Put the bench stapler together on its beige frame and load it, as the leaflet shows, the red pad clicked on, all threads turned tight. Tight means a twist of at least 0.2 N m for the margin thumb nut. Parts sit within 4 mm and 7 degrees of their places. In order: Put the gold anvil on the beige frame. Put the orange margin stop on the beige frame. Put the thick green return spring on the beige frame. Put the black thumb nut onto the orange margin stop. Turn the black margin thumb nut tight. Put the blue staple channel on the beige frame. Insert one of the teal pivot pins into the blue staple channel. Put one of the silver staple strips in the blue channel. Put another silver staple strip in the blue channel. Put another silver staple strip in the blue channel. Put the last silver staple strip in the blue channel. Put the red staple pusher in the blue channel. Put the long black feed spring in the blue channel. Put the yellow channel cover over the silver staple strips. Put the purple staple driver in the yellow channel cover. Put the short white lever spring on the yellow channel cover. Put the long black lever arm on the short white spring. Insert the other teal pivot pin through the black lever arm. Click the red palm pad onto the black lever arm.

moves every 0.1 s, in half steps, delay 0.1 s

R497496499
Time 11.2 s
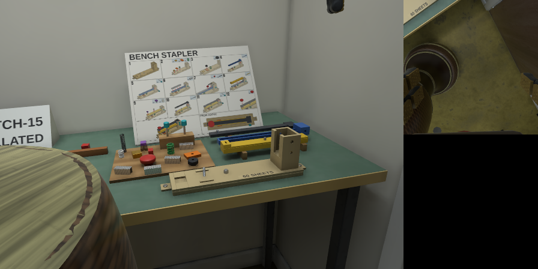C521 R561501334499600500596501471132e475383299

R482500504500498500500
R458504513500492500500
R427510522500486500500
R404512530502482499500
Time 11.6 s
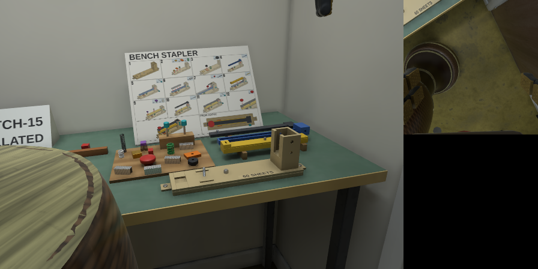C521 R556502336499600500597501475132e473382299

R391516534502482499500
R388516537500480500500
R388518537500480500500
R389518539501480502500
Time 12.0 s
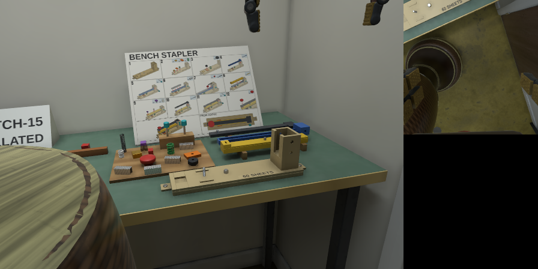C521 R535505343500600499599500488132e461380297

R388518537503480501500
R387518536501478502500
R387518536503478501500
R388518537501480504500
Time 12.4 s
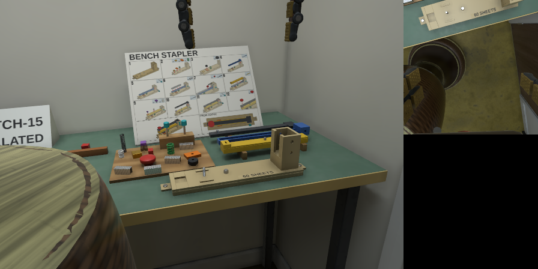C521 R513510351501600499600499502132e451379294

R391518539501480504500
R393518538501480502500
R407514531503482501500
R428510523503486503500
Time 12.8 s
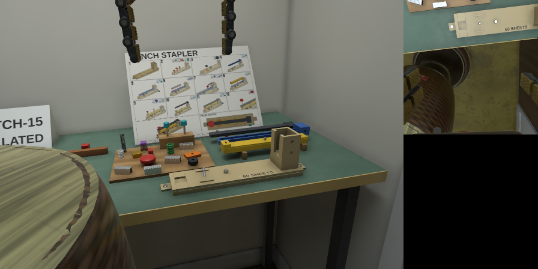C521 R492514358502600499599499516132e445379292

R456504513
hold
hold
hold
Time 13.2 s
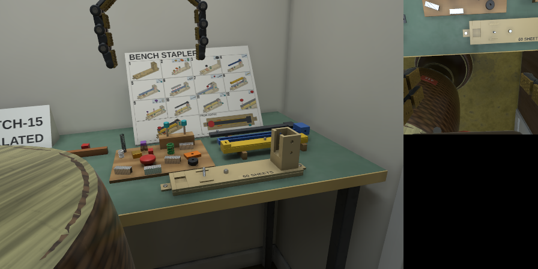C521 R484515361501600500598499520132e444379291

hold
hold
hold
R501496497
R501494497
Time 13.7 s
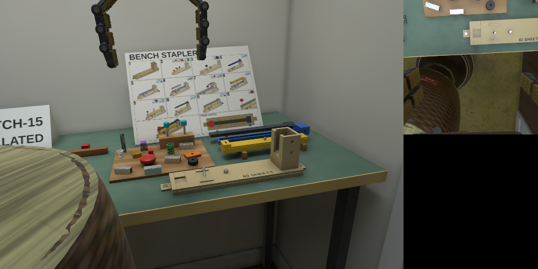C521 R484515361500600500598500520132e444379291

hold
hold
hold
R497482499500490500460
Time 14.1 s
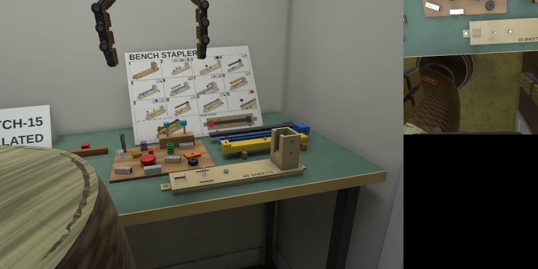C521 R484515361500600500598500520132e444379290

R495470504500478500460
R488482515500468500460
R482512528500462500500
R477536536500460500460
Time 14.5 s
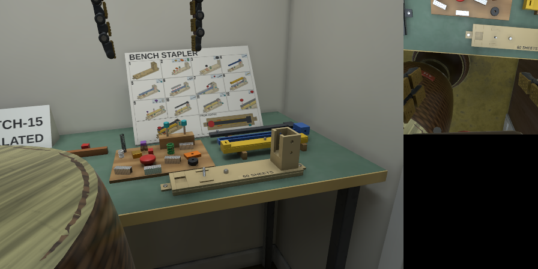C521 R482512363500600500593500536125e443378289

R478544540500458500460
R475544538500458500460
R475544538502458499460
R475542538502460499460
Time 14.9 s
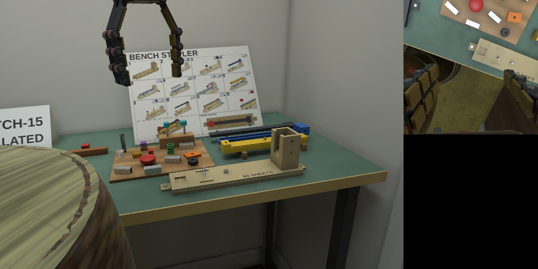C521 R478521371500600499579500561090e447380299

R475544537503460501460
R475544538503458501462
R475544538503458501500
R475544538500458500500
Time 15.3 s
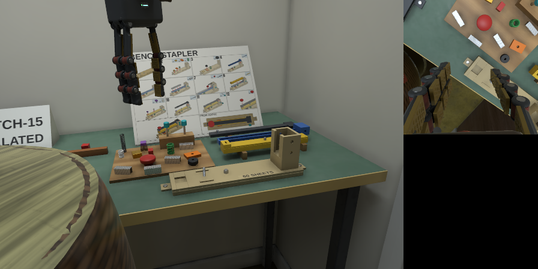C521 R473530380500600500558500581054e450383311

R475544538500458500500
R475544538502458499500
R475544538503460501500
R475544538503460501500
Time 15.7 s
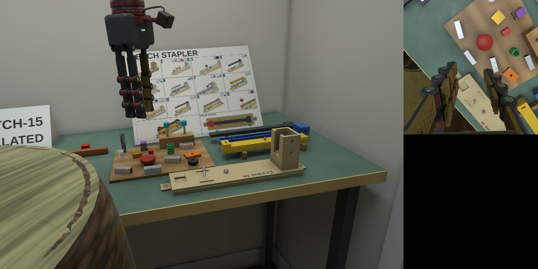C521 R467540388501600499532500595038e451388323

R475544538501458502500
R475544538502458499500
R475544538502458499500
R475544537502458499500
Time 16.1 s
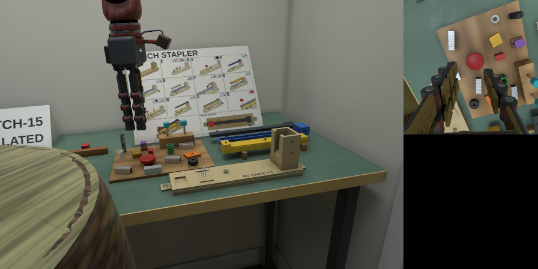C521 R462549396501600500504500600038e451394334

R477542538501458502500
R477542538501458502500
R477542538503460501500
R479540535502464499500
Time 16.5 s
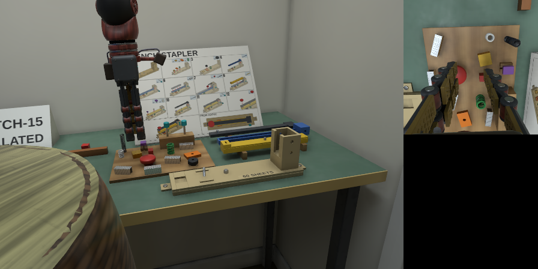C521 R457559404500600499474501597038e450401345

R481532530502468499500
R489518517
R497504503503492501500
hold
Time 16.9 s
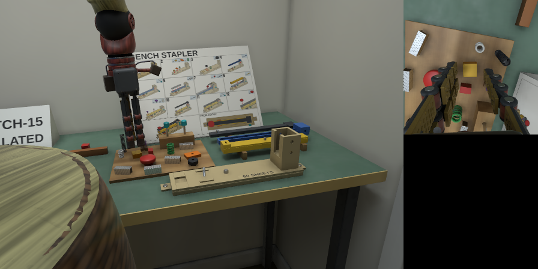C521 R454565410500600499458501591038e448407353

hold
hold
R503516497500504500500
R505532496500506500500
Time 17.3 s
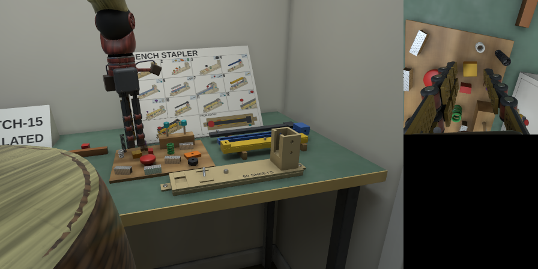C521 R454565410500600500457500590038e448407352

R505540496
R504530499500502500500
hold
R501502496
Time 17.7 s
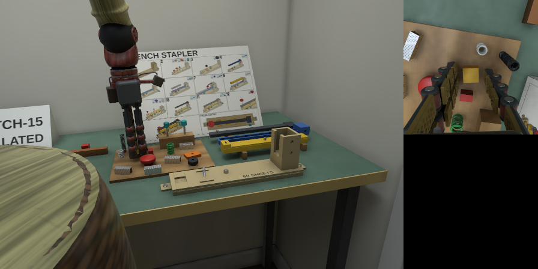C521 R455572409500600500460500591038e449412357

hold
hold
hold
R502498499500500500462
hold
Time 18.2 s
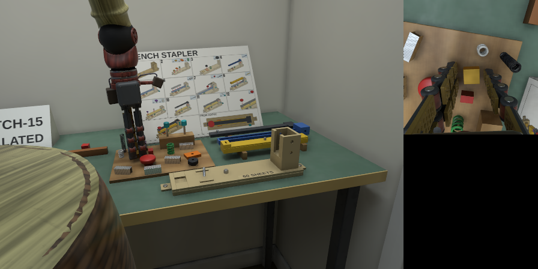C521 R455573409500600500460500591038e449412357

hold
hold
hold
hold
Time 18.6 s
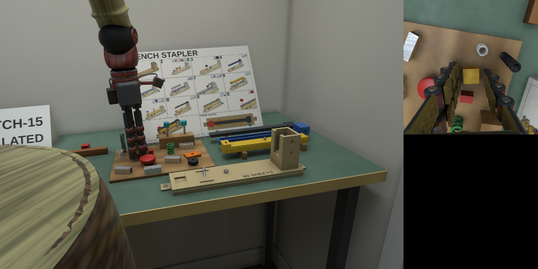C521 R455573409500600500460500591030e449412357

hold
hold
hold
hold
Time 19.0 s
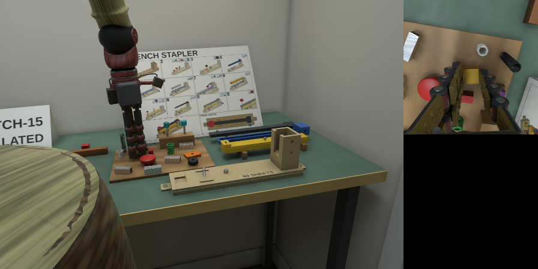C521 R455573409500600500460500591023e449412357

hold
hold
R501476497
R502454495
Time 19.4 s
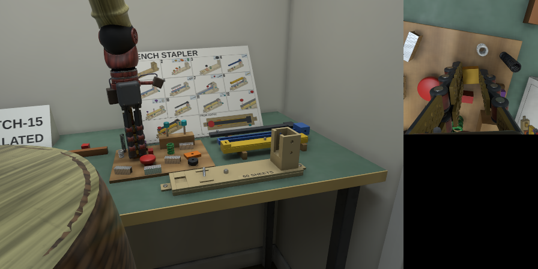C521 R455573409500600500460500591023e449412357

R507438491500502500500
R516442479500506500500
R538464457500508500500
R561492432498510501500
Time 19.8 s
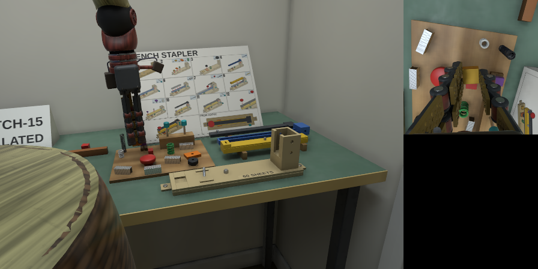C521 R457562407500600500462500592023e449405350

R572508417498512501500
R576508416500512500500
R576508414499512498500
R575508412499512498500
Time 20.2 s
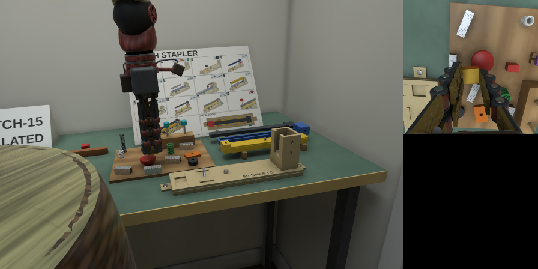C521 R471563391499600500469499595023e456402343

R572508417499512498500
R568510423499510498500
R548520445499508498500
R529526468499508498500
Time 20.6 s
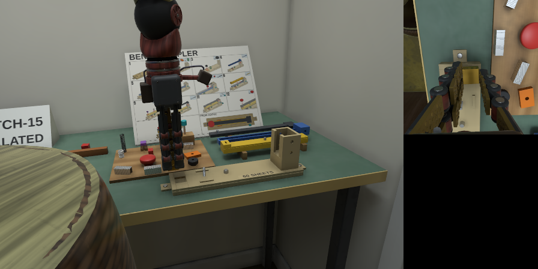C521 R484566375499600501477499597023e465401336

R510522486
hold
hold
hold
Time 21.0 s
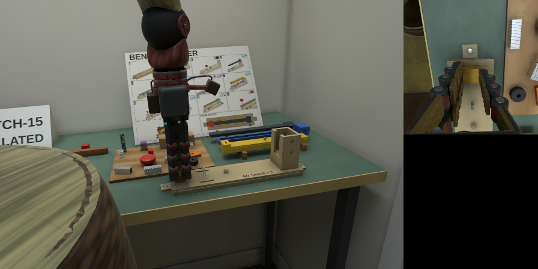C521 R487570373500600500479500598023e468403337

hold
R502498499
R503500501
R502504499
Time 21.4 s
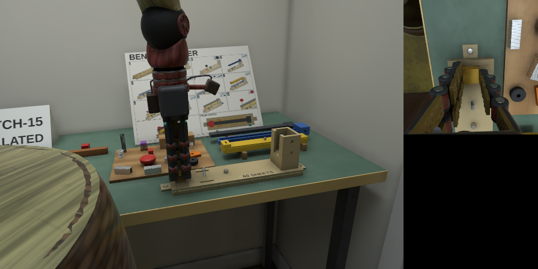C521 R487570373500600500479500598023e468403337

R501504497
R499506498
R499504498
R499506498
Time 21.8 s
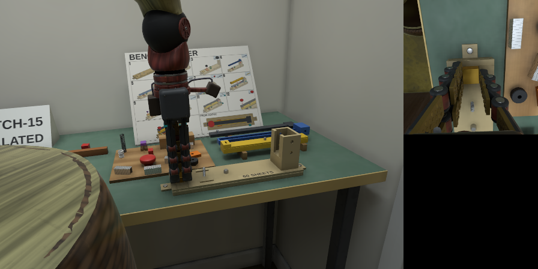C521 R487571373500600500479500598023e469404338

R499504498
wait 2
R499502498500500500510
R499502498500500500509
hold
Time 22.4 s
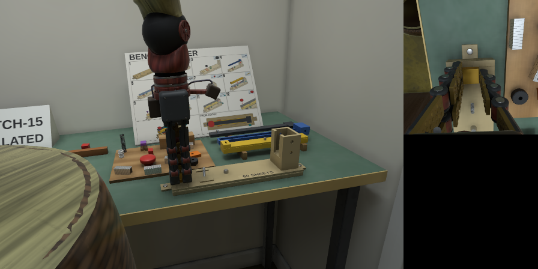C521 R487572373500600500479500598023e469405339

hold
hold
R501498497
hold
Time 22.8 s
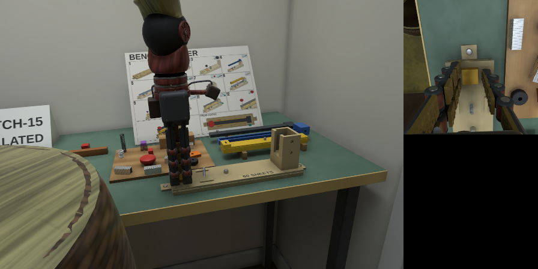C521 R487572373500600500479500598032e469405339

hold
hold
R500480500500498500500
R501462510500494500500
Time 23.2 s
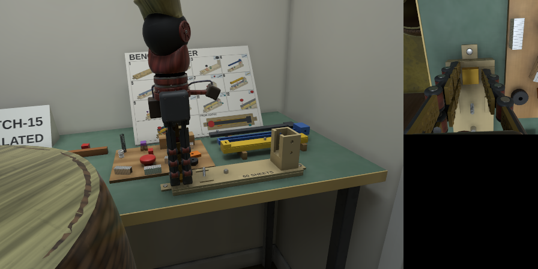C521 R487572373500600500479500598032e469405339

R508460540500490500500
R512476570500486500500
R516490592500484500500
R518494598500484500500
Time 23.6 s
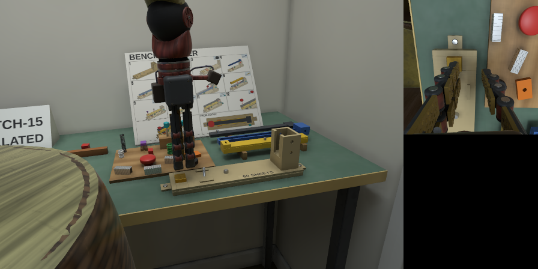C521 R489566383500600500472500596032e468403339

R517494590500484500500
R514492582502486499500
R512494564502488499500
R508494546503492501500
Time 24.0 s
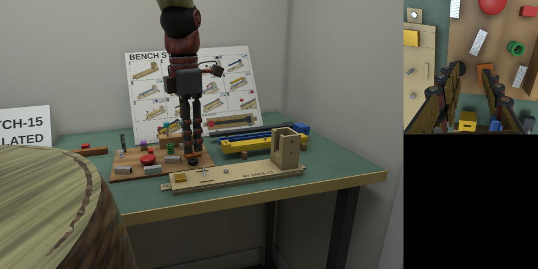C521 R492566401500600499462501593032e469408348

R504496522
R503496508
hold
hold
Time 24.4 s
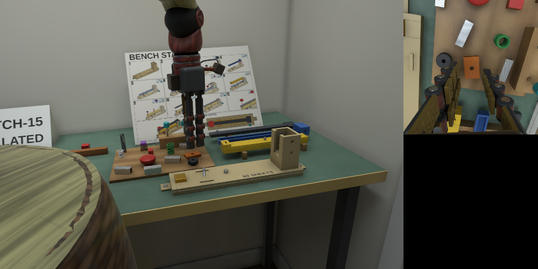C521 R493566406500600500460500592032e469410351

hold
R497516499500498500500
R498532501
R497540499
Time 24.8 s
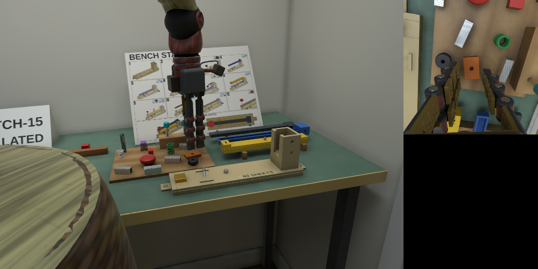C521 R492568406500600500459500591032e469410351

R500528500
R499516496
hold
hold
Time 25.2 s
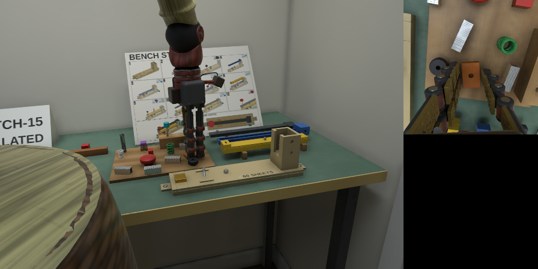C521 R492574406500600500459500591032e471415355

hold
R500496500500498500468
hold
hold
hold
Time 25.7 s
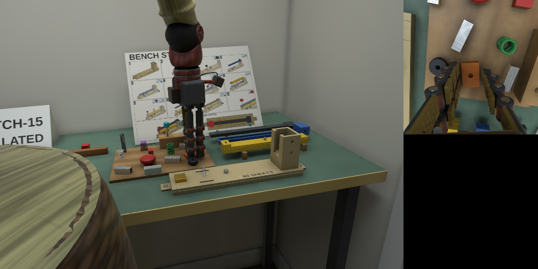C521 R492573406500600500458500591032e471415355

hold
hold
R501498497
hold
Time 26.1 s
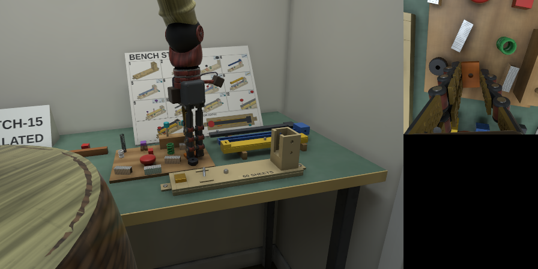C521 R492573406500600500458500591025e471415355

hold
hold
R499484496500512500500
R501470496500522500500
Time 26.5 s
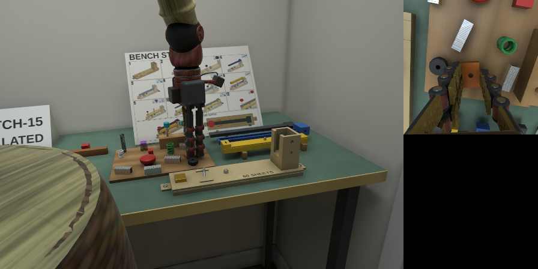C521 R492573406500600500458500591025e471415355

R503464490502532499500
R504472482500536500500
R505480473500540500500
R507482472500540500500
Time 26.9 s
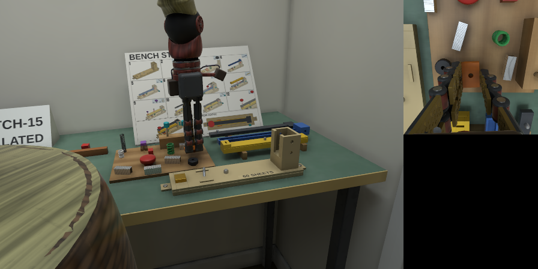C521 R493568404500600500477500597025e470411351

R508486468500542500500
R510486467500542500500
R509486465498540501500
R508486468498540501500
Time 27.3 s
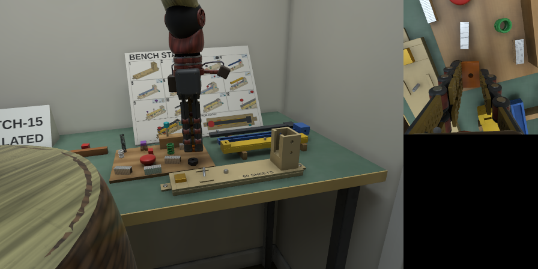C521 R494566399500600500506500600025e470408347

R508486468500540500500
R508486468500540500500
R510484467500540500500
R509486465500540500500
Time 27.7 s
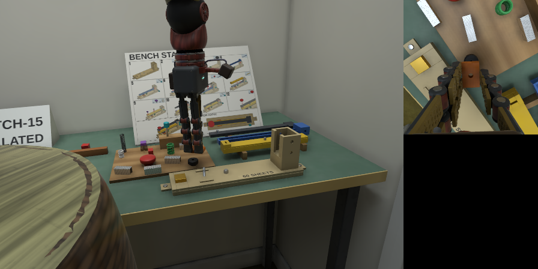C521 R496563392500600500533500594025e470405342

R509486465500540500500
R508486468500540500500
R508486468498540501500
R508486468500540500500
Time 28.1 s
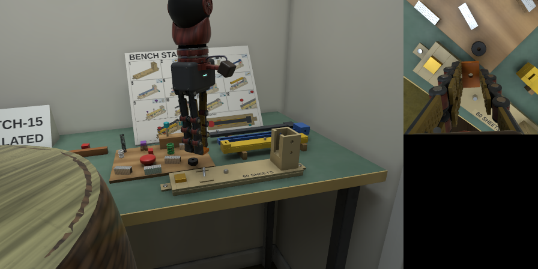C521 R498561386500600500558500581025e471402338

R508490468500540500500
R506492470500540500500
R506498475498540501500
R505504477500540500500
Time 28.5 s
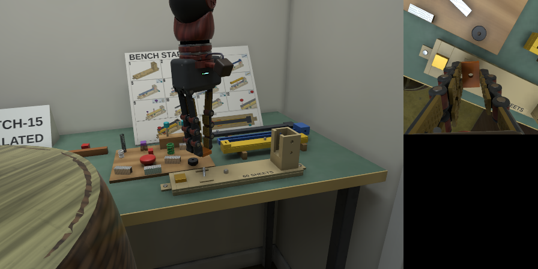C521 R499559380500600500578500562025e471400334

R503510484500540500500
R502514487500540500500
R502520493500540500500
R501524496500536500500
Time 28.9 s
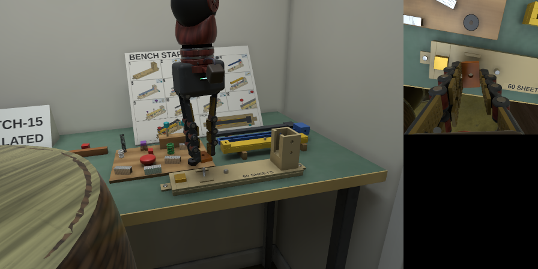C521 R500561377500600500593500538025e472401333

R499516498500524500500
hold
R499496496
hold
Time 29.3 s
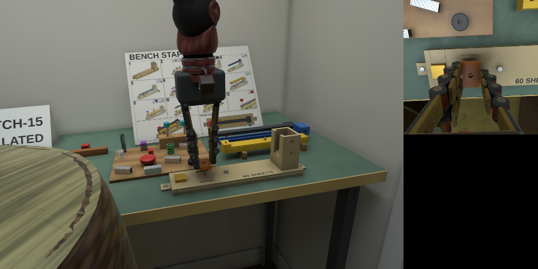C521 R500565376500600499598500520025e474403335

hold
hold
R499502498
R499506496502500499500
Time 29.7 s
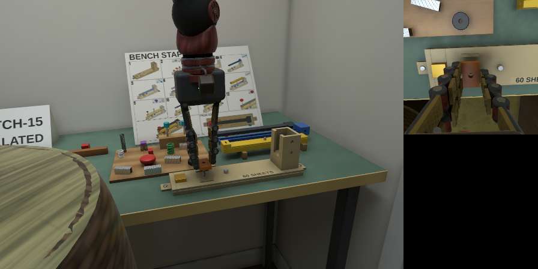C521 R500565376500600499598500521025e473403335

R499508496
R499506496
R499506498
R499504498
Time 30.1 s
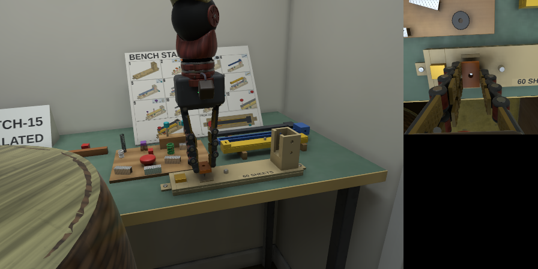C521 R500567376500600500598500521025e474404336

R499502498
hold
hold
hold
R499506498
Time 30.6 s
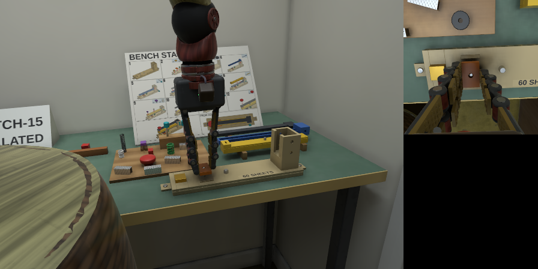C521 R500568376500600500598500521025e474404337

R499516498
R499520498
R500514500
R499508498
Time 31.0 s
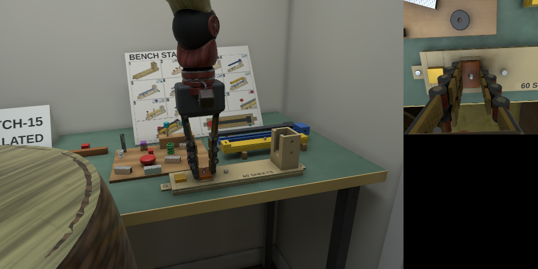C521 R500570376500600500598500521025e475406338

hold
hold
R499498498
R499488498
hold
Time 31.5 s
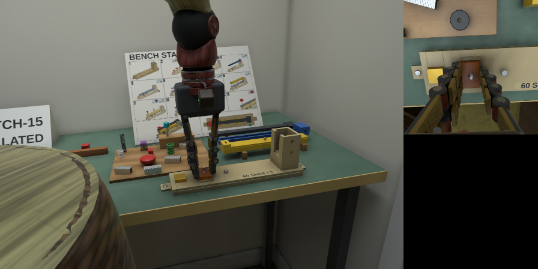C521 R500571376500600499598500521025e475406339

hold
hold
hold
R499500498
R499504498
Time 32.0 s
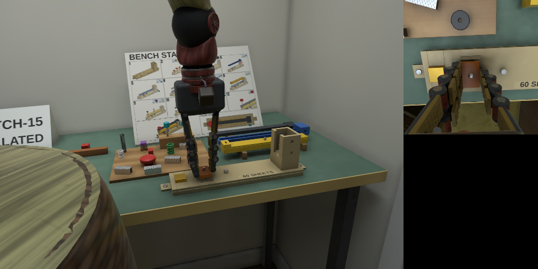C521 R500569376500600500598500521025e475406338

R499506498
R499506498
hold
R499504498
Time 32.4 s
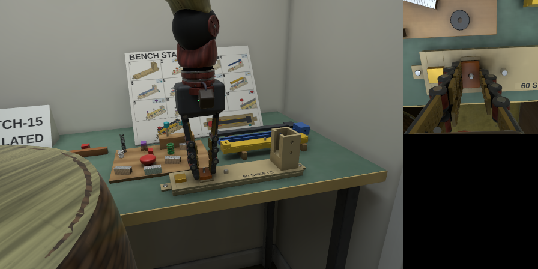C521 R500571376500600500598500521025e475406338

hold
hold
R499496498
R499488498
R499486498
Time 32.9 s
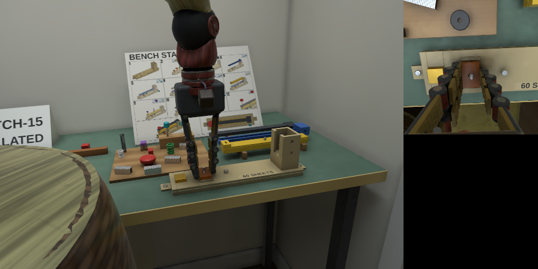C521 R500570376500600500598500521025e475406338

hold
hold
hold
R499502498
R499506498498500501500
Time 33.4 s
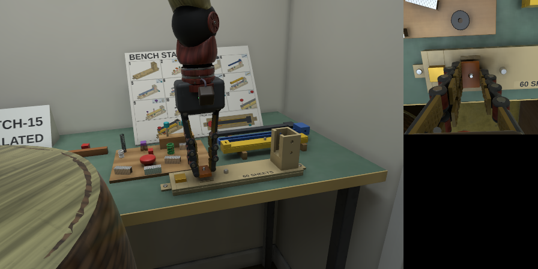C521 R500569376500600500598500521025e475405337

R499508498
R499508498
hold
hold
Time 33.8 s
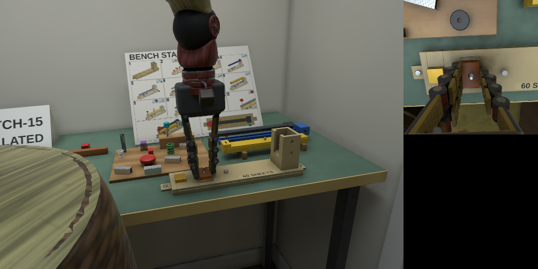C521 R500571376500600499598500521025e476406339

R499496498
R499488498
hold
hold
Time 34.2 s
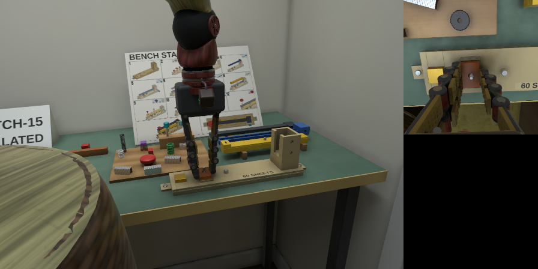C521 R500570376500600499598500521025e475406338

hold
R499496498
hold
R499500498
R499508498
R499510498499500498500
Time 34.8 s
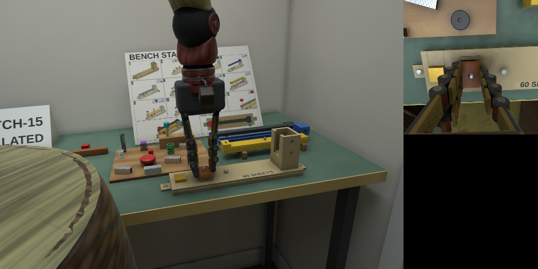C521 R500570376500600499598500521025e475406338

R499506498
hold
hold
R499502498500500500510
R499502498500500500509
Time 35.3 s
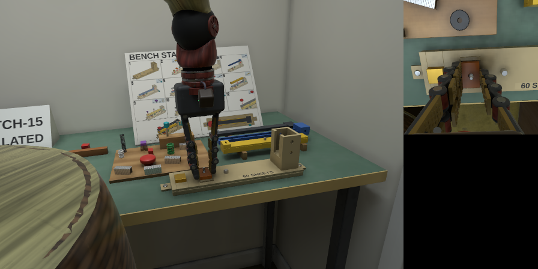C521 R500571376501600499598500521025e475407339

hold
hold
hold
hold
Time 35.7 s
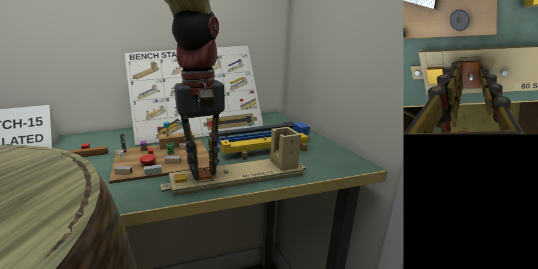C521 R500571376500600498598500521029e476407339

hold
hold
hold
hold
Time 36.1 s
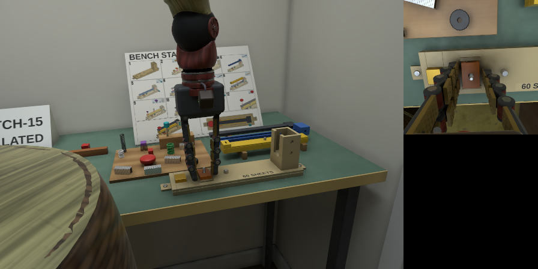C521 R500571376501600498598500521034e476407339

R496474506500504500500
R488454519500510500500
R467454552502516499500
R448472580503520501500
R438484600501522502500
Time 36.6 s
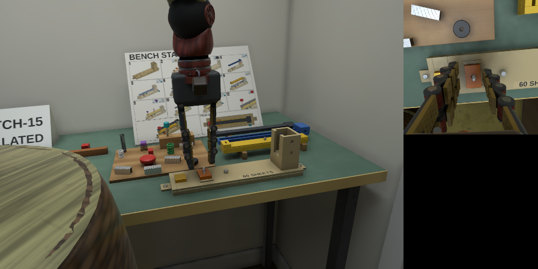C521 R497565380501600499599499515034e472403338

R437486605501524502500
R438486600503524501500
R439486592503522501500
R452486574503518501500
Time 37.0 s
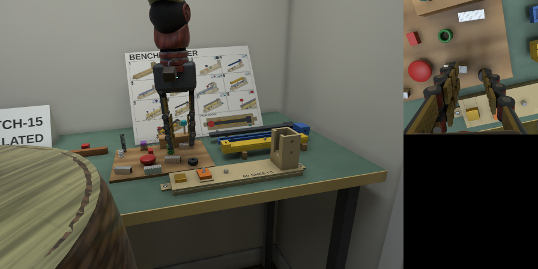C521 R485563401501600499600499499034e464406347

R466490553503512501500
R484494527503506501500
R495496510
hold
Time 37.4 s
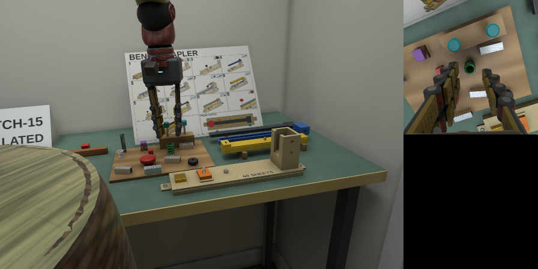C521 R477561413501600499599499490034e460408352

hold
hold
R501514496
R502532493
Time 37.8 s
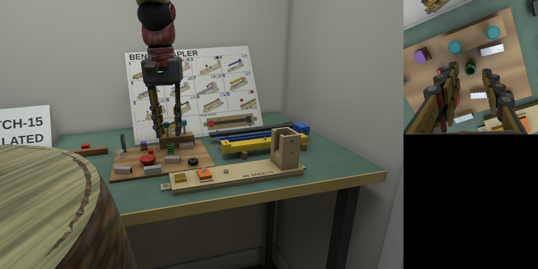C521 R477561413500600500599500490034e460408352

R501538491
R502532495
R501526497
R501524497
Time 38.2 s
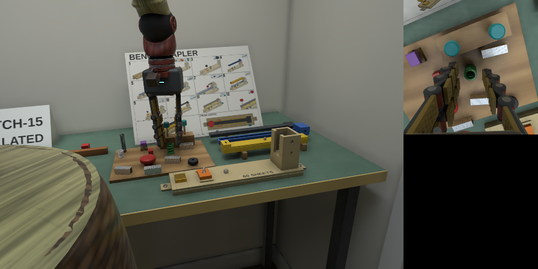C521 R477568412500600500599500490034e461412355

hold
R501504496
R501496497
hold
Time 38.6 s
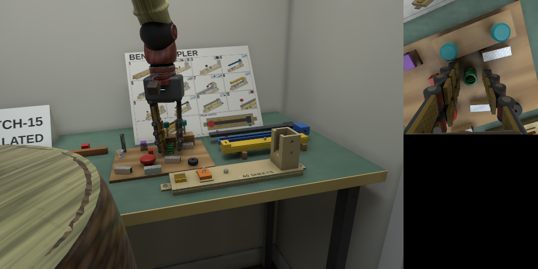C521 R478572412500600500599500490034e462414357

hold
hold
R501496497501500502466
hold
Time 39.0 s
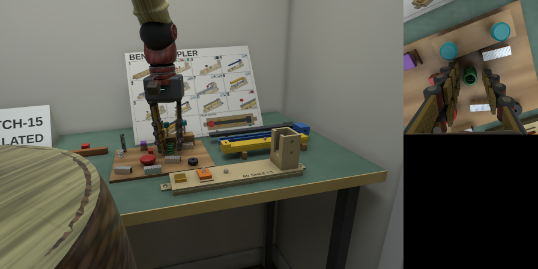C521 R478572412500600500599500490034e462414357

hold
R499498498
hold
hold
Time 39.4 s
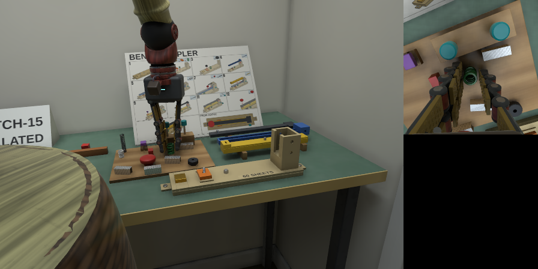C521 R477572412500600500599500490020e462414357

hold
hold
hold
hold
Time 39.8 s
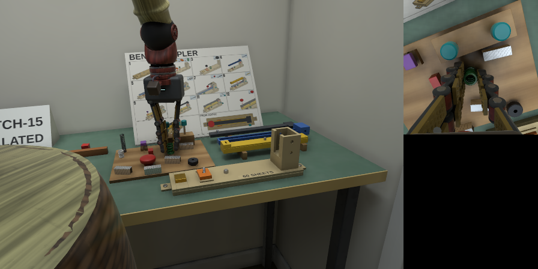C521 R477572412500600500599500490018e462414357

hold
hold
R507476491500506500500
R517458483500514500500
R543458459500522500500
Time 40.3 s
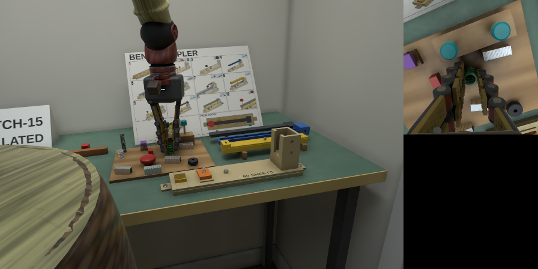C521 R478571412500600500599500488018e462413356

R564476435500526500500
R580488421500528500500
R585488421499530498500
R583488422497530499500
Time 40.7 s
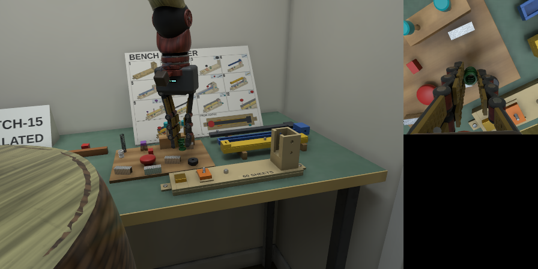C521 R489565401499600501596501472018e467408348

R580488421497530499500
R578488421499530498500
R574492427499528498500
R553506447499524498500
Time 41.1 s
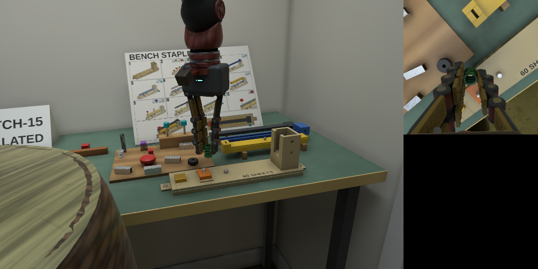C521 R505563386499600501588501452018e475404339

R531520468497518499500
R511520488497510499500
R503506497
hold
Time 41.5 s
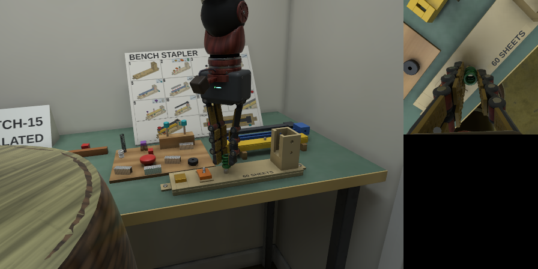C521 R512566378499600500581500441018e480406336

hold
hold
R498500501502502499500
R496504501
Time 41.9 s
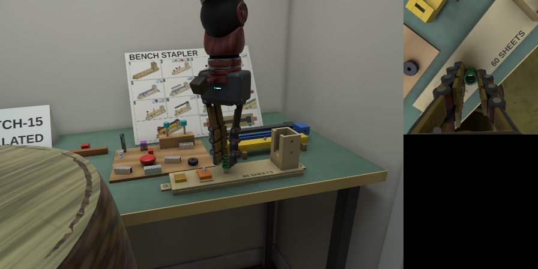C521 R512566378500600500581500441018e480406336

R496506499
R496506499
R497506499
R499506498
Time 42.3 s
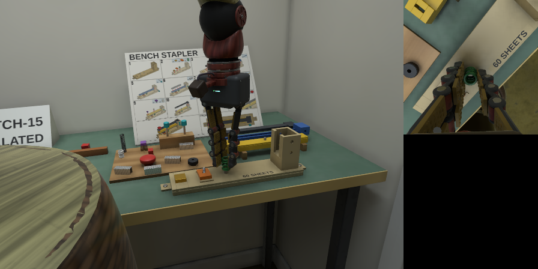C521 R512568379500600500580500440018e481407337

R499508496
R499508498
R499506498
hold
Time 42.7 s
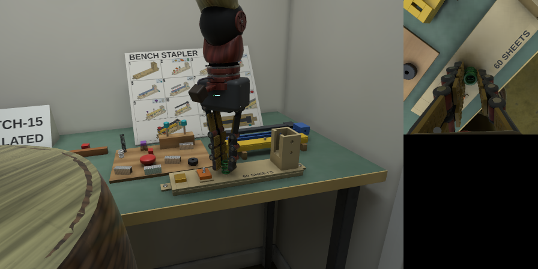C521 R512570378500600501580500441018e481408338

hold
R497500499500500500510
hold
hold
hold
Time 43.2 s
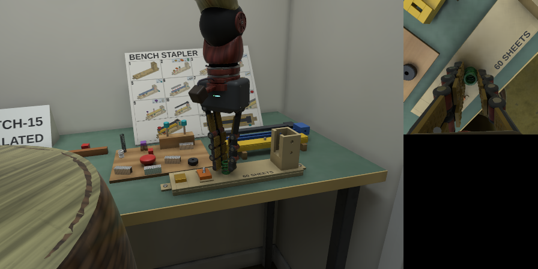C521 R512570379500600501580500440018e481408338

hold
R499498498
hold
hold
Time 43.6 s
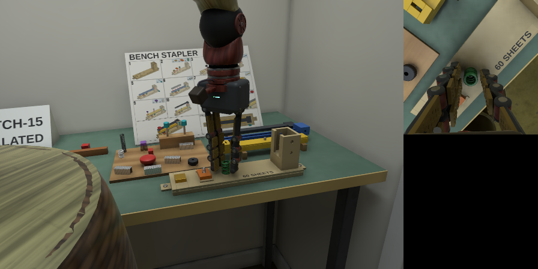C521 R512570379500600501580500441028e482408338

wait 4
R497496499
hold
hold
hold
R497474499500492500504
R496450499500484500500
R488436508500474500500
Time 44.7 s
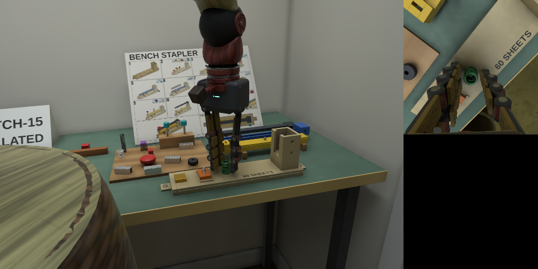C521 R512569378500600500581500442028e481408338

R476446515500468500500
R462468530500462500500
R448494540498462501500
R439514549498462501500
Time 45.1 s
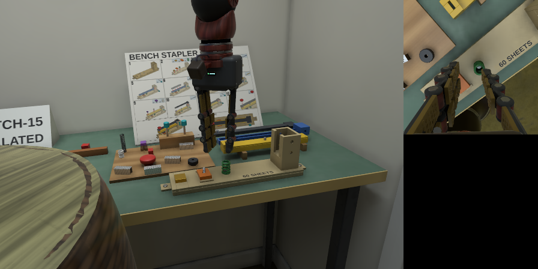C521 R508559382500600501592500460032e475402334

R436524552500464500500
R444522545502470499500
R458516530500478500500
R477506514501488502500
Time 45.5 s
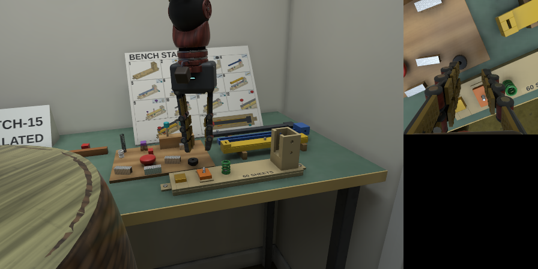C521 R496563392500600500599499484032e470405342

hold
R501498497503500501500
hold
hold
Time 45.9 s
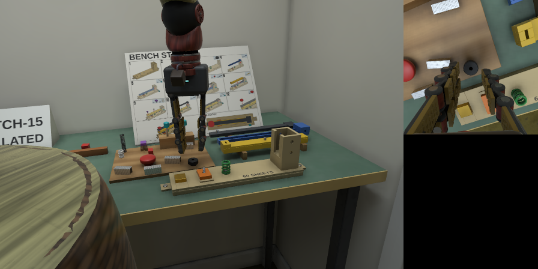C521 R493564394500600500599500489032e469406344

R500512500
R500526500
R499534498
R501528497
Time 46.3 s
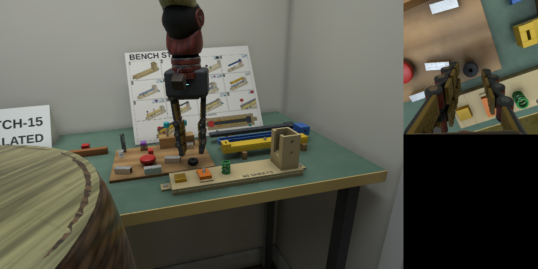C521 R493567394500600500599500489032e470408345

R501522497
R501518497
R499510498
hold
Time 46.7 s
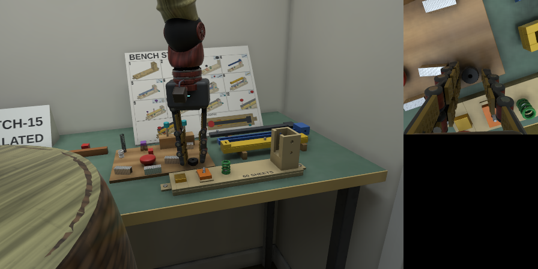C521 R493573394500600500599500489032e472411348

hold
hold
R499498498500500500468
hold
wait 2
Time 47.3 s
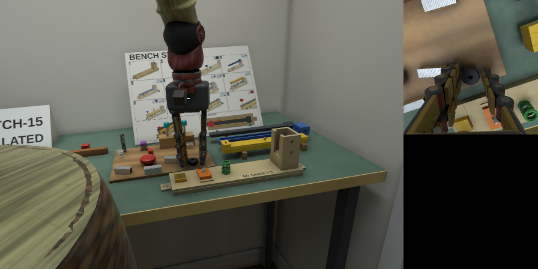C521 R493574394500600500599500489032e472412349

hold
hold
hold
hold
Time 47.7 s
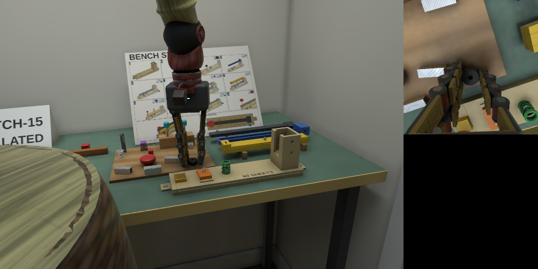C521 R493574394500600500599500489024e472412349

hold
hold
hold
hold
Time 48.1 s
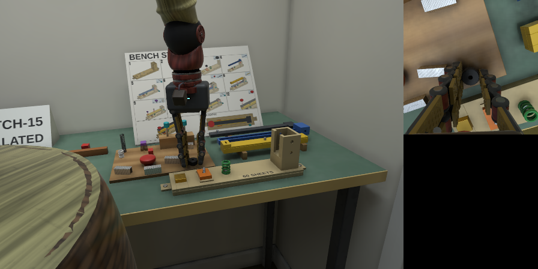C521 R493574394500600500599500489024e472412349

R502478495500494500500
R504460488500488500500
R515450463500478500500
R522458435500472500500
R528464422500468500500
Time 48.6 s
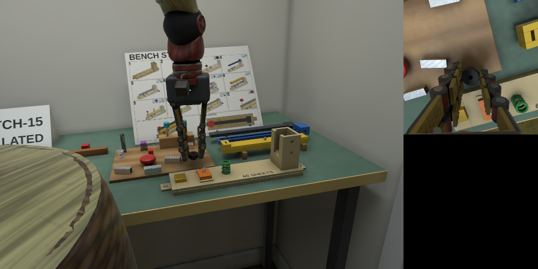C521 R494568391500600500600500497024e471407344

R527472427499468498500
R519494447497472499500
R512514468497478499500
R504518486
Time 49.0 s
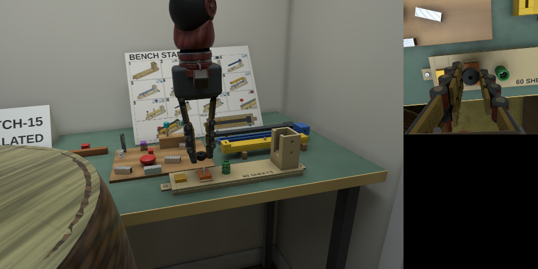C521 R499563378500600501598500518024e472402334

hold
hold
hold
R499496498500498500500
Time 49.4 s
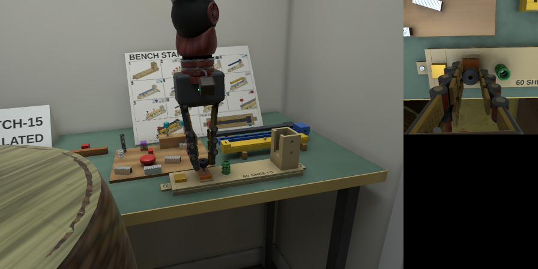C521 R500565376500600500597500523024e473403335

hold
R502500499
R501504497
R501506497
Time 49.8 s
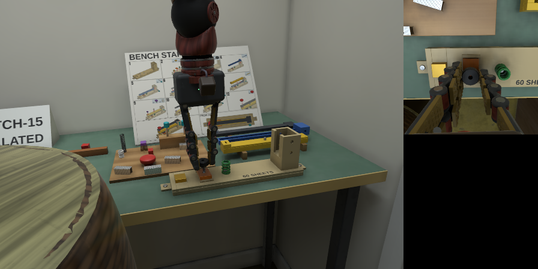C521 R500565376500600500597500524024e473403335

R499506498
R499506498
R499506498
R499506498
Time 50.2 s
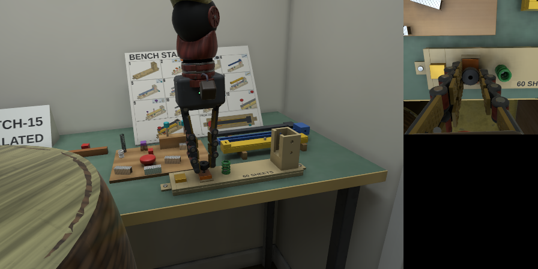C521 R500567376500600500597500524024e474404336

R499506498
hold
hold
R499500498500542500500
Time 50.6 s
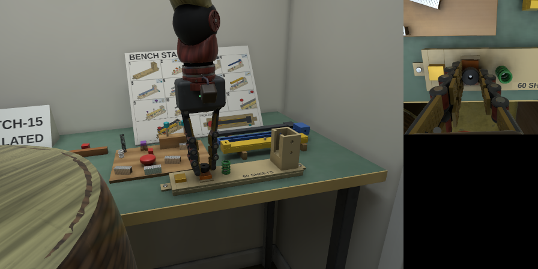C521 R500569376500600500597500524024e475405337

R499500498501584502500
R499500498503608501500
R499500498503610501500
R499500498501610502500
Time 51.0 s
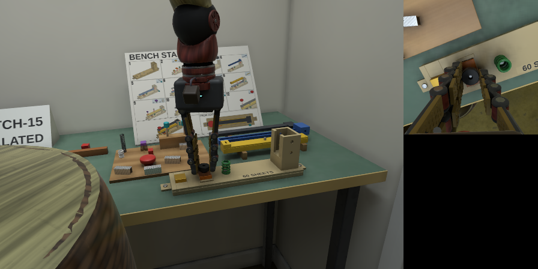C521 R500569376500600500598500479024e475405337

R499500498501610502500
R499500498503610501500
R499500498503610501500
R499500498503610501500
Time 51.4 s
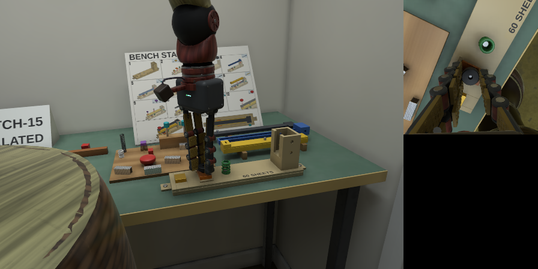C521 R500569376500600500557500418024e475405337

R499500498503610501500
R499500498503610501500
R499500498503610501500
R501500497503610501500
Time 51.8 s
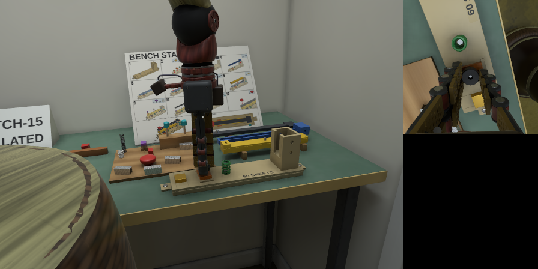C521 R500569376500600499485500401024e475405337

R501500497503610501500
R501500497503610501500
R501500497502610499500
R501500497500610500500
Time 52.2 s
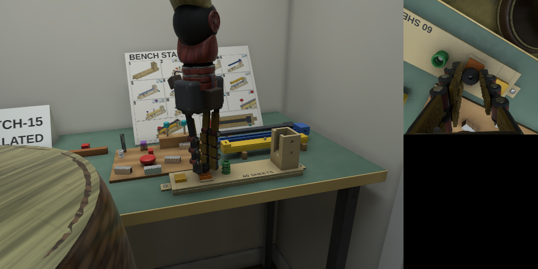C521 R500569376500600500422500438024e475405337

R501500496500610500500
R501500496500612500500
R501500496501604502500
R499500496501568502500
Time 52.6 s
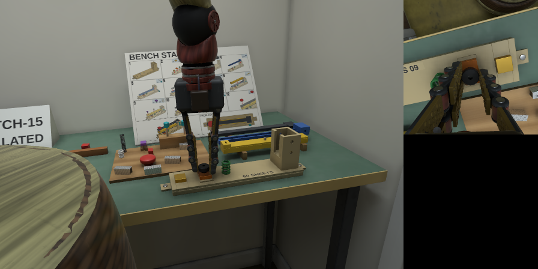C521 R500569376500600500400500508024e475405337

R499500496500530500500
hold
hold
hold
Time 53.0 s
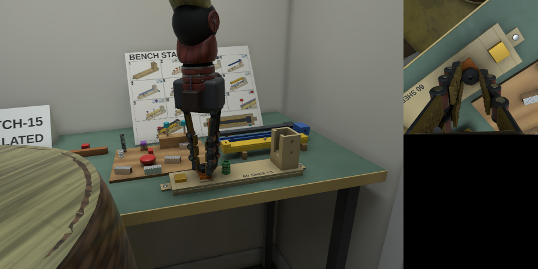C521 R500569376500600500408500538024e475405337

R499500496500500500510
R499500496500500500508
hold
hold
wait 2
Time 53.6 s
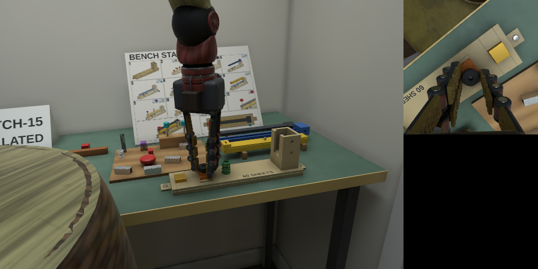C521 R500569376500600500408500538031e475405337

R499496498500474500500
R499496498500430500500
R499496498500396500500
R499496498500382500500
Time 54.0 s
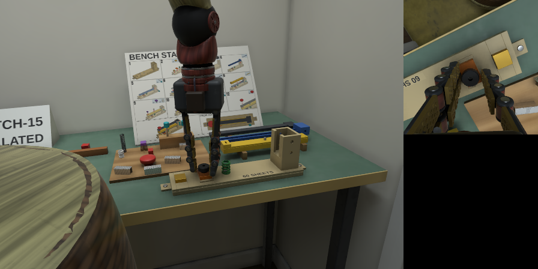C521 R500569376500600500400500509032e475405337

R499496498499380498500
R501496497499380498500
R499498498499380498500
R499498498500380500500
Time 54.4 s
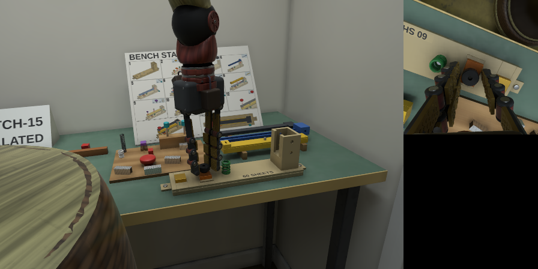C521 R500569376500600500426500433032e475405337

R499498498500380500500
R499496498500380500500
R499496498499378498500
R499496498499378498500
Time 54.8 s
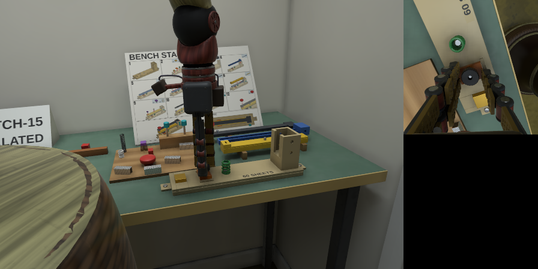C521 R500569376500600500500500400032e475405337

R499496498499380498500
R499498498500380500500
R499498498500380500500
R499498498499380498500
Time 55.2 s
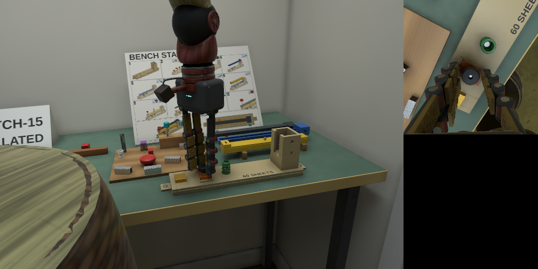C521 R500569376500600500574501433032e475405337

R499496498499380498500
R499496498499380498500
R500496500499380498500
R500496500499380498500
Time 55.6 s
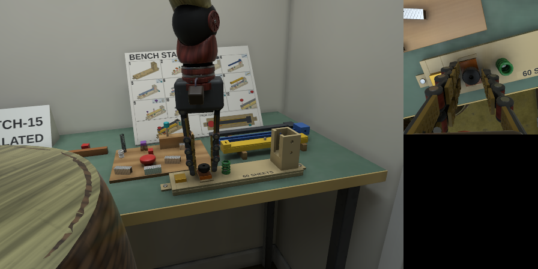C521 R500569376500600500600500510032e475405337

R499496498499380498500
R499496498500380500500
R499498498500380500500
R499498498499380498500
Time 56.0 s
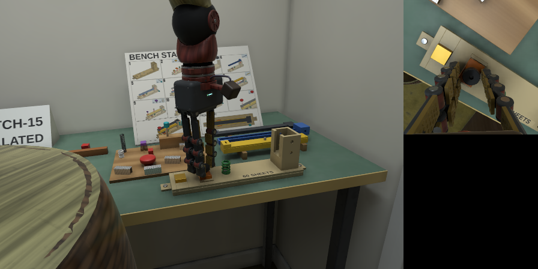C521 R500568376500600500560500580032e475405337

R499498498499378498500
R499496498499378498500
R499496498500380500500
R499496498500380500500
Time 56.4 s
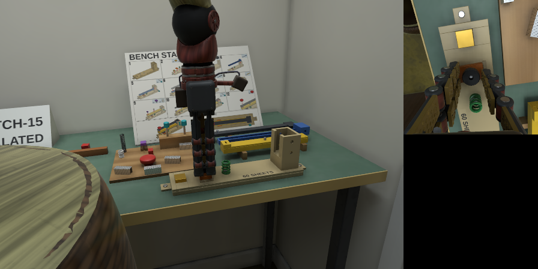C521 R500569376500600500480500598032e475405337

R499496498500406500500
R499496498499448498500
hold
hold
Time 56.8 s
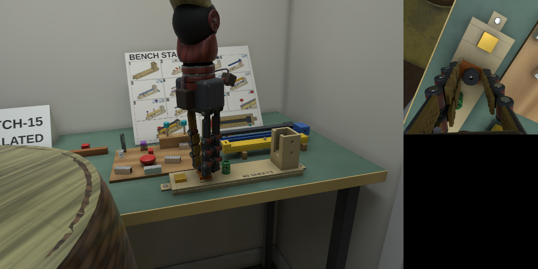C521 R500568376500600500433500574032e475405337

R499498498503502501468
hold
R499498498500500500500
hold
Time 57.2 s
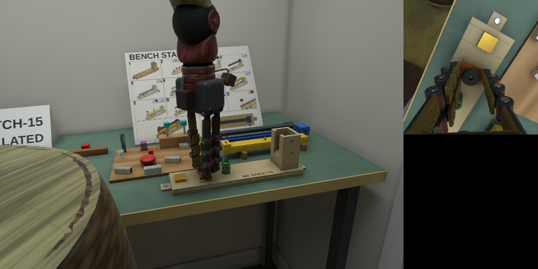C521 R500568376500600501433499574032e475405337

hold
hold
hold
hold
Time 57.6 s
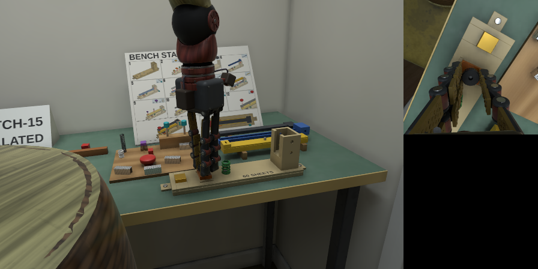C521 R500569376500600500433500574024e475405337

hold
hold
hold
hold
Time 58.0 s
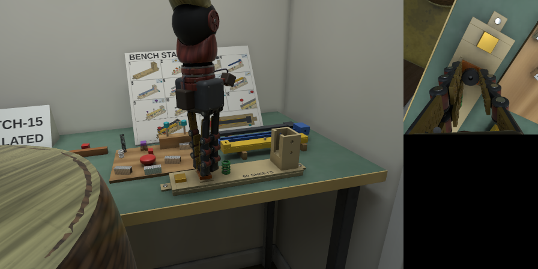C521 R500569376500600500433500574024e475405337

R499496498500546500500
R499496498501594502500
R499496498501620502500
R499496498501620502500
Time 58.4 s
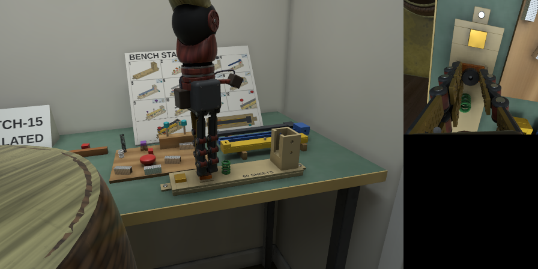C521 R500569376500600500467500594024e474405337

R499496496503620501500
R499496496503620501500
R499496496501620502500
R499496496501620502500
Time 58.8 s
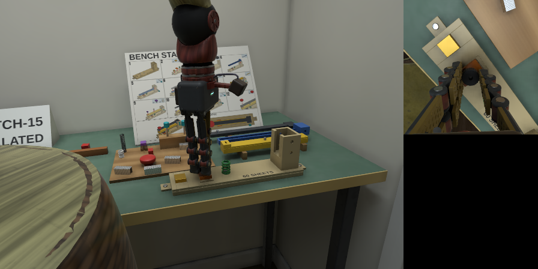C521 R500569376500600500547500588024e474405337

R499496496501622502500
R499496496501622502500
R499496496501620502500
R499496496501620502500
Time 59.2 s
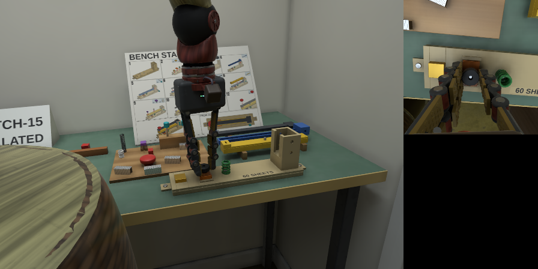C521 R500569376500600500597500524024e475405337

R499496496501620502500
R499496496501622502500
R497496497501622502500
R497496497501620502500
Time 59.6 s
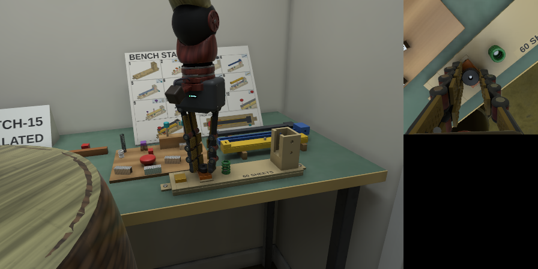C521 R500569376501600500583500444024e475405337

R497496497501620502500
R497496497503620503500
R497496497503620503500
R497496497503620501500
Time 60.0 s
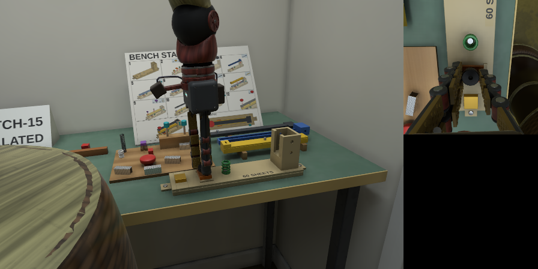C521 R500569376500600500514500401024e474405337

R497496497501622502500
R497496497501622502500
R497496499503620501500
R497496499503620501500
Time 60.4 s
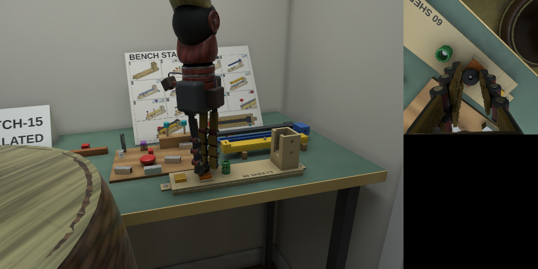C521 R500569376500600500436500423024e475405337

R497496499503620501500
R497496499503620501500
R499496498501620502500
R499496498501614502500
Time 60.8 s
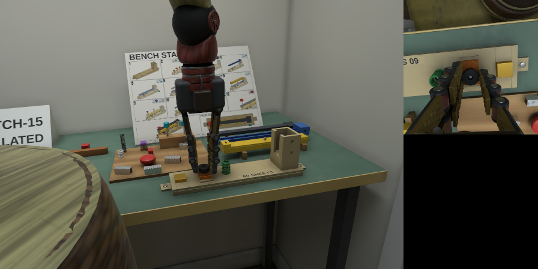C521 R500569376500600500400500495024e475405337

R499496498500576500500
hold
hold
hold
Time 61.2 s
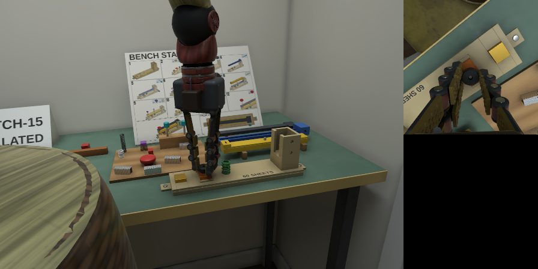C521 R500569376500600500407500538024e475405337

R499496498500500500510
R499496498500500500508
hold
hold
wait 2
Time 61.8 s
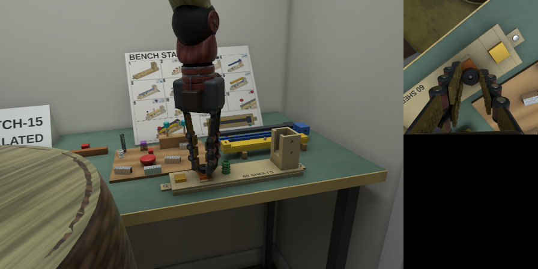C521 R500569376500600500407500538028e475405337

R499498498
hold
R499498498502476499500
R499496498500432500500
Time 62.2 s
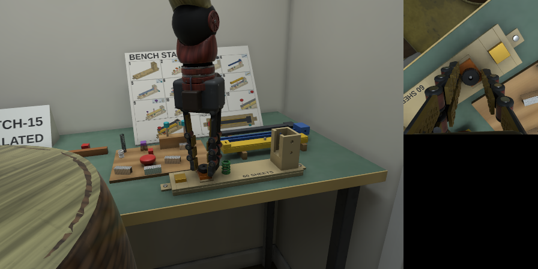C521 R500569376500600500407500537032e475405337

R499496498500396500500
R499498498500380500500
R499498498499380498500
R499496498499380498500
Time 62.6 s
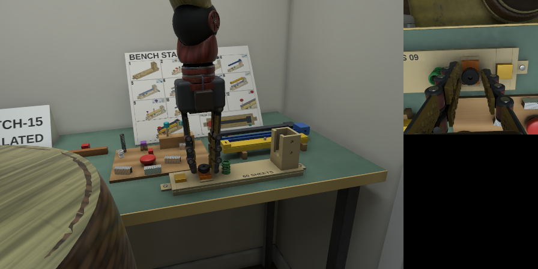C521 R500569376500600500405500468032e475405337

R499496498499380498500
R499498498500380500500
R499498498500380500500
R499498498500380500500
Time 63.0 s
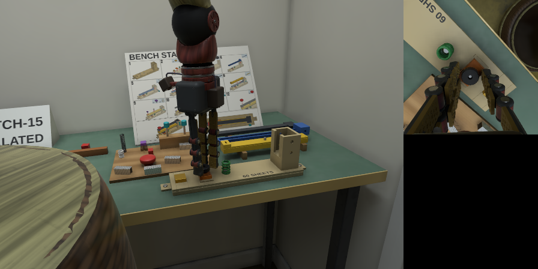C521 R500569376500600500459500409032e475405337

R499496498499378498500
R499496498499378498500
R499496498499380498500
R499498498499380498500
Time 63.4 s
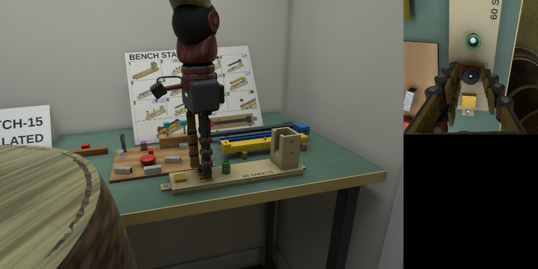C521 R500569376500600500541500409032e475405337

R499498498499380498500
R499498498500380500500
R499498498500380500500
R499496498499380498500
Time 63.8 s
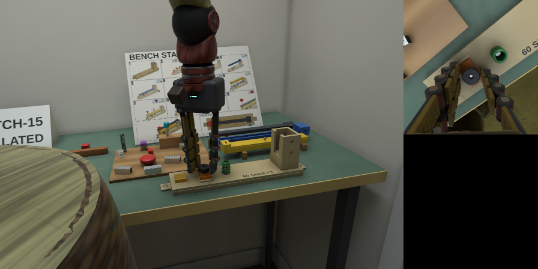C521 R500569376500600500595501469032e475405337

R499496498499380498500
R499496498499380498500
R499498498499380498500
R499498498499378498500
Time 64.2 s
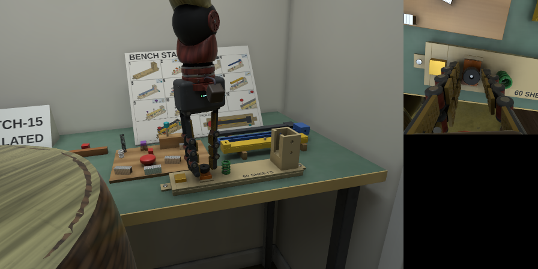C521 R500569376500600500587500549032e475405337

R499498498499378498500
R499496498500380500500
R499496498500380500500
R499496498499380498500
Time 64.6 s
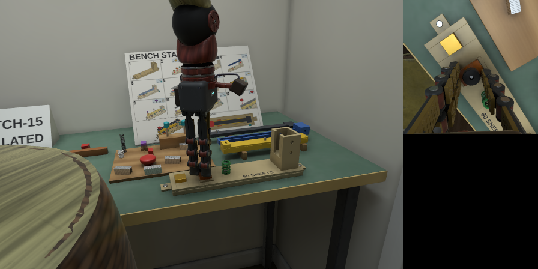C521 R500569376500600500522500598032e475405337

R499498498499380498500
R499498498499380498500
R499498498500404500500
R499496498500448500500
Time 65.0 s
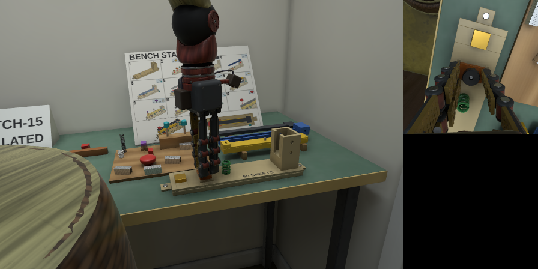C521 R500569376500600500443500582032e475405337

hold
hold
R499498498500502500468
hold
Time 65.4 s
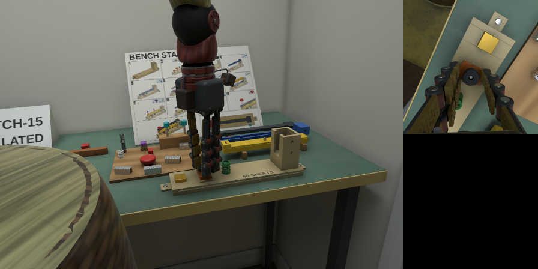C521 R500569376500600500433500574032e475405337

hold
hold
hold
hold
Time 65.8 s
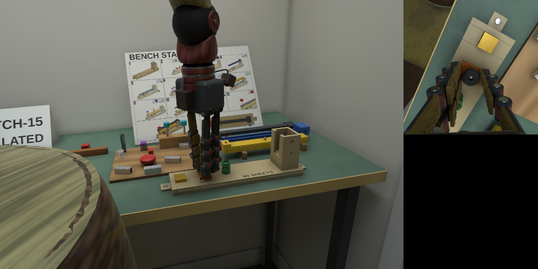C521 R500569376500600500433500574026e475405337

hold
hold
hold
hold
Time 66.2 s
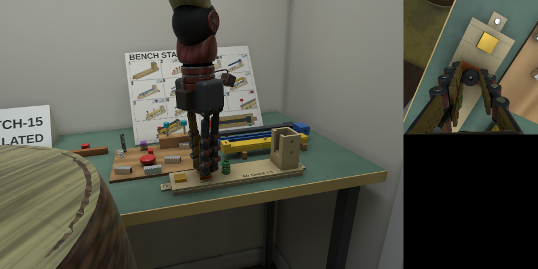C521 R500569376500600500433500574024e475405337

hold
hold
R499496498500546500500
R499496498502592499500
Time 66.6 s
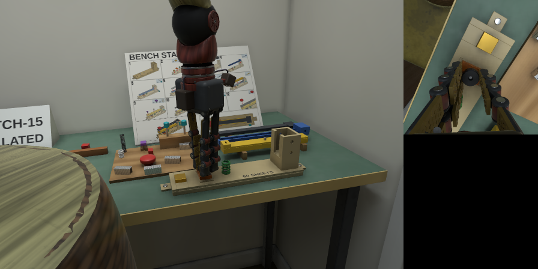C521 R500569376500600500434500575024e475405337

R499496498503618501500
R501496497501620502500
R501496497501620502500
R501498497501620502500
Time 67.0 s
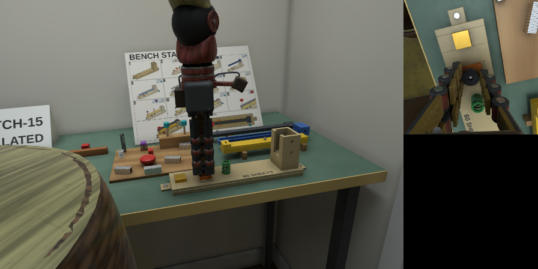C521 R500569376500600500508500600024e475405337

R501498496501620502500
R501498496501622502500
R499498496500622500500
R499498496500620500500
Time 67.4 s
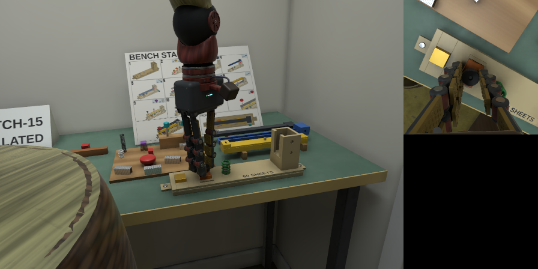C521 R500569376500600500579500561024e475405337

R499498496501620502500
R498498494501620502500
R498498494501620502500
R498498494501620502500
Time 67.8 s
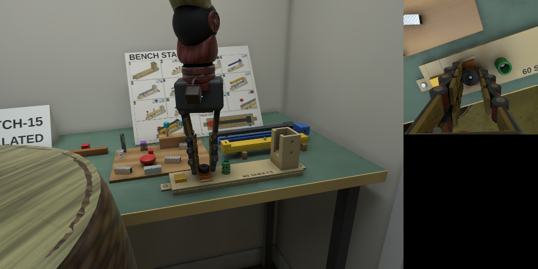C521 R500569376500600500599500483024e475405337

R498498494501622502500
R497496497501622502500
R497496497501620502500
R497498497501620504500
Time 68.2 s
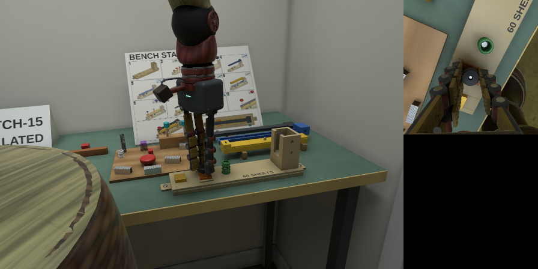C521 R500569376501600500553500415024e475405337

R497498497501620504500
R497496497503620503500
R497496497503620501500
R497496497503620501500
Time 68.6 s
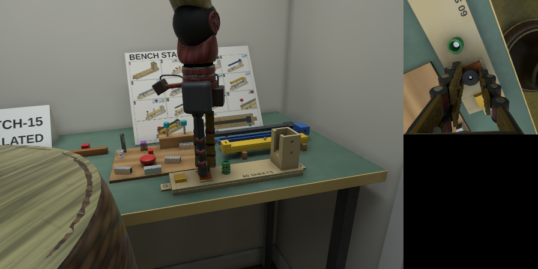C521 R500569376500600500474500404024e475405337

R497496499501622502500
R497496499501622502500
R497496499503620501500
R497496499503620501500
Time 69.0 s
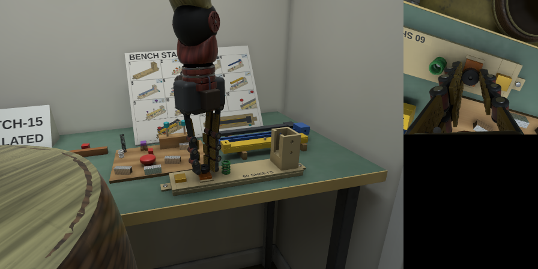C521 R500569376500600500411500455024e475405337

R497496499501620502500
R499496498501614502500
R499496498501574502500
R499496498500532500500
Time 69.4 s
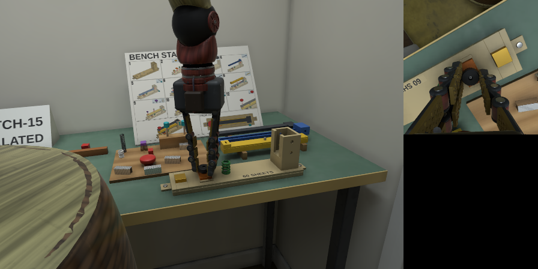C521 R500569376500600500405500532024e475405337

hold
hold
hold
R499496498500500500510
R499496498500500500508
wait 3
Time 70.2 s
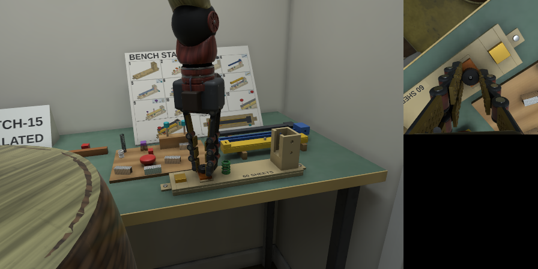C521 R500569376500600500407500538024e475405337

hold
hold
hold
R499498498500474500500
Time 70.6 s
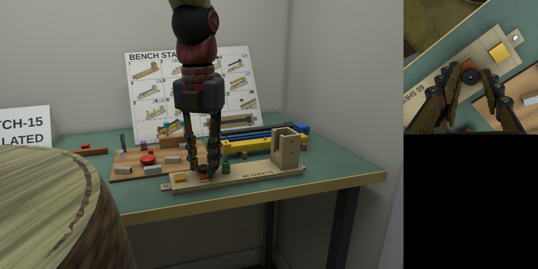C521 R500569376500600500407500538032e475405337

R499498498500430500500
R499498498500396500500
R499496498500382500500
R499496498499380498500
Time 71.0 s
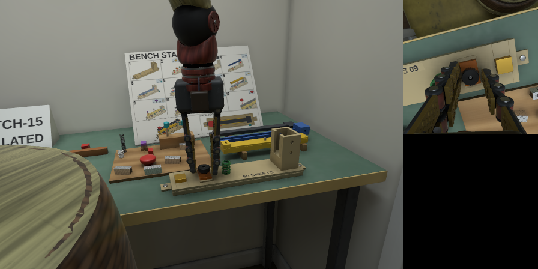C521 R500569376500600500401500489032e475405337

R499496498499380498500
R499498498499380498500
R499498498500380500500
R499498498500378500500
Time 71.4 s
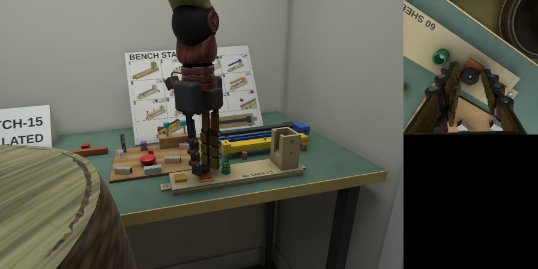C521 R500569376500600500442500419032e475405337

R499498498499378498500
R499496498499380498500
R499496498499380498500
R499496498500380500500
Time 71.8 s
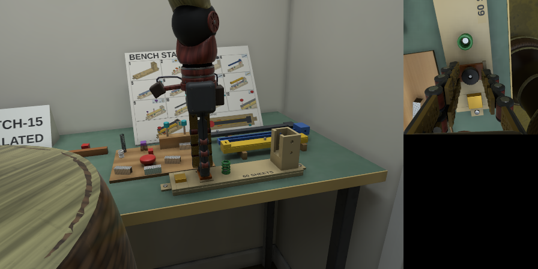C521 R500569376500600500521500402032e475405337

R499498498499380498500
R499498498499380498500
R499498498499380498500
R499498498499380498500
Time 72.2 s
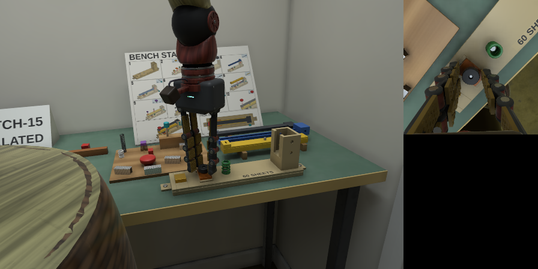C521 R500569376500600500587500450032e475405337

R499496498499380498500
R499496498499380498500
R499496498499380498500
R499498498499380498500
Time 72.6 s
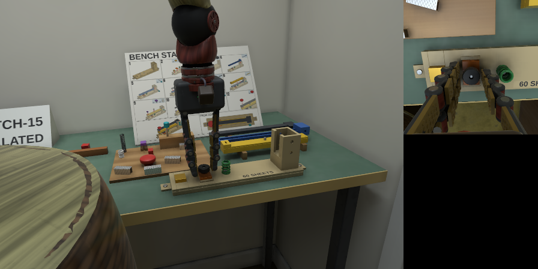C521 R500569376500600501595500530032e475405337

R499498498497378499500
R499498498497378499500
R499498498500380500500
R499496498500380500500
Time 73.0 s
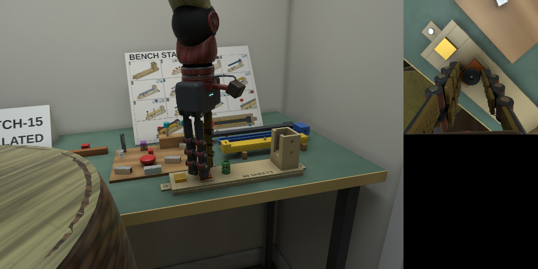C521 R500569376500600500541500591032e475405337

R499496498500380500500
R500496500499380498500
R499498498499380498500
R499498498500404500500
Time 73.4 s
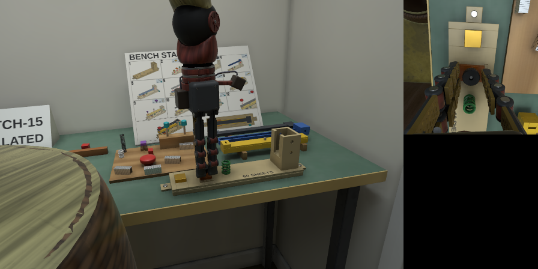C521 R500569376500600500460500592032e475405337

R499496498500448500500
hold
hold
R499498498502502499468
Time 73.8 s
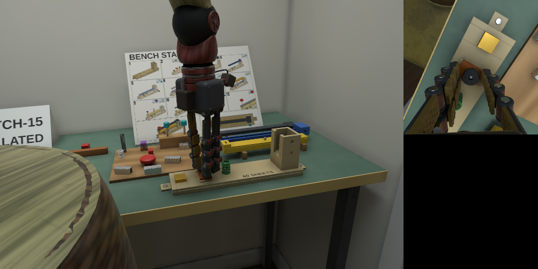C521 R500569376500600500432500573032e475405337

hold
hold
hold
hold
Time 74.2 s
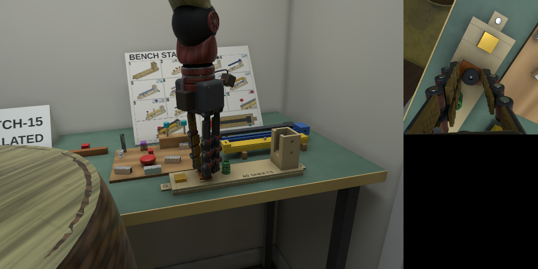C521 R500569376500600501433500574028e475405337

hold
hold
hold
hold
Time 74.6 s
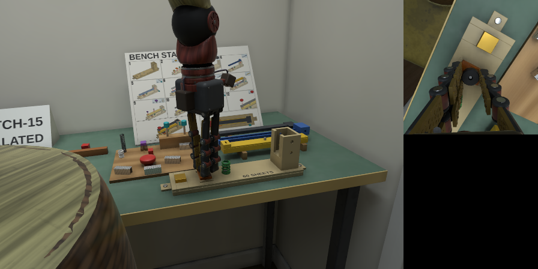C521 R500569376500600501433500574024e475405337

hold
hold
hold
R499496498500546500500
R499498498501592502500
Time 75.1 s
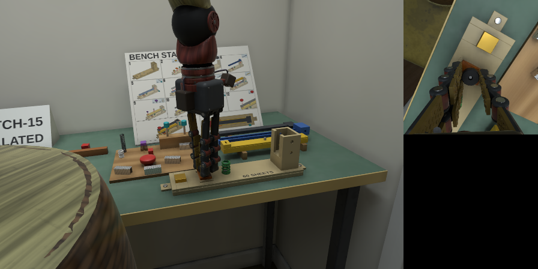C521 R500569376500600501433500574024e475405337

R499496498501618502500
R499496498501620502500
R499496496501620502500
R499496496501620502500
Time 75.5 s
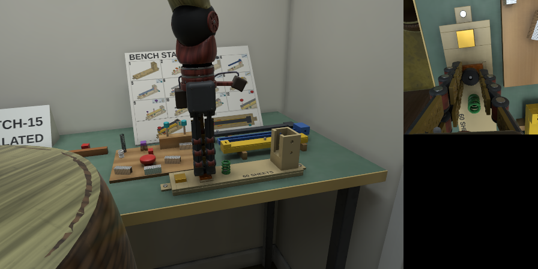C521 R500569376500600500497500600024e475405337

R499498496503620501500
R499498496503622501500
R499496496503622501500
R499496496501620502500
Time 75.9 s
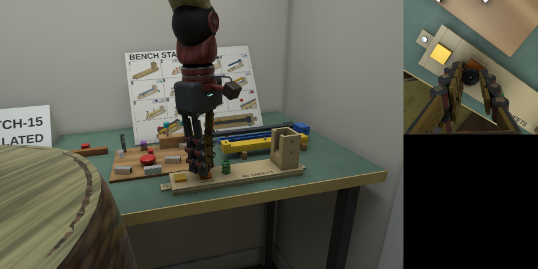C521 R500569376500600500572500569024e475405337

R499496496501620502500
R499496496501620502500
R499498496503622501500
R497498497503622501500
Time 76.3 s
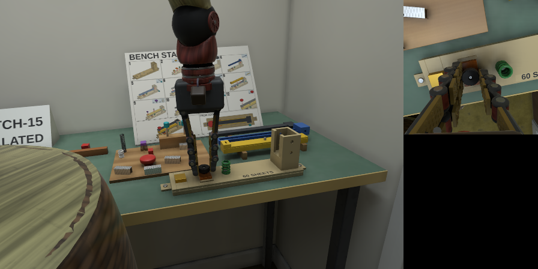C521 R500569376500600500600500493024e475405337

R497496497501620502500
R497496497501620504500
R497496497503620503500
R497496497503620501500
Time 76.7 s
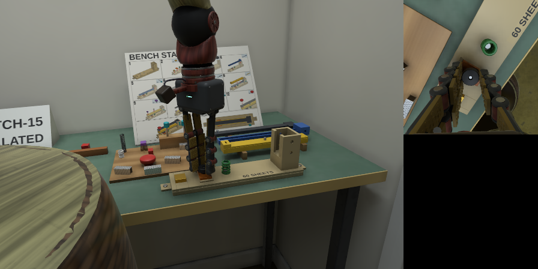C521 R500569376501600500562499422024e475405337

R497496497503620501500
R497496497503622501500
R497496497503622503500
R497496499503620503500
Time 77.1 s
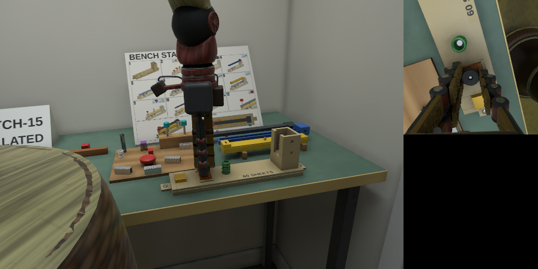C521 R500569376501600500484500401024e475405337

R497496499503620501500
R497496499500620500500
R497496499501622502500
R497496499503622501500
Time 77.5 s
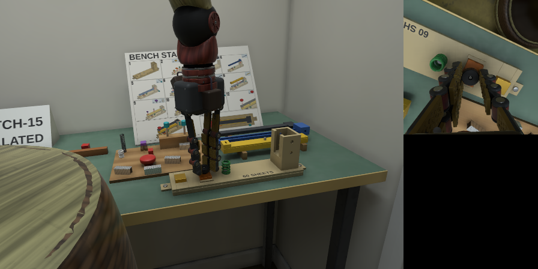C521 R500569376500600500416500446024e475405337

R499496498503620501500
R499496498501612502500
R499496498501574502500
R499496498500532500500
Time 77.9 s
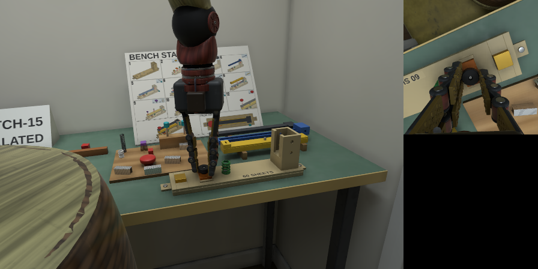C521 R500569376500600500403500524024e475405337

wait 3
R499496498500500500510
R499496498500500500508
hold
hold
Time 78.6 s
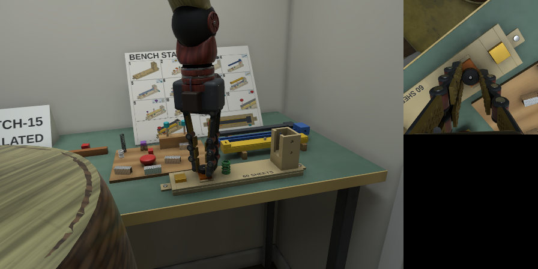C521 R500569376500600500407500538024e475405337

hold
hold
R499498498
hold
R499498498500476500500
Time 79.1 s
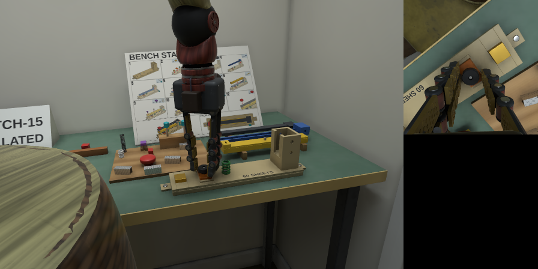C521 R500569376500600500407500538032e475405337

R499496498500432500500
R499496498500396500500
R499496498500380500500
R499498498499378498500
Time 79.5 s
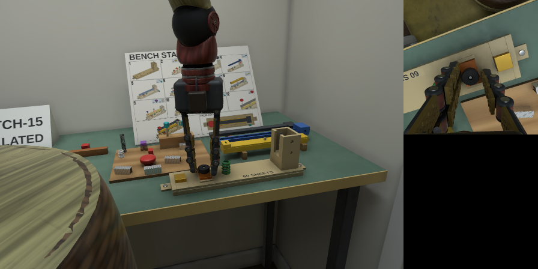C521 R500569376500600500400500499032e475405337

R499498498499380498500
R499498498499380498500
R499496498500380500500
R499496498500380500500
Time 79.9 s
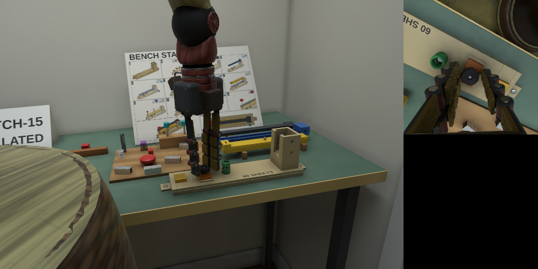C521 R500569376500600500434500425032e475405337

R499496498499380498500
R499498498499380498500
R499498498499380498500
R499498498500380500500
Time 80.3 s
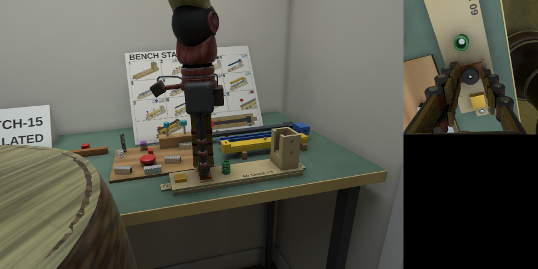C521 R500569376500600500511500401032e475405337

R499498498499378498500
R499498498499380498500
R499496498499380498500
R499496498499380498500
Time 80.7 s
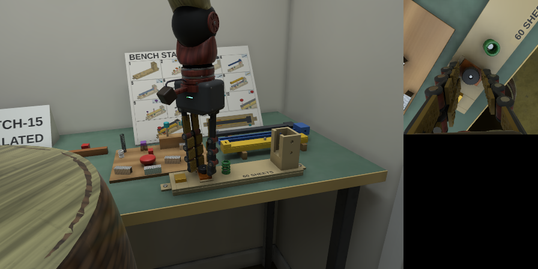C521 R500569376500600500581500442032e475405337

R499496498499378498500
R499498498499380498500
R499498498500380500500
R499498498499380498500
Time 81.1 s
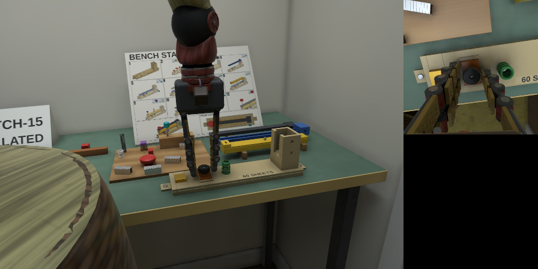C521 R500569376500600500598500521032e475405337

R499496498499380498500
R499496498499380498500
R500496500499380498500
R499498498499380498500
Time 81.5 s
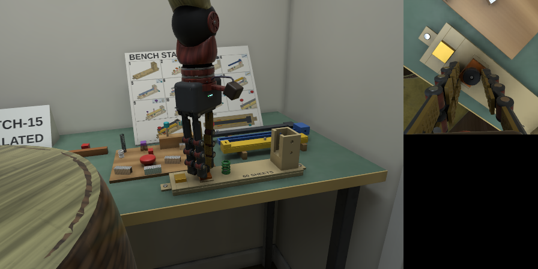C521 R500569376500600500551500586032e475405337

R499498498499380498500
R499498498500380500500
R499496498500380500500
R499496498499404498500
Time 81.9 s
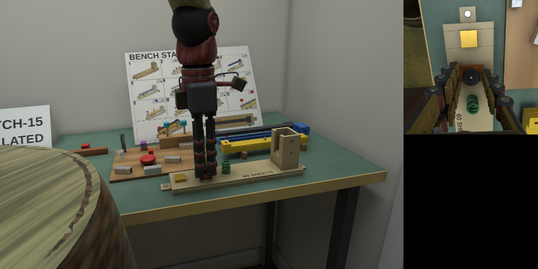C521 R500569376500600500470500595032e475406337

R499496498499448498500
R499498498500484500500
hold
R499498498500500500468
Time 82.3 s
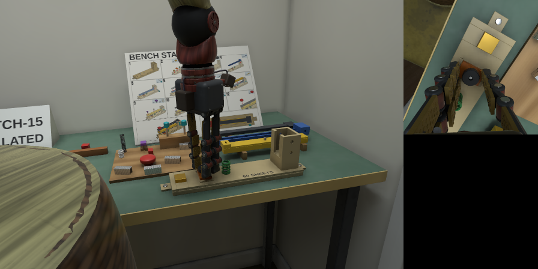C521 R500569376500600500432500574032e475405337

hold
hold
hold
hold
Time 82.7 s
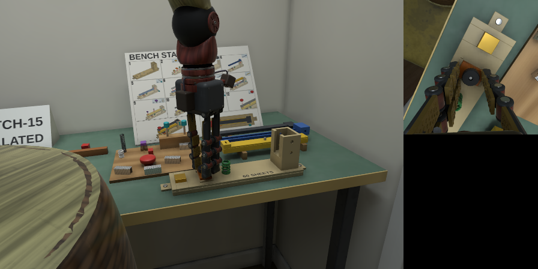C521 R500569376500600500432500573032e475406337

hold
hold
hold
hold
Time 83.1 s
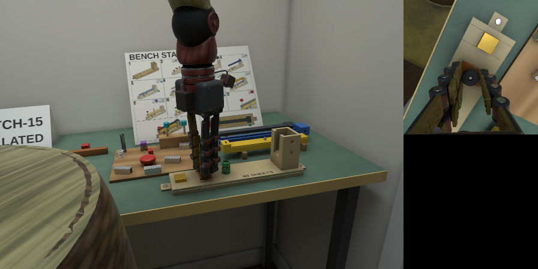C521 R500569376500600500432500574024e475406337

hold
hold
hold
R501496497500544500500
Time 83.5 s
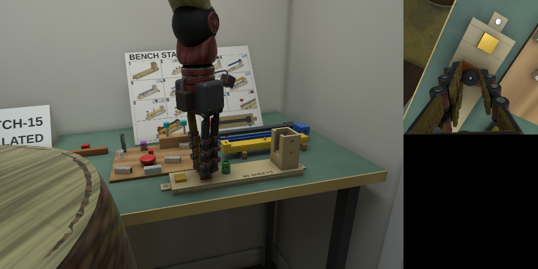C521 R500569376500600500432500574024e475406337

R501496497500588500500
R501496497501612502500
R501496497501612502500
R501496497501614502500
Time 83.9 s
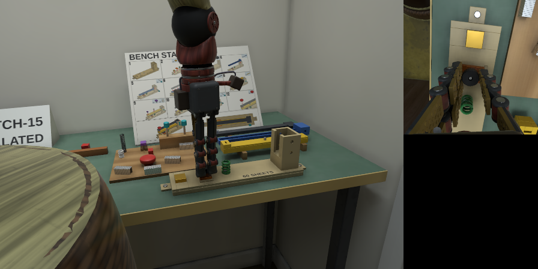C521 R500569376500600500473500596024e475406337

R501496497502614499500
R501496496502614499500
R501496496503614501500
R501496496501614502500
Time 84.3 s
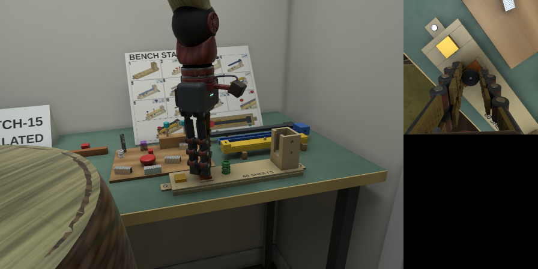C521 R500569376500600500548500587024e475406337

R501496496501614502500
R498496494500614500500
R498496494501614502500
R498496494501614502500
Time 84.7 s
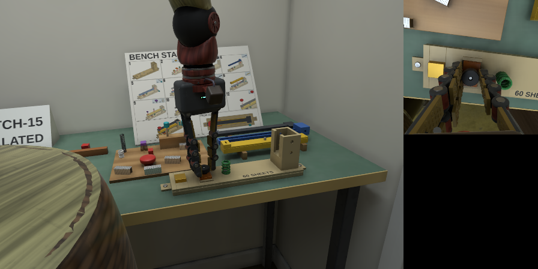C521 R500569376500600501596500528024e475406337

R498496494501614502500
R498496494499612503500
R496496495499614503500
R496496495501614502500
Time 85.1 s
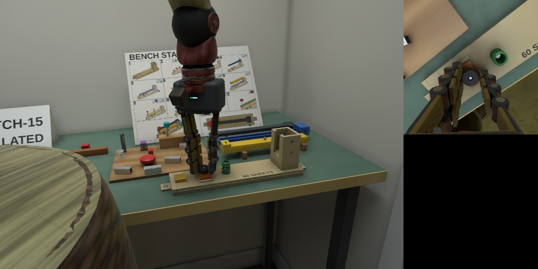C521 R500569376501600501588500452024e475405337

R496496495501614502500
R497496497501614504500
R497496497501614504500
R497496497503614501500
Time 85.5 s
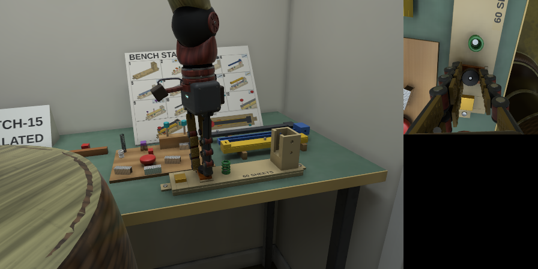C521 R500569376501600500529500404024e475406337

R497496497503614501500
R497496499501614502500
R499496498501616502500
R499496498501616502500
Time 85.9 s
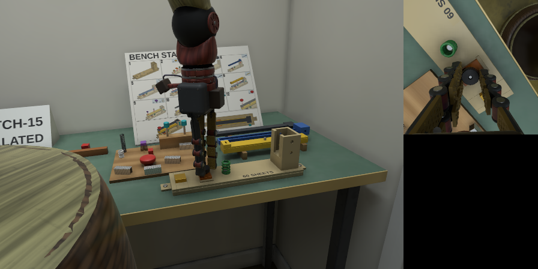C521 R500569376500600500454500411024e475406337

R499496496502608499500
R499496496500572500500
R499498496500532500500
hold
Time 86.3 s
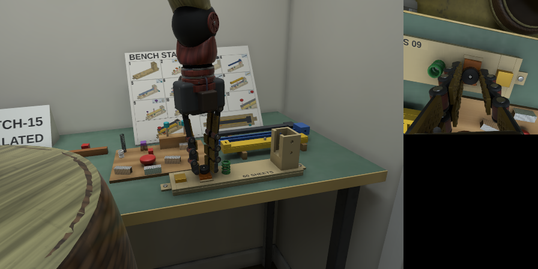C521 R500569376500600500408500460024e475405337

hold
R499496498500546500500
R499496498500584500500
R499496498500572500500
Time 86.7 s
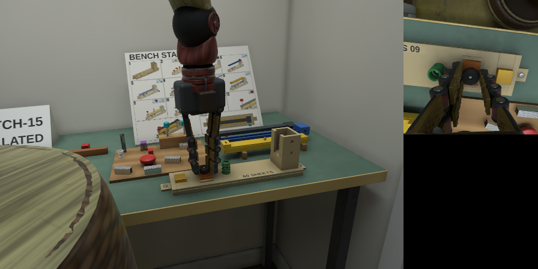C521 R500569376500600500404500471024e475406337

R499498496500532500500
R499498496
R499498496500504500500
hold
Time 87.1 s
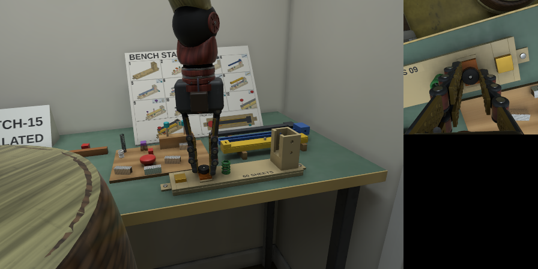C521 R500569376500600500400500502024e475406337

R499498496500502500510
hold
hold
hold
hold
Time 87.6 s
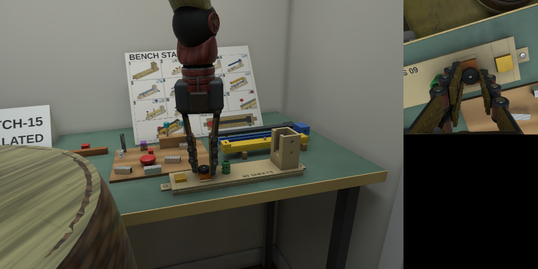C521 R500569376500600500400500503025e475406337

hold
R501496496
hold
hold
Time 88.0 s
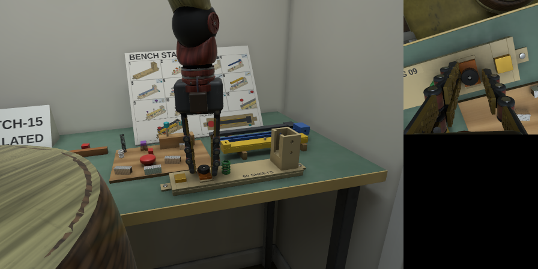C521 R500569376500600500400500503034e475406337

hold
hold
R500474500500492500500
R505452502500484500500
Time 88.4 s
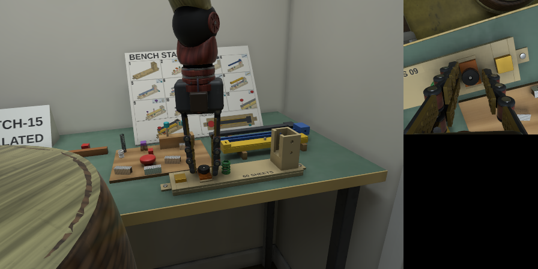C521 R500569376500600500400500503034e475406337

R519444517500472500500
R534456530500464500500
R551474548500460500500
R563488558500460500500
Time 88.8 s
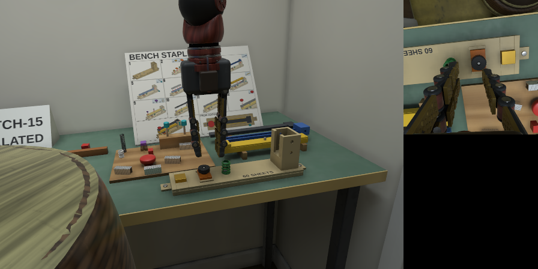C521 R504560380500600500402500482034e474401334

R568496561500460500500
R569496563499460498500
R566494561501460497500
R566494561501460497500
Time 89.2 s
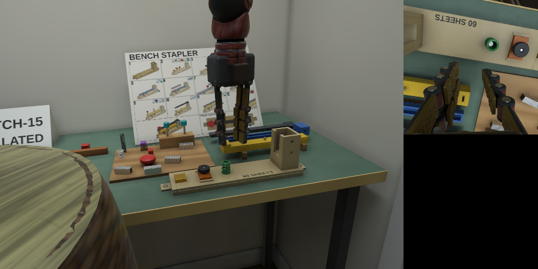C521 R518560393499600499410499456034e480406340

R566494560502460499500
R566494561500460500500
R564496562499462498500
R566494561501462497500
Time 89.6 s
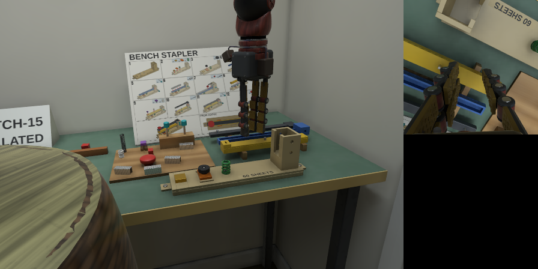C521 R532559406499600499426499433034e487413346

R564494560501460497500
R566494560502460499500
R564494562502460499500
R564496560502462499500
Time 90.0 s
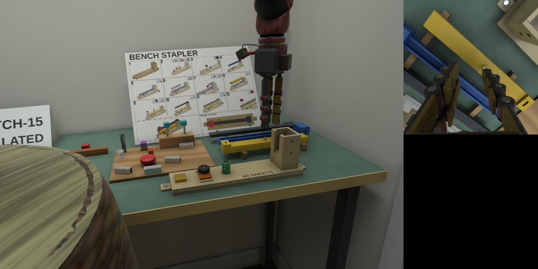C521 R545559418499600499447499415034e494422353

R552494550501468497500
R538496535501468497500
R519494519501440497500
R506494506501408497500
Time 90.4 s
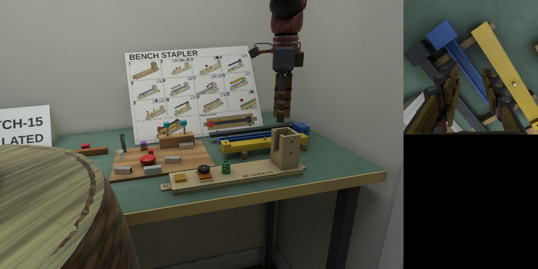C521 R556559428499600499470499404034e500431358

R498494501501388497500
R497496497499382498500
R497498497500382500500
R497496499500382500500
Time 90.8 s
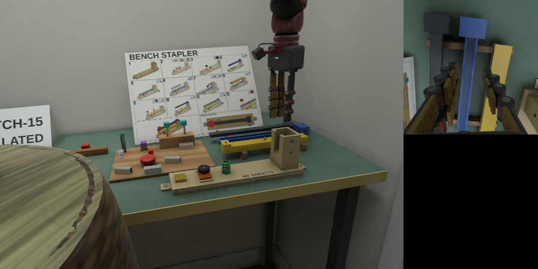C521 R556559428500600500545500411034e500431359

R498496501500382500500
R497496499499380498500
R497496499499382498500
R497496497499382498500
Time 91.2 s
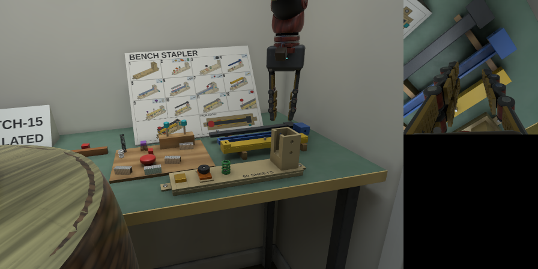C521 R556559428500600500596500472034e500432359

R497496499499382498500
R497496499499382498500
R497496499500382500500
R497496499500382500500
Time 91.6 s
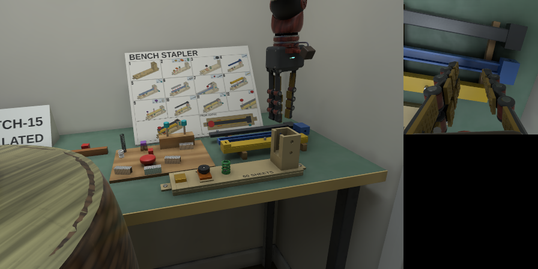C521 R556559428500600500586500551034e500431359

R499496498500382500500
R499496498499382498500
R497496499499382498500
R495496498499388498500
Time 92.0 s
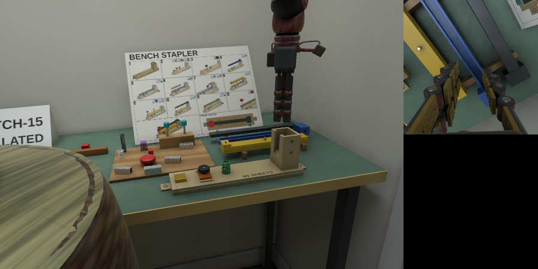C521 R556559428500600500521500598034e500432359

R497496497500426500500
hold
hold
hold
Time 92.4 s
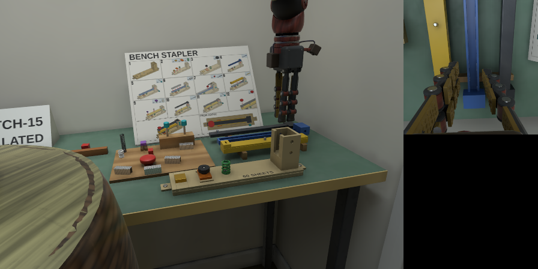C521 R556559428500600500479500598034e500432359

R494512502500500500503
R493528505500498500500
R493538505
R497530503
R497524499
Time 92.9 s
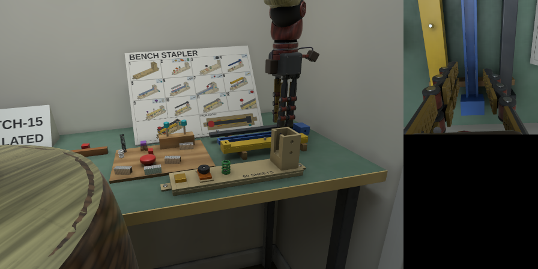C521 R555564429499600500478500598037e501435361

R497524497
R497524497
R497522499
R497512499
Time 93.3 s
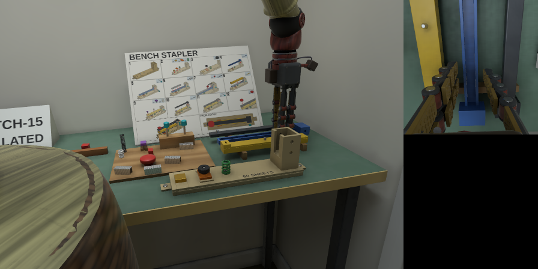C521 R555570429499600500478500598037e502438362

hold
hold
R497496497
hold
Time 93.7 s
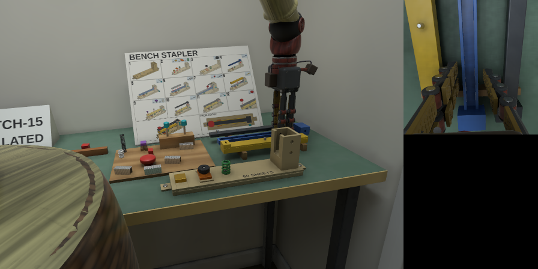C521 R555572429499600500478500598037e502440362

hold
R497496499501500497463
hold
R497496499500500500500
hold
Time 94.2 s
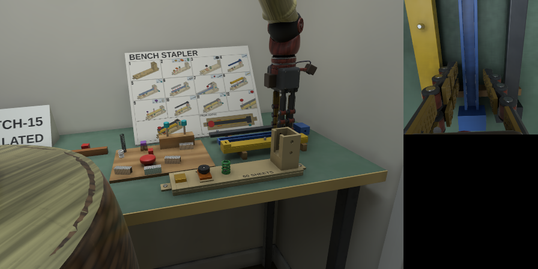C521 R555572429500600500478500598037e502439362

hold
hold
hold
hold
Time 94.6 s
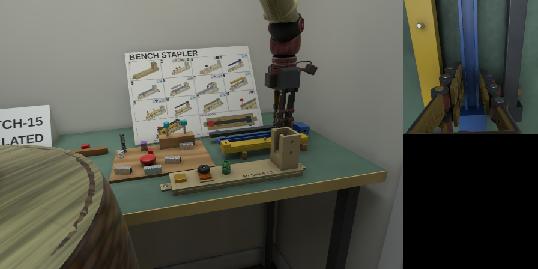C521 R555572429500600500478500598022e502440362

hold
hold
hold
hold
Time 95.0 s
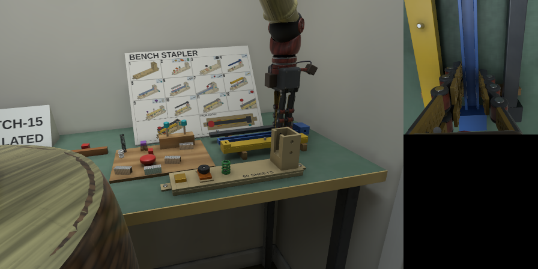C521 R555572429500600500478500598022e502440362

hold
hold
R495494498
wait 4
R499474498
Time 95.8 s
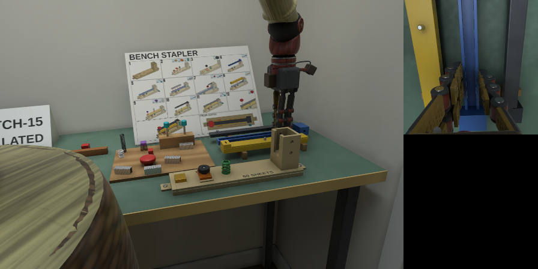C521 R555572429500600500478500598022e502439362

R499450498
R497432499
R494430494
R480438469
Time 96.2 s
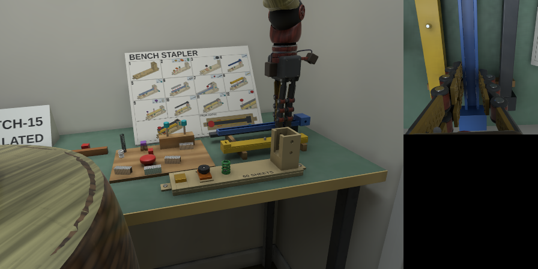C521 R555563429500600500478500598022e501435360

R467444442
R451454415
R445458405
R443466399
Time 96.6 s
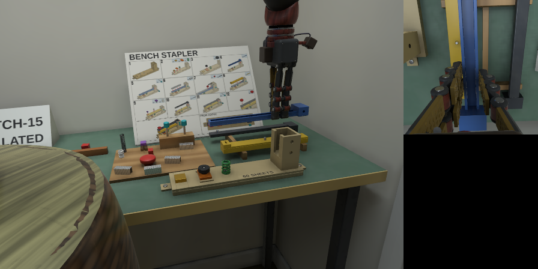C521 R548553417500600501478499598022e496421352

R443468399498502501500
R441468400
R442468402
R444476403
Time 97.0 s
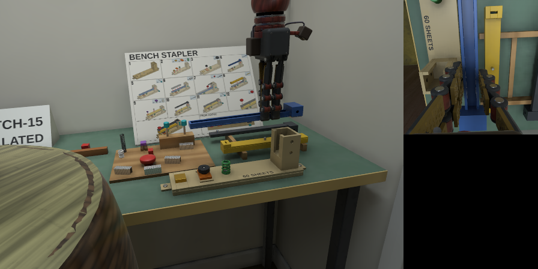C521 R537547397501600501479499598022e487407339

R450488412
R466512440
R482530472
R495528493
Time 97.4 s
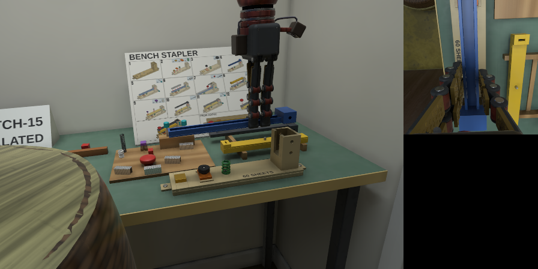C521 R528547382500600501479499598022e481399329

R500510500
hold
hold
hold
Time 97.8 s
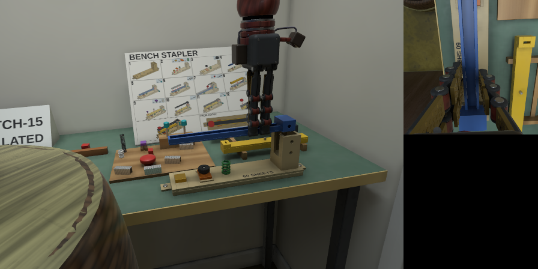C521 R528550382500600500479500598022e482401331

hold
hold
R498498501
hold
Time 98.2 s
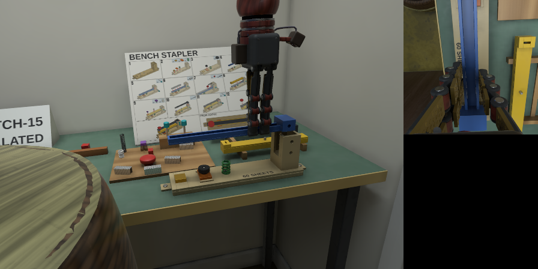C521 R528550382500600500479500598022e482401331

hold
hold
R503496503
R506496506
hold
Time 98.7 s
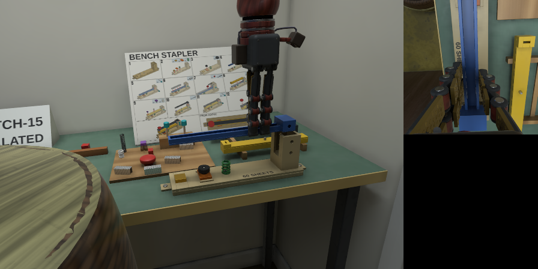C521 R529550382500600500479500598022e482401331

hold
hold
hold
hold
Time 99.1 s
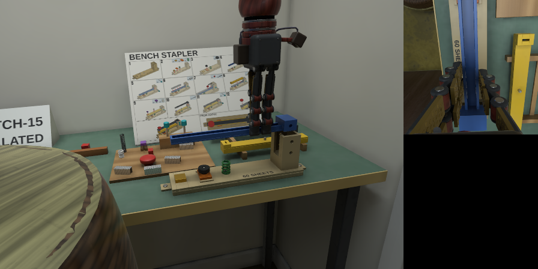C521 R529550383500600500479500598022e483402331

hold
R497494497
R497494497
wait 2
R500500500
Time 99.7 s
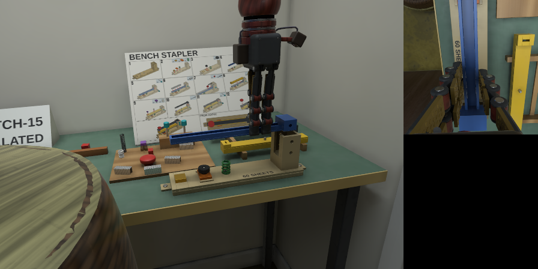C521 R529550383500600500479500598022e483401331

R500504500
R499506498
R499506498501500497500
R499506498
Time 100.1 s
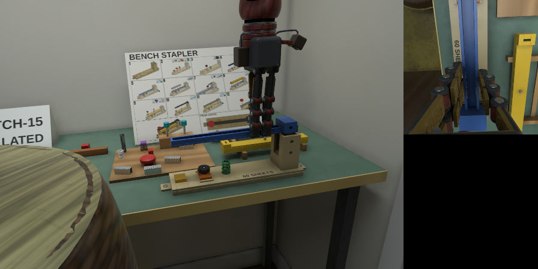C521 R530552383500600500479500598022e483402332

R497506497
hold
R497498499
R497496499
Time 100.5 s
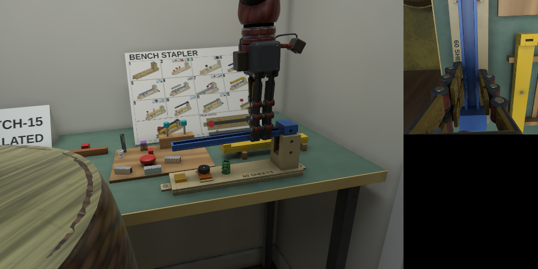C521 R530554383501600500479500598022e484403332

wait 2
R497512499
R497528499
R497540499
R497540499
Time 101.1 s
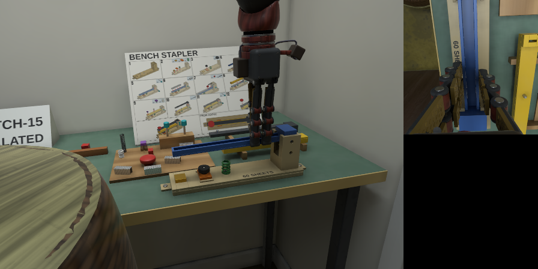C521 R530558383501600500479500598022e485405334

R497538499
R497532499
R497518499
R497504499500500500500
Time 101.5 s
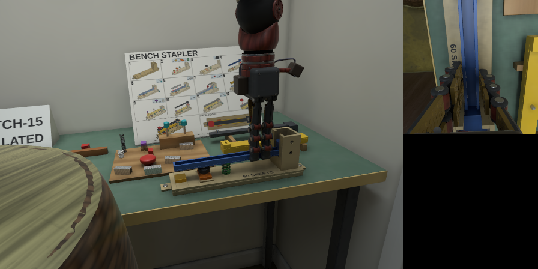C521 R530566383501600500479500598022e488410337

hold
hold
R497502499500500500510
R497502499500500500508
hold
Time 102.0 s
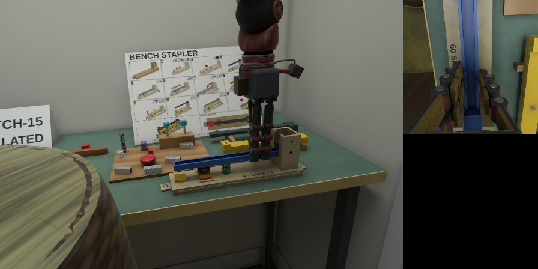C521 R530566383501600500479500598022e488410338

hold
hold
hold
hold
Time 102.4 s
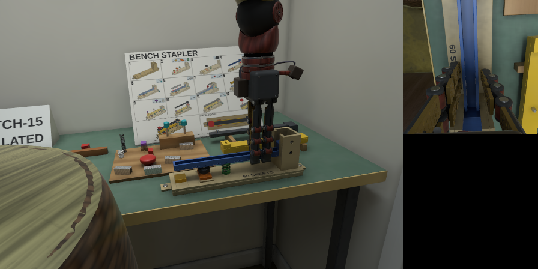C521 R529566383501600500479500598030e489411338

hold
R499470498500508500500
R497444499500516500500
R496418501502526499500
R487416505500534500500
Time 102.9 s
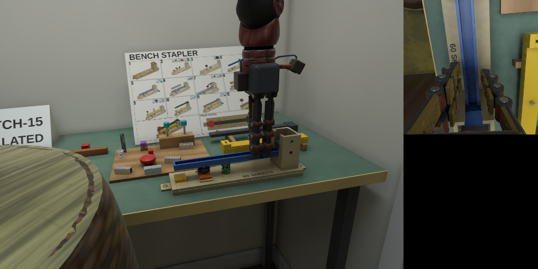C521 R530561383501600500484500599030e487407336

R478426521500540500500
R463446534501540502500
R447472548499540503500
R437488562501540502500
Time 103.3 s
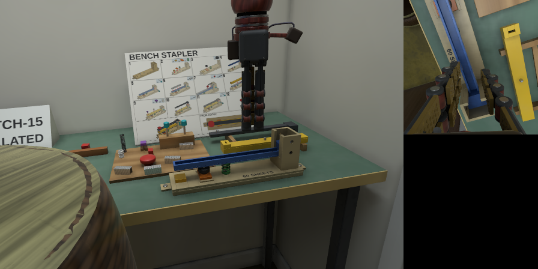C521 R526548386501600500509499600030e480400332

R428500568501540502500
R427504570501540502500
R427502570501540502500
R427504570501540502500
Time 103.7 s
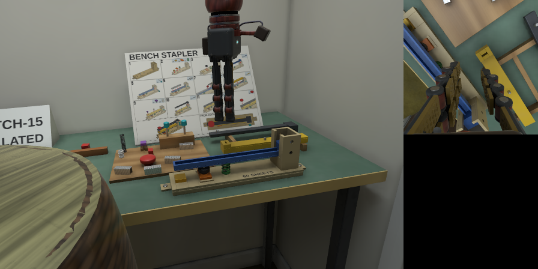C521 R513547400501600500537500593030e474401338

R427504570503540501500
R427504570503540501500
R429504570503540501500
R432502566503538501500
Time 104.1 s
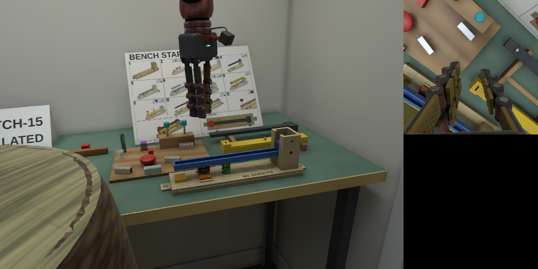C521 R498548414500600499561500579030e468404346

R443502554503532501500
R457500541501532502500
R479500520501558502500
R494498506503592501500
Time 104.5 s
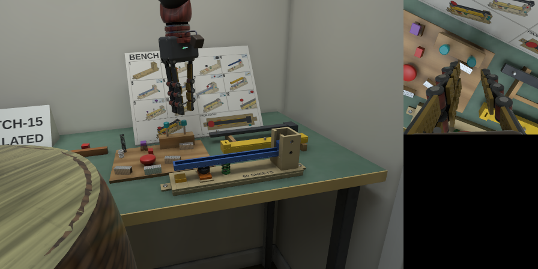C521 R487549426501600499578500562030e463407353

R503496497503614501500
R502496495503618501500
R501498497501618502500
R501498497501618502500
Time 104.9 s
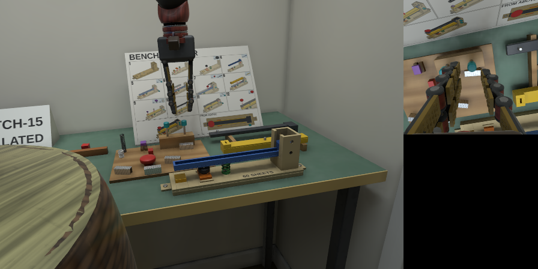C521 R486549427500600500600500497030e463408354

R502496499501618502500
R501496497503618501500
R501496496503618501500
R501498496501618502500
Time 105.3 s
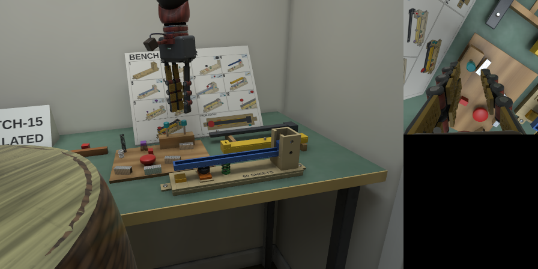C521 R486550427500600500566500425030e463408354

R501498497501618502500
R502498499501620502500
R499496498501620502500
R501496497501610502500
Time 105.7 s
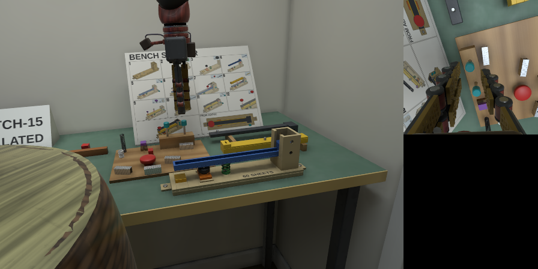C521 R486550427500600500490500401030e463408354

R501496497500572500500
R501496497500530500500
hold
hold
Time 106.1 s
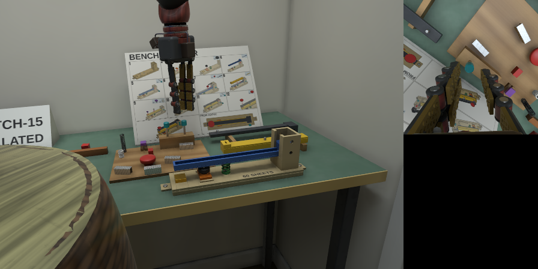C521 R486550427500600500441500419030e463408354

hold
hold
R501498497
R503498497
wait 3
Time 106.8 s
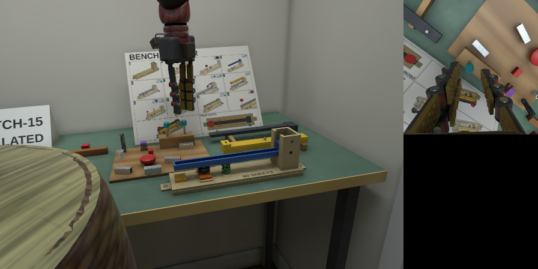C521 R486550427500600500441500419030e463408354

R502512499
R504528499
R504536499
R502528499
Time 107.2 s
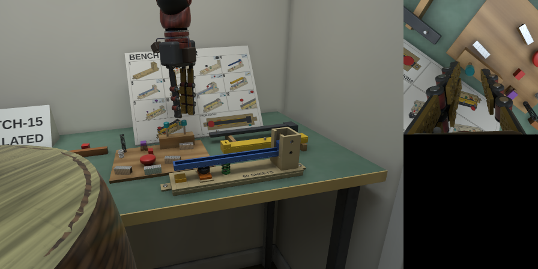C521 R486554427500600500441500419030e463409355

R501522497
R501518497
R501510497
hold
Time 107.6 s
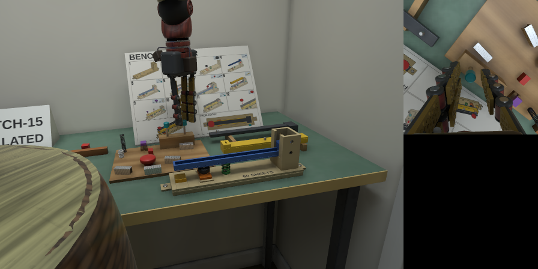C521 R487559427500600500441500419030e464413358

hold
hold
R500498500
R498498501
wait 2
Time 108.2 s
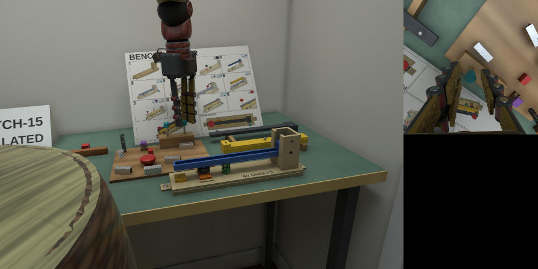C521 R486559428500600500441500419030e464413358

hold
R501496497500500500470
hold
hold
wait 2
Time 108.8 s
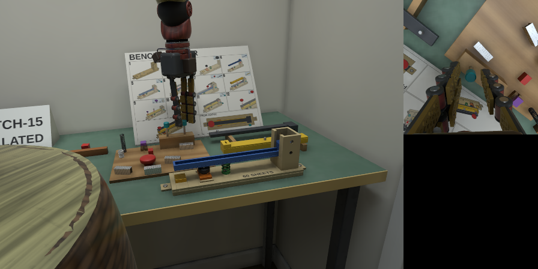C521 R486559428500600500441500419030e464413358

hold
hold
hold
hold
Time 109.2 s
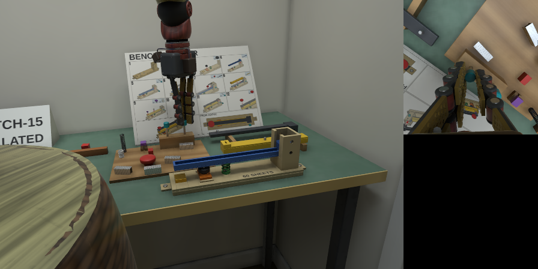C521 R486559428500600500441500419014e464413358

hold
hold
hold
hold
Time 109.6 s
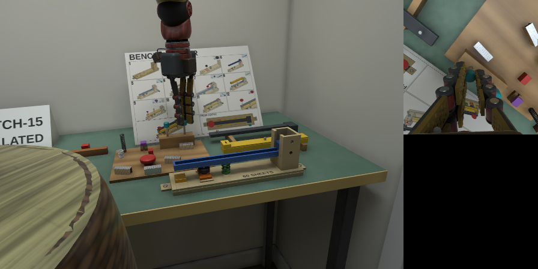C521 R486559428500600500441500419013e464413358

hold
R501474497
R501452497
R501434497503502501500
R504438492505502502500
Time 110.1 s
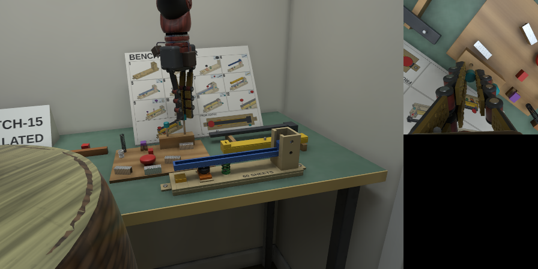C521 R486553428500600500441500419013e464411356

R522450473514506510500
R545464448525510517500
R565480426531514521500
R574488415531514521500
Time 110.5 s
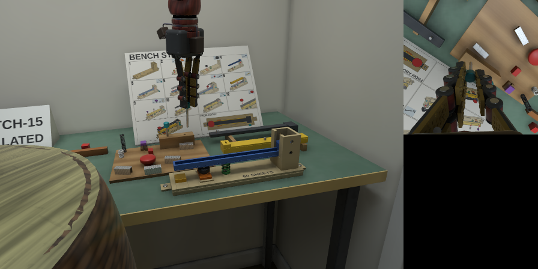C521 R491545421493599513437505423013e466403346

R574496415531512521500
R572496415530512519500
R572496417530514519500
R572494415530514519500
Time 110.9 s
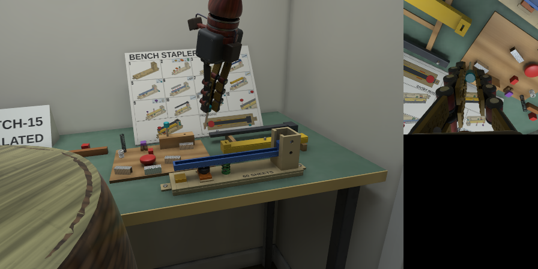C521 R506544405481592535429512431013e475400329

R572496415530512519500
R572496415530512519500
R572496415531512521500
R572494415531514521500
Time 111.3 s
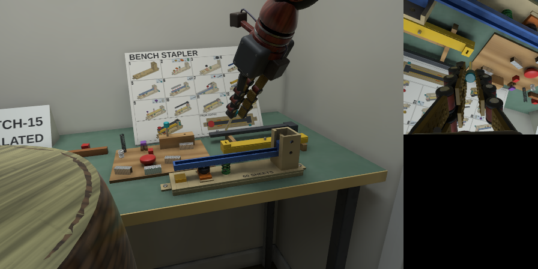C521 R521543388473578556421515441013e485404316

R571494413531514521500
R569494414530514519500
R568496417530512519500
R568496417530512519500
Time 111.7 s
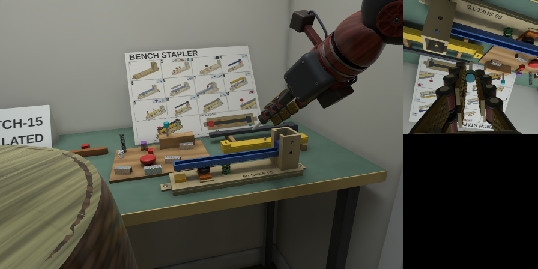C521 R536542371470560574413515453013e499412304

R569498418531512521500
R566502422533514520500
R553518441533514520500
R535538462531514521500
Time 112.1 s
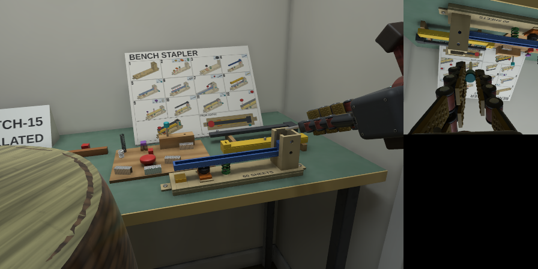C521 R550543355470537588407512464013e514425292

R517558488528512520500
R505570507528512518500
R496574518525510517500
R492574520522510515500
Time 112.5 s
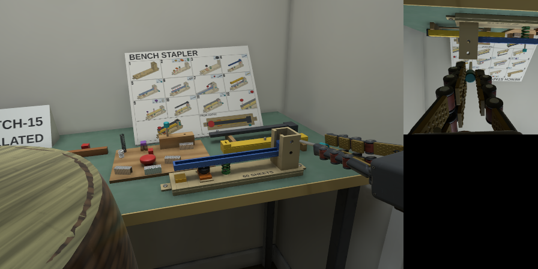C521 R554555352474515596404505473013e527446286

R491564518519510512500
R492552513514508510500
R493528509508504506500
R495508504
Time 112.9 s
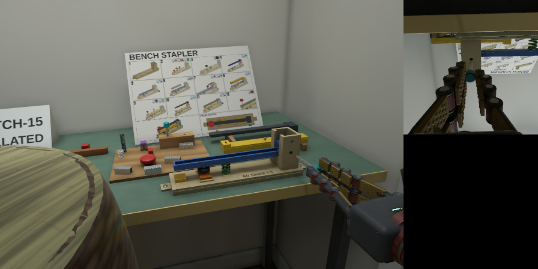C521 R554567356479501598402500479013e534466287

hold
hold
hold
hold
hold
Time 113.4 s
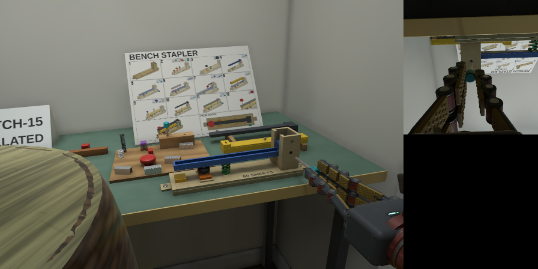C521 R553567356479500598402500479013e534468287

R496496501
hold
hold
hold
R494496506
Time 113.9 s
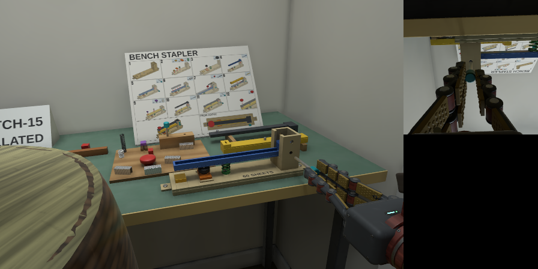C521 R553567356479500598402500479013e534468288

R492496513497502499500
R490494519
R491494516497502499500
R494494513
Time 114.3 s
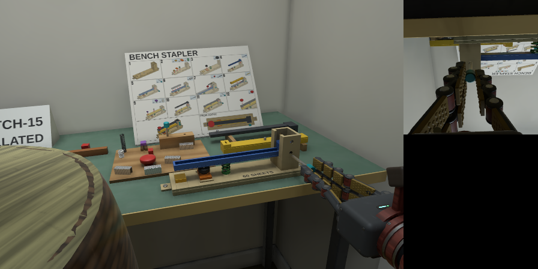C521 R552567359480502598402500480013e533466289

R497496510
R496496508
R495496510
R494496513
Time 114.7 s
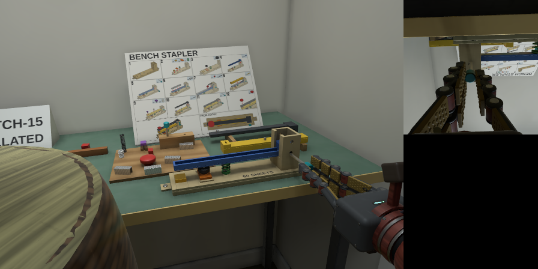C521 R552567360480502598402500480013e533466291

R493498517
R493498522
R492498524
hold
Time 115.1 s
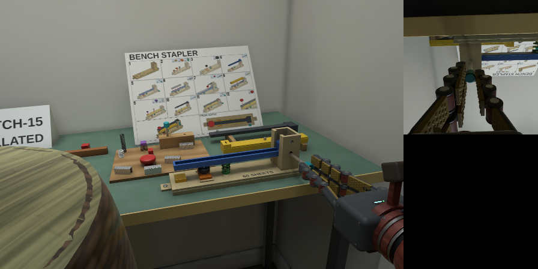C521 R552567361481502598402500481013e533466291

hold
hold
hold
R493500511
R495500504
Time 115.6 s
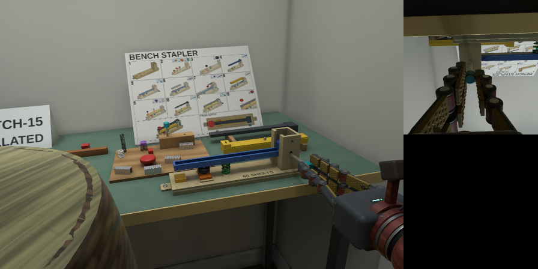C521 R552567361480502598402500480013e533465292

R499500496
R500498489
R500496483
R500496477
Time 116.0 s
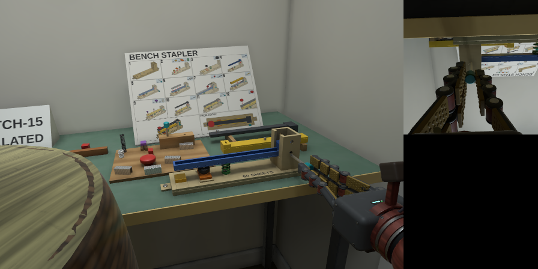C521 R552567361480502598402500480013e533466291

R500496483
hold
hold
hold
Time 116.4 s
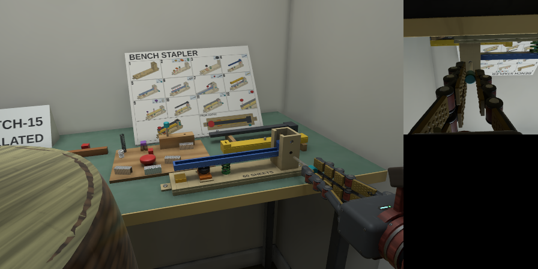C521 R552567358481502598402500481013e533466289

R498496505505500502500
R496496512510500503500
R496496514511500502500
R498496511
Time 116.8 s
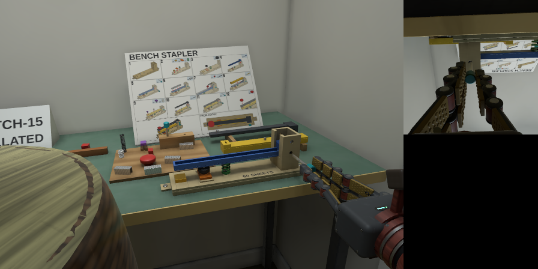C521 R552567360480498598402499480013e534468290

R496496506
R496496506
R496496506
R496496508
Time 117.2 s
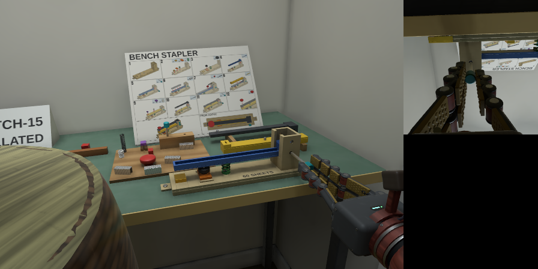C521 R552567361481496598402500481013e534470291

R496496508
R496496508
R496496508
R496496506
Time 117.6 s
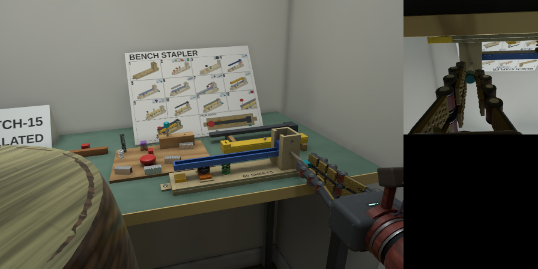C521 R552567363481496598402500481013e534470293

R495496504
hold
hold
hold
R495496510
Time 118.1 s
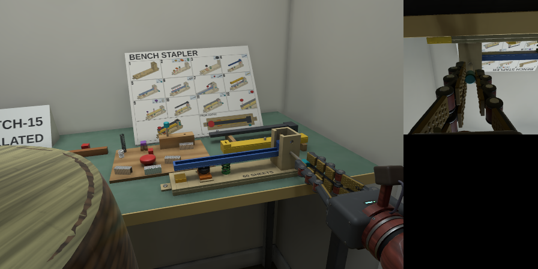C521 R551567364481496598402500481013e534469293

R493496522
R491496529
R493496528
R492494526
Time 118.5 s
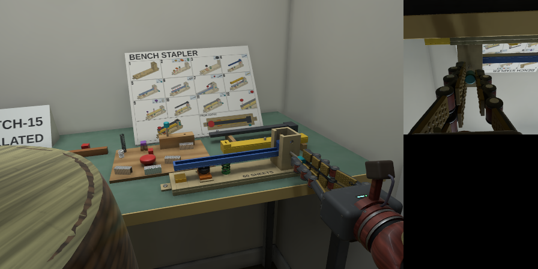C521 R550567368480496598402500480013e534469296

R493494522
R493494517
R494496513
R496496512
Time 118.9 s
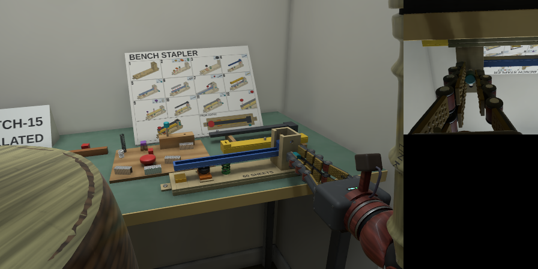C521 R549567373481497598402500481013e533469300

R496496512
R496496512
R494496513
hold
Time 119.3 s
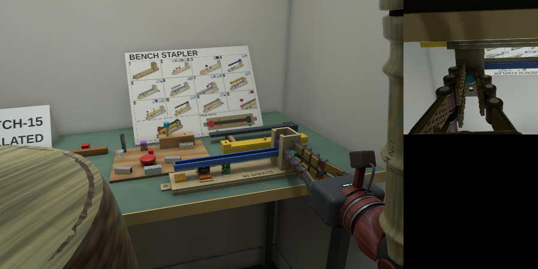C521 R549567375481497598402500481013e533469302

hold
R497496503502500499514
hold
hold
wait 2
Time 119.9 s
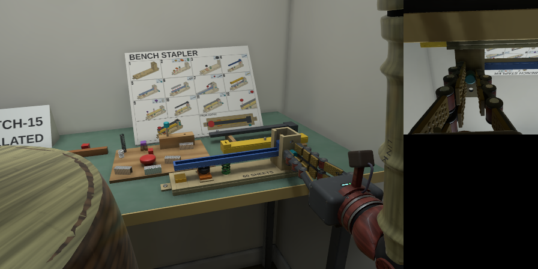C521 R549567376481497598402500481013e533469302

hold
hold
R496496506500500500500
hold
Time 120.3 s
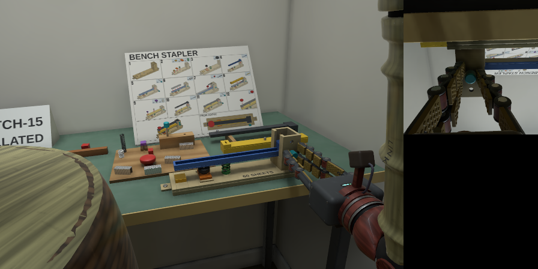C521 R549567375481496598402500481025e533469302

hold
R498496484502500499526
R503492467500500500500
R505464466487502498500
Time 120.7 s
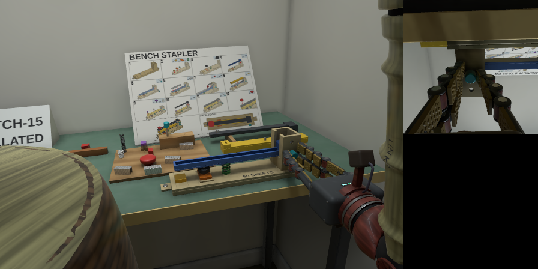C521 R549567375481497598402500481026e533469302

R502430482473502497500
R496406495464502494500
R490406501461500492500
R486420509459500493500
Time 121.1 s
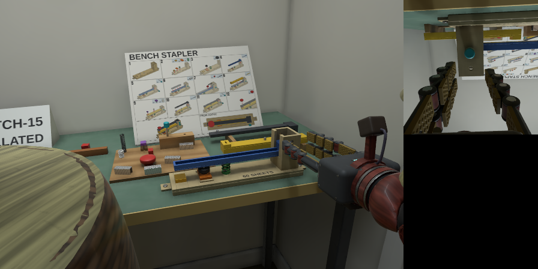C521 R550557371482512598402499482047e527449298

R475438519460500495500
R457464534460500495500
R441484544462500494500
R429502551462502494500
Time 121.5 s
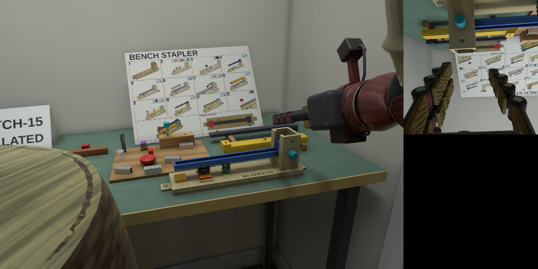C521 R545544375484539591401498484053e512423302

R424510555461502492500
R423514557459502493500
R421514558460502495500
R423512557462502494500
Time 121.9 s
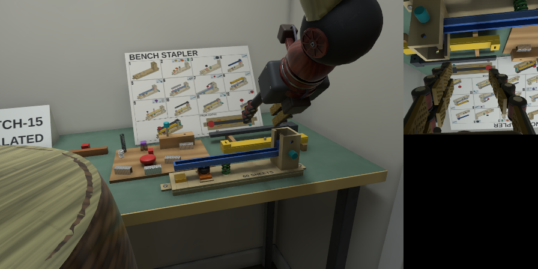C521 R530547386487563577401498485053e495410311

R420514556462500494500
R420514556462500494500
R420514556462502494500
R426512554462502494500
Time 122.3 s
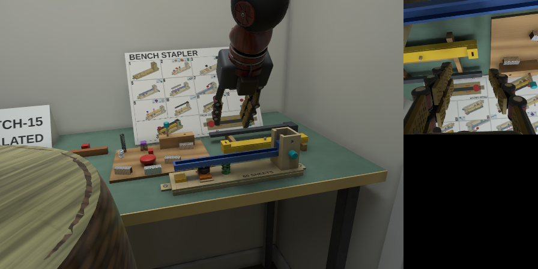C521 R515550397491582557401498487053e483403323

R429512551464502496500
R436512546469500496500
R443510542473502497500
R449506537475502496500
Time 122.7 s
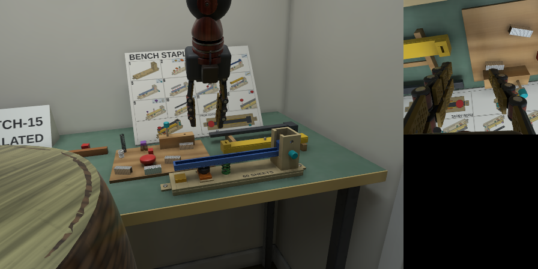C521 R501554407495594534401499488053e476398339

R451510534473502497500
R450520533471502497500
R458528530469502496500
R474538518471502495500
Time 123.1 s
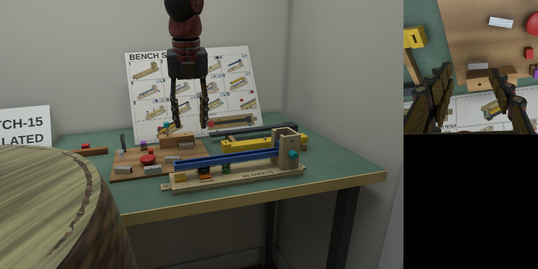C521 R491557415497599516401499489053e470399352

R489538506477502495500
R499524498
R501504497497500499500
hold
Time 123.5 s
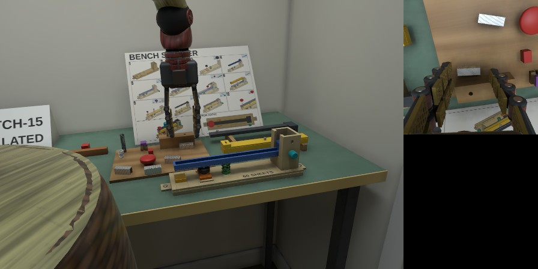C521 R487564418500600500400500491053e468407362

R501496496
hold
hold
hold
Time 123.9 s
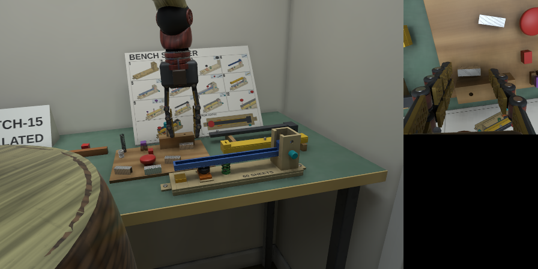C521 R487564418500600500400500490053e468407362

R501498497
hold
hold
R501496497
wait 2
R502508499
R504524501
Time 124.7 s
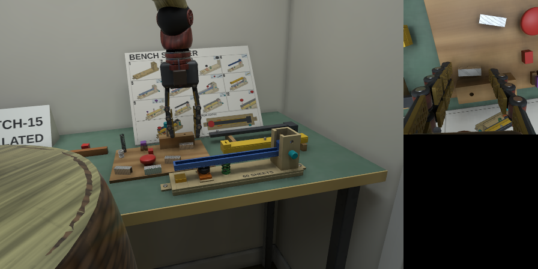C521 R487564418500600500400500490053e468407362

R504534501
R504532499
R502518499
hold
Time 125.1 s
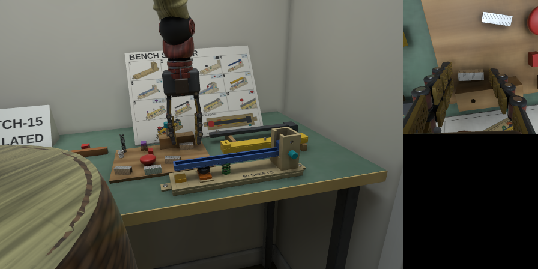C521 R488570418500600500400500490053e469411366

hold
hold
hold
R499498498501498502460
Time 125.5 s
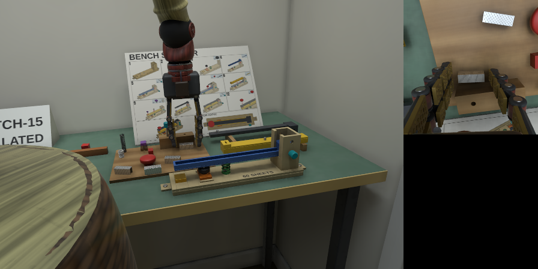C521 R488571418500600500400500490053e469412366

R499498498501498502460
R501498497500500500460
hold
hold
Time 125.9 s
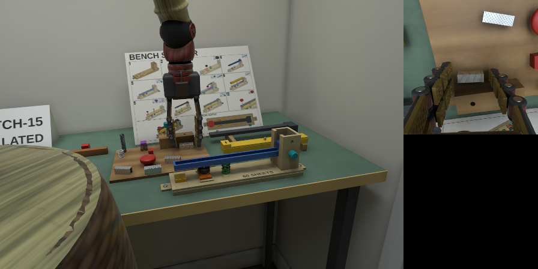C521 R488571418500600500401500490053e470412366

hold
hold
R501496497500500500460
R501496497500500500460
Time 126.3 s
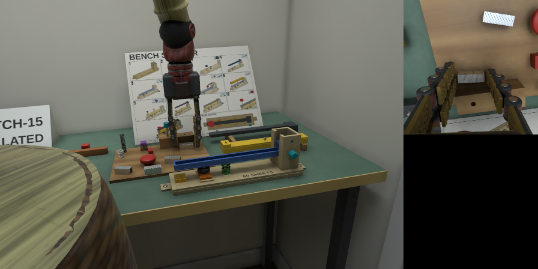C521 R488571418500600500401500490042e470412366

R499496498500500500490
R499496498500500500490
R499496498500500500490
hold
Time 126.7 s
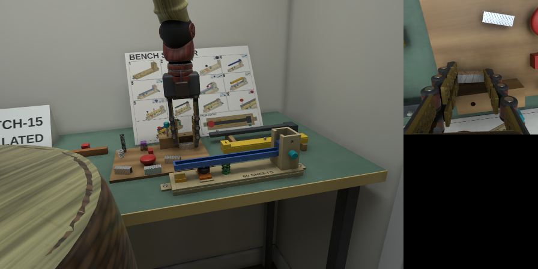C521 R488571418500600500401500490038e469412366

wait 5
R501496497
hold
hold
R501476491
R503456478500498500500
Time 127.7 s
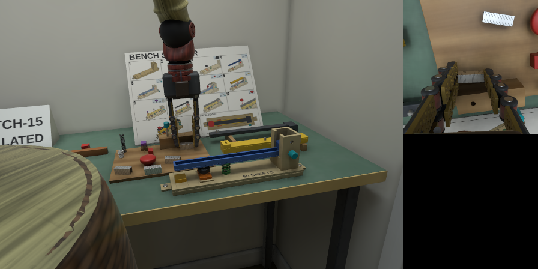C521 R488571418500600500401500490038e469412366

R505448447502496499500
R506460415500494500500
R508468397500494500500
R509470393498494501500
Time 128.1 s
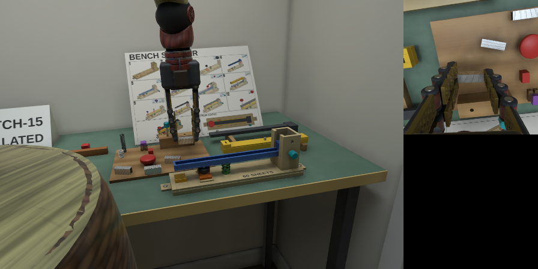C521 R488563406500600501401501487038e469403358

R509470393498494501500
R509470393498494501500
R508470395498494501500
R506474404498494501500
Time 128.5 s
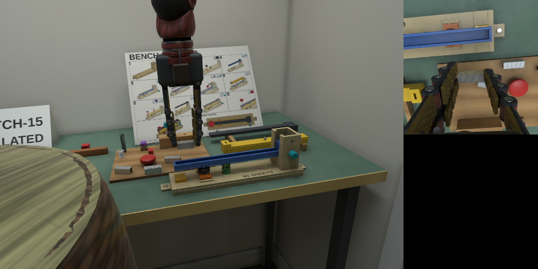C521 R490557385500600501401500483038e470394344

R505494430497494499500
R504512456
R500516483
R501506496500500500500
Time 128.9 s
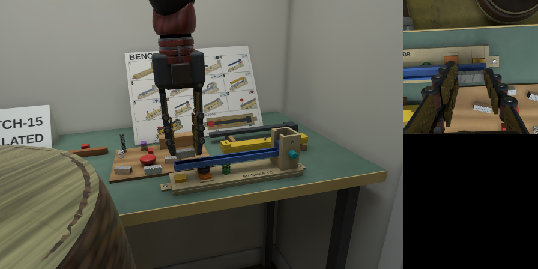C521 R491557372500600500402500480038e470391337

hold
hold
hold
hold
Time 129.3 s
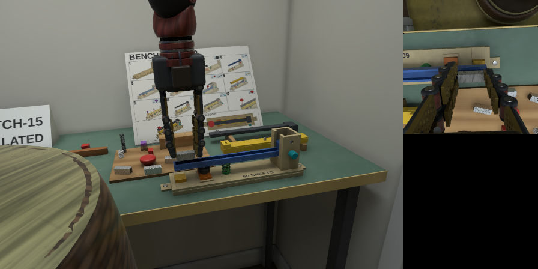C521 R491557372500600500402500480038e471391337

R500502500500498500500
R497506499
R497508499
R499506498
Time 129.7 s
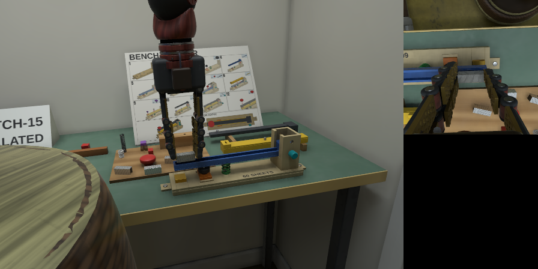C521 R491558373500600500402500479038e471392338

R499506498
R499506498
R499508498
R499508498
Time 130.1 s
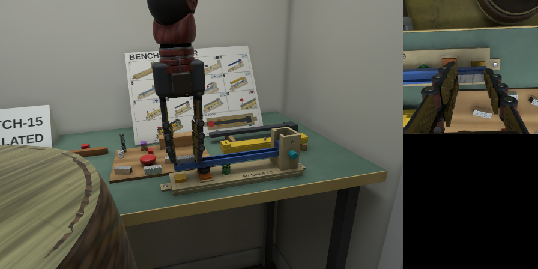C521 R491560373500600500402500479038e472393340

hold
R497500497
R497498497
hold
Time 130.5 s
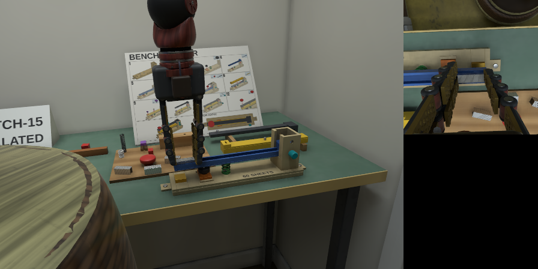C521 R490561372500600500402500479038e473394341

hold
R499498498500500500510
R499498498500500500509
hold
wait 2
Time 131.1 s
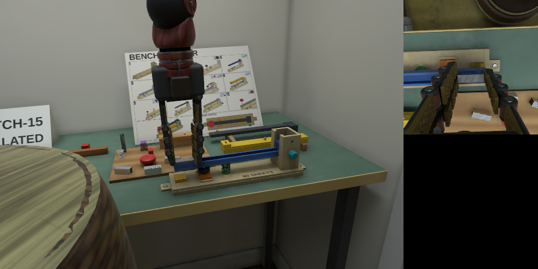C521 R490562372500600500402500479040e472394341

hold
hold
hold
R497478499500490500480
R494464500500480500500
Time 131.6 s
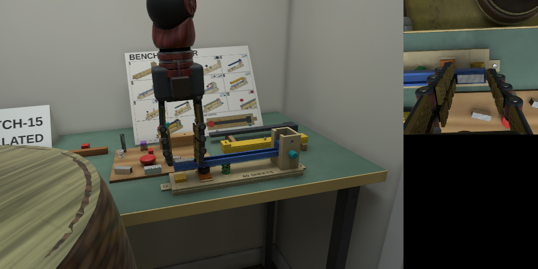C521 R490562372500600500402500479047e472394341

R479464507500470500500
R464482511500464500500
R453496517500460500500
R449502518500458500500
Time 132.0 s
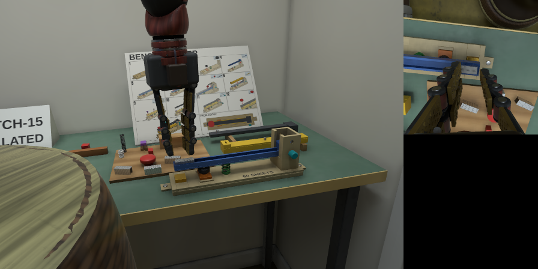C521 R486556374500600500408500461027e468390338

R448504516500458500500
R448504516500460500500
R448504516501460502500
R447502517501460502500
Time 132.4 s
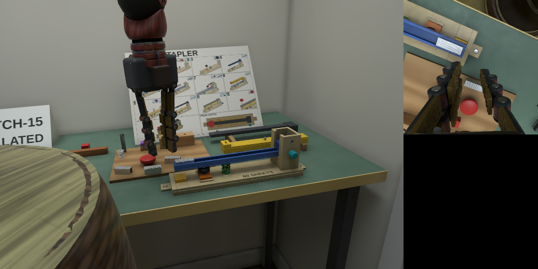C521 R476557377501600500423500436027e462391341

R447502517501460502500
R449502518500460500500
R449504518501460502500
R448504516501460502500
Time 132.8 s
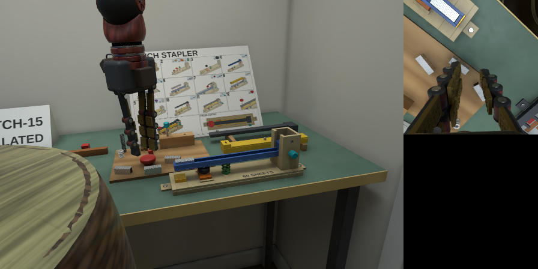C521 R466559381501600500443500418027e456392344

R450506515501460502500e474508528
R454508514500458500500
R466516512501460502500
R479524505501466502500
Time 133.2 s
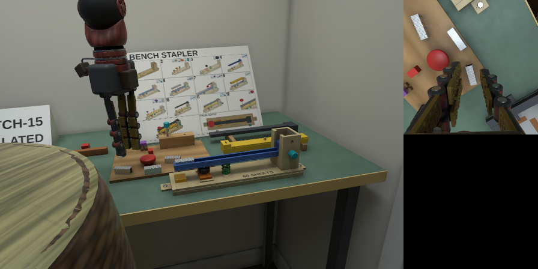C521 R456560385501600500469500405027e450393348

R493518498501480502500
R499506498
hold
hold
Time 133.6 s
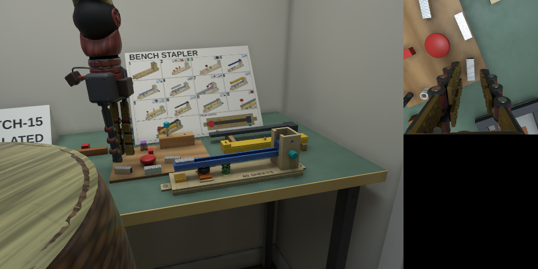C521 R453564386500600500485500401027e449396352

R503514497
R506532498500498500500
R506540498
R504532499
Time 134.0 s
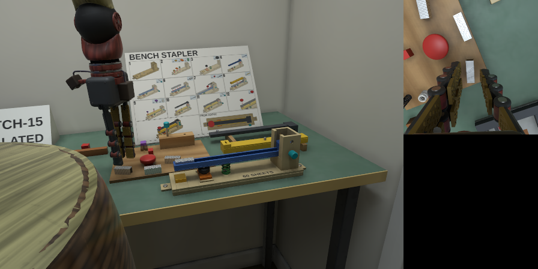C521 R453567386500600500485500401027e450398355

R501516496
hold
hold
hold
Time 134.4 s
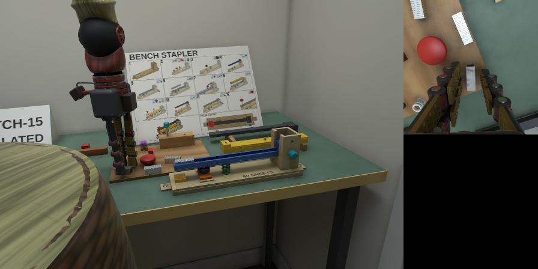C521 R453572386500600500486500401027e450401358

hold
R502498499500500500473
hold
hold
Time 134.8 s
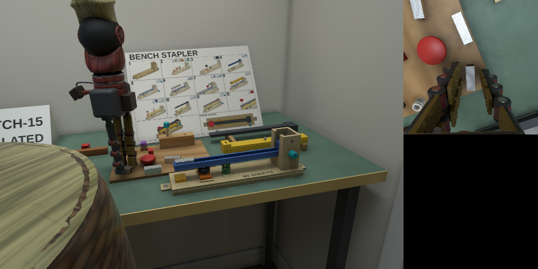C521 R453572386500600500486500401027e450401358

hold
hold
hold
hold
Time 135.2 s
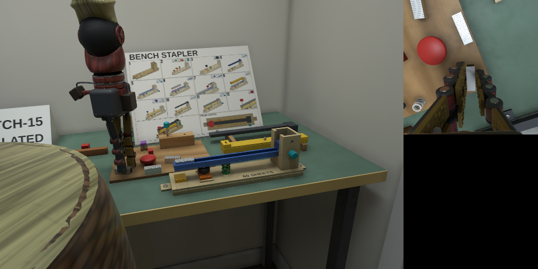C521 R453572386500600500486500401013e450401358

hold
hold
hold
hold
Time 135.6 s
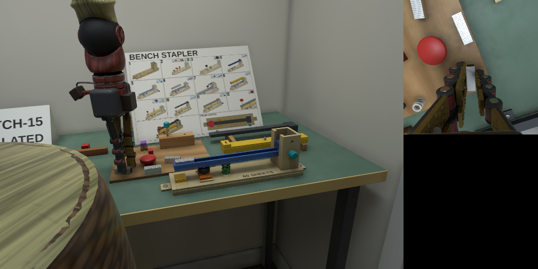C521 R453572386500600500486500401012e450401358

hold
R501476497
R505456496502498499500
R527444493502492499500
R555448483500488500500
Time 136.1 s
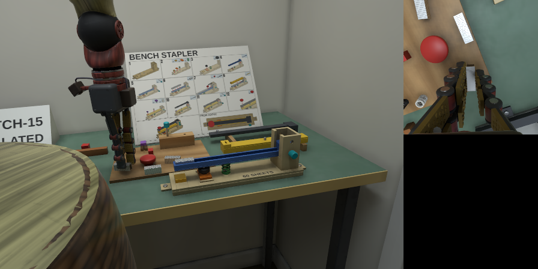C521 R454568386500600500486500401012e450398355

R584456481498484501500
R599464480498482501500
R606468477499482498500
R606468475499482498500
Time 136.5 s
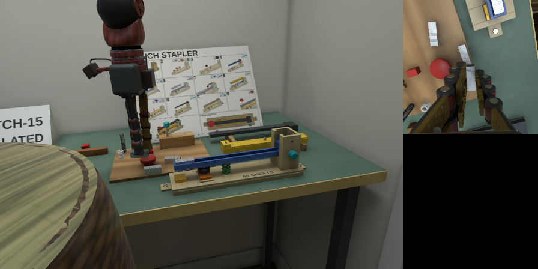C521 R468559383499600500496500400012e458392346

R606468475499482496500
R606470475499480496500
R600480477499480496500
R588496479499480498500
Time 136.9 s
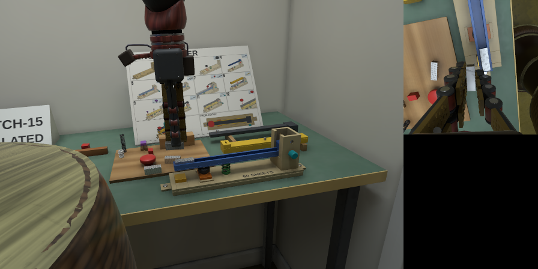C521 R488554379499600501509501400012e468390338

R559518486499484498500
R529532492499488498500
R506526498
hold
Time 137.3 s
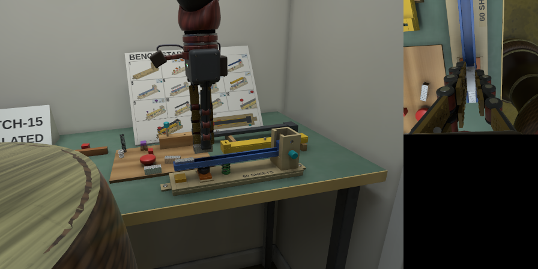C521 R501556376499600500520500402012e476392337

R497496499
hold
hold
R497502499
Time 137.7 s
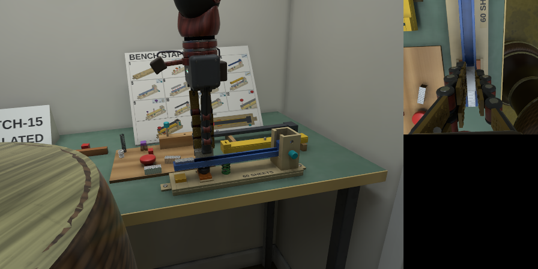C521 R501557376500600500521500402012e477393338

R497504499
R497506499
R497506499
R499506498
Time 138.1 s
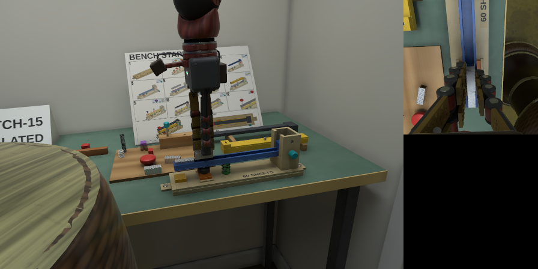C521 R501559376500600500521500402012e477394339

R499506498
R499508498
R497508497
R497506497
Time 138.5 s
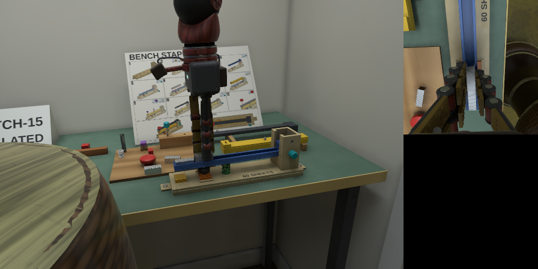C521 R501561376500600500521500402012e478395341

hold
R497498497
hold
hold
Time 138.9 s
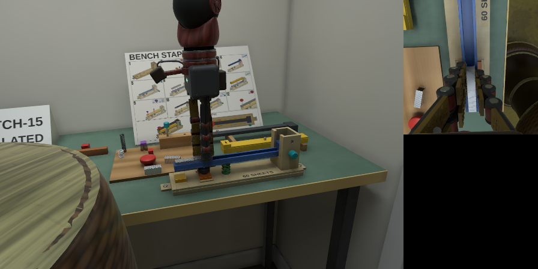C521 R501562376500600500521500402012e478396341

hold
hold
hold
R497498499
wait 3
R499496498500500500510
R499496498500500500509
hold
hold
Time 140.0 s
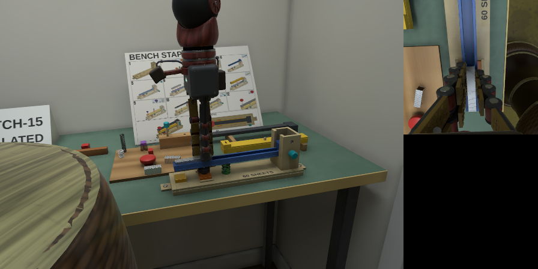C521 R500562376500600500521500402012e478396341

hold
hold
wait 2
R497478499500502500506
R492460503500506500500
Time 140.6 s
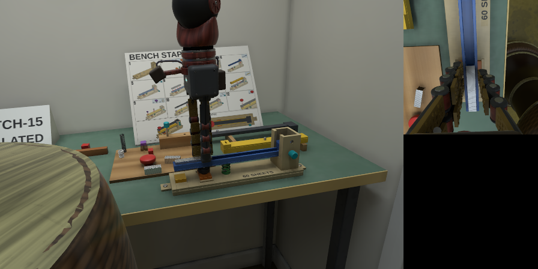C521 R500562376500600500521500402021e478396341

R478460523500514500500
R458480544500522500500
R446506564500524500500
R439524568500524500500
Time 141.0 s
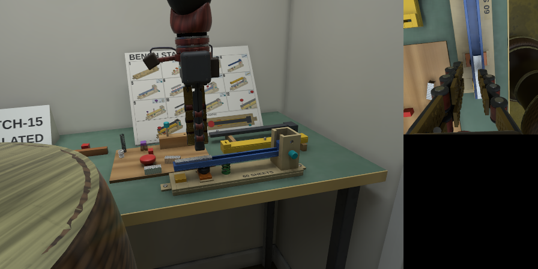C521 R497556380500600500512500401023e473393340

R442532565501520502500
R447530559503518501500
R458524544503514501500
R471516532503510501500
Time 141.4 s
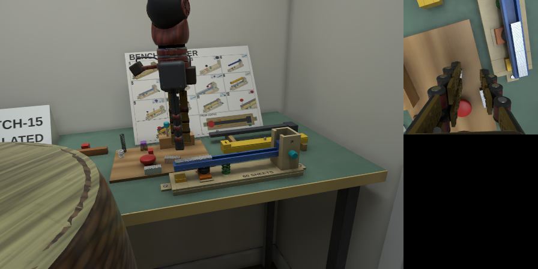C521 R485562393500600499498499400027e468398350

R486506514501506502500
hold
R501498497
hold
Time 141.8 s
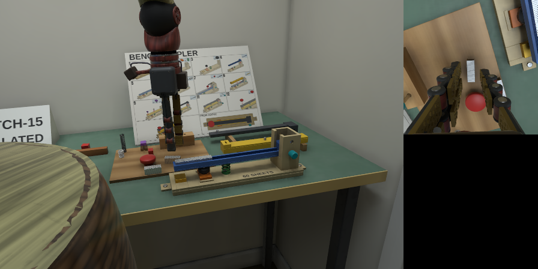C521 R481564398500600499493499400027e466400354

hold
hold
hold
R501496497
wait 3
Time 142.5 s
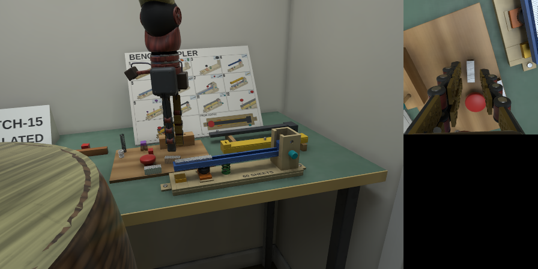C521 R481564398500600500493500400027e466401354

R501516497502502499500
R501532497
R501540496500502500500
R500528500
R499514498
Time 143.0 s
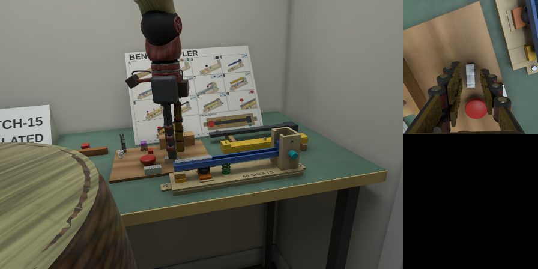C521 R482570398500600500492500400027e467404357

hold
hold
hold
hold
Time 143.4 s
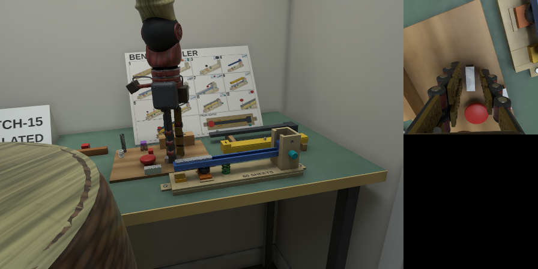C521 R481572398500600500491500400027e467406359

R502498499500500500473
hold
hold
hold
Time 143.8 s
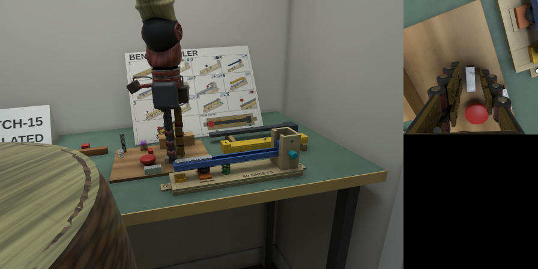C521 R481572398500600500491500400027e468406359

hold
hold
hold
hold
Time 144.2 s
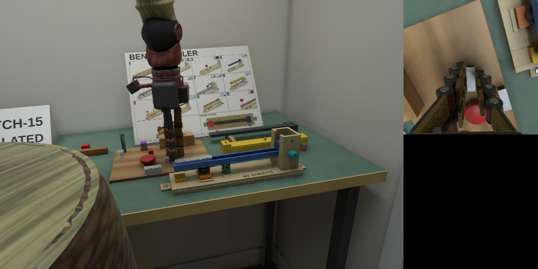C521 R481572398500600500491500400013e468406359

hold
hold
hold
hold
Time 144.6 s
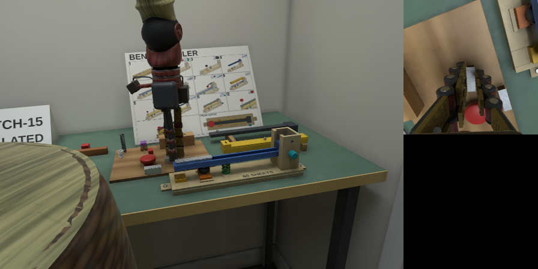C521 R481572398500600500491500400012e468406359

R506474494500496500500
R518450485500492500500
R548436468500486500500
R572444447500482500500
R591448438500480500500
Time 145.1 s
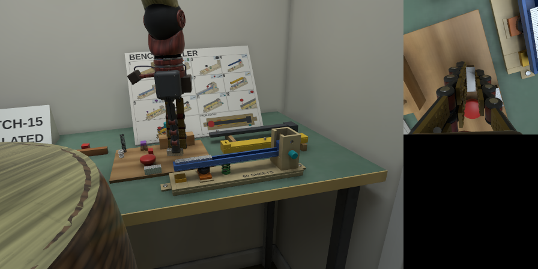C521 R485564395500600500497500400012e468400352

R594450435498480501500
R591456438497478499500
R584468443497478499500
R558500460499480496500
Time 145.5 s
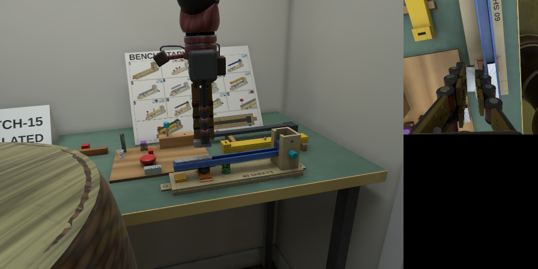C521 R503555383499600501511501401012e476394339

R529526481499486498500
R506528494497492499500
hold
R499498496
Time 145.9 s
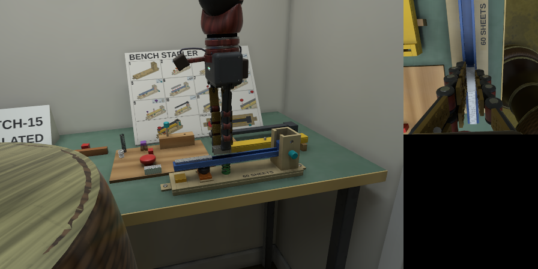C521 R511558378499600500521500402012e482396338

hold
hold
hold
R498498501
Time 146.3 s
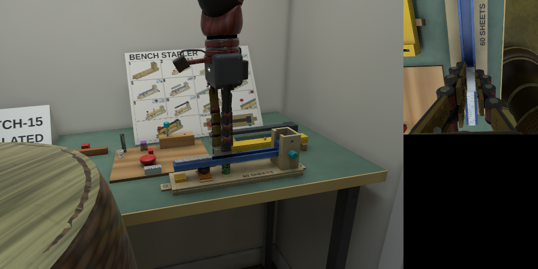C521 R511558378500600500521500402012e482396338

R496498501
hold
hold
hold
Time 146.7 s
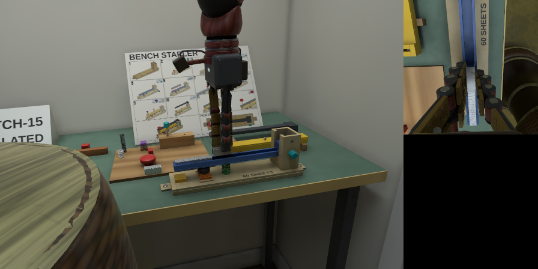C521 R511558378500600500521500402012e481396339

R497500499
R496504501
R496508501
R497506499
R497506497
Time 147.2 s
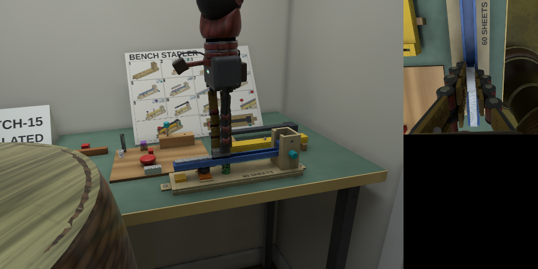C521 R511559378500600500521500402012e482397340

R497504499
R497508499
R500508500
R497506499
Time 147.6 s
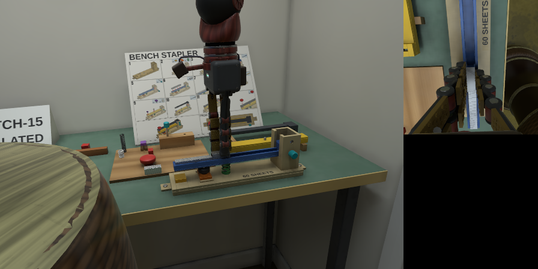C521 R510561378500600500521500402012e482398341

R496500499
hold
hold
hold
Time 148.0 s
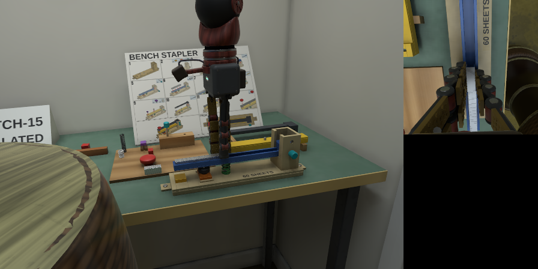C521 R510562379500600500521500402012e483398341

hold
hold
hold
R497496497
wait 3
R497498497500500500510
R497498497500500500509
hold
hold
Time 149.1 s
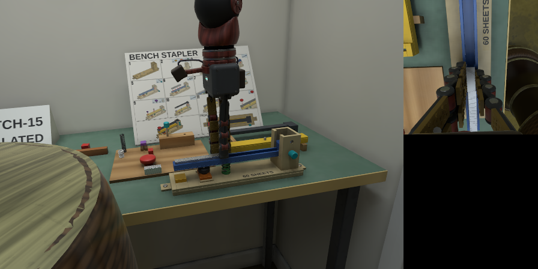C521 R510562378500600500521500402012e483398341

hold
hold
R500496500
hold
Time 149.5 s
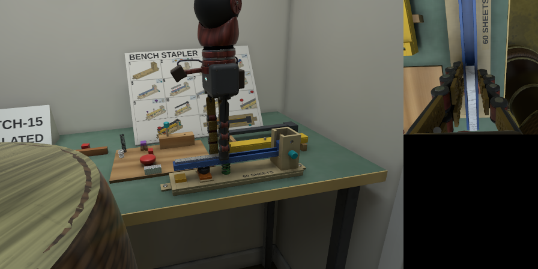C521 R510562378500600500521500402021e483398341

hold
hold
R495478498500500500506
R485460499
R454462508
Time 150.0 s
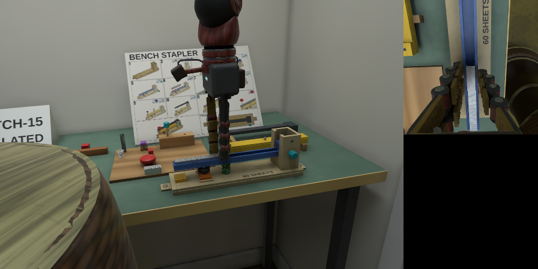C521 R510561378500600500521500402021e482398341

R422480513
R400494518
R397498520
R394498518
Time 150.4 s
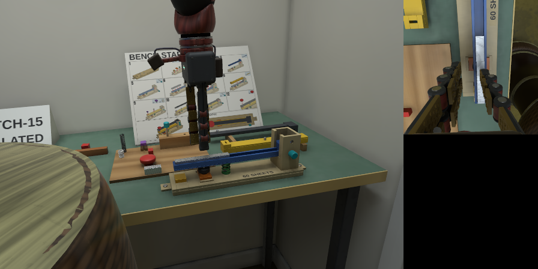C521 R497556381500600500521500402027e473393340

R397500515
R408510516e458504532
R424524512e470516540
R452536508e486526543
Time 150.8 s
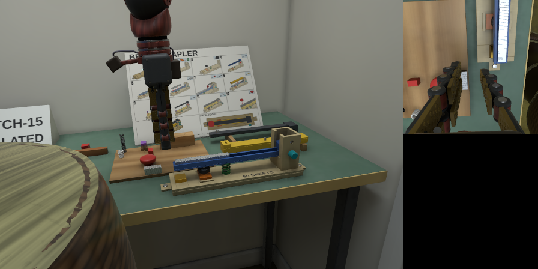C521 R477557384501600499521499402027e462392343

R479538501e501530538
R497524499e507522525
Re507510513
hold
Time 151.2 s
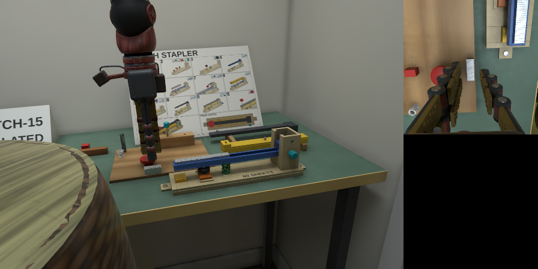C521 R470564386500600499521499402027e460397350

hold
hold
hold
hold
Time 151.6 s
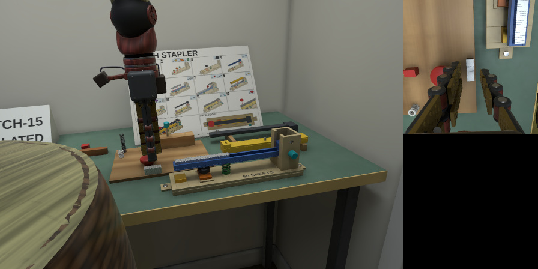C521 R470564386500600500521500402027e460397350

R504498499
hold
hold
hold
R502514499
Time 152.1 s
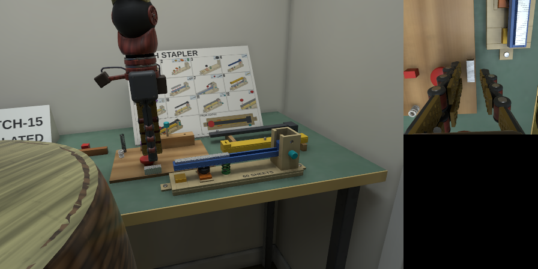C521 R471564386500600500521500402027e460397350

R504532499502502499500
R503538497
R504530499
R501516497
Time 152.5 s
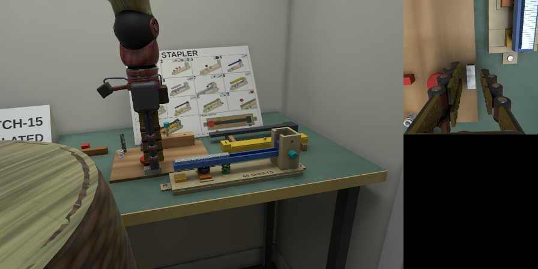C521 R471570386500600500520500402027e462401354

hold
hold
hold
hold
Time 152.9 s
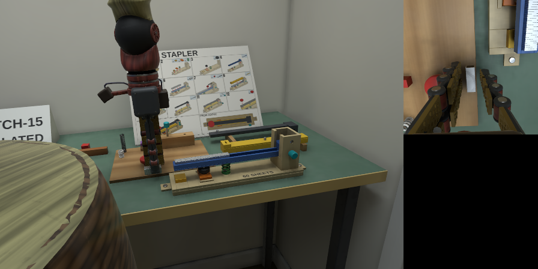C521 R471572386501600500520500402027e462402356

R501496497500500500473
hold
hold
hold
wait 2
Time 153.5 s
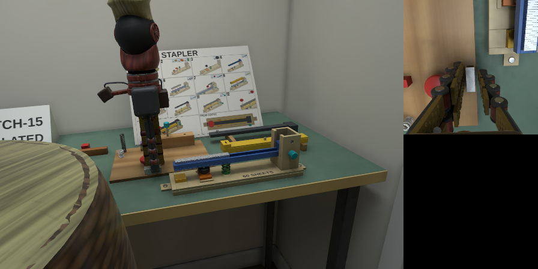C521 R471572386501600500520500402018e462402356

hold
hold
hold
hold
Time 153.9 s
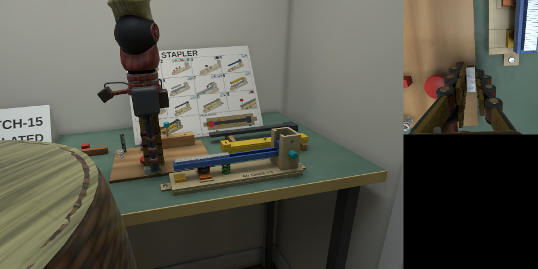C521 R471572386501600500520500402012e462402356

hold
hold
R501476497
R506456498
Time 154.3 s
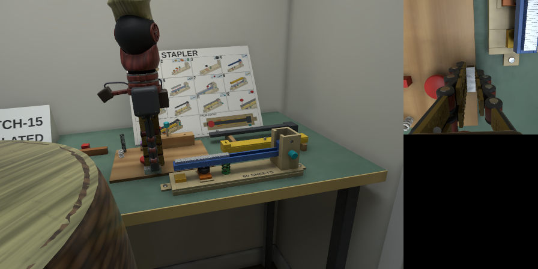C521 R471572386501600500520500402012e462402356

R528444496
R556450491
R585458489
R602464489
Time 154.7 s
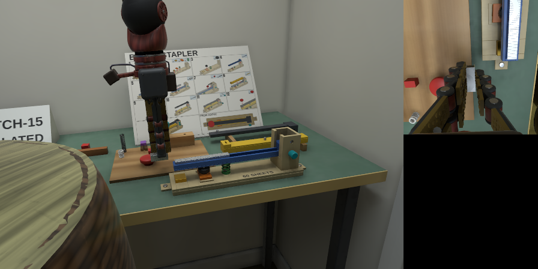C521 R478562385500600501520501402012e463396348

R610468487
R609468485
R607468485
R605470486
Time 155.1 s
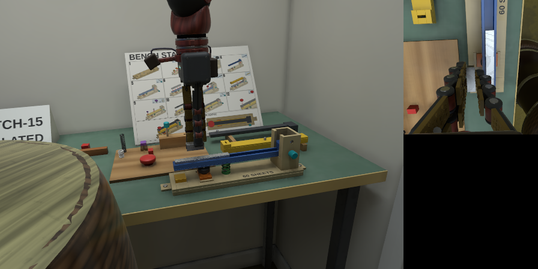C521 R500556383499600501520501402012e473394341

R602480487
R590496490497498499500
R559518492
R528532496
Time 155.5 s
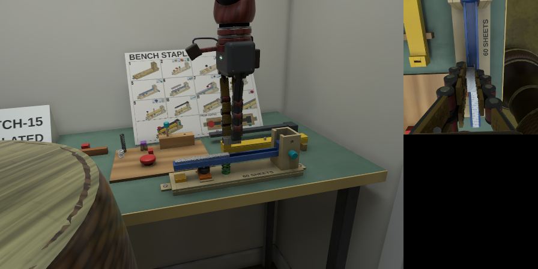C521 R519553381499600500521501402012e483395337

R506524498
R497508499501500497500
hold
hold
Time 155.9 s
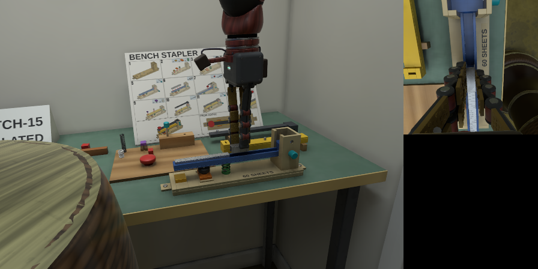C521 R521558381500600500521500402012e486398339

hold
hold
hold
R496496499
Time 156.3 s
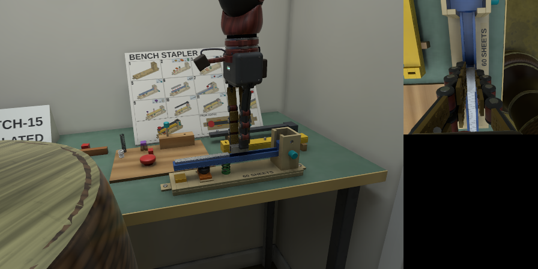C521 R521558381500600500521500402012e486398339

hold
hold
R497498499
hold
hold
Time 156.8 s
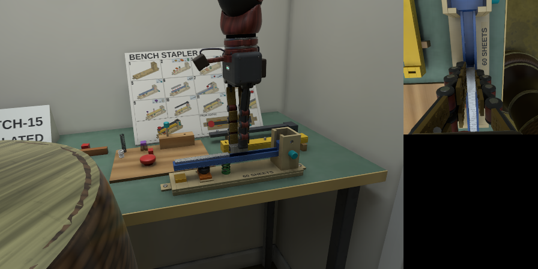C521 R520558381500600500521500402012e486398339

R497500499
R497504499
R497506499
R497506499
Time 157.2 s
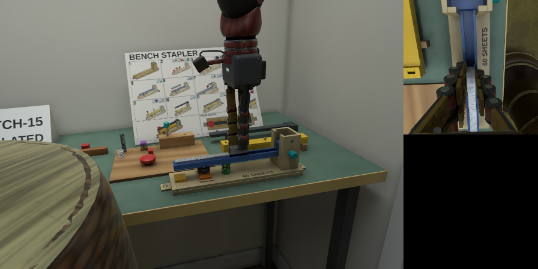C521 R520559381500600500521500402012e486398340

R497506499
R497506499
R497506499
R497508499
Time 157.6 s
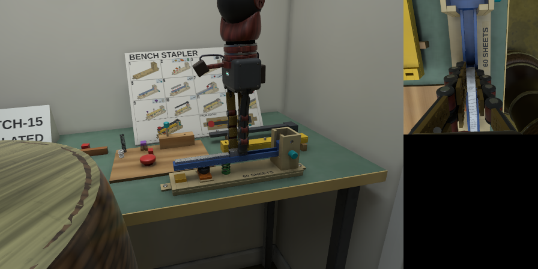C521 R520561381500600500521500402012e487400341

hold
R497502499
hold
R495498498
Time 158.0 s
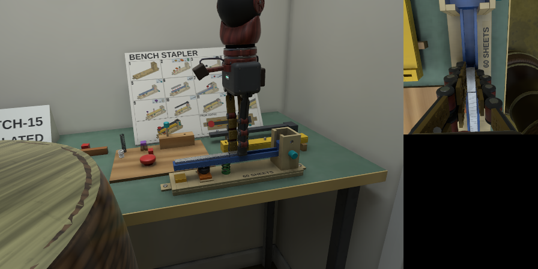C521 R520562381500600500521500402012e488401341

hold
R497496499
hold
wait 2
R499496498
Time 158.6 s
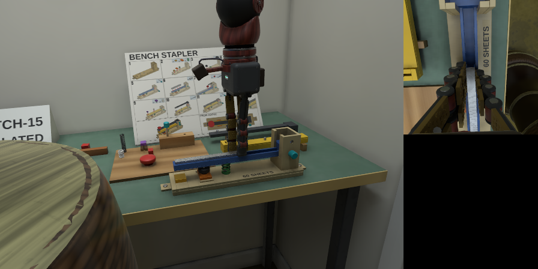C521 R520562381500600500521500402012e488401341

hold
hold
hold
R497496499500500500510
R497496499500500500509
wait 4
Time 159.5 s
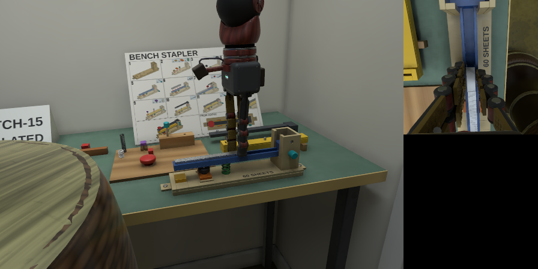C521 R520562381500600500521500402020e488400341

hold
hold
R495478498500508500506
R490462501500518500500
R477462508500530500500
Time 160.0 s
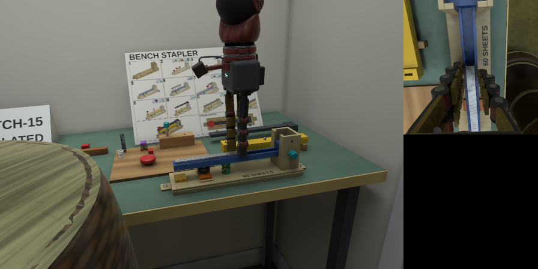C521 R520560381500600500518500402021e487400341

R461480516500536500500
R450496522500540500500
R446500528500540500500
R444502526501540502500
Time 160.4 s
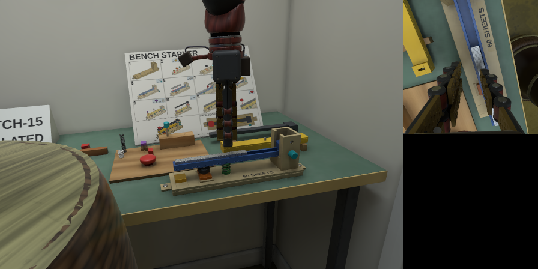C521 R512557384500600500493500400027e482397341

R444500526503540501500
R445500524503540501500
R445500524500538500500
R445502524501538502500
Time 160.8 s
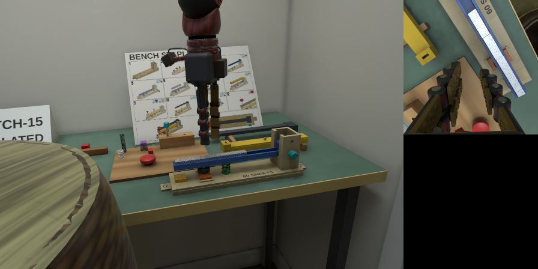C521 R501557390500600500465500406027e476397344

R445502526501540502500
R445502526501540502500
R445500524501540502500
R445500524503540501500
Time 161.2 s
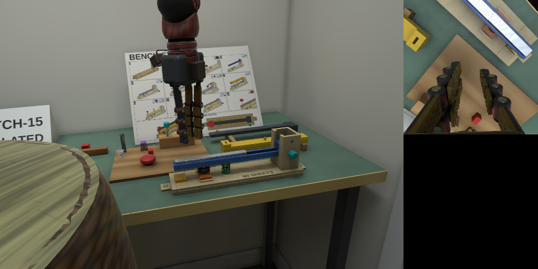C521 R490558395500600500441500419027e470397348

R445500526503540501500
R445502526501540502500
R447502525501540502500
R447500523501540502500
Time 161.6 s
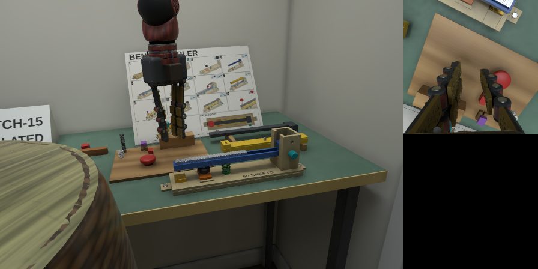C521 R479559401500600500421500438027e464398351

R447500523501540502500
R447502523501540502500
R450506522501538502500
R466516516502536499500
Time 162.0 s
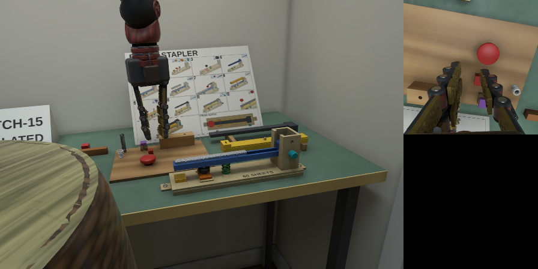C521 R469560406500600500407500463027e458399354

R480524509502532499500
R492518503501520502500
hold
hold
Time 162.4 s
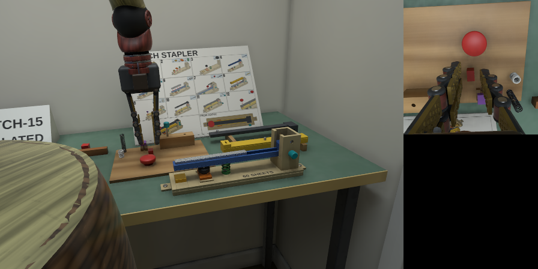C521 R464564408500600500402500480027e455402358

hold
hold
hold
hold
R503498497
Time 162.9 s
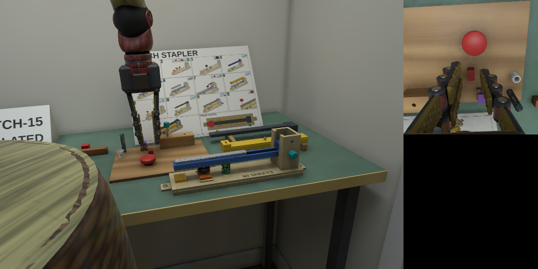C521 R464564408500600500402500480027e455402358

hold
hold
hold
R501514497500498500500
R503532497500494500500
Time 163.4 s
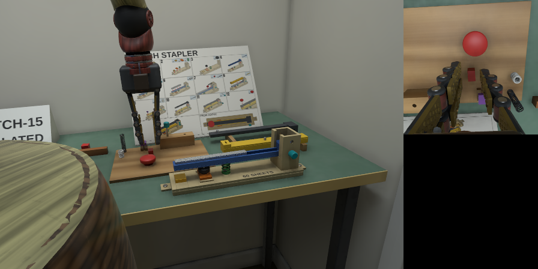C521 R465564408500600500402500480027e455402358

R503540497
R502530499
R501516496
R501502496
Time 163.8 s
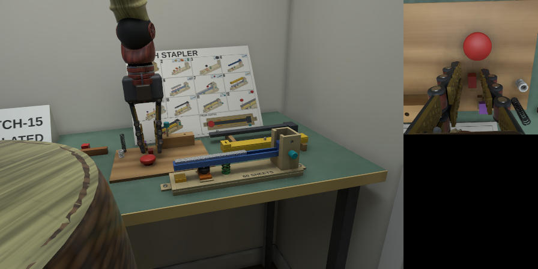C521 R465571408500600500403500477027e456407363

hold
hold
hold
R500498500500500500473
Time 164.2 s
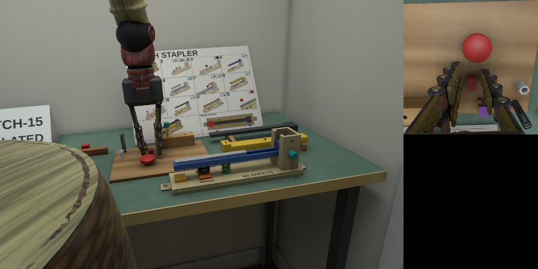C521 R465572408500600500403500477027e456408363

hold
R501496497
hold
hold
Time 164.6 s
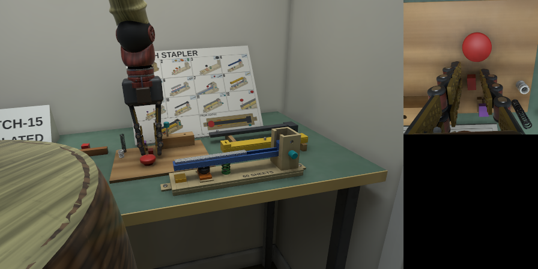C521 R465572408500600500403500477027e456408363

hold
hold
hold
hold
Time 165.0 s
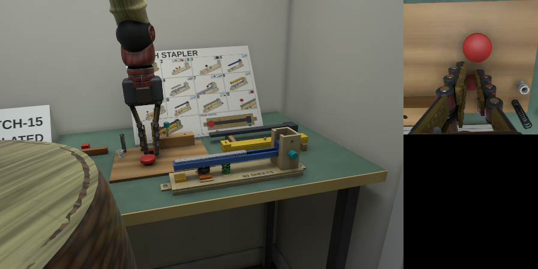C521 R465572408500600500403500477013e456408363

hold
hold
hold
hold
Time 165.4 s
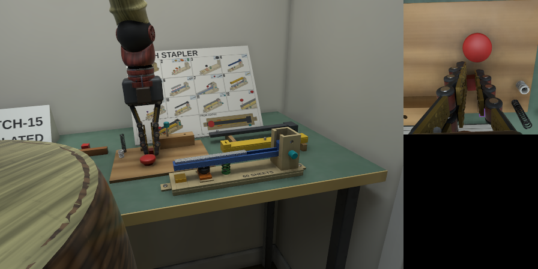C521 R465572408500600500403500477012e456408363

hold
R505478496502490499500
R513460493502480499500
R533456486500470500500
R551468476498464501500
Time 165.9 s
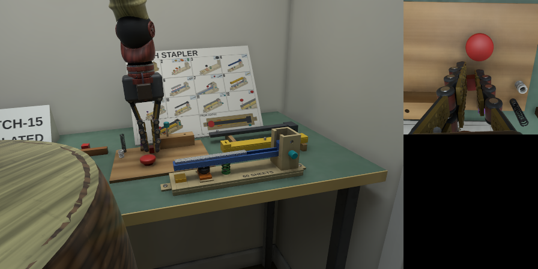C521 R466568408500600501404501471012e456405360

R565478475500462500500
R567480474499462498500
R567482472499462498500
R566480470499460498500
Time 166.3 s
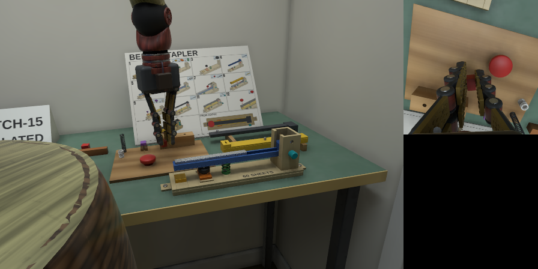C521 R477563403500600501415500448012e463401355

R568480470499460498500
R568480472499460498500
R567480474499460498500
R567480474499462498500
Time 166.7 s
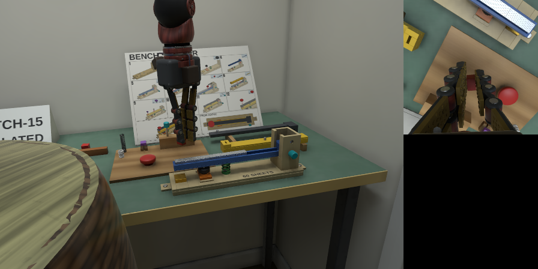C521 R490560398500600501432500427012e470399350

R567480472499462498500
R567482472499460498500
R565482473499460498500
R565480473499460498500
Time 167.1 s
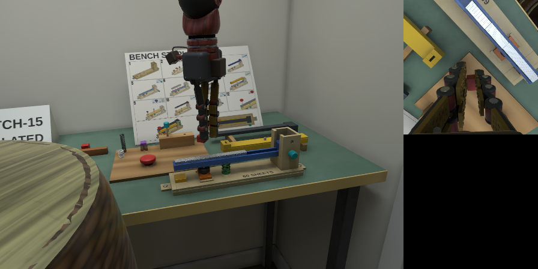C521 R504557393500600501454501411012e476398345

R565480473499462498500
R567480472499462498500
R565480473497462499500
R563484474497460499500
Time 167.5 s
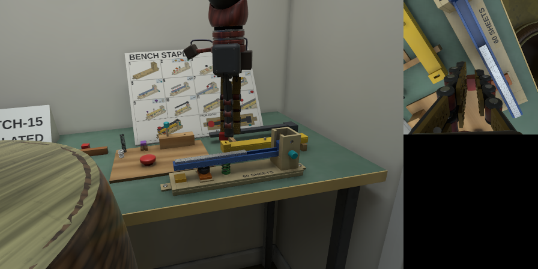C521 R517553388500600501480501402012e482397340

R553496477499460498500
R542510481499462498500
R525524487499466498500
R511530494499470498500
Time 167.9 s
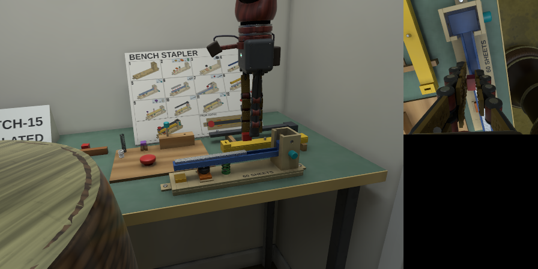C521 R528553383500600500507500400012e488398337

R501522497
R499506498500494500500
hold
hold
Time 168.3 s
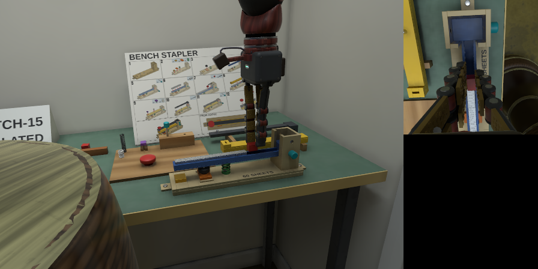C521 R530558383500600500521500402012e490401339

hold
hold
hold
R494496500
hold
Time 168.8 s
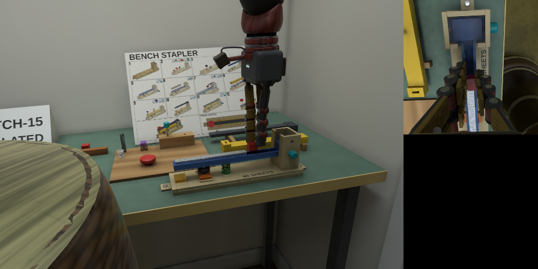C521 R530558383500600500521500402012e490401339

hold
hold
hold
R498502501
R498506501
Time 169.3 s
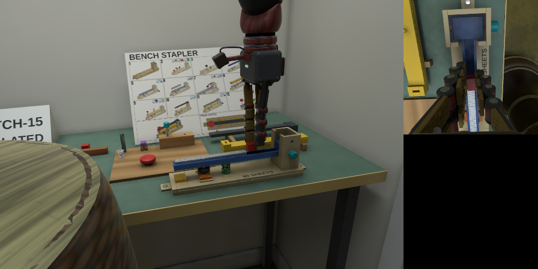C521 R530558383500600500521500402012e490401339

R498508501
R497506499
R497504499
R497504497
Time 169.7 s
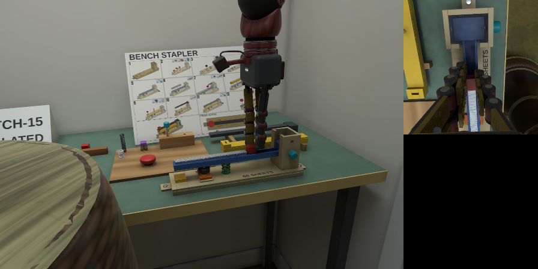C521 R530560383500600500521500402012e491402340

R497506499
R497510499
R496506499
R495500498
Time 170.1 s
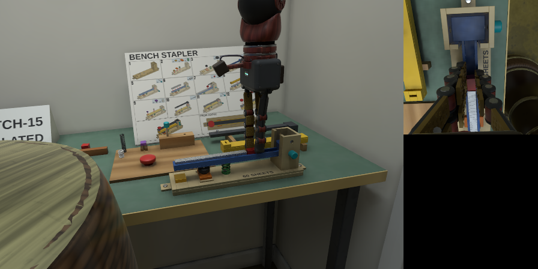C521 R530562383500600500521500402012e492403341

hold
hold
R497498499
hold
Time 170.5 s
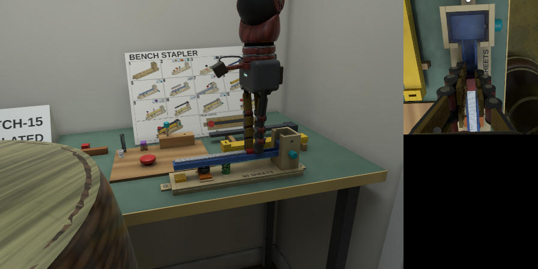C521 R529562383500600500521500402012e492403341

hold
R497496499502498499510
R497496499502498499509
hold
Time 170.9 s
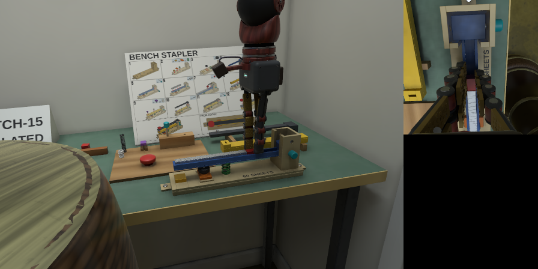C521 R529562383500600500521501402012e492404341

hold
hold
hold
hold
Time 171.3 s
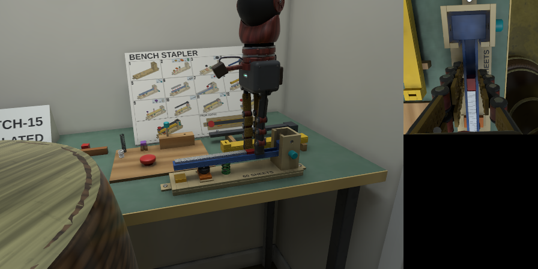C521 R529562383500600501521501402021e492404341

hold
R490474501499506504505
R479456505502514512500
R447458517505520520500
R416480526507526525500
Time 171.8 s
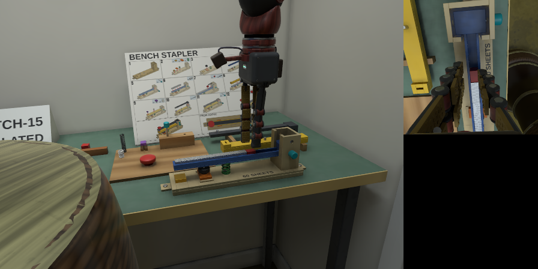C521 R527557384495600502515502401021e490401339

R396494537506528528500
R393496540506530530500
R393496538506530530500
R392496536508530529500
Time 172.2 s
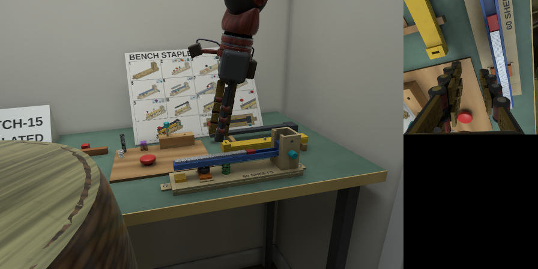C521 R507556391478597508495507400026e487400341

R392496536509528531500
R393494538509530531500
R395494539509530531500
R393496538508530529500
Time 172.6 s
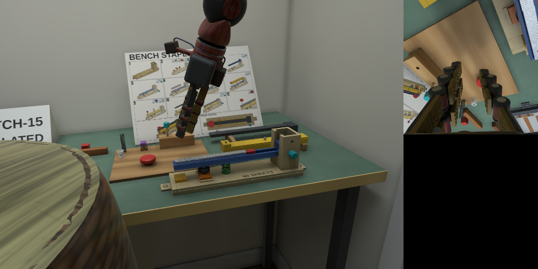C521 R486555399462591518473508404026e483401343

R394496535508530529500
R394494535509530531500
R396494537509528531500
R402498535508528529500
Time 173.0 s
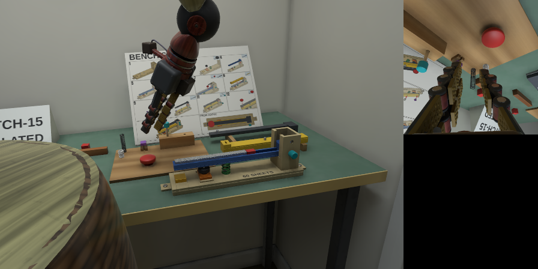C521 R465555407451581532453506412026e478403346

R426510526507526525500
R454522514505520521500
R480518505505512513500
hold
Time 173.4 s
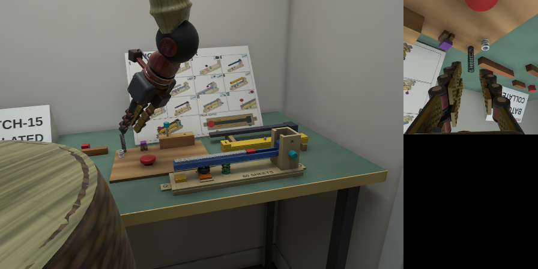C521 R452558412445572542439500421026e475408351

R501498497
hold
hold
hold
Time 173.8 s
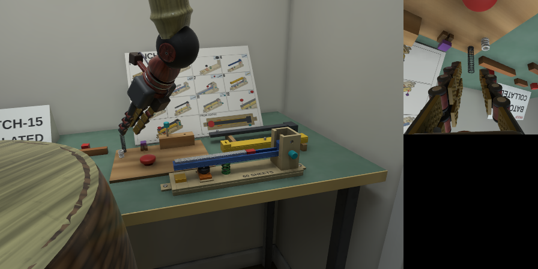C521 R452558412445571544438500421026e475410351

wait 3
R491512503
R481526511
R476534515
R480528516
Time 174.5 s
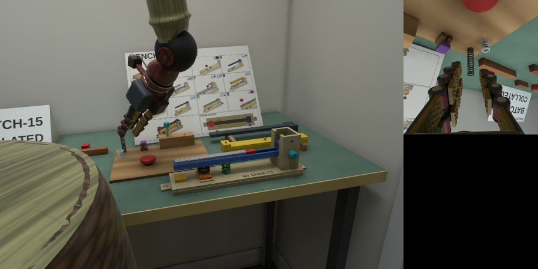C521 R450561413444571544438500421026e475412354

R482522510
R487518507
R492510503
hold
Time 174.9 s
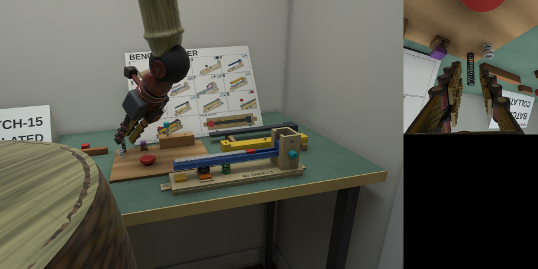C521 R447567416444571544438500421026e473417358

hold
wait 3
R502496499
hold
hold
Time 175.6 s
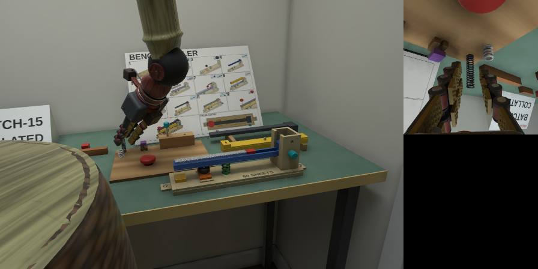C521 R446567416445571544438500421026e473418359

R501496497
hold
hold
R501496497500500500482
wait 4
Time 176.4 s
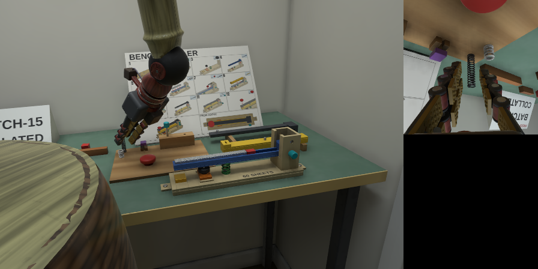C521 R447567416445571544438500421024e473417359

hold
hold
R499498498
hold
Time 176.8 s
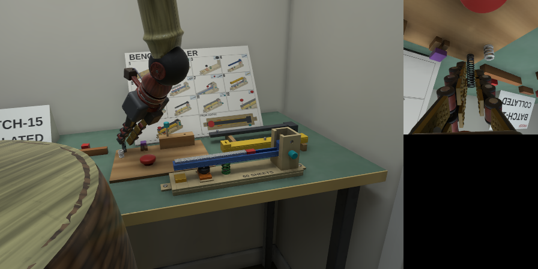C521 R447567416445571544438500421011e473417359

R499498498500500500490
hold
hold
hold
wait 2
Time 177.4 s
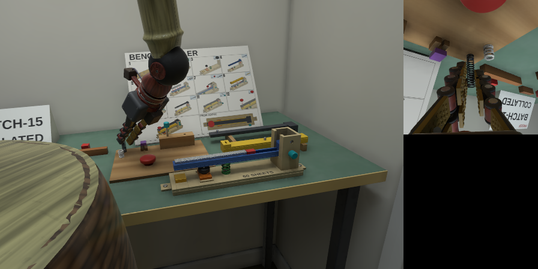C521 R447567416445571544438500421011e473417359

hold
R501476497499498498500
R506454494499494492500
R530444487498488482500
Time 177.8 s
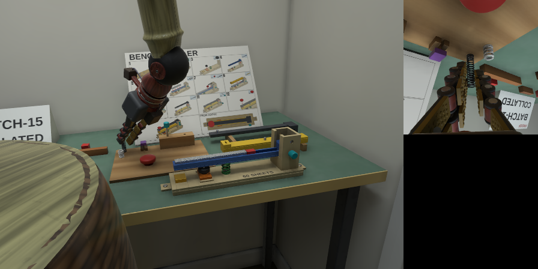C521 R447566416445571543439500421011e473416358

R555450476494482472500
R577460471491480469500
R586466467491478467500
R590470466492478465500
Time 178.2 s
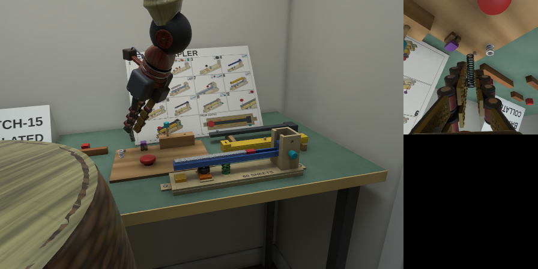C521 R455557412453580536448507415011e471404350

R590468466492478465500
R589468464492478465500
R587468465492478465500
R587468465492480465500
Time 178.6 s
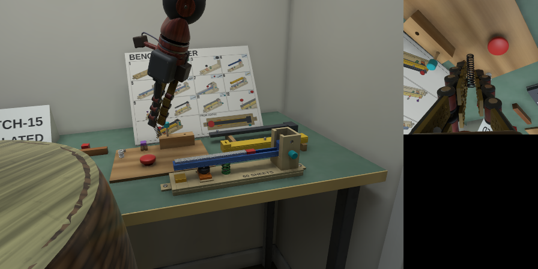C521 R473551406468591525464512408011e471396342

R588468467492480465500
R589468464490478465500
R587468465490478465500
R590466466492478465500
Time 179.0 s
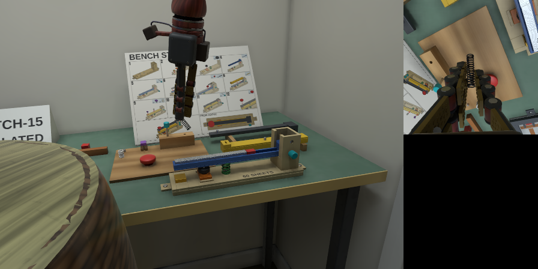C521 R490545399486598517481514403011e470390336

R588466467492480465500
R587466465492480465500
R588466467492478465500
R588466467492478465500e501490485
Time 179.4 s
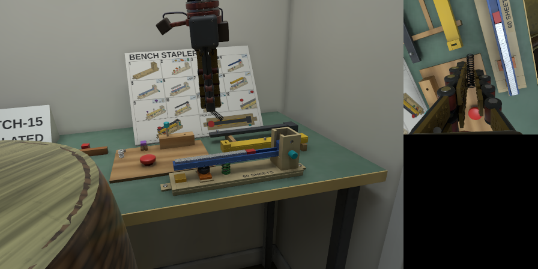C521 R507539392506599511498511401011e469386331

R585468466492480465500e502492489
R580480468492480465500e502500495
R568498472491480467500e506510506
R550526480494486477500
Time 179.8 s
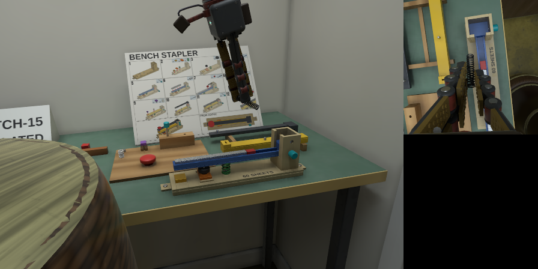C521 R524534386527596509515505401011e469384327

R534550488
R517570494
R507574495
R501566496
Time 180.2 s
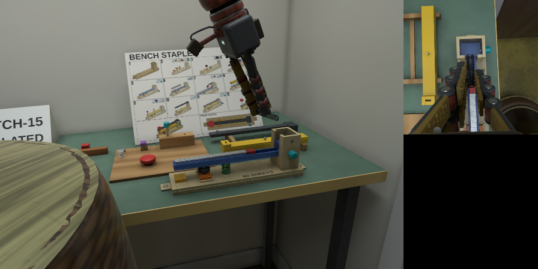C521 R532543383536593508521500402011e474390332

R499552496
R497528497
R497510499
hold
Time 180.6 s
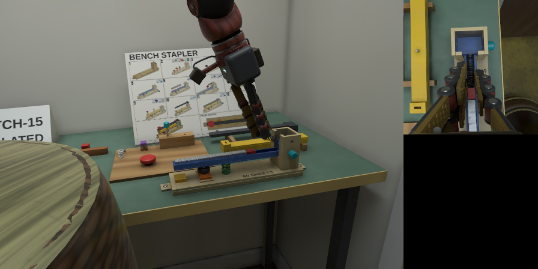C521 R532554383536593508521500402011e477398336

hold
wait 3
R497498497
hold
hold
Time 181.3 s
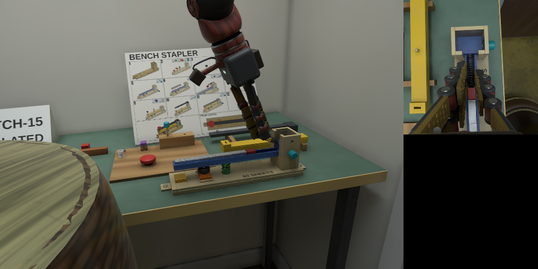C521 R532554383536593508521500402011e477398336

hold
R499504498
R499512498
R499514498499500498500
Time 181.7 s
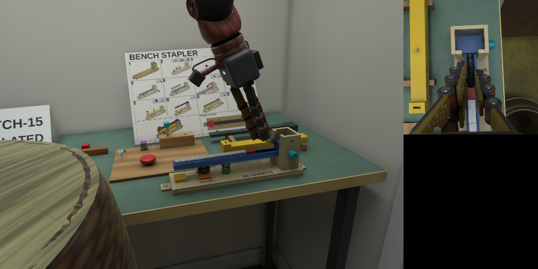C521 R532555383536593508521500402011e477398336

R499510498
R497506499
R497506497
R499506498
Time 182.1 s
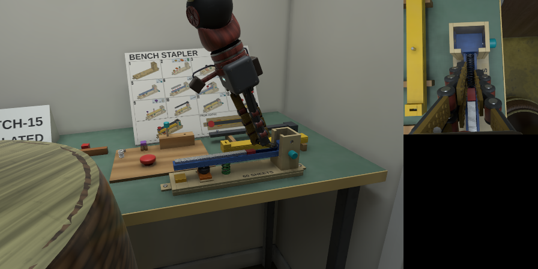C521 R532558383537593508521500402011e478401337

R500506500
R502506499
R501506497
R501502497
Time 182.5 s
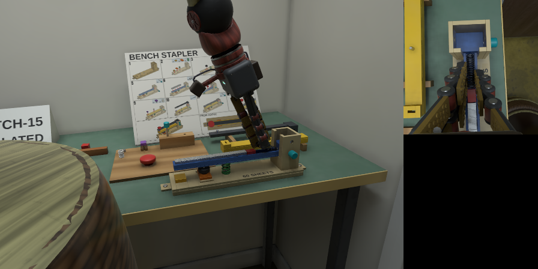C521 R532560383537593508521500402011e478402338

R499498498502500499500
hold
hold
R499498498500500500510
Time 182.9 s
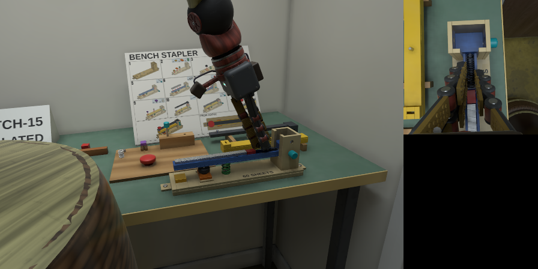C521 R532560383537593508521500402011e478403338

R499498498500500500509
hold
R497496499
hold
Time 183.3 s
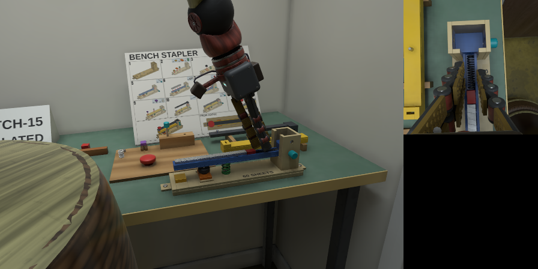C521 R532560383537593508521500402020e479403338

hold
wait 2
R492480496
R486462496501500502524
R491448510498500507500
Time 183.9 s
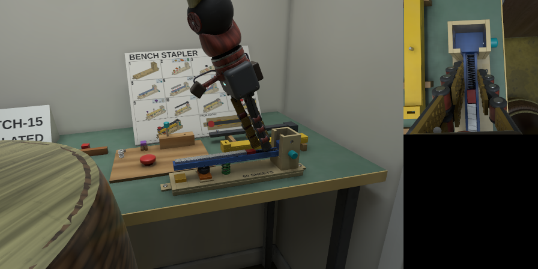C521 R532559383537593508521500402020e478402338

R500450525496500512500
R514464550495498517500
R520478567495498521500
R523486577495498523500
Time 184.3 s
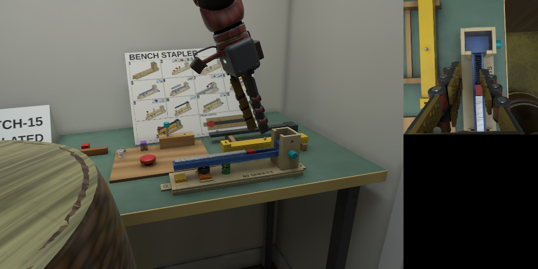C521 R532550388531595507521500402030e479395339

R522488586494498525500
R517502579494498525500
R512526564495498527500
R507546538495498523500
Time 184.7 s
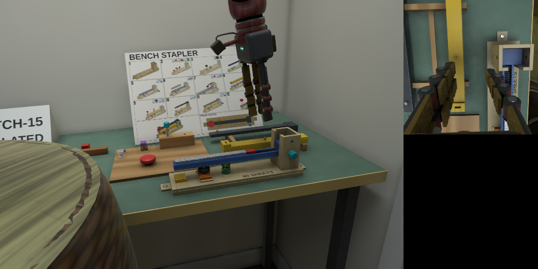C521 R536549405514599502523499403044e486401347

R503546516498498518500
R501534502500498511500
hold
R497502497
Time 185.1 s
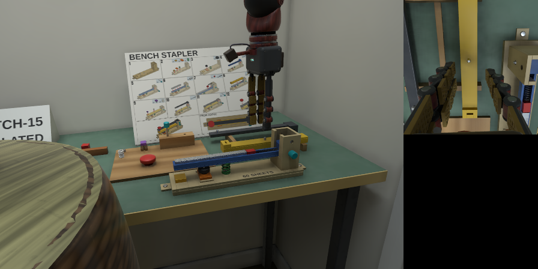C521 R538558410500600500524500403044e494411353

hold
hold
R494514502500504500500
R491528503500506500500
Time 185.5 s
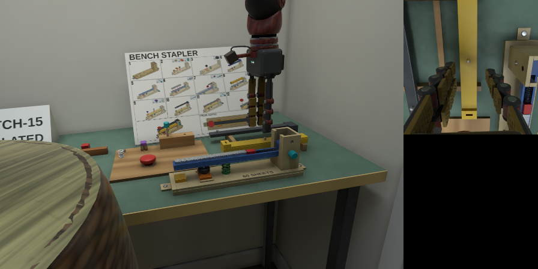C521 R538559410500600500524500403044e494411354

R490534501500506500500
R496528501
R498524501
R497522499
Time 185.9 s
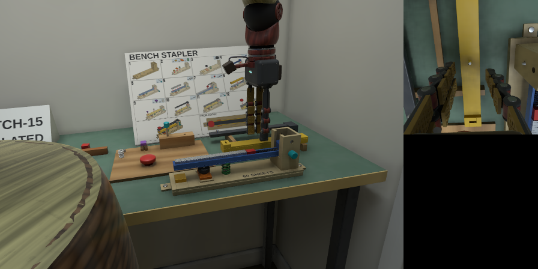C521 R537565411500600500521500402044e495415356

R497522499
R499520498
R499512496
R497502497
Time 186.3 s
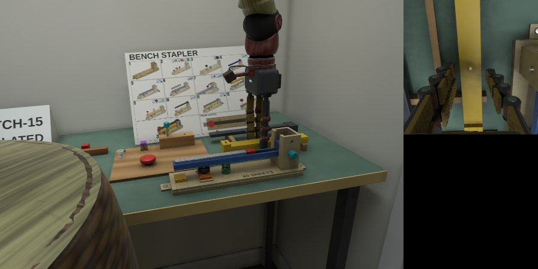C521 R537570411500600500521500402044e497418358

hold
hold
hold
hold
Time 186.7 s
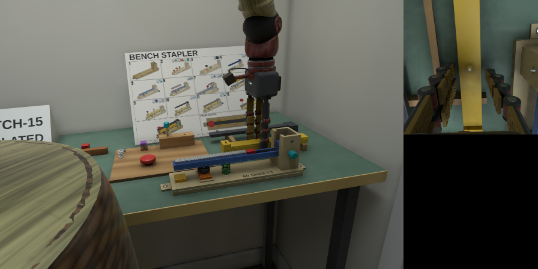C521 R536571411500600500521500402044e497419358

R499496498500500500460
R499496498500500500460
R497496499500500500460
hold
hold
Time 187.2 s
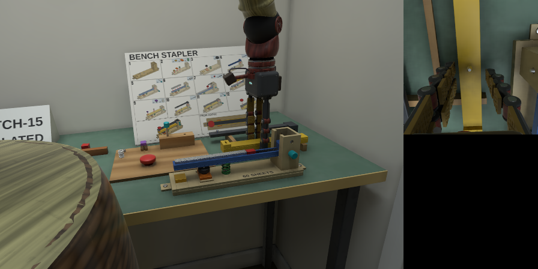C521 R537571411500600500521500402044e497419358

R497496499500500500460
R499496498502500499463
hold
hold
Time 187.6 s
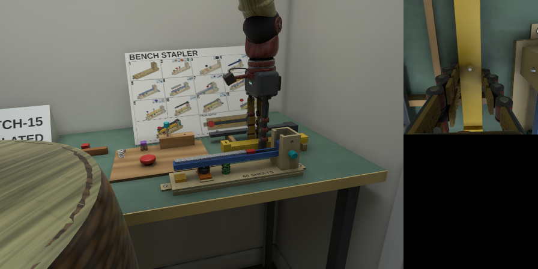C521 R537571411500600500521500402030e497419358

hold
hold
hold
hold
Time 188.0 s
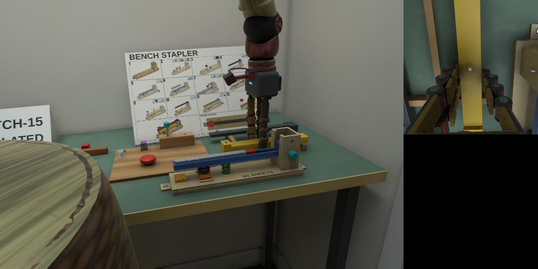C521 R537571411500600501521501402029e497418358

hold
R496496499
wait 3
R497476499
R497454497
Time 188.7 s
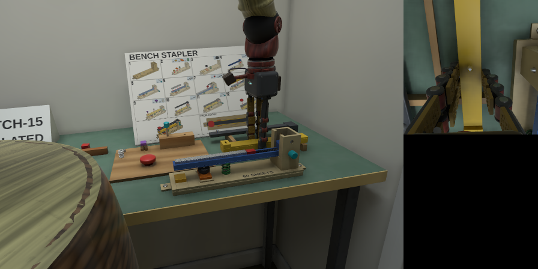C521 R536571411500600500521500402029e497418358

R483434483
R466430463
R449432446
R439436437498500501500
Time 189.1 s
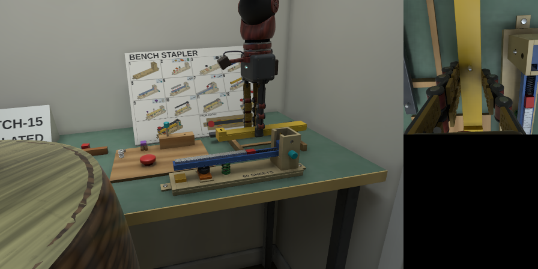C521 R532559406500600501521501402029e492410353

R433440430
R434440432
R434440432
R433440430
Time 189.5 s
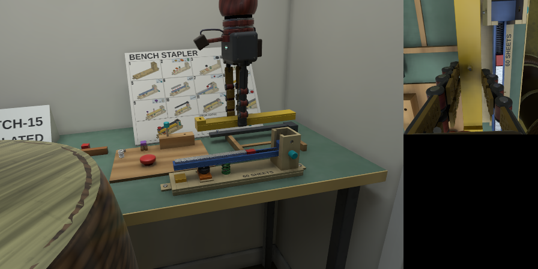C521 R520548393501600501521501402029e483396342

R435450430
R439468435
R455508452
R474544473
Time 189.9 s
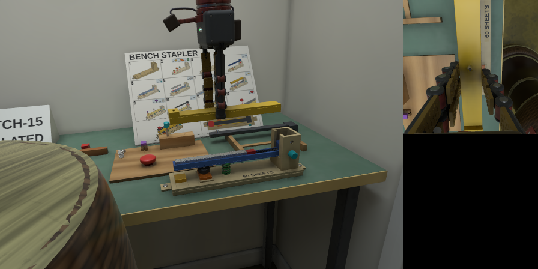C521 R507540380501600501521501402029e472386330

R490570489
R497572497
R499562496
R499544496
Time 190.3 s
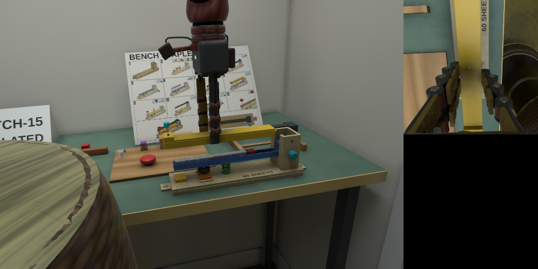C521 R505554378500600500521500402029e476391336

R499522496
hold
hold
hold
R506500500499500503500
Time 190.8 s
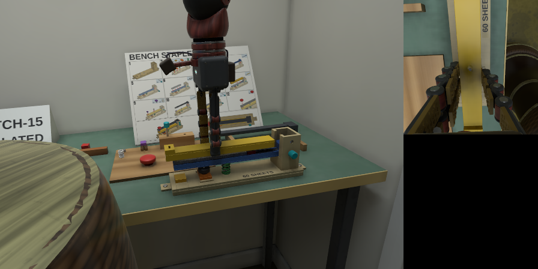C521 R505558378500600500521500402029e479394340

R513502502499500504500
R515506501500500506500
R511508500
R502506499
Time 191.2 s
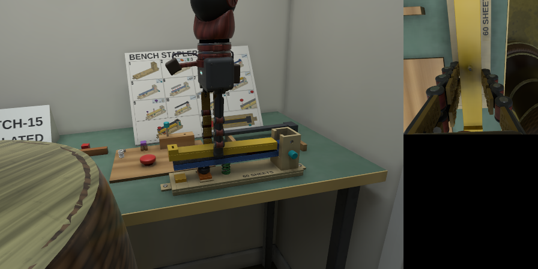C521 R507559378497600500521500402029e482396340

R498500501
R497496499
R500498494
R501500496
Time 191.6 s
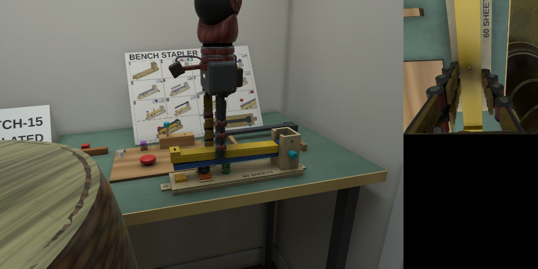C521 R508561378497600500521500402029e483397341

R499502498499500498500
R498504501499500496500
R498506501501500496500
R499506498
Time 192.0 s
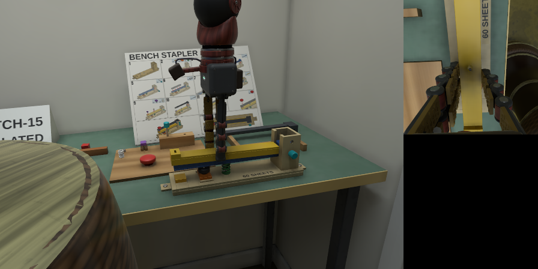C521 R508562378498600499521500402029e483398342

R501506496501500497500
R501502497501500497500
R499500498
hold
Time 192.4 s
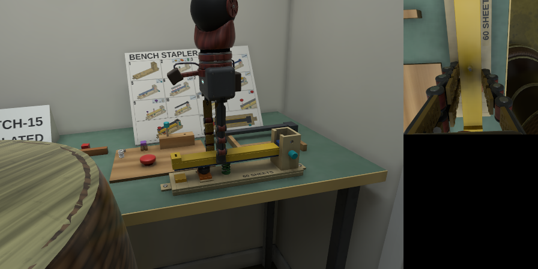C521 R508563378500600500521500402029e483398343

hold
R499502498500500500510
R499502498500500500509
hold
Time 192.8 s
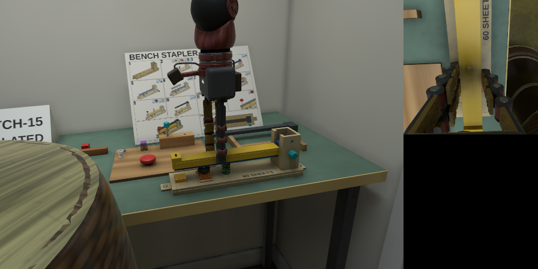C521 R508563378500600500521500402029e483398343

hold
hold
hold
hold
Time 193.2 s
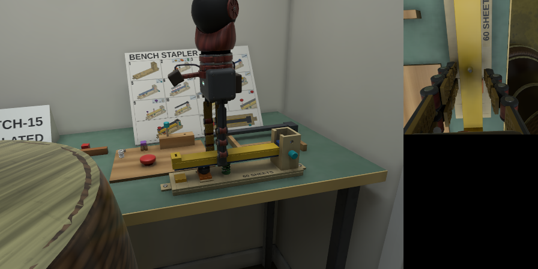C521 R508564378500600500521500402038e483399343

hold
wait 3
R499476498
R497456499501500497496
R496440501
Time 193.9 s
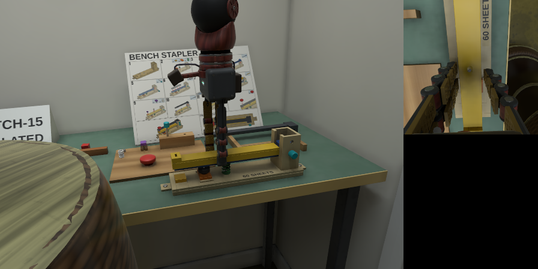C521 R508563378499600500521500402038e483398342

R487442505500498500500
R463460528
R438486552498496501500
R420504567
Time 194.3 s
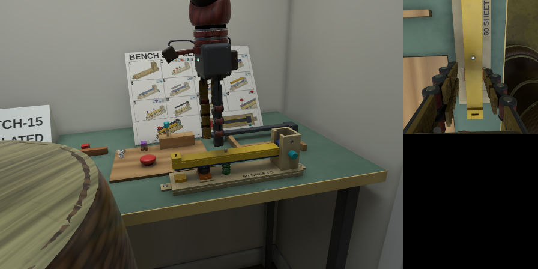C521 R505552380500600501522501402034e476392337

R417508570500496500500
R414508569
R415508566503496501500
R415508566
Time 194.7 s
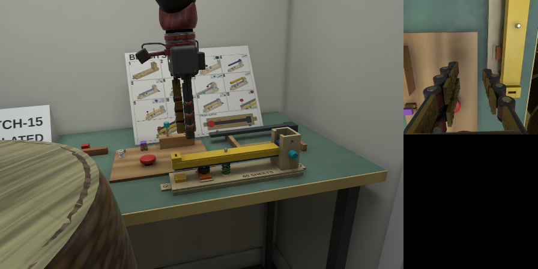C521 R489554394501600499524499403034e467394346

R416506568503496503500
R416508568
R418508567501496502500
R422508566501496502500
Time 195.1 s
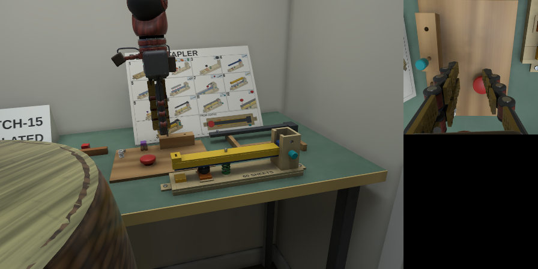C521 R473556408501600500526500403034e458398354

R428510561
R449518541503498501500
R472526523503498501500
R491520505
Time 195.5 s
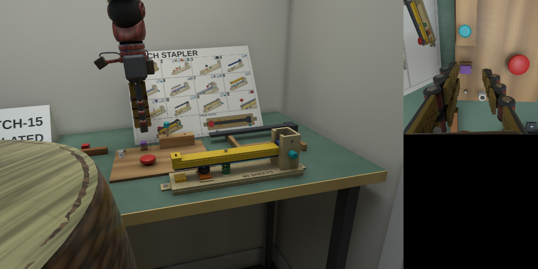C521 R458559420501600499528499404034e451403361

hold
hold
hold
hold
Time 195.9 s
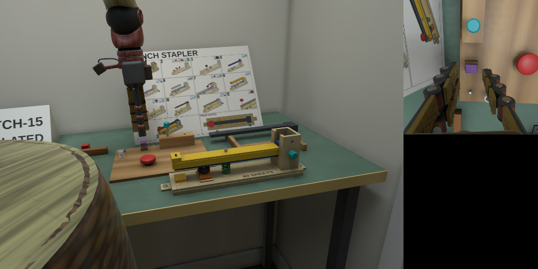C521 R457562421501600500529500404034e450405363

hold
hold
R503498497
R505498496
hold
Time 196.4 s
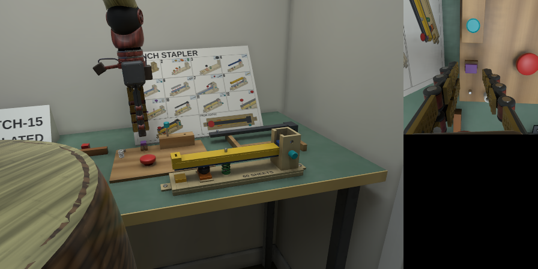C521 R457562421501600500529500404034e450405363

hold
hold
R499516498500506500500
R501532497500510500500
R501540497
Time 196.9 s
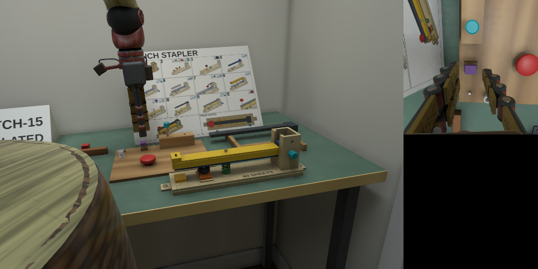C521 R457563421501600500527500404034e451405364

R502530499501504502500
R501516496
hold
R501496497502500499500
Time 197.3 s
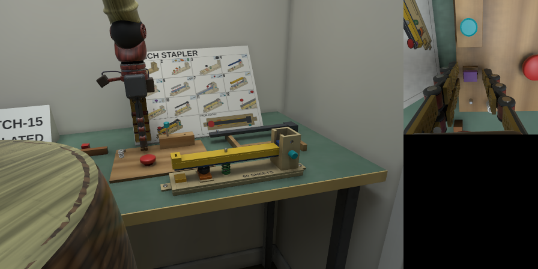C521 R457570421500600499524500403034e451410368

hold
hold
hold
R501496497500500500466
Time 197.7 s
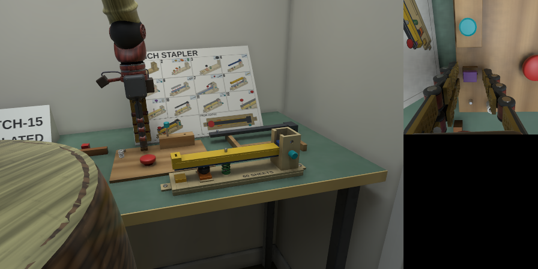C521 R457570421500600500524500403034e451410368

hold
hold
hold
hold
hold
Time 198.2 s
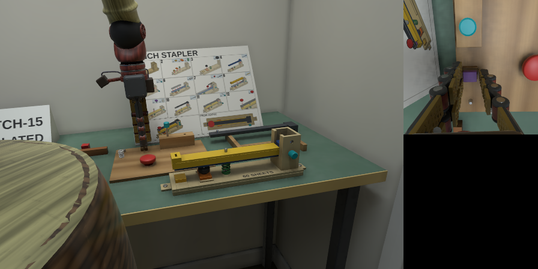C521 R457570421500600500524500403020e451410368

hold
hold
hold
hold
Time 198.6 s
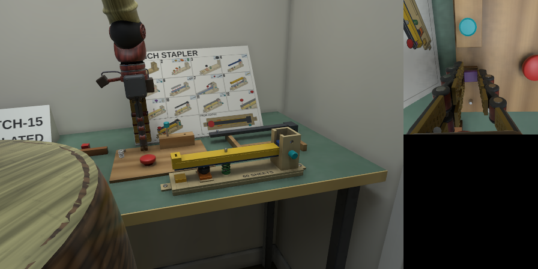C521 R457570421500600500524500403019e451410368

hold
hold
R501474497
R506454492
R520444467
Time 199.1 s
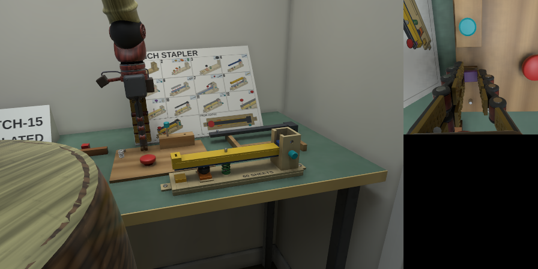C521 R457569421500600500524500403019e451409367

R538454434
R552460414
R558464405500502500500
R557468403
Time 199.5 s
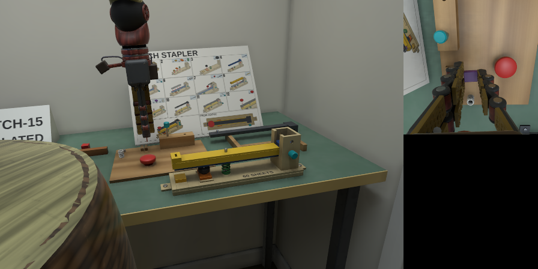C521 R464560410500600501524501403019e454400357

R557470403497502499500
R558470405
R558470405
R558470405
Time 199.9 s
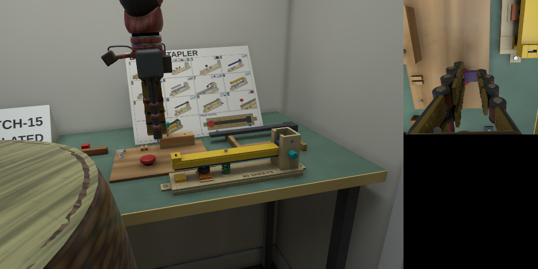C521 R475554392500600501522501403019e460392344

R553474411
R541492435497502499500
R524512460
R511516483
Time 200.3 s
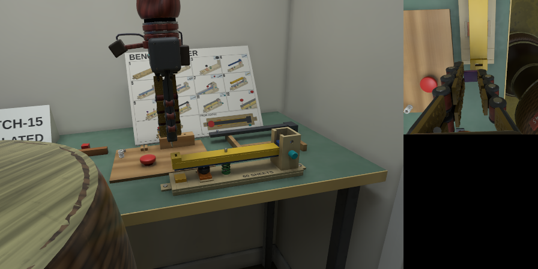C521 R485550375500600501522501402019e464387332

hold
hold
hold
R499498496
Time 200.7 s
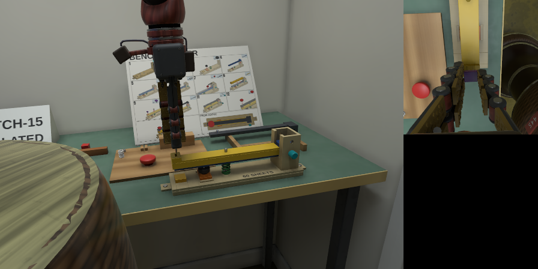C521 R486552373500600500521500402019e466388333

R499500498
R499504498
R499506498500502500500
R499506496
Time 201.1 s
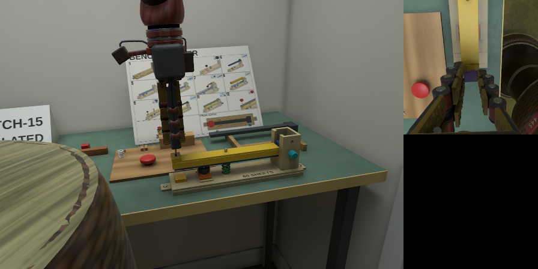C521 R486552373500600500521500402019e466388334

R499504498
R499506498
R499506498
hold
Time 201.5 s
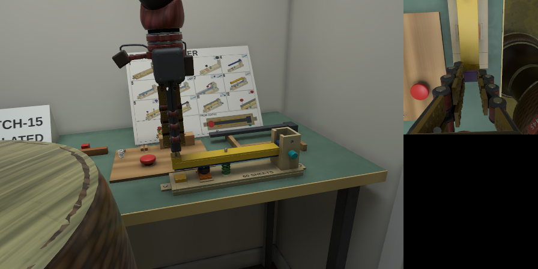C521 R486554373500600500521500402019e466389335

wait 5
R499496498
hold
hold
R499498496
hold
R499500498
R499504498
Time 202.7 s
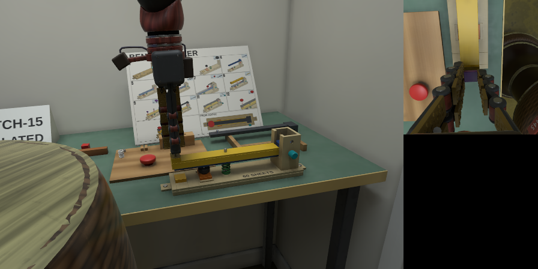C521 R486555373500600500521500402019e467389335

R499508498
R499510498
hold
R501502497
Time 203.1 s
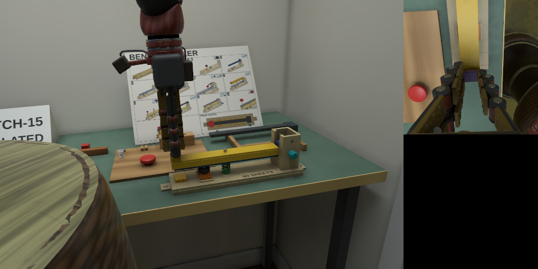C521 R485556373500600500521500402019e467390337

hold
hold
R501500497502500499510
R501500497502500499509
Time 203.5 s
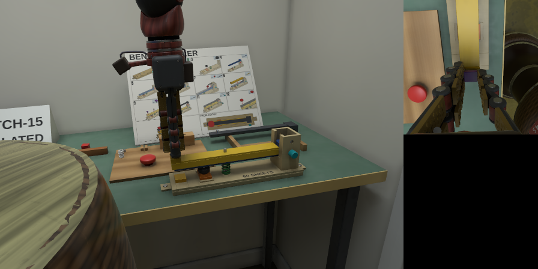C521 R485557373500600500521500402019e467391337

hold
hold
hold
hold
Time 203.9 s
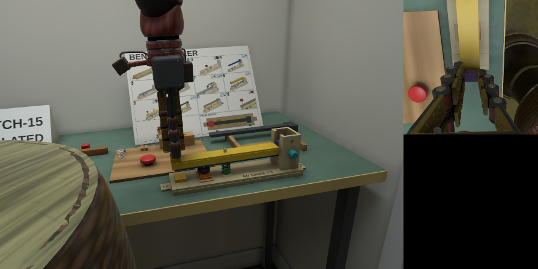C521 R486557373500600500521500402019e467390337

hold
hold
R499496498
hold
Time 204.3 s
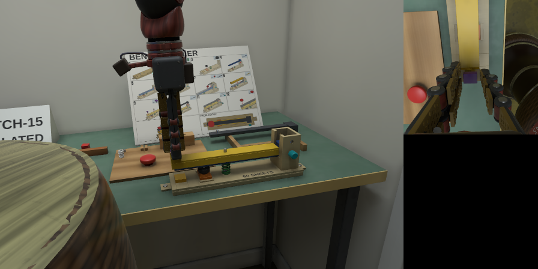C521 R486557373500600500520500402028e468391337

hold
R498476501500492500500
R494456502500486500500
R481452513500476500500
R466470525498468501500
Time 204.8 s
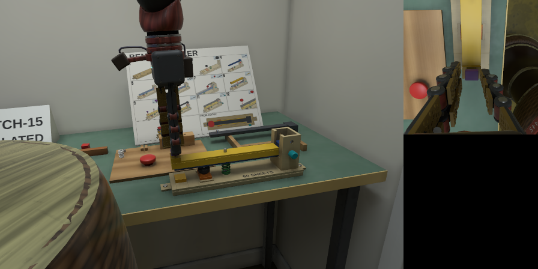C521 R485553373500600501525501403028e466388334

R450494545500462500500
R439514556500462500500
R431524558500462500500
R431524556500462500500
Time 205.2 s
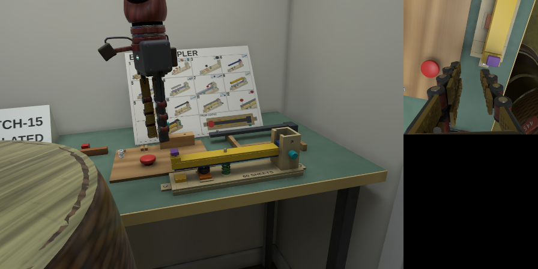C521 R476551381501600500547500412028e460388337

R431522556501462502500
R433522556501464502500
R433522556501464502500
R433524558503462501500
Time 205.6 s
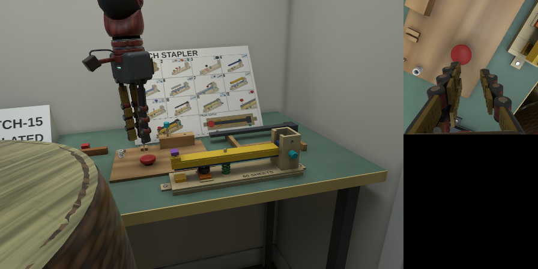C521 R463556393501600499569499427028e453393347

R433524556503462501500
R436522554503466501500
R448516544501472502500
R462512530501478502500
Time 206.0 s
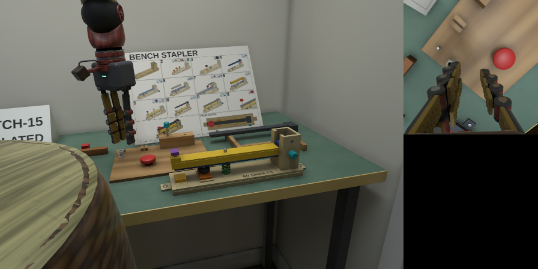C521 R449562404501600500585499447028e446399356

R482504515
hold
R501496497
hold
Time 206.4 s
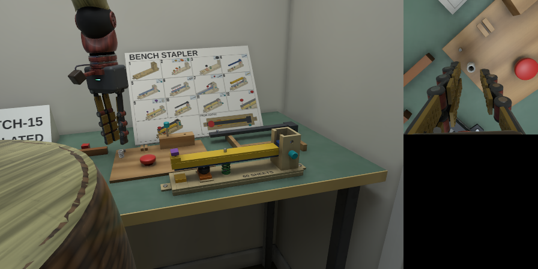C521 R444564409501600500590499456028e443402359

hold
R504514499
R504530499
R506536498
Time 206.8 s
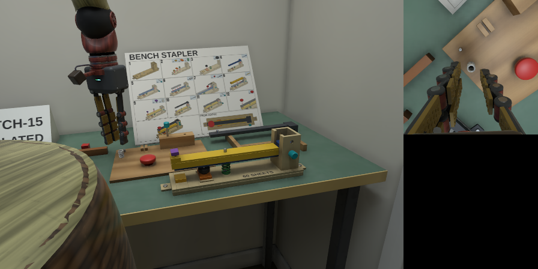C521 R444564409500600500589500455028e443402359

R504530499
R502524499
R501522496
hold
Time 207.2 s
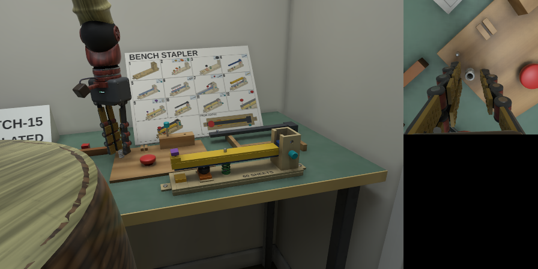C521 R445572409500600500589500455028e443407364

R501502497
hold
hold
R501498497500500500472
hold
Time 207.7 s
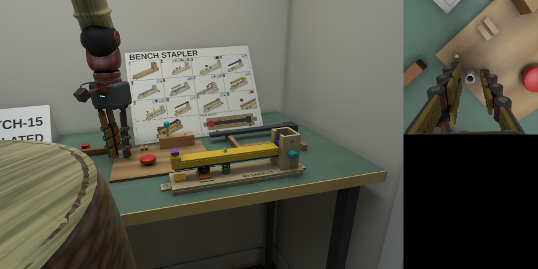C521 R445574409500600500589500455028e443408365

hold
R501496497
hold
hold
hold
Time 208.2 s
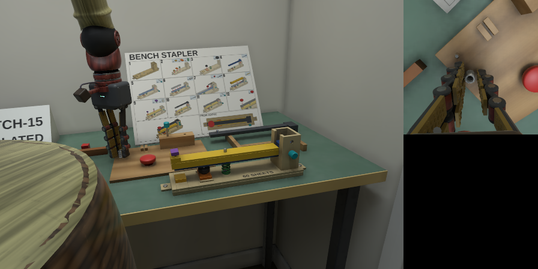C521 R445573409501600500589500455014e443408365

hold
hold
hold
hold
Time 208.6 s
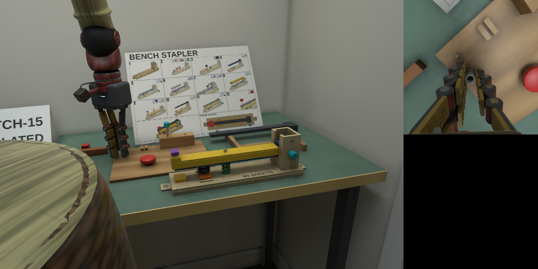C521 R445573409500600500589500455013e443408365

hold
R509474495
R523454488500502500500
R555448474501504502500
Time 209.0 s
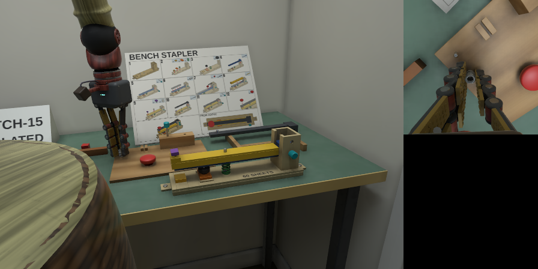C521 R446571409501600500589500455012e444408364

R585462459500506500500
R606470452500508500500
R608472451499508498500
R607472449499508498500
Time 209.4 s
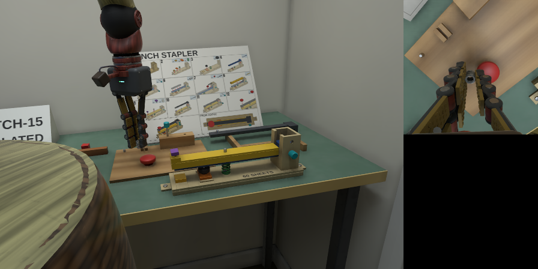C521 R462564401499600501587501451012e453401356

R605472450499506498500
R607472449499506498500
R608472451499508498500
R610472451499508498500
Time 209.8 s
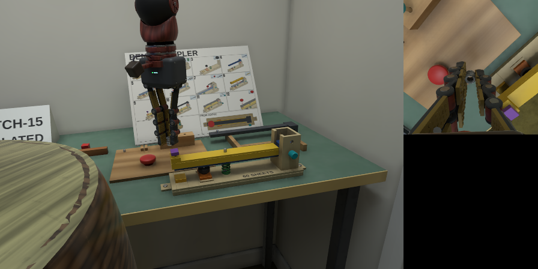C521 R483559392499600501585501447012e464396347

R608470451497508499500
R605472450497506497500
R598474455499506496500
R573494466499506498500
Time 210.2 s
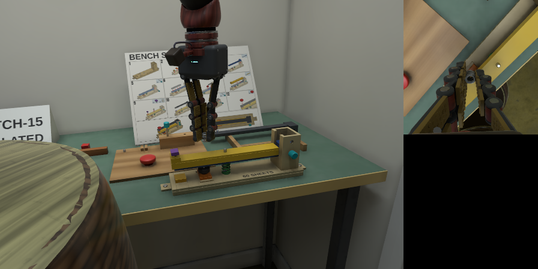C521 R504553382499600501582501443012e474393338

R546512480499506498500
R518516491
R506506498
hold
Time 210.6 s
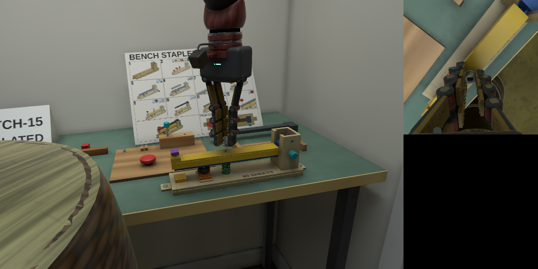C521 R513555378500600500580500441012e480395336

R497496497
hold
hold
hold
R498498501
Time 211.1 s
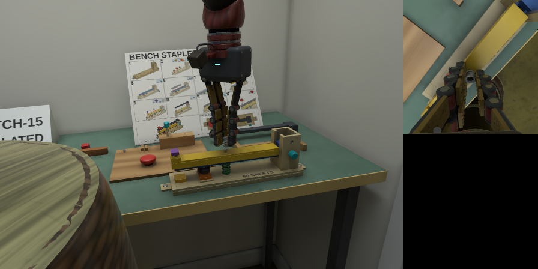C521 R513555378500600500580500441012e480395336

hold
hold
hold
R496500499
R494502500
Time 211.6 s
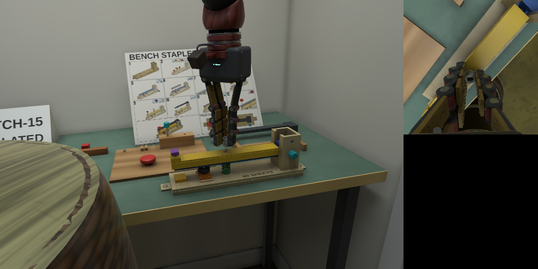C521 R512555379500600500581500441012e480395336

R496506499
R497506499
R499506498
R499504498
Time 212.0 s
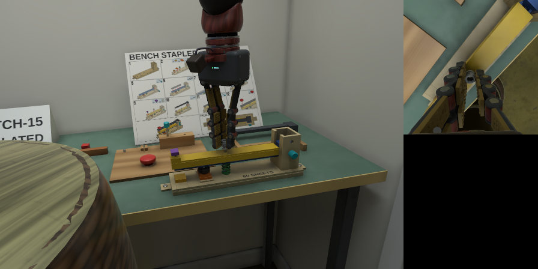C521 R512557379500600500580500441012e481396337

R499506498
R499508498
R499506498
hold
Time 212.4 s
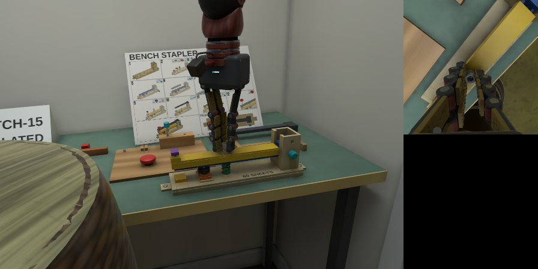C521 R512559379500600500580500441012e481397338

hold
R497500499500500500510
hold
hold
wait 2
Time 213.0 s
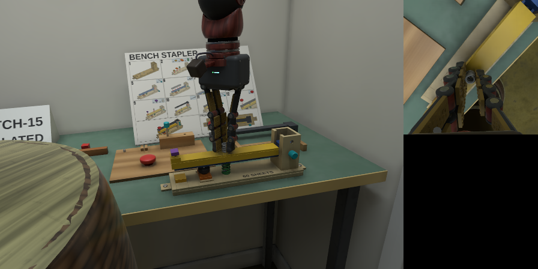C521 R512559379500600500580500441015e482397339

hold
hold
hold
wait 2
R500472500500492500513
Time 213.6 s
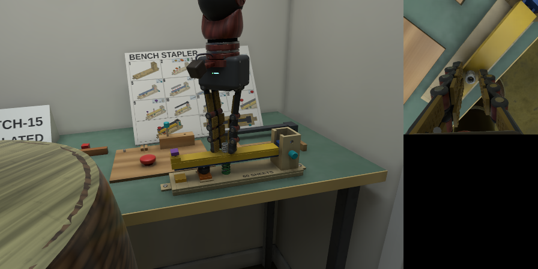C521 R512559379500600500580500441022e482397339

R505450507500482500500
R518448528500470500500
R530468549500464500500
R545492573500460500500
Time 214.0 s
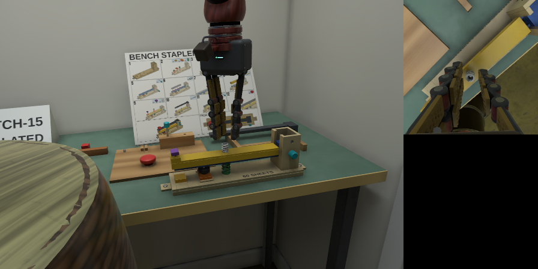C521 R514552382500600500588500453025e479394336

R553506585499458498500
R556512586499458498500
R553512585500458500500
R553510585502458499500
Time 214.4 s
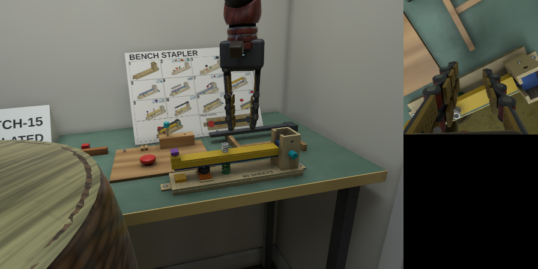C521 R525553399500600499598500480035e485401344

R554510587502458499500
R554510587501458497500
R552510588501458497500
R552512586501458497500
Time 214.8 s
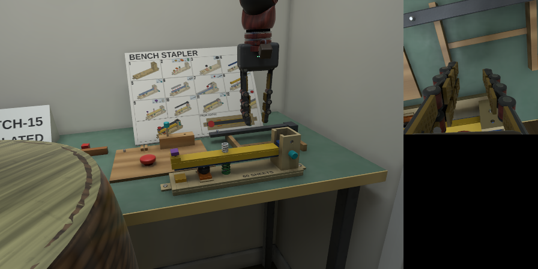C521 R536556417500600499600501510035e491412354

R553512585502460499500
R553512585502460499500
R553510583504460499500
R541508568503466497500
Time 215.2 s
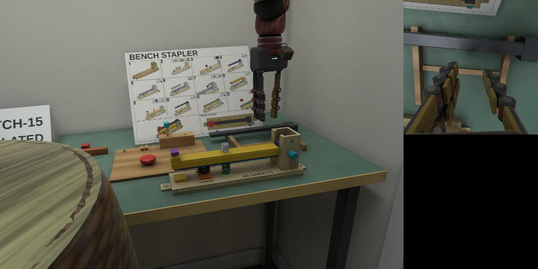C521 R547559435499600499593501538035e497426364

R530504549501468497500
R514500527501442497500
R505496509502408499500
R497496499502386499500
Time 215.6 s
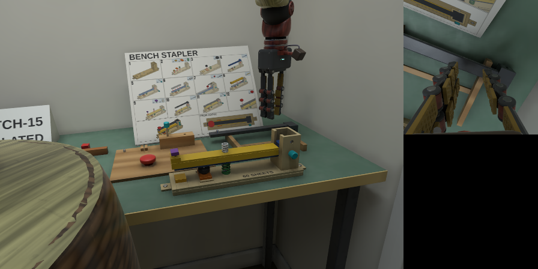C521 R553561444500600499574501567035e500438369

R499494496501382497500
R497496497501382497500
R497496499499390498500
R497496499500428500500
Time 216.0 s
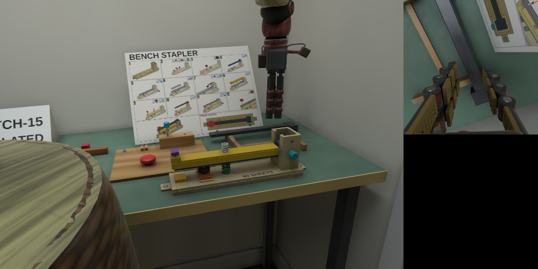C521 R553561444500600500503500600035e500437369

R497498499500468500500
hold
hold
hold
hold
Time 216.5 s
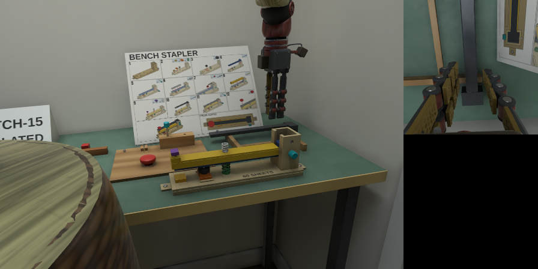C521 R553561444500600500480500598035e500438369

hold
R497494497
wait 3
R491514499
R487532498500498500500
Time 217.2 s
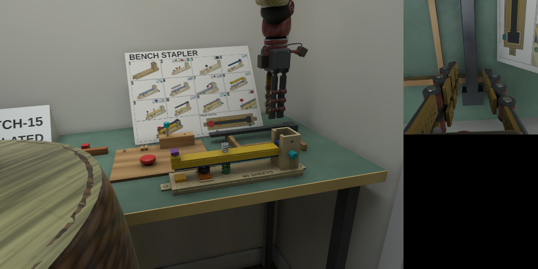C521 R553561444500600500480500598035e500437369

R489540498
R496530499
R497524499
R497524497
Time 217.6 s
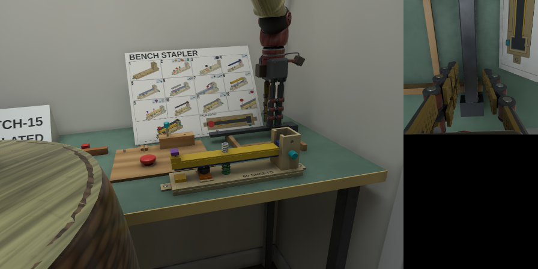C521 R552568444500600500479500598035e501441370

R497514497
hold
hold
hold
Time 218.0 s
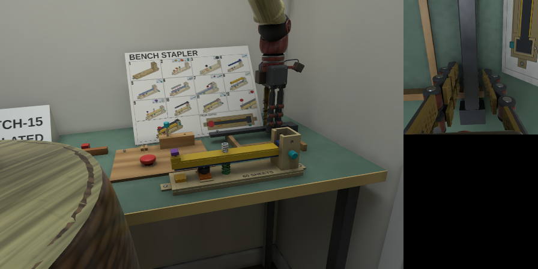C521 R552572444500600500479500598035e501443371

hold
R497496499500500500465
hold
hold
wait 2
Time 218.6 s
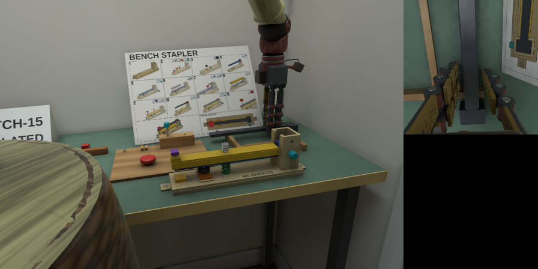C521 R552572444500600500479500598032e501443371

hold
hold
hold
hold
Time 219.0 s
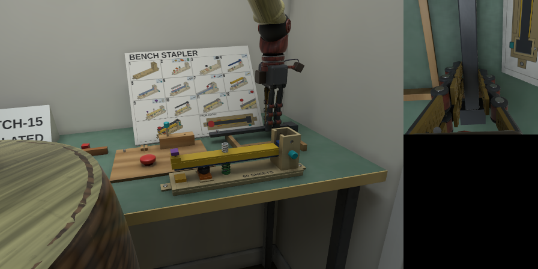C521 R552572444500600500479500598022e501443371

hold
hold
hold
R497476499
R497454497
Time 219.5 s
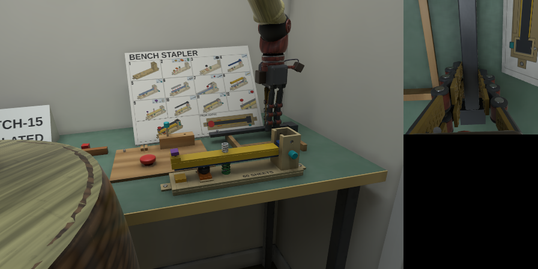C521 R552572444500600500479500598021e501443371

R495434491
R490430478
R480440450
R470450421
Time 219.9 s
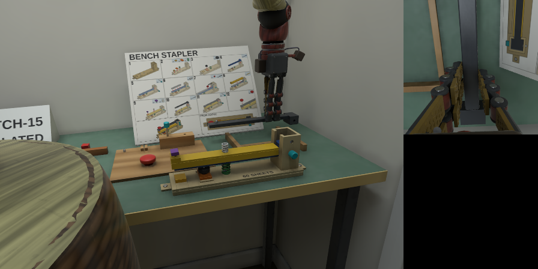C521 R551562442500600500479500598021e499435368

R461460401
R460458398
R460460398498500501500
R460460400
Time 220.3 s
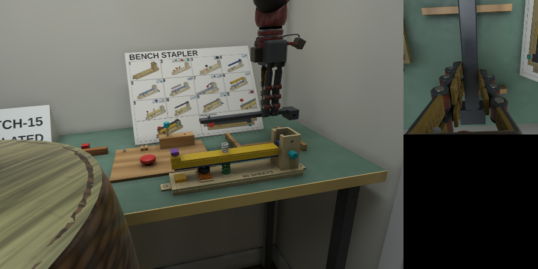C521 R544554424500600501479499598021e495418357

R460462400
R461460401
R460462400
R461462401
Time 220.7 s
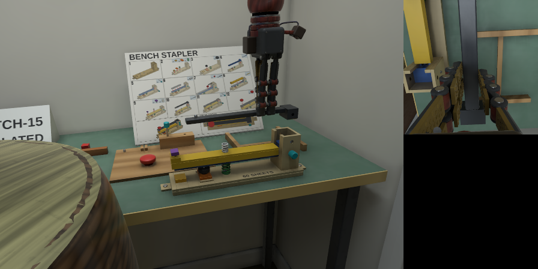C521 R537547404501600501479499598021e489403344

R462472403
R466484415
R476512443
R489528474
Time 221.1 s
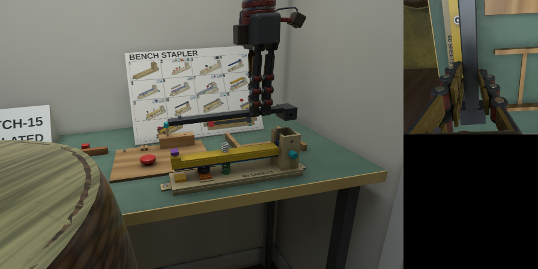C521 R529542385500600501479499598021e482394332

R495526493
hold
hold
hold
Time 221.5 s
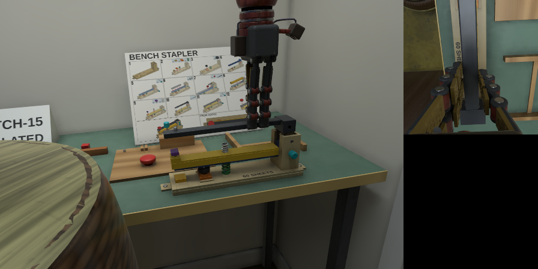C521 R528547382500600500479500598021e484395333

hold
R500500500
R501504502
R500506500
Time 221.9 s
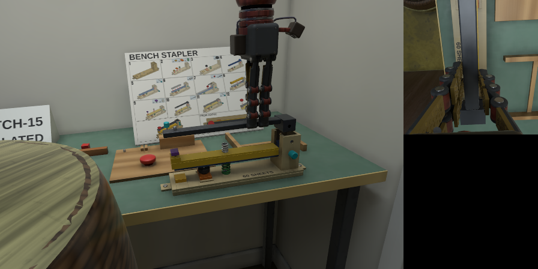C521 R528546382500600500479500598021e484395333

R497504499
R497504497
R497504497
R497504499500500500500
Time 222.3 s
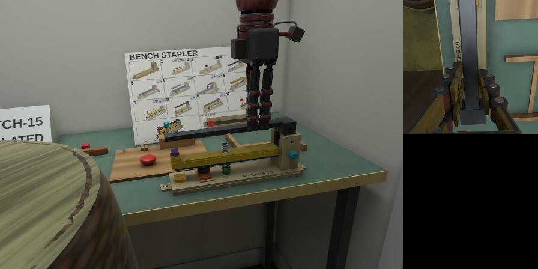C521 R528548382501600501479500598021e484396333

R497504499
hold
hold
hold
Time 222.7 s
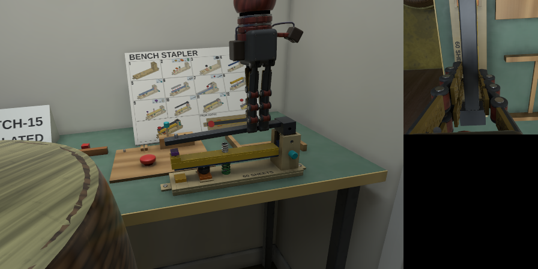C521 R528549382502600500480500598021e484396334

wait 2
R497500497
hold
R497500499
R500500500
hold
R498500501
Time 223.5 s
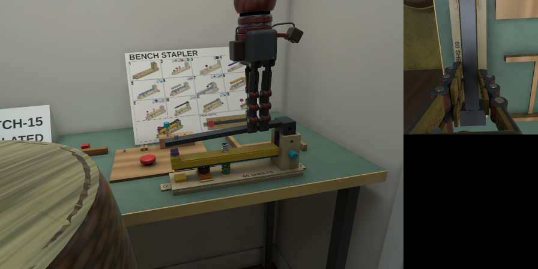C521 R528549383501600500479500598021e484396334

R496498495
R495496493
hold
R495496498
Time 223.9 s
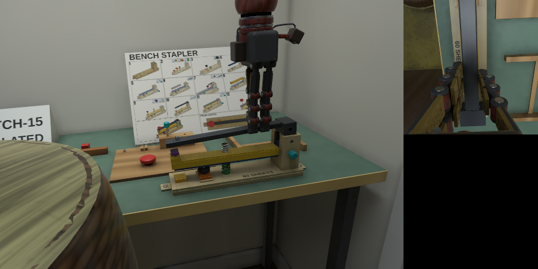C521 R528549382501600501479500598021e484396334

hold
hold
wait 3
R494496500
R498496501
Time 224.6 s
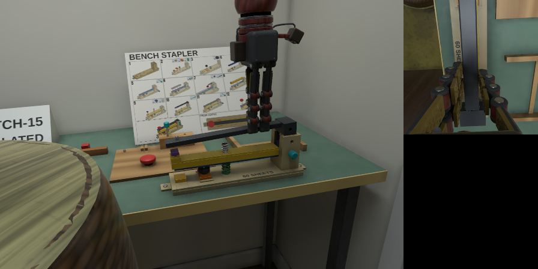C521 R528549382502600500479500598021e484396334

R501498502
R501498502
R496496501
R495494498
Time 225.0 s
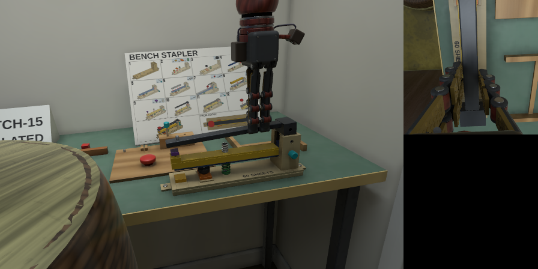C521 R529549383501600500479500598021e485397334

R495494493
hold
R495494498
hold
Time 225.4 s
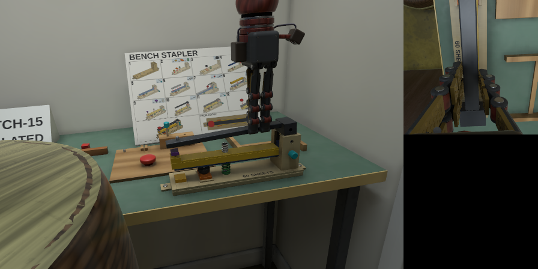C521 R529549382501600501479499598021e485396334

hold
R497496499499500504500
R502500499499500509500
R502508499499500509500
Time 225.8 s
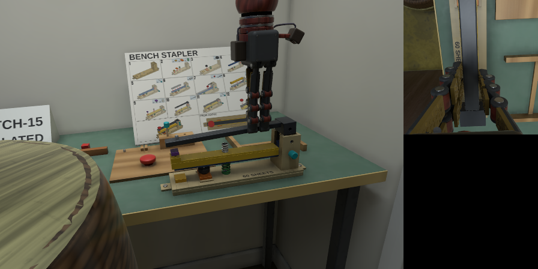C521 R528549383500600500479500598021e485396334

R501518497498500507500
R499524498
R497526499
R497516499
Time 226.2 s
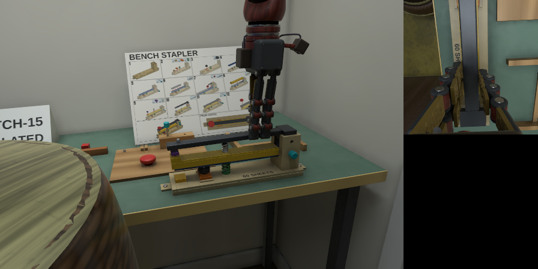C521 R529554383496600499479500598021e488400336

hold
hold
R497504497499500498510
R497504497499500498508
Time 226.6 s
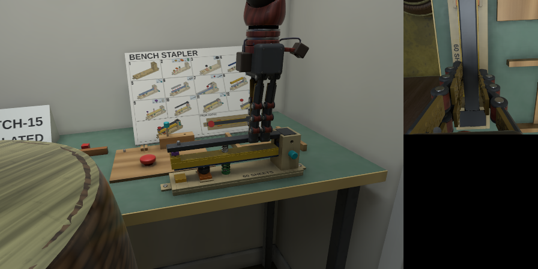C521 R529555383495600499479500598021e489401337

hold
hold
hold
hold
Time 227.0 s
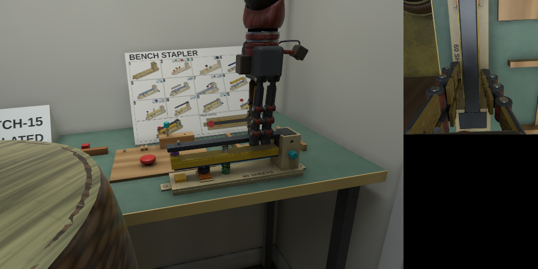C521 R529556383496600499479500598030e490401338

hold
hold
R499470498500508500500
R498442501500516500500
R494416502501526497500
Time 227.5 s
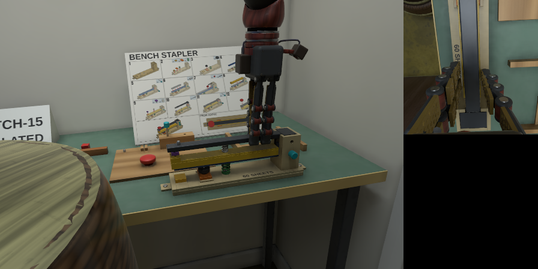C521 R529554382496600499481500598030e489400337

R484414508501534497500
R469428521499538498500
R451458534498540501500
R431490550498540501500
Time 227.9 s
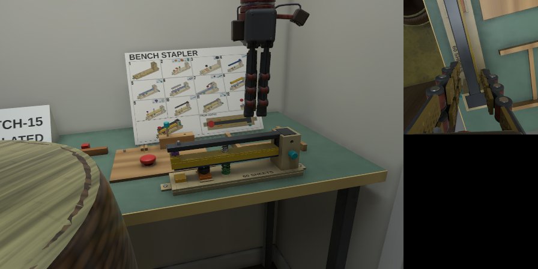C521 R526539384498600500502500600030e481392331

R418510561500542500500
R409520566502542499500
R408520564502540499500
R408520564502540499500
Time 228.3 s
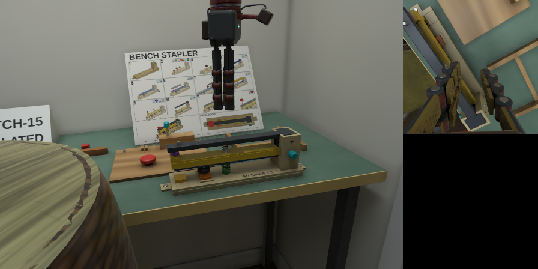C521 R511540396498600500531501595030e474392336

R408522564500540500500
R408524564500540500500
R411522566503540501500
R412520563503540501500
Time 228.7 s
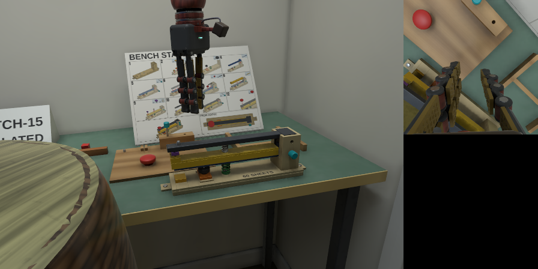C521 R493544409500600499556501583030e466396345

R417518559503538501500
R432516547500532500500
R451512536501530502500
R476504517503558501500
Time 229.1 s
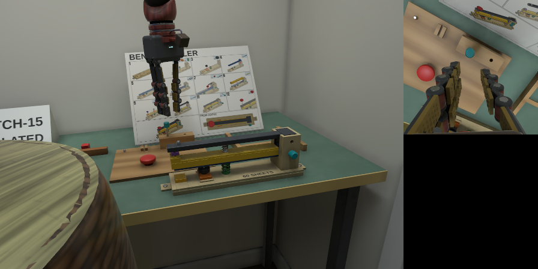C521 R477549421501600499575500566030e459400354

R495498504503592501500
R502496495503614501500
R501496497503618501500
R499498498501618502500
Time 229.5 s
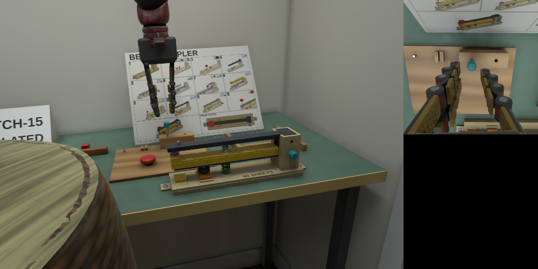C521 R474550424501600500599499517030e458401355

R500498500501618502500
R501498497501618502500
R503496497503618501500
R503496497503618501500
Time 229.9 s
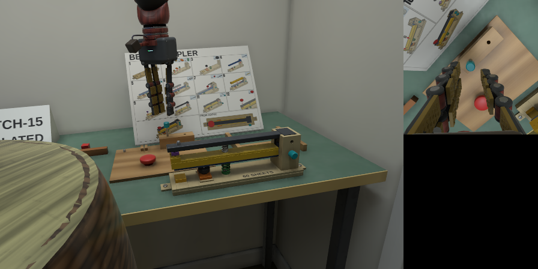C521 R474550424500600500580499440030e458402355

R501496497501618502500
R501498497501618502500
R501498497501618502500
R501498497501620502500
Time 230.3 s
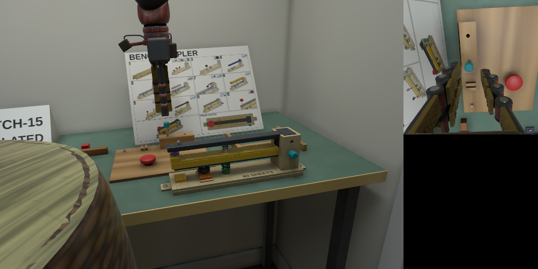C521 R474550424500600500510500401030e458402355

R501496497501612502500
R501496497500572500500
R501496497500530500500
hold
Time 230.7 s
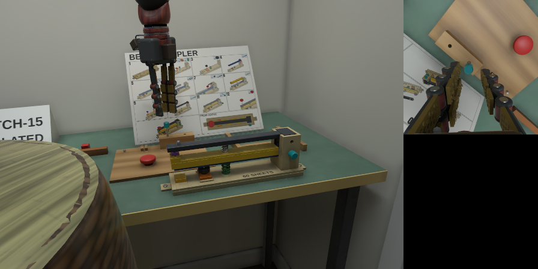C521 R474550424500600500443500418030e458402355

hold
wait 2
R503496497
hold
R503498497
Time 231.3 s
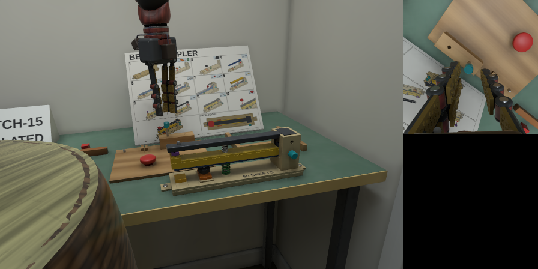C521 R474550424500600500441500419030e458402355

hold
hold
hold
R502510499
R501526504
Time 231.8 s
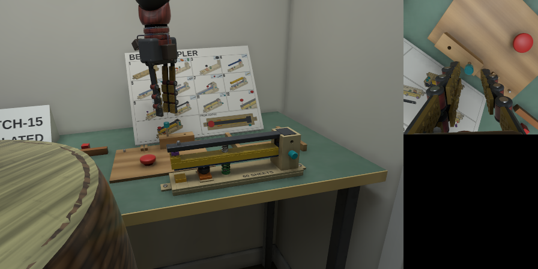C521 R474550424500600500441500419030e458402355

R501534502
R501528502
R499522498502500499500
R501518497
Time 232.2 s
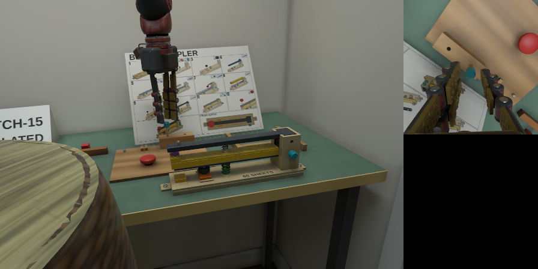C521 R474556425500600499441500419030e459406359

R501510497
hold
hold
hold
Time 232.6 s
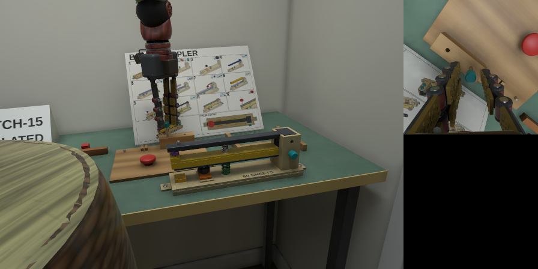C521 R474559425500600500441500419030e459407360

R501498497500500500471
hold
hold
R501496497
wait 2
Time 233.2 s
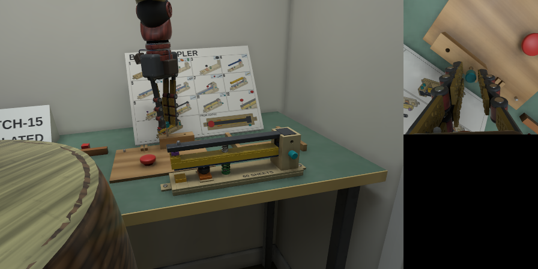C521 R474559425500600500441500419018e459407360

hold
hold
hold
hold
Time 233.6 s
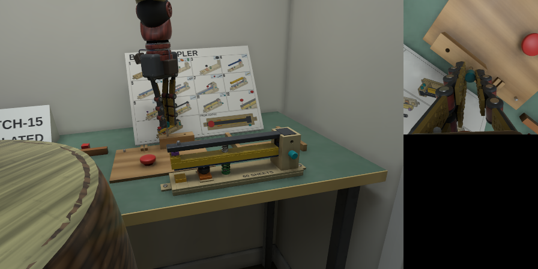C521 R474559425500600500441500419013e459407360

hold
hold
R501474497
R501452497
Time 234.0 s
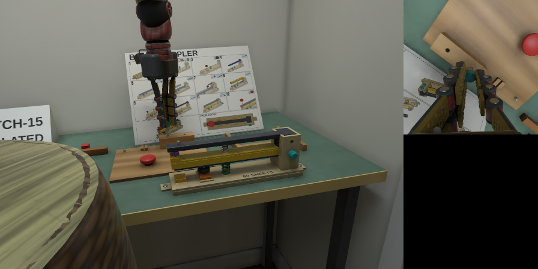C521 R474559425500600500441500419013e459407360

R501434497503500501500
R506436492505502502500
R527448474518504509500
R553466452528506513500
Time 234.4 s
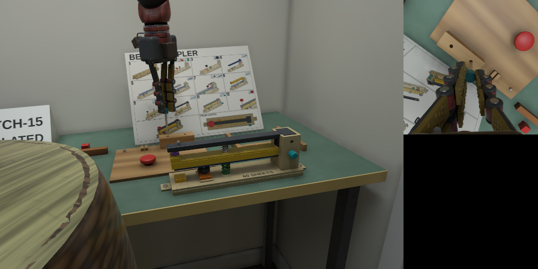C521 R475547424499600503440502420013e458401354

R573482432533506516500e552468431
R582490426533508516500e555480434
R580496427533508514500
R576500428530508513500
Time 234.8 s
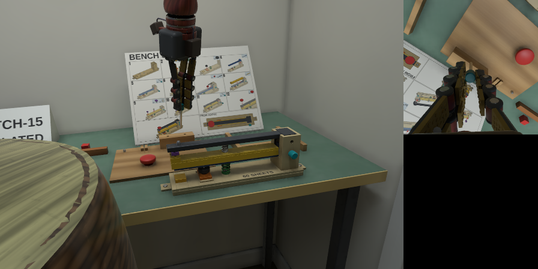C521 R489544411489596526435513425013e466394339

R576496428532506512500
R579496423533506514500
R584496419535508515500
R586496421535508515500
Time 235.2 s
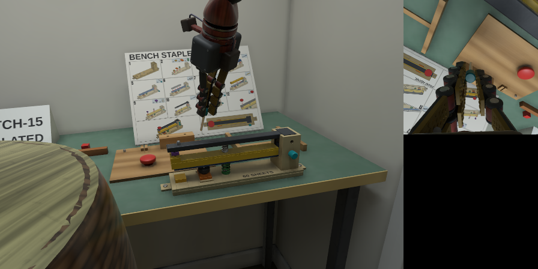C521 R504544397482586548430523432013e475397324

R586496421537508515500
R584498419535508515500
R582498420535508515500
R582496420535508515500
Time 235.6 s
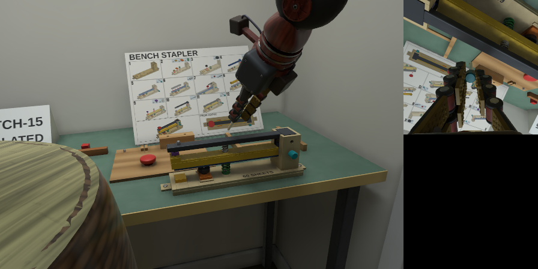C521 R522544381477569569423530444013e488404311

R582496420535508515500
R582496420535508515500
R581498423535508515500
R579500423537508515500
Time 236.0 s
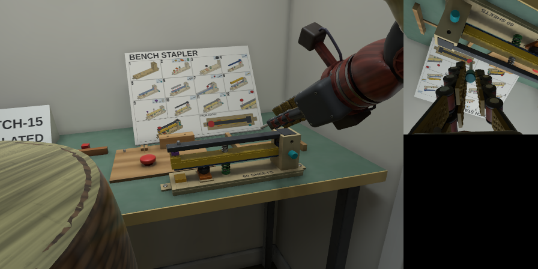C521 R539543365475546585417534457013e506416299

R568510436537508515500
R552530454536508517500
R531552480533506516500
R511568502531506515500
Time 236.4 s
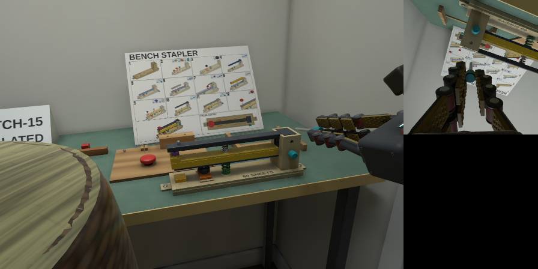C521 R553547353476521595411534470013e523434288

R499570515526506512500
R491562518520506510500
R492542513513504506500
R494518506e502544506
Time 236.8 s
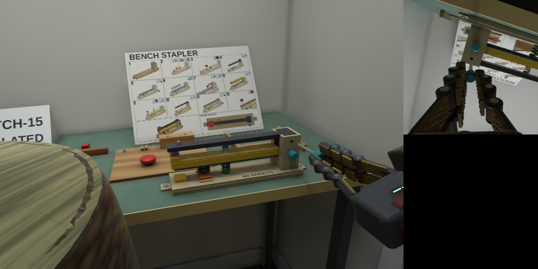C521 R554560355479502598407532480013e532458287

Re495518504
R496496501500500500500
Re494514502
R498498501
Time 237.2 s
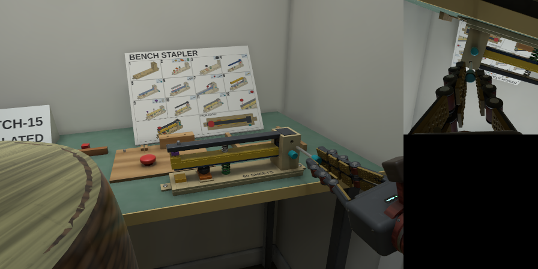C521 R553561356480500598407531481013e533461287

hold
hold
R494494506503500501500
R492494513504502501500
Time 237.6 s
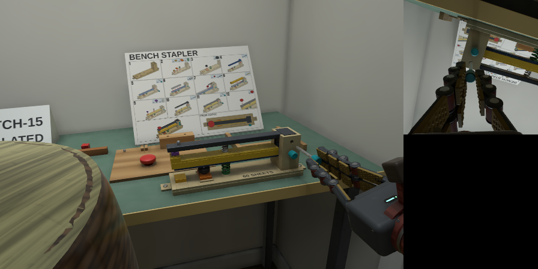C521 R553561356480500598407531481013e533462287

R491494518504502501500
R491494516504502501500
R494494513
R494496508
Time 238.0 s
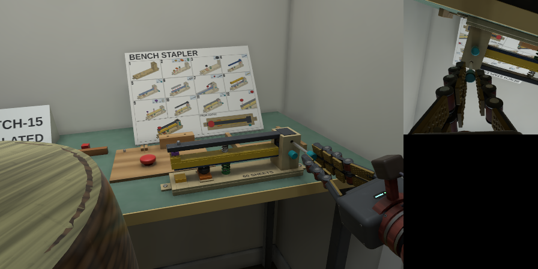C521 R552561360481497598407531483013e533463290

R496496506
R496496506
R496496508
R497496510
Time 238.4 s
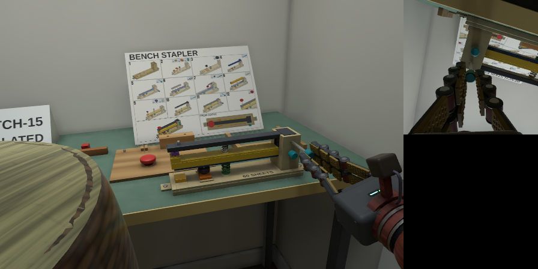C521 R552561361481497598407531483013e533463291

R495496510
R496496508
R497496503
R498496501
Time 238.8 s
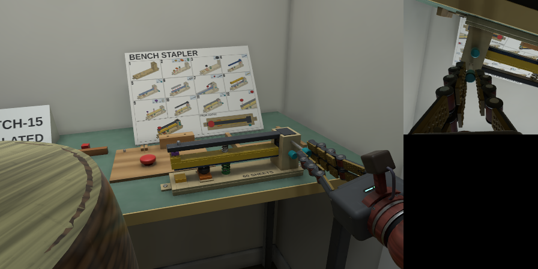C521 R551561363481497598407531483013e533463292

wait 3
R497496499
R496496499
R494496500
hold
hold
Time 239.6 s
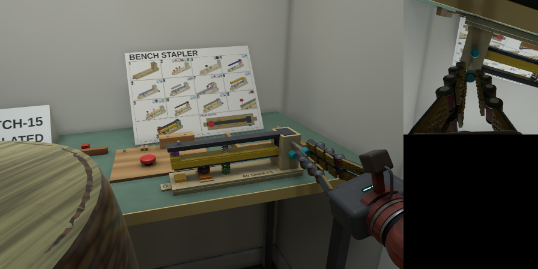C521 R551561363481497598406531483013e532463293

R497496499500500500500
hold
R496496506
R495496517
R492496526
R491496529
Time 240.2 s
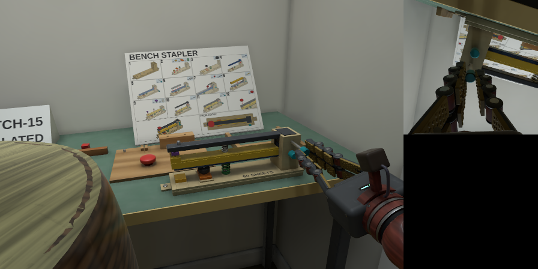C521 R551561365482497598406531483013e532462294

R490496527
R493496524
R494496519
R495496515
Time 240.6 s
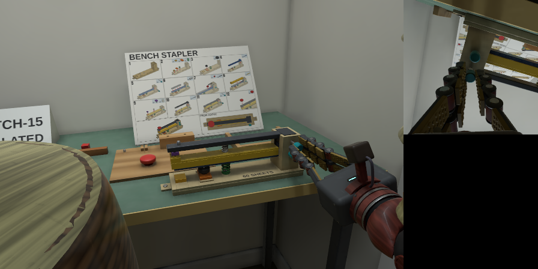C521 R550561371482497598406531483013e532462298

R494496513
R494494513
R494494513
R496494512
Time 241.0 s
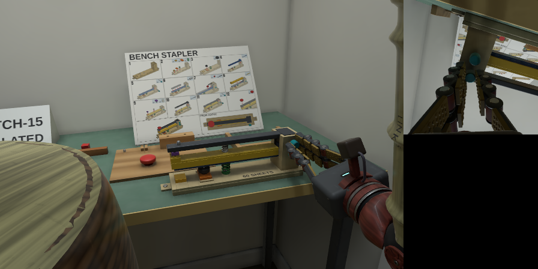C521 R549561374481498598406531483013e531462300

R495496510
hold
hold
R496496506500500500514
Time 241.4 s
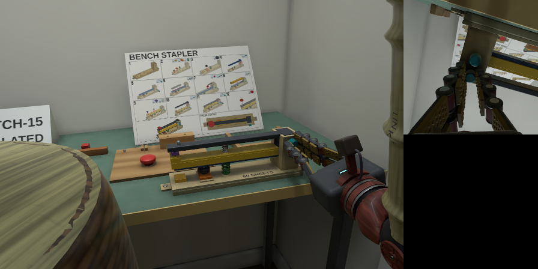C521 R549561375481498598406531483013e531462302

hold
hold
hold
hold
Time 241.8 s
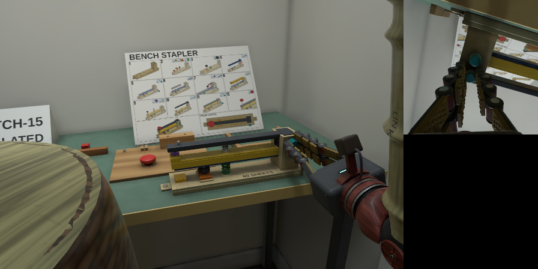C521 R549561375481498598406531483016e531462302

hold
hold
hold
R500498487
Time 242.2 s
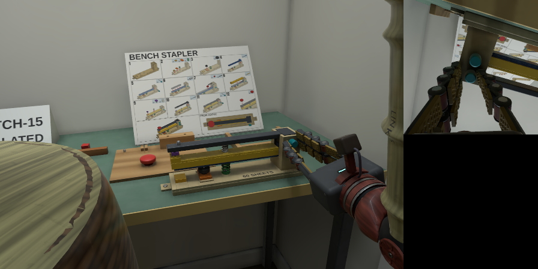C521 R549561375481498598406531483026e531462302

R503498473
R508498461
R511500464
R516510479
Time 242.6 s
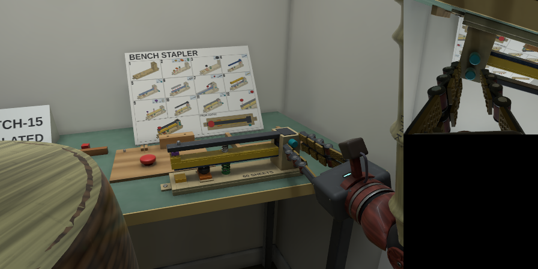C521 R550561371481498598406531483027e532462299

R522520496
R520520508
R512514511
R504502511
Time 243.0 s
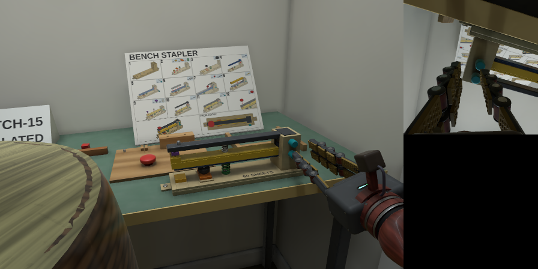C521 R554565370481497598406531483027e534467297

R498498511
R494496513
R493496511
R496496508
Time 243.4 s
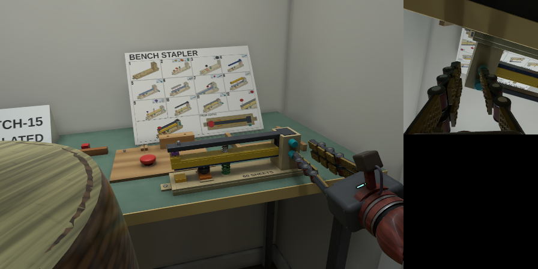C521 R554565372481498598406531483027e534468299

R497496503
hold
hold
R502496480502500499527
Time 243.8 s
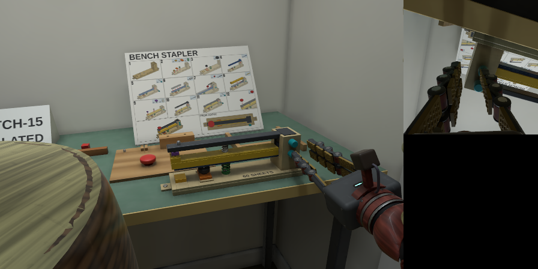C521 R554565373481498598406531483027e534467300

R504490463501498497500
R503464465498490488500e494476477
R500436483496480476500
R497418497493472468500
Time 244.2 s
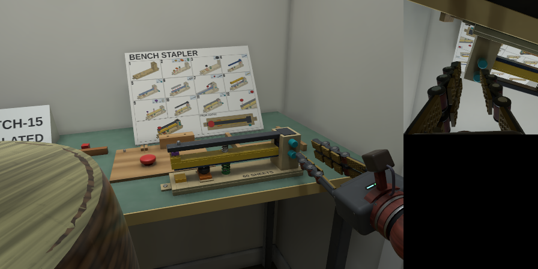C521 R555562368477499597409535479028e534466296

R494418500493470468500
R490424501493470468500
R482432504493470468500
R467446508493470468500
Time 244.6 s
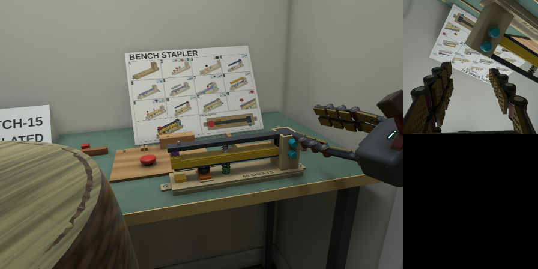C521 R554547368460511591424552460054e530450297

R455460512494470470500
R440476517496470470500
R431486520496472470500
R423496523494472470500
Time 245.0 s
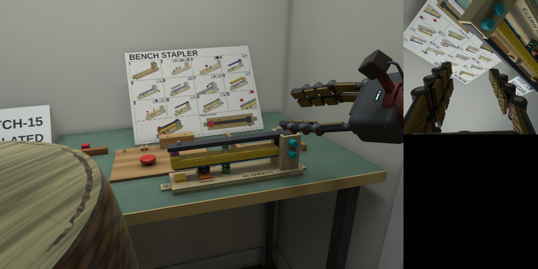C521 R544540371446525581447564445054e523438302

R423498523493472468500
R423498523493470468500
R423498523493470468500
R423500523494472470500
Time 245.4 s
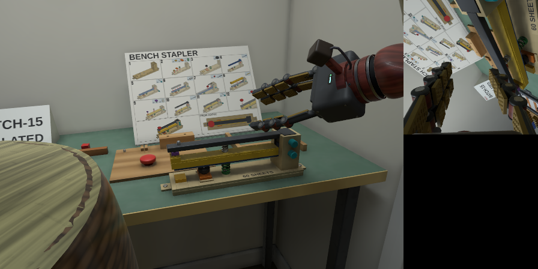C521 R529541376439541568473570434054e514429309

R423500523494472470500
R421498522494472470500
R421498524493472468500
R423498523493472468500
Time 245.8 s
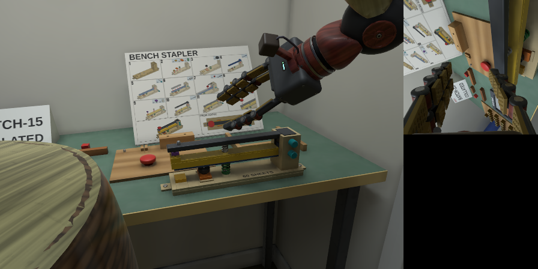C521 R514541381437557553502569428054e502419315

R423498523494472470500
R423498523494472470500
R423498523496472470500
R423498523496472470500
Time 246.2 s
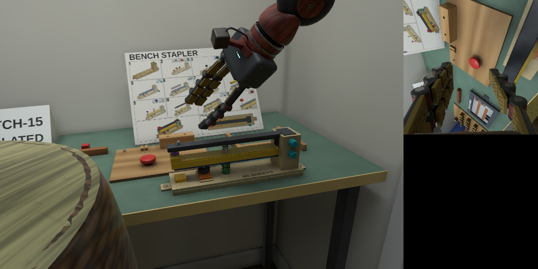C521 R499542386442572538530562428054e488411319

R423498523494472470500
R424498525494472470500
R424498525494472470500
R425498522494472470500
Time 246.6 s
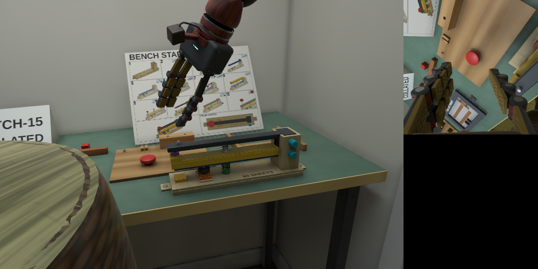C521 R483542391453585524556550434054e474405322

R428498523496472470500e439484509
R433504521496472470500e445490513
R440516517494472470500e455498522
R454528514494472470500e465506532
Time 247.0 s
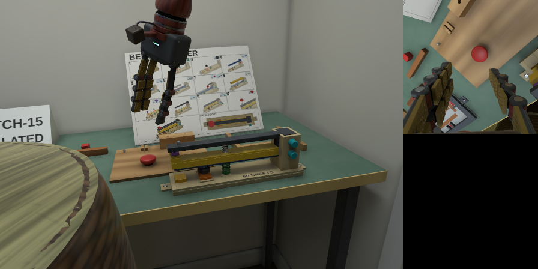C521 R469544395469594512577533446054e461401323

R468542511494472470500
R482556504496472470500
R494564500496474472500
R499564496495476474500
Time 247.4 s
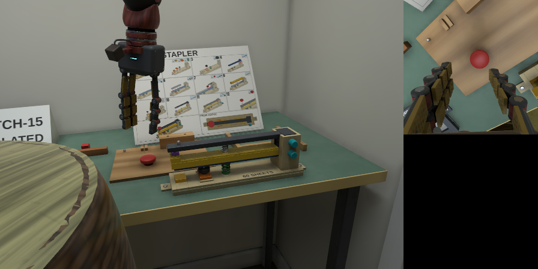C521 R464553398488599503591512461054e454403330

R501552497496480478500
R502530499
R503508497501496496500
hold
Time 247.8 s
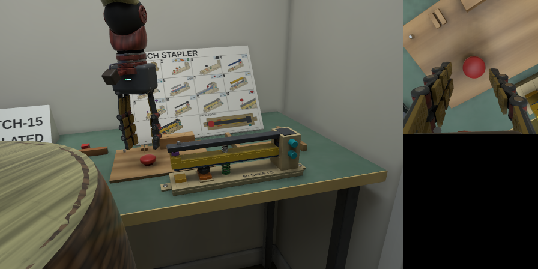C521 R463563398500600500596500472054e452408338

hold
hold
hold
hold
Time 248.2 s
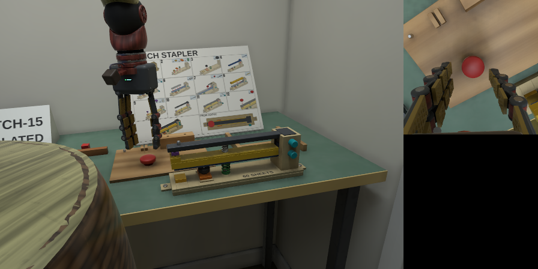C521 R464563397500600500596500472054e452408337

R503498497
R503498497
hold
hold
R504514499
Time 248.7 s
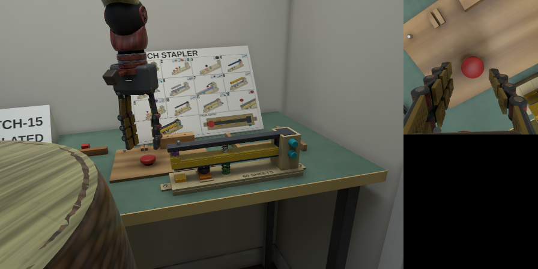C521 R464563397500600500596500472054e452408338

R508530497
R507538495
R506530498
R501526497
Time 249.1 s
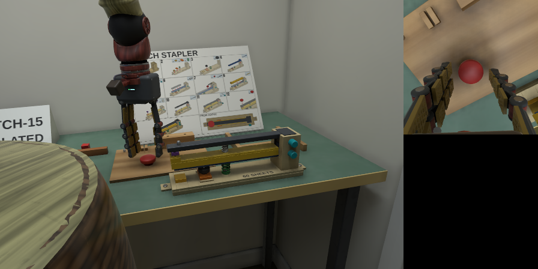C521 R465569397500600500596500472054e453411341

R501522497
R501514497
hold
hold
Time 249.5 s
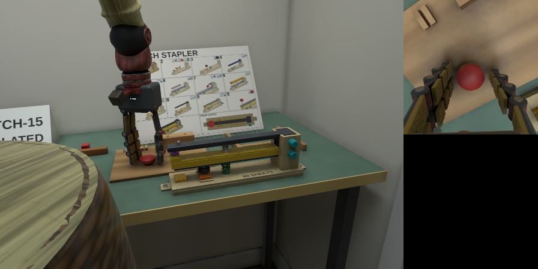C521 R465573398500600500596500472054e454414344

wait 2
R501498497500502500460
R501498497500502500460
R501496497500500500460
hold
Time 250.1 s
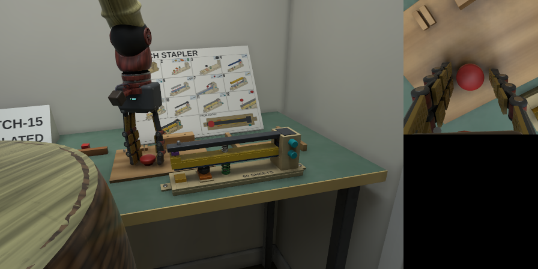C521 R465573397500600500596500471054e454414344

R501496497500500500460
R501498497500500500460
R501498497500500500461
hold
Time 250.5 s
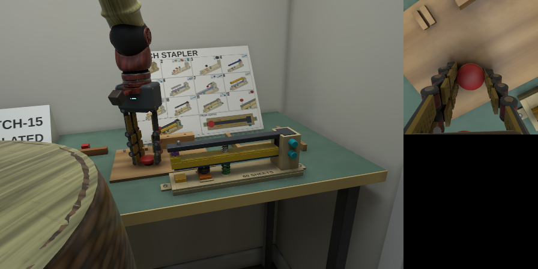C521 R465573397500600500596500472038e454414344

hold
hold
hold
hold
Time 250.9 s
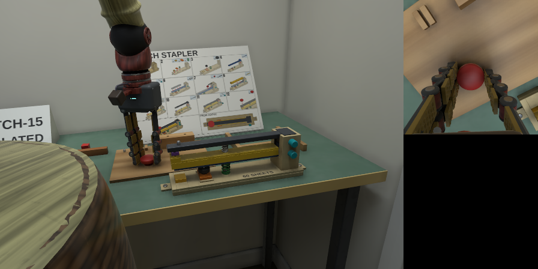C521 R465573397500600500596500472037e454414344

R501476497500496500500
R502452495500490500500
R512426487500480500500
R525418474500472500500
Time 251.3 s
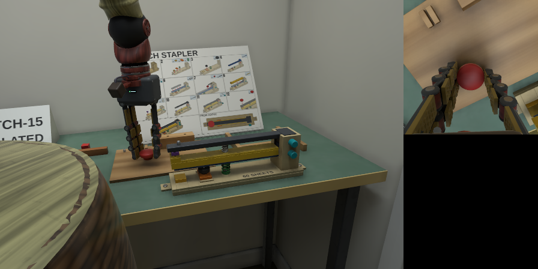C521 R465568397500600500597500476037e453411341

R542422457500468500500
R557434444498468501500
R564446435498470501500
R568452434497470499500
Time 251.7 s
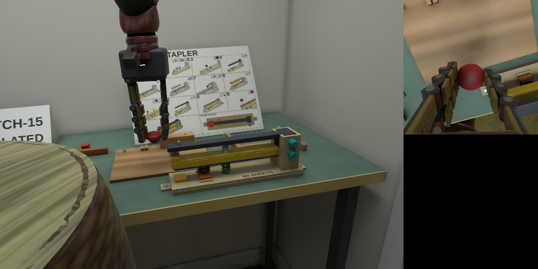C521 R474553388500600501600500497037e454402328

R566458434499470498500
R562462440499472498500
R545484454499478498500
R526506472497482497500
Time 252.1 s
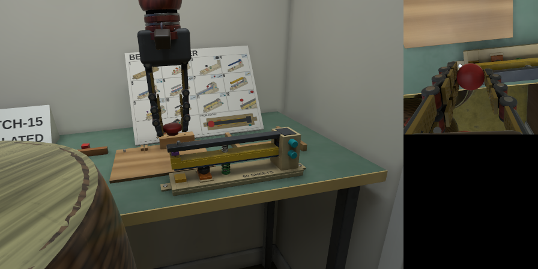C521 R486545376499600501599501517037e456396317

R511514488497488499500
R505506496
hold
hold
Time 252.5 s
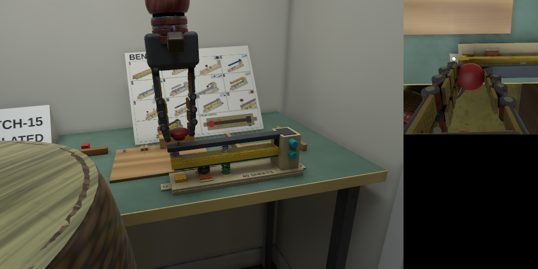C521 R488548374500600500597500524037e458396316

hold
hold
R499502498499500498500
R496504495497500499500
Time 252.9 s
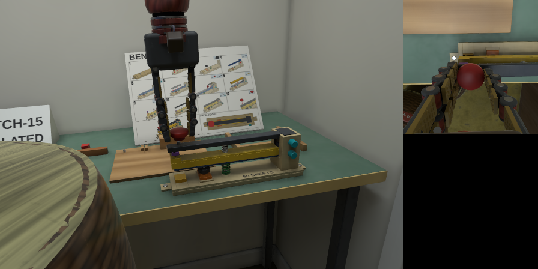C521 R488548374500600500597500524037e458396316

R496506495
R499506496
R501506497
R501504497
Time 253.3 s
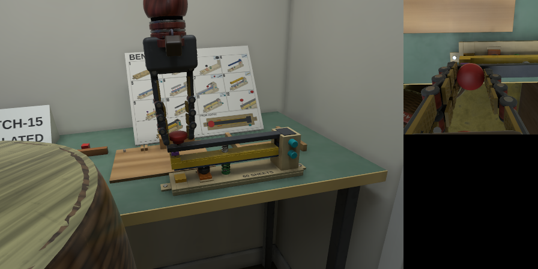C521 R488549373500600499597500524037e458397317

R499502498
R499502498
hold
hold
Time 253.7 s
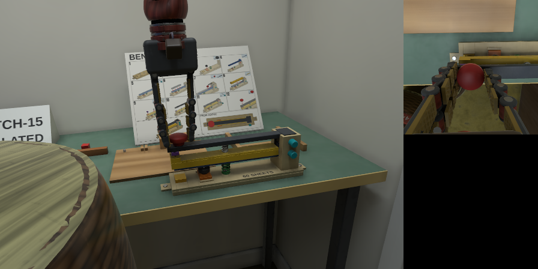C521 R488550373500600499597500524037e458397318

hold
R501504497
R499510498
R499514498
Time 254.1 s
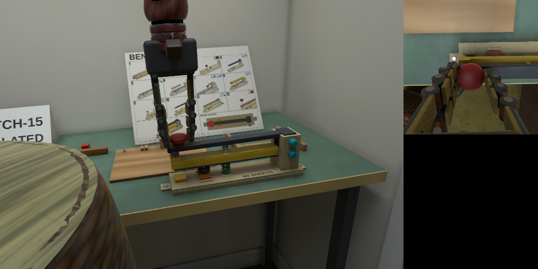C521 R488551373500600499597500524037e458398318

R501520497
R501526497
R501528497
R501528497
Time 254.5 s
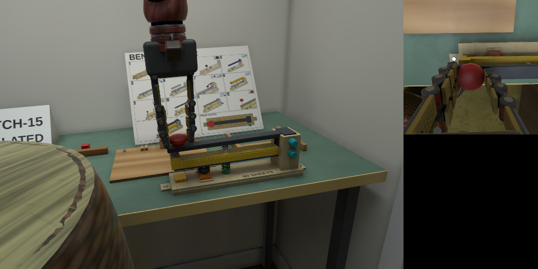C521 R488551374500600499597500524037e459398319

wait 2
R501520497
R501512496
R501502496
R501494496
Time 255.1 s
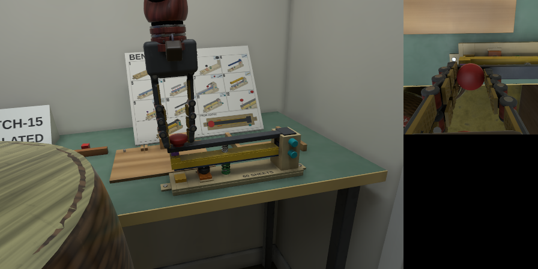C521 R488551374500600499597500524037e459398319

R501486496
R501480496
R501480497501500497500
hold
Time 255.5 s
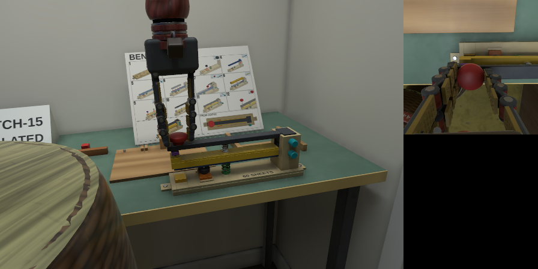C521 R488550374499600499597501524037e458397318

hold
hold
R499498496e495506498
R499504496
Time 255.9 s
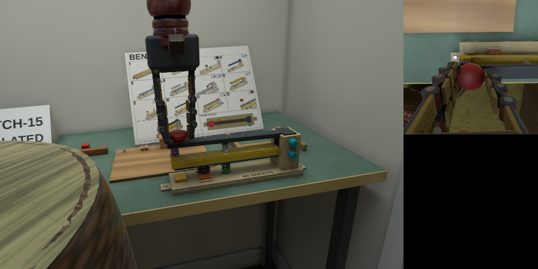C521 R488549374498600499597502524037e458397317

R499506496
R499504498
hold
R499500498
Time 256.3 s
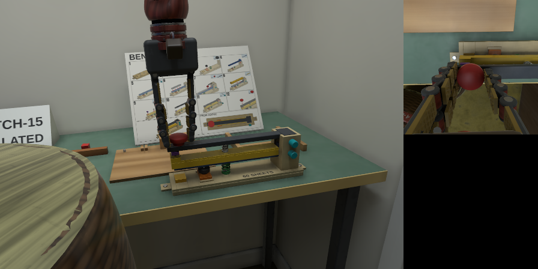C521 R488550373500600499597500524037e458398317

hold
hold
R501498497500500500515
hold
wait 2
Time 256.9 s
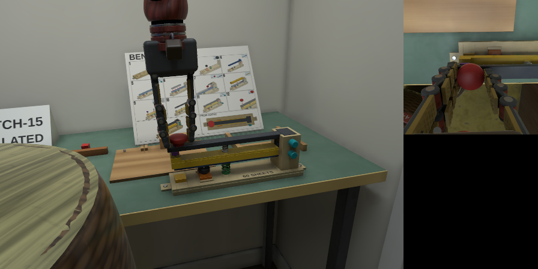C521 R488551373500600499597500524037e458398318

hold
hold
hold
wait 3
R499476498
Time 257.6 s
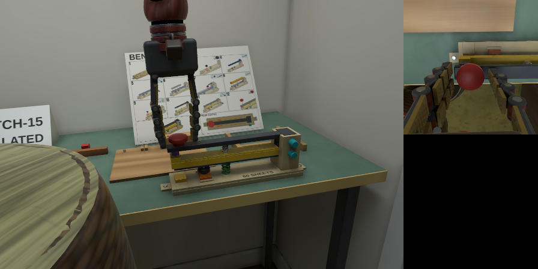C521 R488551373500600499597500524052e458398318

R498452494500500500528
R491426482
R483418464
R476420449
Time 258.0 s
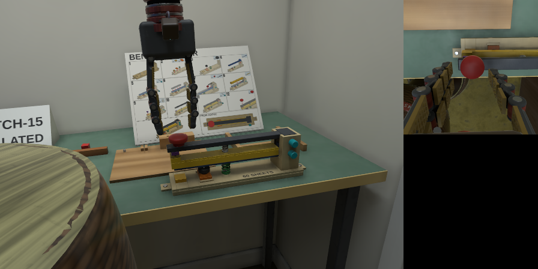C521 R487541371501600499597500524052e455394312

R471432442
R476448449
R483462464
R491480480
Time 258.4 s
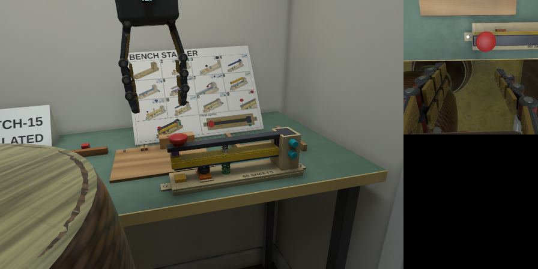C521 R482528361501600500597499524074e446388295

hold
hold
hold
hold
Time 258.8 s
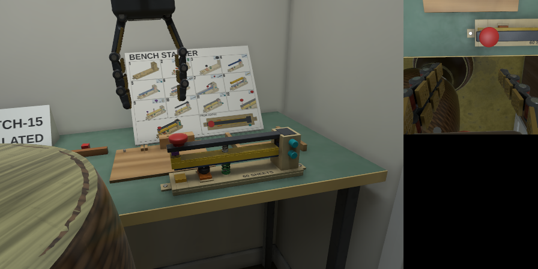C521 R481527360501600499597500524080e445387292

R501496496
hold
R501496496
hold
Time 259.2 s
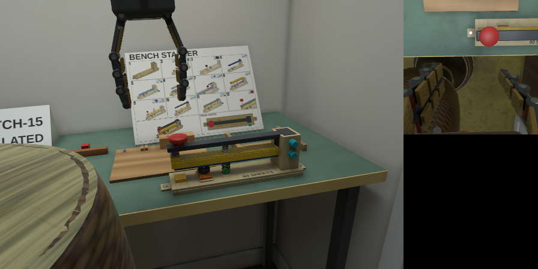C521 R481527360500600499597500524080e445387292

R501496497
R501496497
hold
hold
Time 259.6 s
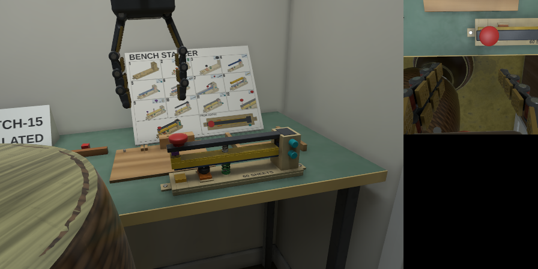C521 R481527360500600499597500524080e444387292

hold
hold
hold
hold
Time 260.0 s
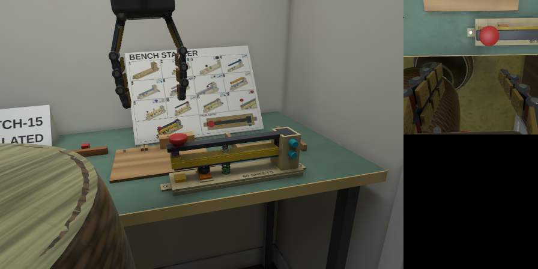C521 R481527360500600499597500524080e444387292

done
